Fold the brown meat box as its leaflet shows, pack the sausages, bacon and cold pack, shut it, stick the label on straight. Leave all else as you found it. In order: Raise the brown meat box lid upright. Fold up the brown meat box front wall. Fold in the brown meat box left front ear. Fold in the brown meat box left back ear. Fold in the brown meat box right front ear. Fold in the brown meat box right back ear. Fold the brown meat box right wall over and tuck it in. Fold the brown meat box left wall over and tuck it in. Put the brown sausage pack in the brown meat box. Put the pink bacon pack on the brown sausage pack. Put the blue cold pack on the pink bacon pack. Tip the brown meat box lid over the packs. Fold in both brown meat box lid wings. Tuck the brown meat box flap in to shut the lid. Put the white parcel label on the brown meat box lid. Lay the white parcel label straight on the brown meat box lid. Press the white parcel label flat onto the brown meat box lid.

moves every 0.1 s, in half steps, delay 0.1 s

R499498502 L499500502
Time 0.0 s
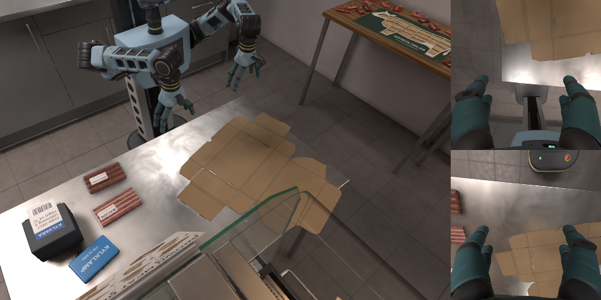C550 R465679434500600500572500569112t519434631i519566631m481566631r481434631e398643465 L527678491500600500428500431112t519566631i519434631m481434631r481566631e513641564

R499496502 L499496502
R499486502e504490499 L499486502e501490496
R501474502e504476499 L499474504e501476498
R501458504e504458499 L499458504e501460498
R499444504e504448501 L499446504e499450496
R499432504e507442502 L501432502e496446493
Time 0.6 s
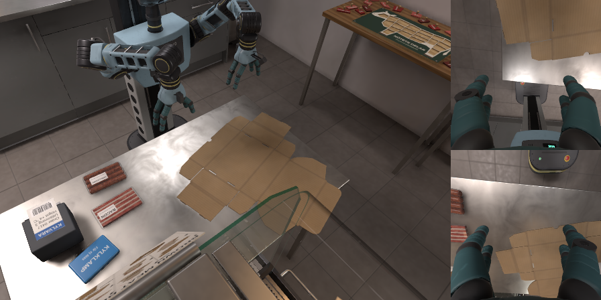C550 R466675434500600500572500569112t519434631i519566631m481566631r481434631e398637465 L527673491500600500428500431112t519566631i519434631m481434631r481566631e513636564

R499430502e507442502 L501432502e496446493
R501434502e506444500 L501436502e498446494
R501440502e504444499 L499440502e499446496
R499442502e504444499 L499442502e499444496
R499442502e504444499 L499442502e499446496
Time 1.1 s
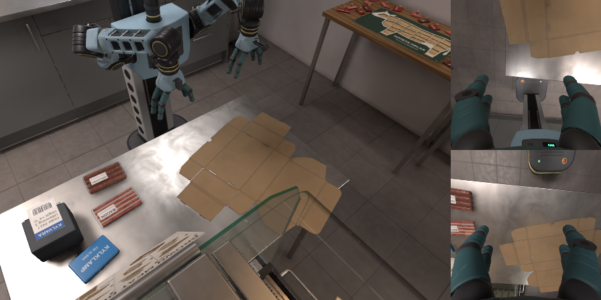C550 R466662434500600500572500569112t519434631i519566631m481566631r481434631e398625466 L527660491500600500428500431112t519566631i519434631m481434631r481566631e513624563

R499442502e504444501 L499442504e499446496
R499442502e504444501 L499442504e501448496
R499442502e504446501 L499442504e501448496
R499444502e504446499 L501444502e501448496
R499442502e504446499 L499444502e501446496
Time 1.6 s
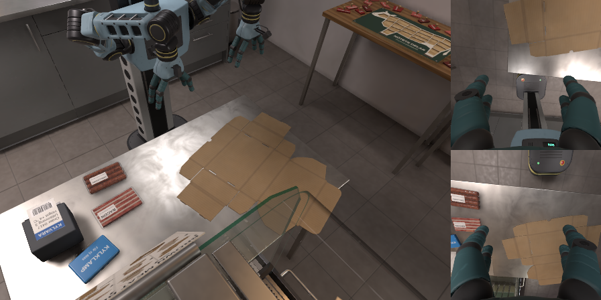C550 R465651434500600500572500570112t519434631i519566631m481566631r481434631e398614466 L527649491500600500428500431112t519566631i519434631m481434631r481566631e513613563

R499444504e504444499 L499444502e501446498
R501442504e504444499 L499442502e499446498
R501442504e504444499 L499442504e499444498
R501448502e503446497 L499448504e502444499
R499458502e499450496 L499460504e504450501
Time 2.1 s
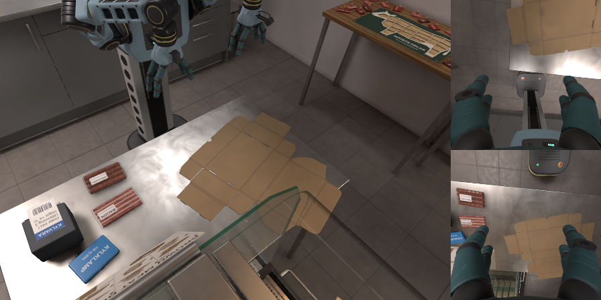C550 R466639434500600500572500569112t519434631i519566631m481566631r481434631e398603466 L527638491500600500428500431112t519566631i519434631m481434631r481566631e513601564

R499474502e499466498 L501474504e504466499
Re501484498
hold
hold
L499498502
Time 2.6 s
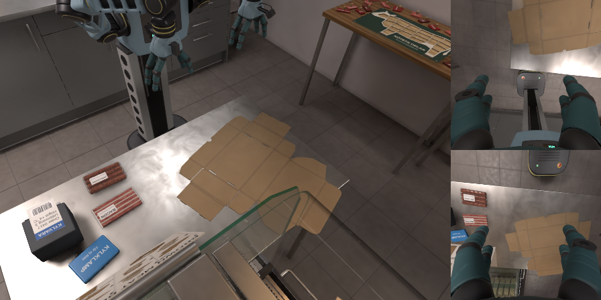C550 R466635434500600500572500570112t519434631i519566631m481566631r481434631e398598465 L527634491500600500428500431112t519566631i519434631m481434631r481566631e513596564

hold
hold
B501499501
B506494504
B516485510
B528475518
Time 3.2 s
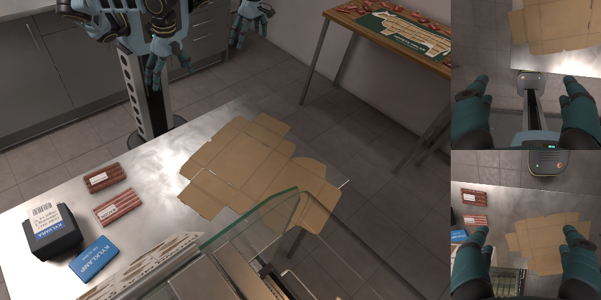C550 R466635433500600500571500570112t519434631i519566631m481566631r481434631e399598461 L528633490500600500429500430112t519566631i519434631m481434631r481566631e513597561

R499504490 B537467524
B543462527
B545459528
B545460529
B541463527
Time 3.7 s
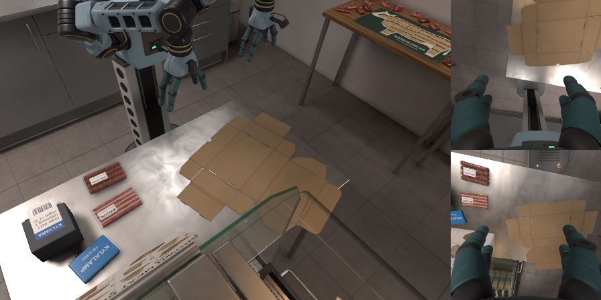C550 R481636408500600501565500576112t519434631i519566631m481566631r481434631e412598430 L537634470500600501435500424112t519566631i519434631m481434631r481566631e516597541

B534469522
B525477516
B514487509
hold
hold
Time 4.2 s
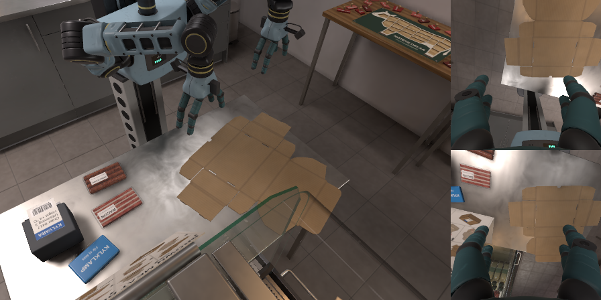C550 R492636393499600501560500580112t519434631i519566631m481566631r481434631e419598414 L544634459500600501440500420112t519566631i519434631m481434631r481566631e518596531

hold
hold
hold
hold
hold
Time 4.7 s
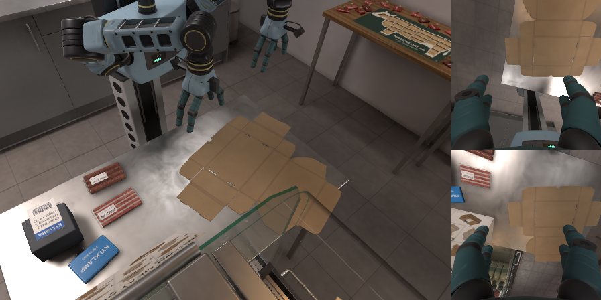C550 R491635394500600500560500580112t519434631i519566631m481566631r481434631e419598414 L543634460500600500440500420112t519566631i519434631m481434631r481566631e518597530

hold
L498498507
L495504497497500503500
L488516480490504509500
L474532458481508522500
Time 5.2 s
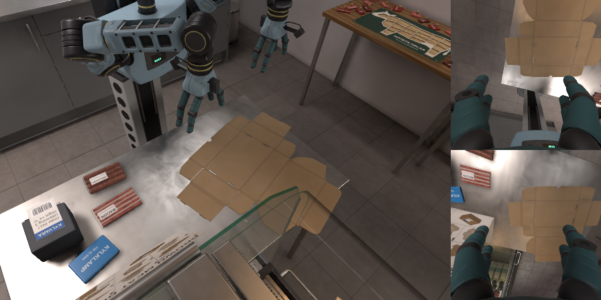C550 R491635395500600500560500580112t519434631i519566631m481566631r481434631e419598414 L543634460499600500440499420112t519566631i519434631m481434631r481566631e518597530

L457546433468510536500
L436552406452510551500
L418548384438504567500
L409530367426496585500
L413502360418482600500
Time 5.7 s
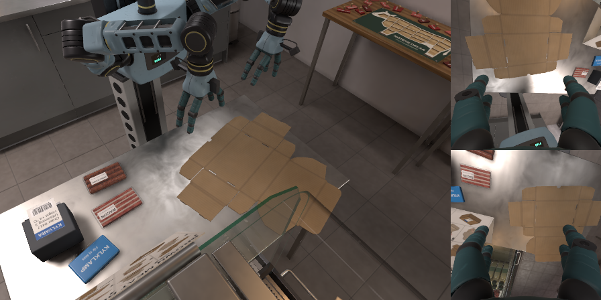C550 R491635394500600500560500580112t519434631i519566631m481566631r481434631e419598414 L532643442470592474442460429112t519566631i519434631m481434631r481566631e526607529

L442468360412462616500e567618508
L496438372413440628500
L572426395423416640500
L658442425437396648500
L726488460459384652500
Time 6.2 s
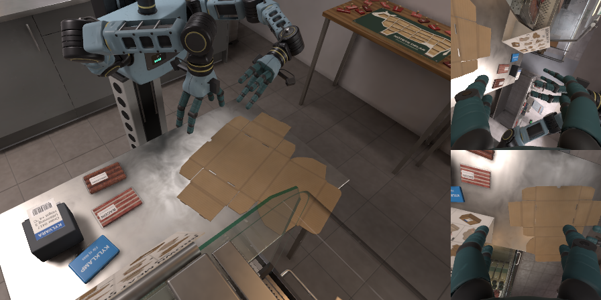C550 R491635394500600500560500580112t519434631i519566631m481566631r481434631e419598414 L527633414442519421519409464112t519566631i519434631m481434631r481566631e538632532

L757550491484380652500
L742610514508386647500
L696652526526396640500
L634676533537408633500e490580515
L577682539543418625500e485564500
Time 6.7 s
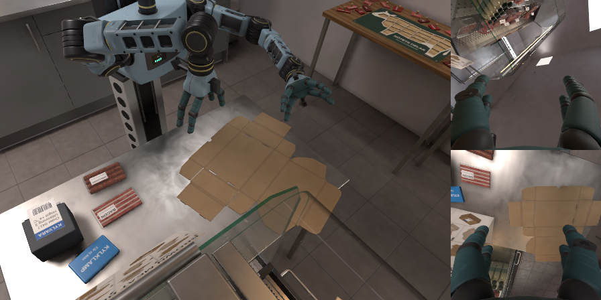C550 R491635395500600500560500580112t519434631i519566631m481566631r481434631e419598414 L573646412518491402594471520112t519566631i519434631m481434631r481566631e541656540

L535680551545426618500e483554492
L509670568548432611500
L497652594549436609500
R499500502 L500622618546442606500
L509576628537454596500
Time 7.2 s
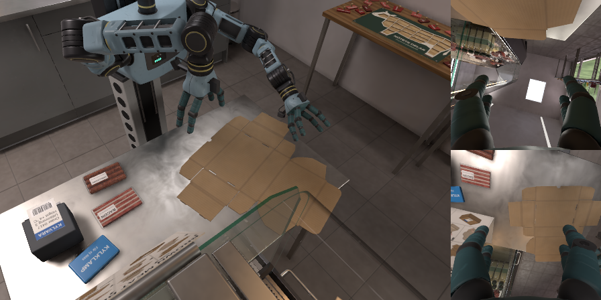C550 R491635394500600500560500580112t519434631i519566631m481566631r481434631e419598414 L581681425547547426571529564112t519566631i519434631m481434631r481566631e539664541

L515536620525466582500e518478541
L518502601514478565500e518470543
L516484579506486550500e517468537
L512476559501490535500e512474528
L509480539499494525500e507482519
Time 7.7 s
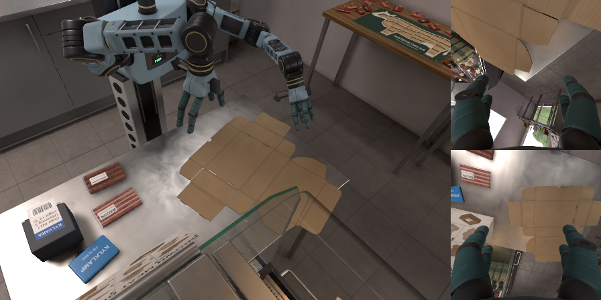C550 R491635395500600500560500580112t519434631i519566631m481566631r481434631e419598414 L584688446529576442536547580112t519566631i519434631m481434631r481566631e542659550

L504486522
L501492512
hold
hold
hold
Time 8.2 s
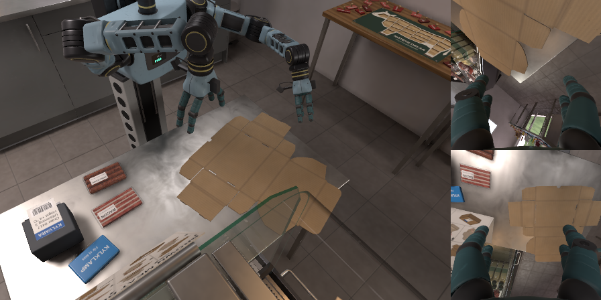C550 R491635395500600500560500580112t519434631i519566631m481566631r481434631e419598414 L585686450524578442531551580112t519566631i519434631m481434631r481566631e543658551

hold
hold
hold
L497498503
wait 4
R501502504502498499500
R507510510507494496500
R522524525515486487500
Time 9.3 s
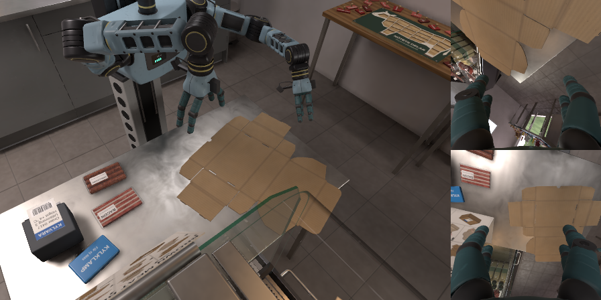C550 R492635395500600501559499580112t519434631i519566631m481566631r481434631e420599414 L584686450524578442531551581112t519566631i519434631m481434631r481566631e543658552

R539542543527476478500e500524479
R558556565540468466500e498534471 L498498501
R572562588553462452500e494546464
R582556610566462438500e490560457
R588542623577468425500e485572452
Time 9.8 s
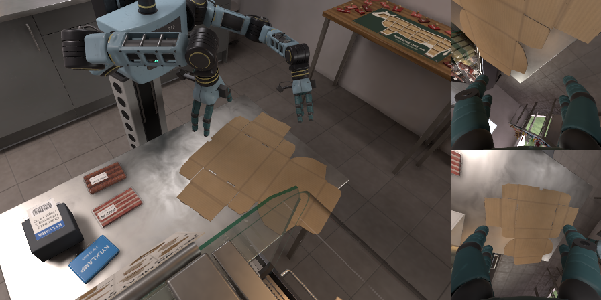C550 R502645407516595526540470586112t519434631i519566631m481566631r481434631e419605408 L585686450524578442531551580112t519566631i519434631m481434631r481566631e543658552

R589516625584480414500e473584449
R586488609590498406500e465594449
R580462577592522404500e454602453
R570452526589548411500e443606460
R554464469583576427500e429608468
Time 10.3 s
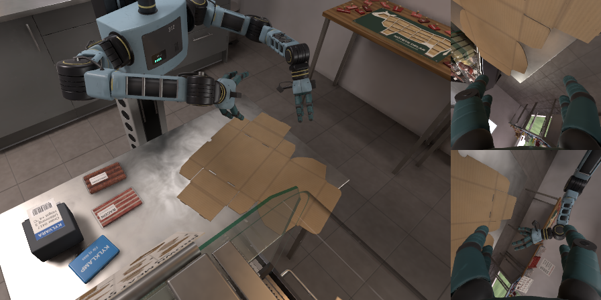C550 R521644430557543570498415553112t519434631i519566631m481566631r481434631e412623399 L585686450524578442531551580112t519566631i519434631m481434631r481566631e543658552

R535498416574598452500e423604478
R516544379560610483500e418594488
R502590366539610514500e436578495
R493624379514600542500e460550499
R487640410490582563500e491538498
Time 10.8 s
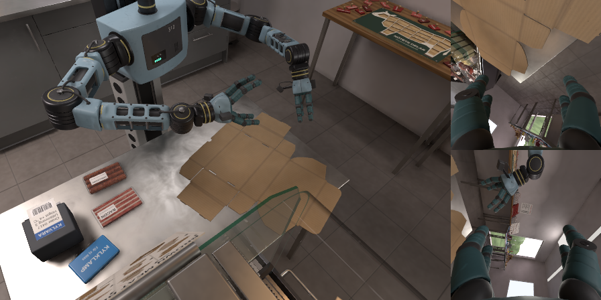C550 R528648411597503526499401516112t519434631i519566631m481566631r481434631e398640396 L584685450524578442531551580112t519566631i519434631m481434631r481566631e543658552

R476648444474558584500e516526498
R457646471465534599500e528520496
R433628481459512607500e532510497
R410604490460490609500e531504498
R394580500464472608500e529500498
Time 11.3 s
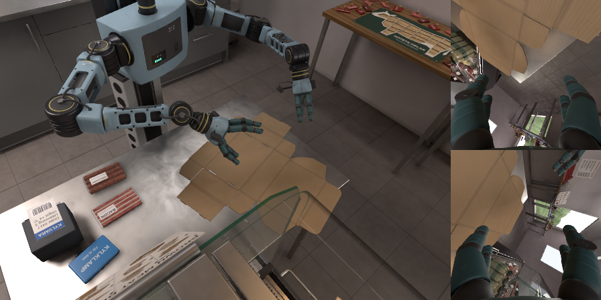C550 R522676399582556487558423527112t519434631i519566631m481566631r481434631e401643396 L585686450524578442531551581112t519566631i519434631m481434631r481566631e543658552

R384560516475458603500e529500498
R381540527483450596500e529500498
R385522536493444587500e527500499
R392508538501442577500e527500499
R404498537506446567500e523500500
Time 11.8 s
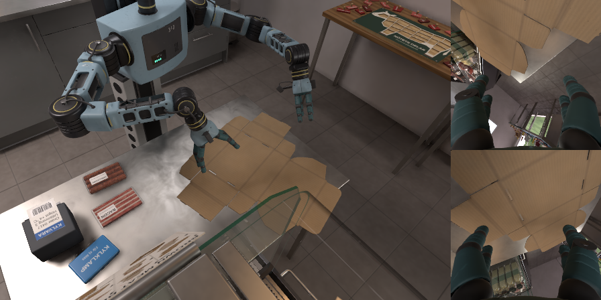C550 R499687402534594491578477558112t519434631i519566631m481566631r481434631e404643396 L584685450524578442531551581112t519566631i519434631m481434631r481566631e543658552

R417490531509452554500e521502500
R435488526507460542500
R453490519508470529500
R470492512505482519500
hold
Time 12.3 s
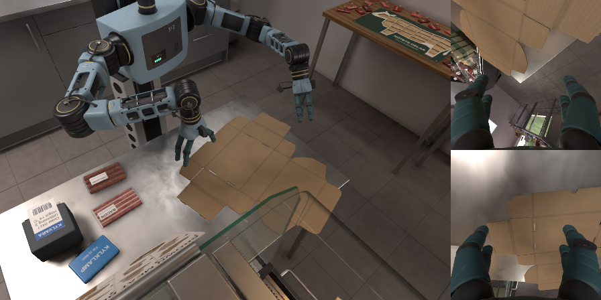C550 R484686407505600501562496578112t519434631i519566631m481566631r481434631e406643396 L584686450524578442531551581112t519566631i519434631m481434631r481566631e543658552

hold
hold
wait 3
R499498502
R497498503
hold
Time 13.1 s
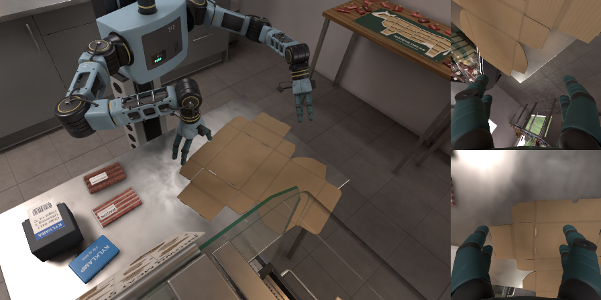C550 R483686408501600502561498579112t519434631i519566631m481566631r481434631e407643396 L584685450524578442531551581112t519566631i519434631m481434631r481566631e543658552

hold
R499498502
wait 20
R497508505t500505500i500495500m500495500r500505500 L504504501t500489500i500511500m500511500r500489500
R496518507 L508510500t500488500i500512500m500512500r500488500
R494528510t500504500m500495500r500505500 L514518498t500489500i500511500m500511500r500489500
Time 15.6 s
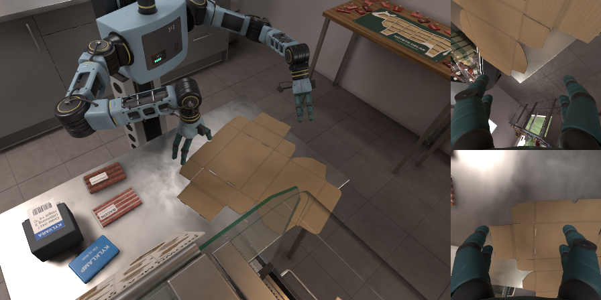C550 R482686408501600502561498579110t519437631i519563631m481563631r481437631e407643396 L585686450524578442531551580104t519560632i519439632m481439632r481561632e543658551

R493536510t500507502i500488503m500488503r500512503 L518524497t500489499i500510499m500510499r500489499
R493540510t500501500i500499500m500499500r500501500 L520526497t500489498i500511500m500511500r500489500
R493544510 L522528496t500489492i500511495m500511495r500489495
R494544508 L520528497t500484484i500512488m500512488r500488487
R494544508 L518530497t500485483i500517482m500517482r500483482
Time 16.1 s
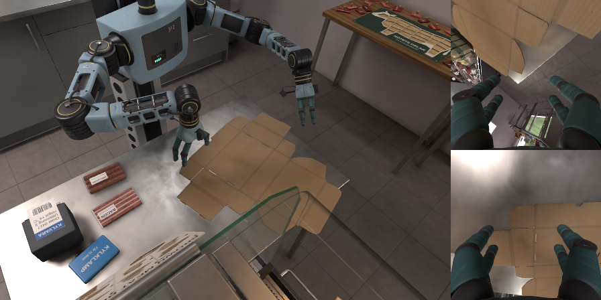C550 R481694410501600502561498579102t519441632i519559632m481559632r481441632e405646396 L589691449524578442531551580069t519541626i519457629m481457629r481543629e542660549

R496542507 L515530496t500488488i500514485m500514485r500486485
R496542507 L514532498t500496495i500510489m500510489r500490489
R497544505 L512532499t500498497i500504495m500504495r500496495
R497544505 L512534499t500498498i500502497m500502497r500498497
R497544505 L512534499t500499500i500501500m500501500r500499500
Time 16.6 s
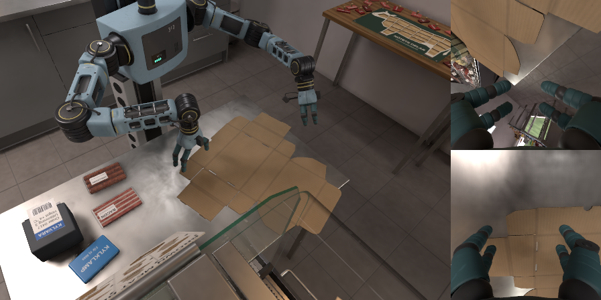C550 R481703411501600502561498579104t519440631i519560631m481560631r481440631e405649396 L592698448524578442531551580037t519526611i519473611m481473611r481527611e541662546

R497542505499498498500 L512532499t500496498i500507497m500507497r500493497
R497538505 L508528500t500499499i500501499m500501499r500499499
R497530505 L504522499t500496498i500506497m500506497r500494497
R497518503 L502514501t500501500i500498500m500498500r500502500
hold
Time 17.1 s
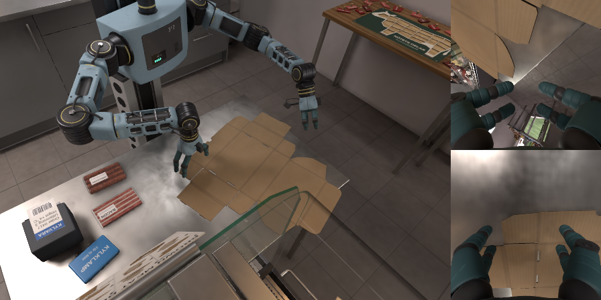C550 R480711411502600502560497580104t519440631i519560631m481560631r481440631e404652396 L594704447524578442531551580029t519523609i519478609m481478609r481522609e540663544

hold
hold
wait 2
R504516499
R508534498
R508540498
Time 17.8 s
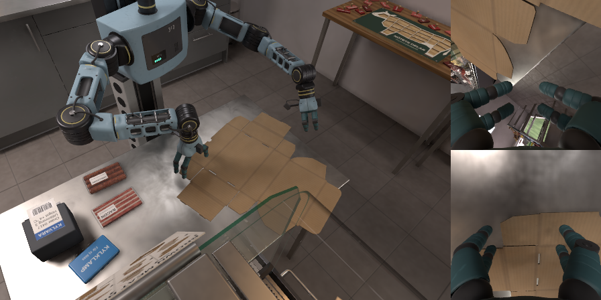C550 R481712411502600502560497580104t519440631i519560631m481560631r481440631e405653396 L595704447524578442531551581033t519524609i519475610m481475610r481525609e540664544

R504534499500498500500
R502524499
R499518502
R499516502
hold
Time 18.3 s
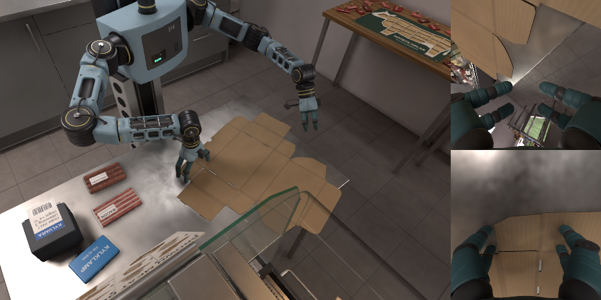C550 R482717411502600502560497580104t519439631i519560631m481560631r481439631e406654397 L595704448524578442531551580033t519524609i519475610m481475610r481525609e540663544

L499500498
hold
Rm500501499
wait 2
R498512501
R497510503500500500500m500502500r500501500
R498510515t500502500
R498510532e508498500
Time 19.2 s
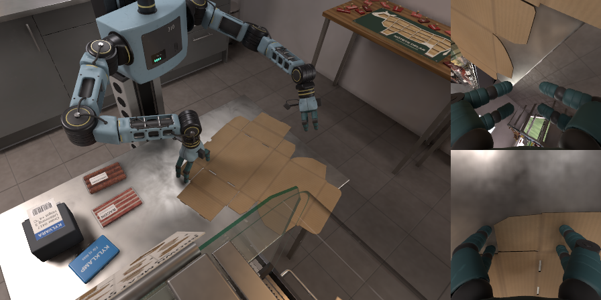C550 R482717411502600502560497580105t519439631i519560631m481560631r481439631e406654397 L595704447524578442531551580033t519524609i519475610m481475610r481525609e540663544

R499510554t500502501i500501500
R498510573r500503501
R497510586
R496510590t500505501i500499500r500504501
R496510590501502502500
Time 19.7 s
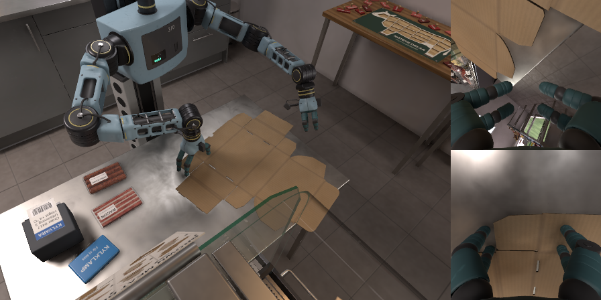C550 R482717422502600502560497580108t518437630i519562631m481561631r481438630e409655397 L595704447524578442531551580033t519524609i519475610m481475610r481525609e540663544

R497510588t500506502m500500501
R499510577i500498501r500505502
R498506561t501505502i500497501m500499501
R497494540m500498501
R502480522500498500500i500497501m500497501r500506502
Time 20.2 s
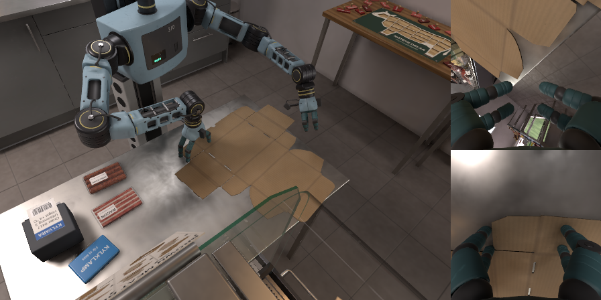C550 R482717436502600501561498579106t518439631i519562630m481562631r481438631e415656398 L595704447524578442531551581033t519524609i519475610m481475610r481525609e540663544

R529478507496498495500t500504501i500497501r500506502
R563478495493500490500t500501500i500499500m500498500
R602484486487500485500t500497499i500501500m500500499r500499499
R633486480484500481500i500501500r500497499e594492524
R654488478481500478500
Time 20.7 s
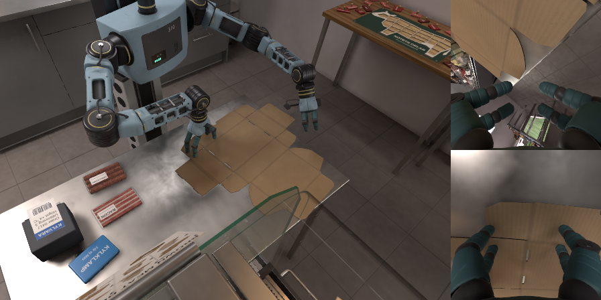C550 R492714436506600498560498580102t519442632i519560631m481560631r481442632e425656400 L595704447524578442531551581033t519524609i519475610m481475610r481525609e540663544

R661486476481500476500
R663486475478500475500
R663486475478500475500 L497500503
R663486475478500473500 L496512501
R661486476478500473500 L498526501
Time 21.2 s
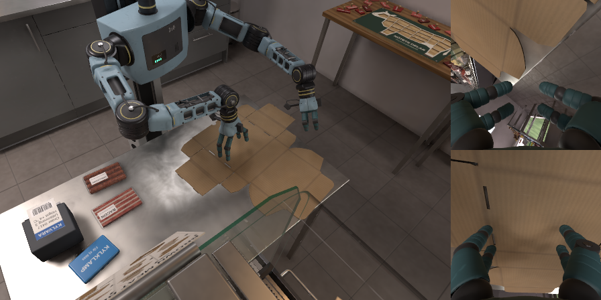C550 R525712431520597485560500580104t519440631i519560631m481560631r481440631e446655410 L595704447524578442531551581033t519524609i519475610m481475610r481525609e540664544

R653486476480500474500e591490581 L498538501
R635490479481500478500 L498540501
R593506484487500483500 L496530501
R550524492
R517532495
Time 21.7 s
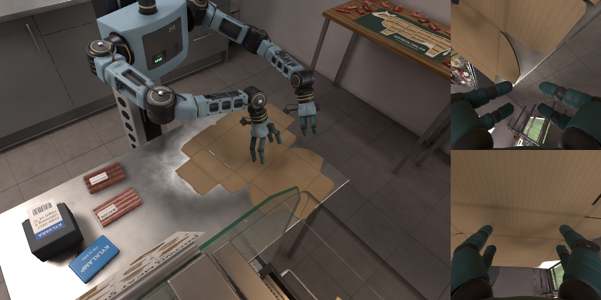C550 R553711427533591475560500580104t519440631i519560631m481560631r481440631e460654424 L595711447524578442531551580033t519524609i519475610m481475610r481525609e539666543

R503530497
hold
R498510501
hold
hold
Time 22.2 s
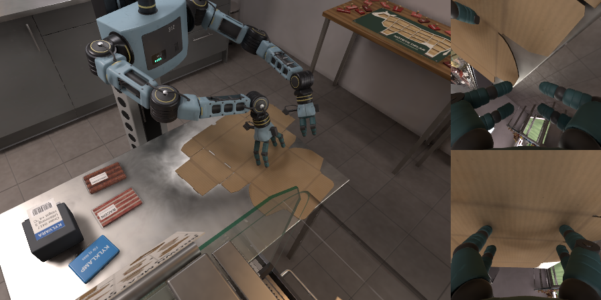C550 R554715427535590474560500580104t519440631i519560631m481560631r481440631e460656425 L595711447524578442531551580033t519524609i519475610m481475610r481525609e539666543

hold
hold
Ri500501500
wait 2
B500501499
R497508503498498501500 L500500506502498499500 B501503496
R498508509498496501500 L497500513500496500500 B502506491
R501508512500494500500 L498500523500494500500 B502509487
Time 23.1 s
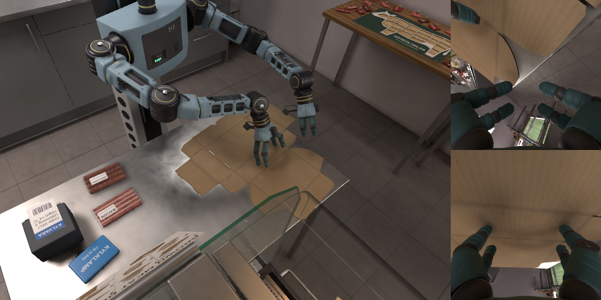C550 R554715427535590473561500580104t518440631i519561631m481560631r481440631e460656426 L595711447524578442531550581033t519524609i519475610m481475610r481525609e540666543

R502508516500492500500 L497500528500492500500 B503511484
R503508518500492500500t500499500 L497500534500490500500 B504513481
R503508520500490500500 L498500536500490500500 B504514480
R503508520500490500500 L498500538500490500500 B504514480
R504508522499490498500i500499500 L496500538500490500500 B503513481
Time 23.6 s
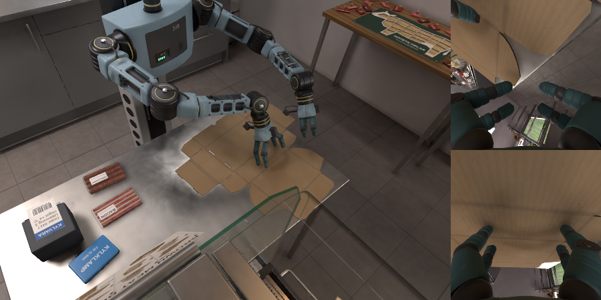C550 R554715426534590473561500579105t518440631i519562631m481560631r481440631e460656429 L595711446524578442532551580033t519524609i519475610m481475610r481525609e549668548

R503508520499490498500 L495500535500490500500 B503512482
R502506516500492500500i500498500 L495498528500492500500 B503510485
R499506513500494500500 L498498521500494500500 B502507489
Rt501499500 L497500513 B501504494
R497506503t501500500
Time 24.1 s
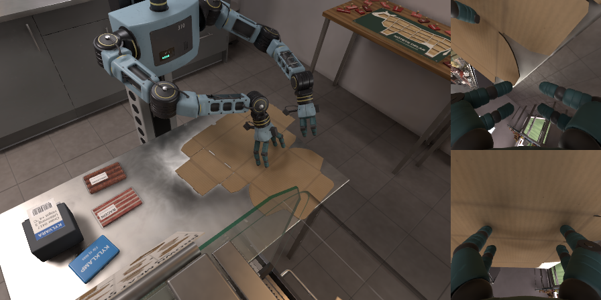C550 R554715427534590473561500579105t518439631i519561630m481560631r481440631e459656430 L595711447524578442531551580033t519524609i519475610m481475610r481525609e554668551

hold
Ri500499501
hold
Rt501501500
Ri500498501
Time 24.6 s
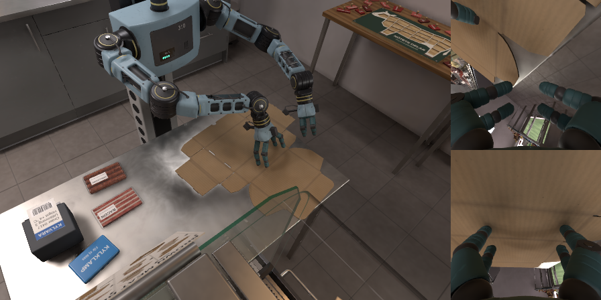C550 R554715427535590474561500579105t518439631i519561631m481560631r481440631e459656430 L595711447524578442531551580033t519524609i519475610m481475610r481525609e554668551

L498498501
hold
Ri500498501
Rt502502500
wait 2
Rt501502501
R498500501500500500500 L498498499
R498508501i500497501 L500498479500506500500
R498520501 L503500451502512499500
R498524499 L505500428502516499500
Rt500503501 L506502417502518499500
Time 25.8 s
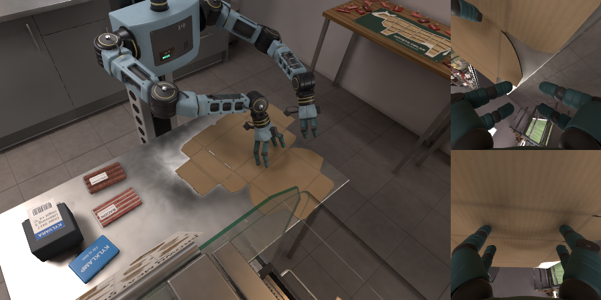C550 R554715427535590474561500580105t519438630i519560631m481560631r481440631e459657431 L595711442521578441535550579033t519524609i519475610m481475610r481525609e553667544

R498524499 L504512432501514498500
R498524499 L502528456
Rt501504502 L500534479
L499532490
L497522488
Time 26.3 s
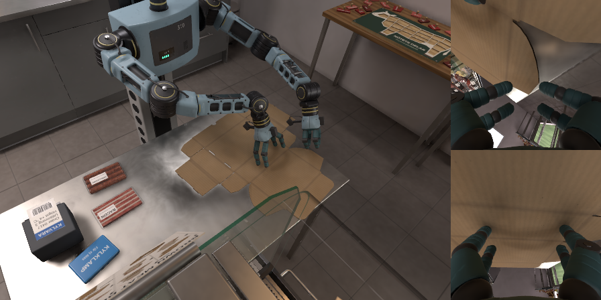C550 R554715427535590474561500579105t518439631i519560631m481560631r481440631e460657431 L596715433518578440540549577033t519524609i519475610m481475610r481525609e549667533

L493512481
L492506477
Rt502505501 L490502478
Ri500498501 L491498484
L494492485
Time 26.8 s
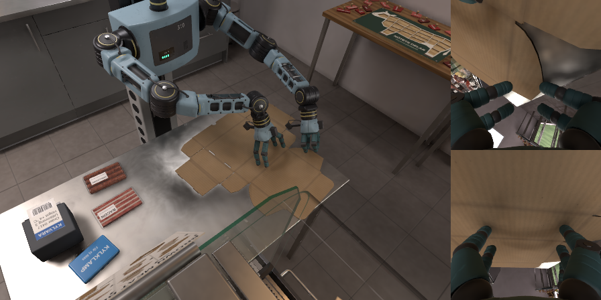C550 R554715427535590474561500579105t518439631i519560631m481560631r481440631e460657431 L595717431519578441540549577034t519525609i519475610m481475610r481525609e548667529

Rt502506502 L494486487
L494480487
L492474488
Rt501507502 L490470486
Ri500499501 L487466483
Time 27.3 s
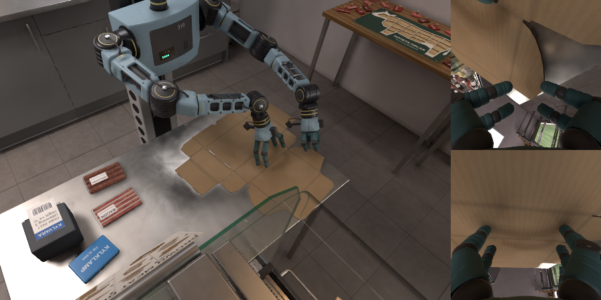C550 R554715427535590474561500579105t519438631i519560631m481560631r481440631e460657431 L594713430519578441541549577035t519526611i519475610m481475610r481525609e548666529

Rt501508502 L484466480
L481468478t500497498
L479472477
Rt501508503 L490490488499500502500
L504510501
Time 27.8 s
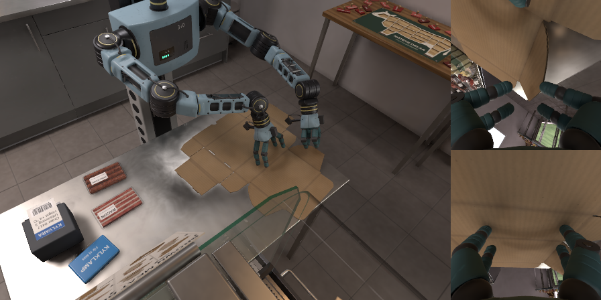C550 R554715427535590473561500579105t519439631i519561631m481560631r481440631e460657431 L592707427518578441541549577034t519525609i519475610m481475610r481525609e549664528

R498510501 L517520518499494504500
R498496501t501508502 L523520531498484509500
R481490507505500505500 L525518537497476513500
R461488515511502509500i500497501 L523516537497472518500t500501501
R429488528519506517500i500499500 L518518534495470518500
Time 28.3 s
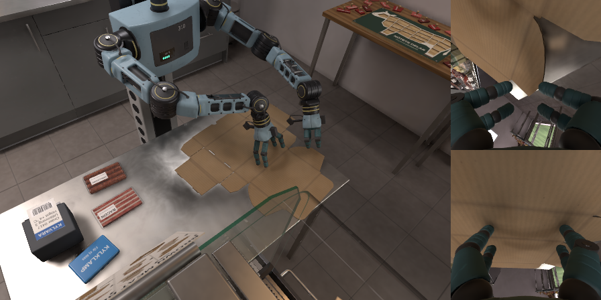C550 R552714427532591475562500579098t519445633i519560632m481560631r481440631e459656430 L596711432519579442529552580033t519524609i519475610m481475610r481525609e550666533

R404490537526510526500t500498499 L514520529495468518500
R391492543530512533500t499494498i500501499 L513524517495466520500
R386492544531512537500t499494498e462498469 L509528504493464521500
R390492543531512537500 L503524497494472516500
R397494539528510534500 L499514498496482509500
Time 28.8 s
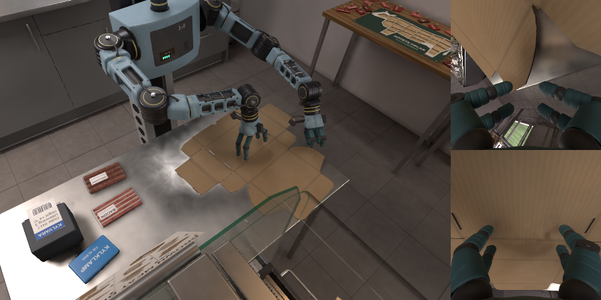C550 R532713435512599491567499574103t519441631i519560631m481560631r481440631e451656422 L599716435521579443503558582034t519525610i519475610m481475610r481525609e549668534

R423508530522508525500t500499500
R453526519
R477540508
R493544504
R496534501
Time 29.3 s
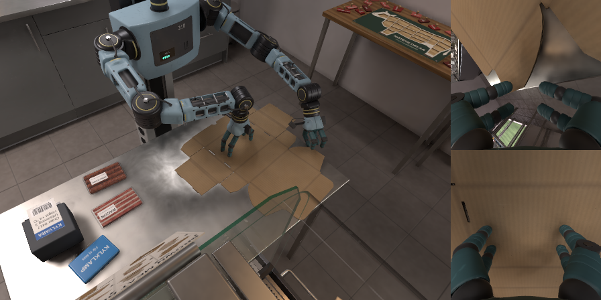C550 R522717439501600499570500571105t519439631i519560631m481560631r481440631e448659421 L599717435522579443499558581034t519525610i519475610m481475610r481525609e549668533

R496524501
hold
hold
Rm500500501
Rt500502501
Ri500501501
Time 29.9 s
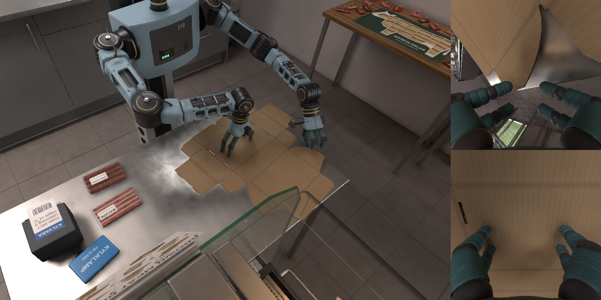C550 R522717439501600500570500571105t518439631i519560631m481560631r481439631e448659421 L599716435522579443500558581034t519525610i519475610m481475610r481525609e549668533

hold
Rr500501500 L501500498
hold
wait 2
Rt500502501 L482502480500510492500
R496522501 L463502463500520484500e493500490
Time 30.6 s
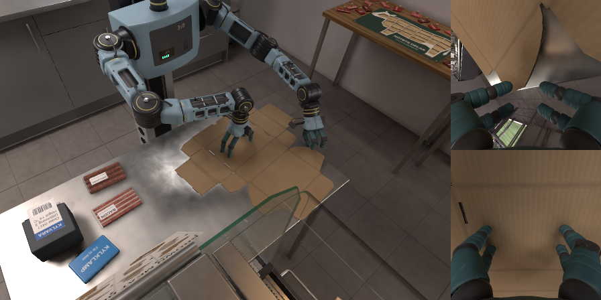C550 R522717439500600500570500571105t518439631i519560631m481560631r481440631e448659421 L599716435522579443501558581034t519525610i519475610m481475610r481525609e549668532

L449502450498526478500e493500483
R496522501500500500500r500501501 L448494448495530476500
L456478460488540478500
Rt500503501m500500499 L466458476478554481500
L472434489467562484500
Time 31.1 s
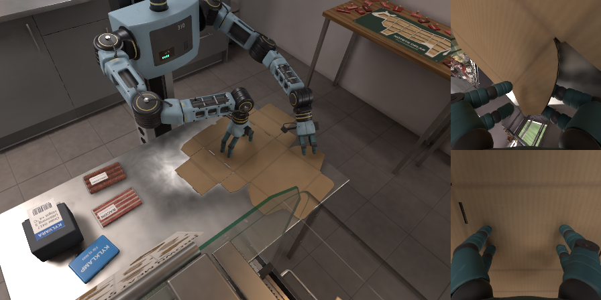C550 R522717439500600500570500571105t518439631i519560631m481560631r481440631e448659421 L590714426519573434529560575034t519526610i519475610m481475610r481525609e548669532

L472416497459564487500
L463406510458566483500t500499499
Rt501503501 L454402521461566478500
Rm500500501 L443404534467568472500t500498498
Ri500501500 L436410545470566467500
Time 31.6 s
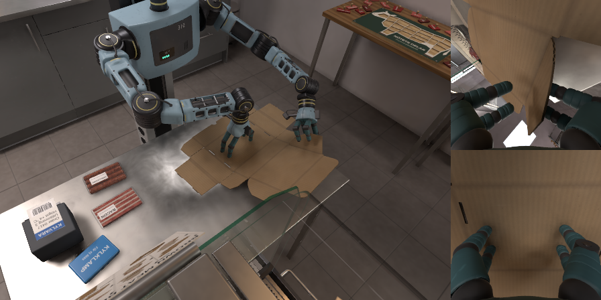C550 R522717439500600500570500571105t519439631i519560631m481560631r481440631e448659421 L582697428493553415564568537035t519526610i519475610m481475610r481525609e551672543

L428418555471566464500
L422430563473564462500
L417444573476560459500
Rt500504500i500501499m500499500 L414458578478554456500t500498499e504506576
L411474585479550456500
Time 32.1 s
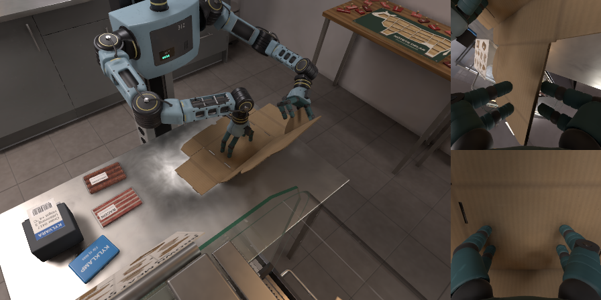C550 R522717439500600500570500571105t519439631i519560631m481561631r481439631e448659421 L567683441470543415587549494034t519525610i519475610m481475610r481525609e552674556

Rt500504501 L420486578483544461500
Ri500501500 L464494533494520485500
L516500477505492511500
L558510434515470533500
L576524415520458542500t500498499
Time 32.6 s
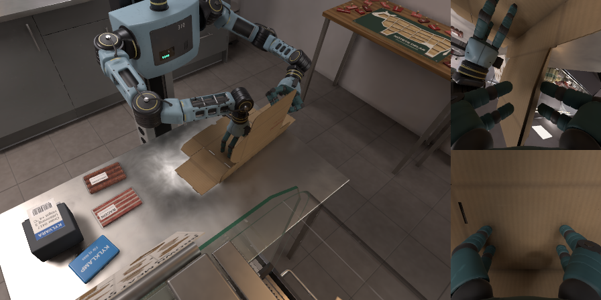C550 R522717439500600500570500571104t519440631i519560631m481560631r481439631e448659421 L562681445465542416590541484034t519525609i519475610m481475610r481525609e552674560

L580540415522454544500
Rr500502501 L579556420522450544500
L575572427524446543500
Ri500501501 L570578437524446541500
L548562456517458531500t500500501
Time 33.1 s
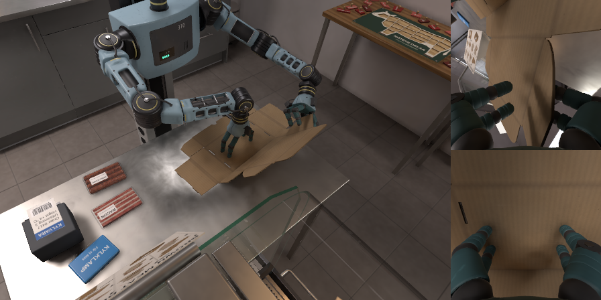C550 R522717439500600500570500571104t519440631i519560631m481561631r481439631e448659421 L578692430480546414573566518033t519524608i519475610m481475610r481525609e551673543

Rt500503502
L512516490t500501501
Rr500502500
L502502499502498499500
Rm500499501
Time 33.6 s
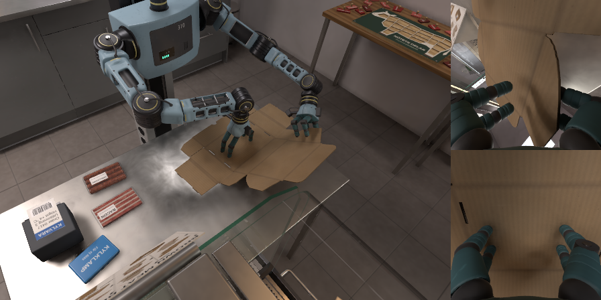C550 R522717439500600500570500571104t518440632i519560631m481560631r481440631e448659421 L582696427485548414565571528034t519525610i519475610m481475610r481525609e550673539

R496514501i500501500 L498500501498502501500t500511509i500488510m500488510r500512510
R496500501 L496498499490506503500t500519519i500480521m500480521r500520521
R488488495499492498500t501502500 L494496500485508504500t500526519i500476519m500476519r500524519
R474482482499476498500 L492492502480510503500e494510502
R454474467499456498500m500498500r500500501 L491490507480508503500t500510504i500488504m500488504r500512504
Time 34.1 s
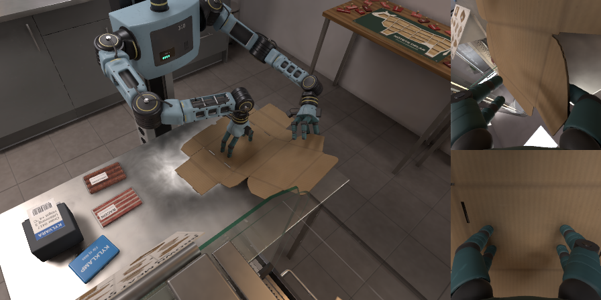C550 R521716438500600500567500574103t519442632i519561631m481560632r481441631e447659420 L582696427481542411565573521083t519551630i519452630m481452630r481548630e549674540

R435470452500436500500t500499500i500499500m500499500r500499500 L490490509480508502500
R421470441500422500500t499498500m500500499 L490490509480508503500t500501500
R417474434501416502500t499498499e420476460 L490490509478508504500m500499500
R418480429501414502500m500501500 L490492509478508504500
R421488426501412502500m500501500 L490492509480508503500
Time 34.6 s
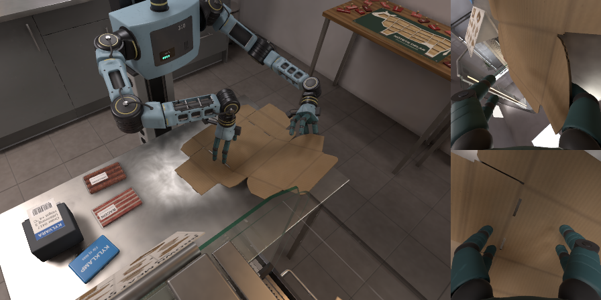C550 R507710427500600500523500597104t518440631i519560631m481560631r481440631e432655411 L580694428476529407564577507093t519554631i519445631m481445631r481555631e547678541

R425494423500412500500 L492494508480506503500
R427500423500412500500 L492494508480506502500
R429504422500412500500 L492496508480506502500
R429506422499412502500 L494496508480506502500
R431506424498416501500 L493498506480504503500r500499500
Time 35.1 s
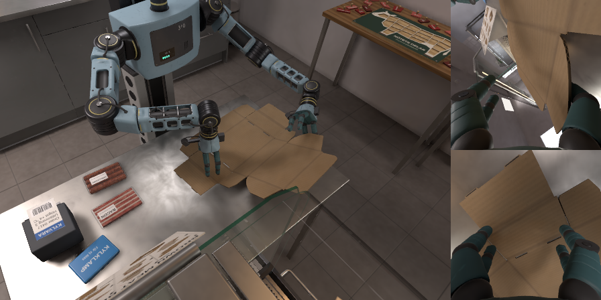C550 R493710411500600501463499593104t518440631i519560631m481560631r481440631e416653408 L579693430471516406563577493093t519554631i519445631m481446631r481555631e545681540

R435506429498420501500 L494500508480504503500
R449514444498438501500 L494500508480504503500
R468528467498460501500 L492500508480504503500
R486542485e498506501 L492500508480504503500
R495550497 L494502510480502503500
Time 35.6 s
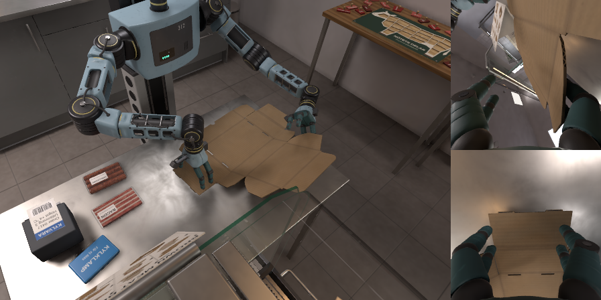C550 R484714400500600500430500571104t518440631i519560631m481560631r481440631e408653407 L578692431468502405561577481093t519554631i519445631m481446631r481555631e542683538

R498544501 L496500509482502503500
R499528502500500500500
Rr500499500 L497500503
hold
hold
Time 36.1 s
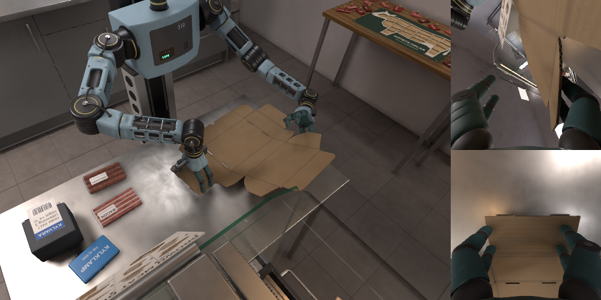C550 R484717400500600500429499570105t518440631i519561631m481560631r481440631e409654407 L577692432467494406560576475093t519554631i519445631m481446631r481555631e541684536

Ri500499500
L498496499
R497528503t501500501 L487482506
R497532503m500499501 L473466514
L460452521500502500500
Ri500498501 L455444525498504501500
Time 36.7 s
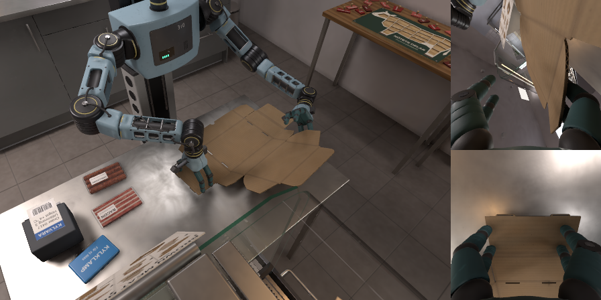C550 R484717400500600500429500570105t519439631i519561630m481561631r481440631e409654407 L574688434467495406560576475094t519555631i519445631m481446631r481555631e541687542

L452438538488518508500e504514545
L450432553478534517500e503506526
Rt500501500 L448436568476550525500
L447444577482560532500
L443462580495564535500
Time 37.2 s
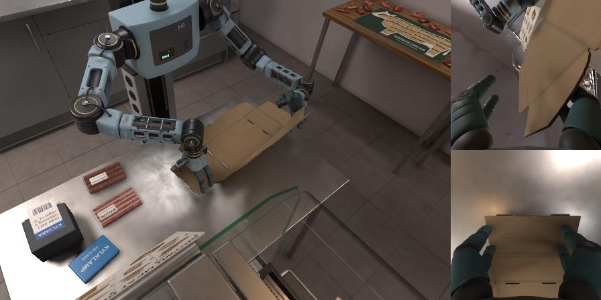C550 R484717400500600501429500570105t519440631i519561631m481561631r481440631e409654407 L564675445449480416544578455095t518556631i519445631m481446631r481555631e541689548

Ri500498502r500500501 L437478580511564532500
L430504576527558522500t501498500
Ri500497502 L422528571540548510500e511496549
R497534503m500498501 L422552561542532495500t501497501e507502569
Rt499500501 L423570551541514482500e502504582
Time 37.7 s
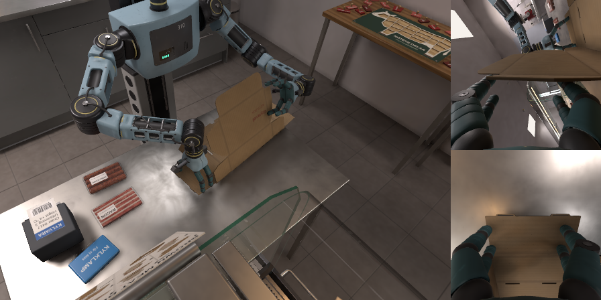C550 R484717400500600500429499570105t519440631i519561631m481561631r481440631e409654407 L549676461425484435516590459093t519555631i519445631m481446631r481555631e543688555

L427586537535498469500e496506590
Rm500498501r500501500 L436590524530488460500
Rt500501500i500497501 L456570512522488467500
Rt500503501i500494502m500494502r500505502 L474542505t500504499
Rt500508502i500487503m500487503r500513503 Lt500506498
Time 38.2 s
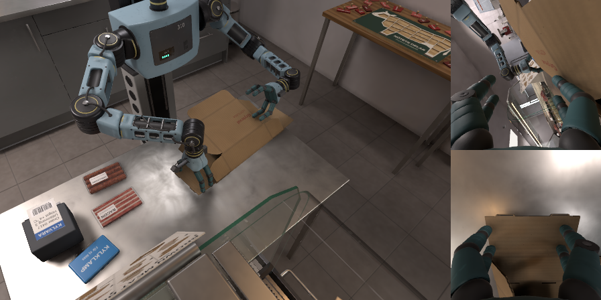C550 R484717400499600500429499570105t518439631i519561631m481560631r481439631e409654407 L538691466428512432536591478088t518549632i519445631m481446631r481555631e542689570

Rt500512502i500482503m500481503r500518503 L499502496502502501500t501508498
Rt500510502i500483503m500483503r500516503 L520474490492508517500t501508498
Rt500509502i500485503m500485503r500514503 L541442484482514532500t501509498
Rt500506501i500488502m500489502r500511502 L561420473473514539500
R498534501t500504501i500491502m500492502r500508502 L570414462466508534500t501507499
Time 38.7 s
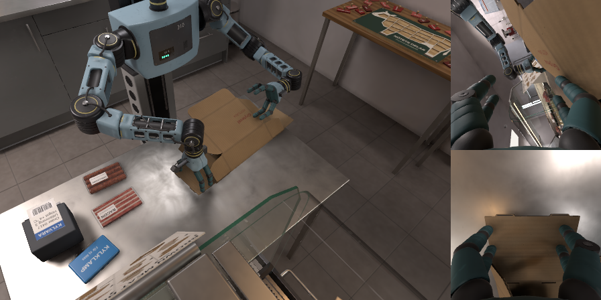C550 R484717400499600500429499570103t519441631i519560631m481560631r481440631e409654407 L542685465424499435524592470095t519556630i519445631m481446631r481555631e542689563

Rt500503501i500493502m500494502r500506502 L571424457455490525500
Rt500502501i500495502m500495502r500505502 L571440455448474514500t501501500
Rm500496502r500503501 L570466447459472509500t500499501
Rt500501500i500496501m500496501 L570486439474480505500t500497501
Ri500497501m500497501r500502500 L563500435
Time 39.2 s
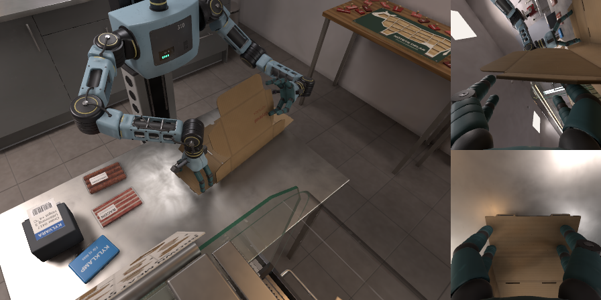C550 R484717400500600500429500570104t519441631i519561631m481561631r481440631e409654407 L557673456432472433518583447097t519558631i519445631m481446631r481555631e542688548

L556508441t499497500
Rt500500501 L556512464502492499500t499497500
Ri500497501m500498501r500501501 L558512484506486500500
L545510498
hold
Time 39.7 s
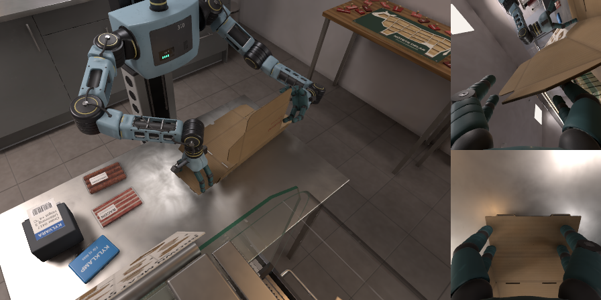C550 R484717400500600500429500570105t519440631i519561631m481561630r481440631e409654407 L568675450436472429521583448094t518555631i519445631m481446631r481555631e545679536

Ri500498501 L510504497502496499500
hold
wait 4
L498502494
hold
hold
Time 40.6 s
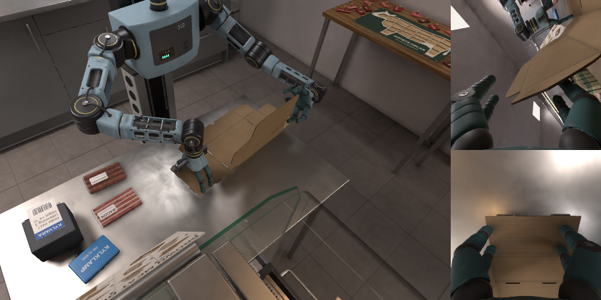C550 R484717400500600500429500570105t519440631i519561631m481561630r481440631e409654407 L569676450437472427522583449094t518555631i519445631m481446631r481555631e545679536

hold
hold
R497518503 L523506523502496499500t500488499i500511499m500511499r500488498
R497504503500504500500 L543510550507494496500t500487495i500512498m500512497r500487496e520492536
R500496506500514500500 L548520576519502480500t500487490i500512494m500512493r500487491e532476549
R501490512500526500500t500501500 L537526589532512460500t500483483i500515485m500517483r500482483
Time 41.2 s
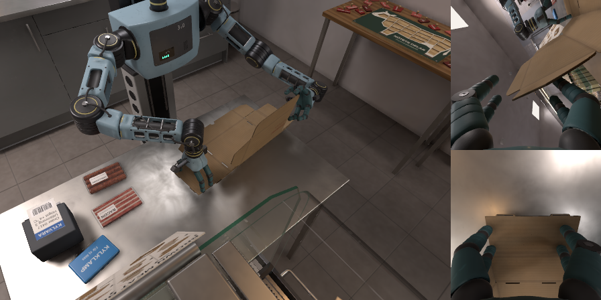C550 R484717400500600500429500571104t518440631i519561631m481560631r481440631e408654407 L573677454438475426524584451072t518543628i519455630m481455629r481544628e547678541

R505482519500542500500t500502500i500496501m500496501r500504501 L513530586545518444500t500486486i500516484m500515484r500485485
R507474525500554500500t500504501i500494502m500493502r500506502 L492532575553520436500t500490490i500513486m500512487r500489488
R510470528500560500500t500499500i500501500m500501500r500498500 L476534565557520430500t500497496i500509490m500507492r500497495
R512472530500562500500i500503499 L468534557559518428500t500498498i500503496m500503497r500498497
R518476528500564500500 L461534548556518426500t500498498i500501497m500502497r500498497e520464563
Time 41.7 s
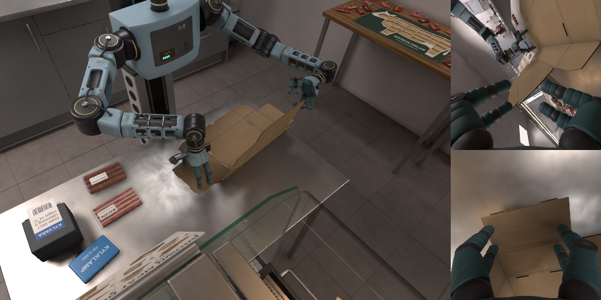C550 R486713404500600500455500589100t518441632i519557632m481557632r481442632e409653407 L574684469430525433552581475037t519526611i519474611m481474611r481527612e553672555

R522478527500564500500r500498499 L454534542552518425500t500498499i500502499m500503499r500497499
R526482528500564500500 L439532536545520423500t500493496i500510495m500510495r500490495
R529486529500564500500 L425530527538524419500t500501500i500500499m500500499r500500499
R533490530499562498500 L402526513525528418500t500502500i500498500r500502500
R538494531499562498500e538502504 L384522499512534418500
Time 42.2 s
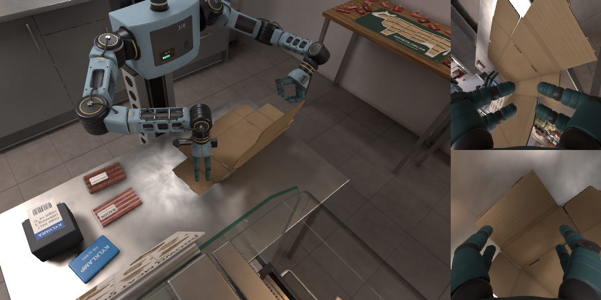C550 R491709409499600500498500600104t518440632i519560631m481560631r481440631e415653407 L564692477451577459586549489029t519523608i519478608m481478608r481522608e555667566

R540496532499562498500e543498505 L368518489502538418500t500501501m500498501
R545498533502564499500 L361518485498542418500
R549500536500564500500 L358518483496542418500
R554504539500564500500 L356518482494544419500
R567508546499560498500 L357518479494544419500
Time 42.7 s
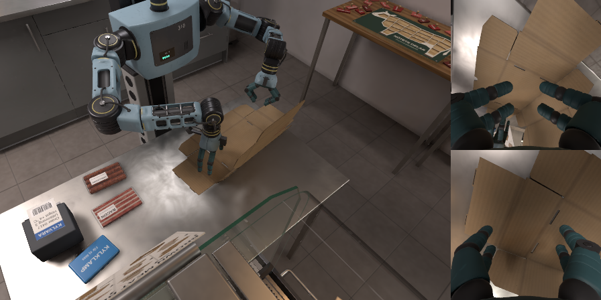C550 R500708416499600500540500591104t518440632i519560631m481560631r481439631e425653409 L539697474493595470594495465034t519525610i519475609m481475609r481525609e555667562

R579512553499556498500 L357518479492542419500
R586516555499546498500 L356526474492538425500
R583522552499536498500 L354538468492534434500
R558532538499522498500 L360556458495524452500
R531540522 L370570451496516470500
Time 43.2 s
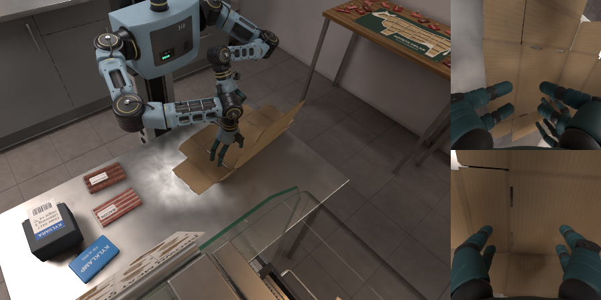C550 R515712426499600500569500573104t518440632i519560631m481560631r481439631e441656416 L511703468533587463566451444034t519525610i519475609m481475609r481525609e548672534

R510548507 L392572453
R501548502 L414562460
R499536502 L447542475
L473524487
Rr500501500
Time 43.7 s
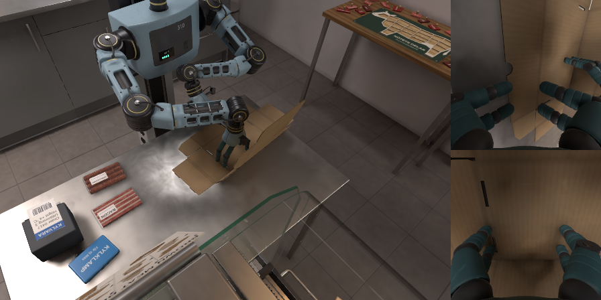C550 R518717428501600500571500570105t518439631i519560631m481560631r481439631e443659417 L493715460540583460558443442034t519525610i519475609m481475609r481525609e536677521

Rt501501500
hold
Rm500502499
Rt501502501m500502500r500502501
Ri500501500
Rm500502500r500503501 L504498501
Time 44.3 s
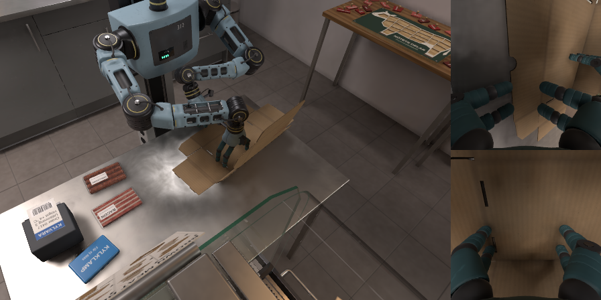C550 R518717428501600500571500570105t518439631i519560631m481559631r481439631e443659417 L492715460539583460559444441034t519525610i519475609m481475609r481525609e536677521

L505498503
Rt501502501
Ri500501501m500502500r500503501
Rt501503501
Rr500504501
hold
Ri500501500m500502499 L502504501502500499500
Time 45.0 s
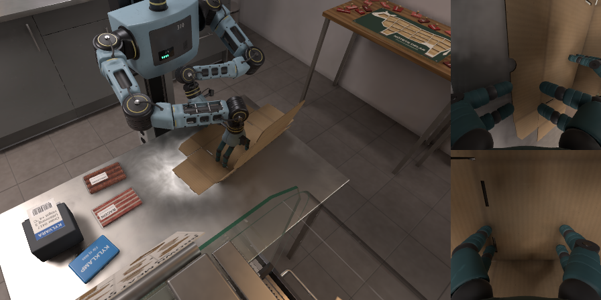C550 R518717427500600500571500571105t519440631i519561631m481560631r481439631e443659417 L493715460539583460559444441034t519525610i519475609m481475609r481525609e537677521

L501514504504502501500
L502522506
Rm500502500 L503524503
L507520496
Rt501503502r500504502 L513512488
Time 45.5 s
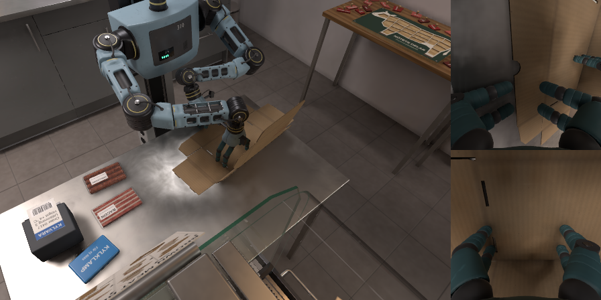C550 R518717427500600500571500571105t519440631i519561631m481561631r481439631e443659417 L493719461538584461558445440034t519525610i519475609m481475609r481525609e537678522

L520506482
L521502480m500499501
L520498482i500499501
L517492485
L517488485i500500501m500499501
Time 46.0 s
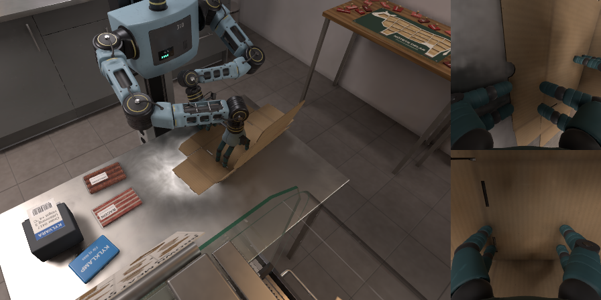C550 R518717428500600500571500570105t518439632i519561631m481561631r481440632e443659418 L495718459538584462559446440035t519525610i519474610m481474610r481525609e537677522

L515482487
L517474485i500502498
L518468483i500504497m500503498
Rt501503500i500499500r500504500 L521464480m500503497
L525464477i500505496m500504497
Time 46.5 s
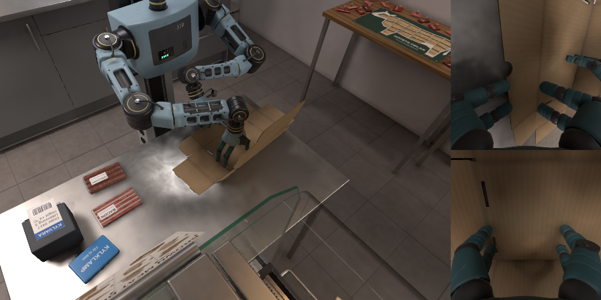C550 R518717428500600499571500570105t518439631i519561631m481561631r481440631e443659418 L495713458538584462559446439037t519525610i519472612m481472612r481525609e538675521

L526468474m500504496
L526474474i500505495m500504496
Rm500500499r500503501 L517492481
L505516495
L490532509i500501500m500500501
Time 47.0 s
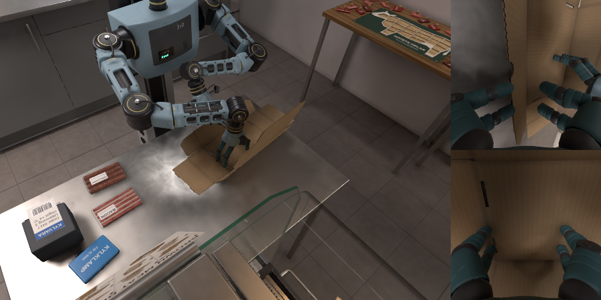C550 R518717428501600500571500570105t518439630i519561631m481561630r481440631e443659417 L498708456538584462559446440032t519525610i519478606m481478606r481525609e539673520

L481532520i500500502m500499502
L478532525i500499502m500498503
Rt502504502m500500501 L477540523500500500500i500499502m500498503
Rr500504502 L483540519i500498502
Ri500498502 L491530511m500499501
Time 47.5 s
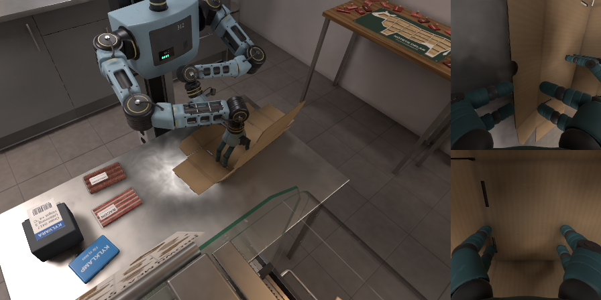C550 R518717428500600500571500570105t519439631i519561630m481561631r481440631e443659417 L493715460538584461558445440033t519525610i519476609m481475609r481525609e537676521

L495516505
Rt501505501
hold
hold
Ri500497501 L510506493
L520508484
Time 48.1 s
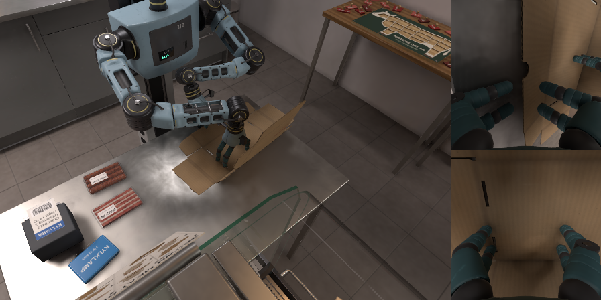C550 R518717427500600500571500571105t519440631i519561631m481561631r481440631e443659417 L493717461538584461559446440034t519525610i519475609m481475610r481525609e537677522

Rt501504502 L530508473
L537502469
L543490484
Ri500497501 L549476505
L562464528
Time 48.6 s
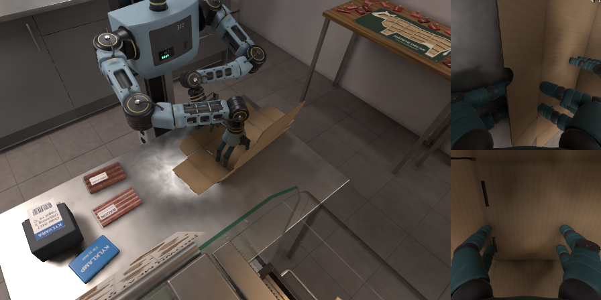C550 R518717428500600500571500571105t519439631i519561631m481560631r481440631e443659417 L499717457538584462559446440034t519525610i519475610m481475610r481525609e540675524

Rt500505501 L578458541
L590456541
Rm500499500r500504501 L596456533
Ri500496501 L592460510i500502498m500502498
L581466486
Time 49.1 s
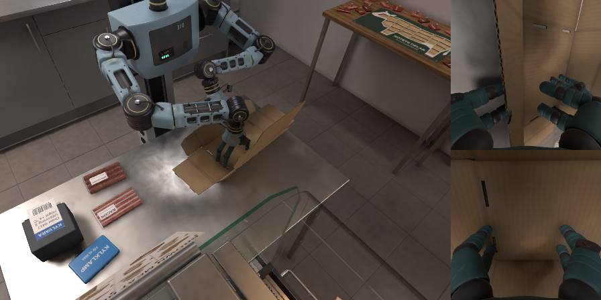C550 R518717428500600499571500570105t519440631i519561631m481561631r481440631e443659417 L514709464538584461559445440036t519525610i519474611m481474611r481525609e551669538

L571480464
Rm500499501 L561494452i500502498m500502498
L554510450
L549520453
Ri500495502 L543528459m500502499
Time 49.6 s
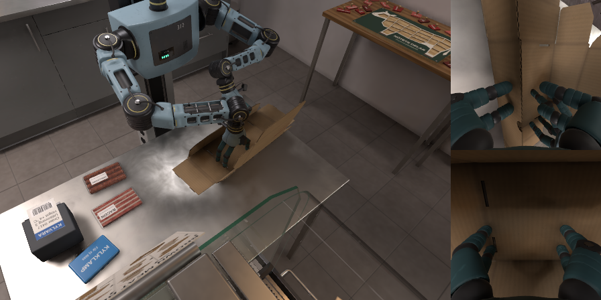C550 R518717428500600499571500570105t519439631i519561631m481561631r481440631e443659417 L527707458538584462559446440034t519525610i519475609m481475609r481525609e552666539

L534532466i500500501
L524530475m500501500
Rt500506502 L516522483i500499501
L505506495i500498502
L490488509i500498503m500499502
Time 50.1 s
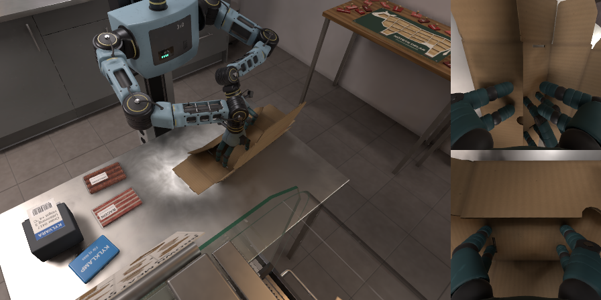C550 R518717428501600499571500570105t518439631i519561631m481561631r481440631e443659418 L531710454538584461559446439032t519525610i519477607m481477607r481525609e552666539

L474476526i500497504m500498503
L460472542m500498503
Rm500498500 L452480551500500500500
Ri500494502r500505501 L452494551i500498502m500499502
L455508546i500499500
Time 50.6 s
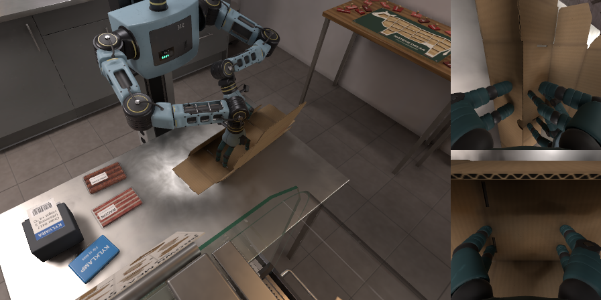C550 R518717428500600500571500570105t518439631i519561631m481561631r481439631e443659417 L525706460538584461558445440035t519525610i519474611m481475610r481525609e553666540

Rm500498501 L461510540i500501499
L476476534m500500499
L490440530i500501499
L499438519
L503460510
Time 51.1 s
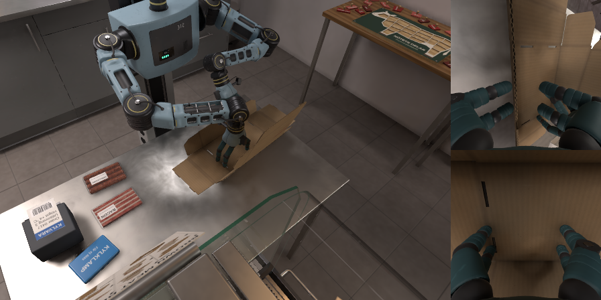C550 R518717428500600500571500570105t519439631i519561631m481560631r481440631e443659417 L519701468538584461558446440035t519525610i519475610m481475610r481525609e553665541

Rt500507502
hold
Ri500493502
Rr500505502
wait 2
L499502498
hold
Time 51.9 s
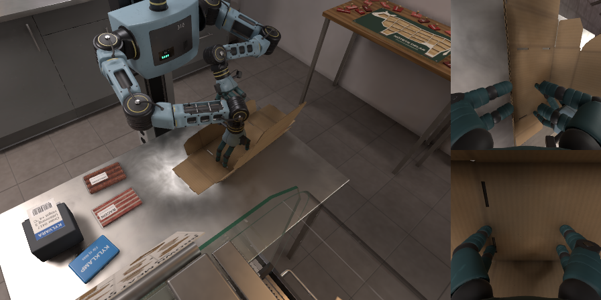C550 R518717428500600500571500570105t519439631i519561631m481560631r481440631e443659417 L519698469538584461558446440034t519525610i519475610m481475610r481525609e554664541

hold
Rt501508502
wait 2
Ri500492502 Lt500493508i500505504m500505504r500495504
hold
Lt500492507i500505504m500505504r500495504
Lt500492506i500505503m500505503r500495503
Rm500497501 Lt500491505i500506503m500506503r500494503
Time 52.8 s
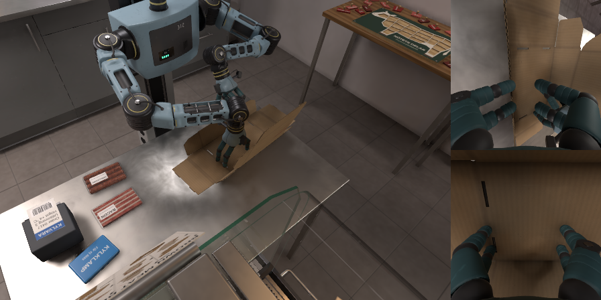C550 R518717428500600500571500570105t519439631i519561631m481560631r481440631e443659417 L519698469538584461558446440022t519517619i519480614m481479614r481520613e554664541

Lt500491505i500506503m500506503r500494503
Lt500497506i500506503m500506503r500494503
Rr500506501 Lt500502506i500506502m500506502r500494502
Lt500506506i500506502m500506502r500494502
Li500506502m500506502r500494502
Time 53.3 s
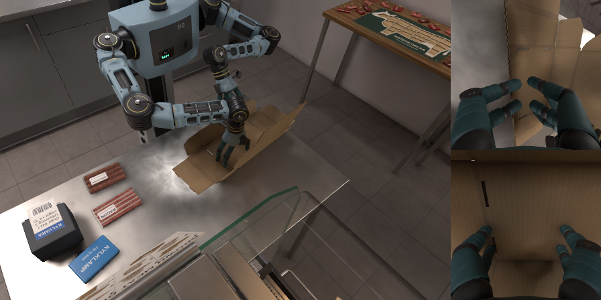C550 R518717428500600500571500570105t519439631i519561631m481560631r481440631e443659417 L519698469538584461558446440008t519512628i519488618m481488618r481512618e554664541

Rt500509503i500491503 Li500506502m500506502r500494502
Li500504502m500505502r500496502
Rr500505502 Li500501503m500502503r500499503
Rt500509502 Li500499503m500499503r500501503
Ri500491502 L502500508500490508500i500497504m500498504r500501504
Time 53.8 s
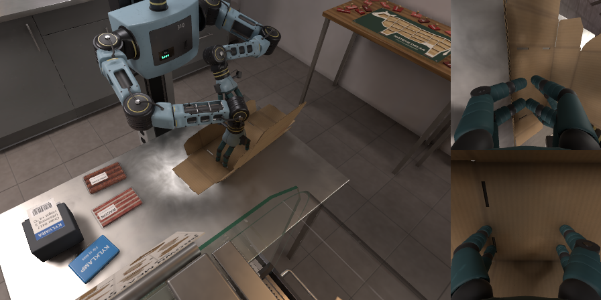C550 R518717428500600500571500570105t519439631i519561631m481560631r481440631e443659417 L519698469538584461558446440006t519515631i519494622m481493622r481507622e554664541

R496528501 L509498525501472525500i500497504m500497504r500502504
L516498541503452541500i500497504m500497504r500503504
L519498555505436555500i500496504m500496504r500504504e517498560
L521498561505428563500i500495504m500495504r500505504e516496572
Rr500504501e498504501 L520500565506424565500i500495503m500495503r500505503e515496585
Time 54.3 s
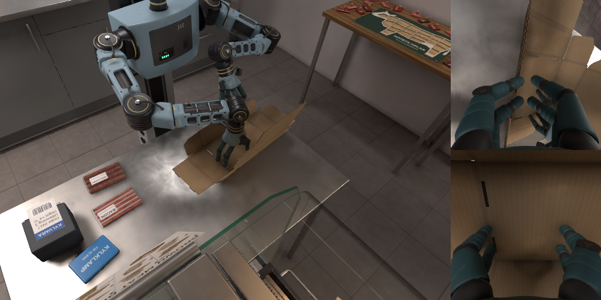C550 R518717428500600500571500570105t519440631i519561631m481560631r481440631e443659417 L521698475527592471582462458011t519515631i519488628m481488628r481512628e555665549

L521502567504422567500i500496503m500496502r500504503
L521504569506422567500i500497502r500503502
L521504569506422567500
L519504569506424567500
L519504567504424567500
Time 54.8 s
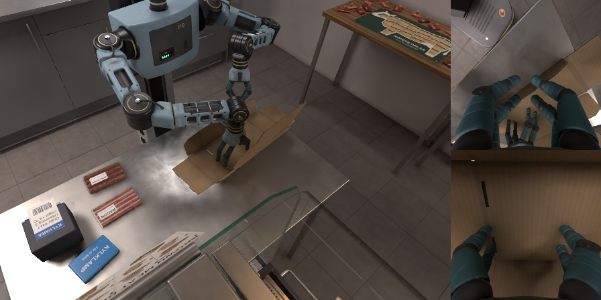C550 R518717428500600500571500570105t519440631i519561631m481560631r481440631e443658417 L524699489495598479599507508016t519515631i519483631m481484631r481517631e555665571

Rt500509502i500490502r500503501 L519506569504422567500
L526522563498428561500
Ri500490503 L536550556488436547500
L547570535472452520500
Rr500503502 L555576503457470489500
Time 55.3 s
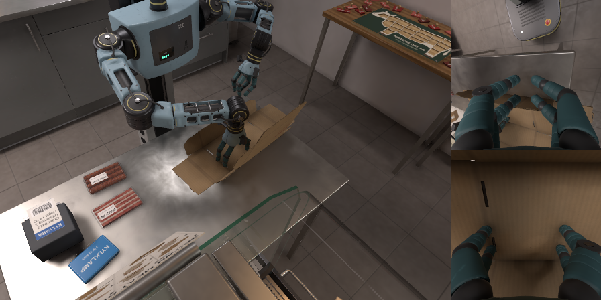C550 R518717428501600500571500570105t519439631i519560631m481560631r481440631e443658417 L528703502468589467573545551016t519515631i519483631m481483631r481517631e547653598

Rm500498501 L563558472460486476500
Rt500510503 L572530447474496480500
R496528499 L573508428491502496500
L562498416503502512500
Rt500509502i500491502 L537496411512502520500m500500501
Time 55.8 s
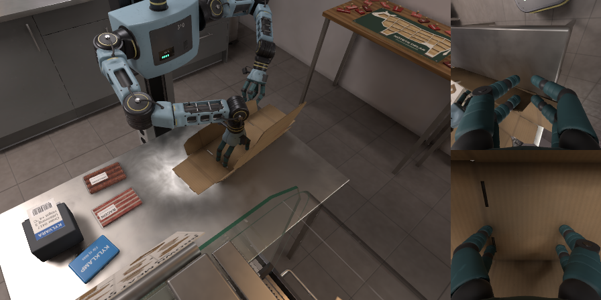C550 R518717428500600499571500570103t519440631i519560631m481560631r481440632e443658417 L542711495478583448571550549016t519515631i519483631m481483631r481517631e547657597

Rr500503500 L512496407517502522500
Rm500499500 L489498408521502523500
L474502408525500522500m500499501
L463504411532500518500m500498501
Rt500508502i500492503 L454504415538500510500m500497501
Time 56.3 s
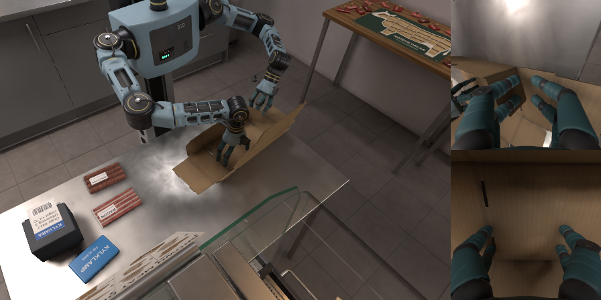C550 R518717428500600500571500570103t519440631i519560631m481560631r481440631e443658417 L543711478464584459563554555016t519515631i519483631m481484631r481517631e552671573

L443506429542500501500m500497500
Rm500499501 L431512445540502489500i500494501m500500499
L436512464533502483500i500491502
Rm500499501 L455510481i500490502
L493500496503500497500i500491502
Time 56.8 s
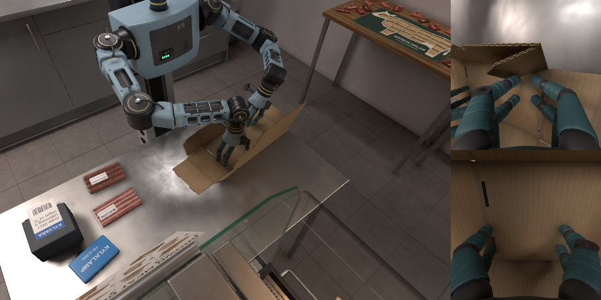C550 R518717428500600500571500570103t519441631i519560631m481560631r481440631e443658417 L532713467465592482565537567018t519515631i519481631m481483631r481517631e552673551

Ri500491502m500499500 L529490508488498508500i500496502
Rt500507502 L555482524473498514500i500502501
L561482541464498512500i500510499
Rt500506502 L557482557459498503500i500516496
L550484567460500492500i500516495
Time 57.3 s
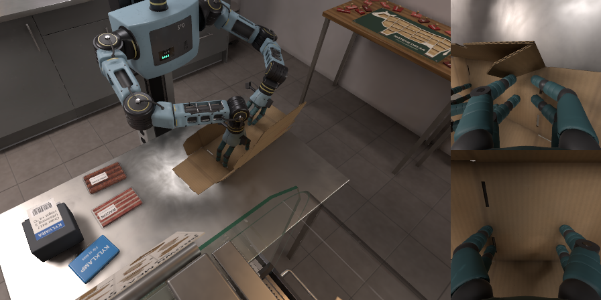C550 R518717428500600500571500570103t519440631i519560631m481560631r481440631e443658417 L538710470461587471562548562018t519515631i519482633m481483631r481517631e553673564

L561480564478500479500i500507497
Ri500492502 L589474550504502468500i500497500
L619476519519502466500i500492502
L640486482519502472500
Rm500501500 L650498450510502483500i500495501
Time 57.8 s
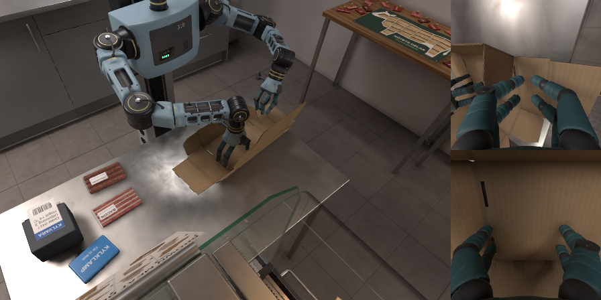C550 R518717428500600500571500570103t518440631i519560631m481560631r481440631e443658417 L555706480475590465570542558013t519515631i519487630m481483631r481517631e554667572

L651508431500502494500
L648514419495502497500
L642518413494502500500
Ri500493502 L617522405488500501500
L577526396479496506500
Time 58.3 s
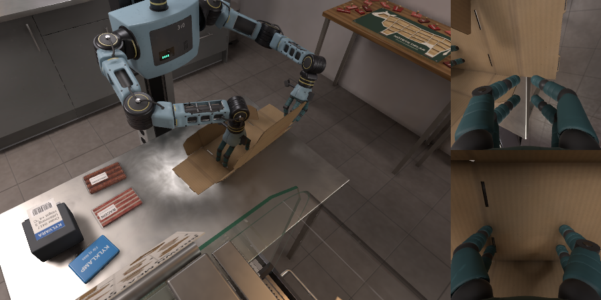C550 R518717428500600500571500570103t519440631i519560631m481560631r481440631e443658417 L585708467477591464573540556016t519515631i519483631m481483631r481517631e555665546

L523528396470494512500
L473528410465496524500
Rr500502501 L440520448469498531500
Rt500506501 L429508507484504533500e502546553
L427496549494506524500
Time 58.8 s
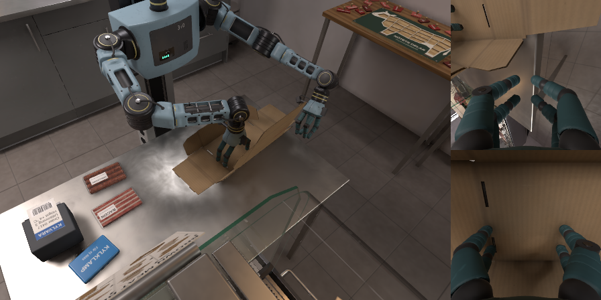C550 R518717428500600500571500570103t519440631i519560631m481560631r481440631e443658417 L586712450466578447565560547016t519515631i519483631m481483631r481517631e551666534

L422492561497506513500
Rt500505502 L411492547496504501500
L405492524493502491500
Rm500501500r500503501 L400492505495500481500i500500501
L400492491504496468500i500499501
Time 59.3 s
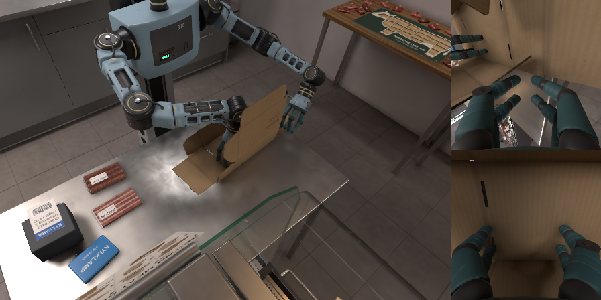C550 R518717428500600500571500570104t519440631i519560631m481560631r481439631e443658417 L570710459463575445563564544016t519515631i519484631m481483631r481517631e552675556

L400494478514492461500
Ri500494502 L404498467524488454500i500498501
Rm500502500 L409506450529488457500i500497501
L425518432529488461500i500499500m500491503
L450520431521490471500i500500499m500485504
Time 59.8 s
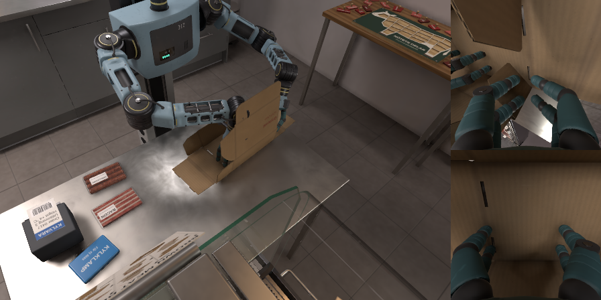C550 R518717428500600500571500570104t519440631i519559631m481560631r481439631e443658417 L553710454488588454574539555017t519515631i519482632m481488629r481517631e552675552

Rm500502500r500504501 L474514451512494482500i500501499m500484503
L494502487503498495500m500486503
Rr500503501 L513486525495504505500m500494501
L532478549486508518500m500503500
Ri500494501 L550476554477512529500
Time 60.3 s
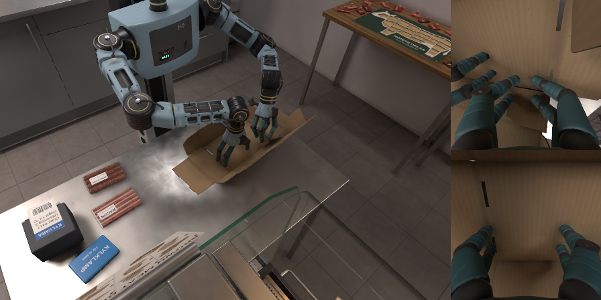C550 R518717428500600500571500570103t519441631i519560631m481561631r481440631e443658417 L549711449496591458575530558016t519515631i519483631m481470634r481517631e551674549

Rt500504501 L568480550471514539500
L580490540471514545500m500511499
L573496530474510542500
Ri500494502r500502501 L552502517483506530500
hold
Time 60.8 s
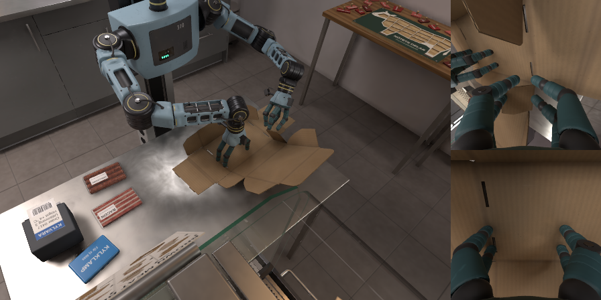C550 R518717428500600499571500570103t518441631i519560631m481561631r481440631e443658417 L560707458469577444568559543016t519515631i519483631m481460634r481517631e552676559

Rt500503502
hold
Rt500503501m500501499r500502500
hold
hold
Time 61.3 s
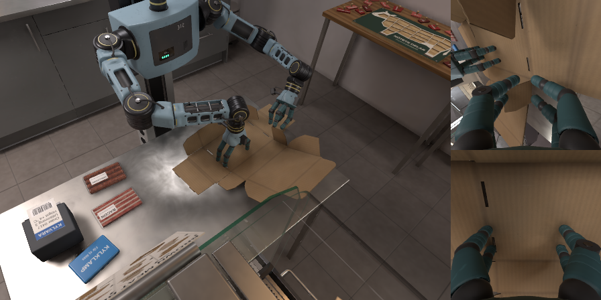C550 R518717428500600500571500570103t518440631i519560631m481560631r481440631e443658417 L562706459465574442566563540016t519515631i519483631m481461634r481517631e552676560

L502508499
Ri500495502
hold
hold
hold
Ri500496502
Rr500502501
hold
Rt501502501i500496501
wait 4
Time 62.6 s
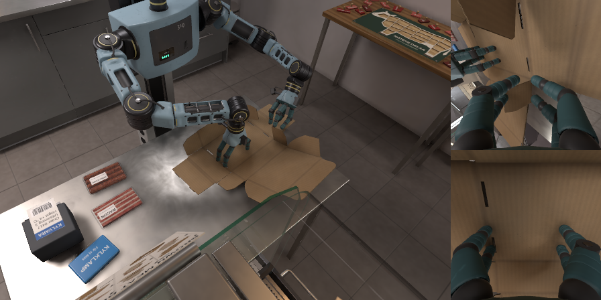C550 R518717428500600500571500570103t519440631i519560631m481560631r481439631e443658417 L562706459465573442566563540016t519515631i519483631m481461634r481517631e552676560

Rr500503501
Rm500500501
hold
Ri500497501
hold
hold
Rt500502501r500503501
Ri500498502
hold
Ri500498501
hold
Rm500500499
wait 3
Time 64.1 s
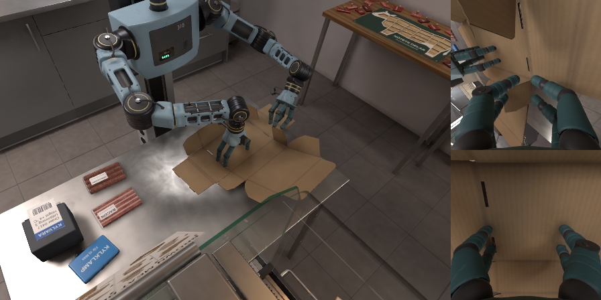C550 R518717428500600500571500570103t519440631i519560631m481561631r481440631e443658417 L562706459465574442566563540016t519515631i519483631m481461634r481517631e552676560

Ri500499501
hold
hold
Rm500499501
hold
hold
Rt500501500
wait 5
Ri500499500
Ri500499500
Ri500500501m500499500
Rt501501501i500500501
hold
hold
hold
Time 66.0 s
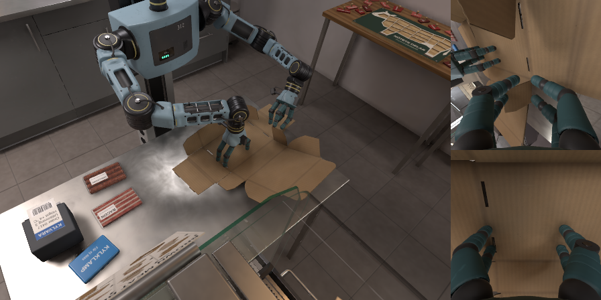C550 R518717428500600500571500570103t519440631i519560631m481560631r481440631e443658417 L562706459465574442566563540016t519515631i519483631m481461634r481517631e552676560

Rt500500501
Ri500501500
hold
Rr500503501
Rt501500500
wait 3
Rt500501500
hold
hold
Ri500501500
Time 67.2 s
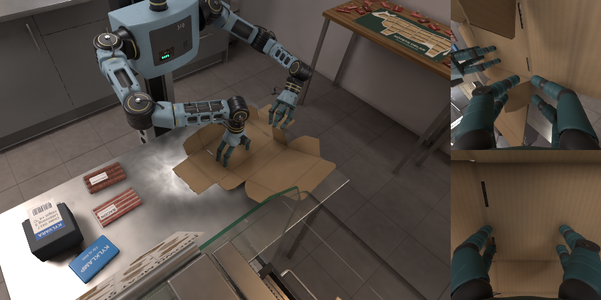C550 R518717428500600500571500570104t519440631i519560631m481560631r481440631e443658417 L562706459465574442566563540016t519515631i519483631m481461634r481517631e552676560

Rm500499501
hold
hold
hold
hold
hold
Ri500502500m500498500r500503500
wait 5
Rm500498501r500502501
hold
hold
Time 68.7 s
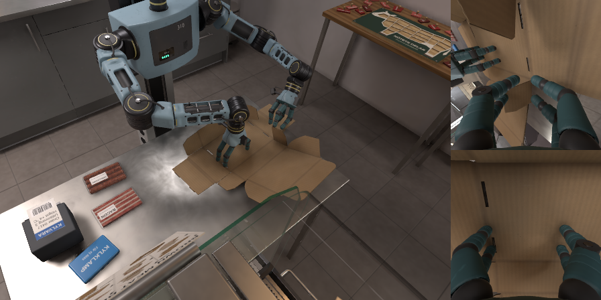C550 R518717428500600500571500570104t519440631i519560631m481560631r481440631e443658417 L562706459465574442566563540016t519515631i519483631m481461634r481517631e552676560

Rr500502502
hold
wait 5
Rr500503500
hold
hold
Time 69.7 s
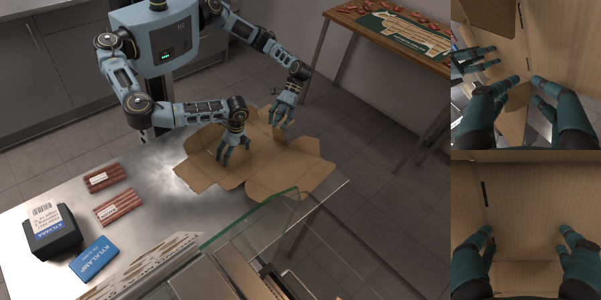C550 R518717428500600500571500570104t519440631i519560631m481560631r481440631e443658417 L562706459465574442566563540016t519515631i519483631m481461634r481517631e552676560

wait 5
Rr500502501
hold
Ri500501500
hold
hold
hold
hold
Rm500498501
R496526499 Lt500522502i500474501m500489497r500527501
Lt500544500i500457500m500473495r500544500
R496524499 Lt500540499m500470494
Lm500484498
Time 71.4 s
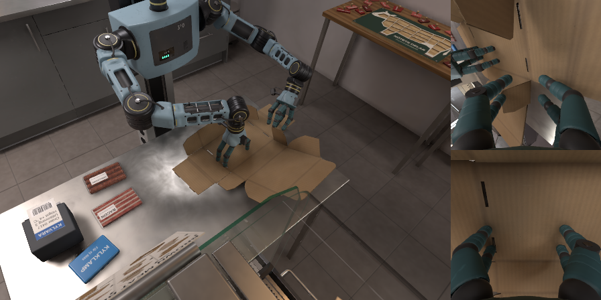C550 R518717428500600500571500570104t519440631i519560631m481560631r481440631e443658417 L562707459465574443566563541075t519546633i519455633m481446632r481545634e552676560

Rr500503502 L499496502503500497500t500512498m500498500r500509498
L498474521509500493500t500512497m500504501
Rm500497500 L490448538519498486500t500512497
L473432545537496475500t500506498i500499500
Rr500503501 L458434543557494467500t500499500
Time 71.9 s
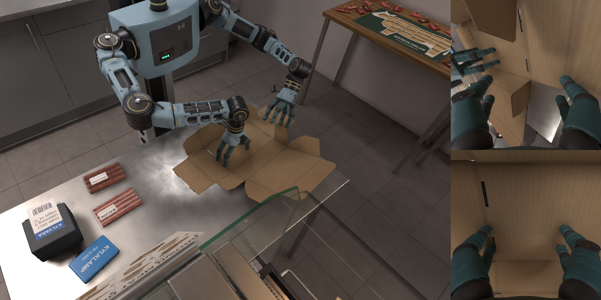C550 R518717428501600500571500570104t519440631i519560631m481560631r481440632e443658417 L561702462469579447568557545107t518563630i519441631m481439631r481560631e554672562

L446446531570490462500t500497501
L444458524574488461500t500497501
L449468516569488464500e506438403
Rm500499501 L456474512558490469500e502440416
L471484508540494479500e500450442
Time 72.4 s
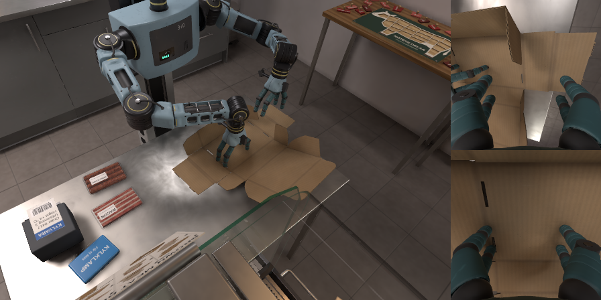C550 R518717428500600500571500570104t519440631i519560631m481560631r481440631e443658417 L552693469493599487573514566105t518561631i519440631m481440631r481560631e556661547

Rr500503500
hold
Ri500501500
hold
L499500498
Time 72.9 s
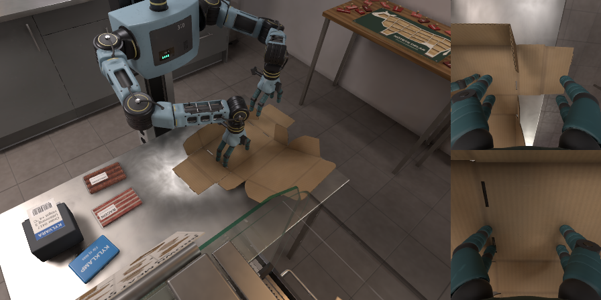C550 R518717428500600500571500570104t519440631i519561631m481560631r481440631e443658417 L549692470500600500573500569105t518561631i519440631m481440631r481560631e556657544

Rr500502501
hold
hold
L498502499
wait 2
Ri500501500
Ri500501500
Ri500501500
Ri500501500 L489504484e498492486
Ri500500499 L475508461e493486467
Ri500499500 L464532446e486492450
Ri500500501r500502501 L461566442
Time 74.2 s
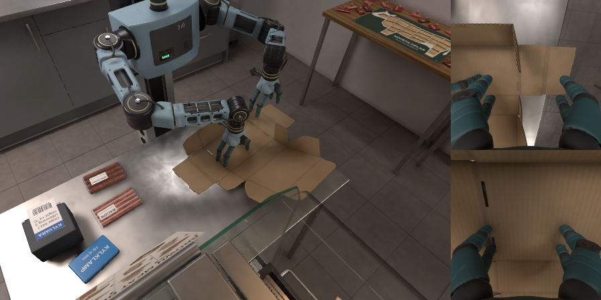C550 R518717428500600500571500570104t519440631i519560631m481560631r481440631e443658417 L547693467500600500573500569105t518561631i519440631m481440631r481560631e555656539

Rt500501501i500500501 L469596455
L482614472
L492606488
L497588497
R496514499 L498568499
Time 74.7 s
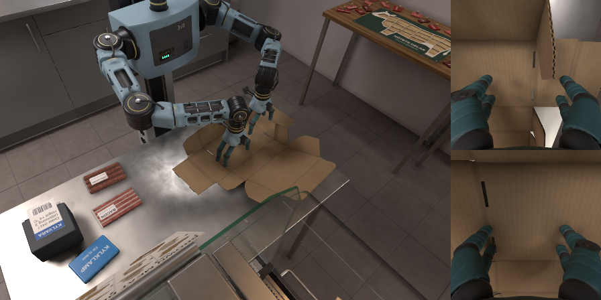C550 R518717428500600500571500570104t519440631i519560631m481560631r481440631e443658417 L543711460500600500573500569105t518561631i519440631m481440631r481560631e552663535

R496496499 L498556499
R486468494 L499542498
R469432484501500498500
R447414465505500495500m500499500r500499500 L501528502
R425420446510500491500m500501500
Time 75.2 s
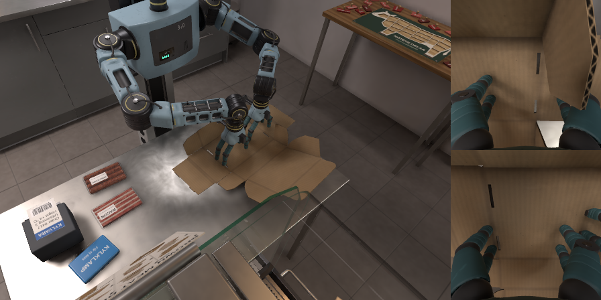C550 R515711427501600500571499570104t519440632i519560631m481559632r481441632e438655414 L542717460500600500573500569106t519562631i519440631m481440631r481561631e552665536

R409436434513502488500t500499499 Lt500498501r500498501
R401448426515502487500r500499499 Lm500500501
R403458427513502488500e375482475 Lt500497501
R411464433513502488500 Li500499500r500497501
R432474450510502491500
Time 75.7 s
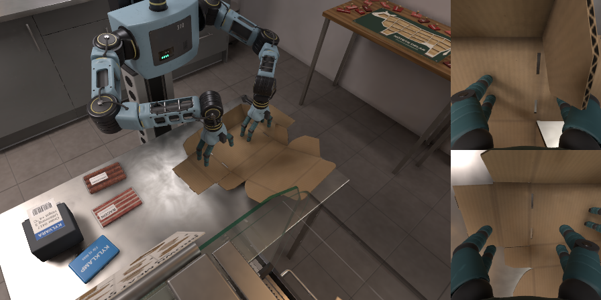C550 R498699414510599508571487569104t519440631i519560631m481560631r481440631e415652407 L542717460500600499573500569106t519562631i519440631m481440631r481562631e552665536

R460484470 Lt500496501
Lr500497501
hold
Lt500496502r500496502
Lt500496502i500499501
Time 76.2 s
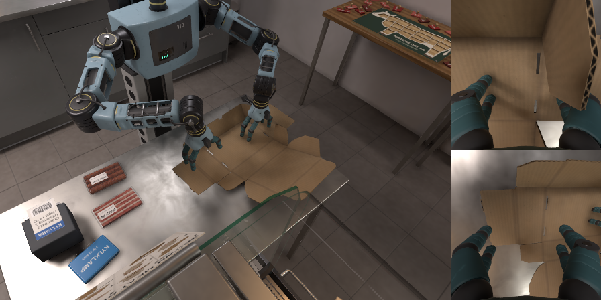C550 R491696409513598512571482568105t519440631i519560631m481560631r481440631e409651407 L542717460500600499573500569106t519561631i519440631m481439631r481561631e552665536

hold
Lt500495502
R503502497 Lr500496501
R505504496
R505504496 Lt500496501i500502501m500503501r500495501
Lt500493501i500510502m500510502r500489502
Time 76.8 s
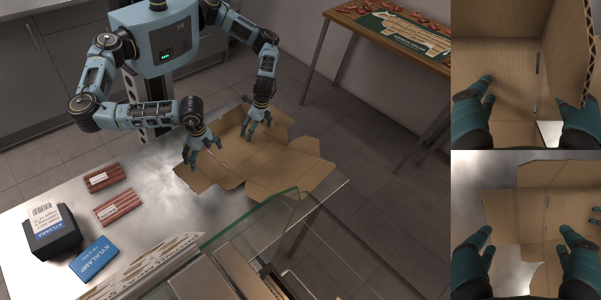C550 R491696408513598512572483568105t519440631i519560631m481560631r481440631e409651407 L542717460500600500573500569106t519561631i519440631m481439631r481561631e552665536

Lt500488502i500517503m500517503r500483503
Li500517503m500518503r500482504
Lt500490502i500514502m500514502r500485503
Rt500503500i500497499m500497499r500503500 Lt500494502i500508502m500508502r500491503
Rt500517501i500491501m500491501r500511502 Lt500496501i500505501m500505501r500494501
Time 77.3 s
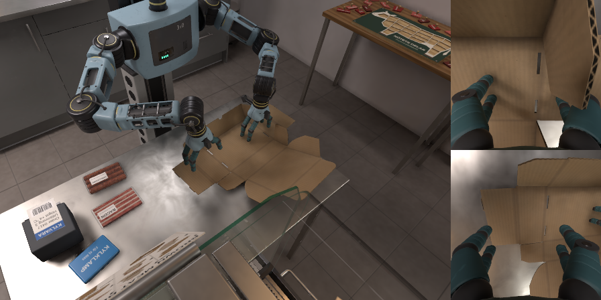C550 R491696408513598512572483568103t519440631i519560631m481560631r481440631e409651407 L542717460500600499573500569103t519560631i519441631m481442631r481560631e552665536

Rt500531502i500482503m500482503r500518503 Lt500497501i500504501m500503501r500495501
Rt500530500i500482502m500482502r500518502 Li500502501m500502501r500496501
Rt500525499i500482501m500482501r500518501 Lt500498501m500501501r500497501
Rt500517498i500482500m500482500r500517500 Li500501501
Ri500483499m500483499r500517499 Lt500499501r500498501
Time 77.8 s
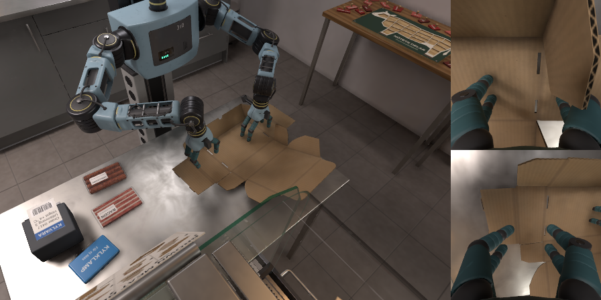C550 R491696408513598512572483568040t519480632i519536634m481536634r481465634e409651407 L542717460500600499573501569103t519560631i519441631m481441632r481560631e552665536

Ri500483498m500483498r500517498 Li500501500m500501500
Rt500502500i500486498m500486498r500514498 Lm500501500
Ri500491498m500491498 Lm500499500
hold
Li500500501
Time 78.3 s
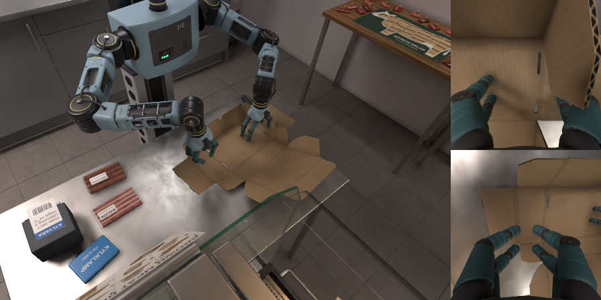C550 R491696408513598512572483568016t519485631i519517631m481517631r481483632e409651407 L542717460500600500573500569103t519560631i519441631m481441631r481561631e552665536

hold
Lr500498500
hold
R490506503498498499500
R456520514491496490500
R414534528484492481500
R382546539480488474500
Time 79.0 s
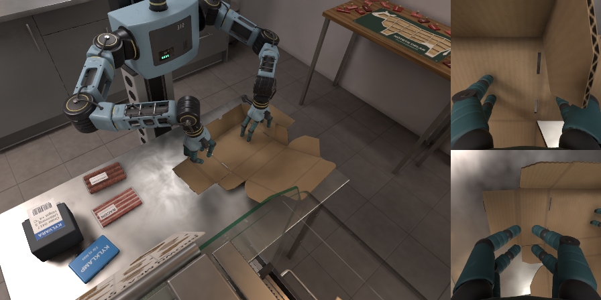C550 R486699410517598508570482570016t519485631i519517631m481517631r481483631e401652407 L542717460500600500573500569103t519560631i519441631m481441631r481560631e552665535

R366550548479486470500
R362552557480486472500
R378550567488488472500
R421550580509490473500
R471544589529492471500
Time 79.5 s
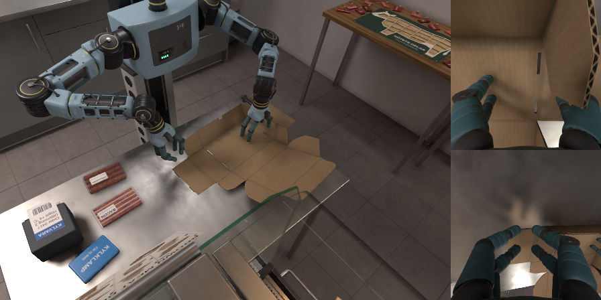C550 R461709421537593500559476577016t519485631i519517631m481517631r481483631e366645421 L542717460500600500573500569103t518560631i519441632m481441631r481561630e552665535

R518532588538494466500
R546516568536498467500
R562500514525502477500
R569492464514506490500
R577490441515504500500
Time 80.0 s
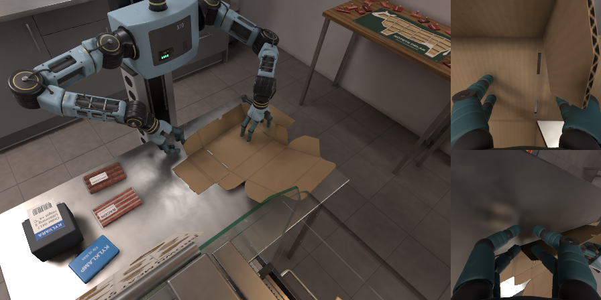C550 R468712430552583519552452570016t519485631i519517631m481517631r481483631e366646421 L542717460500600500573500569103t518560631i519441632m481441631r481561630e552665535

R586490449519502507500
R592492472524500512500e595540447 Lt500498500i500501500m500501500r500497501
R596496494525500516500 Lt500499500i500499500m500501500r500499501
R595498513524500520500m500501501
R592502526522500527500m500502501
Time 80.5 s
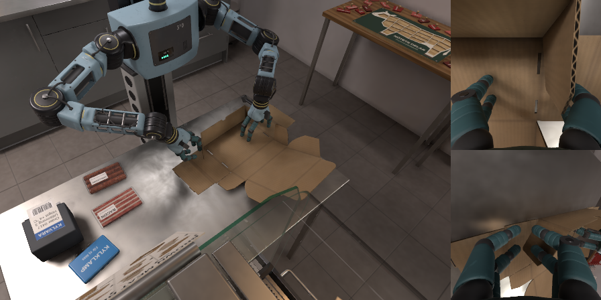C550 R485710425546583531556446562016t519485631i519517631m481516631r481483631e385654412 L542717460500600500573501569103t518560631i519441631m481441631r481561631e552665536

R589504537516502535500m500503502 Lm500500501
R584506547509500541500m500503501
R571514561495500543500i500503501m500501500
R553518564488498539500i500508502m500499499
R532516547487498527500i500510503
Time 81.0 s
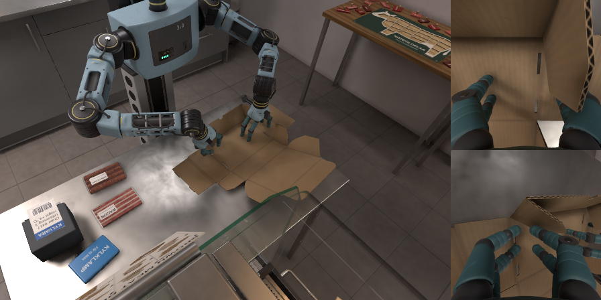C550 R499712435523591535569460560014t519485631i519515631m481518632r481483631e411658408 L542717460500600499573501569103t519560631i519441631m481441632r481561631e552665536

R512506520493500510500i500511503
R493492481504502491500
R476482457512502476500i500501501e429494497
R457478443511502464500i500493499e392490501
R443480445503502460500i500486496
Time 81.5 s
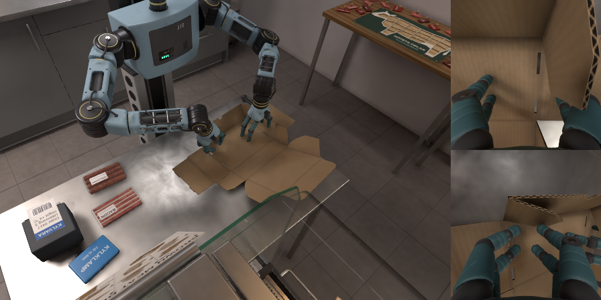C550 R498711433527589536567455559022t519485631i519523633m481517631r481483631e407657408 L542717460500600499573501569103t519560631i519441631m481440632r481560631e552665536

R433484452493500460500i500485496
R435486462487500468500i500492497
R456492477488500478500i500501500
R478496487i500505501
Ri500505501
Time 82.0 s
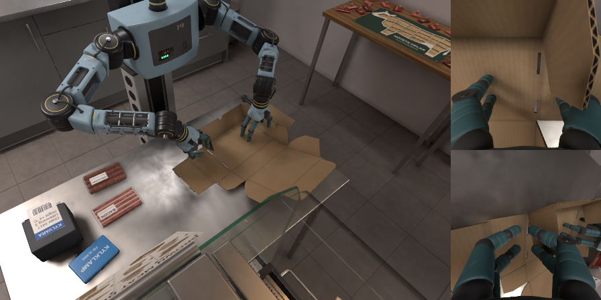C550 R487708426546583531557446562012t519485631i519513630m481517631r481483631e387654411 L542717460500600499573501569103t519560631i519441631m481441632r481561631e552665536

Ri500504501
hold
hold
hold
R487472485491500511500t500487494i500514490m500514490r500486490
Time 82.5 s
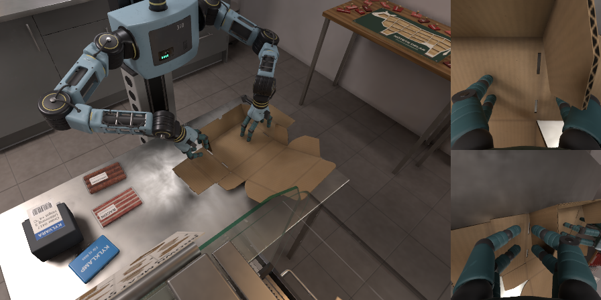C550 R487708425546583531557446562015t519485631i519516631m481517631r481483631e386654411 L542717460500600499573501569103t519560631i519441631m481441632r481561631e552665536

R472442466481500522500t500486482i500512482m500512482r500488482
R473422441476500525500m500509483r500491483
R491426422477500521500t500498487i500502487m500501487r500498487
R530456407485498506500t500498497i500504498m500504498r500496498
R568490402496498493500t500504498i500494497m500494497r500505497
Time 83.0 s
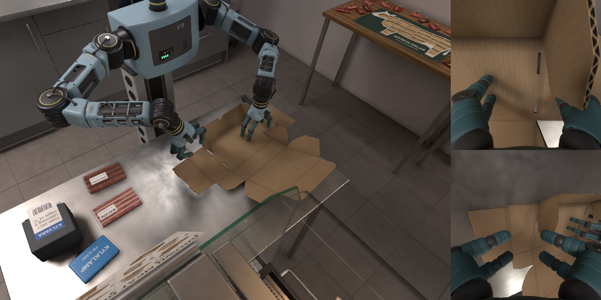C550 R484696414536591520562461568039t519472612i519528613m481528613r481472613e389650410 L542717460500600499573501569103t519560631i519441631m481441632r481561631e552665536

R597518400505498480500t500502497i500498497m500498497r500502497e576516483
R609530401508498475500t500502497m500498497e587524486
R613534400508498471500m500500497
R613538400508500471500t500505498i500494497m500493497r500506497
R609550405507500471500t500510494i500485492m500485492r500515492
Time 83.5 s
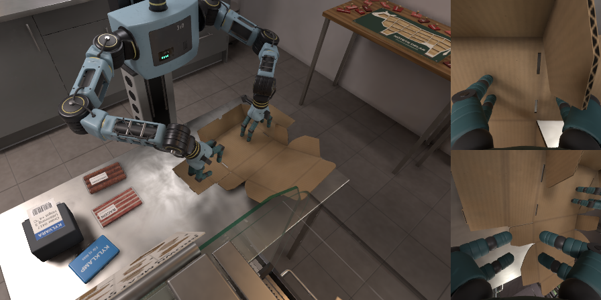C550 R504700395549583526553448567032t518476609i519524610m481524609r481476610e407655407 L542717460500600499573501569103t519560631i519441631m481441632r481561631e552665536

R597566415506500476500t500499500i500501500m500501500r500499500
R569584441503500482500
R543594469501502489500r500492503
R532574502
R531544522
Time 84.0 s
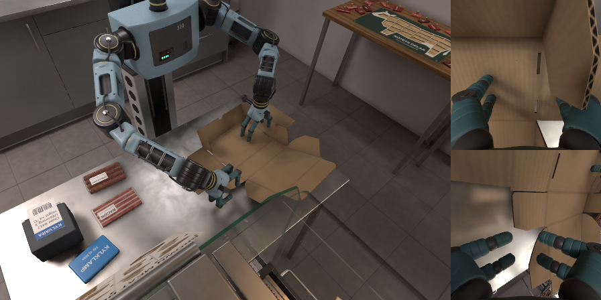C550 R518714384558576530546440565033t519475609i519524609m481524609r481476609e424663411 L542717460500600499573501569103t519560631i519441631m481441632r481561631e552665536

R528516534
R523500537e493496498
R513478540497502503500
R508458543495502505500
R511446549492502508500
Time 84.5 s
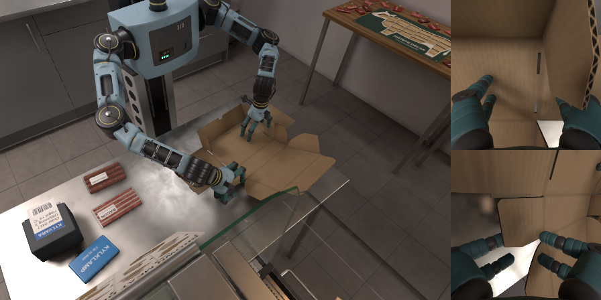C550 R521714391557577527548442566034t519475609i519525610m481525609r481475609e422663411 L542717460500600499573501569103t519560631i519441631m481441632r481561631e552665536

R520446557493502510500
R534456561489504513500
R545470564488504516500
R557486563484506519500
R562504558483506519500
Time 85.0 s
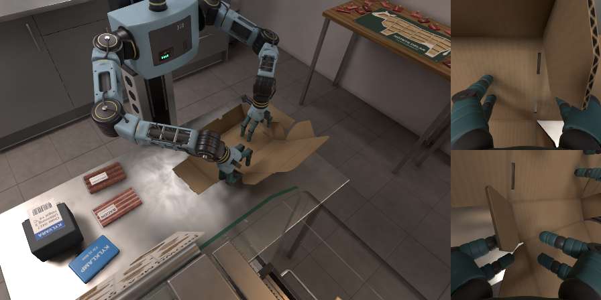C550 R527705403551584519554452569034t519475609i519525610m481525609r481475609e425657410 L542717460500600499573501569104t519560631i519441631m481441632r481561631e552665536

R564522553483506519500t500501500
R562538545483506519500e581492529
R558552538484506517500e576494533
R549560528485506514500e570504535
R532548518
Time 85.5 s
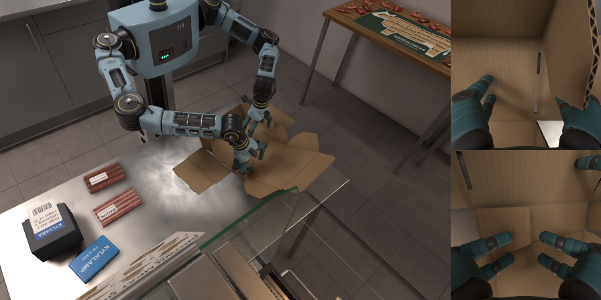C550 R538713412540591507562467571033t519475609i519525610m481525609r481475609e441656416 L542717460500600499573501569104t519560631i519441631m481441632r481561631e552665536

R514524506
R490484493503500497500
R466452476509498489500t500499500
R445438457516494483500
R430444443519492480500
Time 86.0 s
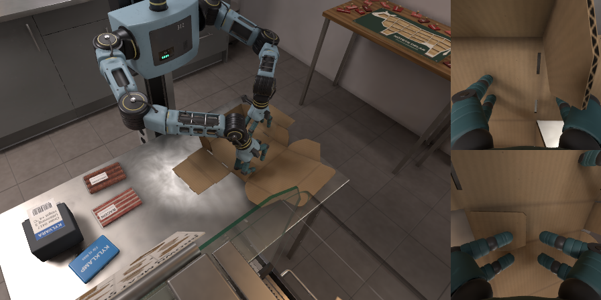C550 R536710410543590509561464570034t519475609i519525610m481525609r481475609e437655414 L542717460500600499573501569104t519560631i519441631m481440632r481560631e552665536

R422470430523492477500
R424494428523492477500
R445506445516494483500e437514489
R470508467
hold
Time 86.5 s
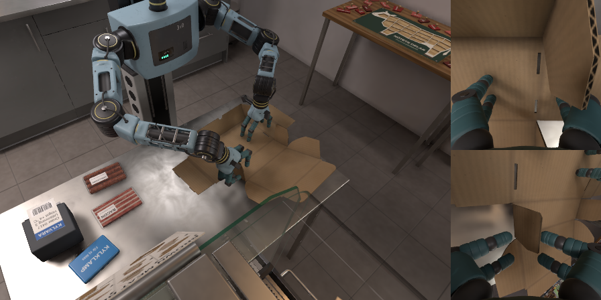C550 R523706399553582522552448568034t519475609i519525610m481525609r481475609e422658409 L542717460500600499573501569104t519560631i519441631m481441632r481561631e552665536

hold
hold
R502500499500500500500
R489492511
R462474529502500501500
R427470535508500506500
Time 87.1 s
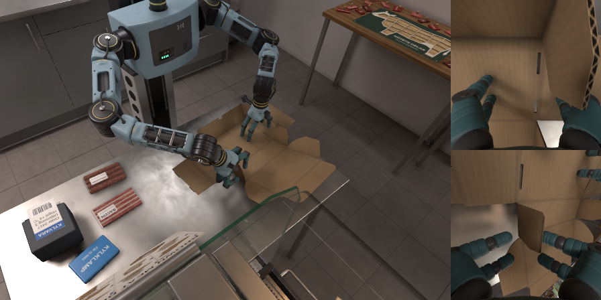C550 R522706399554581523552447567034t519475609i519525610m481525609r481475609e418658409 L542717460500600499573501569104t519560631i519441631m481440632r481561631e552665536

R391480526513500511500
R366498512517500516500
R355510501520498519500
R353522495522498521500
R356536488522498521500
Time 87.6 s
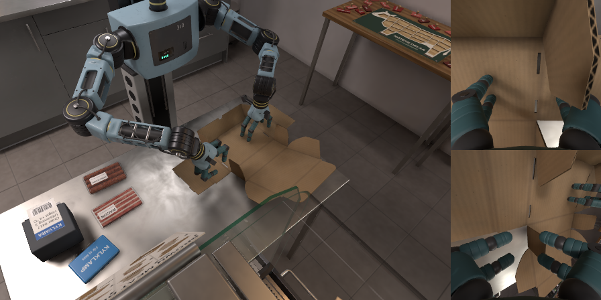C550 R498703402547583529556446563034t519475609i519525610m481525609r481475609e398655408 L542717460500600499573501569104t519560631i519441631m481441632r481561631e552665536

R376552480517498516500
R408566474511498511500e454498513
R444566476
R473558485
R492546494
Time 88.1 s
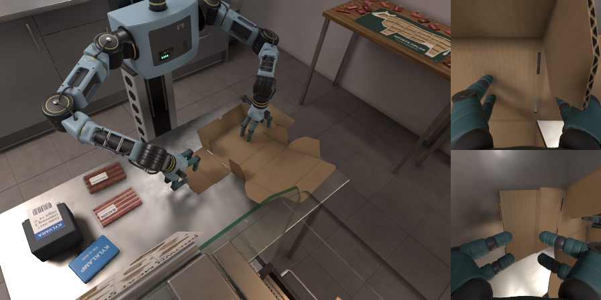C550 R478714398540584537560445558034t519475609i519525610m481525609r481475609e388655411 L542717460500600499573501569104t519560631i519441631m481441632r481561631e552665536

R502534499
R510522506
R516512512
R521506517
R524504520
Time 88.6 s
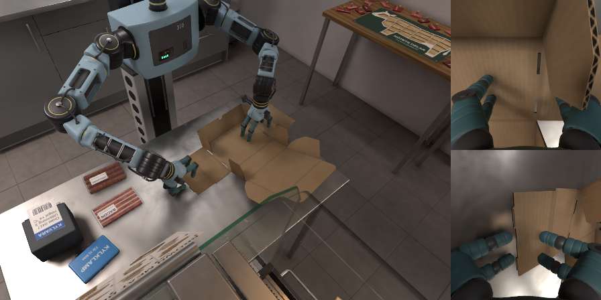C550 R478719399540584537560446558033t518476609i519525610m481525609r481476609e390657411 L542717460500600499573501569104t519560631i519441631m481441632r481561631e552665536

R521498517t500499501r500499501
R516490512
R516480512t500499501r500499501
R516468512
R519458516t500501500i500499500m500499500r500501500
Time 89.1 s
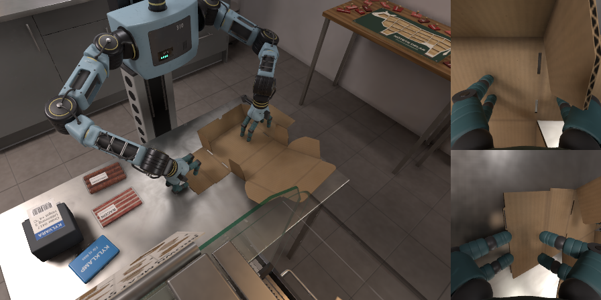C550 R479717400539584537561446558035t519474611i519525610m481525609r481474611e390656410 L542717460500600499573501569104t519561630i519442632m481442632r481562631e552665536

R524454520t500504498i500495498m500495498r500506497
R530452525
R535454530
R538460533r500504499
R535472530t500503499i500499499r500505498
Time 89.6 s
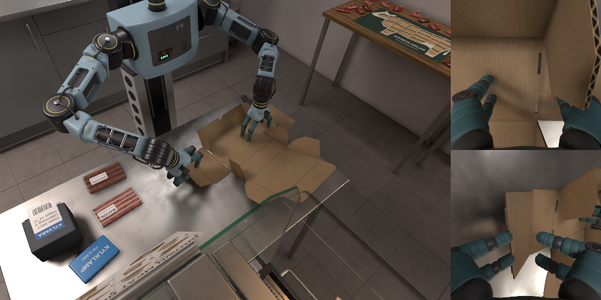C550 R482707403539584537561446558028t519476608i519521608m481520607r481476608e391654410 L542717460500600499573501569104t519561630i519442632m481441632r481562631e552665536

R521492517i500499499r500504499
R499518496t500500501i500501500m500501500r500501500
R479534477t500497502i500505502m500505502r500495502
R468538467t500496502
R468546467t500496503r500495503
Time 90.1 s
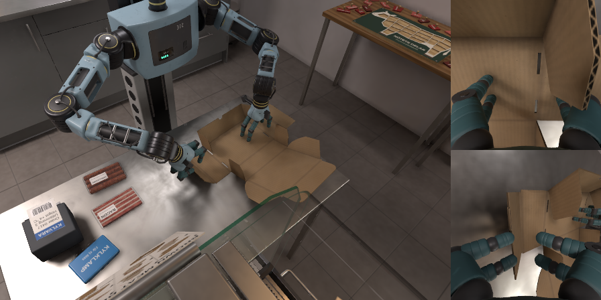C550 R482707403539584537561446558030t518476608i519523608m481522608r481478608e390655410 L542717460500600499573501569104t519560630i519441631m481441632r481561631e552665536

R473562470
R490564488t500500501e501510502
R519552516t500501499r500501500
R539512535t500501499r500500499
R544460540
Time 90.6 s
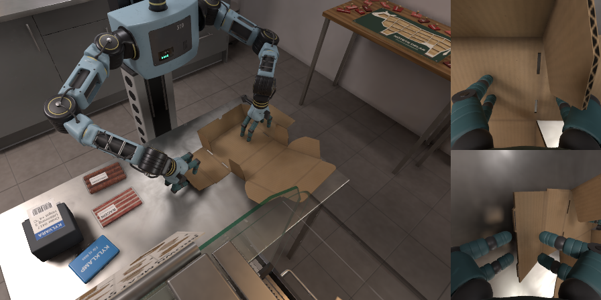C550 R480717401539584538560445558034t518475610i519525609m481525609r481475610e391657410 L542717460500600499573501569104t519560631i519441631m481441632r481561631e552665536

R541420536
R541402534
R546400539
R555406547
R561416556
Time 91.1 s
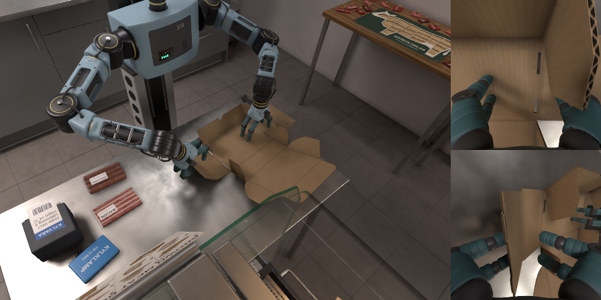C550 R488702409540584537561446558034t518475610i519525609m481525609r481475609e394654409 L542717460500600499573501569104t519560631i519441631m481441632r481561631e552665536

R570430564e551480488
R578444570
R583460574
R555478549r500500501
R504498501
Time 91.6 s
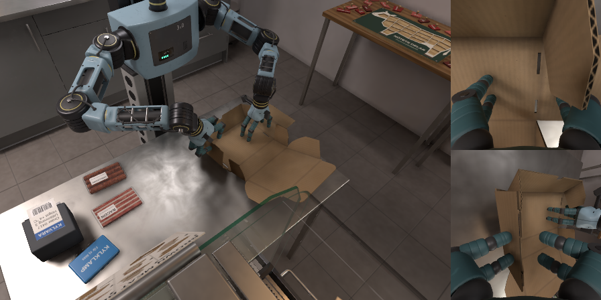C550 R502689422539584537561446558034t518475610i519525609m481525609r481475609e406651407 L542717460500600499573501569104t519560631i519441631m481441632r481561631e552665536

R457520456
R429542431t500501500
R423562426r500501499
R427578431
R443574445
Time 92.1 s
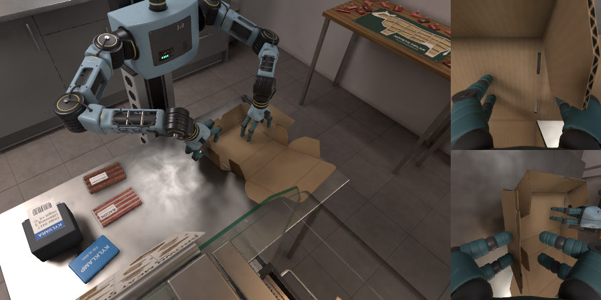C550 R493695413540584538560445558033t518476609i519525609m481525609r481475610e396653408 L542717460500600499573501569104t519560631i519441631m481441632r481561631e552665536

R466550466
Rt500499500
Rr500499500
R502504499
hold
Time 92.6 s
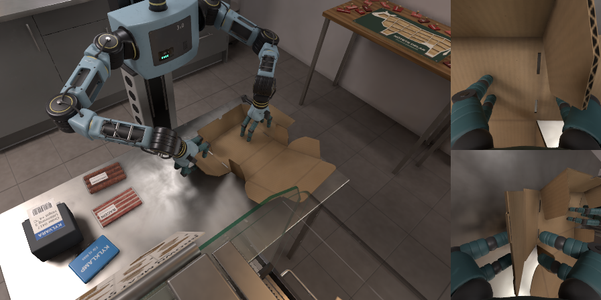C550 R487703408540584538560445558034t518475609i519525609m481525609r481475609e393654409 L542717460500600499573501569104t519560631i519441631m481441632r481561631e552665536

R502496499t500497503i500503503m500504503r500497503 Lt500495502i500506501m500506501r500493502
R495470491t500489510i500513511m500514511r500487511 Lt500485503i500522503m500522502r500477503
R487438485497500505500e495472497 Lt500472502i500540500m500540500r500458500
R490400486484500517500t500491506m500509507 Lt500462500i500554495m500554495r500444495
R504380499472500533500 Lt500465498i500552492m500550492r500448492
R545404533464500541500t500498501 Lt500470492i500546484m500543484r500455484
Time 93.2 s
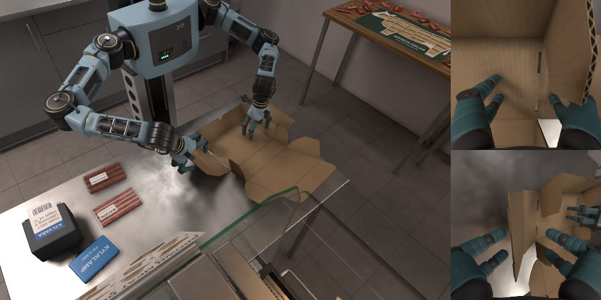C550 R484693405536587534563450560058t519463620i519537620m481538620r481463620e394649408 L542716459500600499573501569053t519535632i519466633m481473633r481531632e552665536

R586446571462500542500 Lt500477493m500521488r500476487
R615488599465500537500 Lt500482493i500512491m500507493r500492493
R624514611469500531500e677478511 L495520497t500522499i500465503m500471500r500530500
R608524597475502523500e653484522 L494510500t500529499m500470501
R570518566483500515500e601488522 L497506503t500532498i500465502m500466500r500534500
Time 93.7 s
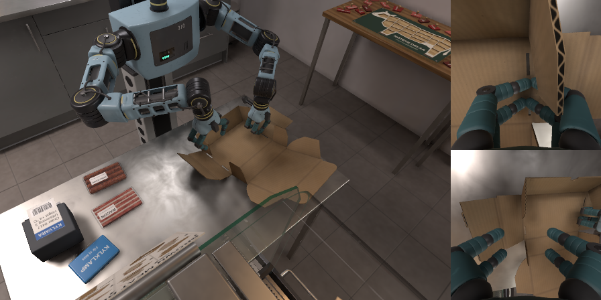C550 R502685420511599512571484568060t519462620i519538620m481538620r481462620e424644408 L542718459500600501573499568019t519521623i519487623m481486623r481514623e551665535

Re549496513 Lt500525496i500475500m500472499r500527499
L499508504t500506499i500479499m500476498r500522498
Lt500497501i500483499m500483498r500516498
R498502501 Lt500496501i500486499m500497500
Lt500495501i500491500m500503501r500504500
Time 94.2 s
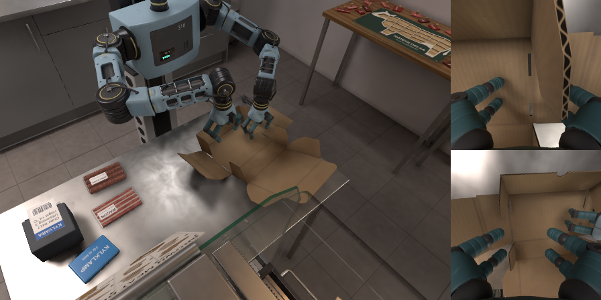C550 R508687426506600506572491569060t519462620i519538620m481538620r481462620e430643410 L543718460500600500573500569073t519545622i519456622m481455622r481545622e552665536

R501500502 L501500502t500494501i500499501m500504501r500499501
R498498501 Lt500493501i500501501m500506501r500496501
R498498501 L498500501i500503501m500506501r500494501
Lt500495501i500505501m500506501
Li500505500
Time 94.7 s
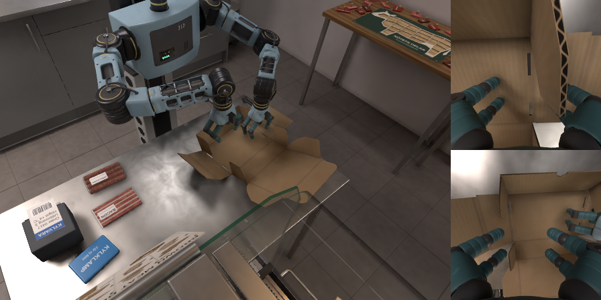C550 R508687426507600506572491569060t519462620i519538620m481538620r481462620e430643410 L543718460500600500573500569068t519540624i519456624m481458624r481542624e552665536

R496500501 Lm500504500
R446492457513500488500 L499506502
R375480394529500469500 L497512505
R340472366535502461500 L497516505t500499500m500501500
R406478424517502481500e382506495 L495518504
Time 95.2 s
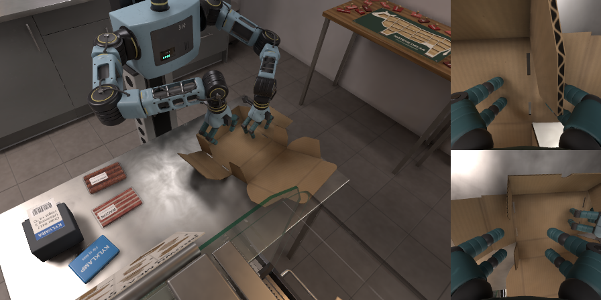C550 R499685417515598515570478568060t519462620i519538620m481538620r481462620e409646406 L543718460500600500573500569062t519537624i519460623m481462624r481540624e552665536

R506492513493500506500e523490500 Lt500501500m500499500
R589508581478500525500e625482503
R626522608473500530500e668484515 L504512507i500499501m500497501
R629536614473500528500e678488534 L504494505t500501501m500497501
R616556605475500523500e667496549 L501476504t500503501
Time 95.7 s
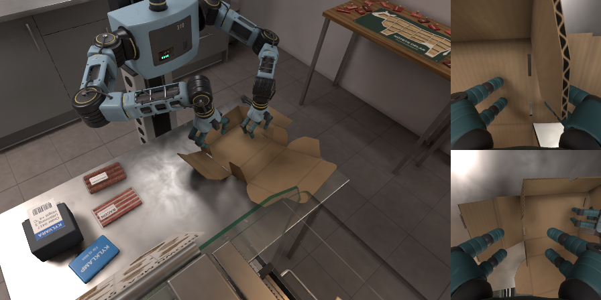C550 R503685422510599511572485568060t519462620i519538620m481538620r481462620e426643409 L542718460500600500573500569062t518537623i519459623m481462623r481538623e552665536

R587594582480500518500 L505460505m500498501
R553624556 L513442501m500499500
R523640529493500504500 L532424489497500497500
R506636513 L553412473494500493500
R499612502 L570408460493500491500
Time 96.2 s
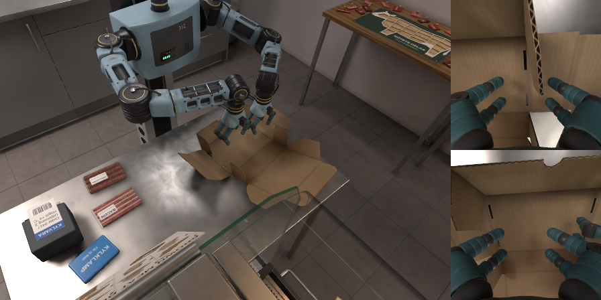C550 R517706435499600500572501569060t519462620i519538620m481538620r481462620e443651416 L546709460500600499573500569064t518540624i519460624m481460624r481540624e553661536

R498584501 L576424452492500492500
R498562501 L569464450
R497546503 L556502455
R496530501 L535518469
Ri500501501
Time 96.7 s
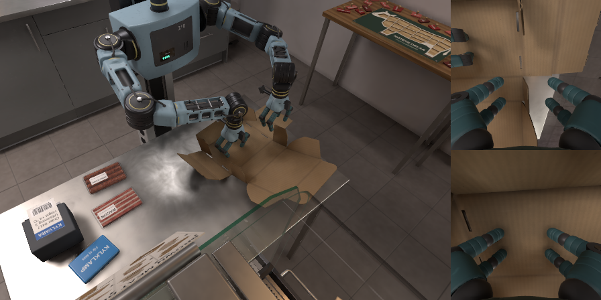C550 R517719435500600499572500569060t519462620i519538619m481538620r481462620e443656417 L559699451504600495573500569064t518540624i519460624m481460624r481540624e551655528

Rt500500501
Rm500501501r500500501
Ri500501502
Rt500500502m500501502
L496500495499496498500
Rr500500502 L492500492500490500500
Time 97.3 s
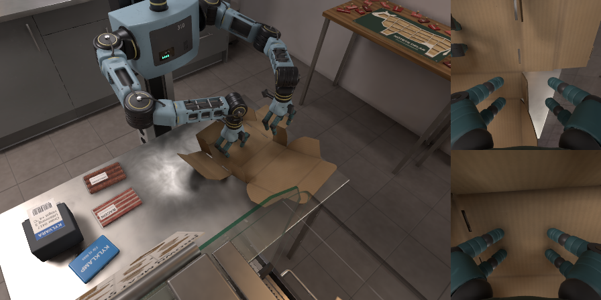C550 R517719435500600500572500569060t519462620i519538619m481538620r481462620e443656417 L561701449505600495573500569064t518540624i519460624m481460624r481540624e550655527

Ri500502503 L491500490500490500500
hold
L496500495
Rm500502502
hold
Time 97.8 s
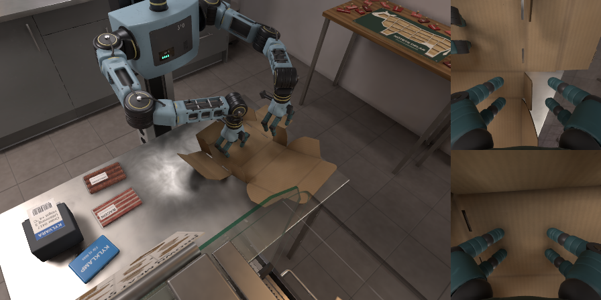C550 R517719435500600500572500569060t519462620i519538620m481538620r481462620e443656417 L560701448505600495569500572064t518540624i519460624m481460624r481540624e550655526

hold
Rr500499501
Ri500503502
hold
L502500501
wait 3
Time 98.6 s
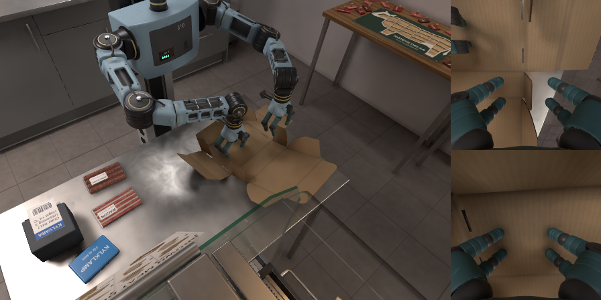C550 R517719435500600500572500569060t519462620i519538620m481538620r481462620e443656417 L560700448505600495569500572064t518540624i519460624m481460624r481540624e550655526

Rm500503501 Lt500500502i500503502m500503502r500497502
Ri500504502 Lt500498506i500506504m500506504r500494504
Lt500499506
Lt500502504i500503503m500506503r500494503
Lt500502502i500499502m500507502r500493502
Li500497502m500508502r500492502
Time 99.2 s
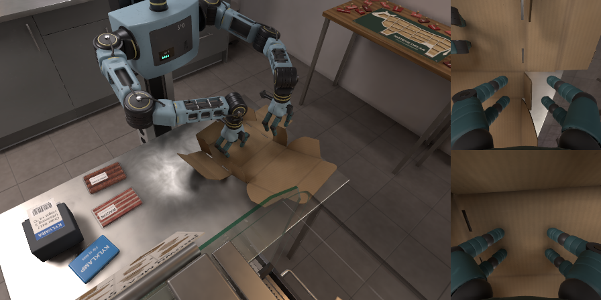C550 R517719435500600500572500569060t519462620i519538620m481538620r481462620e443656417 L560700448505600495569500572061t518541630i519465628m481467628r481532628e550655526

Rt500500502 Li500496502m500509501r500491501
Li500495502m500510500r500490500
Li500495502m500511500r500489500
Rr500498501 Lm500511499r500489499
Lm500511499r500489499
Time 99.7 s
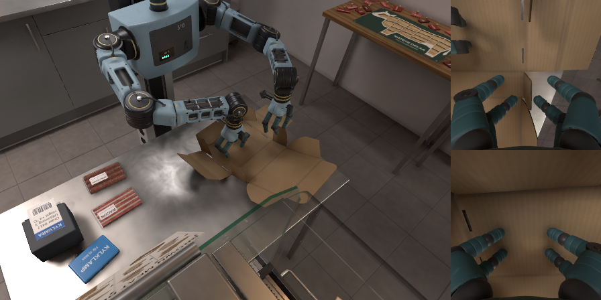C550 R517719435500600500572500569059t519462621i519538620m481538620r481462621e443656417 L560700448505600495569500572068t518541631i519458631m481482629r481518629e550655526

Ri500504502 Lm500511498r500489498
Lm500511498r500489497
Rm500503501 Lm500511497r500489497
Lm500511497r500489497
Ri500505502 L498502501m500512496r500488496
R496526501t500499501 L490500507
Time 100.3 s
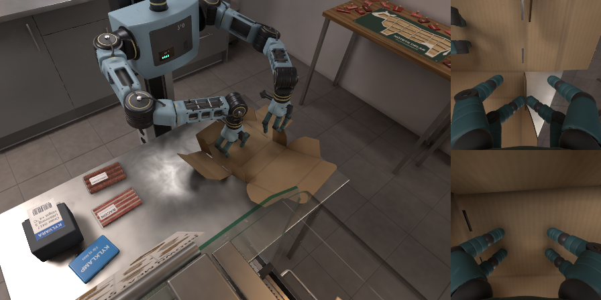C550 R517719435500600500572500569059t519462621i519538620m481538620r481462621e443656417 L560700448505600495569500572068t518541631i519457631m481493628r481507628e550655526

Rr500497500 L481500514m500511495
R496524501 L476500519r500488494
L473502524
L474504526e511504526
L472506526e511502524
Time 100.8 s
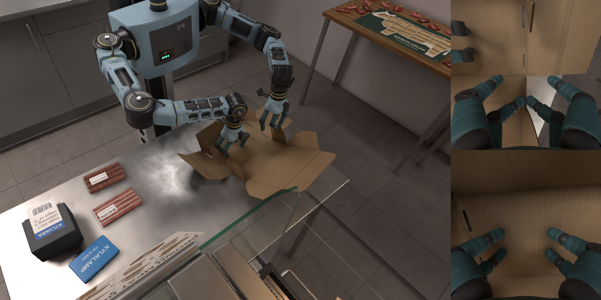C550 R517719435500600500572500569060t519462620i519538620m481538620r481461620e443656417 L556700451505600494569500572068t518541631i519457631m481493629r481507628e552656530

L474510526
Rr500499501 L474512526
Rm500503502 L474514526
L474516526
L476520525
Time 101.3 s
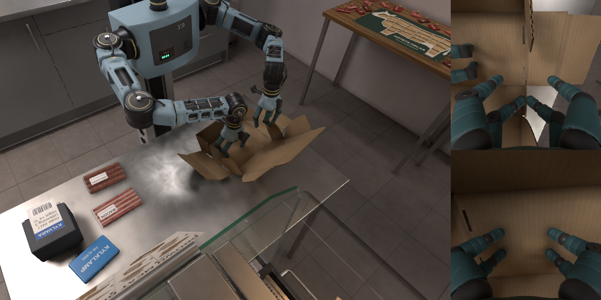C550 R517719435500600500572500569060t519462620i519538620m481538620r481461621e443656417 L550701456506600494569500572068t518541631i519457631m481493629r481507628e553658535

Rr500500501 L479520520
Rt500498501 L485514514
Ri500505502
Rm500504501
Rr500501500
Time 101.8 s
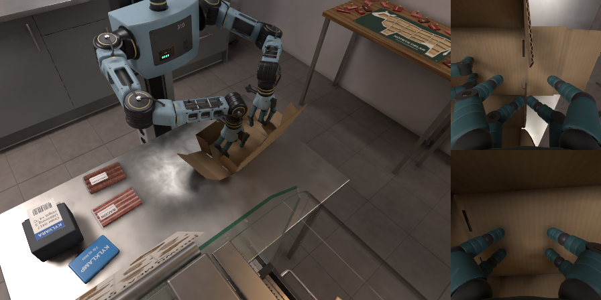C550 R517719435500600500572500569060t519462620i519538621m481538621r481461621e443656417 L547703460505600495569500572068t518541631i519457631m481493629r481507628e554659537

hold
hold
R496510501
R496490501
R497452497i500505502r500501500
R496408493500496500500e497454490
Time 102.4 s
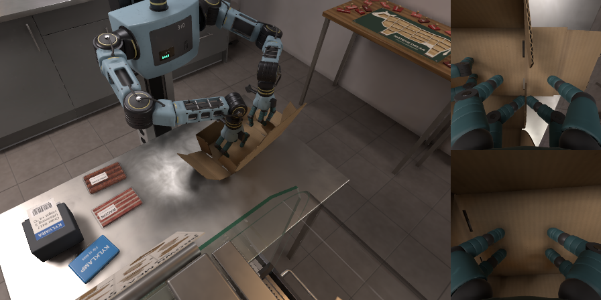C550 R517718435500600500572500569063t519461621i519540622m481540621r481462621e443655417 L547704459505600495569500572068t518541631i519457631m481493629r481507628e554659537

R494374487t500501499i500499499m500498499
R489362482501494498500i500497498
R474372468507494494500i500496498m500497499
R453388451513494488500
R428418429519496480500
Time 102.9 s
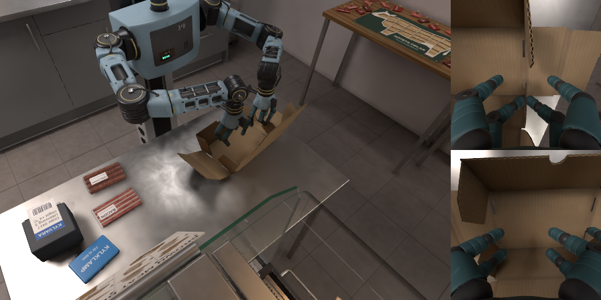C550 R515695431502600502570497571061t519462620i519539621m481539621r481462620e437645413 L547703460505600495569500572068t518541631i519457631m481493629r481507628e554659538

R409448413526498474500e366502460
R398474404529500471500e348516470
R393486399533500470500e346516483
R400506408530500473500
R412524416525500477500
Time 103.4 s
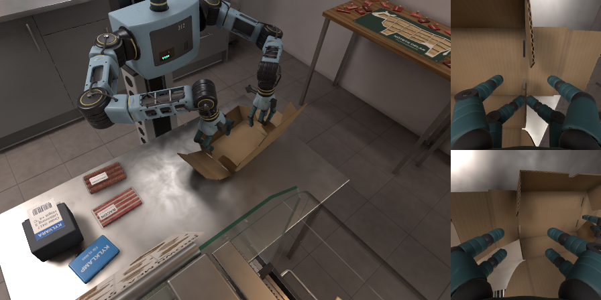C550 R497686413520596521566471569060t519462620i519538620m481538621r481462620e408647406 L547703459505600495569500572068t518541631i519457631m481493629r481507628e554660538

R418542421521500480500
R417554419519500480500
R412550414517500485500
R411540411511500489500 L501502502
R422546422
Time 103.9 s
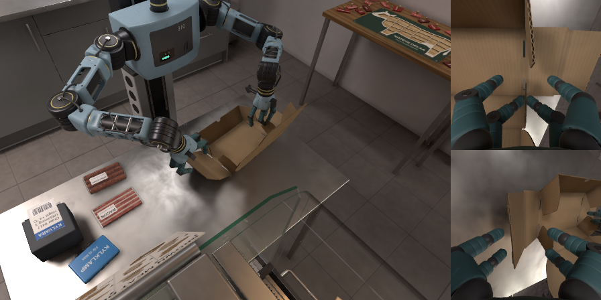C550 R481694396533588535561452563060t519462620i519538620m481538621r481462620e392651409 L547703459505600495569500572068t518541631i519457631m481493629r481507628e554660537

R440560442499500498500
R470578473
R496588499497502503500e506514500
R508572512e510514499
R510544512497500503500
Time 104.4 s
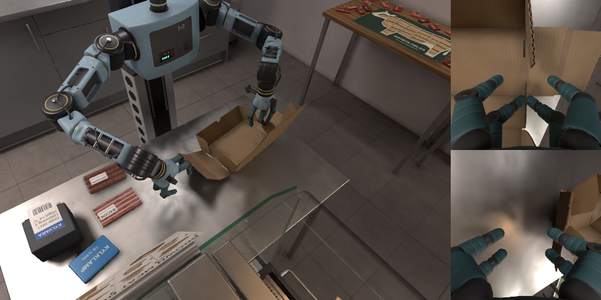C550 R473707388534587536560450563060t519462620i519538620m481538621r481462620e390654410 L547703459505600495569500572068t518541631i519457631m481493629r481507628e554659538

R504518507
hold
hold
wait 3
R499496504
hold
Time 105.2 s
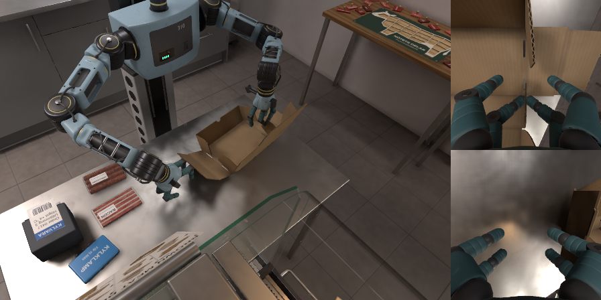C550 R473711388533588535561452563060t519462620i519538620m481538621r481462620e390654410 L547703459505600495569500572068t518541631i519457631m481493629r481507628e554659537

R500496506
hold
R499498504
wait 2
L504500499
L507496494
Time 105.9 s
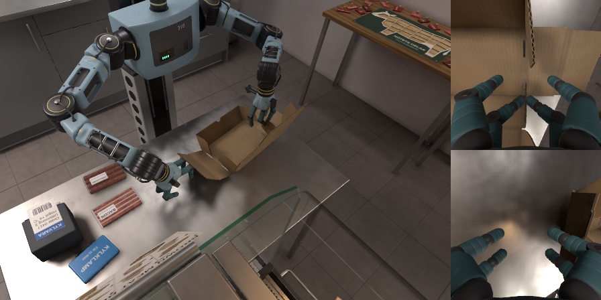C550 R473711389533588535560452563060t519462620i519538620m481538621r481462620e390654410 L547703459505600495569500572068t518541631i519457631m481493629r481507628e554659537

L509496493
hold
hold
hold
L501502502
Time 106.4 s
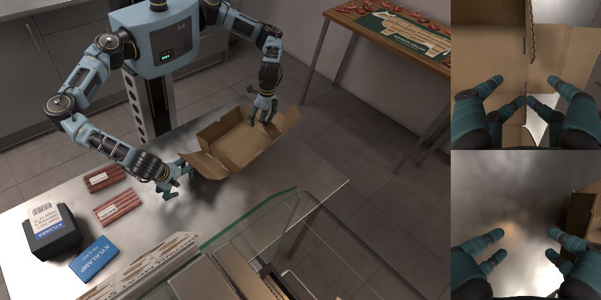C550 R473711389533588535560452563060t519462620i519538620m481538621r481462620e390654410 L548703458505600495569500572068t518541631i519457631m481493629r481507628e554659536

hold
Lm500510497r500491497
Lm500512496r500489496
Lm500512495
Lm500514493r500488495
Lm500515492r500486494
Lr500485493
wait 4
R508492506500502500500 L496510507
R516482514502502499500 L491516513
R533468530503502497500 L486522516
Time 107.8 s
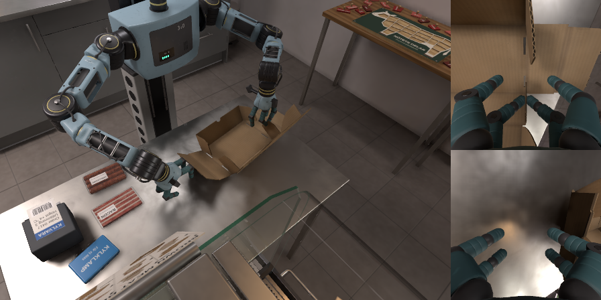C550 R474710389534588535561452563060t519462620i519538620m481538621r481462620e390654410 L547703459505600495569500572068t518541631i519457631m481494629r481507629e554659537

R548456547507500494500 L486524518
R558450559509500493500 L488526516
R558450561508500492500 L490526515
R544462546 L489526513
L489524513
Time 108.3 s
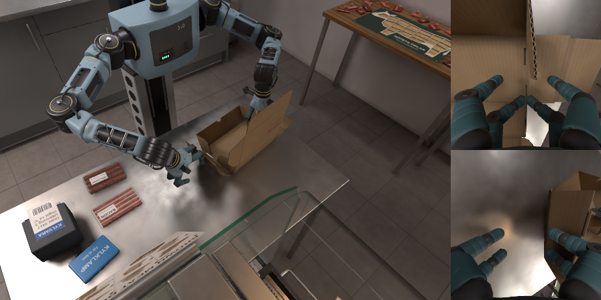C550 R484701399537584539559446560060t519462620i519538620m481538620r481462620e393654409 L545707462505600495569500572068t518541631i519457631m481494629r481507629e554662540

L491518511
L496512507
hold
hold
hold
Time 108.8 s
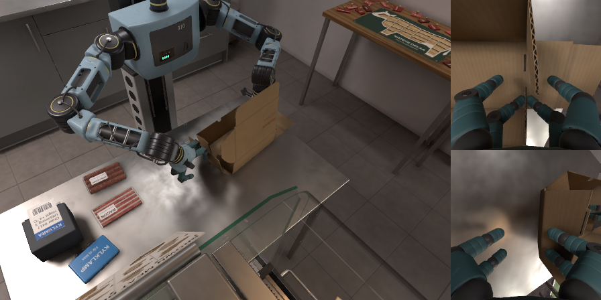C550 R485700400538584539559446560060t519462620i519538620m481538620r481462620e393654409 L544710463505600495569500572068t518541631i519457631m481494629r481507629e554663541

Lt500482500i500516500m500506498r500492497
Lt500482502i500512502m500509497r500488496
Lt500481500i500517499m500512496r500487495
Lt500481498i500516498m500513495r500486494
Lt500480496i500516497m500515493r500485492
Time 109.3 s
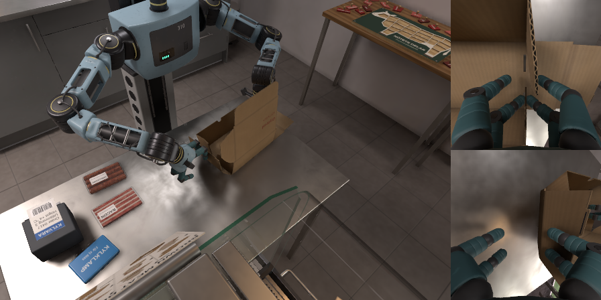C550 R485700400538584539559446560060t519462620i519538620m481538620r481462620e393654409 L543710463505600495569500572027t518518631i519475631m481493630r481507630e554663541

Lt500484496i500514497m500515492
Li500513497
Li500512497
Li500511497m500504498r500496498
Lt500495499i500512496m500507496r500492496
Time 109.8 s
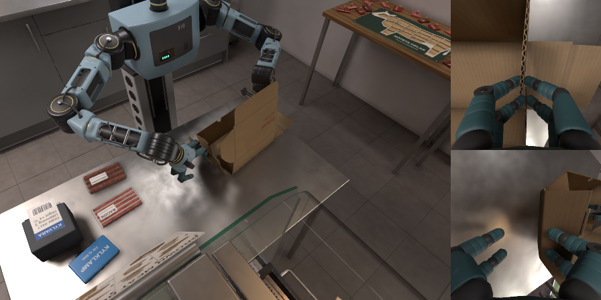C550 R485700400538584539559446560060t519462620i519538620m481538620r481462620e393654409 L544710463505600495569500572000t518504629i519489629m481493630r481507630e554663541

Lt500493498m500510494r500488494
Lt501490497i500511496m500513494r500485493
Lt501488495m500515492r500485492
Lt501487493
Lt500486492
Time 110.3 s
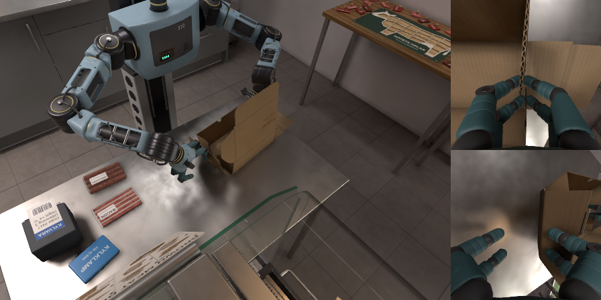C550 R485700400538584539558446560060t519462620i519538620m481538620r481462620e393654409 L544710463505600495569500572000t519502629i519488630m481493629r481507629e554663541

L501504502
L505510503500502500500
L507518502502502501500
L509526502
L510534499503500503500
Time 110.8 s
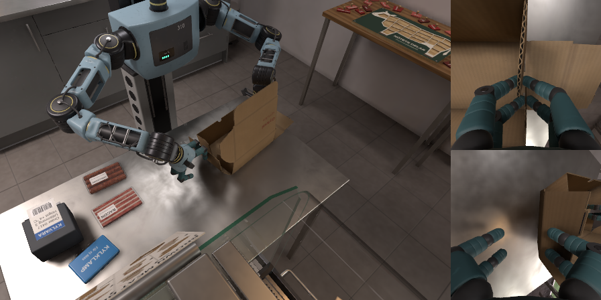C550 R484700401538584539558446560060t519462620i519538620m481538620r481462620e393654409 L544710463505600495570500571000t518500628i519487631m481493629r481507629e554663540

L510542497503500503500
L510544497
L504540501503500503500t501502500
L503534503t501504500
Lt501504499
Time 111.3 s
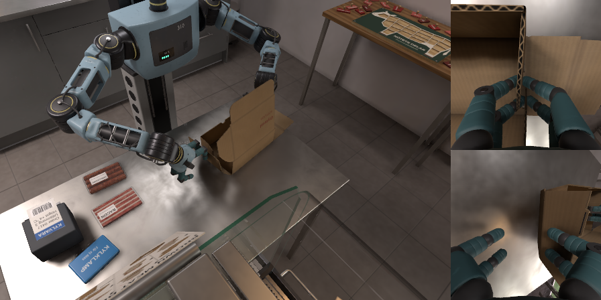C550 R485700400538584539558446560060t519462620i519538620m481538620r481462620e393654409 L545715462503600496570501571000t519504629i519489630m481493629r481506629e553665540

L500522506499500496500m500513494
L498520507490500488500t501495497r500488494
L496518509482500480500t500490497r500488495
L496516509477500475500
L496516509480500479500
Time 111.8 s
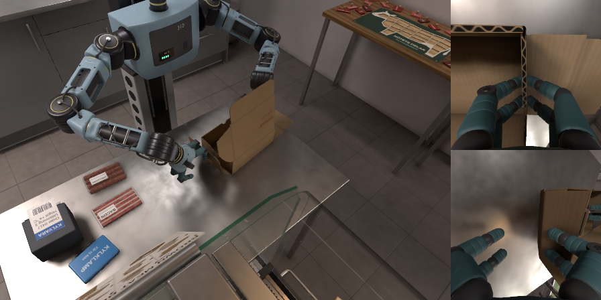C550 R485700400538584539558445560060t519462620i519538620m481538620r481462620e393654409 L545716462512598488570500571000t519505628i519492629m481493629r481507629e554665544

L496516507486500485500i500506498
hold
Lm500513494
hold
hold
L495518505489500489500
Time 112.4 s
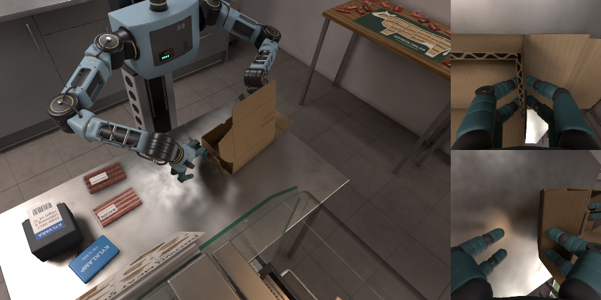C550 R485700401538584539558446560060t519462620i519538620m481538620r481462620e393654409 L545716462518597482570500571000t519504628i519491628m481492629r481507629e554666546

L493516506480500481500
L490516507474500472500e502508531
L490516507474500472500e502508529
L489516505480500479500
hold
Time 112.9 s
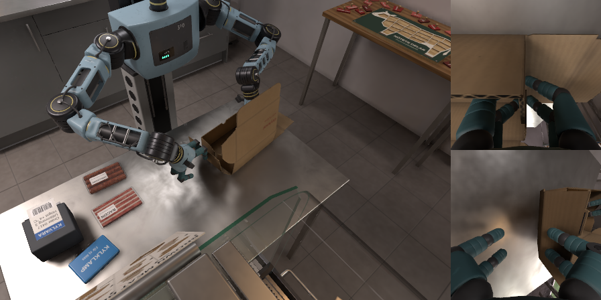C550 R485700401538584539558446560060t519462620i519538620m481538620r481462620e393653409 L544715463531590470570500571000t519504628i519491628m481493630r481507630e555666550

hold
hold
L497520503498500499500
hold
hold
hold
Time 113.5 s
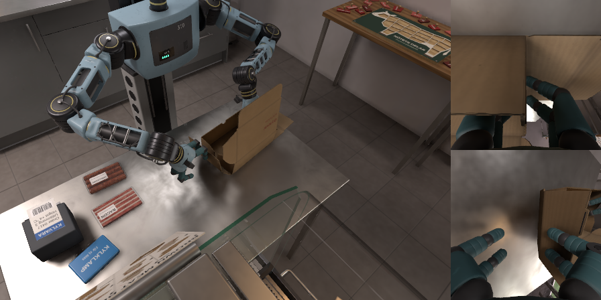C550 R485700401538584539558446560060t519462620i519538620m481538620r481462620e393653409 L544715462533589467570500571000t519504628i519491628m481493630r481507630e555666551

L497522503
R502496506
R519486522499502502500 L497524503
R541474543497502505500
R560468560494500508500
R569466568489500511500e559484488
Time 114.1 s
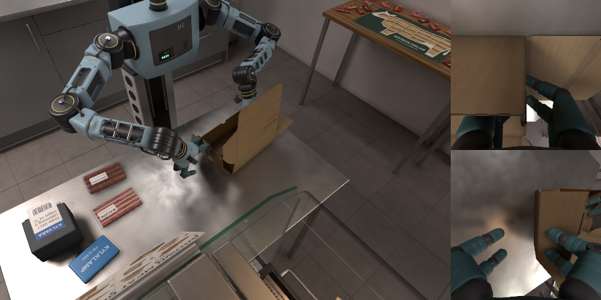C550 R489697406537585538560448560060t519462620i519538620m481538620r481462620e397653408 L544715462533589467570500571000t518504628i519491628m481493630r481507630e555666551

R572466571482500517500e573478488
R570468572477500521500e587476490
R561484562479500520500i500501500
R551504550483500515500m500501500
R537528535489500511500
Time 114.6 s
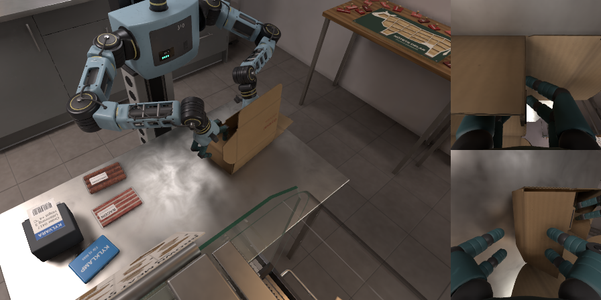C550 R502693418525593526565464566059t519462620i519537620m481537620r481462620e412650407 L544715463533589467570500571000t518504628i519490628m481493630r481507630e555666551

R526542526492500508500
R514552515i500502501
R505558505497500503500
R497558497500500500500m500501500
R492556494
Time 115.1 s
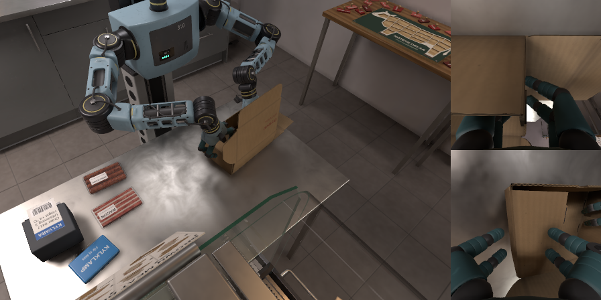C550 R505702421522595523567468568062t519462620i519540621m481539620r481462620e416653408 L544715463533589467570500571000t518504628i519490628m481493630r481507630e555666551

R492540494501500498500i500499500
R495524497
Ri500498499m500499500
hold
Ri500498500
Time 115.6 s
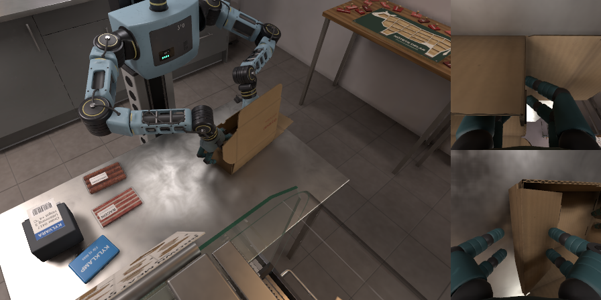C550 R504707421523594523566467567061t519462620i519539620m481539620r481462620e415655408 L544715463533589467570500571000t518504628i519490628m481493630r481507630e555666551

R500502500i500498500m500499501
Rt500506495m500499500r500507494
R505506505503500497500t500508494i500499500r500508494
R511508509507500494500t500507494r500507494 Li500504499
R511514509t500506495r500506495 L498526501508500508500m500513494r500488494
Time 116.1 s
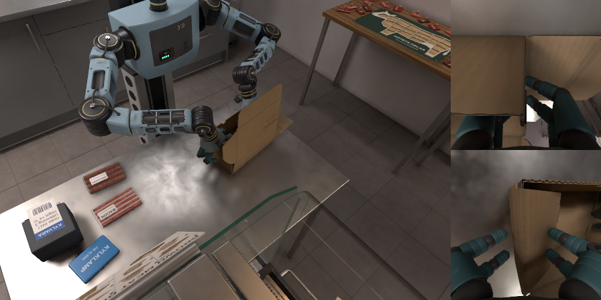C550 R504708421524594525566465567053t519469615i519539620m481538620r481469615e415656408 L544715463533589467570500571000t518504628i519490628m481493630r481507630e555666551

R505520505501500498500t500504496r500504496 L502526499519500517500
R502524499498500501500t500503497r500503497 L501528498528500525500
R499524496497500503500t500503497r500502497 L503528497531500531500
R496520495495500505500t500503498r500503498 L505530496534500532500
R496516495492500508500t500504499r500503498 L505530496534500532500
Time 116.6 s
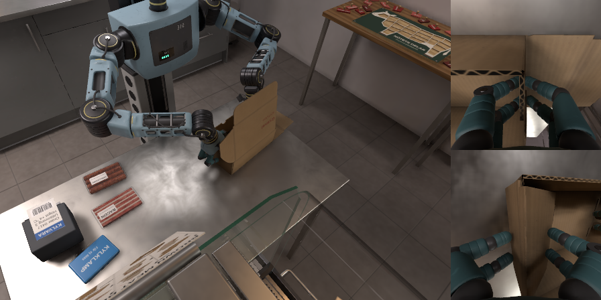C550 R505712421525594525566465567047t519475609i519539620m481538620r481474610e415657408 L544716462517597483570500571000t518503628i519489628m481493629r481507629e554665545

R496512495491500511500t500505500r500504499 L503526497525500524500
R496510495489500511500t500505500r500504499 L502524499
R496510495489500511500t500505500r500505500
R495510495489500511500t500505500r500505500 L501522502i500504499
R496510495491500511500t500505500r500505500e515488500
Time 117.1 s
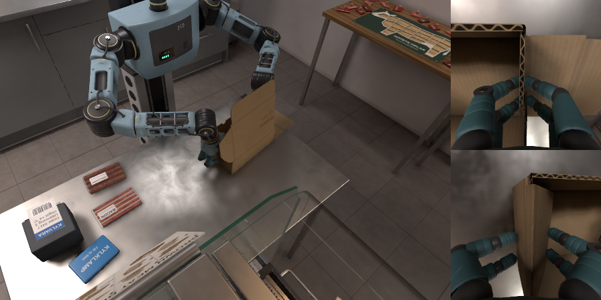C550 R504714420518597518568475569040t519483609i519539620m481538620r481480609e418657408 L545716462507599493570501571000t518503628i519489628m481493629r481507629e553665541

R496508495491500511500t500505500r500505500
R496510495490500509500t500505500r500505500
R496510495490500509500t500505500r500505500
R496512495492500508500t500505500r500505500
R497512497t500505500r500505500
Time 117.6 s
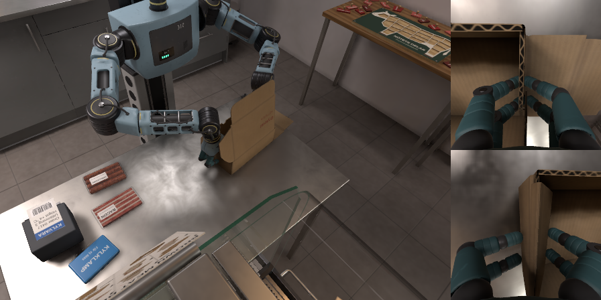C550 R502715419512599512569483570032t519491609i519539620m481539620r481487609e420655408 L545716462507599493570500571000t518503628i519489628m481493629r481507629e553665541

R499518498497500505500t500499500r500505500
R500526500r500505500
R500532500r500505500
R500532500498500501500t500503498i500494499m500494499r500502498
R500526500t500508494i500479495m500479495r500509492
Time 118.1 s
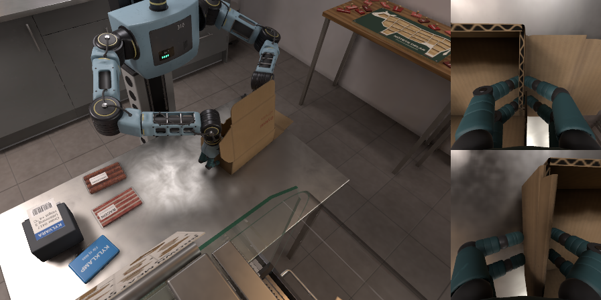C550 R502719419510599510569486570032t519491609i519539620m481539620r481493609e421656409 L545716462507599493570500571000t518503628i519489628m481493629r481507629e553665541

Rt500512490i500467487m500467487r500515485
Rt500511491i500467485m500466485r500516486
Rt500509493i500470487m500470486r500515487
hold
Rr500515488
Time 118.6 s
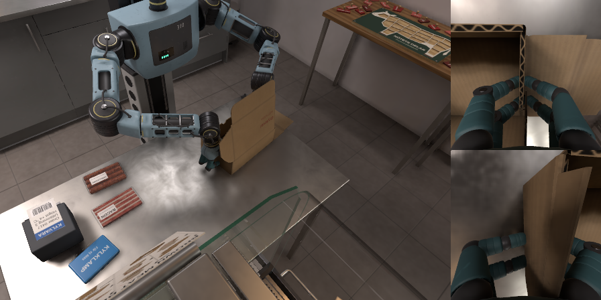C550 R502721419511599511569484570019t519495606i519530618m481530619r481495605e421657409 L545716462507599493570500571000t519503628i519489628m481493629r481507629e553665541

Ri500474488m500474487
Rt500507495i500484494m500484493
Ri500487495m500487494r500512490
R505510503t500504498i500496500m500495499r500508494
R505516505t500502499i500501502m500500501r500506497
R505520505t500501499i500504503m500503502r500504498
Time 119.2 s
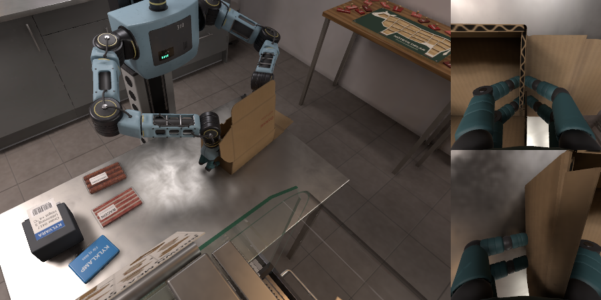C550 R502721418510599510570486570006t519497605i519519615m481519615r481497604e421657409 L545716462507599493570500571000t519503628i519489628m481493629r481507629e553665541

R505524505t500501500i500507504m500506503r500503499
R505526505497500503500t500500501i500505503m500504502r500502499
R505528505494500508500i500505504m500505503r500501500
R504528505491500511500t500499501i500505504
R503530503489500513500i500505504m500505504
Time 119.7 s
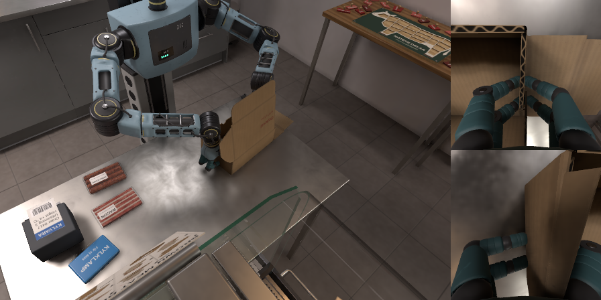C550 R502721418509599508570487571010t519496606i519522615m481522615r481496605e422657409 L545716462507599492570500571000t518503628i519489628m481493629r481507629e553665541

R503530503488500516500i500506505r500501501
R503530503486500516500i500506505m500506504
R503532503486500516500
R502532501486498516500i500507505r500501500
R502532501486500516500
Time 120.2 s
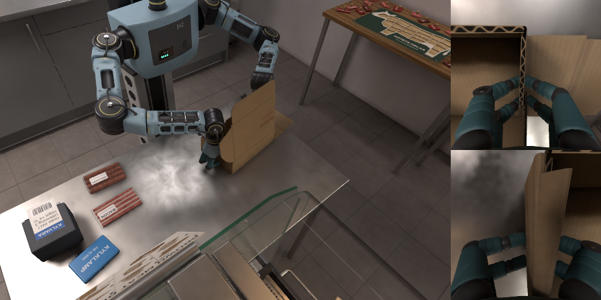C550 R502721418503600502570497571011t519494607i519522614m481522614r481495606e426656410 L545716462507599492570500571000t518503628i519489628m481493629r481507629e553665541

R501532502486500516500m500506505
R500532500486500516500
R500532500486500516500
R500534500488500516500
R500534500
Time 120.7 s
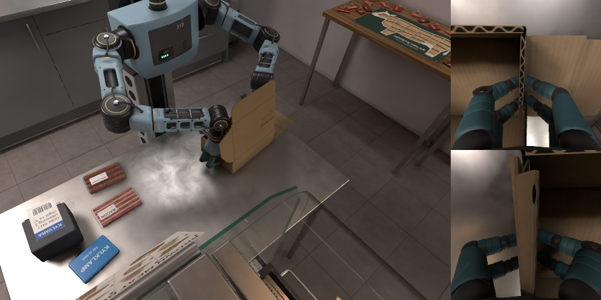C550 R502720418496600495570507571013t519493608i519522613m481522613r481493607e430655411 L545716462507599492570501571000t518503628i519489628m481493629r481507629e553665541

hold
hold
R498516501508498498500m500506505 L501526502
R499500502519498486500t500501499i500503502m500503502r500502499 L501530502
R501494504527498478500t500499500i500501500m500501501r500499500
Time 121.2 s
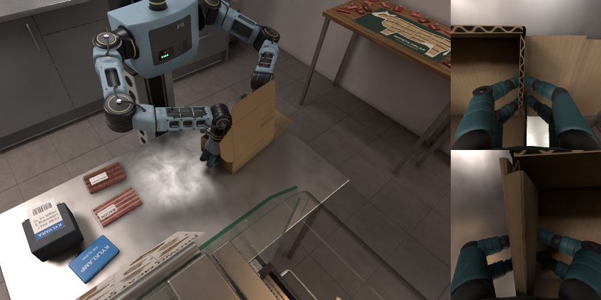C550 R502720418496600495570506571013t519493608i519522614m481523614r481493607e428655410 L545716462507599492570501571000t519503628i519489628m481493629r481507629e553665541

R502490506528500474500t500497500i500502498m500504503r500497500 L501530502
R504490505521500480500t500495500i500504498m500506506r500494500
Rt500496500
Rt500497500r500497500
hold
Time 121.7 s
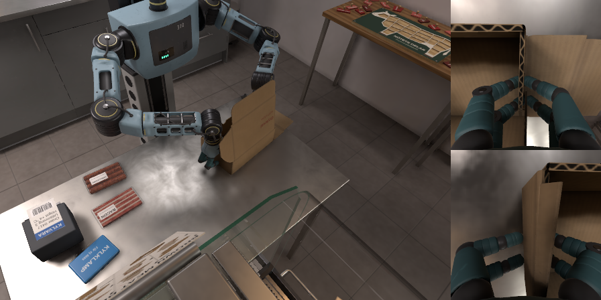C550 R502719419509599511569486571024t519488608i519528613m481529620r481488607e422657409 L545717462507600493570501571000t519503628i519489627m481493629r481507629e553665541

hold
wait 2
R501504498
R501504496
hold
R501504496
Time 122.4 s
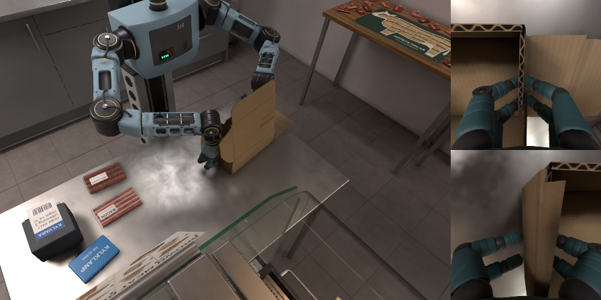C550 R502719419509599511569486571025t519487608i519529613m481530620r481488607e421657409 L545717462507600493570501571000t519503628i519489627m481493629r481507629e553665541

Ri500499499
hold
hold
Rm500499499
R504502499t500504501m500501494r500503502
R505504503498500501500
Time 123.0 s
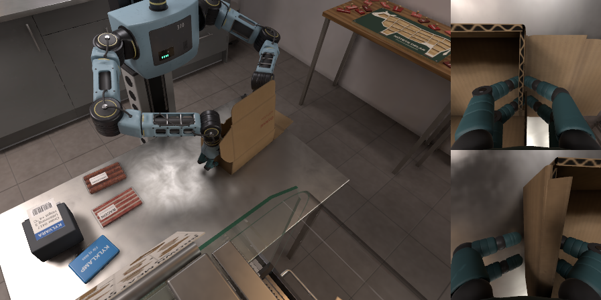C550 R502719419509599511569486571025t519487608i519528612m481530620r481488607e421657409 L545717462507600493570501571000t519503628i519489627m481493629r481507629e553665541

R505508503t500504501m500499494r500504501
R505512503t500505500m500497495r500504500
R502516501t500500501r500505500
R502518501t500499500m500497497r500499500
R504518501t500501500m500499500r500500501
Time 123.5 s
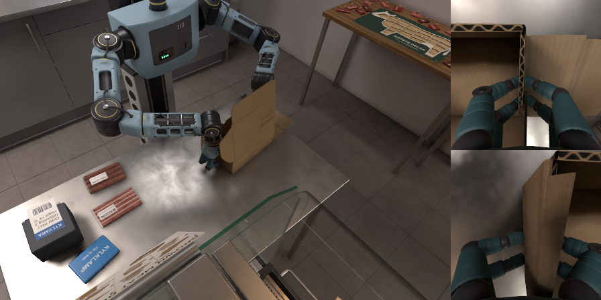C550 R502720419509599510569486571019t519492609i519528612m481528612r481493609e422658409 L545717462507600493570501571000t519503628i519489627m481493629r481507629e553665541

R504512501500500500500t500506496i500490496m500491497r500507495
R502508501t500511491i500480489m500482491r500515487
Rt500513489i500476484m500477485r500518482
Rt500510492i500483489m500483490r500516486
Ri500488492m500488493r500514487
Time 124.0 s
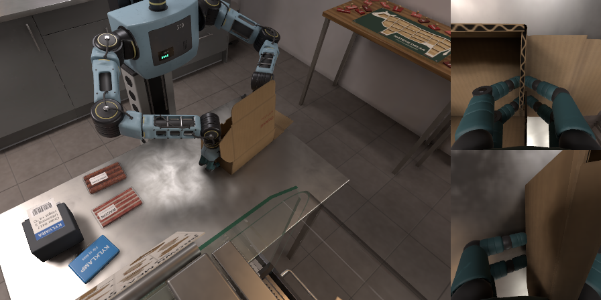C550 R502723418509599510569487571003t519496605i519516607m481516607r481496605e422658409 L545717462507600493570500571000t519503628i519489627m481493629r481507629e553665541

Ri500489493m500490494 Li500503500
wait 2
R508502506t500506495i500493496m500494497r500511490
R508508506t500504497i500498499m500499500r500508494
R508514506t500503499i500501501m500502502r500506496
R508520508t500502499i500502501m500504503r500504497
R508524508498500501500t500501499i500503502m500505503r500503497
R508526506495500505500t500501500m500503502r500502499
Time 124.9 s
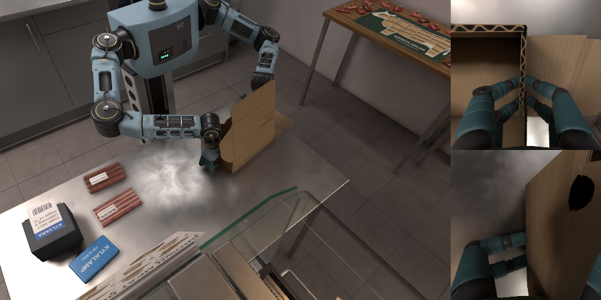C550 R502723419510599509569487571005t519496606i519517607m481517608r481496606e422659410 L545717462507599493570500571000t519503628i519489627m481493629r481507629e553665541

R508528506493500510500t500500501m500504503
R506528507489500513500i500504503r500502500
R505530505487500514500m500505504r500501500
R505530505486500516500i500505504
R505530505486500516500t500500501r500501501
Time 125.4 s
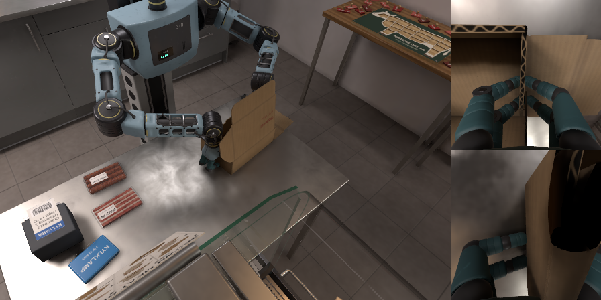C550 R502723418506600504570493571007t519495606i519518605m481518606r481495605e425658410 L545717462507599493570500571000t519503628i519489627m481493629r481507629e553665541

R506532507484500519500
R506532507483500519500m500504505
R508534506481500522500
R508534506480500524500
R508534506478502525500t500503500i500501503m500502503r500503500
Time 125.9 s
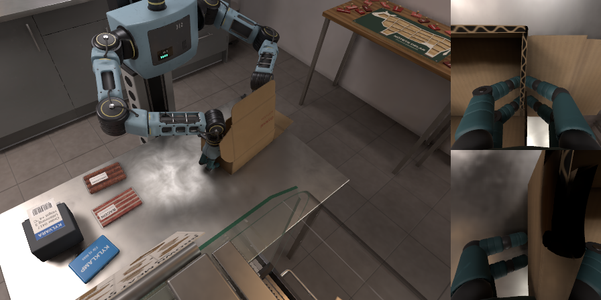C550 R501723418501600500570499572009t519495607i519520606m481520606r481496606e427658410 L545717462507599493570500571000t518503628i519489627m481493629r481507629e553665541

R508534508480502524500m500501503
R508504498501500502500t500503500r500503500 L508506498501500502500
Rt500502500i500500502m500500502r500503500
Rt500502500i500499501r500503499
Ri500500501m500500501 Li500504499
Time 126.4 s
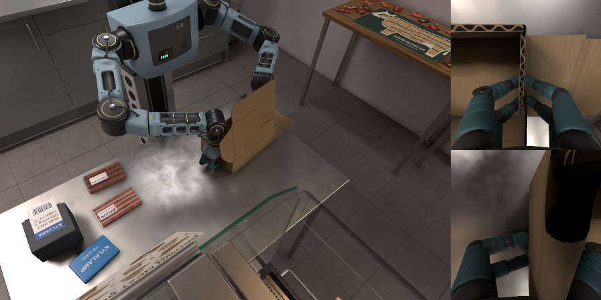C550 R502722417502600501569498572006t519498608i519520607m481520607r481498608e426658410 L545716462507600493570500571000t519503628i519488628m481493629r481507629e553665541

hold
hold
R502496506500500500500t500501499r500501499 L502512501
R502482508507502496500t500499500i500501500m500501500r500499500 L502518501
R503478510512502490500t500497500i500502500m500502500r500497500 L500520500
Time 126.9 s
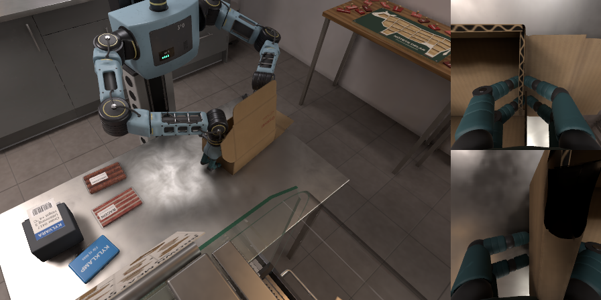C550 R502722417501600500569499572007t519498608i519521608m481521608r481498608e426657410 L546716462507600493570500571000t519503628i519488628m481493629r481507629e553665541

R502480508513500488500t500495500i500503501m500503501r500495500
R501488504511500489500t500483499i500507505m500507505r500483499 L500520500
Rt500482499i500508506m500508506r500482499
Rt500489500i500507506m500507506r500488500
Rt500498501i500506504m500505504r500496501
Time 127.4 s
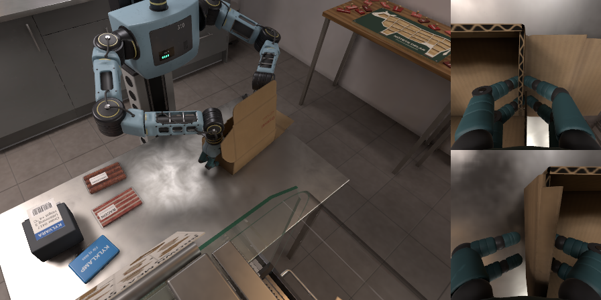C550 R502718419508599507569489571032t519480608i519528613m481529613r481481608e422657409 L546716462507599493570501571000t519503628i519488628m481493629r481507629e553665541

Rr500500501
hold
Ri500501500 L500520500
Rm500500499
Ri500500499m500499499
Rt500505500i500501500m500501500r500505500
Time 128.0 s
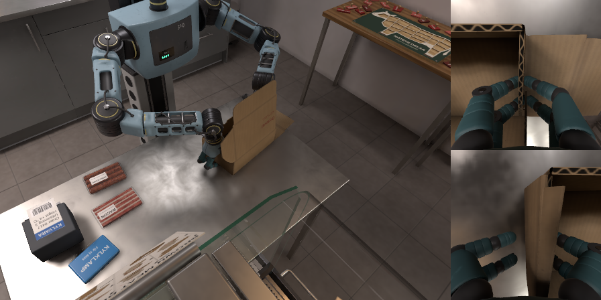C550 R502718418508599508569489571036t519480609i519532616m481532616r481480609e422657409 L546716462507599493570501571000t519503628i519488628m481493629r481507629e553665541

R502506499502500499500i500501500
R504510499505500496500t500505500m500501500r500505500
R504516499t500505500i500501500r500505500
R501518498t500505500i500501500r500505500
R499518498t500505500i500501500r500505500
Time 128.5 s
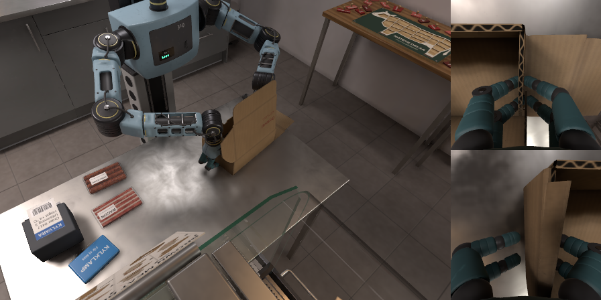C550 R503720418509599510569487571028t519487609i519532615m481532616r481486609e422658409 L546716462507600493570501571000t519503628i519488628m481493629r481507629e553665541

R499516498t500505500i500501500r500505500
R500512500t500505500i500501500r500505500
Rt500505500i500501500r500505500
Rt500500499i500499500m500499500r500501500
Rt500504496i500487496m500487496r500506495
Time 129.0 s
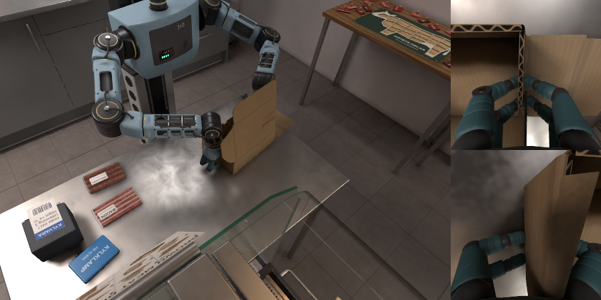C550 R503721419510599510569486571021t519494610i519532615m481532615r481493609e422659410 L546716462507599492570501571000t519503628i519488628m481493629r481507629e553665541

Rt500509491i500477489m500477489r500513488
R499508498t500512489i500472484m500472484r500517483
Ri500482490m500481490r500515485
Ri500490496m500490496r500513488
hold
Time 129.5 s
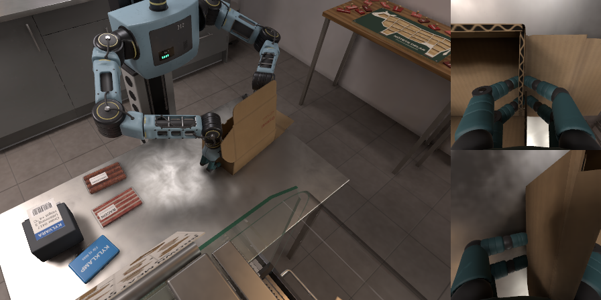C550 R503722418509599509569487571003t519497606i519516609m481517609r481497606e422659410 L546716462507599493570501571000t519503628i519488628m481493629r481507629e553665541

Rr500513487
R502506501t500506494i500495498m500495498r500510490
R502512501t500505496i500499500m500498500r500508492
R502518501t500504497i500502502m500501502r500506494
R505522503t500503498i500503503m500503503r500505495
R503526503501500502500i500504504m500504504r500504496
R502528501495500505500t500502499i500502502m500502502r500503498
R502528501493500510500i500502502m500502502r500503498
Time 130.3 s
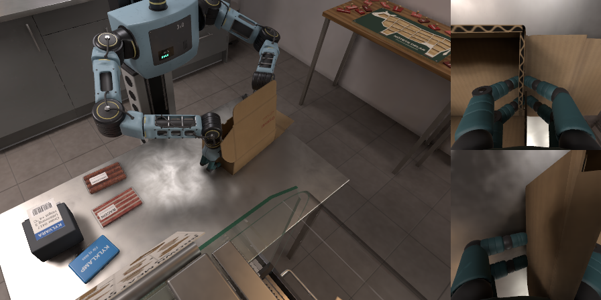C550 R503722418509599509569487571005t519496606i519517609m481518609r481496606e423659410 L546716462507599492570500571000t519503628i519488628m481493629r481507629e553665541

R502530501489500513500i500503503
R502530501488500516500t500501500m500503504r500502499
R502530501486500516500
R500530500486500516500i500503505
R500532500484500517500
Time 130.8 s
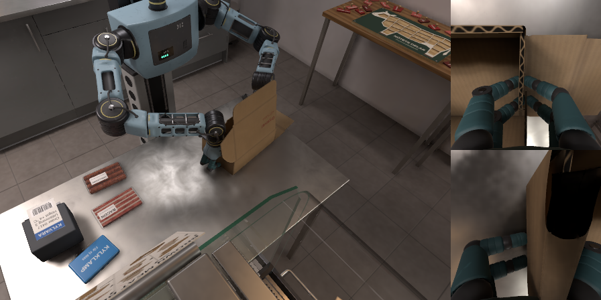C550 R502722418503600503570496572006t519496606i519518607m481519608r481496606e426658410 L546716462507599492570500571000t519503628i519488628m481493629r481507629e553665541

R500532500484500519500t500505499i500499500m500499500r500506498
R500532500483500519500t500506499r500507498
R500532500483500521500t500506499
R502532501481502522500
R503532503483502519500
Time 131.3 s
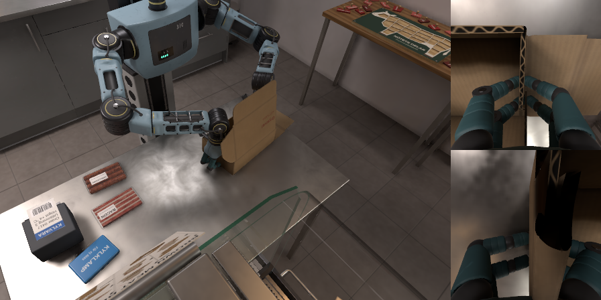C550 R502722417497600496569505572005t519499607i519520607m481520607r481499606e429658411 L545716462507599493570500571000t519503628i519488628m481493629r481507629e553665541

R505534505484502517500r500504498
hold
hold
hold
R508510508502500506500t500502499i500498500m500498500r500502498 L502526499
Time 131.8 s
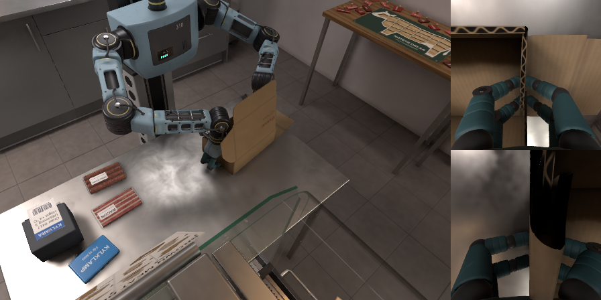C550 R501722417495600494569507572005t519500607i519521607m481521607r481500606e430658411 L545716462507599493570500571000t519503628i519489628m481493629r481507629e553665541

R511488511513498494500t500501499i500499500m500499500r500501499 L502530499
R514480513522498483500t500499500i500501500m500501500r500499500
R514478513527498478500t500497500i500502501m500502501r500497500
R511484509522500481500t500497499i500503502m500503502r500497499 Li500503500
Rt500485498i500509508m500510508r500484499
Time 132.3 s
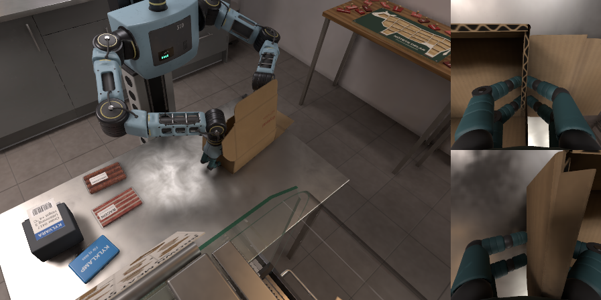C550 R503719419506599509568489572013t519494609i519523608m481523608r481494608e424659410 L546717462507600493570501571000t519503628i519488627m481493629r481507629e553665541

Rt500482498i500511508m500511508r500482499
Rt500485499i500510507r500483499
Rt500496501i500507505m500503502r500495501
Rt500502501i500502501r500501501
Rt500503501i500495496m500499499
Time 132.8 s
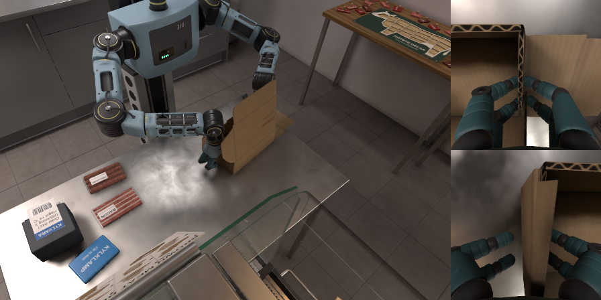C550 R503719419508599511568487572040t519479608i519535618m481533616r481478609e423659410 L546717462506600492570501571000t519503628i519488627m481493629r481507629e553665541

Ri500492494
Ri500492493
R503502497499500498500t500505500i500502501m500501500r500505500
R503506497
R505510495499500496500t500505500r500505500
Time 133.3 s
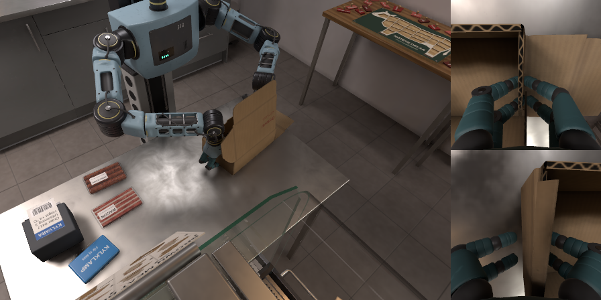C550 R504719419509599511568486572030t519484609i519530614m481532615r481483609e423659410 L546717462506600492570501571000t519503628i519488627m481493629r481507629e553665541

R503514497t500505500m500501500r500505500
R503516497t500505500r500505500
R501518498t500505500r500505500
R501516498t500505500r500505500
Rt500499500r500505500
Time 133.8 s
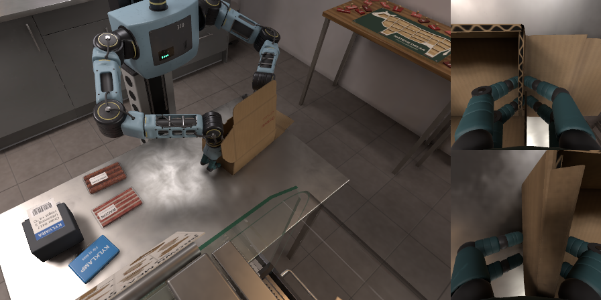C550 R504721419510599510568486572025t519491609i519532615m481532615r481490609e423660410 L546717462507600492570501571000t519503628i519488627m481493629r481507629e553665541

Rt500498500r500502500
R502510499t500504497i500490497m500490497r500505496
Rt500510493i500479491m500479491r500512489
Rt500514489i500471483m500471483r500518482
Rt500511491i500478488m500478488r500516484
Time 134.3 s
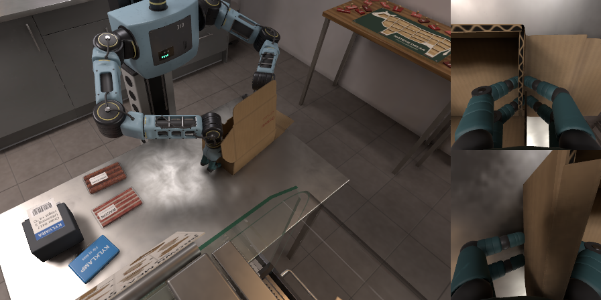C550 R503722418510599511568485572004t519496605i519516609m481516609r481496605e422660410 L546717462507600493570501571000t519503628i519488627m481493629r481507629e553665541

Rt500514493i500488489m500488489r500518486
Ri500489490m500489490
R505500505500500500500t500513492r500518486
hold
hold
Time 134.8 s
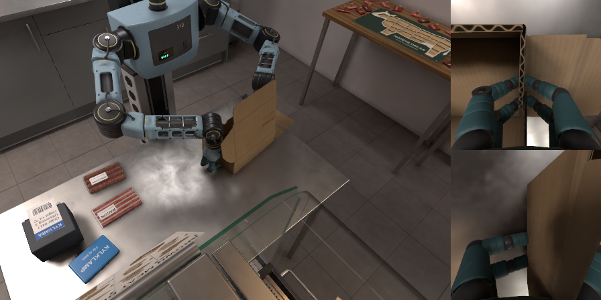C550 R503722418508599508569488572003t519498606i519517609m481517609r481498606e423660410 L546717462507600493570500571000t519503628i519488627m481493629r481507629e553665541

Ri500488491r500516486
R510506507t500509494i500493495m500492494r500512490
R510512507t500507496i500497497m500496497r500510493
R511518509t500506497i500499499m500499499r500508495
R511522509i500501500m500500499r500507495
R511526509500500500500t500504500i500499498m500499498r500505498
R510528507495500505500m500499498
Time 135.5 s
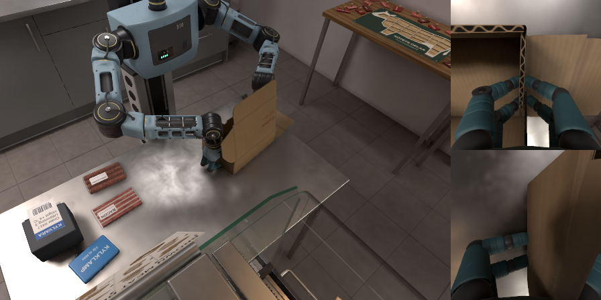C550 R503722418508599508568488572004t519498606i519518608m481518608r481498606e423660410 L545717462507599493570500571000t519503628i519488627m481493629r481507629e553665541

R510528507492500508500t500503500i500500499m500500499r500504499
R508528508491500511500
R508530508489500513500i500500501m500500501r500503500
R508530508487500514500m500500501
R508530508486500516500t500502501i500500502
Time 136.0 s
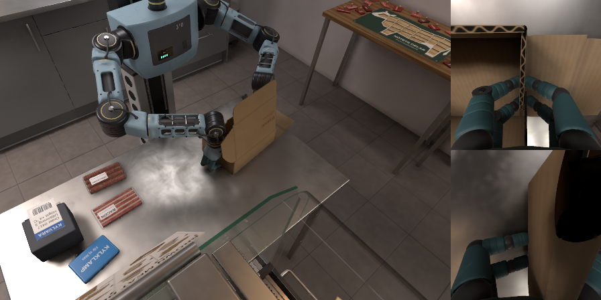C550 R503723417503600503569496572005t519498606i519520606m481520606r481498605e426660411 L545717462507599493570500571000t519503628i519488627m481493629r481507629e553665541

R508532508486500516500m500500502
R508532508484500519500i500500502
R508532508483500519500m500500502
R508534508481500522500
R508534508479500522500r500502500
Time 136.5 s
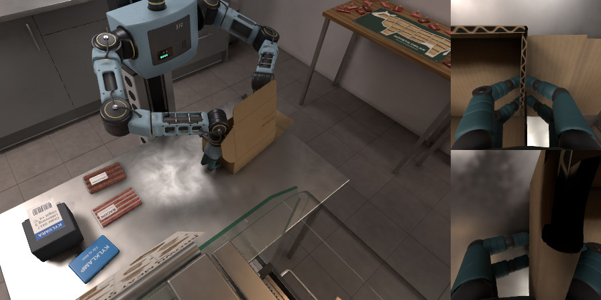C550 R502722417499600498569502573006t519499607i519521606m481521606r481499606e429659411 L545717462507599493570500571000t519504628i519489627m481493629r481507629e553665541

R508536508479502522500
R511536509
R508504498501500502500 L508506498
Ri500499502
hold
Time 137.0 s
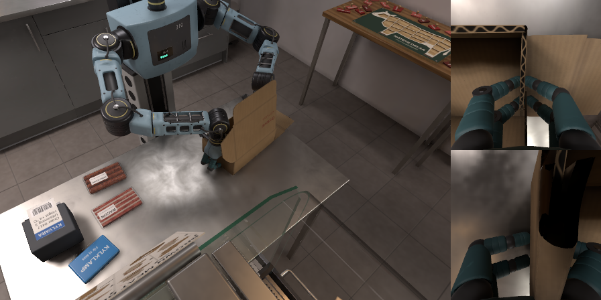C550 R503722416500600499569501573005t519499607i519521607m481521607r481499607e428659411 L546716462507600493570500571000t519503628i519488628m481493629r481507629e553665541

hold
Li500504499
hold
R503502503t500501500r500501500 L502514499
R504496505t500499500i500501500m500501500r500499500 L502520499
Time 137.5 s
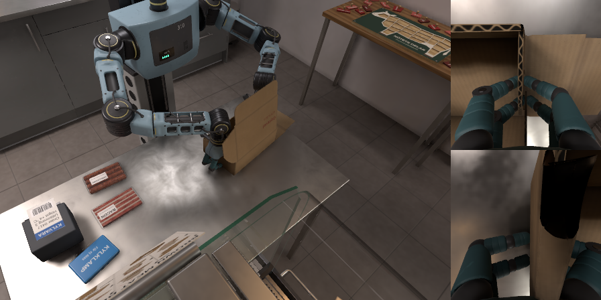C550 R503722416498600497569503573006t519499608i519521607m481521608r481499607e429659411 L546716462507600493570500571000t519502628i519488628m481493629r481507629e553665541

R503488510500500500500t500497500i500502501m500502501r500497500
R500476515503502497500t500495499i500503501m500503501r500495499 L500520500
R500466515t500480500i500512509m500512509r500480500
R498462509t500479500i500514511m500514510r500478500
R499472502t500485500i500512508m500513508r500483500 L500520500
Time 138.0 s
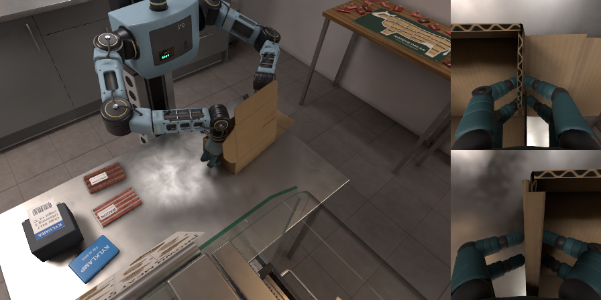C550 R503717418499600498569502572034t519481608i519531615m481532615r481483608e428657411 L546716462507600493570501571000t519502628i519488628m481493629r481507629e553665541

Rt500496501i500504503m500509505r500494501
Rt500501501i500499499r500500501
Rm500500499r500502501
Rm500491494
Ri500498499m500489492
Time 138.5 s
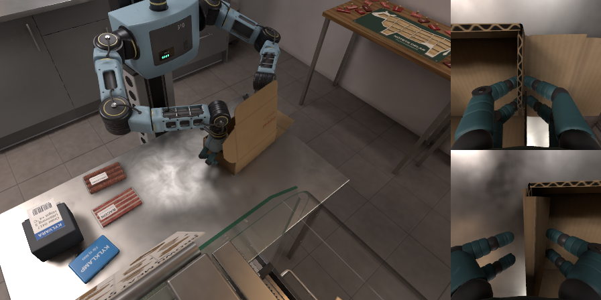C550 R503715418499600498570502572041t519478609i519535618m481536618r481478609e428657410 L546716462507600493570501571000t519502628i519488628m481493629r481507629e553665541

Rm500490492
Ri500497498m500492493
Ri500494495m500494494
Ri500493494
Ri500493494
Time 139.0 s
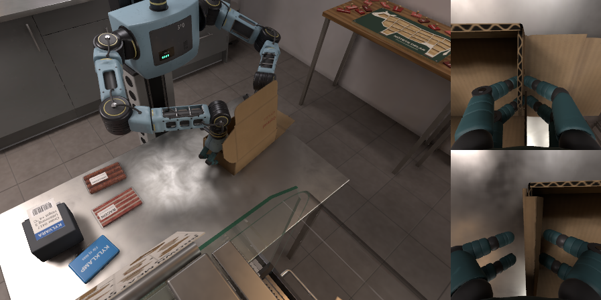C550 R503715418499600498569502572035t519478609i519529613m481525609r481478609e428657411 L546716462507600493570501571000t519502628i519488628m481493629r481507629e553665541

Ri500493496
Rt500504500i500499498m500498498r500503500
R506508498503498497500t500505500i500497499m500499500r500505500 L500524500t500496499i500502500m500508497r500493497
R513516496509498493500t500505500i500501500m500500501r500505500 L500526500
R513520496512498490500t500505500r500505500 Lt500496498
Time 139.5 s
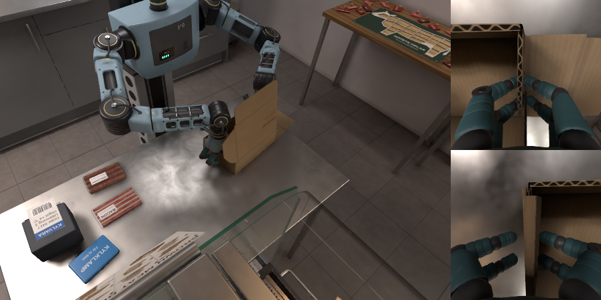C550 R504716418500600500569500572026t519482609i519524609m481524608r481482609e428657411 L546716462507600493570501571000t519503628i519488628m481493629r481507629e553665541

R512522497512500490500t500505500r500505500
R506520498510500491500t500505500r500505500 L500526500
R502518499t500505500r500505500 L500526500
Rt500505500r500505500
R502508499501500498500t500505500r500505500
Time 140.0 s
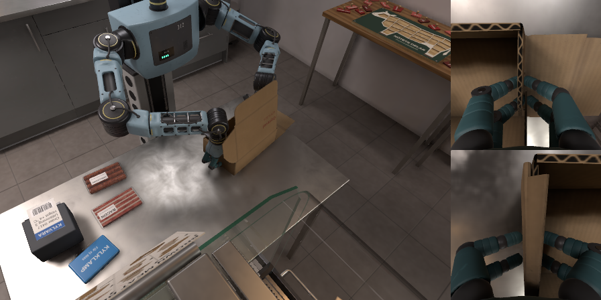C550 R505719418505600506569492572019t519490609i519525610m481525609r481489609e426660411 L546717462506600493570501571000t519503628i519488627m481493629r481508629e553665541

Rt500499500r500505500
R502504501t500501499i500498499m500498499r500501499
Rt500502498i500495498m500495498r500502498
Rt500504497i500492497m500492497r500504496
Rr500505496
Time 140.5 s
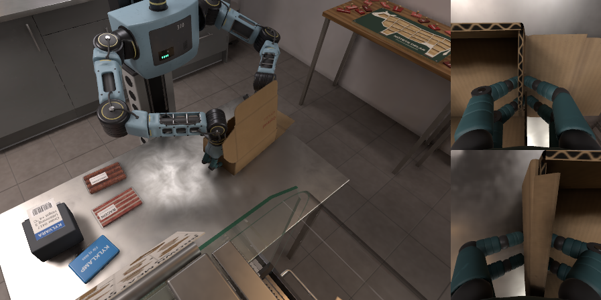C550 R505720418506600506569491572014t519492608i519522608m481521608r481492608e426660411 L546717462506600493570501571000t519503628i519488627m481493629r481508629e553665541

Rt500504498r500505497
Rt500504499r500505498
Rt500504499 Lt500497499m500505498r500495498
hold
hold
R505502505m500498499 Lr500495498
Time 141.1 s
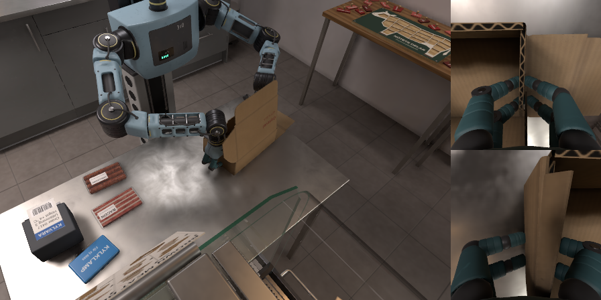C550 R504720418506600506569491572008t519494608i519519607m481518607r481494607e425660411 L546717461506600493570501571000t519504628i519489627m481493629r481508629e553665541

R505506505t500502499i500499499r500503499
R506512507
R506516507
R508520506m500499500r500502499
R508520506t500501500
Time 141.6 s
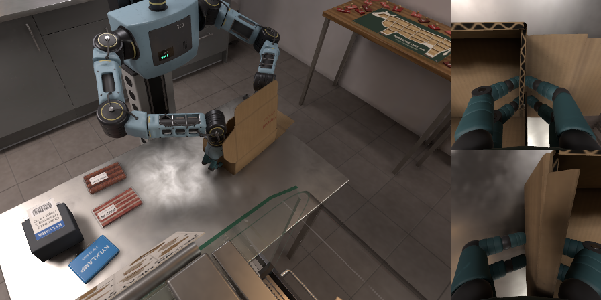C550 R504721418507600506569491572007t519495607i519518607m481518607r481495606e425660411 L546717461506600493570500571000t519504628i519489627m481493629r481508629e553665541

R508522506r500501501
R508518508t500501501 Lt500498500m500504499r500496499
R507518509
R507520509
R508522508
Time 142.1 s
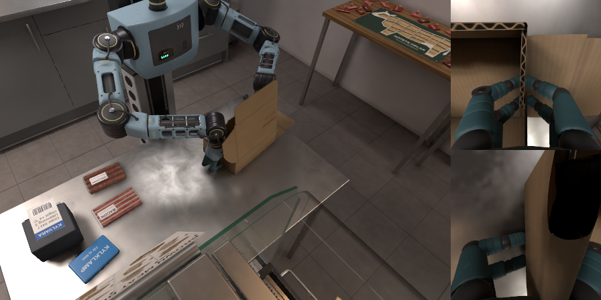C550 R504723418507600506569491572008t519494607i519518607m481518607r481494606e425661411 L546717461506600493570500571000t519504628i519489627m481493630r481508629e553665541

R508522508
hold
hold
R507508509501498504500t500501500m500499500r500502500 L502526501
R507496509502498506500r500501500 L502528501
R508486508498498507500t500499500i500501500m500501500r500499500
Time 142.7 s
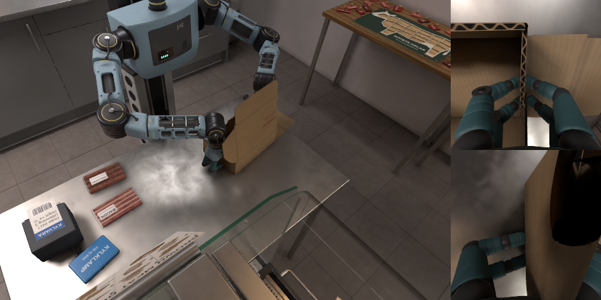C550 R504723418507599508568490572008t519494607i519518606m481518607r481494606e426661411 L546717461506600493570500571000t519504628i519489627m481493630r481508629e553665541

R509480510494500510500t500497500i500503500m500503500r500497500
R509474510489500511500i500503500m500503500r500497500 Lt500499500
R508476508487500512500t500499499r500499499
R508482506m500501500
R505490505494500508500
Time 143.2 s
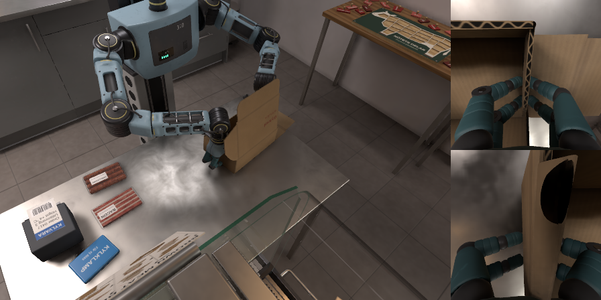C550 R505719419501600503569497573016t519489608i519522607m481522607r481489607e429659411 L546717461506600493570501571000t519504628i519489626m481493629r481508630e553665541

Rt500501498r500502498
Rt500502498m500500499
hold
Ri500500499 Lm500502499
Rt500502498r500503497 Lr500496499
hold
Ri500499499 Lt500499500i500500501
R502502499r500503498
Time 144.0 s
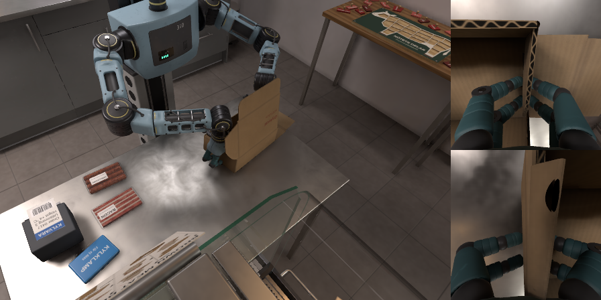C550 R505718419500600502569499573016t519490607i519522606m481522607r481490606e430659412 L546717461506600493570501572000t519504628i519489626m481493629r481509630e553665541

R499504498497498503500t500502499m500499500
R497502497493500506500i500499500
R496500495490500509500t500502499 Lr500498499
R496498495489500511500 L501528502
R496496495489500511500
R498498494491500511500
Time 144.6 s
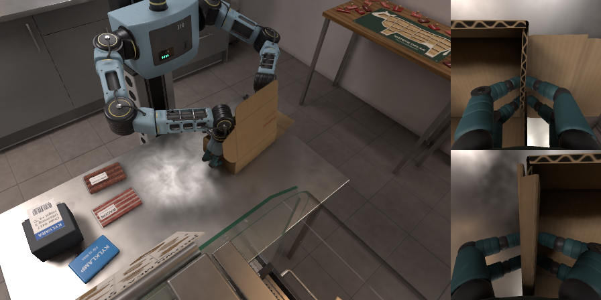C550 R504718418495600496568506573014t519492606i519522607m481522607r481492605e431658412 L546717461506600493570501572000t519504627i519489626m481493629r481508629e553665541

R499498496492500508500
Rt500499501i500498499m500498499r500500501
Rr500499501
R499502498500500500500r500498501
hold
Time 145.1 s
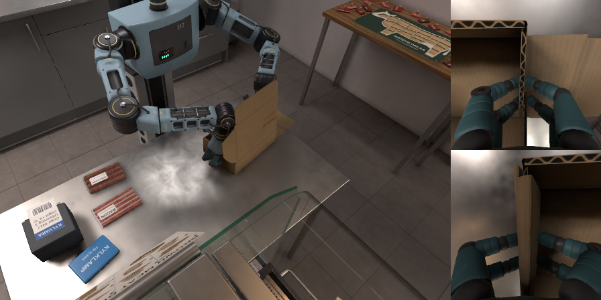C550 R504718417491599493568511572014t519491607i519522607m481522607r481491606e433658413 L546717461506600493570501571000t519504627i519489626m481493629r481508629e553665541

Rt500499500
hold
hold
R502504499t500503502i500502502m500502502r500502503
R502506499
R500510500t500503502r500502503
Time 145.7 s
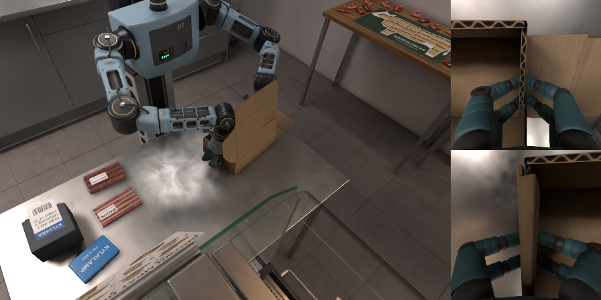C550 R503718417491599493568511572014t519492608i519523608m481523608r481491608e433658412 L546717461506600493570501571000t519504627i519489626m481493629r481508629e553665541

R500510500t500504500i500501501r500504501
Rt500500499i500499501m500499500r500501500
Rt500501499i500496499m500496499r500502498
R502504499t500501498i500494497m500494497r500503496
hold
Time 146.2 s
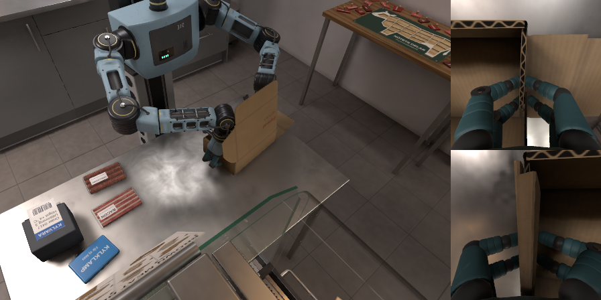C550 R503719417491599493568511572010t519494608i519521608m481521608r481494608e433658413 L546717461506600493570501571000t519504627i519489626m481493629r481508629e553665541

Rt500503499i500495499m500495499r500504498
Ri500497499m500497499r500503499
hold
Ri500498499
R502504499
R502508499
R500514500
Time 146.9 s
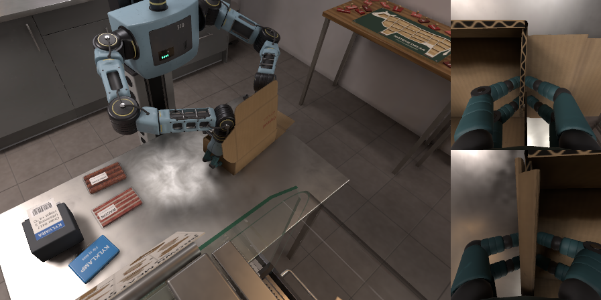C550 R503720417492599493568511572007t519496607i519519607m481519607r481496607e433658413 L546717461506600493570501572000t519504627i519489626m481493629r481508629e553665541

R500520500
R499522498
R499524498
R499524498499500502500
R499526498497500505500
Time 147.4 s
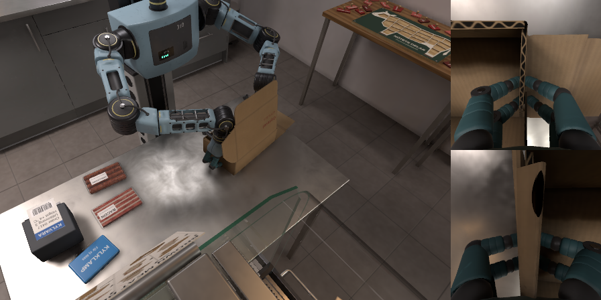C550 R503721417492599493568510572006t519496607i519518606m481518606r481496606e432659413 L546717461506600493570501572000t519504627i519489626m481493629r481508629e553665540

R499528498
R498528499496500507500
R498528499496500507500
R497528497496500507500
R497530497496500509500
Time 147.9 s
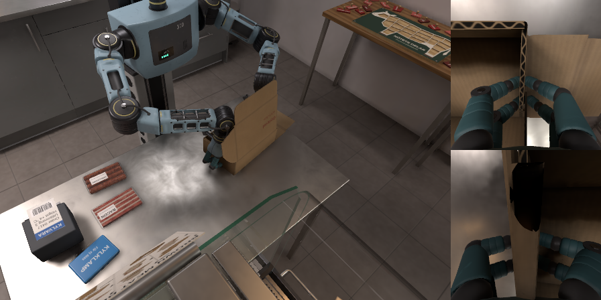C550 R503722417491599491568513572006t519496607i519518606m481518606r481496606e433659413 L546717461506600493570501572000t519504627i519489626m481492629r481508629e553665540

R497532497494500510500i500498500m500498500
Lr500499500
hold
hold
hold
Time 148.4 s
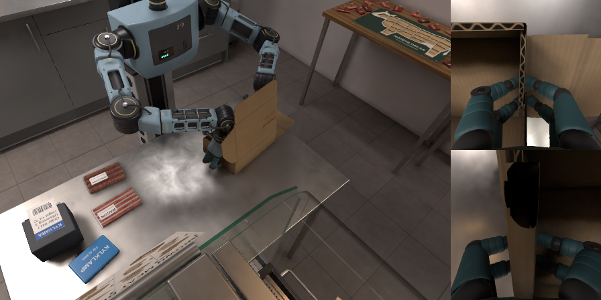C550 R503722417490599490568515572006t519497607i519518606m481518606r481496606e434659413 L546717462506600493570501571000t519504627i519488626m481492629r481508629e553665540

R498528499504500499500t500502498i500495498m500495498r500504497 L502520499t500527504i500476503m500472502r500527502
R500524500512500492500t500504497i500493497m500492497r500506496 L502516499t500530504i500485502m500481501r500518501
R499524498512500492500i500493496 L502514501t500524504i500493501m500491500r500509500
Ri500493496m500493496 L505510503t500518503i500500499m500502497r500499498
Rr500506495 L503482503t500513502i500503498r500496497
R497522497 L503446503497500497500t500511501i500502497m500502497r500497497
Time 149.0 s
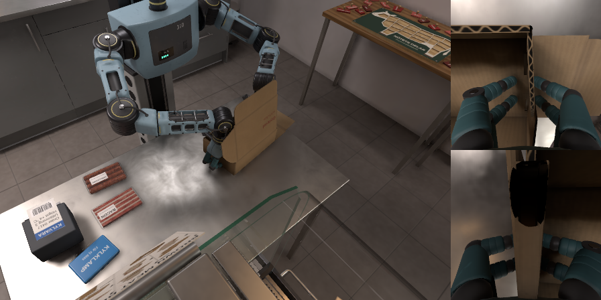C550 R504722417494600494568508573004t519496607i519517606m481517606r481496606e432660413 L546717462506600493570500571022t519518627i519480627m481480629r481520629e553665540

L498406494486500487500r500499498
L494384485474500474500t500501498i500500498m500499498r500500498
L491396474462500459500
L490420465453498449500t500508492i500491488m500489487r500511487
L491444461447498442500t500501485i500492488m500491486r500509486
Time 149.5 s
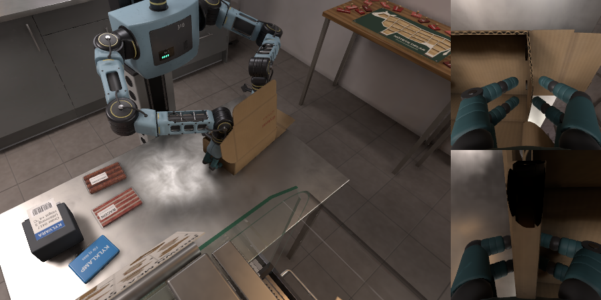C550 R503722417495600495568507573004t519496607i519517606m481517606r481496606e431660412 L546699459521595479570500571030t519527626i519481623m481481625r481519625e555659542

L492458457442498441500t500498486i500494489m500494487r500506487
L493466458443498445500t500495490i500497495m500500492r500500492
L495472458449500452500t500498497i500500498m500500497r500500497e496506495
L509478458466500466500e497500490
L526482453480500481500t500496499i500507497m500506498r500495498
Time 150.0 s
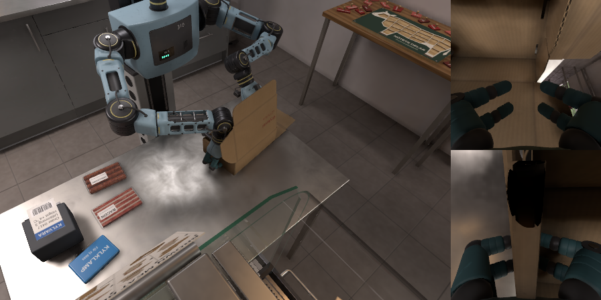C550 R503722417495600495568507573004t519496607i519517606m481517606r481496606e431660412 L545690451554568450568499573036t519526611i519474611m481474611r481525611e555660542

L542486451t500499499i500501499m500501499r500499499
L550488449t500498498i500503498m500504498r500496498
L551494451t500501500i500498500m500498500r500502500
L545500454t500501500
L535502468
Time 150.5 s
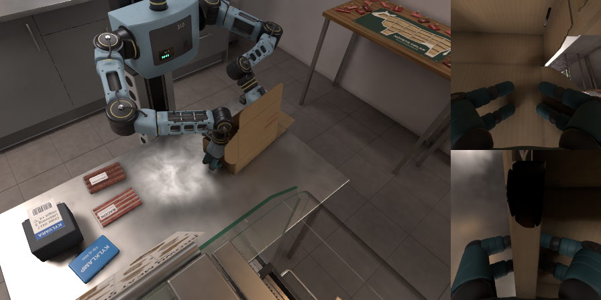C550 R503722417495600495568507573004t519496607i519517606m481517606r481496606e431660412 L554687441558561446568500573031t519524609i519477609m481477609r481523609e555659539

L516502483m500497501
L495500505
L477500523
L462502535
L458504545m500499500
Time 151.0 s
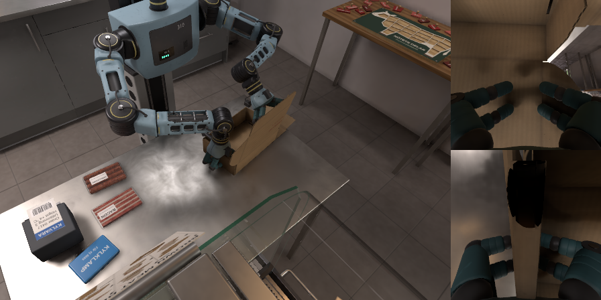C550 R504722417495600495568507573004t519496607i519517606m481517606r481496606e431660412 L555687441558561446568500573033t519525610i519475609m481475610r481525609e555659540

L473512559m500501500
L492520575e516502564
L508528587e517500583
L518530588
L538522568
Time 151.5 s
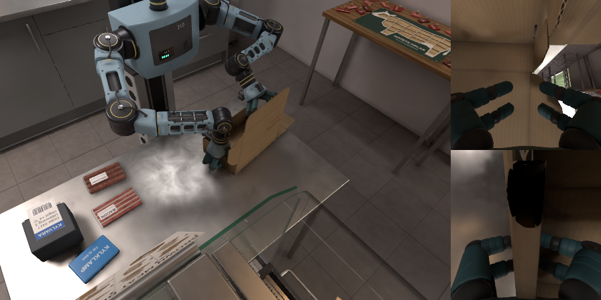C550 R504722417495600495568507573004t519496607i519517606m481517606r481496606e431660412 L551690454558561446569500573033t519525610i519475609m481475610r481525609e557660552

L560512544
L586504520
L607502497
L613504465
L602510441
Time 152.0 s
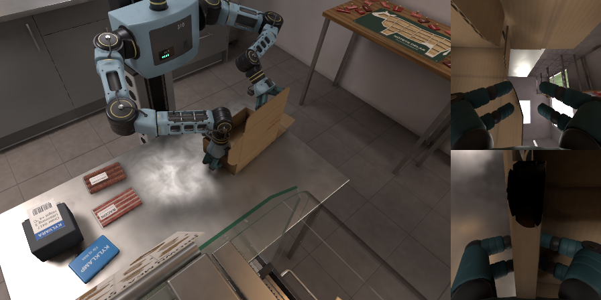C550 R504722417495600495568507573004t519496607i519517606m481517606r481496606e431660412 L565692461558561446569500573033t519525610i519475609m481475610r481525609e558658563

L571508443
L536504465
L497496505m500499500
L469492538e503490532
L449494556
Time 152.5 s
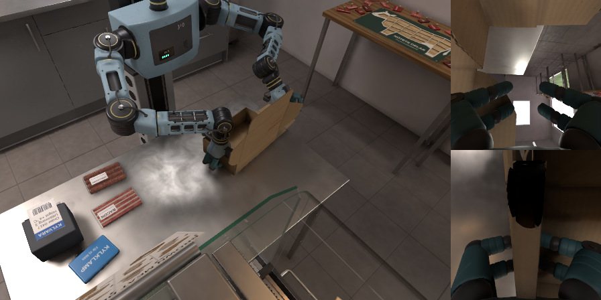C550 R504722417495600495568507573004t519496607i519517606m481517606r481496606e431660412 L575692455558561446569500573033t519525610i519475609m481475609r481525609e558658561

L443498557
L455500541
L473502522
hold
hold
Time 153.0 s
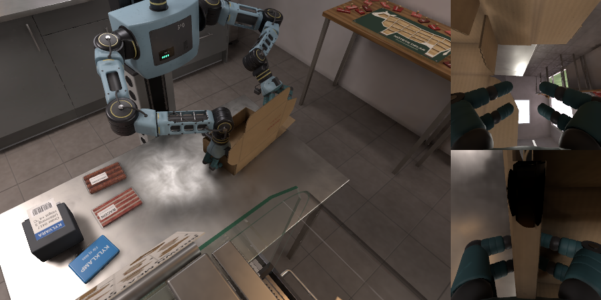C550 R504722417495600495568507573004t519496607i519517606m481517606r481496606e431660412 L567691464558561446568500573033t519525610i519475609m481475610r481525609e558657566

hold
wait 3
L498502494
hold
hold
hold
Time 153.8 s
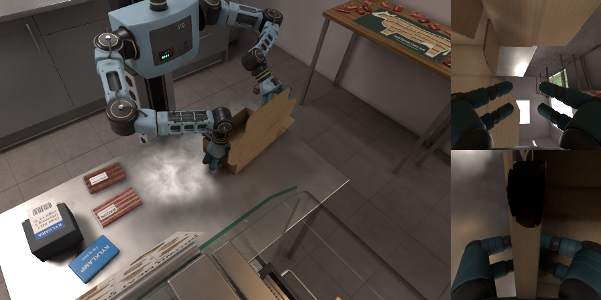C550 R504722417495600495568507573004t519496607i519517606m481517606r481496606e431660412 L566692464558561446568500573033t519525610i519475609m481475610r481525609e558657566

hold
R496522499499500504500 L500506515505506519500t500511509i500488510m500489510r500512510
R496522499496500507500 L500512531511512540500t500512509
L501516548515516560500i500490507m500491507r500509507
L501518556516520572500
L502518558518520578500t500501501
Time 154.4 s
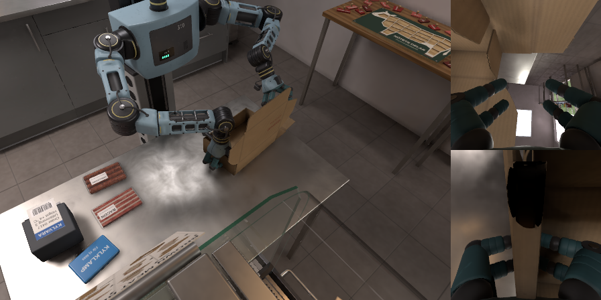C550 R504722417493599493568510573004t519496607i519517606m481517606r481496606e432660413 L566694469540575447571511569056t519536618i519464619m481464619r481536619e557654575

L502520558518522580500
L502522558516522581500
L505530557516522581500
L517550553515520575500
L527570546512518565500
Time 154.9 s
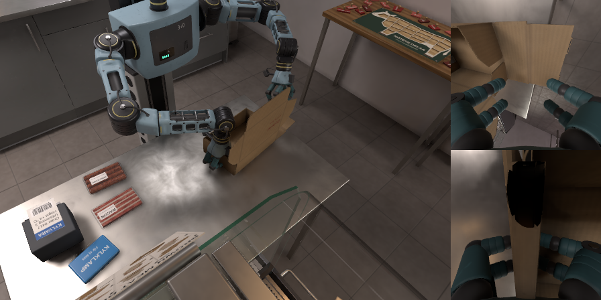C550 R504722417493599493568510573004t519496607i519517606m481517606r481496606e432660413 L566700482487588455566541562057t519537619i519463619m481464619r481536619e556653580

L536582532508512545500
L536582517
L524578504e501522475
L509570495
L486550481
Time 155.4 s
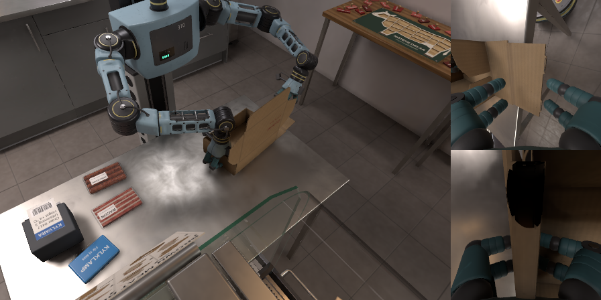C550 R504722417493599493568510573004t519496607i519517606m481517606r481496606e432660413 L571715487462583460558555560057t519537619i519463619m481464619r481536619e556659575

L468530467503500497500
L462514459508500492500
L462508459516500483500
L468508465531500469500
L474506474545500454500
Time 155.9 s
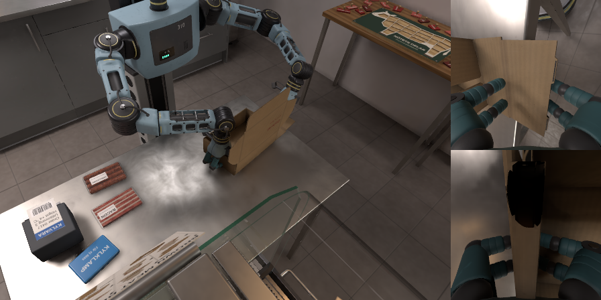C550 R504722417493599493568510573004t519496607i519517606m481517606r481496606e432660413 L566721481466587465561548563057t519537619i519463619m481464619r481536619e557660569

L480496481559500442500
L487482485565500434500e506466395
L490474486568500431500e499460376
L492474486566500432500m500499501
L490476486563500435500m500498501
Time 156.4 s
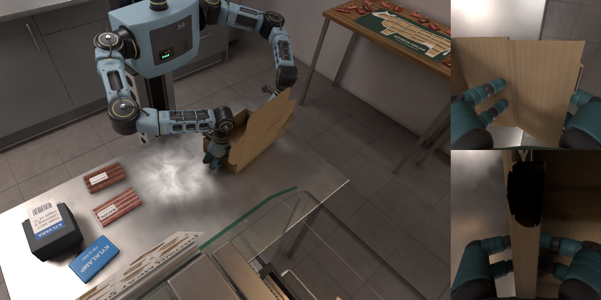C550 R504722417493599493568510572004t519496607i519517606m481517606r481496606e432660413 L563719479503600504570495571057t519537619i519464618m481465618r481537619e558654550

L490480486553500446500
L496492493519498480500
L502502501482498517500i500497502m500496502
L508504506459500540500r500499500
L508500508453500548500i500497501m500496501
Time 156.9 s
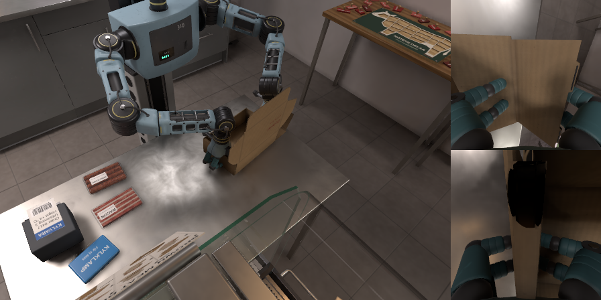C550 R504722417493599493568510573004t519496607i519517606m481517606r481496606e432660413 L563716478520596520567471569057t519537619i519464619m481464619r481537619e557653544

L508494506453500546500t500499499
L507490504455500546500i500500499m500500499
L505476503451500547500i500501499m500502499
L502460499449500549500t500500501
L501448498446500552500t500501501e495504578
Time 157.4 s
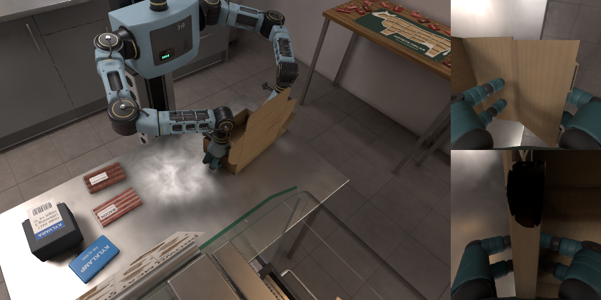C550 R504722417493599493568510573004t519496607i519517606m481517606r481496606e432660413 L563715479488598487569518570057t519536618i519463619m481463619r481536619e559656562

L498442494448500552500e493504564
L489428484461500538500e496496538
L475414472e502488506
L459406457e505480482
L445410445e508478460
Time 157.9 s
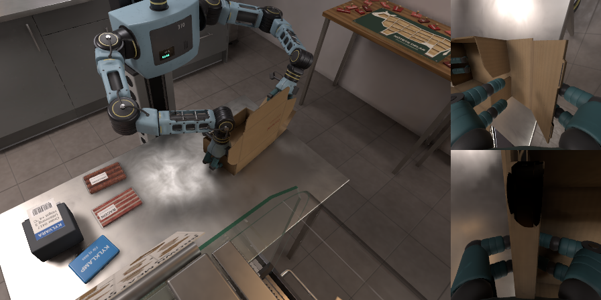C550 R503722417493600493568510573004t519496607i519517606m481517606r481496606e432660413 L560700476463585461559553560058t519537619i519463619m481463619r481537619e558654569

L437420437e507480450
L430434428501500502500e506480438
L424450421t500499499
L428466427
L471488471
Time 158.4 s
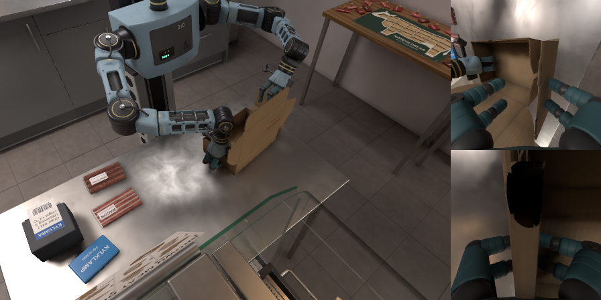C550 R504722417493600493568510573004t519497607i519517606m481517606r481496606e432660413 L548686463463584461559554560058t519537619i519463619m481463619r481537619e559651557

L520508521
L561532562r500499499
L575550577
L574570573
L565578563
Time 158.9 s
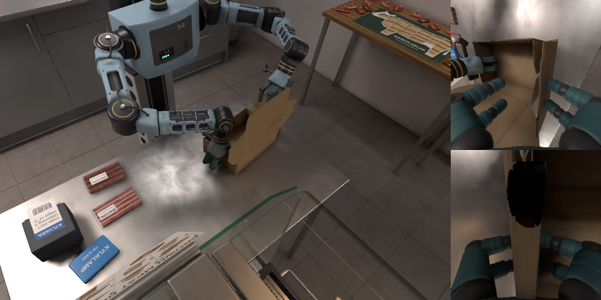C550 R504722417493599493568510573004t519497607i519517606m481517606r481496606e432660413 L553690469462584461558555560057t519536618i519463619m481463619r481536618e559653565

L545562543
hold
L508514508r500500501
hold
hold
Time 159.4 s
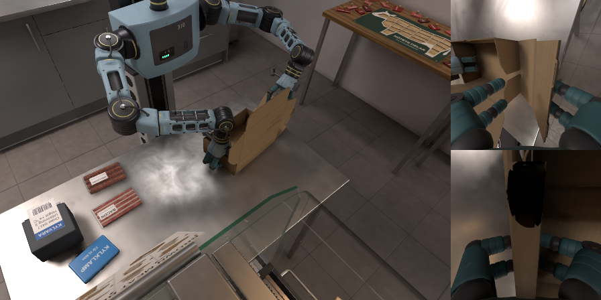C550 R504722417493599493568510573004t519497607i519517606m481517606r481496606e432660413 L560699476462584461558555560057t519536618i519463619m481463619r481536619e558655570

hold
L517492516503500497500t500502502i500499502m500499502r500502501
L535482536505498495500
L555476557507498494500e498478532
L565480569507498494500e496476538
L572490573
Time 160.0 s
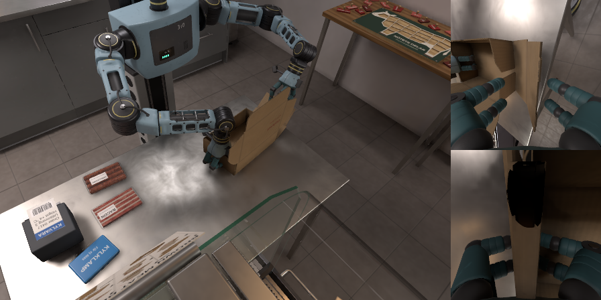C550 R504722417493599493568510573004t519497607i519517606m481517606r481496606e432660413 L566697482465586462559552562060t519538620i519462620m481462621r481538620e558653574

L572504571
L552534552
L528564527
L503582503
L488580487
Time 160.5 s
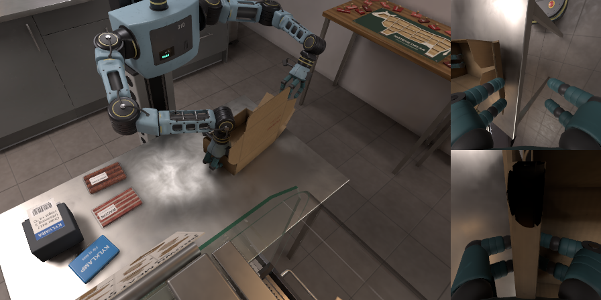C550 R504722417493599493568510573004t519497607i519517606m481517606r481496606e432659413 L577702494466586463560550563060t519538620i519462621m481462621r481538620e556653578

L481550478501500498500
L477516475
L468480467498500501500
L457456456497500503500
L447450444493500506500e507490479
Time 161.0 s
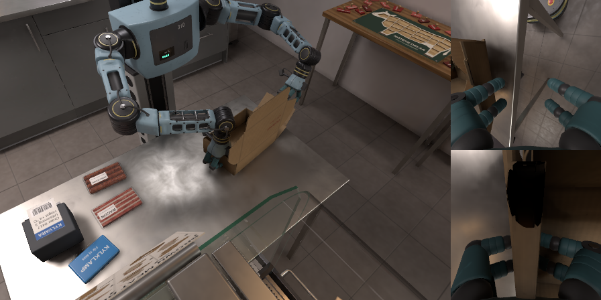C550 R504722417493599493568510573004t519497607i519517606m481517606r481496606e432659413 L573708489466587463560550563060t519538620i519462621m481462621r481538620e557655576

L439452436493500506500
L436456433497500503500
L433458431502500499500
L433460431507500494500i500499500
L431460430512500490500
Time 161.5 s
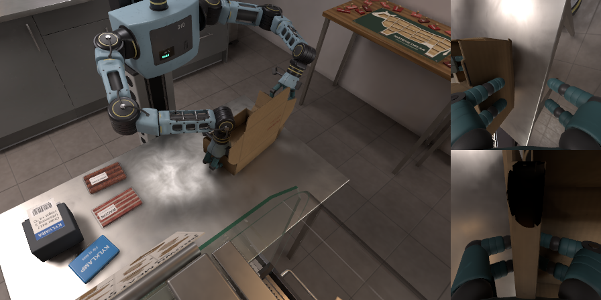C550 R504722417493599493568510573004t519497607i519517606m481517606r481496606e432659413 L561698477464585462559552562060t519538620i519462621m481462621r481538620e558654569

L430462428516500483500
L433464429521500480500m500499499e504470410
L439482436519500480500
L448502446515500486500m500499500
L459526457511500489500
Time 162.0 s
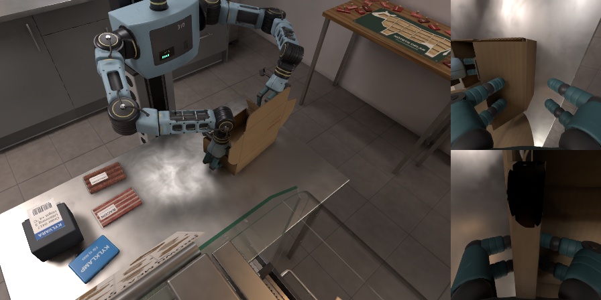C550 R504722417493599493568510573004t519497607i519517606m481517606r481496606e432660413 L548692464474593473564538567060t519538620i519463620m481462620r481538620e559650553

L471542469510500491500i500498500
L482554480
L491560490
L500564500
L506562507498500501500
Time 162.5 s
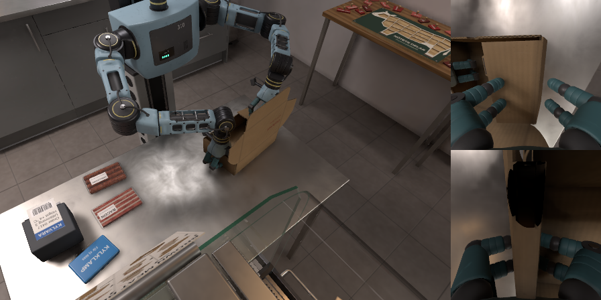C550 R504722417493599493568510573004t519497607i519517606m481517606r481496606e432660413 L544701459478595477565531569062t519538620i519461620m481461620r481538620e558653547

L508546506
Lm500502500
Li500501500
hold
Lm500503500
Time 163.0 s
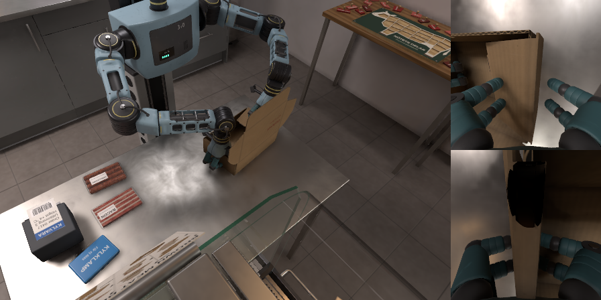C550 R504722417493599493568510573004t519497607i519517606m481517606r481496606e432660413 L545708460478595476565532568062t519538620i519460620m481460620r481538620e558655549

Li500502500
Rt500507494i500489492m500489492r500511491 L497504497499500502500t500492494m500502500r500492494
Rt500509492i500485489m500485489r500514487 L493508490493502506500
Rt500509491i500485488m500485488 L492514488t500493494m500501500r500493494
L493520491t500495495r500495495
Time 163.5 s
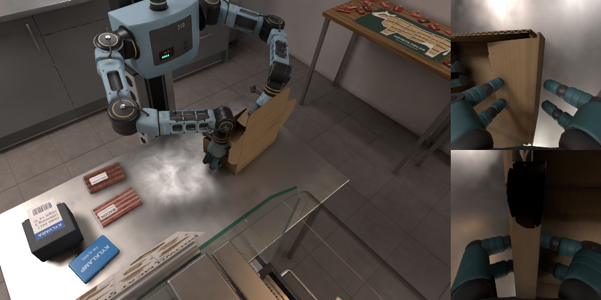C550 R504722417493599493568510572003t519497607i519516606m481516606r481497606e432660413 L544708459476593474565536567053t519530614i519462620m481462620r481531615e558656549

L497522497502500499500r500496496
L500524500503500497500t500497497r500497497
L502522501505500495500t500497497r500497497
L503518503507500494500t500497498r500497498
L505514503510500491500t500496499r500496498
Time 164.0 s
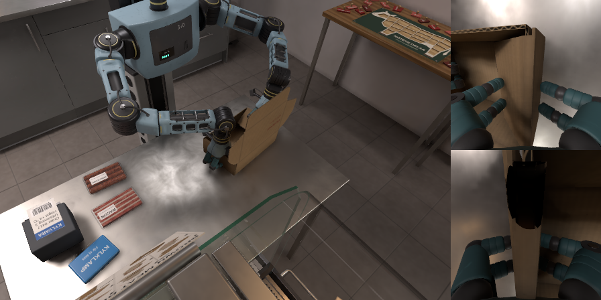C550 R504722417493599493568510573003t519497606i519516606m481516606r481497606e432660413 L544712459477594475566534568047t519525609i519462620m481461620r481525610e557658549

L505512503511500489500t500495500r500496499
L505512503513500488500t500495500r500495500
L505510505511500489500t500495500r500495500
L505510505511500489500t500495500r500495500
L505510505509500489500t500495500r500495500
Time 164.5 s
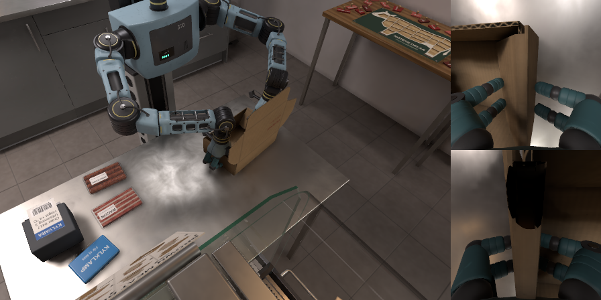C550 R504722417493599493568510573003t519497606i519516606m481516606r481497606e432660413 L545714460483597482568524570040t519517609i519462620m481461620r481519609e557657546

L505510505511500489500t500495500r500495500e498490486
L505510505511500489500t500495500r500495500e498490484
L505512505515500486500t500495500r500495500e496490478
L505514503518500483500t500495500r500495500e493490467
L504516501521500480500t500501500r500495500
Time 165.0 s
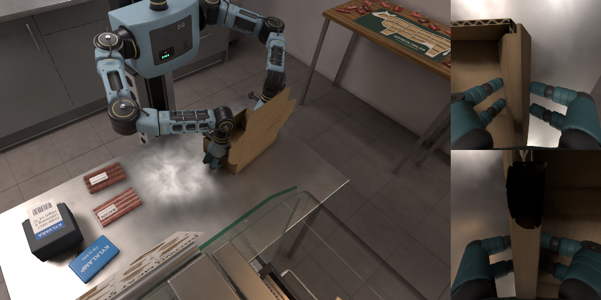C550 R504722417493599493568510573003t519497606i519516606m481516606r481497606e432659413 L547716462492599491569512571032t519509609i519461620m481461620r481511609e556655542

L504520501523500477500t500502500r500495500
L502516501519500480500r500495500
Lt500496498i500508499m500508499r500497497
L500506500t500491494i500523494m500523494r500490491
L499504498t500487490i500533487m500533487r500485485
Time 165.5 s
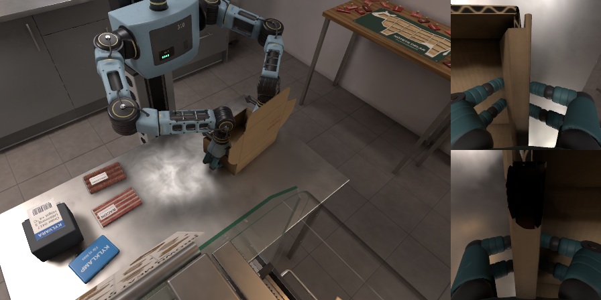C550 R504722417493599493568510573003t519497606i519516606m481516606r481497606e432659413 L547719462502600502570497572026t519507607i519465620m481466620r481507608e555654536

Li500533485m500532485r500484484
Li500525488m500525488r500485486
Lt500489497i500515484m500515484r500482490
Lt500487497i500516481m500515481r500481490
Lt500489497i500514483m500514483r500483491
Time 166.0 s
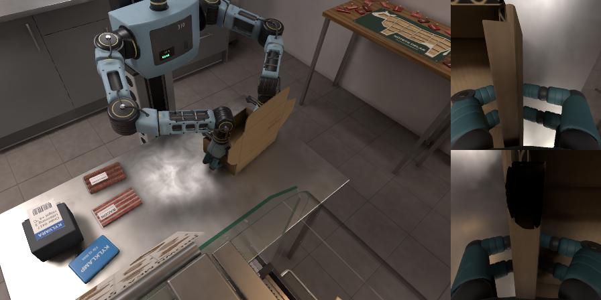C550 R504722417493600493568510572003t519497606i519516606m481516606r481497606e432660412 L548719463502600502569497572003t519499604i519480614m481480614r481499604e555654537

L493500491505500495500t500493499i500512488m500512488r500489495
L492500492510500491500t500496500i500511490m500510490r500492497
L492498492513500488500t500497501i500509492m500509492r500494498
L492498492515502486500t500497500i500508492m500508492r500494498
Lt500497499i500507494m500507494r500494497
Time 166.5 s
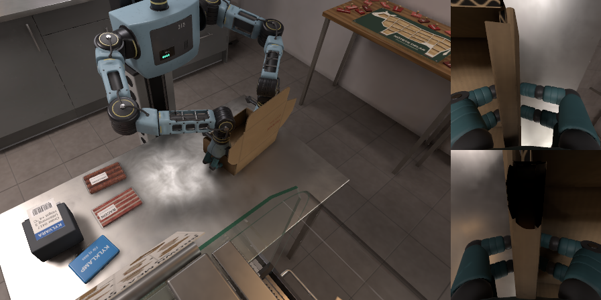C550 R504722417493599493568510572003t519497607i519516606m481516606r481497606e432660412 L549719464507600507569490572005t519498606i519477611m481478611r481498606e554654534

Li500506495m500505495r500494496
Lt500497498i500505497m500504497
Li500504497
Lm500503498r500494495
Li500504498m500503499
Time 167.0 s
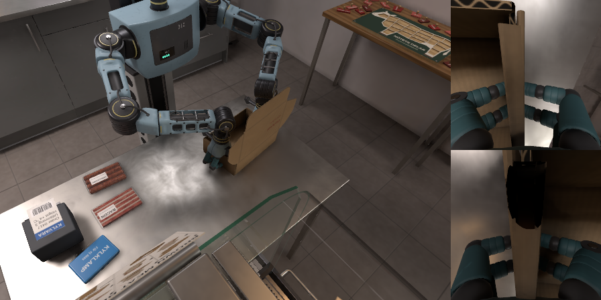C550 R504722417493599493568510572003t519497606i519516606m481516606r481497606e432659413 L549719464510599509569487571006t519498607i519477611m481477610r481499607e553653533

Li500503498
Lt500497497m500502499r500494494
hold
Li500503499
hold
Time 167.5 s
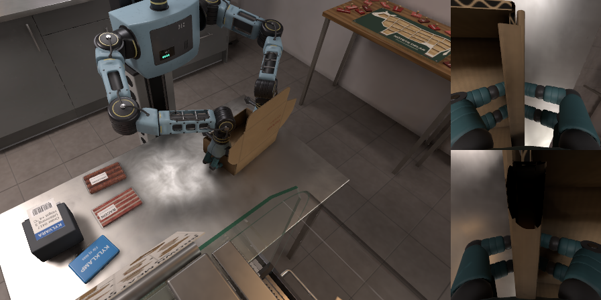C550 R504722417493599493568510572003t519497606i519516606m481516606r481497606e432659413 L549719464510599509569487571006t519499606i519477611m481477611r481499606e553653533

Li500502499m500502499
L494500493499500502500t500498499i500501500m500501500r500497498
L495498495495500505500t500501500i500500499m500499500r500501500
L492496492491500511500t500502500i500498500m500498500r500502500
R496522499 L489496489483500515500t500504500i500496501m500496501r500504500
L486494485481500520500t500516500i500491505m500491505r500518500
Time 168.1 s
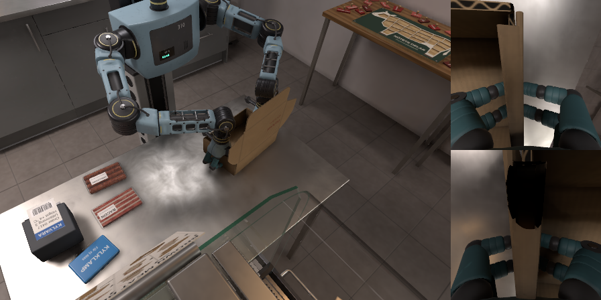C550 R503722417493599493568510572003t519497606i519516606m481516606r481497606e432659413 L548719463506600506569491572010t519501607i519475611m481475611r481502608e554654535

L483494482479500520500t500522500i500490507m500490507r500523500
L485494483479500520500t500522500i500497502m500497502r500525499
L488494487481500520500t500511501i500504497m500504497r500511500
L493494490484500517500t500502501i500507494m500507494r500502501
Li500507494m500507494
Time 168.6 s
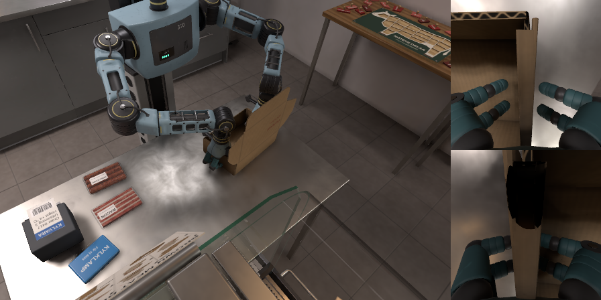C550 R503722417493599493568510572003t519497606i519516606m481516606r481497606e432659413 L545717460493599492569511572038t519524608i519470614m481470614r481524608e556656541

L497500497t500500501
Lm500502498
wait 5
L500500500
hold
hold
L500500500501500498500t500499500i500501500m500501500r500499500
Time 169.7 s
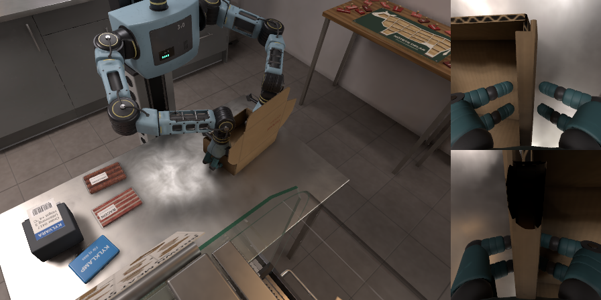C550 R503722417493599493568510573003t519497606i519516606m481516606r481497606e432659413 L545717460489599489569516571033t519524609i519476609m481476609r481524609e556656542

L502504501507500494500t500495500i500505500m500505500r500495500
L505506505511500489500t500495500r500495500
L508508506515500486500t500495500i500505500m500505500r500495500
L508510506517500485500t500495500i500505500m500505500r500495500
L505508505513500486500t500495500i500505500m500505500r500495500
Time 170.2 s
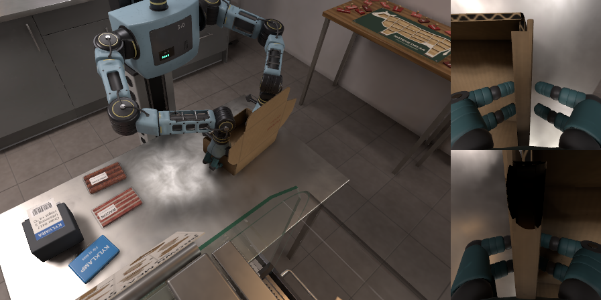C550 R503722417493599493568510572003t519497606i519516606m481516606r481497606e432659413 L546718461496600495569506572020t519518609i519482609m481481609r481518609e555656539

L503508503510500491500t500495500i500505500m500505500r500495500
Lt500495500i500505500m500505500r500495500
L501504498503500497500t500495500i500505500m500505500r500495500
L501502498t500495500i500500501m500505500r500495500
Li500499500m500499500r500495500
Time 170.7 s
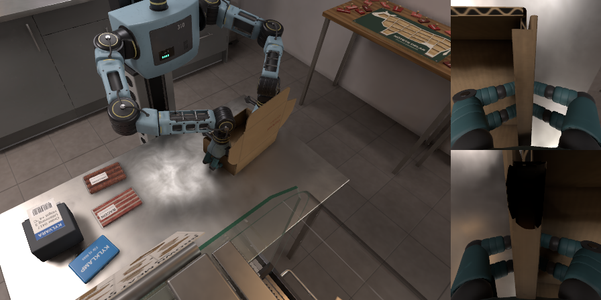C550 R503722417493599493568510573003t519497606i519516606m481516606r481497606e432659413 L546719462500600500570500572007t519510610i519487609m481488609r481511609e555655537

Lt500499499i500501499m500501499r500500499
Lt500498498i500505497m500504497r500498498
Lt500497497i500508496m500507496r500496497
Lr500495497
Li500505497
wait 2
L500502500
L500508500501500498500
L500514500503500497500
L500520500
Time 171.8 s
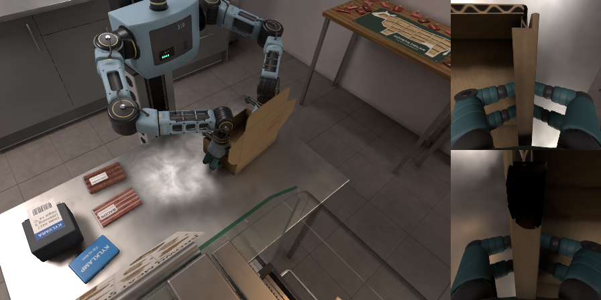C550 R503722417493599493568510572003t519497606i519516606m481516606r481497606e432659413 L547719462502600500570499572005t519509608i519489608m481489608r481510608e554655536

L500524500
L500526500
L502528499
L502528499504500499500
L502528501505500496500
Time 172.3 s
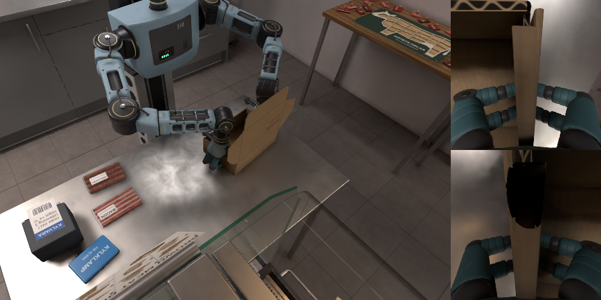C550 R503722417493599493568510572003t519497606i519516606m481516606r481497606e432660413 L547720462502600501570498572004t519509607i519489606m481490606r481510606e554656536

L502530501507500496500
L502530501507500496500
L502530501507500496500
L502530501
L502530501507500496500
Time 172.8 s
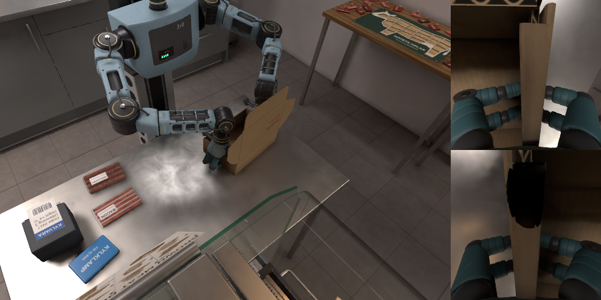C550 R503722417493599493568510572003t519497606i519516606m481516606r481497606e433660413 L547721462505600504570494572004t519509607i519490605m481490605r481510606e553656534

L502530501
L502530501
hold
hold
hold
R498514499506500498500t500508493i500488491m500488491r500512489 L502520501499498504500t500495498i500506499m500506499r500493497
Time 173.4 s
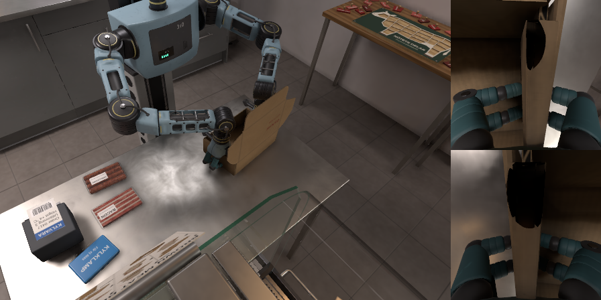C550 R503722417493599493568510572003t519497606i519516606m481516606r481497606e433660413 L547721462507600505570491571004t519510607i519490605m481490605r481510607e553656533

R498508501510502493500t500507495i500489493m500490493r500510491 L502512501496498509500t500494497i500508497m500508497r500491495
R498500501512502490500t500506495i500491494m500491494r500509492 L502508501495498512500
R500496500511502489500t500505495i500492494m500492494r500509493 L504504501495500512500
R509494495510502491500t500505496i500492495m500492495r500508494 L513502496496500509500t500493496i500509496
R518492491m500492495r500507494 L525502493
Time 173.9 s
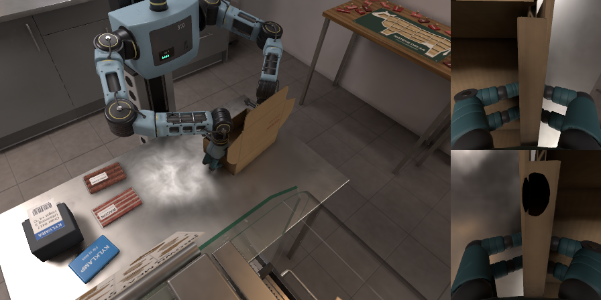C550 R504722417498600499569503572004t519497607i519517607m481517607r481497606e429660412 L547721461501600502570498572004t519509608i519490607m481490606r481510607e554656536

R526494489i500492495m500492495 L531502491
R526496491r500506495 L531502493
R519498493t500504497m500493495 L524504495
Li500510494m500510495
Ri500492494r500506496
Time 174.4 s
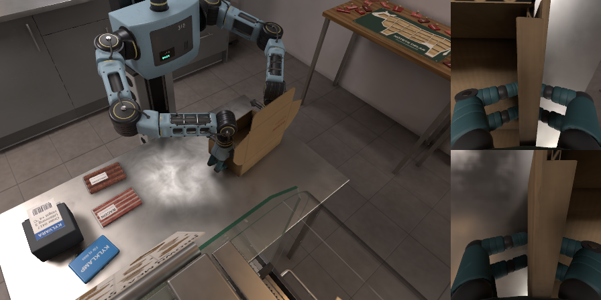C550 R509721415499600500569501572004t519497607i519517607m481517607r481497606e433660413 L552721459500600501570499572004t519509608i519490607m481490606r481509607e554656535

hold
L501504504500500500500
Rt500503497
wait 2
B499496498
B498485491
Rt500503498r500505497 B495470483
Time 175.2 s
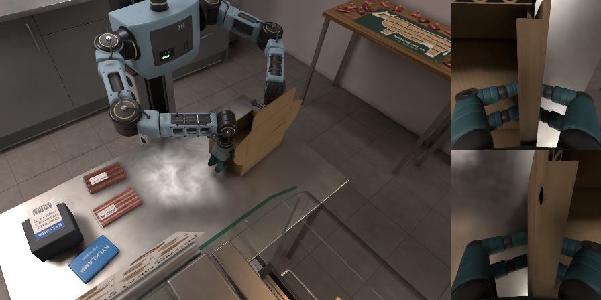C550 R508721414499600500570501572004t519497607i519517607m481517607r481497606e430660412 L552721458500600501570500571004t519510608i519490607m481490607r481510607e552656532

B493456476
B491447472
B491445470
Li500510492 B492450472
B494460478
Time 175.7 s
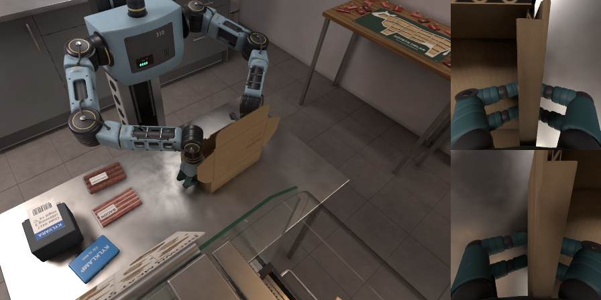C550 R475721393499600501576500565004t519497607i519517607m481517607r481497606e397660398 L523721433500600501577499564004t519510608i519490607m481490607r481510607e530656506

Rm500492494 B496474486
hold
hold
hold
hold
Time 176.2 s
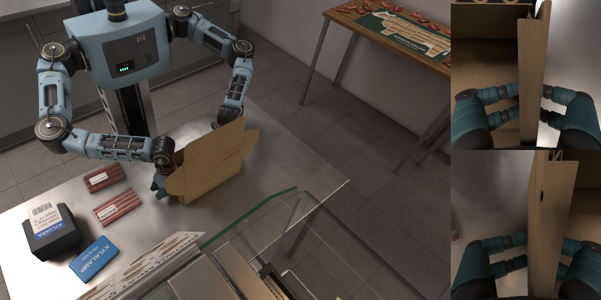C550 R464721387499600500578501562004t519497607i519517607m481517607r481497606e389660395 L513721425500600501579499562004t519510608i519490607m481490607r481510607e524656500

hold
Ri500492493
hold
hold
R501498502i500492494 L501500502500500500500t500494496i500509493m500509494r500492495
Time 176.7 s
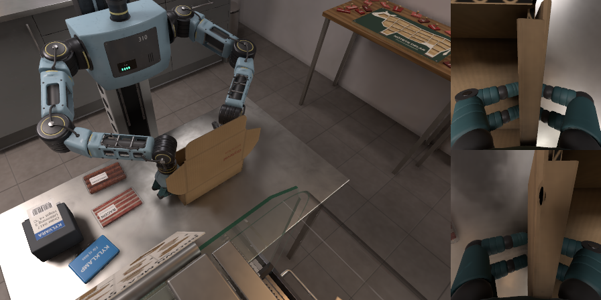C550 R464721387499600500578501562004t519497607i519517607m481517607r481497606e389660395 L513721425500600501579499562004t519510608i519490607m481490607r481510608e524656500

Rt500501499i500496497m500496497r500502498 L499500504t500497498i500505497m500504497r500496498
Rt500499500i500501500m500501500r500499500 L500498506498500501500t500501500i500499500m500499500r500501500
Rt500498500i500502500m500502500r500498500 Lt500502500i500498500m500498500r500502500
R499492502t500496500i500504500m500504500r500496500 L498492507t500504500i500496500m500496500r500504500
R497466503t500483500i500508504m500508504r500483501 L498464507t500512500i500489500m500488501r500512500
R496432501t500482503i500519513m500521513r500479504 L500426506498500501500t500515502i500483503m500483504r500515502
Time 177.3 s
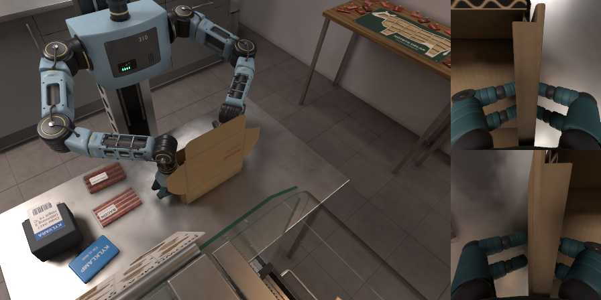C550 R464720387499600501578501562016t519490607i519522608m481522608r481491607e389659395 L513719426500600500579500562015t519516609i519484608m481484607r481515608e525656501

R489394499500504500500t500484503i500514510m500516511 L506386513492504502500i500488503m500488504r500512503
R477372492500512500500t500492503i500504502m500505503 L514360529484508502500i500494502m500494502
R449372481500528500500i500494495m500494495 L532366562466520505500i500499501m500499501
R421388468500542500500t500498501i500493494m500491493r500498501 L549384594448530508500e552474679
R405414464500550500500e424464488 L562406618437538511500e539486728
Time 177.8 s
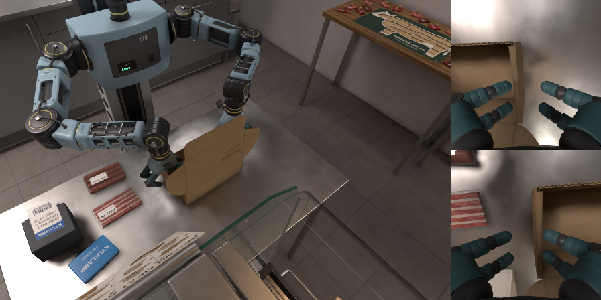C550 R458697384500600500585500552039t519474611i519529613m481530614r481474611e382651392 L517696432497599484583511554037t519527611i519474611m481473611r481527611e532648517

R407438466501550502500 L567420631429542514500e507486747
R433462475501536502500 L569430635427544512500
L569436630427542512500
L564442617434538510500
L558450598442532508500
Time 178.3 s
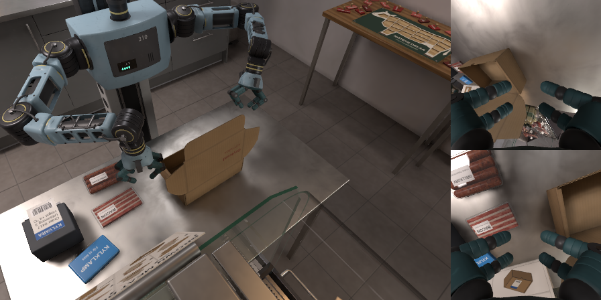C550 R446689379499600501595500532038t519473611i519527611m481527611r481473611e372648391 L530681457478580444592536516037t519527611i519473611m481473611r481527611e527644563

L541464565460520505500
hold
hold
hold
hold
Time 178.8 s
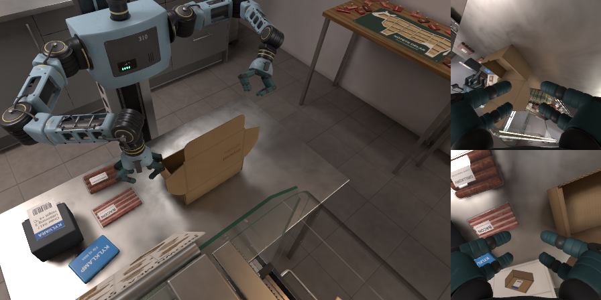C550 R446689379499600501595501532038t519473611i519527611m481527611r481473611e372648391 L535677465472568433592540501037t519527611i519473611m481473611r481527611e521641573

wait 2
R496498501
R495496504 L497498503
L495496504
hold
L497498503
hold
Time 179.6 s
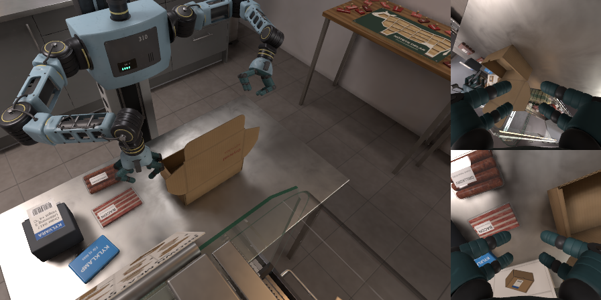C550 R446689379499600501595501532038t519473611i519527611m481527611r481473611e372648391 L534676465472568433592540501037t519527611i519473611m481473611r481527611e521641573

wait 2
Rt500499501i500501501m500501501r500499501
Rt500492509i500508509m500508509r500492509
Rt500479517i500521518m500522518r500478518
Rt500468517i500528518m500528518r500472518
Rt500474510i500529511m500529511r500470511
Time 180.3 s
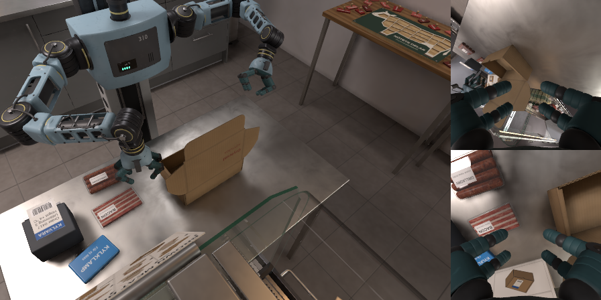C550 R446689379499600501595501532066t519458625i519540625m481540624r481460624e372648391 L535676465471568433592540501037t519527611i519473611m481473611r481527611e521641573

Rr500481504
Rt500493500i500511500m500511500r500489500
hold
hold
Rt500499500i500501500m500501500r500499500 Lt500501502i500499502m500499502r500501502
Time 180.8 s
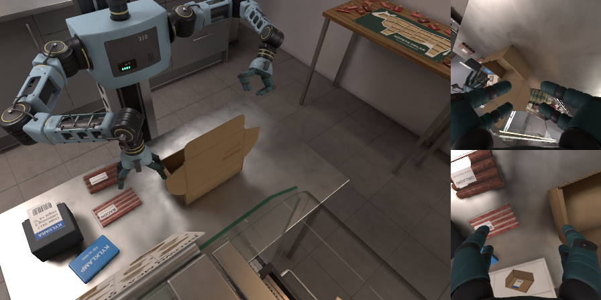C550 R446689379499600501595501532112t519434631i519565631m481565631r481435631e372648391 L535676465471568433592540501037t519527611i519473611m481473611r481527611e521641573

Lt500508509i500492509m500492509r500508509
Lt500521518i500478518m500478518r500521518
Lt500532517i500472518m500472518r500528518
Lt500527510i500470511m500471511r500529511
Li500481504m500481504
Lt500507500i500489500m500489500r500511500
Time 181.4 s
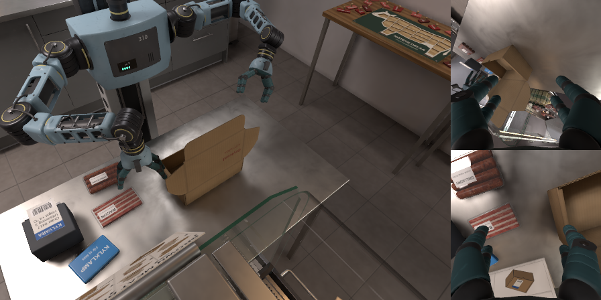C550 R446689379499600501595501532112t519434631i519566631m481566631r481434631e372648391 L535676465471568433592540501104t519561631i519441631m481442631r481558632e521641573

hold
Lt500502500
R491500505500508500500t500502501i500497501m500497501r500503501 Li500499500m500499500r500501500
R472500512500524500500t500508503i500487504m500487504r500513504
R448502523500546500500t500502500i500497501m500496501r500504501
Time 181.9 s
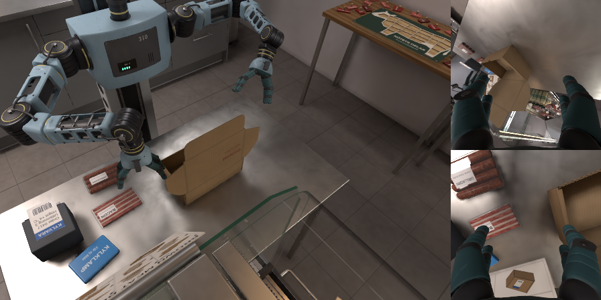C550 R445689380499600501596501528109t519437632i519562632m481562632r481438632e371648391 L535676465471568433592540501112t519566631i519434631m481434631r481566631e521641573

R422502532500568500500t500509502i500486503m500485503r500514503
R405504539500584500500t500497498i500505498m500505498r500495498
R396504544502594499500
R393506547502598499500t500495498i500508497
R391510547502598499500
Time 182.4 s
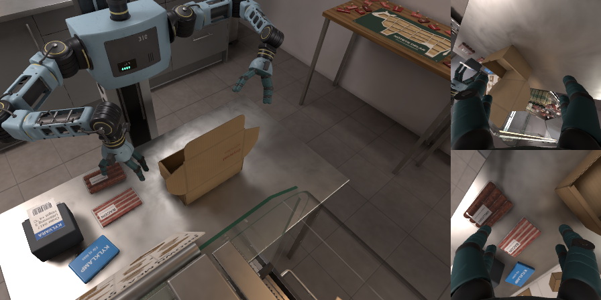C550 R427690387500600501596500473109t519437631i519562632m481562632r481438632e352648394 L534676465471568433592540501112t519566631i519434631m481434631r481566631e521641573

R391526549502598501500
R393556547501594502500
R402582544502582501500
R424594534502562501500
R449584525502540499500
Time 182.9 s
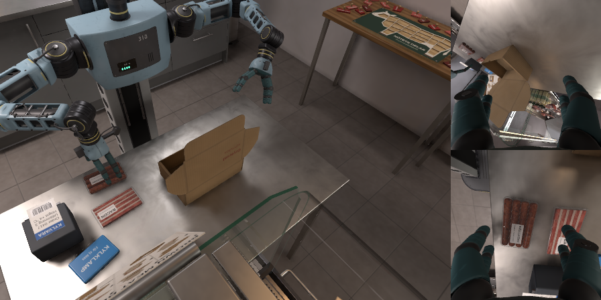C550 R407701395501600501564500423111t519436631i519564631m481563631r481437631e331647405 L534676466471568433592540501112t519566631i519434631m481434631r481566631e521641573

R471556514
R487526506500508500500
R494508502
hold
hold
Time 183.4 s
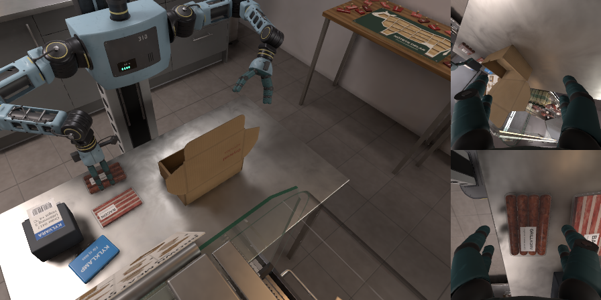C550 R404708396501600501557501418111t519436631i519564631m481563631r481437631e328647408 L534676465471568433592540501112t519566631i519434631m481434631r481566631e521641573

R502518501500502500500t500504500i500497500m500497500r500503500
R504536501500504500500t500505500i500495500m500496500r500504500
R504548501t500505500m500496500r500504500
R502546499t500503500i500496500m500496500r500504500
R500534500t500503501i500495501m500495501r500505501
Rt500513502i500480503m500481503r500519503
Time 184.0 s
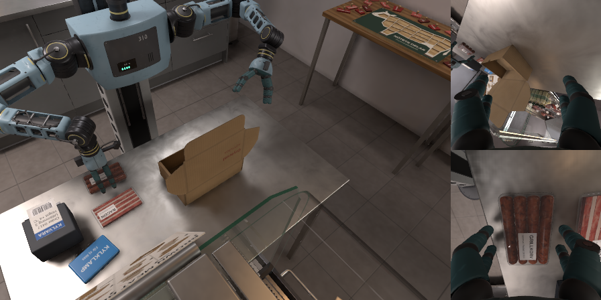C550 R405715396500600501555501417099t519442631i519558631m481558632r481442632e330649406 L534676465471568433592540501112t519566631i519434631m481434631r481566631e521641573

Rt500504501i500494501m500495501r500505501
Rt500510501i500484501m500484501r500515501
Rt500493498i500509497m500507497r500491497
Ri500512497m500509497r500489497
Rt500499499i500501499m500501499r500498499
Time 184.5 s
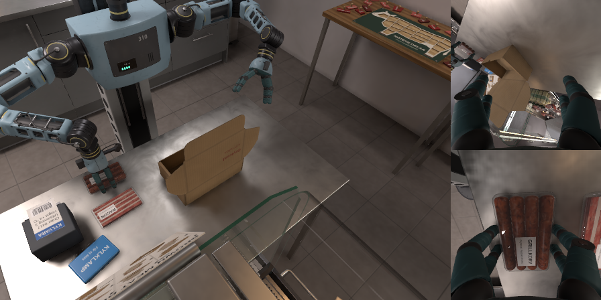C550 R405717396500600501555501417087t519448632i519551632m481551632r481449633e330649406 L534676465471568433592540501112t519566631i519434631m481434631r481566631e521641573

Rt500509501i500487501m500489501r500512501
R499498502t500514501i500479501m500481502r500520501
Rt500503499i500498499m500497499r500502499
Rt500499499i500500499m500499499r500499499
Rt500504500i500492500m500492500r500506500
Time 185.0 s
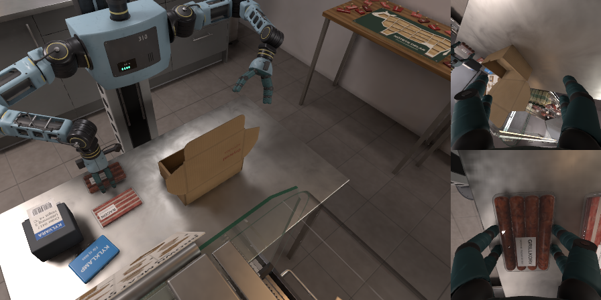C550 R405717396500600501555501417080t519451631i519548632m481549632r481452632e330649407 L534676465471568433592540501112t519566631i519434631m481434631r481566631e521641573

Rt500509501i500484501m500485501r500515501
Rt500510500i500484500m500485500r500515500
R498486501t500509500m500486500
R498464501r500514500
R501428502500498500500
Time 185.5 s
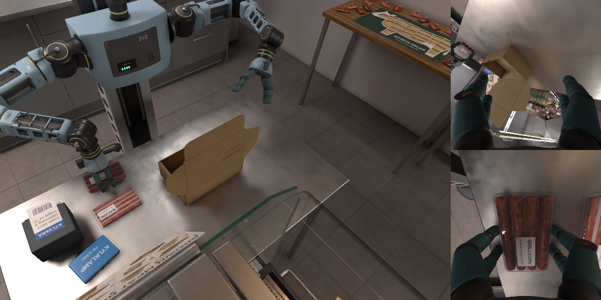C550 R405716396500600501555501417075t519453631i519545632m481546632r481454632e329649407 L534676465471568433592540501112t519566631i519434631m481434631r481566631e521641573

R505388503500496500500m500487500
R526366505500494500500
R558368509500492500500e558490455
R597396512500492500500
R631436515500492500500
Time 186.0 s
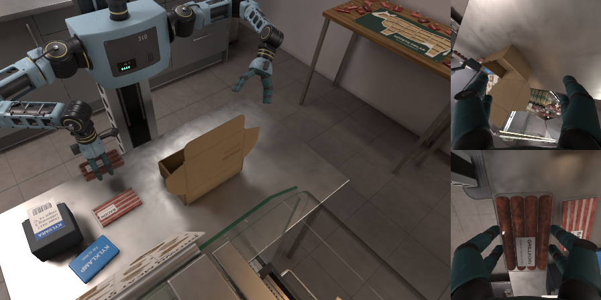C550 R410695397501600501558500418074t519454631i519545632m481545632r481455632e336646402 L534676466472568433592540501112t519566631i519434631m481434631r481566631e521641573

R652468518500492500500
R661486520
R664494521500494500500
R666498522
R666502522
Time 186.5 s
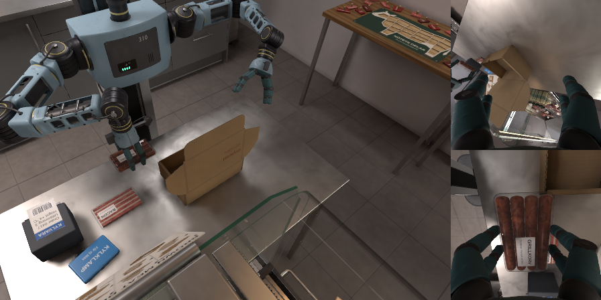C550 R440689400499600502561502421074t519454631i519544632m481545632r481455632e369649391 L535676465472568433592540501112t519566631i519434631m481434631r481566631e521641573

R666504522
R664506523e660492530
R664510521e658486545
R650516518e640488555
R631522515e622492559 L496498501
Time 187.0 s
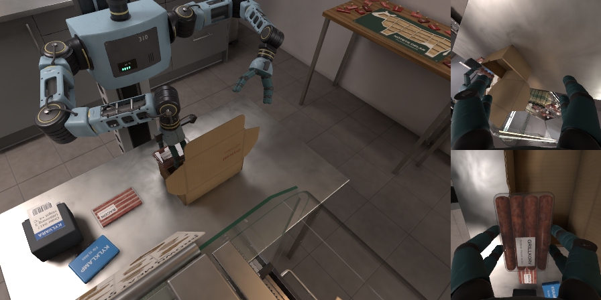C550 R474690404499600502562503422074t519454631i519544632m481545632r481455632e402648398 L535676465472568433592540501112t519566631i519434631m481434631r481566631e521641574

R594520511
R554514506
hold
hold
hold
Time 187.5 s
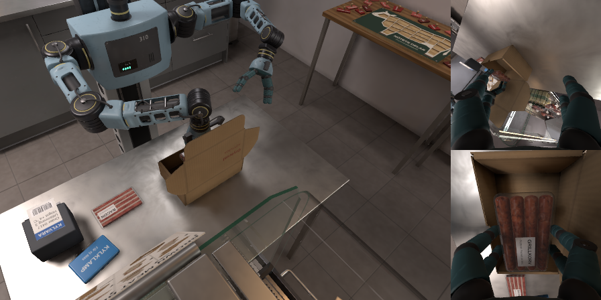C550 R489693407499600502562502422074t519454631i519544632m481545632r481455632e413647404 L535676466471568433592540501112t519566631i519434631m481434631r481566631e521641574

hold
hold
hold
R498520501
R498544501
R498572501
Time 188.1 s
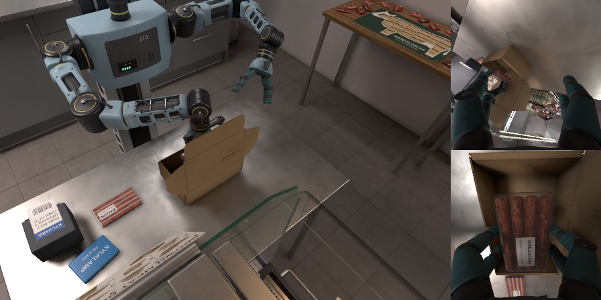C550 R489695406500600501562501422074t519454631i519544632m481545632r481455632e413649404 L535676466471568433592540501112t519566631i519434631m481434631r481566631e521641574

R498586501
R498590501
R496584501
R496564501
R496546501
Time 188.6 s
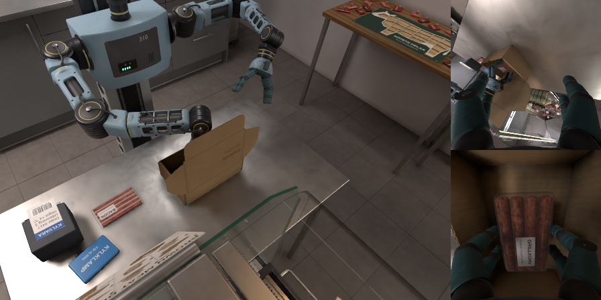C550 R490712406500600502562501422074t519454631i519544632m481545632r481455632e413657405 L535676465471568433592540501112t519566631i519434631m481434631r481566631e521641574

hold
hold
hold
hold
hold
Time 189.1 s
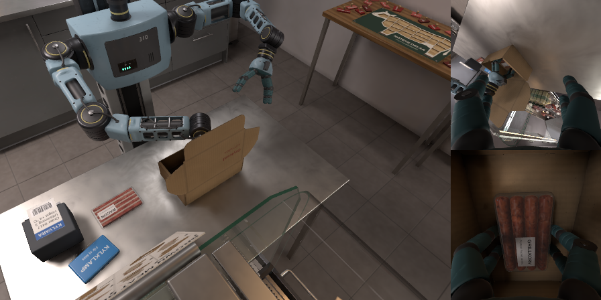C550 R489716406500600501562501422075t519453631i519545632m481546632r481454632e412658406 L535676465471568433592540501112t519566631i519434631m481434631r481566631e521641574

Rt500504500i500493500m500493500r500507500
Rt500501500i500499500m500499500r500501500
R498496501t500498500i500502500m500502500r500498500
R498494501t500496500i500504500m500504500r500496500
R496492501t500491500i500509500m500509500r500491500
R496488501t500483499i500518499m500517499r500482499
R496460501t500487500i500514500m500514500r500486500e501478496
R495426497t500494500i500509499m500508499r500492499e500462492
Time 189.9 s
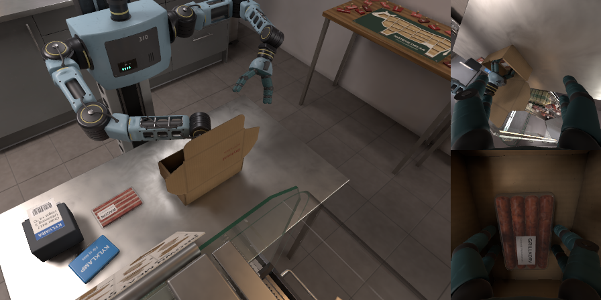C550 R489715406500600501562501422103t519439631i519558632m481559632r481441632e412657405 L535676466471568433592540501112t519566631i519434631m481434631r481566631e521641574

R483386490e489446482
R463366477e474444474
R425384452e436454458
R388420427e404472448
R360456408e375490446
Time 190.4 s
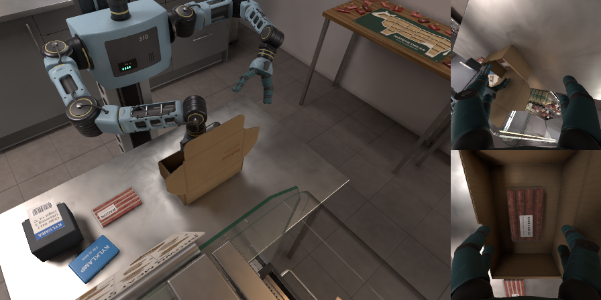C550 R483694402501600501562500422111t519436631i519564631m481563631r481436631e404648399 L535676466471568433592540501112t519566631i519434631m481434631r481566631e521641573

R347478399e360496454
R343490398
R342494401
R337500413501498502500
R335512428
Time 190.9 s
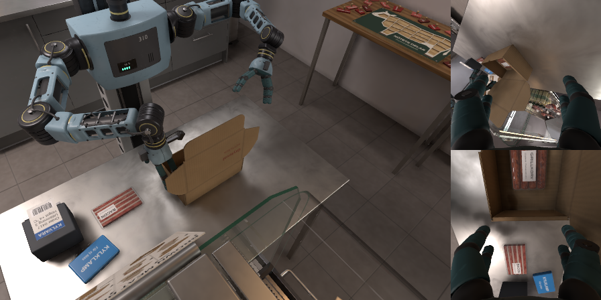C550 R454689382501600501562500422111t519436631i519564631m481563631r481436631e375648391 L535676465471568433592540501112t519566631i519434631m481434631r481566631e521641574

R344550446499496502500
R362586458499496502500
R393602467
R422596474501498502500
R453564482
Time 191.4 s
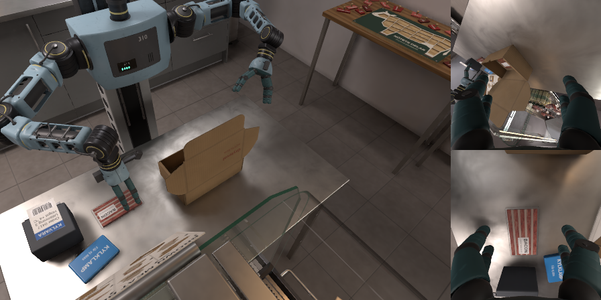C550 R427702371501600501564500423111t519436631i519564631m481563631r481436631e353652395 L534676465471568433592540501112t519566631i519434631m481434631r481566631e521641573

hold
R491512498
hold
hold
hold
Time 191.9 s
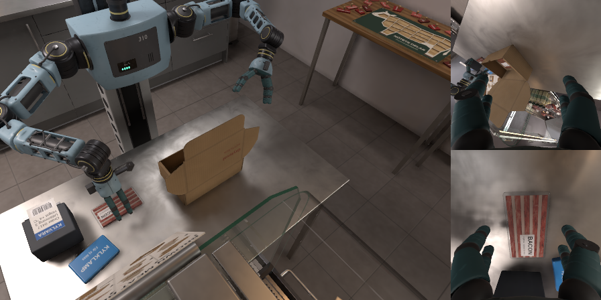C550 R423708369500600501564501423111t519436631i519564631m481563631r481436631e351653395 L534676465471568433592540501112t519566631i519434631m481434631r481566631e521641573

R499518502500498500500t500505500i500495500m500494500r500505500
R499534502500496500500e502502499
R499548502t500505500i500495500m500495500r500505500
R499546502t500503500i500494501m500494501r500505501
R499534502t500513502i500480503m500480503r500520503
Rt500505500i500492501m500492501r500507501
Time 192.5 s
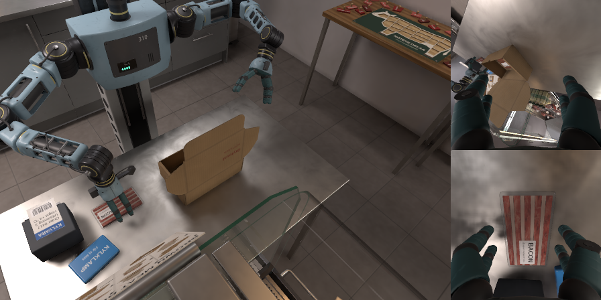C550 R423715369500600501565501424096t519444631i519556632m481555632r481444632e351654395 L534676465471568433592540501112t519566631i519434631m481434631r481566631e521641573

Rt500497500i500504499m500505499r500496499
Rt500493499i500509498m500510498r500492498
hold
Rt500499499i500503499m500503499r500498499
Rt500504500i500496500m500496500r500504500
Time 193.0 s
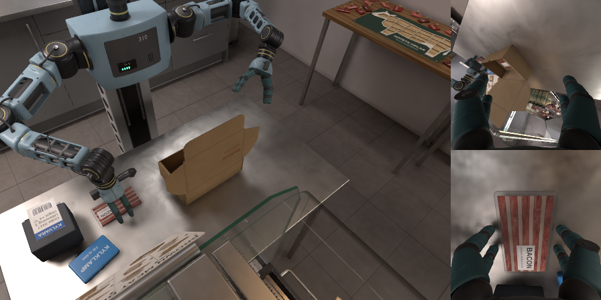C550 R423717370500600501565501424097t519443631i519557631m481557631r481443631e351655396 L534676465471568433592540501112t519566631i519434631m481434631r481566631e521641573

hold
Rt500505500i500495500m500495500r500505500
Rt500504500i500496500m500495500r500504500
Rt500504500i500496500m500495500r500504500
Rt500504500i500495500m500495500r500504500
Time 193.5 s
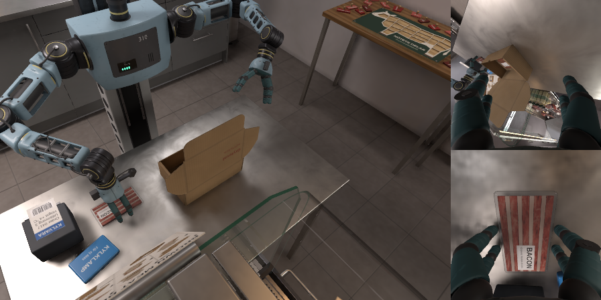C550 R423717370500600501565501424084t519450631i519550631m481550631r481450631e351655396 L534676465471568433592540501112t519566631i519434631m481434631r481566631e521641573

Rt500504500i500495500m500495500r500504500
Rt500501500i500499500m500498500r500501500
Rt500505501i500492501m500492501r500508501
Rt500509501i500485501m500485501r500515501
Rt500512500i500481500m500481500r500519500
hold
R498488501
R498466501
R500430500500502500500
R501392502
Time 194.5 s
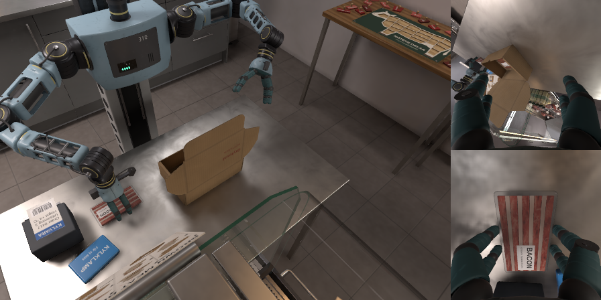C550 R423713369500600501565501424080t519452631i519548631m481548631r481452631e351653395 L534676465471568433592540501112t519566631i519434631m481434631r481566631e521641573

R514370504500504500500
R538366508500506500500
R573390517500506500500
R607430528
R628466543500504500500e615488480
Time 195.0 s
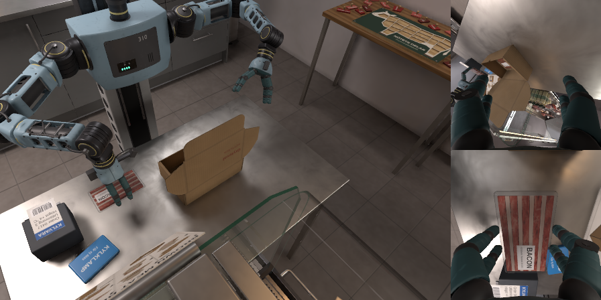C550 R432690371500600501563501422080t519452631i519548631m481548631r481452631e360648392 L534676465472568433592540501112t519566631i519434631m481434631r481566631e521641573

R637488559
R634496573
R633500581
R630502586
R629504589
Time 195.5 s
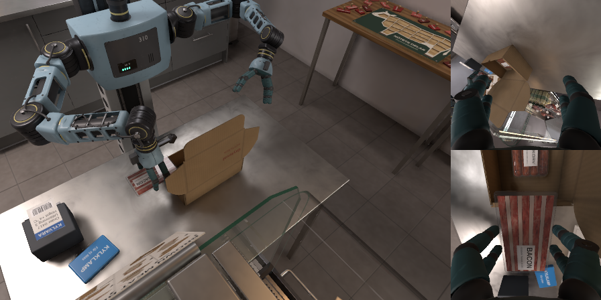C550 R459689385500600501562501421080t519452631i519548631m481548631r481452631e384648392 L534676465472568433592540501112t519566631i519434631m481434631r481566631e521641573

R627506589
R627512589e622496545
R617516584e616494551
R601520574
R573518554
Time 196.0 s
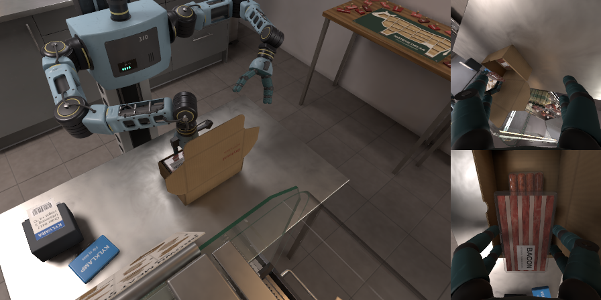C550 R484692402499600501562501421080t519452631i519548631m481548631r481452631e408647401 L535676466471568433592540501112t519566631i519434631m481434631r481566631e521641574

R540512532
R516506514
hold
hold
hold
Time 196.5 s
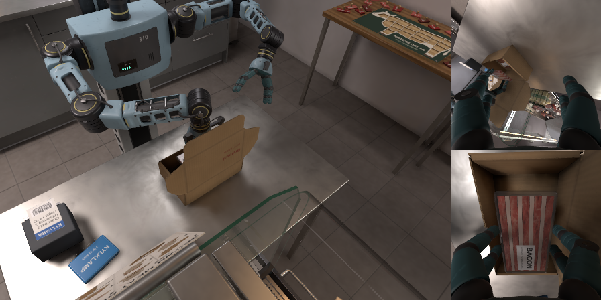C550 R489693406500600501562501421080t519452631i519548631m481548631r481452631e413648404 L534676465471568433592540501112t519566631i519434631m481434631r481566631e521641573

R496516501
R496534501
R494554502500498500500
R496562501
R496566501
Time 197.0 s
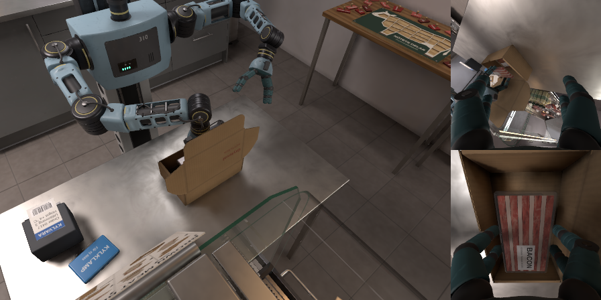C550 R489700406500600501562501422080t519452631i519548631m481548631r481452631e413651404 L535676465471568433592540501112t519566631i519434631m481434631r481566631e521641574

R496562501
R496552501
R496538501
R496522501
R498510501
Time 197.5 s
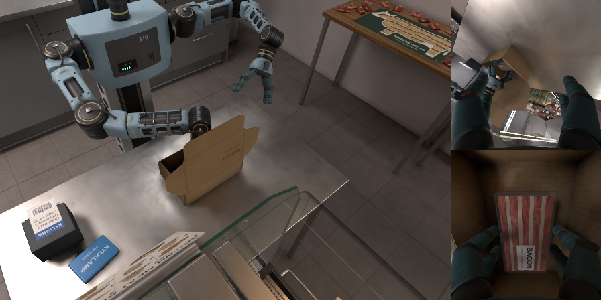C550 R489711407500600501562501422080t519452631i519548631m481548631r481452631e412656405 L535676465471568433592540501112t519566631i519434631m481434631r481566631e521641574

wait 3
Rt500505500i500491500m500491500r500509500
R496498501t500499500i500499500m500499500r500499500
R496496501t500498500i500502500m500502500r500498500
R496494501t500496500i500504500m500504500r500496500
R498492501t500490500i500511500m500511500r500490500
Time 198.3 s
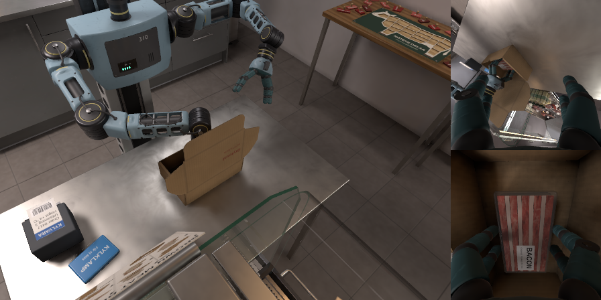C550 R489711407500600501562501422084t519450631i519550631m481550631r481450631e412656405 L535676465471568433592540501112t519566631i519434631m481434631r481566631e521641573

R498486501t500486500i500514500m500514500r500486500
R498460501t500490500i500511500r500490500
R493428498e498462492
R467398480
R437390459
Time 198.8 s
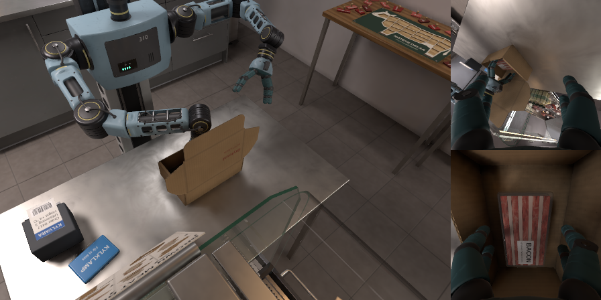C550 R489704406500600501562501422111t519436631i519564631m481564631r481437631e411652403 L535676465471568433592540501112t519566631i519434631m481434631r481566631e521641573

R399412435
R370446414
R352474402
R345488398e363500461
R344494394e362498474
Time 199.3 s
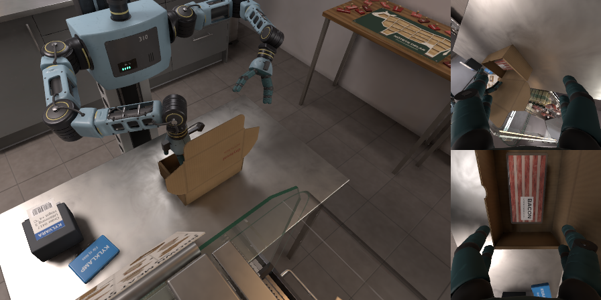C550 R468690391501600501563500422112t519436631i519564631m481564631r481436631e389648393 L534676465471568433592540501112t519566631i519434631m481434631r481566631e521641573

R347496389501498502500e372494486
R358498378501492502500e391492495 Le501502498
R371498366501484502500
R390500352501476502500
R404502342499470502500
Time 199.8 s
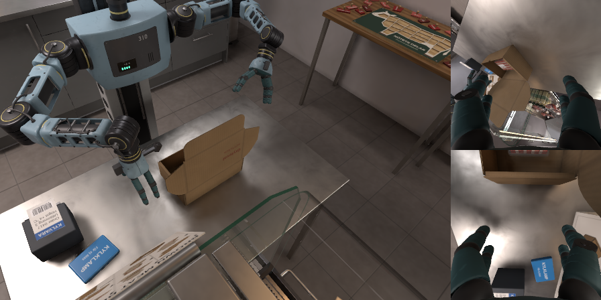C550 R441689367501600501567500425112t519436631i519564631m481564631r481436631e368647391 L534676466471568433592540501112t519566631i519434631m481434631r481566631e521641573

R409512336499468502500
R413524344498470501500
R418536369498478501500
R430544403496486501500
R451536443
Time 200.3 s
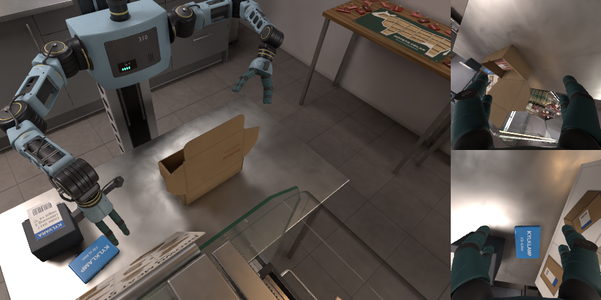C550 R424693337501600503580501439112t519436631i519564631m481564631r481436631e372647391 L534676465472568433592540501112t519566631i519434631m481434631r481566631e521641574

hold
R487508491
hold
hold
hold
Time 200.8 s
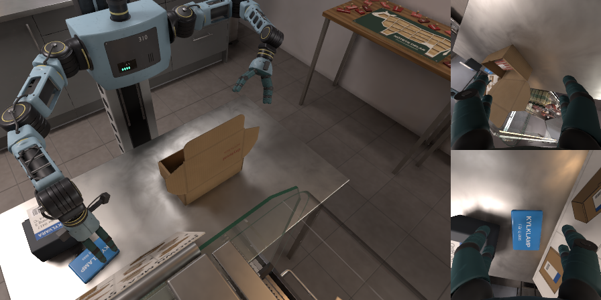C550 R420697331500600501581501441112t519436631i519564631m481564631r481436631e372647391 L534676465471568433592540501112t519566631i519434631m481434631r481566631e521641574

R495504497500504500500t500505500i500496500m500495500r500504500
R492510492500508500500
R492528492t500505500i500496500r500504500
R495546495t500503500i500496500m500496500r500504500
R496560501t500503501i500496501m500496501r500504501
R498566501t500512502i500481503m500481503r500519503e507520502
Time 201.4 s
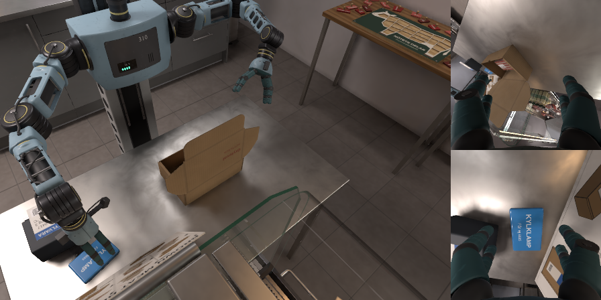C550 R419702330500600501579501438099t519443631i519558632m481558631r481442632e373650391 L534676465471568433592540501112t519566631i519434631m481434631r481566631e521641574

R499566502t500504500i500495501m500494501r500506501
R499560502t500510500i500484501m500484501r500516501
R499552502t500493499i500508498m500509498r500491498
R498544501
R498528501t500492499
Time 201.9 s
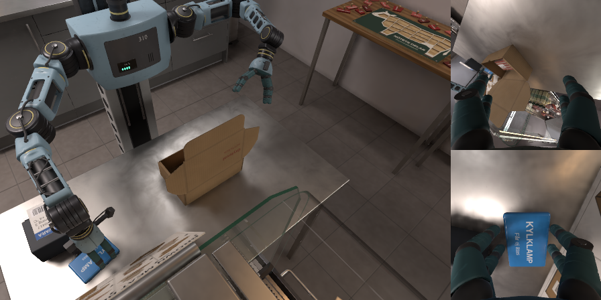C550 R419714330500600501579501438085t519448632i519549633m481549633r481451633e374654392 L534676465472568433592540501112t519566631i519434631m481434631r481566631e521641574

Ri500505498
R499504502i500502499m500502499r500498499
hold
hold
hold
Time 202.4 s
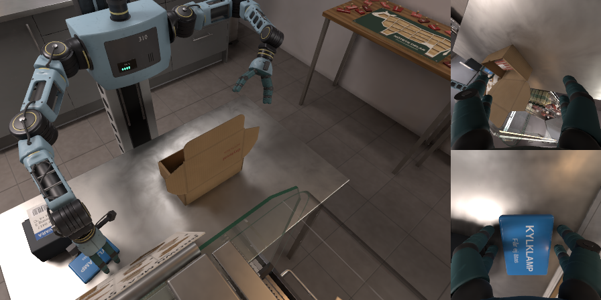C550 R419717330500600501579501438097t519443631i519556631m481557631r481443631e375655392 L534676465472568433592540501112t519566631i519434631m481434631r481566631e521641574

Rt500504500i500495500m500495500r500504500
Rr500505500
Rt500504500m500495500
Rt500504500i500496500m500495500r500505500
Rt500504500i500495500m500495500r500505500
Rt500504500m500495500r500505500
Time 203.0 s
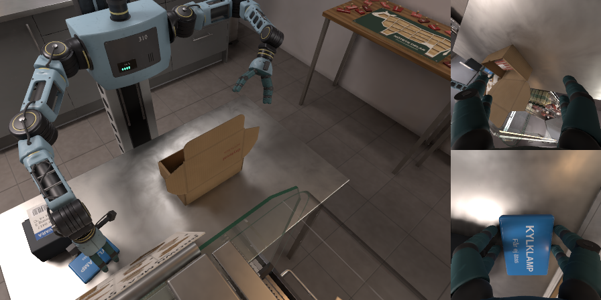C550 R419717330500600501579501438084t519450631i519550631m481550631r481450631e375655392 L534676465471568433592540501112t519566631i519434631m481434631r481566631e521641574

Rt500504500i500495500m500495500r500505500
Rt500504500i500495500m500495500r500505500
Rt500504500i500495500m500499500r500505500
Rt500501500i500497500m500496500r500503500
Rt500506500i500490500m500489500r500510500
Rt500510500i500483500m500482500r500517500
R499486502500502500500t500512500i500482500m500481500r500519500
R499464502500504500500
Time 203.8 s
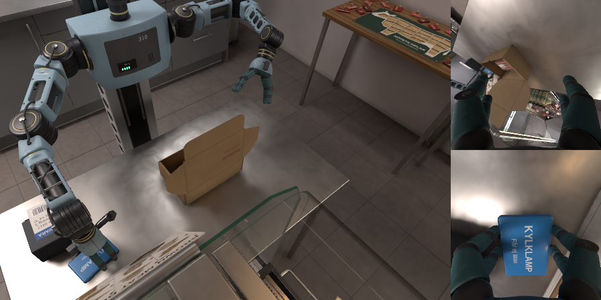C550 R419717330500600501578501438075t519454631i519545631m481545631r481454631e374654392 L534676465471568433592540501112t519566631i519434631m481434631r481566631e521641574

R499428502500506500500
R499388504500510500500r500518499
R508366523500514500500
R525368553500516500500e472454497
R543394588500516500500e465466499
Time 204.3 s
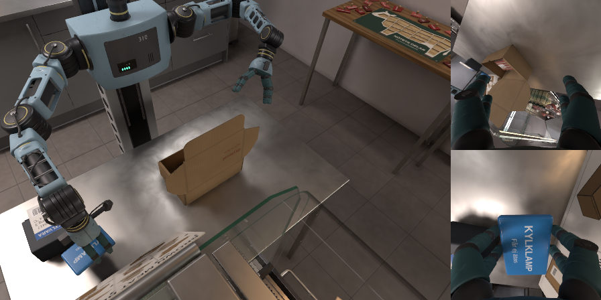C550 R420697333500600501574500432075t519454631i519545631m481546631r481455631e371648391 L534676465471568433592540501112t519566631i519434631m481434631r481566631e521641574

R559434616500516500500
R570466634502516499500
R575486643502514499500
R579496644502514499500
R585498642502512499500
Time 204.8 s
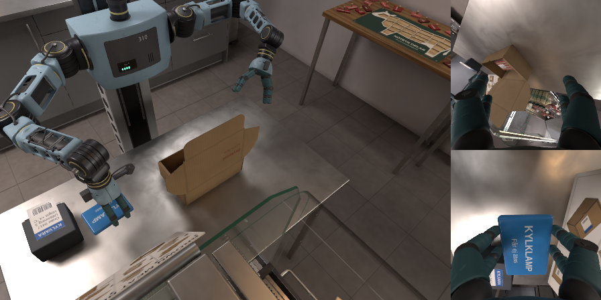C550 R434689358500600500566500425075t519454631i519545631m481546631r481455631e366647391 L534676465471568433592540501112t519566631i519434631m481434631r481566631e521641573

R595500633502510499500e549504497
R608500626
R619502614502504499500
R627502606
R632502600
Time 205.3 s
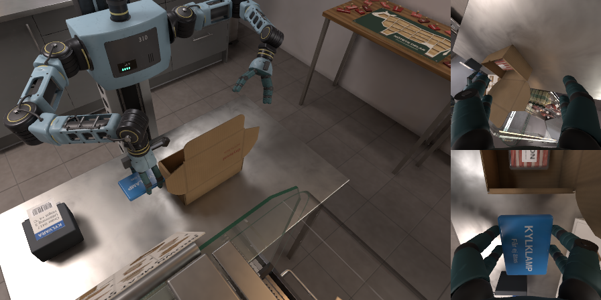C550 R455689382500600500562500422075t519454631i519545631m481546631r481455631e380648392 L534676465472568433592540501112t519566631i519434631m481434631r481566631e521641573

R633504598
R633508598501500498500e629496539
R633514596e628492550
R622518588e617496557
R605520579e603500558
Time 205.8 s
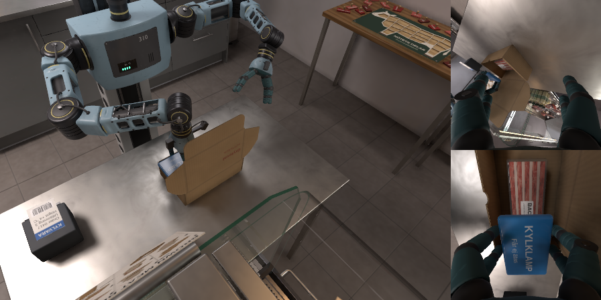C550 R481691401499600501562501422075t519454631i519545631m481546631r481455631e406647399 L535676466472568433592540501112t519566631i519434631m481434631r481566631e521641574

R576516558
R545508535
hold
R504500505
hold
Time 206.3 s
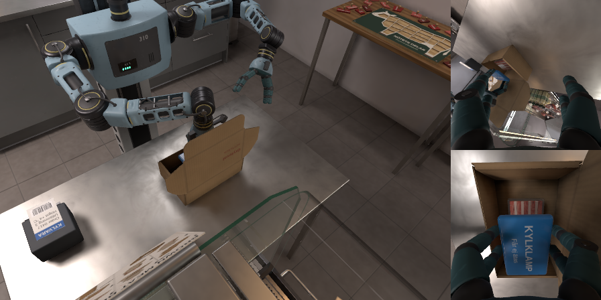C550 R492693408500600501562501422075t519454631i519545631m481546631r481455631e415647406 L535676465471568433592540501112t519566631i519434631m481434631r481566631e521641573

hold
R498522501
R498544501
R496566501
R496574501
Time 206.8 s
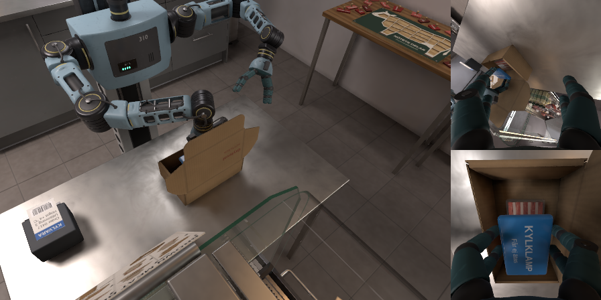C550 R492699408500600501562501422075t519454631i519545631m481546631r481455631e415650406 L535676466471568433592540501112t519566631i519434631m481434631r481566631e521641574

R496564501
R496546501
R496524501
R496510501
hold
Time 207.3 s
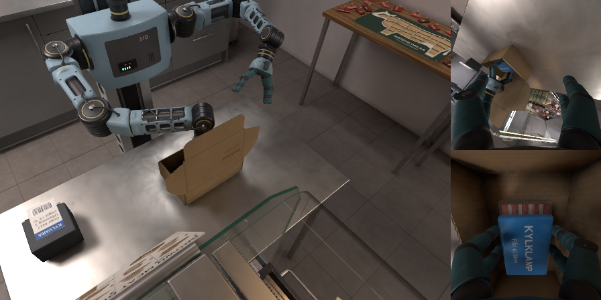C550 R492708408500600501562501422075t519454631i519545631m481546631r481455631e414654406 L535676466471568433592540501112t519566631i519434631m481434631r481566631e521641574

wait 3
Rt500505500i500491500m500491500r500509500
R498498501t500501500i500501500m500501500r500501500
R498496501t500498500i500502500m500502500r500498500
R498494501t500496500i500504500m500504500r500496500
Rt500489500i500510500m500510500r500489500
R496488501
R496468501t500494500i500506500m500506500r500493500
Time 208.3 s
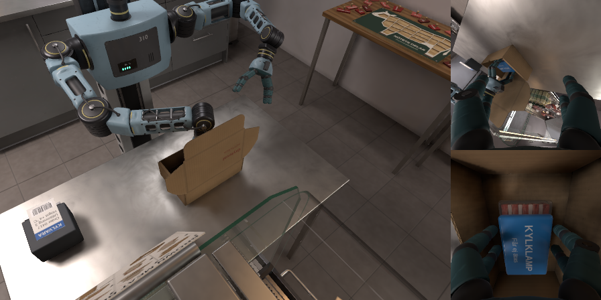C550 R492707409500600501562501422094t519444631i519554631m481555631r481446631e415654406 L535676465471568433592540501112t519566631i519434631m481434631r481566631e521641573

R496448501t500499500r500498500
R498450501
hold
hold
hold
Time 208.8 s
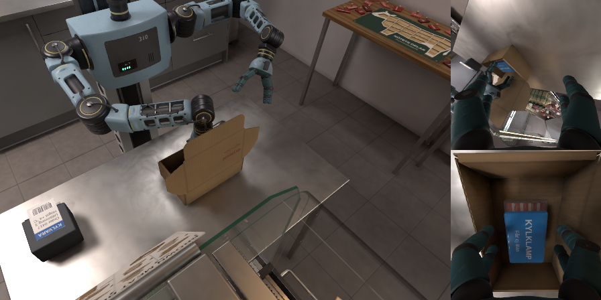C550 R492700409500600501562501422097t519443631i519556631m481557631r481443631e415651406 L535676466471568433592540501112t519566631i519434631m481434631r481566631e521641573

hold
hold
R496490501e502486499 L496490501e501494498
R496476501e502472499 L496476501e501480498
R496458499e502458501 L496458501e501466498
R496444499e502448501 L498442501e501454498
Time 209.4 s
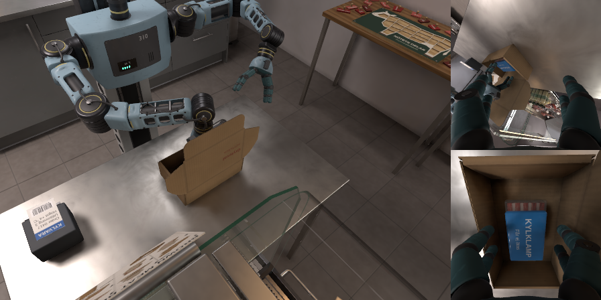C550 R492697409500600501562501422097t519443631i519556631m481557631r481443631e415648406 L535674466471568433592540501112t519566631i519434631m481434631r481566631e521639574

R496436501e503442503 L498434501e503448497
R496436501e503438503 L498434501e503444497
R498436501e503438503 L496436501e501442498
R498438501e503438503 L496438501e501440498
R498436501e503438503 L496436501e501438498
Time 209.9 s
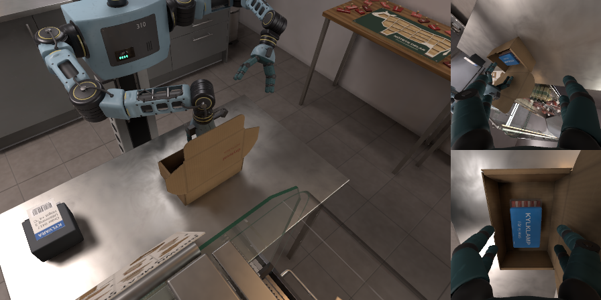C550 R492685409500600501562501422097t519443631i519556631m481557631r481443631e415636406 L535661466471568433592540501112t519566631i519434631m481434631r481566631e521627574

R496438501e502438501 L498438501e501438498
R496440501e502440501 L498440501e501438498
R496444499e502442501 L498444499e501440498
R496456501e503450503 L496456499e501444498
R496472501e505468503 L496470499
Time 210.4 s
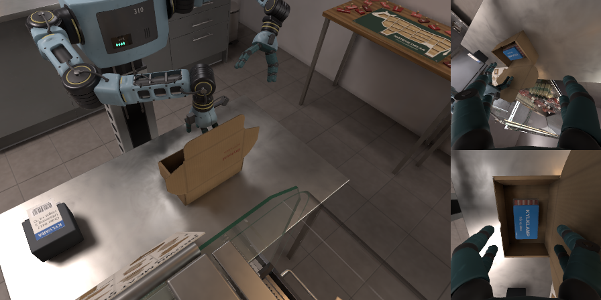C550 R492673408500600501562501422097t519443631i519556631m481557631r481443631e415624406 L535649466471568433592540501112t519566631i519434631m481434631r481566631e521615573

Re502480501
hold
R498496499
hold
hold
hold
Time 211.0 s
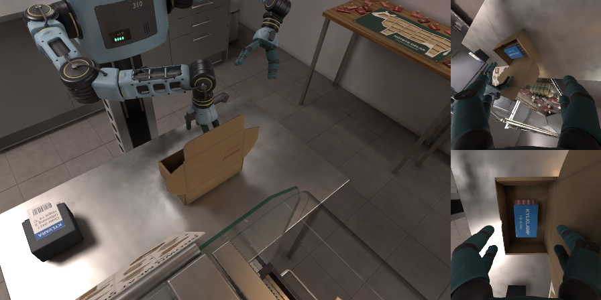C550 R492672408500600501562501422097t519443631i519556631m481557631r481443631e415621406 L535648465471568433592540501112t519566631i519434631m481434631r481566631e521613573

R494488502499484496500t500509500i500491500m500491500r500509500 L496500495499506496500t500491500i500510500m500509500r500490500
R491480505498468492500t500512500i500489500m500489500r500511500 L498502486498514494500t500488500i500512500m500512500r500488500
R489470505497454488500t500511500i500489500m500489500r500511500 L497504476497520490500t500489500i500512500m500511500r500489500
R487468506498446486500t500511500i500489500m500489500r500511500 L498506469497526488500t500490499i500511499m500511499r500490499
R485464506498442484500t500512500i500489500m500489500r500511500 L497508466494528487500t500490500i500511500m500511500r500489500
R485464506498440484500t500512500i500489500m500489500r500511500 L499508465494530485500t500489500i500512500m500511500r500489500
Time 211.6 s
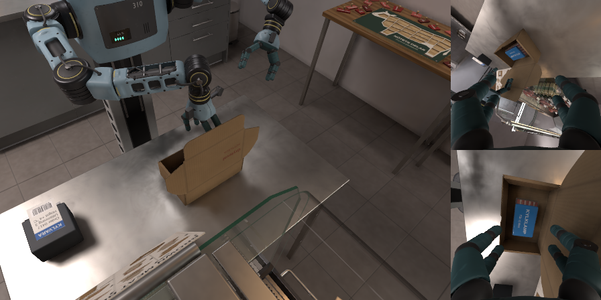C550 R491667409507600500580495440067t519459631i519543632m481543631r481457631e410620402 L535649462467569435593535490084t519550631i519450631m481449631r481551631e525614568

R485464506498440484500t500512500i500489500m500489500r500511500 L499508465494530485500t500489500i500512500m500512500r500488500
R487464506498440484500t500512500i500489500m500488500r500512500 L498506463496530485500t500489500i500512500m500511500r500489500
R487464506496440485500t500512500i500488500m500488500r500512500 L496508464496530487500t500489500i500512500m500511500r500489500
R487464504496440485500t500513500i500487500m500487500r500513500 L496508464496530487500t500488500i500512500m500512500r500488500
R485464504496440485500t500506499i500487499m500487499r500513499 L496508464496530487500t500495500i500505500m500511500r500489500
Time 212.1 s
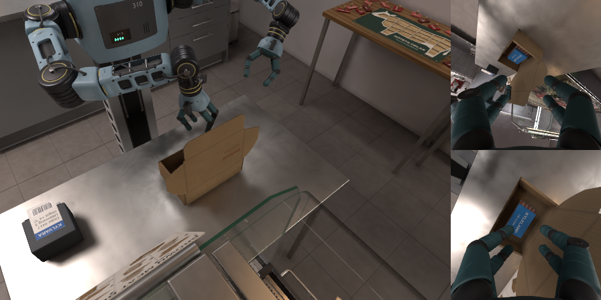C550 R489660410517598503596484477032t519478631i519526632m481526632r481474632e404620398 L535651455460570441592526469050t519533631i519467631m481465631r481535631e529617558

R485464504498440484500t500506499i500493499m500494499r500506499 L497506466496530485500t500495500i500505500m500505500r500495500
R487462504498438484500t500503500i500494500m500494500r500506500 L496506464494528485500t500496499i500505499m500504499r500496499
R488460501498438484500t500503499i500495498m500495498r500505498 L496506464494528485500t500488497i500517496m500515496r500485496
R489458497498440484500t500511495i500481492m500481492r500519492e483488492 L496508464494530487500t500496499i500506499m500507499r500493499
R490456493496440485500t500504499i500493498m500493498r500507498 L498508463496530487500t500502501i500498501m500498501r500502501
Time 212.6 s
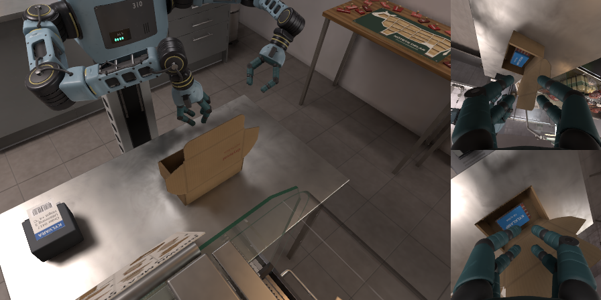C550 R487653411525596510594473519011t519487630i519514630m481514630r481486630e398619396 L535653447456572447585516450025t519521630i519480630m481479630r481521630e533620547

R492452486496440485500t500509497i500485494m500486494r500514494 L499508465496530485500
R493446475496442487500t500494503i500508504m500507504r500493504 L497508466496530485500m500495501r500505501
R500440454499452488500 L497508466496530485500
R508436433499464490500t500495502 L496508464496530487500
R521444413498478494500 L496508464494530487500
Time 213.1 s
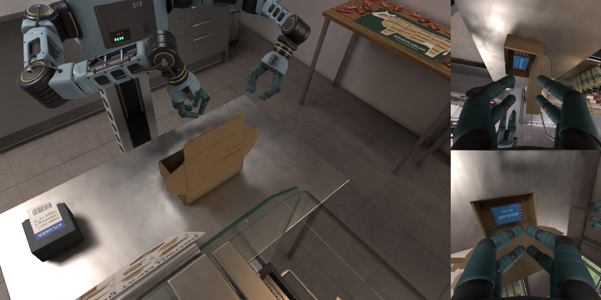C550 R486643406529594519577465553008t519487631i519511630m481511630r481489630e398615396 L535655440452576455573506432034t519525631i519475631m481475631r481525631e534621535

R533460404 L496508464494528487500
R540484412 L497506468494526487500
R538504429 L497504474497522488500
R525510456 L496502485498514492500
L496500493
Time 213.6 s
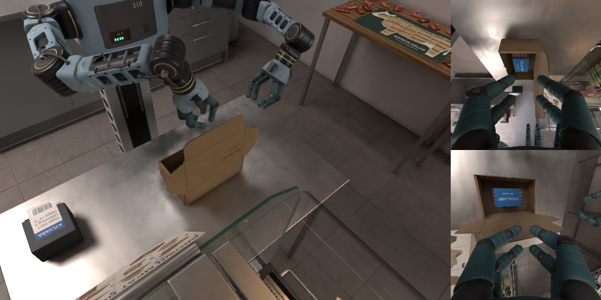C550 R494637389529593522572464559011t519487631i519514631m481513631r481487631e409609402 L535656434451578462560499420034t519525631i519475631m481475631r481525631e533622525

hold
hold
hold
hold
R496538501497500497500
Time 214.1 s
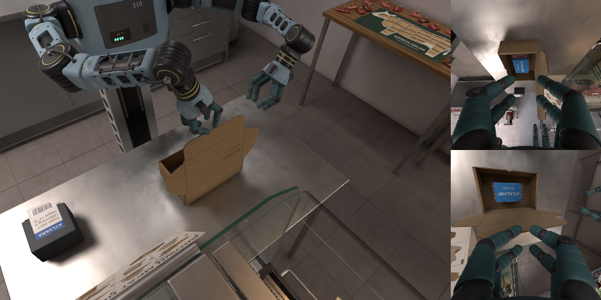C550 R495638387529593521573464559011t519487631i519514631m481513631r481487631e410609402 L535656433451579462558498419034t519525631i519475631m481475631r481525631e533622525

R494574502495500495500
R494602500e470552483
R496604499497500497500e478548489
R496580499492500492500e476542488
R496550501484500488500e469534486
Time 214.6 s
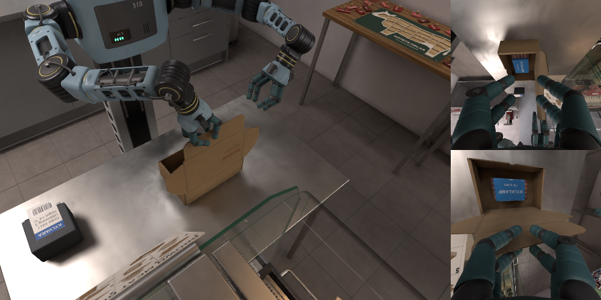C550 R495653387531593518572464560011t519487631i519514631m481513631r481487631e405618399 L535656433451579462558498419034t519525631i519475631m481475631r481525631e533622525

R494526502479500483500
R494516502476500480500
R493508504465500472500
R491500507455500465500
R484498517445500457500
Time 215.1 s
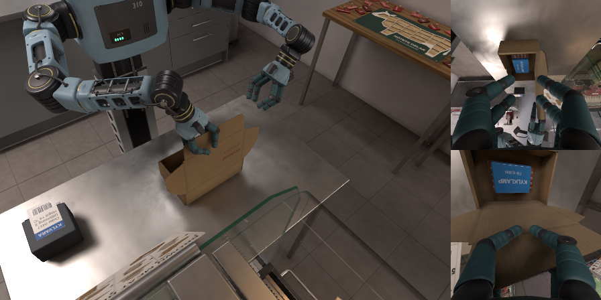C550 R495659386544590502567466566011t519487631i519514631m481513631r481487631e394623395 L535656433451579462558498419034t519525631i519475631m481475631r481525631e533622525

R475498530439500453500
R470502540436498449500
R466506543436498449500
R470508542436496447500t499498501
R475508536436498447500r500499500
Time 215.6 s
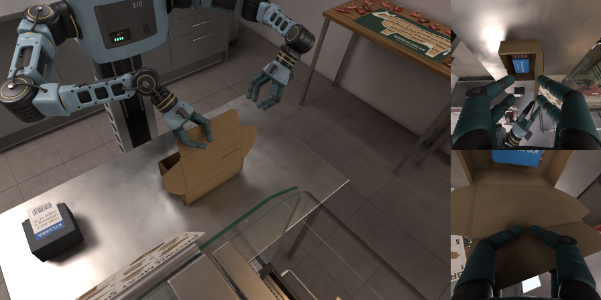C550 R491659391569565468558477578010t519487630i519514631m481514631r481487631e376630393 L535656433451579462558498419034t519525631i519475631m481475631r481525631e533622525

R480510533433498446500
R481512528433498446500
R482514526431498446500e469582538
R484518523431500446500t498497501e480580541
R485520521431500446500e493574541
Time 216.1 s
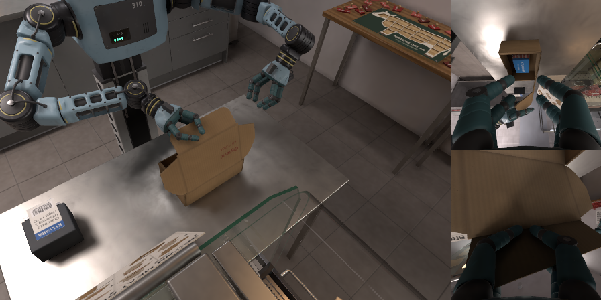C550 R487660396585518450551494586010t519487631i519514631m481514631r481486631e368645399 L535656433451579462558498419034t519525631i519475631m481475631r481525631e533622525

R486522518431500446500m500501499r500500499e507568540
R488524518431500446500e525560537
R490524515429500447500t499497501e545552533
R492524515429500447500m500501500e563544532
R492522515434498450500
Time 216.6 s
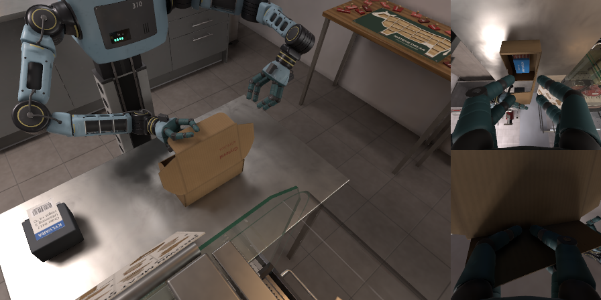C550 R485664398581464454554514583011t518486631i519514631m481514630r481486630e372657406 L535656433451579462559498419034t519525631i519475631m481475631r481525631e533622525

R494516514452496461500m500501501
R497506511476498480500r500500501
R499492504508500506500
R501482498535502528500r500501501
R502474493553500541500m500499500
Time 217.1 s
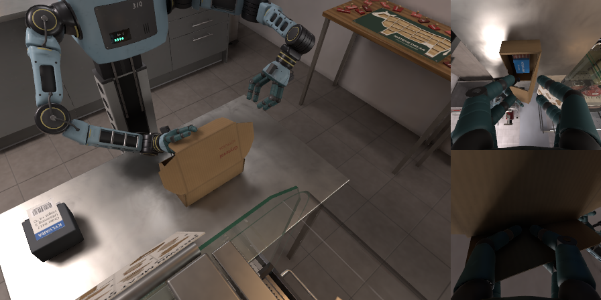C550 R484666400574444464556522580011t518486631i519514631m481515631r481485631e376659408 L535657433451579463558498419034t519525631i519475631m481475631r481525631e533622525

R502474493561500547500e441466475
R501474496565498548500e453460474
R500476500565498548500e469454469
R499476504565498548500e485448467
R498474507566498550500t500499500r500500499e498438463
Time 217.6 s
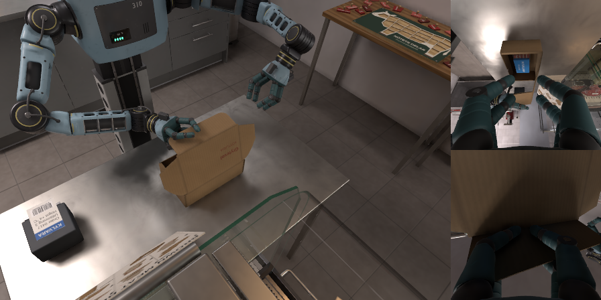C550 R485662398585490448552504585013t518485632i519514631m481514631r481486632e367651402 L535656433451579462558498419034t519525631i519475631m481475631r481525631e533622525

R489464520566498550500t501500500e508428460
R477452536566498550500t501501500e512420459
R464438551560498545500t501502499
R452430553551498540500
R428440516533496528500
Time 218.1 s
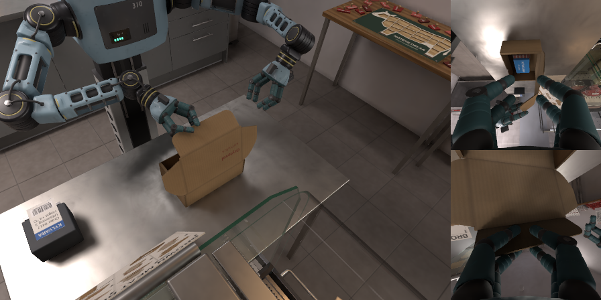C550 R482654402580540456554484583012t519485631i519514631m481514631r481487631e368637395 L535657433451579462558498419034t519525631i519475631m481475631r481525631e533622525

R406460468517494518500
R394484424500478515500
R397500404490458515500
R414512401483436519500
R437516408477422523500 L498502499499500498500
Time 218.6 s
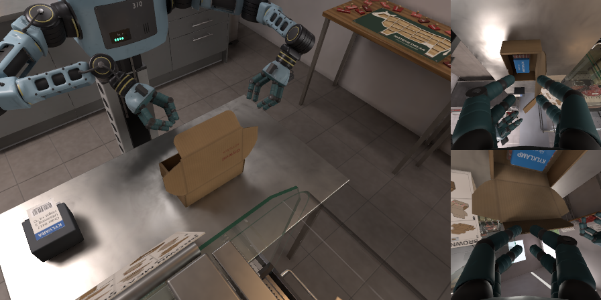C550 R465649394578555470543487589011t519486631i519514631m481514631r481487631e344624398 L535656433451579462558498419034t519525631i519475631m481475631r481525631e533622525

R460518416473414524500 L500514484490500493500
R474518422473410522500 L501530465482500486500
R481522431473408524500 L498542449481500484500
R484522436473404524500 L497546445487500489500
R491530436473404524500 L496534457
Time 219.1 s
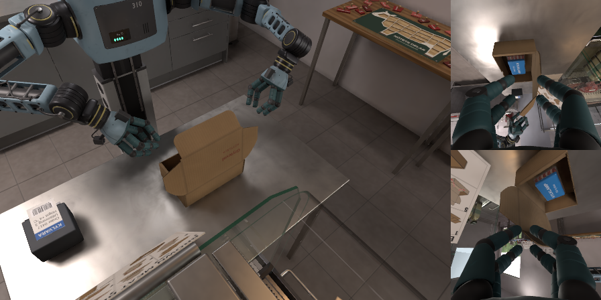C550 R457655378574567506486507599011t519486631i519514631m481514631r481486631e345622398 L535661427456578457558488419034t519525631i519475631m481475631r481525631e533624522

R503538437473408524500e620514462 L496520478497500497500
R525546449480430518500e621510471
R542548465487458512500
R539536483
hold
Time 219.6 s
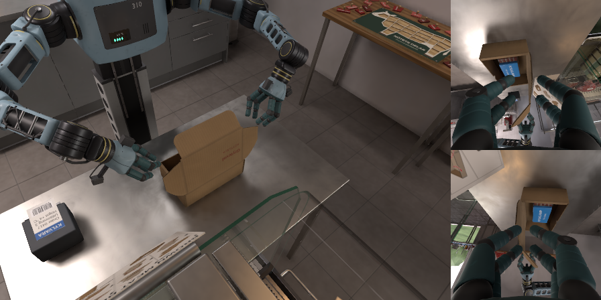C550 R460663367556577530439514578011t519486631i519514631m481514631r481486631e366625392 L535665423457579455557485420034t519525631i519475631m481475631r481525631e532625520

R508508498
hold
L498498501
hold
hold
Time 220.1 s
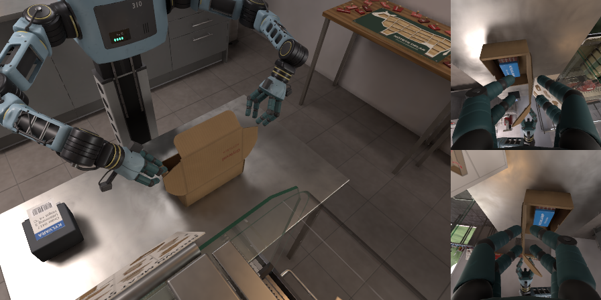C550 R462665366555578529438515577011t519486631i519514631m481514631r481486631e367625392 L535665423457579455557485420034t519525631i519475631m481475631r481525631e532625520

hold
R501500498t500494500i500507500m500506500r500493500 L502500491t500499500i500501500m500501500r500499500
R504504493t500491500i500509500m500509500r500491500 L501504481498502501500t500494498i500509498m500509498r500491498
R513514496 L497514476t500499500i500501500m500501500r500499500
R519526503 L487526477t500492498i500511497m500511497r500489497
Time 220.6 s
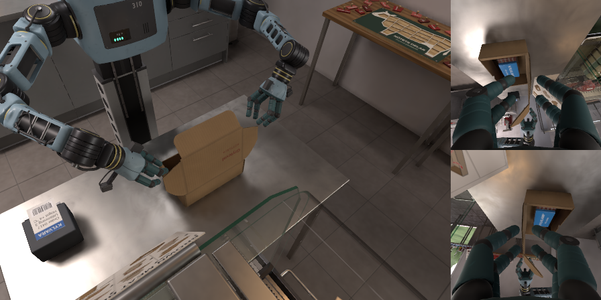C550 R463665366555578529438515577024t519479631i519520631m481520631r481480631e369625392 L535665421457578455557485419027t519522630i519479631m481479630r481522631e531626517

R531540514 L476542473t500501501i500498501m500498501r500501501
R537550521 L469552471m500498501r500502501e488516472
R536550523 L468552474
R530544519 L473542478
R518528514 L482526486i500499500
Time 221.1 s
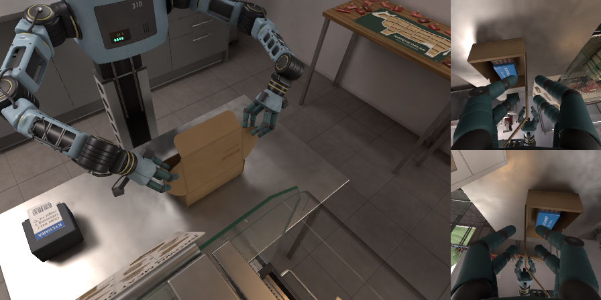C550 R469674368555578529438514577029t519477631i519523631m481523631r481478631e374629393 L531674415457578455557485419028t519522631i519478631m481478631r481522631e530629512

hold
hold
hold
L499500502
hold
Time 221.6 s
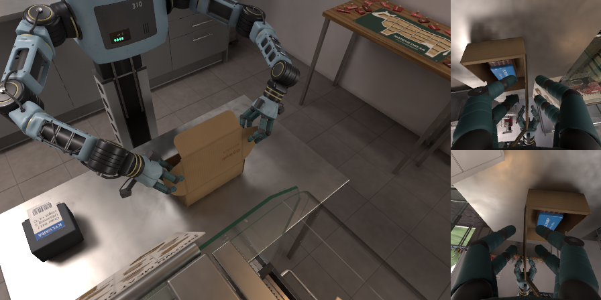C550 R471677369555578529438515577029t519477631i519523631m481523631r481478631e375630393 L529676414457578455557485419029t519522631i519478631m481478631r481522631e529630512

Rt500504500i500495500m500495500r500504500 Lt500494500i500505500m500505500r500495500
hold
Rt500504500i500495500m500495500 Lt500494500i500505500m500505500r500495500
Rt500504500i500495500m500495500r500504500 Lt500494500i500505500m500505500r500495500
Rt500504500i500495500m500495500r500504500 Lt500494500i500505500m500505500r500495500
Rt500504500i500495500m500495500 Lt500494500i500505500m500505500r500495500
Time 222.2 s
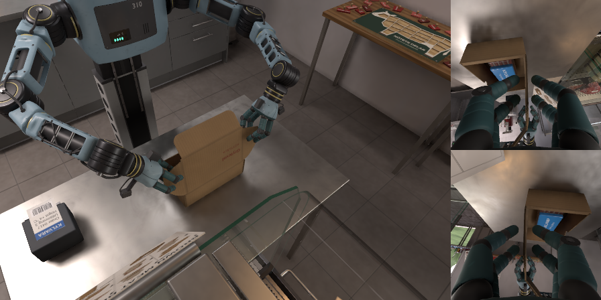C550 R471677369555578529438515577017t519483631i519516631m481516631r481482631e375630393 L529677414457578455557485419014t519514631i519484631m481484631r481516631e529630512

Rt500504500i500495500m500495500r500504500 Lt500494500i500505500m500505500r500495500
Rt500504500i500495500m500495500r500504500 Lt500494500i500505500m500505500r500495500
Rt500504500i500495500m500495500 Lt500495500i500505500m500505500r500495500
Rt500504500i500495500m500495500r500504500 Li500505500m500505500r500495500
Rt500504500i500495500m500495500r500504500 Lt500498499i500502499m500501499r500499499
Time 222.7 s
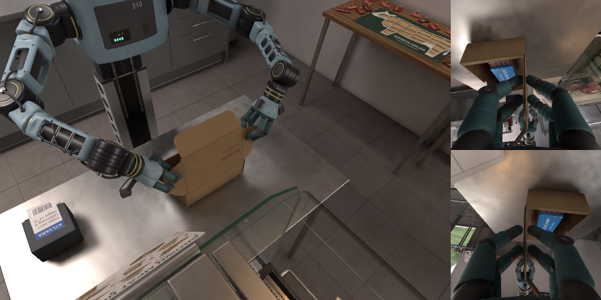C550 R471677369555578529438515577004t519489631i519509631m481509631r481488631e375630393 L529677414457578455557485419000t519506632i519490632m481491631r481509631e529630512

Rt500504500i500496500m500496500 Lt500490495i500513493m500512494r500488494
Rt500499500i500499500m500499500r500504501 Lt500483491i500524486m500523487r500477487
Rt500504498i500493497m500493497r500505498 Lt500479487i500531480m500529481r500471481
Rt500512494i500481490m500481490r500516492
Rt500519490i500471482m500472482r500526484
R495498505499514498500t500520489i500470479m500470479r500528481 L496498507500488500500
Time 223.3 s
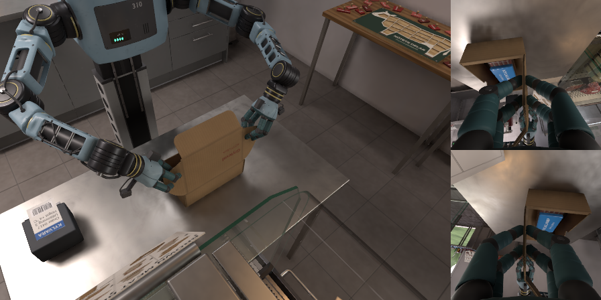C550 R471677369555578529438514577000t519492630i519505631m481505631r481492631e375630393 L529677413457578455557485419000t519504631i519491631m481494630r481506630e529630512

R491500513500540494500m500471480r500528482e444494501 L491500513497464503500
R485502521504564491500i500471480r500527482 L484500519495442505500
R483504530505580488500 L479502522491430507500
R486504533507586488500 L475502523490424509500
R489504534508586485500 L474504520490424509500
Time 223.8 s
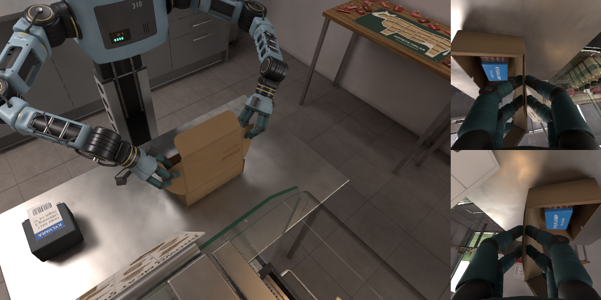C550 R470677372566575506474516595000t519492630i519505631m481505631r481492630e361628394 L527677416474575440582484445000t519504631i519491631m481494630r481506630e532630525

R493504533508586485500 L473504516491424511500
R497504534508586485500 L473504514491424511500
R503504532508588485500 L470504511489424511500
R507502531508590483500 L469502507489422511500
R512502528507590481500 L469502502488422510500
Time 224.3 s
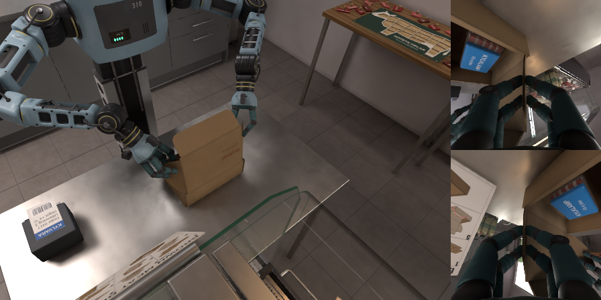C550 R469678378565570470532510594000t519492630i519505631m481506631r481493630e357631395 L522678418504570429599488494000t519504631i519492631m481493630r481506630e532631532

R515500525507590481500 L470502498488422510500
R517500524505590480500 L472500495488422510500e482542449
R517502524504590478500 L473500491488420510500e477544434
R509508526495574474500 L473500491486420510500
R494518531479546469500 L471502492484422509500
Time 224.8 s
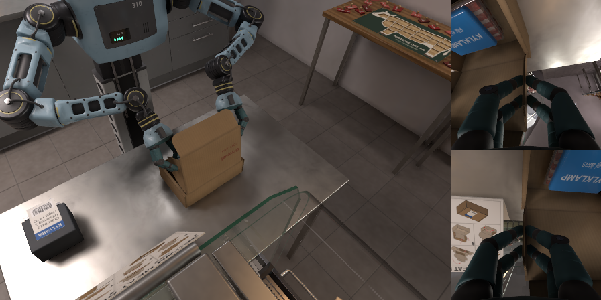C550 R472679383546564439580500560000t519492630i519505631m481506631r481493630e373642397 L518678417537567435589496546000t519505631i519492631m481493630r481506630e529639522

R481530534463522465500 L471508500475436501500r500474483
R471538537454506463500 L471516514465460487500
R469546538452500463500 L471526529458482476500
R472552535451498464500 L473534537456494469500
R478556531449496464500e493548533 L477540536455500467500r500475485
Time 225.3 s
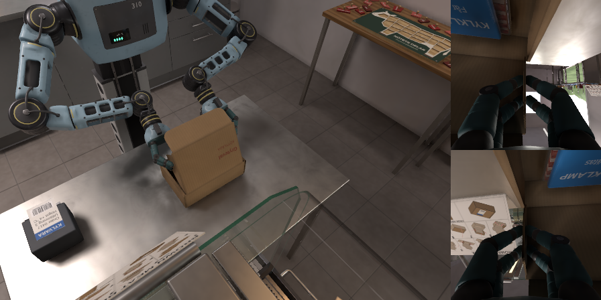C550 R468684388552534421584495553000t519492630i519504630m481506631r481493630e370652402 L513682419560546434573503569000t519505631i519492631m481493630r481505629e523649518

R478560527449496464500e506548536 L478544533455502467500
R483552521457496471500 L479548529455504465500
R490536515471498479500 L482552526455504465500e468542505
L485546521463504471500
R497508503493500496500t500519490i500473482m500470479r500526484
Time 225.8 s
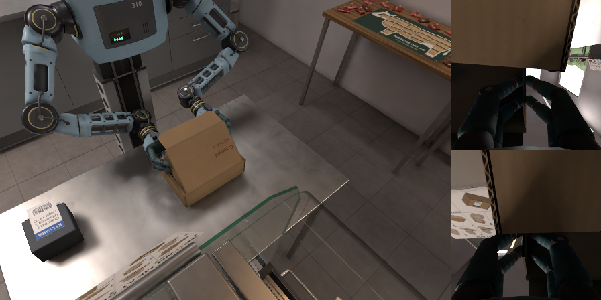C550 R466692392557504418582493556000t519492630i519504630m481506631r481493630e371659407 L509691424566507425575506566000t519505631i519492631m481493630r481506630e517658521

L491512507490502493500
hold
hold
hold
hold
hold
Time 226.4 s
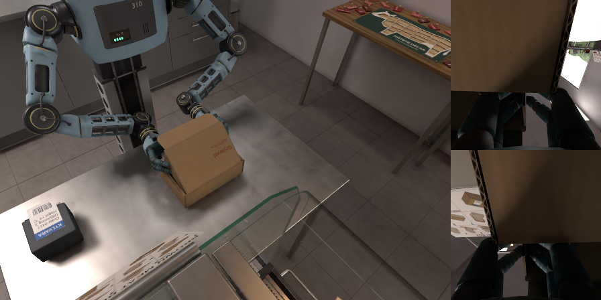C550 R465692392557502418582494556000t519492630i519505631m481505631r481493630e371659408 L509692425565502424576506565000t519505631i519492631m481493630r481506630e516659521

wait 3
R496498501498498499500t500510495i500485492m500484491r500514492
R494500502496494499500t500501500i500501500m500499500r500499500
R491500505496494501500t500498500i500502500m500502500r500498500
R486496510499494504500t500496500i500504500m500504500r500496500
R476490527502496508500t500490500i500513500m500512499r500490500
R465486545505496509500t500476499i500524500m500525499r500477500
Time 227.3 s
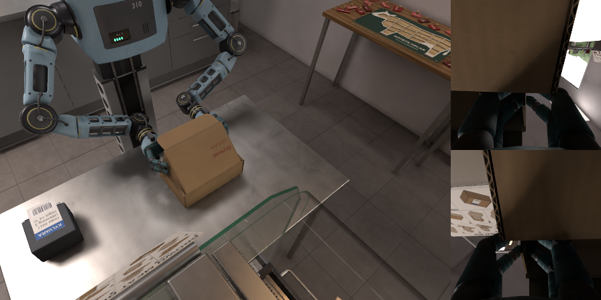C550 R463692393559502420580496559008t519486631i519510631m481511631r481487630e369658407 L508692425565502424576506565000t519505631i519492631m481493630r481505630e516659521

R456486558505498509500t500470500i500531500m500531500r500471501
R453486563505498505500t500480500
R459486555505500503500e478500504
R463486537507500502500e477492498
R445486495518498505500i500503500e442460485
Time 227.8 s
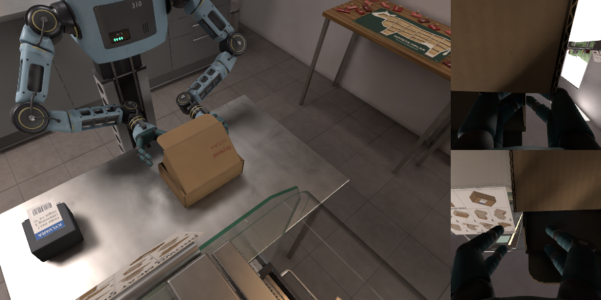C550 R455689404560508421580497560065t519459631i519540631m481541631r481459631e363658407 L508692425565502424576506565000t519505631i519492631m481493630r481505630e516659521

R425484452531492508500e397418475
R429466424545480521500
R450448418555468534500
R479430433553454548500
R498422449544444554500 Li500530479
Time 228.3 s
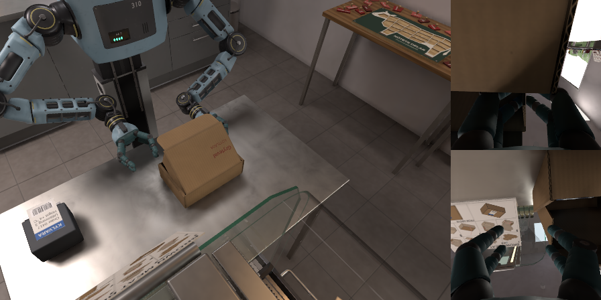C550 R444684391566541437571493570067t519458631i519542631m481542631r481459631e341634402 L508692425565502424576506565000t519505631i519492631m481493630r481505630e516659521

R511420466534436555500
R520420476528432555500
R532424487520428557500
R542432501514424558500
R552446521505420561500
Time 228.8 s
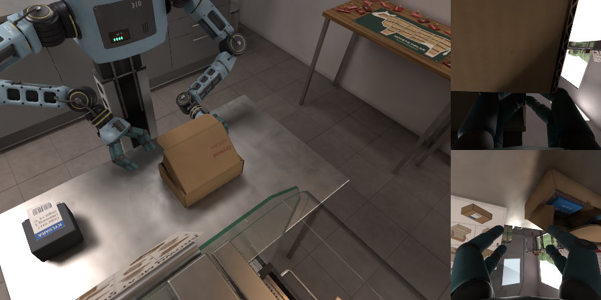C550 R448671386561576476536501593067t519458631i519542631m481542631r481459631e339619400 L508692425565502424576506565000t519505631i519492631m481493630r481505630e516659521

R559458540496418561500
R566472557489418559500e642466450 Le501500502
R568480566483420559500e655464461
R572486573478420556500e668460476
R577490576476420556500
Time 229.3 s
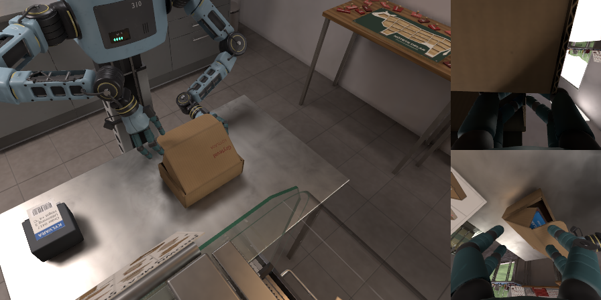C550 R460665396532595496478511597067t519458631i519542631m481542631r481459631e366612391 L508692425565502424576506565000t519505631i519492631m481493630r481505630e516659521

R591498587479426550500
R605504600481438543500
R603512600488456530500
R594514590492476517500
R563512563
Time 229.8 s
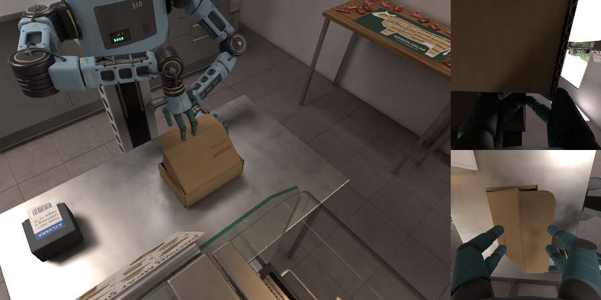C550 R478667414506600492439510579067t519458631i519542631m481542631r481459631e401608397 L508692425565502424576506565000t518505631i519492631m481492630r481505630e516660521

R535508536
hold
hold
hold
hold
hold
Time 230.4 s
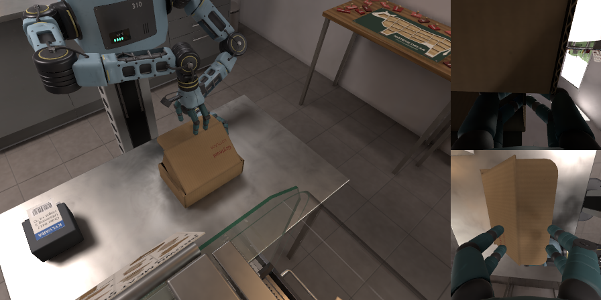C550 R483668418506599492438510578067t519458631i519542631m481542631r481459631e406609400 L508692425565502424576506565000t518505631i519492631m481492630r481505630e516660521

R498500501
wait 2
R502514499e502500501 L497500505500500500500t500488494i500519490m500518491r500485492
R504526499500502500500 L494500508499502498500t500498499i500503499m500503499r500497499
R504532501 L491498513501502498500t500502500i500498500m500498500r500502500
R501528502 L486496518506504498500t500503500i500496500m500497500r500504500
R499518502 L476490532508504500500t500508500i500492500m500493500r500508500
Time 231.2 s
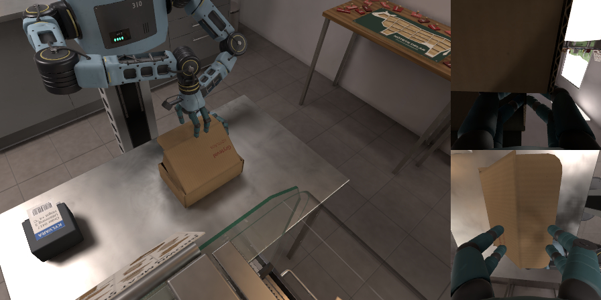C550 R484672418506600492439510578067t519458631i519542631m481542631r481459631e407610400 L508692426565502424576505565002t518508631i519490631m481490631r481507631e516659522

L465486545511504501500t500509499i500493500m500492499r500508500
L455482556509502504500t500507499i500496500m500496500
L453484561507502504500t500503500
L459484553505500505500e503500520
L473486545t500499500
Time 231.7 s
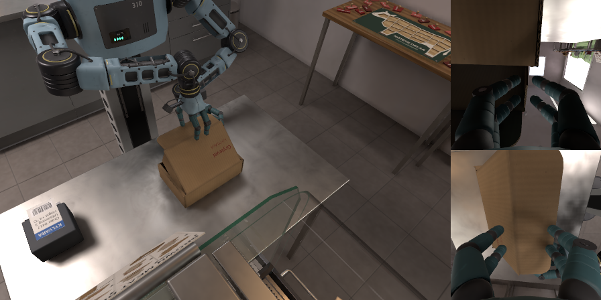C550 R483673418506600492439510578067t519458631i519542631m481542631r481459631e407611400 L501690435563508422578502563017t518517631i519484631m481484631r481515631e517659528

L511490547502502508500t500499500
L548496553500504515500
L566502542499510535500
L565508524499518556500
L554510501499522571500
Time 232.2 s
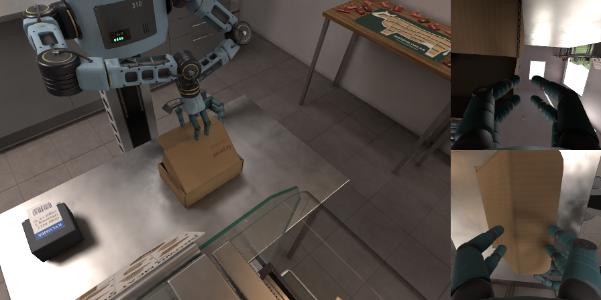C550 R483673418506600492439510578067t519458631i519542631m481542631r481459631e407611400 L506689444558516421579511560016t518516631i519484631m481484631r481516631e524650540

L545510492499524577500
L539510485498526582500
L537512483498526582500
L538512481498528584500
L536512480499526579500
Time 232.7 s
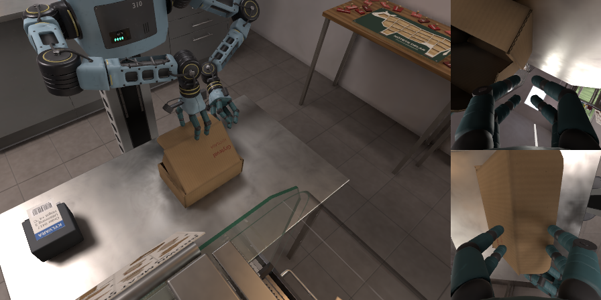C550 R484673418506600492439510578067t519458631i519542631m481542631r481459631e407611400 L514693442529539412570554547016t518516631i519484631m481484631r481516631e528636553

L518514466500522568500
Rm500499500 L500514456500518552500
L491510461500512531500
L491504475500506515500
hold
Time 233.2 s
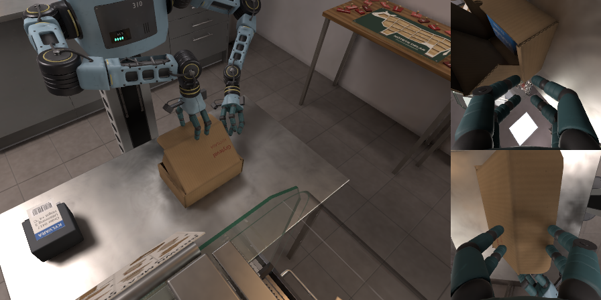C550 R484673418506600492439510578067t519458631i519542631m481542631r481459631e407611400 L517696435500544410550578538016t518516631i519484631m481484631r481516631e528635551

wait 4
Rm500501500 L498500501
R496500499
L498500501
hold
hold
L487504491e503504487
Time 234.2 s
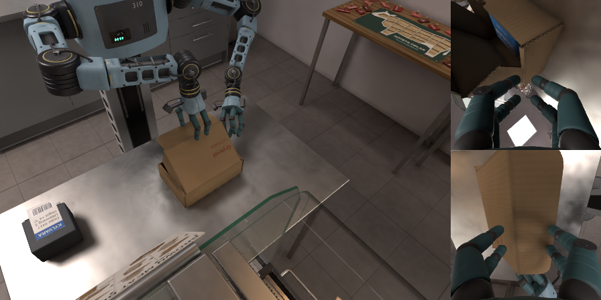C550 R483673418506600492439510578067t519458631i519542631m481542631r481459631e407611400 L516696435499544410549579538016t518516631i519484631m481484631r481516631e528636551

L477512486500498500500e502512477
L478520487e499516475
L485526492
L491534498
L496538501
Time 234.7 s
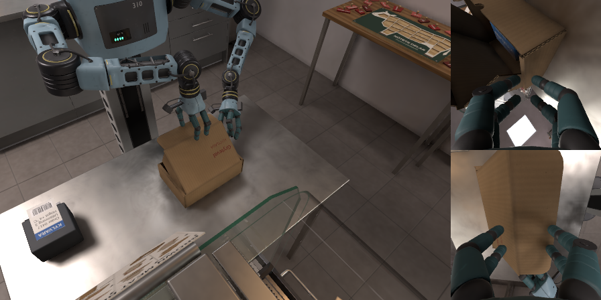C550 R483673418506600492439510578067t519458631i519542631m481542631r481459631e407611400 L514699433500544410549579538016t518516631i519484631m481484631r481516631e528639547

L498530501
hold
Li500507499
Li500510499
Rm500499500 Li500513498
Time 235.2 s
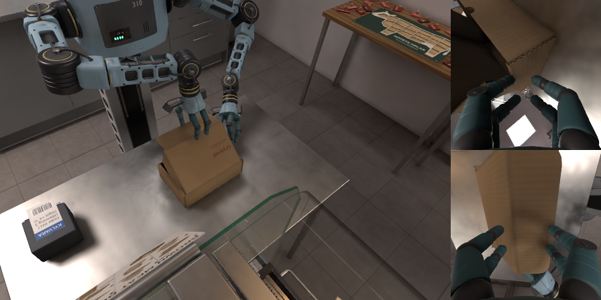C550 R483673418506599492439510578067t519458631i519542631m481542631r481459631e407611400 L514703433500543410548579538025t518516631i519475632m481484631r481516631e527641548

Rm500499500 Li500514498
Li500516497
Li500517497
R495508497 Li500519496
R491522498499498498500 L495514497i500520496
R487532499495498495500 L495516497i500521495
R486536502484498488500 Li500521495
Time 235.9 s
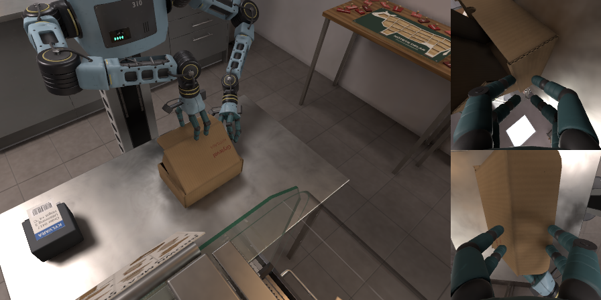C550 R483675418506599492438510578067t519458631i519542631m481542631r481459631e406612400 L514702433500542409548580537023t518516631i519477632m481484631r481516631e527641548

R490538501476500482500 Li500523494
R497544497476500480500 Li500524494
R507546488481500484500 Li500525493
R518542474 Li500526492
R525536464500500500500 Li500527492
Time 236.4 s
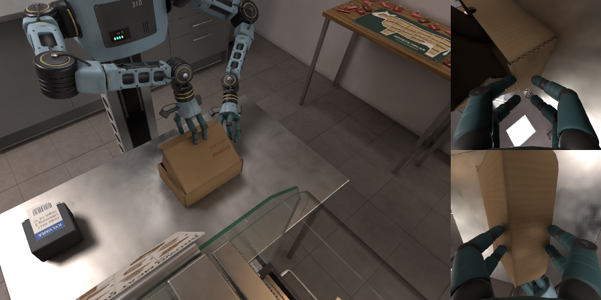C550 R482683417517596479440527575068t519458631i519542631m481542631r481458631e405614399 L514702433499542409547580537022t518516631i519478632m481484631r481516631e527642548

R531530456510500507500 Li500527491
R528532459516500512500i500497500 Li500528491
R519538470516500512500 Li500528490
R510538483i500495500m500496501 Li500529489
R502530491507500504500t500504500m500494500r500505500 Li500529489
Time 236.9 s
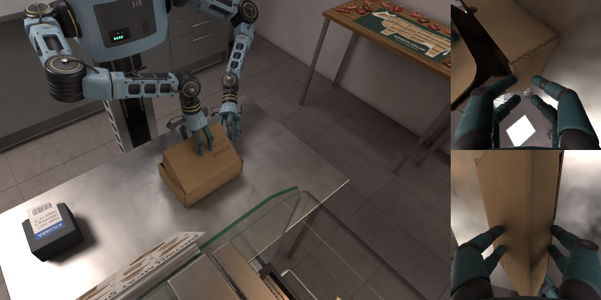C550 R487689411512598485439519577071t519457631i519545631m481545631r481457631e409619401 L514702433499542409547580537021t518516631i519479632m481484631r481516631e527642548

Rt500508500i500490500m500489500r500511500 Li500530488
Li500531488
hold
Rr500507500 Li500531487
Li500532486
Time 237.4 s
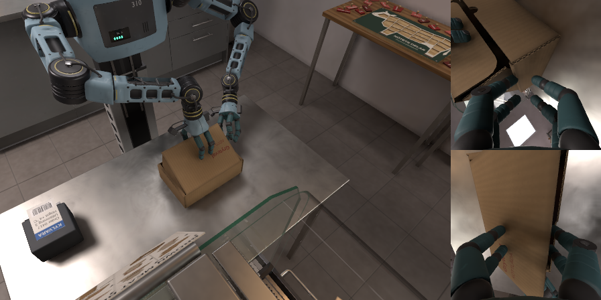C550 R487691411511598486439518577063t519461630i519541631m481541631r481461631e409620401 L514702433499542409547580537020t518516631i519480632m481484631r481516631e527642548

Rt500502500i500496500m500496500r500504500
R498510499t500501500i500499500m500498500r500502500 Li500533486
R493518506500500500500t500500501m500499500r500501500e500502500
R487526512t500500501i500501500m500500499r500500501e498504499 Li500533485
R481522520502500501500t500500501m500499500e493500496
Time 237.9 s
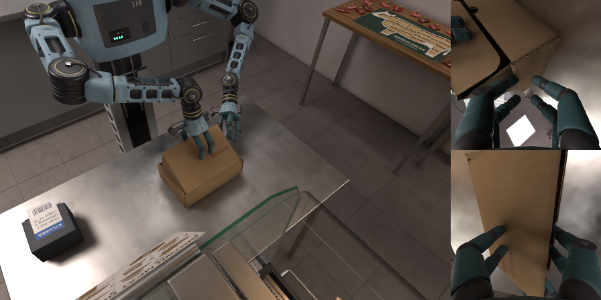C550 R487693412512598484439520577067t519459631i519543631m481543631r481459631e409620401 L514702433499542409547580537019t518516631i519481632m481484631r481516631e527642548

R475516528508500506500m500499500r500501500 L498522499i500534484
R470512535510500507500t500504500i500496500m500496500r500506500
R466514543t500508500i500491500m500491500r500512500
R464520543t500509500i500491500m500491500r500512500 Li500535483
R468528540t500508499i500491499m500490499r500513499
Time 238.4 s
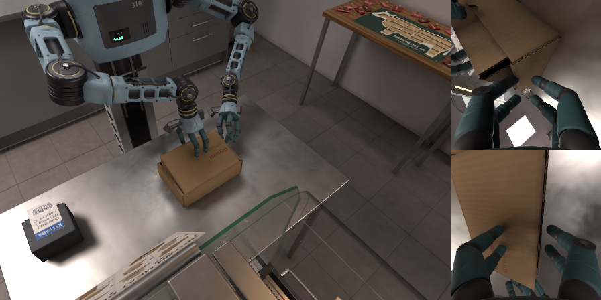C550 R481695419510599487439516577059t519461631i519537631m481537631r481461631e407620400 L513702433499542409547580537019t518516631i519481632m481484631r481516631e527642548

R477532529t500507499i500491499m500491499r500512499
R484532519503500503500i500492499m500493499r500511499 L498518501i500535482
R492524508t500500501i500499500m500499500r500505500 L498504501i500536482
R497508503t500494501i500510501m500510501r500494501 L500486500
R498480501t500491501i500513501m500513501r500488501 L501468502i500535482
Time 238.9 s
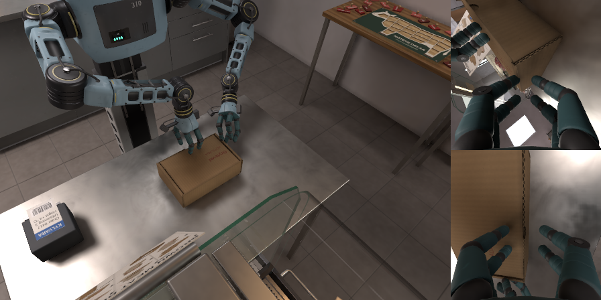C550 R478700423509599488439515578050t519465631i519531631m481531631r481468631e406623400 L513700432499543410547580537013t518516631i519487631m481484631r481516631e527640547

R500466500t500493500r500487500 L501466504
R499468502r500493500 L502474506i500524485
R499482502r500499500 Li500514489
Rr500501500 Li500492504
Li500479510
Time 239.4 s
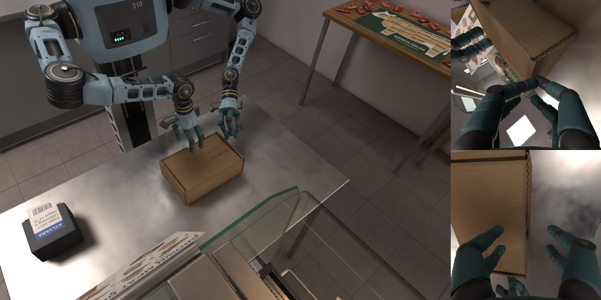C550 R478696423508599489438514578067t519458631i519541631m481541631r481457631e406621400 L514696433500544410548579538000t518518631i519508620m481484631r481516631e529636548

Li500477510
R496498501r500501500 L496496499i500482507
R496494501 L496492499502498499500
R498492501 L496490501504496499500
hold
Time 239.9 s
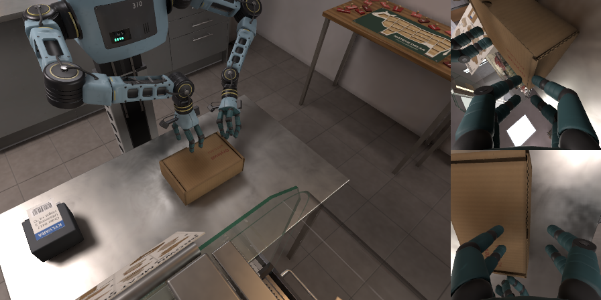C550 R478695423508599489438514578067t519458631i519541631m481541631r481458631e405620400 L513695433501544410548578539015t518516631i519485631m481484631r481516631e529635548

R498496499
Li500499500
hold
hold
R487488499t500509500i500491500m500491500r500509500 L505478503500508494500t500502500i500498500m500498500r500502500
R478478496499502498500t500512500i500488500m500488500r500511500 L511460503501518487500
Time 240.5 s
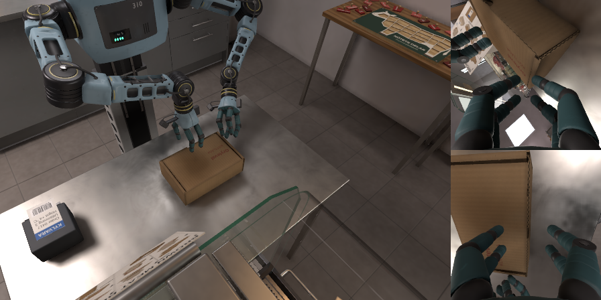C550 R478694422508599489438514578063t519460631i519540631m481540631r481460631e405620399 L513694433501545411549578540017t518517631i519484631m481484631r481516631e530634548

R460474476497502497500t500512500i500489500m500488500r500511500 L511454495501536475500t500501500
R443478453492502494500t500512500i500488500m500488500r500512500 L502462485501552465500
R421482426487502491500t500503499i500496499m500496499r500504499 L497472474501564458500
R404484408484502488500t500510497i500484496m500485496r500515496 L493478469502568456500
R394484397482502486500t500503499i500495499m500496499r500505499 L493482467504570453500
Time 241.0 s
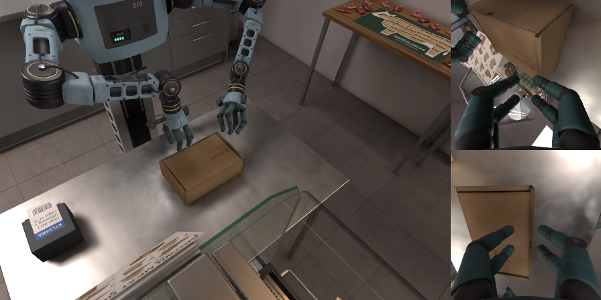C550 R467690412513598483440521577032t519475630i519524631m481524630r481475630e391617393 L514687430482548414575563519020t518518631i519482631m481482631r481518631e533623543

R389482394481502484500t500510498i500486496m500486496r500515496e358480481 L493484469504568453500
R389482394480502487500t500498501i500502501m500503501r500498501 L491486469503568451500
R392482395480502487500t500505499i500492498m500492498r500509498 L491486469504568453500
R401484405482500488500t500496502i500507503m500506503r500494503 L489486468504570453500
R417486419485500490500i500506502m500505502r500495502 L488486466504570453500
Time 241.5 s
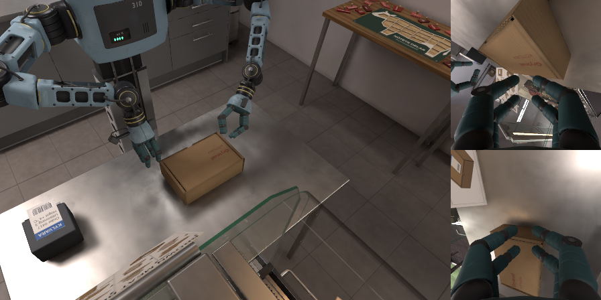C550 R446686390523593471444537574018t519481630i519516629m481516629r481484629e361614392 L512685423461559429591535479020t518518631i519482631m481482631r481518631e534611527

R444490447 L488486466504570453500
L488486466502568454500
L488484466502568454500
L486486466502566454500
L488486470503562458500
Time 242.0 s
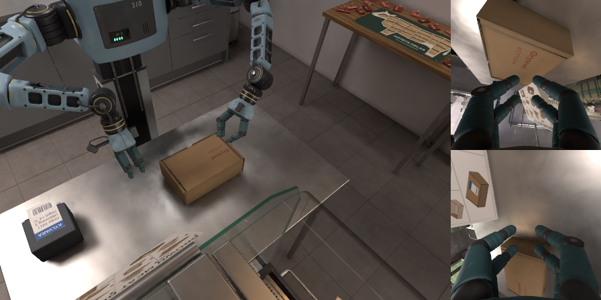C550 R439685383526591467445542572028t519478631i519522631m481522631r481478631e352614394 L510683417453574452578508437020t518518631i519482631m481482631r481518631e530606511

L489488476502552464500
L492492486502534477500
hold
hold
hold
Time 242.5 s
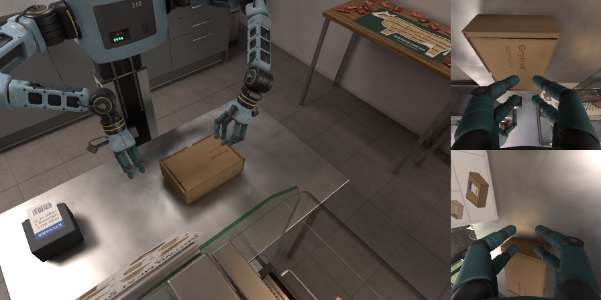C550 R439685383526591467445542572028t519478631i519522631m481522631r481478631e352614394 L508681413456582464561498421020t518518631i519482631m481482631r481518631e526604503

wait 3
L499498502
hold
R501498502
hold
hold
B497498500
B487491500
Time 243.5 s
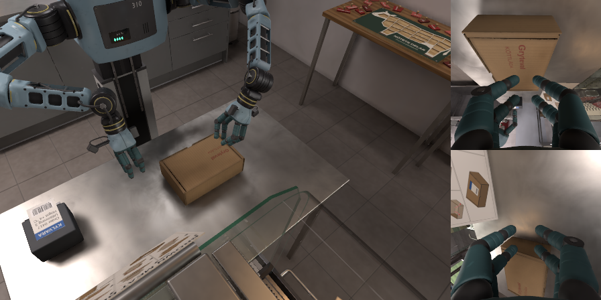C550 R439685383525591467445542572028t519478631i519522631m481522631r481478631e352614394 L508681413456582464561498421020t518518631i519482631m481482631r481518631e526603503

B474482500
B462474501
R485496506 L485490506 B455470501
B454469500
B460473500
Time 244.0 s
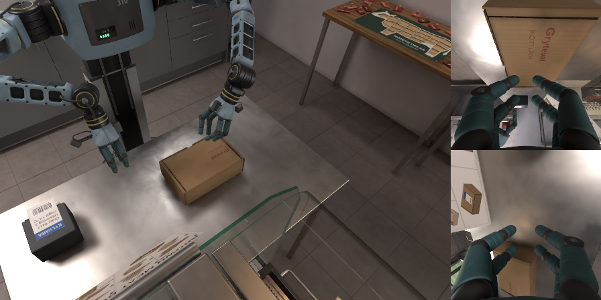C550 R420685390526591467445542572028t519478631i519522631m481522631r481478631e330614401 L488681420456582464561498421020t518518631i519482631m481482631r481518631e504603511

B470479500
B483488500
hold
hold
hold
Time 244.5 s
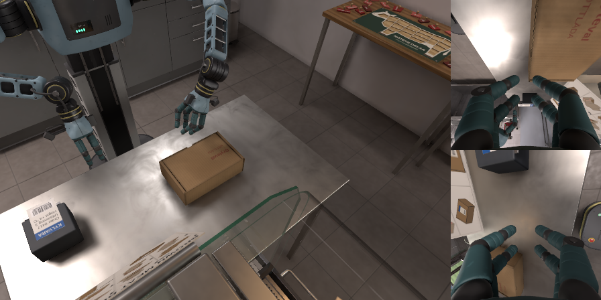C550 R407685393526591467445542572028t519478631i519522631m481522631r481478631e321614404 L476681424456582464561498421020t518518631i519482631m481482631r481518631e494604513

hold
hold
hold
hold
hold
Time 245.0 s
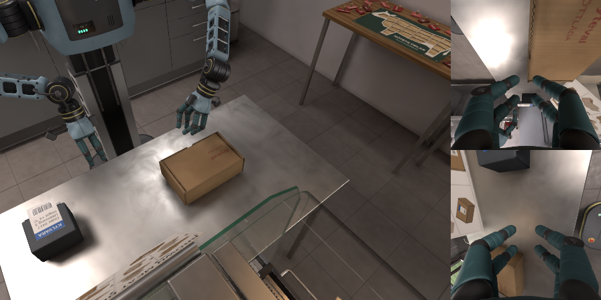C550 R407685394526591467445542572028t519478631i519522631m481522631r481478631e320614404 L476681424456582464561498421020t518518631i519482631m481482631r481518631e494603513

hold
hold
hold
hold
hold
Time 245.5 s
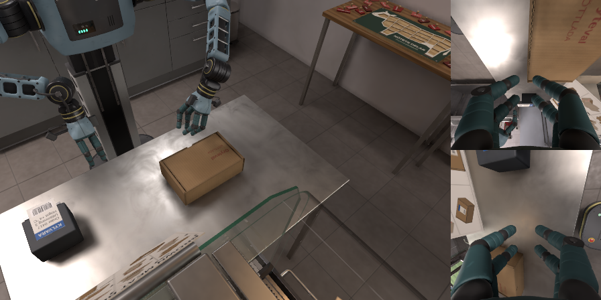C550 R407685394526591467445542572028t519478631i519522631m481522631r481478631e320614404 L476681424456582464561498421020t518518631i519482631m481482631r481518631e494603513

R458502491487500489500
R416502480472502481500
R371504469458502470500
R349502465451502464500
R340504463446502461500
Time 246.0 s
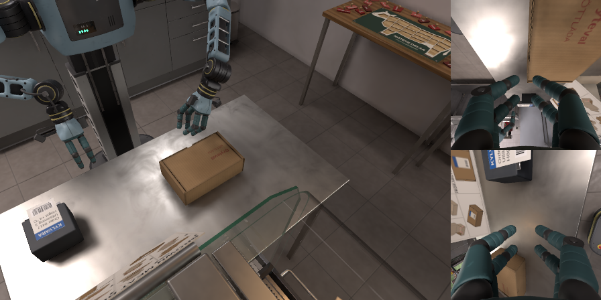C550 R395686389535582454451558565029t519477631i519522631m481522631r481478631e299617415 L477681424456582464561498421020t518518631i519482631m481482631r481518631e494603513

R341506459443502460500
R354518447444502464500
R377534439450500468500e454498575
R428550437467498478500e500504500
R480552443482496488500e530508450
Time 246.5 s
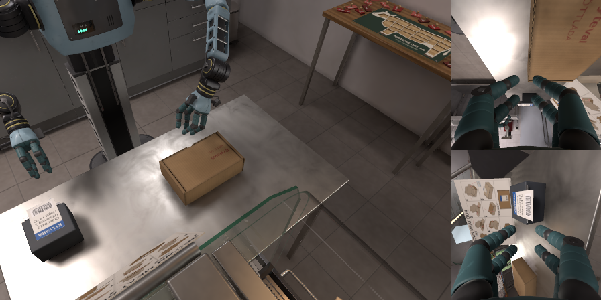C550 R367688377551548428472588539029t519477631i519522631m481522631r481478631e280617437 L476681424456582464561498421020t518518631i519482631m481482631r481518631e494604513

R508536460e536508442
R513518480
R507504496
hold
hold
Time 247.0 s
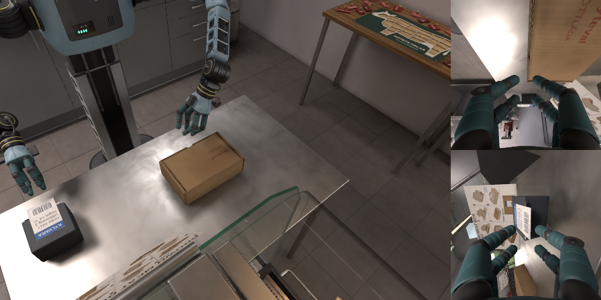C550 R367694370554543427475590534029t519477631i519522631m481522631r481478631e285618430 L476681423456582464561498421020t518518631i519482631m481482631r481518631e494604513

hold
R502508485
R505518472
R513524459
R523526456
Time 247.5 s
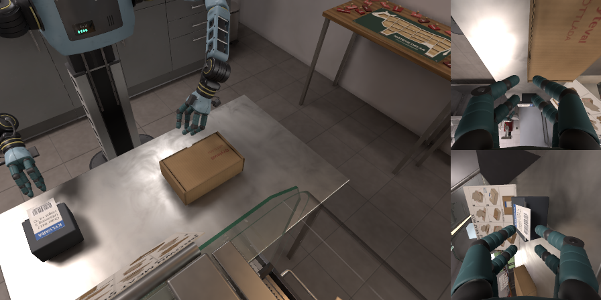C550 R367696367554543427475590534029t519477631i519522631m481522631r481478631e287619427 L476681424456582464561498421020t518518631i519482631m481482631r481518631e494604513

R526524460
R524518468
R516512481
hold
hold
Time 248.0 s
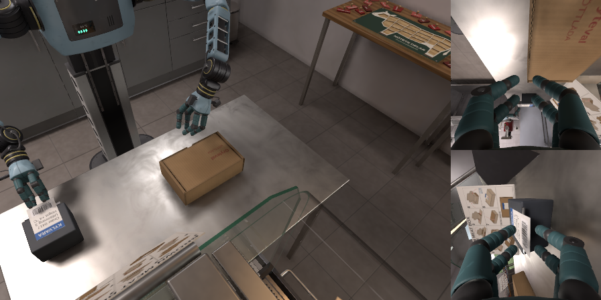C550 R371700360554543427475591534029t519477631i519522631m481522631r481478631e293621420 L476681424456582464561498421020t518518631i519482631m481482631r481518631e494604513

hold
hold
Rt500505500i500495500m500496500r500505500
hold
Rt500506500i500495500m500496500r500505500
Rt500506500i500495500m500496500r500505500
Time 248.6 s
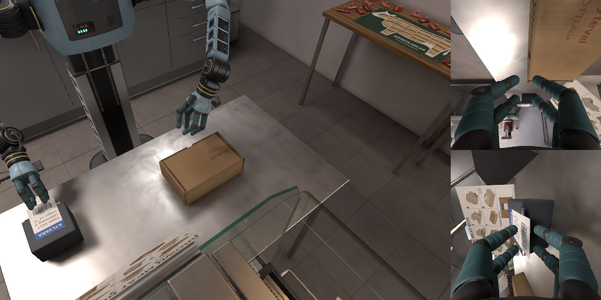C550 R371700360554543427475590534021t519482631i519519631m481519631r481481631e294621420 L476681424456582464561498421020t518518631i519482631m481482631r481518631e494604513

Rt500506500i500495500m500496500r500505500
Rt500506500i500495500m500496500r500505500
Rt500506500i500495500m500496500r500505500
Rt500506500i500495500m500496500r500505500
Rt500506500i500495500m500496500r500505500
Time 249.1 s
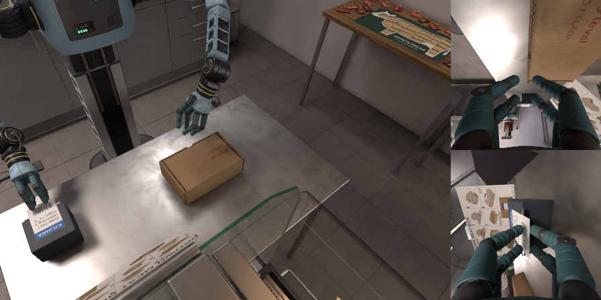C550 R371700360554543427475590534004t519491631i519512631m481514631r481488631e294621420 L476681424456582464561498421020t518518631i519482631m481482631r481518631e494604513

Ri500495500m500496500r500505500
R501496502t500501499i500495500m500496500r500505500
R499490504i500494499m500496500r500504500
R499482504t500501499i500498499m500495500r500501500
R496472507t500504499i500496498m500498499r500504498
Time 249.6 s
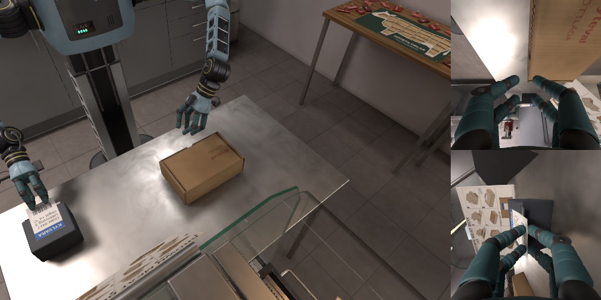C550 R371700360553543427475590534000t519493631i519508632m481509631r481493632e293620421 L476681424456582464561498421020t518518631i519482631m481482631r481518631e494604513

R493460512t500507497i500490495m500492496r500510495
R488442518t500511495i500484492m500487493r500516492
R484424525i500483491m500485492r500516491
R483416528t500510495m500486493r500515492
R484418525e459474555
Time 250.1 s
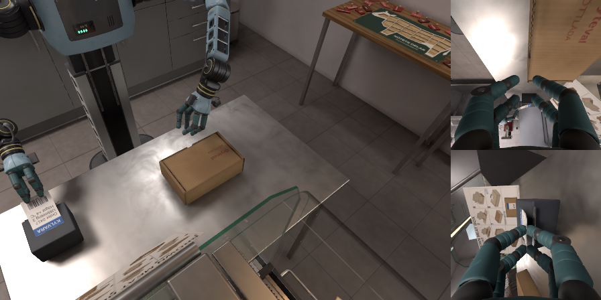C550 R369690363553543427475590535000t519495631i519507631m481507630r481496631e285617430 L476681424456582464561498421020t518518631i519482631m481482631r481518631e494604513

R490440517498500499500
hold
R499486504
hold
hold
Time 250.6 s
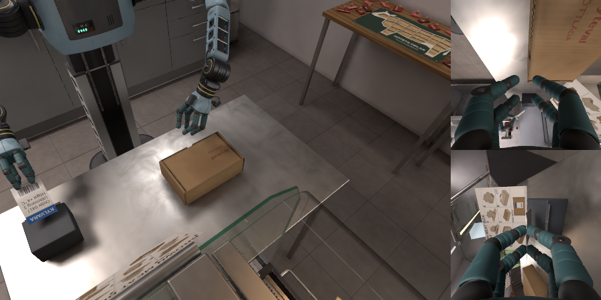C550 R368681365553542427475591534000t519495631i519507631m481507630r481496631e282614435 L476681424456582464561498421020t518518631i519482631m481482631r481518631e494603513

hold
B503502500
B513509500
B526518500
B538526499
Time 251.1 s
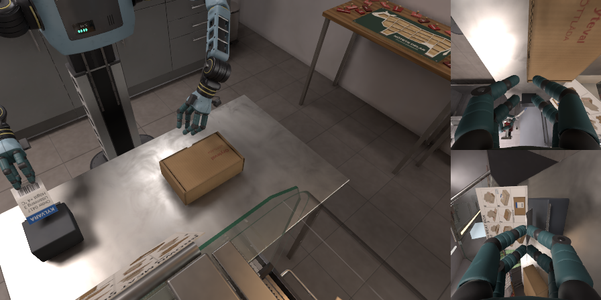C550 R370681365554541427476591534000t519495631i519507631m481507630r481496631e288615432 L479680423457583464561497421020t518518631i519482631m481482631r481518631e500604511

B545530499
B546531499
B540527500
B530520500
B517511500
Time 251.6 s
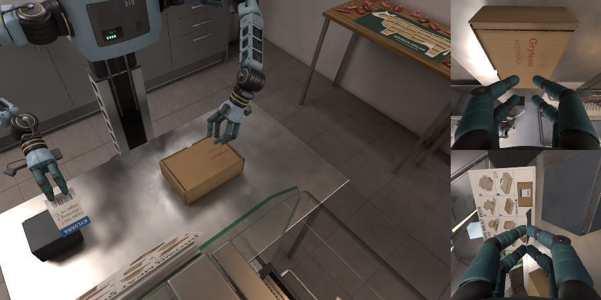C550 R398681356553543427475591534000t519495631i519507631m481507630r481496631e312614425 L507682414456582464561499421020t518518631i519482631m481482631r481518631e525603503

hold
hold
hold
hold
hold
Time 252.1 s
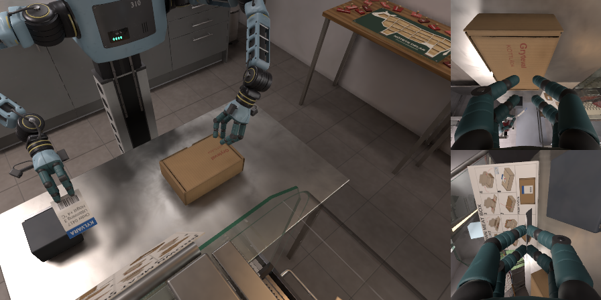C550 R398681356553542426476591534000t519495631i519507631m481507630r481496631e313614425 L507681414456582464561498421020t518518631i519482631m481482631r481518631e526603502

hold
hold
hold
hold
hold
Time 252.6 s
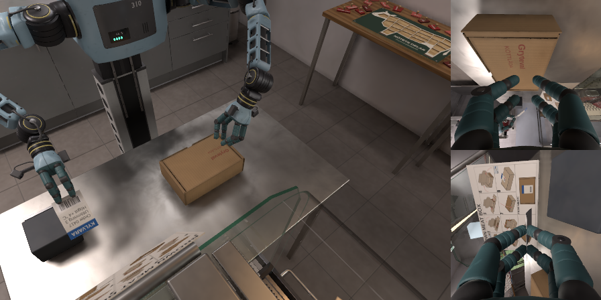C550 R399681355553542427475591534000t519495631i519507631m481507630r481496631e313614425 L508681413456582464561498421020t518518631i519482631m481482631r481518631e526603502

hold
R528498519
R558496536i500484492m500485492
R593494557
R615492570500498500500
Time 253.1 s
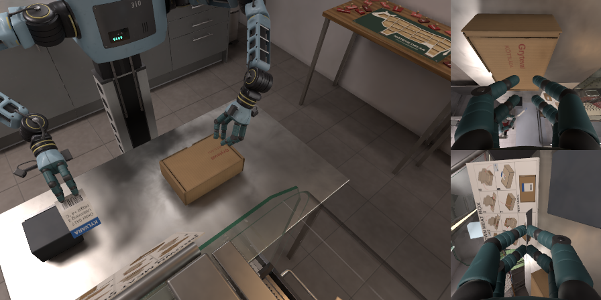C550 R404681358553542426475591534000t519495631i519507631m481507630r481496631e316616420 L508681413456582464561498421020t518518631i519482631m481482631r481518631e526603502

R630492578
R633492581
R633492583500498500500
R633492583e631538410
R634492585500498500500
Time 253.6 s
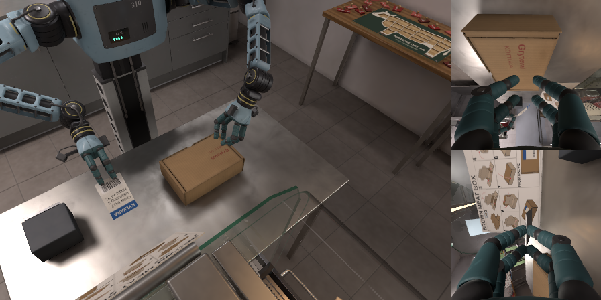C550 R429679373554542427475591534000t519495631i519507631m481507630r481496631e335623403 L508681413456582464561498421020t518518631i519482631m481482631r481518631e526603502

R634494585
R632498588500498500500
R629502591
R626504596e669546488
R625508598
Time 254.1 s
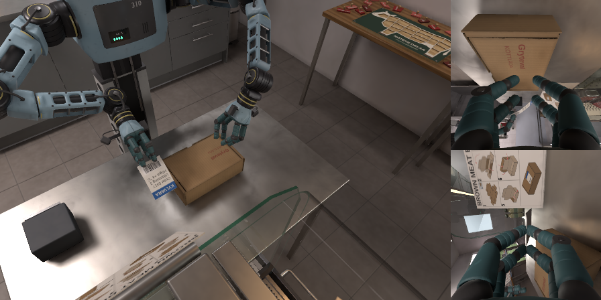C550 R456679390554542427475591533000t519495631i519507631m481507630r481496631e367632394 L508681413456582464561498421020t518518631i519482631m481482631r481518631e526603502

R625508598
R622510597
R610508590502498499500
R592506576
R560504552
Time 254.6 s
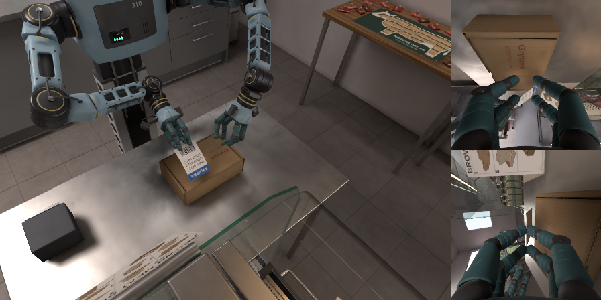C550 R480681408554542427475591534000t519495631i519507631m481507630r481496631e396641401 L509681413456582464561498421020t518518631i519482631m481482631r481518631e526603503

hold
hold
hold
hold
hold
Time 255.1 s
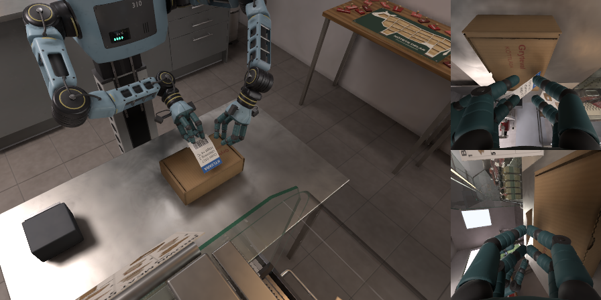C550 R486682413555542428475591534000t519495631i519507631m481507630r481496631e400642403 L508681413456582464561498421020t518518631i519482631m481482631r481518631e526603503

hold
hold
hold
R496498499
hold
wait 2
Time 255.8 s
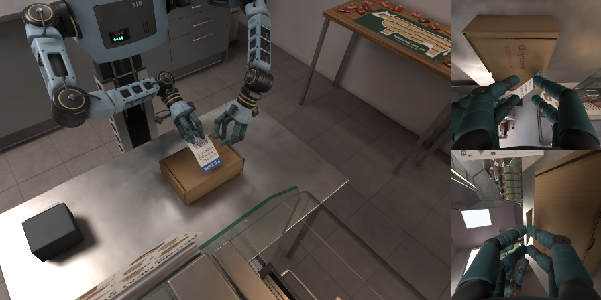C550 R485682413555542428475591534000t519495631i519507631m481507630r481496631e400642403 L508681413456582464561498421020t518518631i519482631m481482631r481518631e526603503

hold
R495514505500502500500
R492526508500504500500 L495500497
R489534511503504503500 L478506481
R491530511505504505500 L456514460502502499500
R491528511510502507500 L433524438
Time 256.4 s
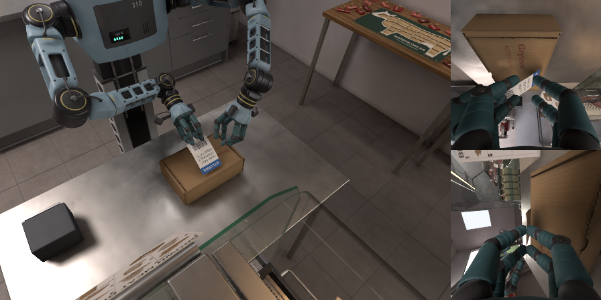C550 R485686414553543427474590535000t519495631i519507631m481507630r481496631e400644404 L507682412456582464561498421020t518518631i519482631m481482631r481518631e525604500

R491526511513500509500 L419534425504502501500
R491526511 L425552432
R491528511 L442564450
R494522508 L465560472500500500500
L485546490
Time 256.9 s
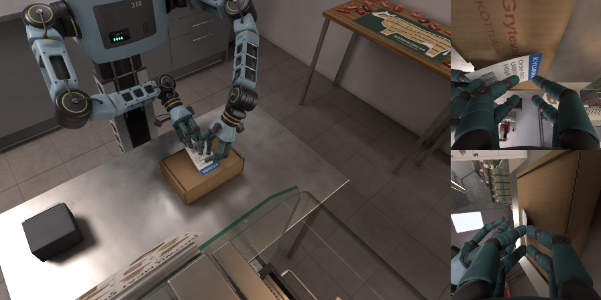C550 R483691416551550430471587540000t519495631i519507631m481507630r481496631e400646405 L494691399455583467560501420020t518518631i519482631m481482631r481518631e516613486

L493536498
L498530501
L497524503i500498501
hold
Lt501502501i500497501
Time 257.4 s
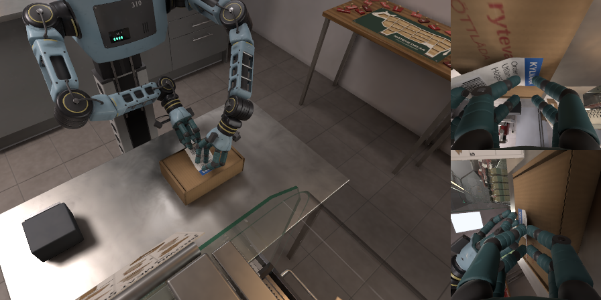C550 R483693416551550430471587540000t519495631i519507631m481507630r481496631e400646406 L494696398456583466560499420017t518517630i519484630m481482631r481518631e515616485

Li500497502
hold
Lt502503502i500496502
R500500500
Li500495502
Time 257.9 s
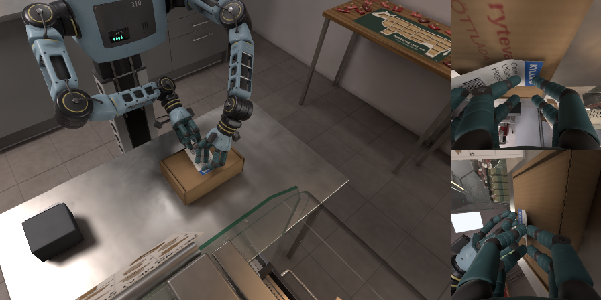C550 R483693416551550430471587540000t519495631i519507631m481507630r481496631e400646406 L494696398456583466560499420017t518516630i519484630m481482631r481518631e515616485

Lt502504502
Lt503504502
R500500500 Li500494502
Lt503505503i500494503
hold
Rt500509495i500485492m500486492r500514492 Li500493503
Rt500505497i500490495m500490494r500509495 Lt503506502
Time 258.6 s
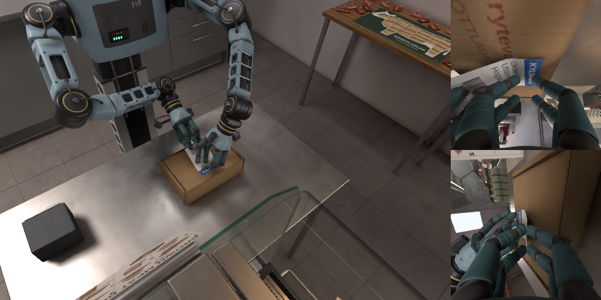C550 R483693416551550430471587540000t519495630i519507631m481507630r481496631e400646406 L494696398456583466560499420016t518516631i519484631m481482631r481518631e515616485

Rt500500499i500498499m500498499r500502499 Li500492502
Rt500497500i500503500m500503500r500497500 Lt503507502
Rt500495500i500506500m500505500r500495500
Rt500493500i500507500m500506500r500493500 Li500491502
Rt500491501i500509500m500508501r500491501 Lt503508502
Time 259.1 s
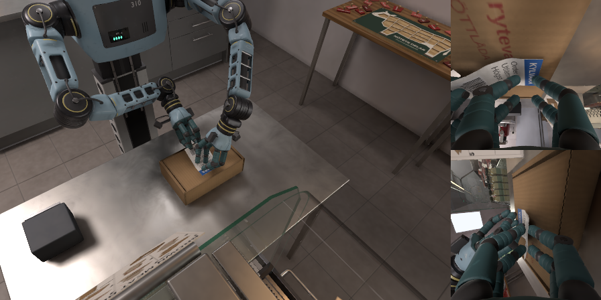C550 R483693416551550430471587540006t519490630i519512631m481512630r481491631e400646406 L493696398456583466560498420016t518516631i519484631m481482631r481518631e515616485

Ri500508500m500504501 Li500490502
Rr500496500
Rt500499500 Lt503508503
R497496503i500501499 Lt503509503i500489502
R492492508t500501500i500499499
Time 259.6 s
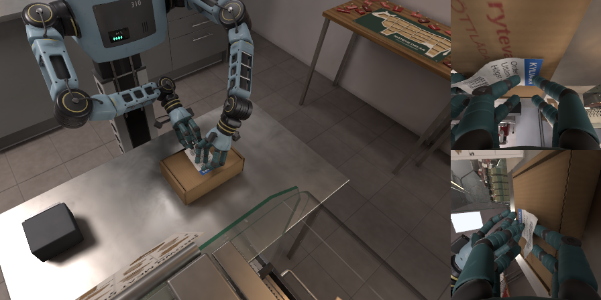C550 R483693416551550430471587540020t519484631i519520631m481516631r481484631e400646406 L493696398456583466560498420017t519516631i519483631m481482631r481518631e515616485

R489490513i500498499 L497522505t503509503
R486488518i500497499 Lt503510503i500490502
R487486520i500496499 Li500492502
R486486518i500496499
R485486521i500496499 Li500501501
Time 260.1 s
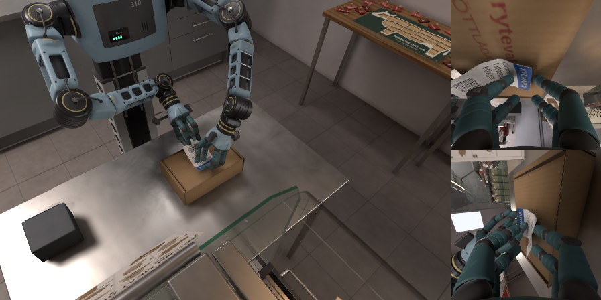C550 R481690420551550430471587540018t519484631i519519631m481516631r481484631e400646406 L493695398456583466560499420032t519519631i519471633m481482631r481518631e515616485

R482484524 Li500505500
R478478531i500495499 Li500510499
R476476534i500494498 Li500516498
R482482526 Lt501507502i500518497
Ri500499500 Li500516497
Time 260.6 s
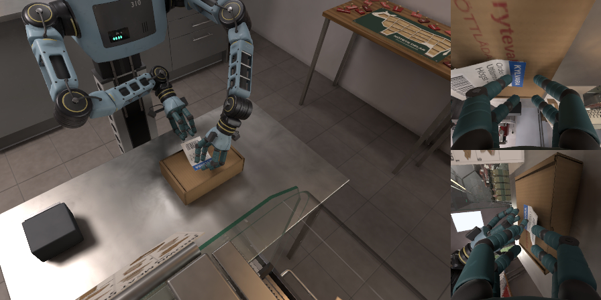C550 R476686425551550430471587540014t519484631i519515630m481516631r481484631e400647406 L493695398456583466560499420028t519520631i519476632m481482631r481518631e515616485

Lt501506502i500513497
Lt502505503i500509498
hold
R499500498 Li500498500
Li500495501
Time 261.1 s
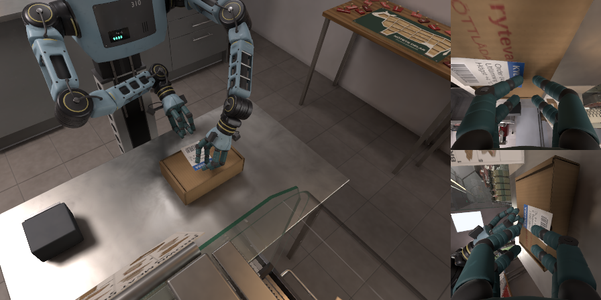C550 R476686426551550430471587540015t519484631i519515631m481516631r481484631e400647406 L494696398457583465560498420013t518517631i519488630m481482631r481518631e515616485

R498504501498500499500 L497518503i500494501
R493518504492500494500 L497506503i500496501
R486536508487498489500 L497492503
R482548509487498491500 L496478501t502507502
R481554507 L501464504
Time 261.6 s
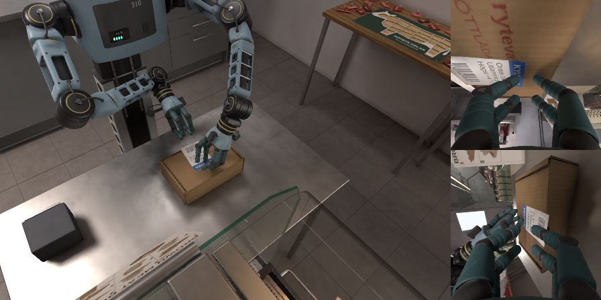C550 R475690426553544428474590535015t519484631i519515631m481516631r481484631e400649407 L493695398456583466560499420023t520522633i519483631m481482631r481518631e515615485

R487550504 L516458520t500501499
R492544500 L537456544t499495498
R499534496 L559456564t498494498
R506522490 L573456575
R509512487 L574458573
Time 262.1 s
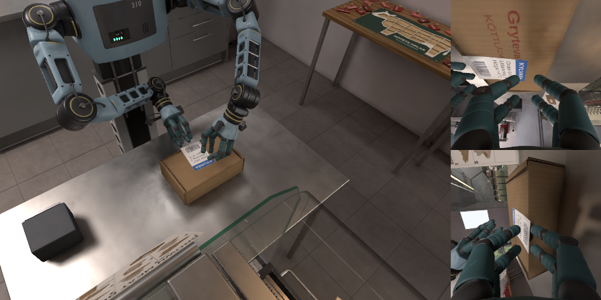C550 R474699425554542427475591534015t519484631i519515631m481516631r481484631e399652409 L501686406455583466560500420020t519519632i519483631m481482631r481518631e522608494

R509504487 L563464563
R506498492 L541476543
R503492495
R499490498
R498488499
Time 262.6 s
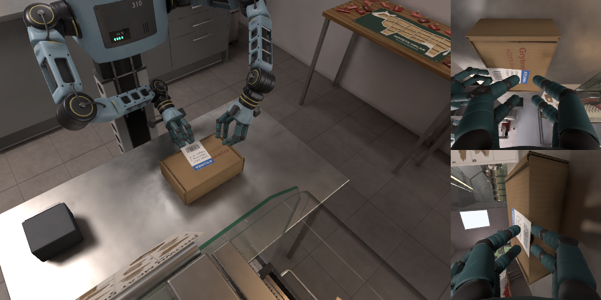C550 R475698424554542427474591534015t519484631i519515631m481516631r481484631e399651409 L510682414455583466560500420020t518518631i519483631m481482631r481518631e527605503

R498488499
R499488498
R501488498
R503488495
R504490493
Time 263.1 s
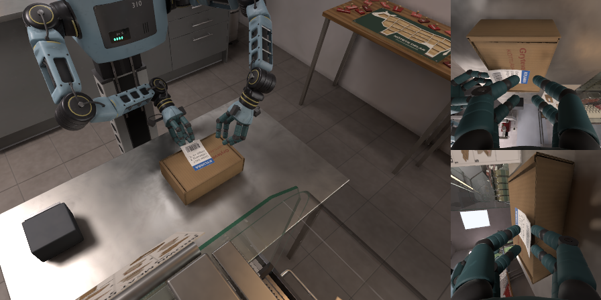C550 R476696423554543427474591534015t519484631i519515631m481516631r481484631e399650408 L510682414455583467560500420020t518518631i519483631m481482631r481518631e527605503

R504490491
R506492490
R506494490
hold
hold
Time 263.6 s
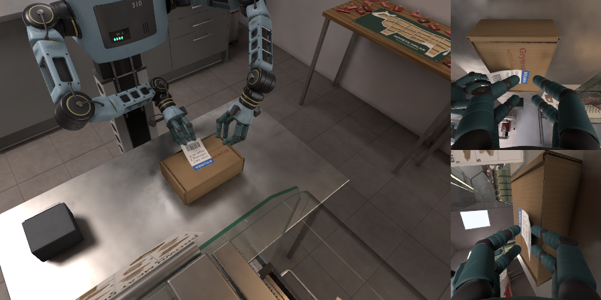C550 R477695421554542427474591534015t519484631i519515631m481516631r481484631e399649407 L510682414455583467560500420020t518518631i519483631m481482631r481518631e527605503

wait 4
L496498501
hold
hold
hold
Rt500505500i500495500m500495500r500505500
hold
Rt500505500i500495500m500495500r500505500
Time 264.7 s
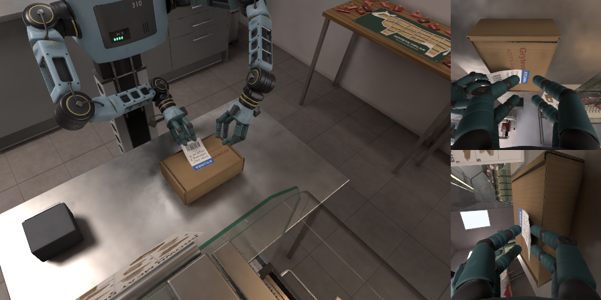C550 R477695421554542427474591534008t519488631i519512631m481513631r481487631e399649407 L510682414455583467560500420020t518518631i519483631m481482631r481518631e527605503

Rt500505500i500495500m500495500r500505500
Rt500505500i500495500m500495500r500505500
Rt500505500i500495500m500495500r500505500
R498498501i500496500m500495500r500505500
R498492501t500504498i500494497m500494498r500505498
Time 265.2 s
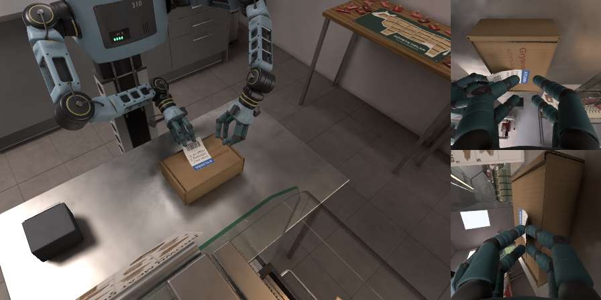C550 R477695421554542427474591534000t519494632i519508632m481507632r481493632e399649407 L510682414455583467560500420020t518518631i519483631m481482631r481518631e527605503

R500484500t500507496i500488493m500489494r500511494
R500476500t500510494i500483490m500485491r500515491
R499468498i500484492r500514492
R501460498500498500500i500485492
R503454495499496498500m500487493
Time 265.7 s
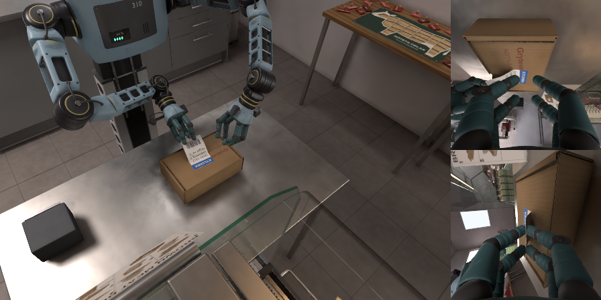C550 R478690421554543427474590534000t519495630i519506631m481506630r481494630e399647406 L510682414455583467560500420020t518518631i519483631m481482631r481518631e527605503

R504452491499492498500
R506454484500492500500e490466478
R510462476500490500500e490464478
R515472473500492500500
R517484470500492500500
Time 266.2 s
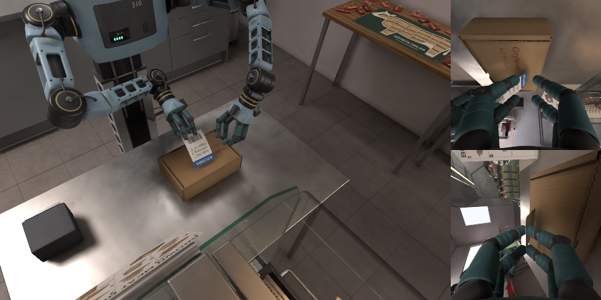C550 R480682417558543431473590533000t519495630i519506630m481506630r481494630e397641402 L510682414455583467560500420020t518518631i519483631m481482631r481518631e527605503

R517492472
R511496480
hold
hold
hold
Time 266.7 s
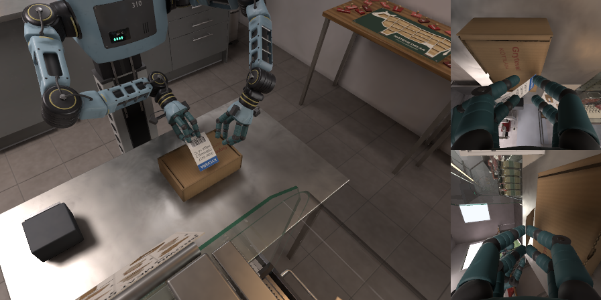C550 R482681414559543432472590532000t519495630i519506630m481506630r481494630e396639400 L510682414455583467560500420020t518518631i519483631m481482631r481518631e527605503

R499500502499500498500 Lt500498499i500501500m500501500
R501504504501500496500 Lt500496499i500505499m500505499r500496499
R502510506504500493500 Lt500489496i500516494m500516494r500485494
R500516506 Lt500496499i500506498m500506498r500494498
R496522509 L493500498t500490496i500515493m500515493r500485494
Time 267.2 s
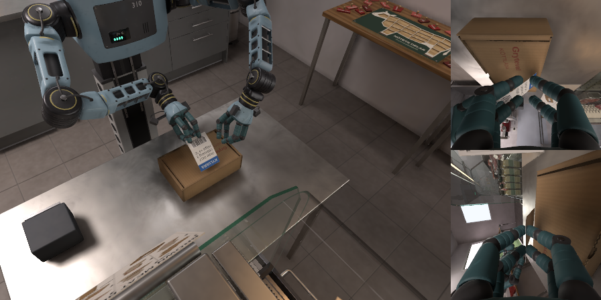C550 R483683414561542432474591534000t519495630i519506630m481506630r481494630e396641401 L510682414455583467560500420002t518510629i519492628m481492628r481509628e527605503

R491528513502500499500 L473506485t500505502i500493503m500493503r500506503
R486534516504500501500 L448514469i500491504
R486536516507500504500 L420524452
R487532514508500506500 L403532442500502500500r500504502e455518429
R489530511510500507500 L411548448
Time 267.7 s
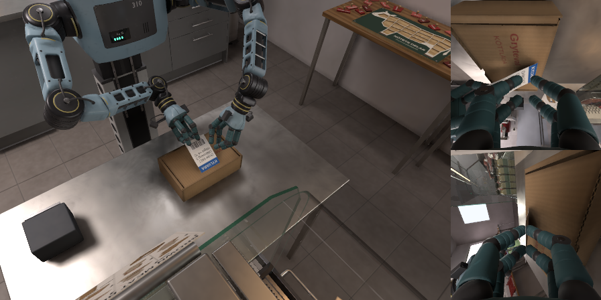C550 R481689417560545434473589536000t519495630i519506630m481506630r481494630e395644402 L500685407455583467560501420013t518515631i519486631m481486631r481514630e523607495

R490528509510500507500 L431562461
R493520506 L459560480
L481548493
L494534500
L497528503
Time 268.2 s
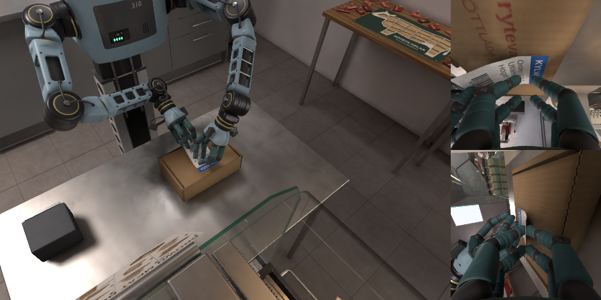C550 R480693418558550436470587540000t519495630i519506630m481506630r481494630e395645402 L491695402454583467559501419013t518515631i519486631m481485631r481515631e517613488

R499498502 L497522503
hold
Lt501501501i500496502
Li500495502
Lt502502502i500494502
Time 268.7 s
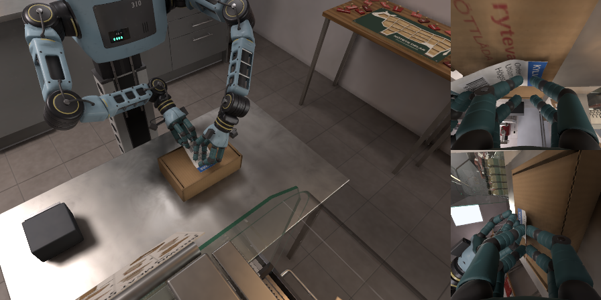C550 R480693418558550436470587540000t519494630i519506630m481506630r481494630e395645402 L491696402455583466559499420009t518513630i519488630m481485631r481515631e517614487

Lt502503502
Rt500504498i500493497m500493497r500507497 Li500493503
Rt500501500i500501500m500501500r500499500 Lt502504503i500493503
Rt500498500i500502500m500502500r500498500 Li500492503
Rt500496500i500504500m500504500r500496500 Lt503505503
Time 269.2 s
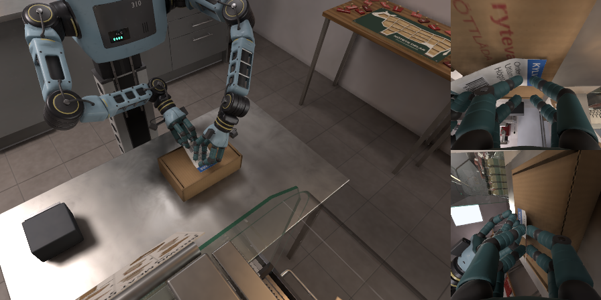C550 R480693418558550436470587540000t519494631i519508631m481508631r481493631e395645402 L491696402456583466559499420009t518512630i519487630m481485631r481515631e517614487

Rt500491500i500508500m500508500r500492500 L495518505i500491503
Ri500509500 Lt503506502
Ri500508500 Lt503507502i500491503
Ri500505500 Li500490503
R498498501i500503500 Lt503508503
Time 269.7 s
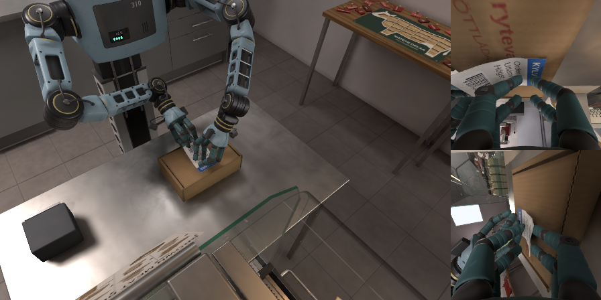C550 R480693418558550436470587540017t519485631i519518631m481515631r481485631e395645402 L491696402456583466559499419010t518513630i519487630m481485631r481515631e517614487

R495496504 Li500489503
R492494508 Lt503508503
R489492511i500499500 Lt503509503i500488503
R486488516i500497499
R481486520 Lt503510503
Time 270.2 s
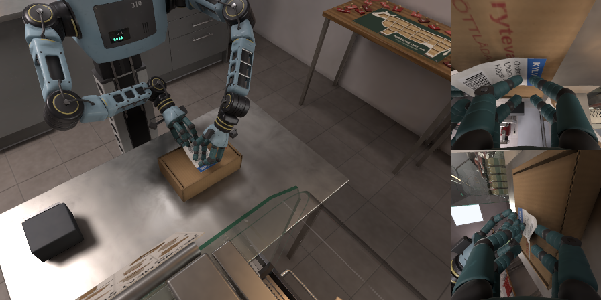C550 R479692419559550436471587540020t519485631i519520632m481516631r481485631e395645402 L491696401455583466559499419010t519512630i519486631m481485631r481515631e517613487

R477484523i500495498 Li500488503
R474482526i500495497 Lt502512504
R473480528i500494497 Lt502513504
R472476533 L503520503500500500500t501514504i500494502
R471478531i500494497 Lt501514504i500499501
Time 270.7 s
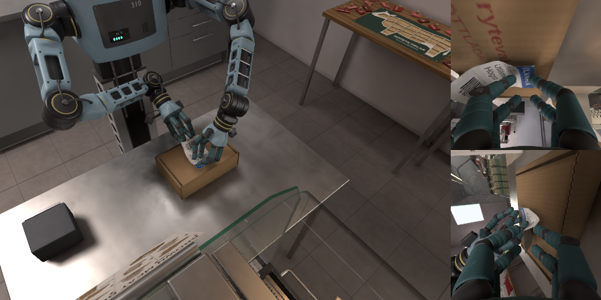C550 R475689423559549436471587540018t519485631i519519632m481516631r481485631e394645402 L490695402455583467560501420024t519513631i519473633m481485631r481515631e517613487

Ri500493497 Lt501514504i500505501
Ri500498499 Li500509500
Ri500501501 Lt501512503i500511499
L505522496i500512498
Li500514497
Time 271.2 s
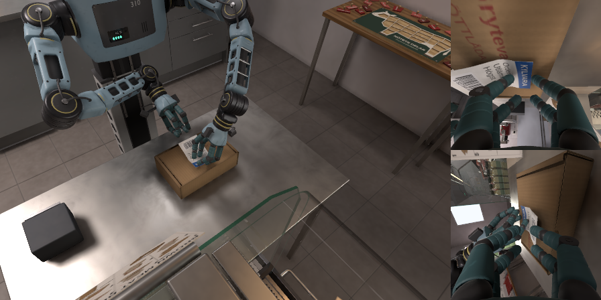C550 R472686426559550436471587540014t519485631i519515630m481516631r481485631e394645402 L490695403455583467560501420026t519516632i519474634m481485631r481515631e517614487

Ri500501501 Lt501510502i500516496
Li500518496
Lt500510502i500520495
R505502495 Lt500509502i500521494
R508504492 Li500523493
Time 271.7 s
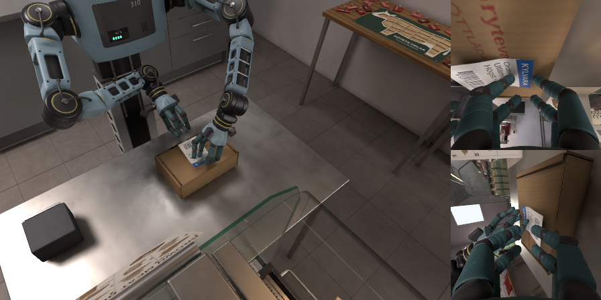C550 R472686427558550436471587540015t519485631i519516631m481516631r481485631e394645402 L490695403455583467560500420023t518519632i519480633m481485631r481515631e517614487

R508504492 Lt501506502i500519493
Lt502507503i500502499
Lt502508503i500492503
Lt502508503i500489504
Lt503508503
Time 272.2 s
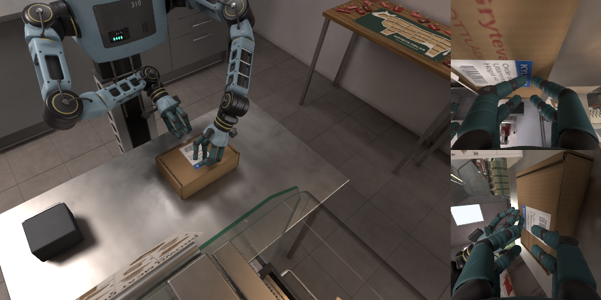C550 R473687426558550436470587540015t519485631i519516631m481516631r481485631e394645402 L491696402456583466560499420010t517516631i519490629m481485631r481515631e517614487

Li500494502
R497500497t500493500i500506500m500506500r500493500 L499516502t503511503i500491502m500497500r500503500
R476494488t500481500i500518500m500518500r500481500 L499502502i500490502
R450486477t500474500i500526500m500526500r500474500 L496488507t503512503i500490502
R425480454505500505500 L480484524i500492501
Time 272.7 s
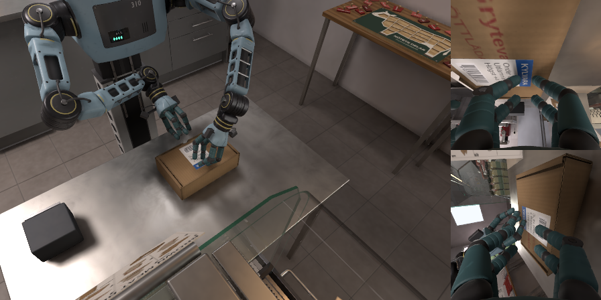C550 R470686424558550436470587540046t519467631i519530632m481530631r481469631e391644401 L491695402456583466559499419022t519519632i519481631m481483631r481517631e517613488

R410476436511502511500e390444456 L461484546501496502500i500499500
R406476416518502520500 L445486565t501503500i500503499
R407478403523504525500 L441490572501494502500t498494498
R415480395529504529500 L454502558t498491498
R419480390531504531500 L472516535
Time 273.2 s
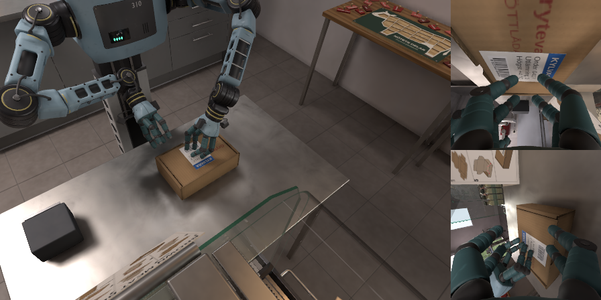C550 R453683407550565442460576551069t519457631i519542631m481542631r481458631e366631393 L482693412456583465562500421025t519522632i519481631m481482631r481518631e521604493

R423482387533504530500 L488524516t499496499i500501500
R426482390533504530500 L495526505
R433482400530504527500 L499518504
R444484418527502522500 L499510504
R462488446518502514500 L499494504
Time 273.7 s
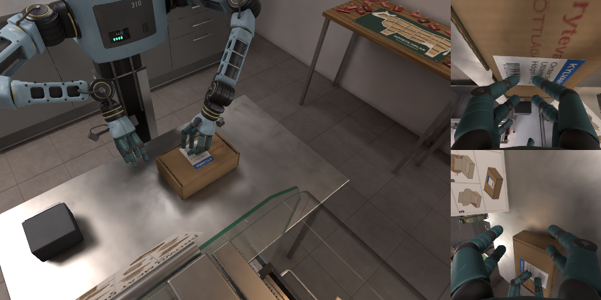C550 R438680386534584458448554566069t519457631i519542631m481542631r481458631e346619397 L480696414456583465562500422020t518518631i519482631m481482631r481518631e521605493

L497480505
R493498491 L488476516t501500500
L481480528
L479498531
L486514523
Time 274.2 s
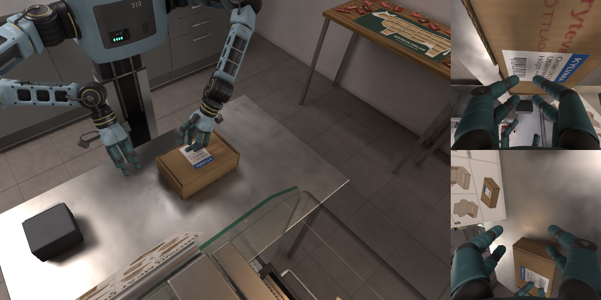C550 R436679382531587461447550568069t519457631i519542631m481542631r481458631e344618397 L478693417456583465562500422020t519518631i519482631m481482631r481518631e521601494

L493524510
L497526505
hold
L499508504
L499488504
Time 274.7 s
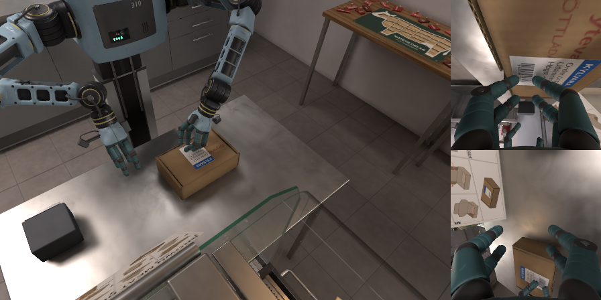C550 R436679382531587461447550568069t519457631i519542631m481542631r481458631e344618397 L477696418456583465562500421019t518517630i519482631m481482631r481518631e521603494

L499470504t501501501
L501466502500500500500
hold
hold
hold
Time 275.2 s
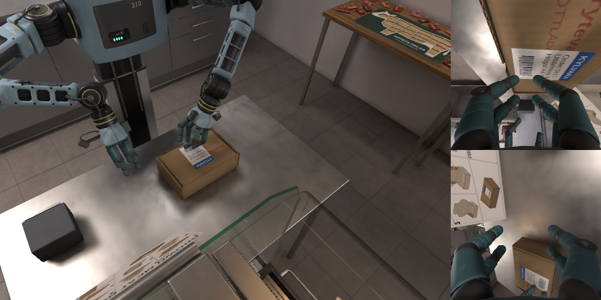C550 R436679382531587461447550568069t519457631i519542631m481542631r481458631e344618397 L477692418456583465562500421020t519518631i519482631m481482631r481518631e521599495

hold
hold
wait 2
R497498505
R496496507 L501500504
R496496507
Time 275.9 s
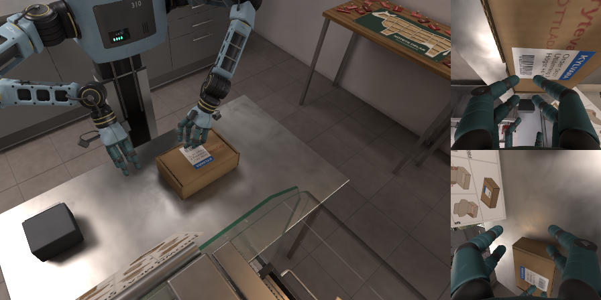C550 R436679383531587461447550568069t519457631i519542631m481542631r481458631e343618398 L477692418456583465562500421020t519518631i519482631m481482631r481518631e521600495

hold
hold
hold
L511472509t500504500i500495500m500495500r500505500
L524446520t500516500i500483500m500483500r500517500
L547430535499498496500t500518500i500482500m500482500r500518500
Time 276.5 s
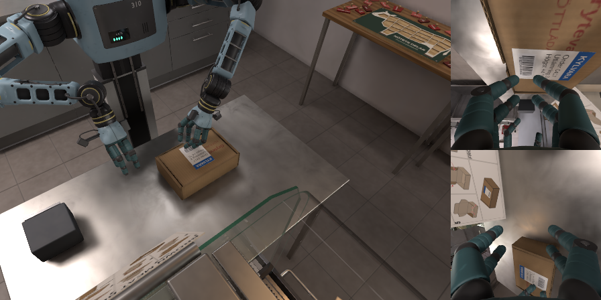C550 R435679383531587461447550568069t519457631i519542631m481542631r481458631e343618398 L478690419456583465562500421025t519521631i519480631m481480631r481520631e522597497

L566436550498496492500m500486500e527458575
L583452560497496488500i500493500e535480590
L592468564496494485500e541502601
L601480565497494482500e542522607
L604486567497492482500e537532610
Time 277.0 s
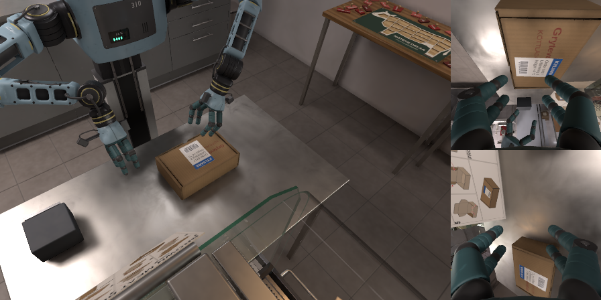C550 R435679383531587461447550568069t519457631i519542631m481542631r481458631e343618398 L493680429463585462564494423058t519537631i519464631m481463631r481536631e529593515

L604488567497492482500e531544612
L602490567497492482500e524550616
L602490567497492480500e516560610
L602492567497492480500e507556606
L594492561497492482500e499544587
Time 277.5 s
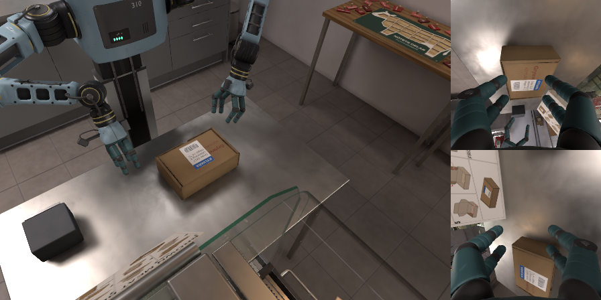C550 R435679383531587461447550568069t519457631i519542631m481542631r481458631e343618398 L513677441475587459566484427058t519537631i519463631m481463631r481536631e533603538

L578494551498492486500
L551494534499496490500
hold
hold
hold
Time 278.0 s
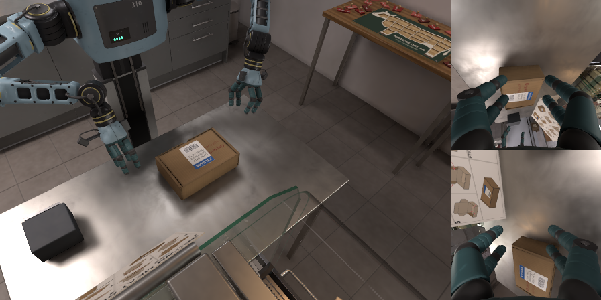C550 R436679383531587461447550568069t519457631i519542631m481542631r481458631e343618398 L525676449483589457567478429058t519537631i519463631m481463631r481536631e532607547

hold
hold
L499500502
hold
hold
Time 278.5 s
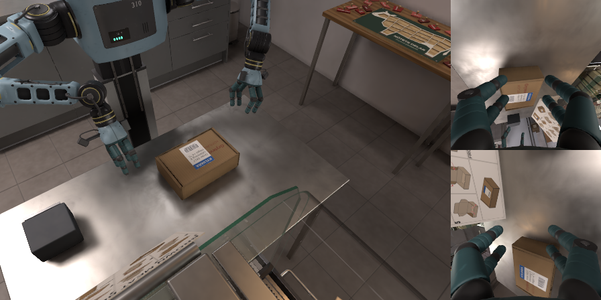C550 R436679383531587461447550568069t519457631i519542631m481542631r481458631e343618398 L526677449484589457567478429058t519537631i519463631m481463631r481536631e532607547

hold
hold
hold
hold
hold
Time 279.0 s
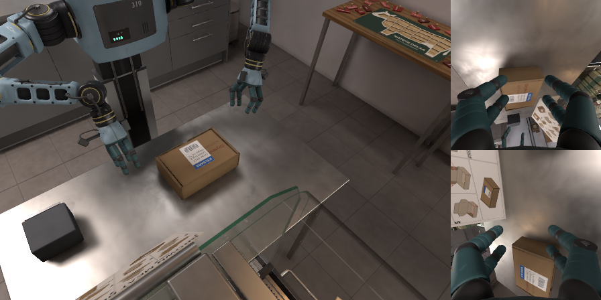C550 R436679383531587461447550568069t519457631i519542631m481542631r481458631e343618398 L526677449484589457567478429058t519537631i519463631m481463631r481536631e532607547

done
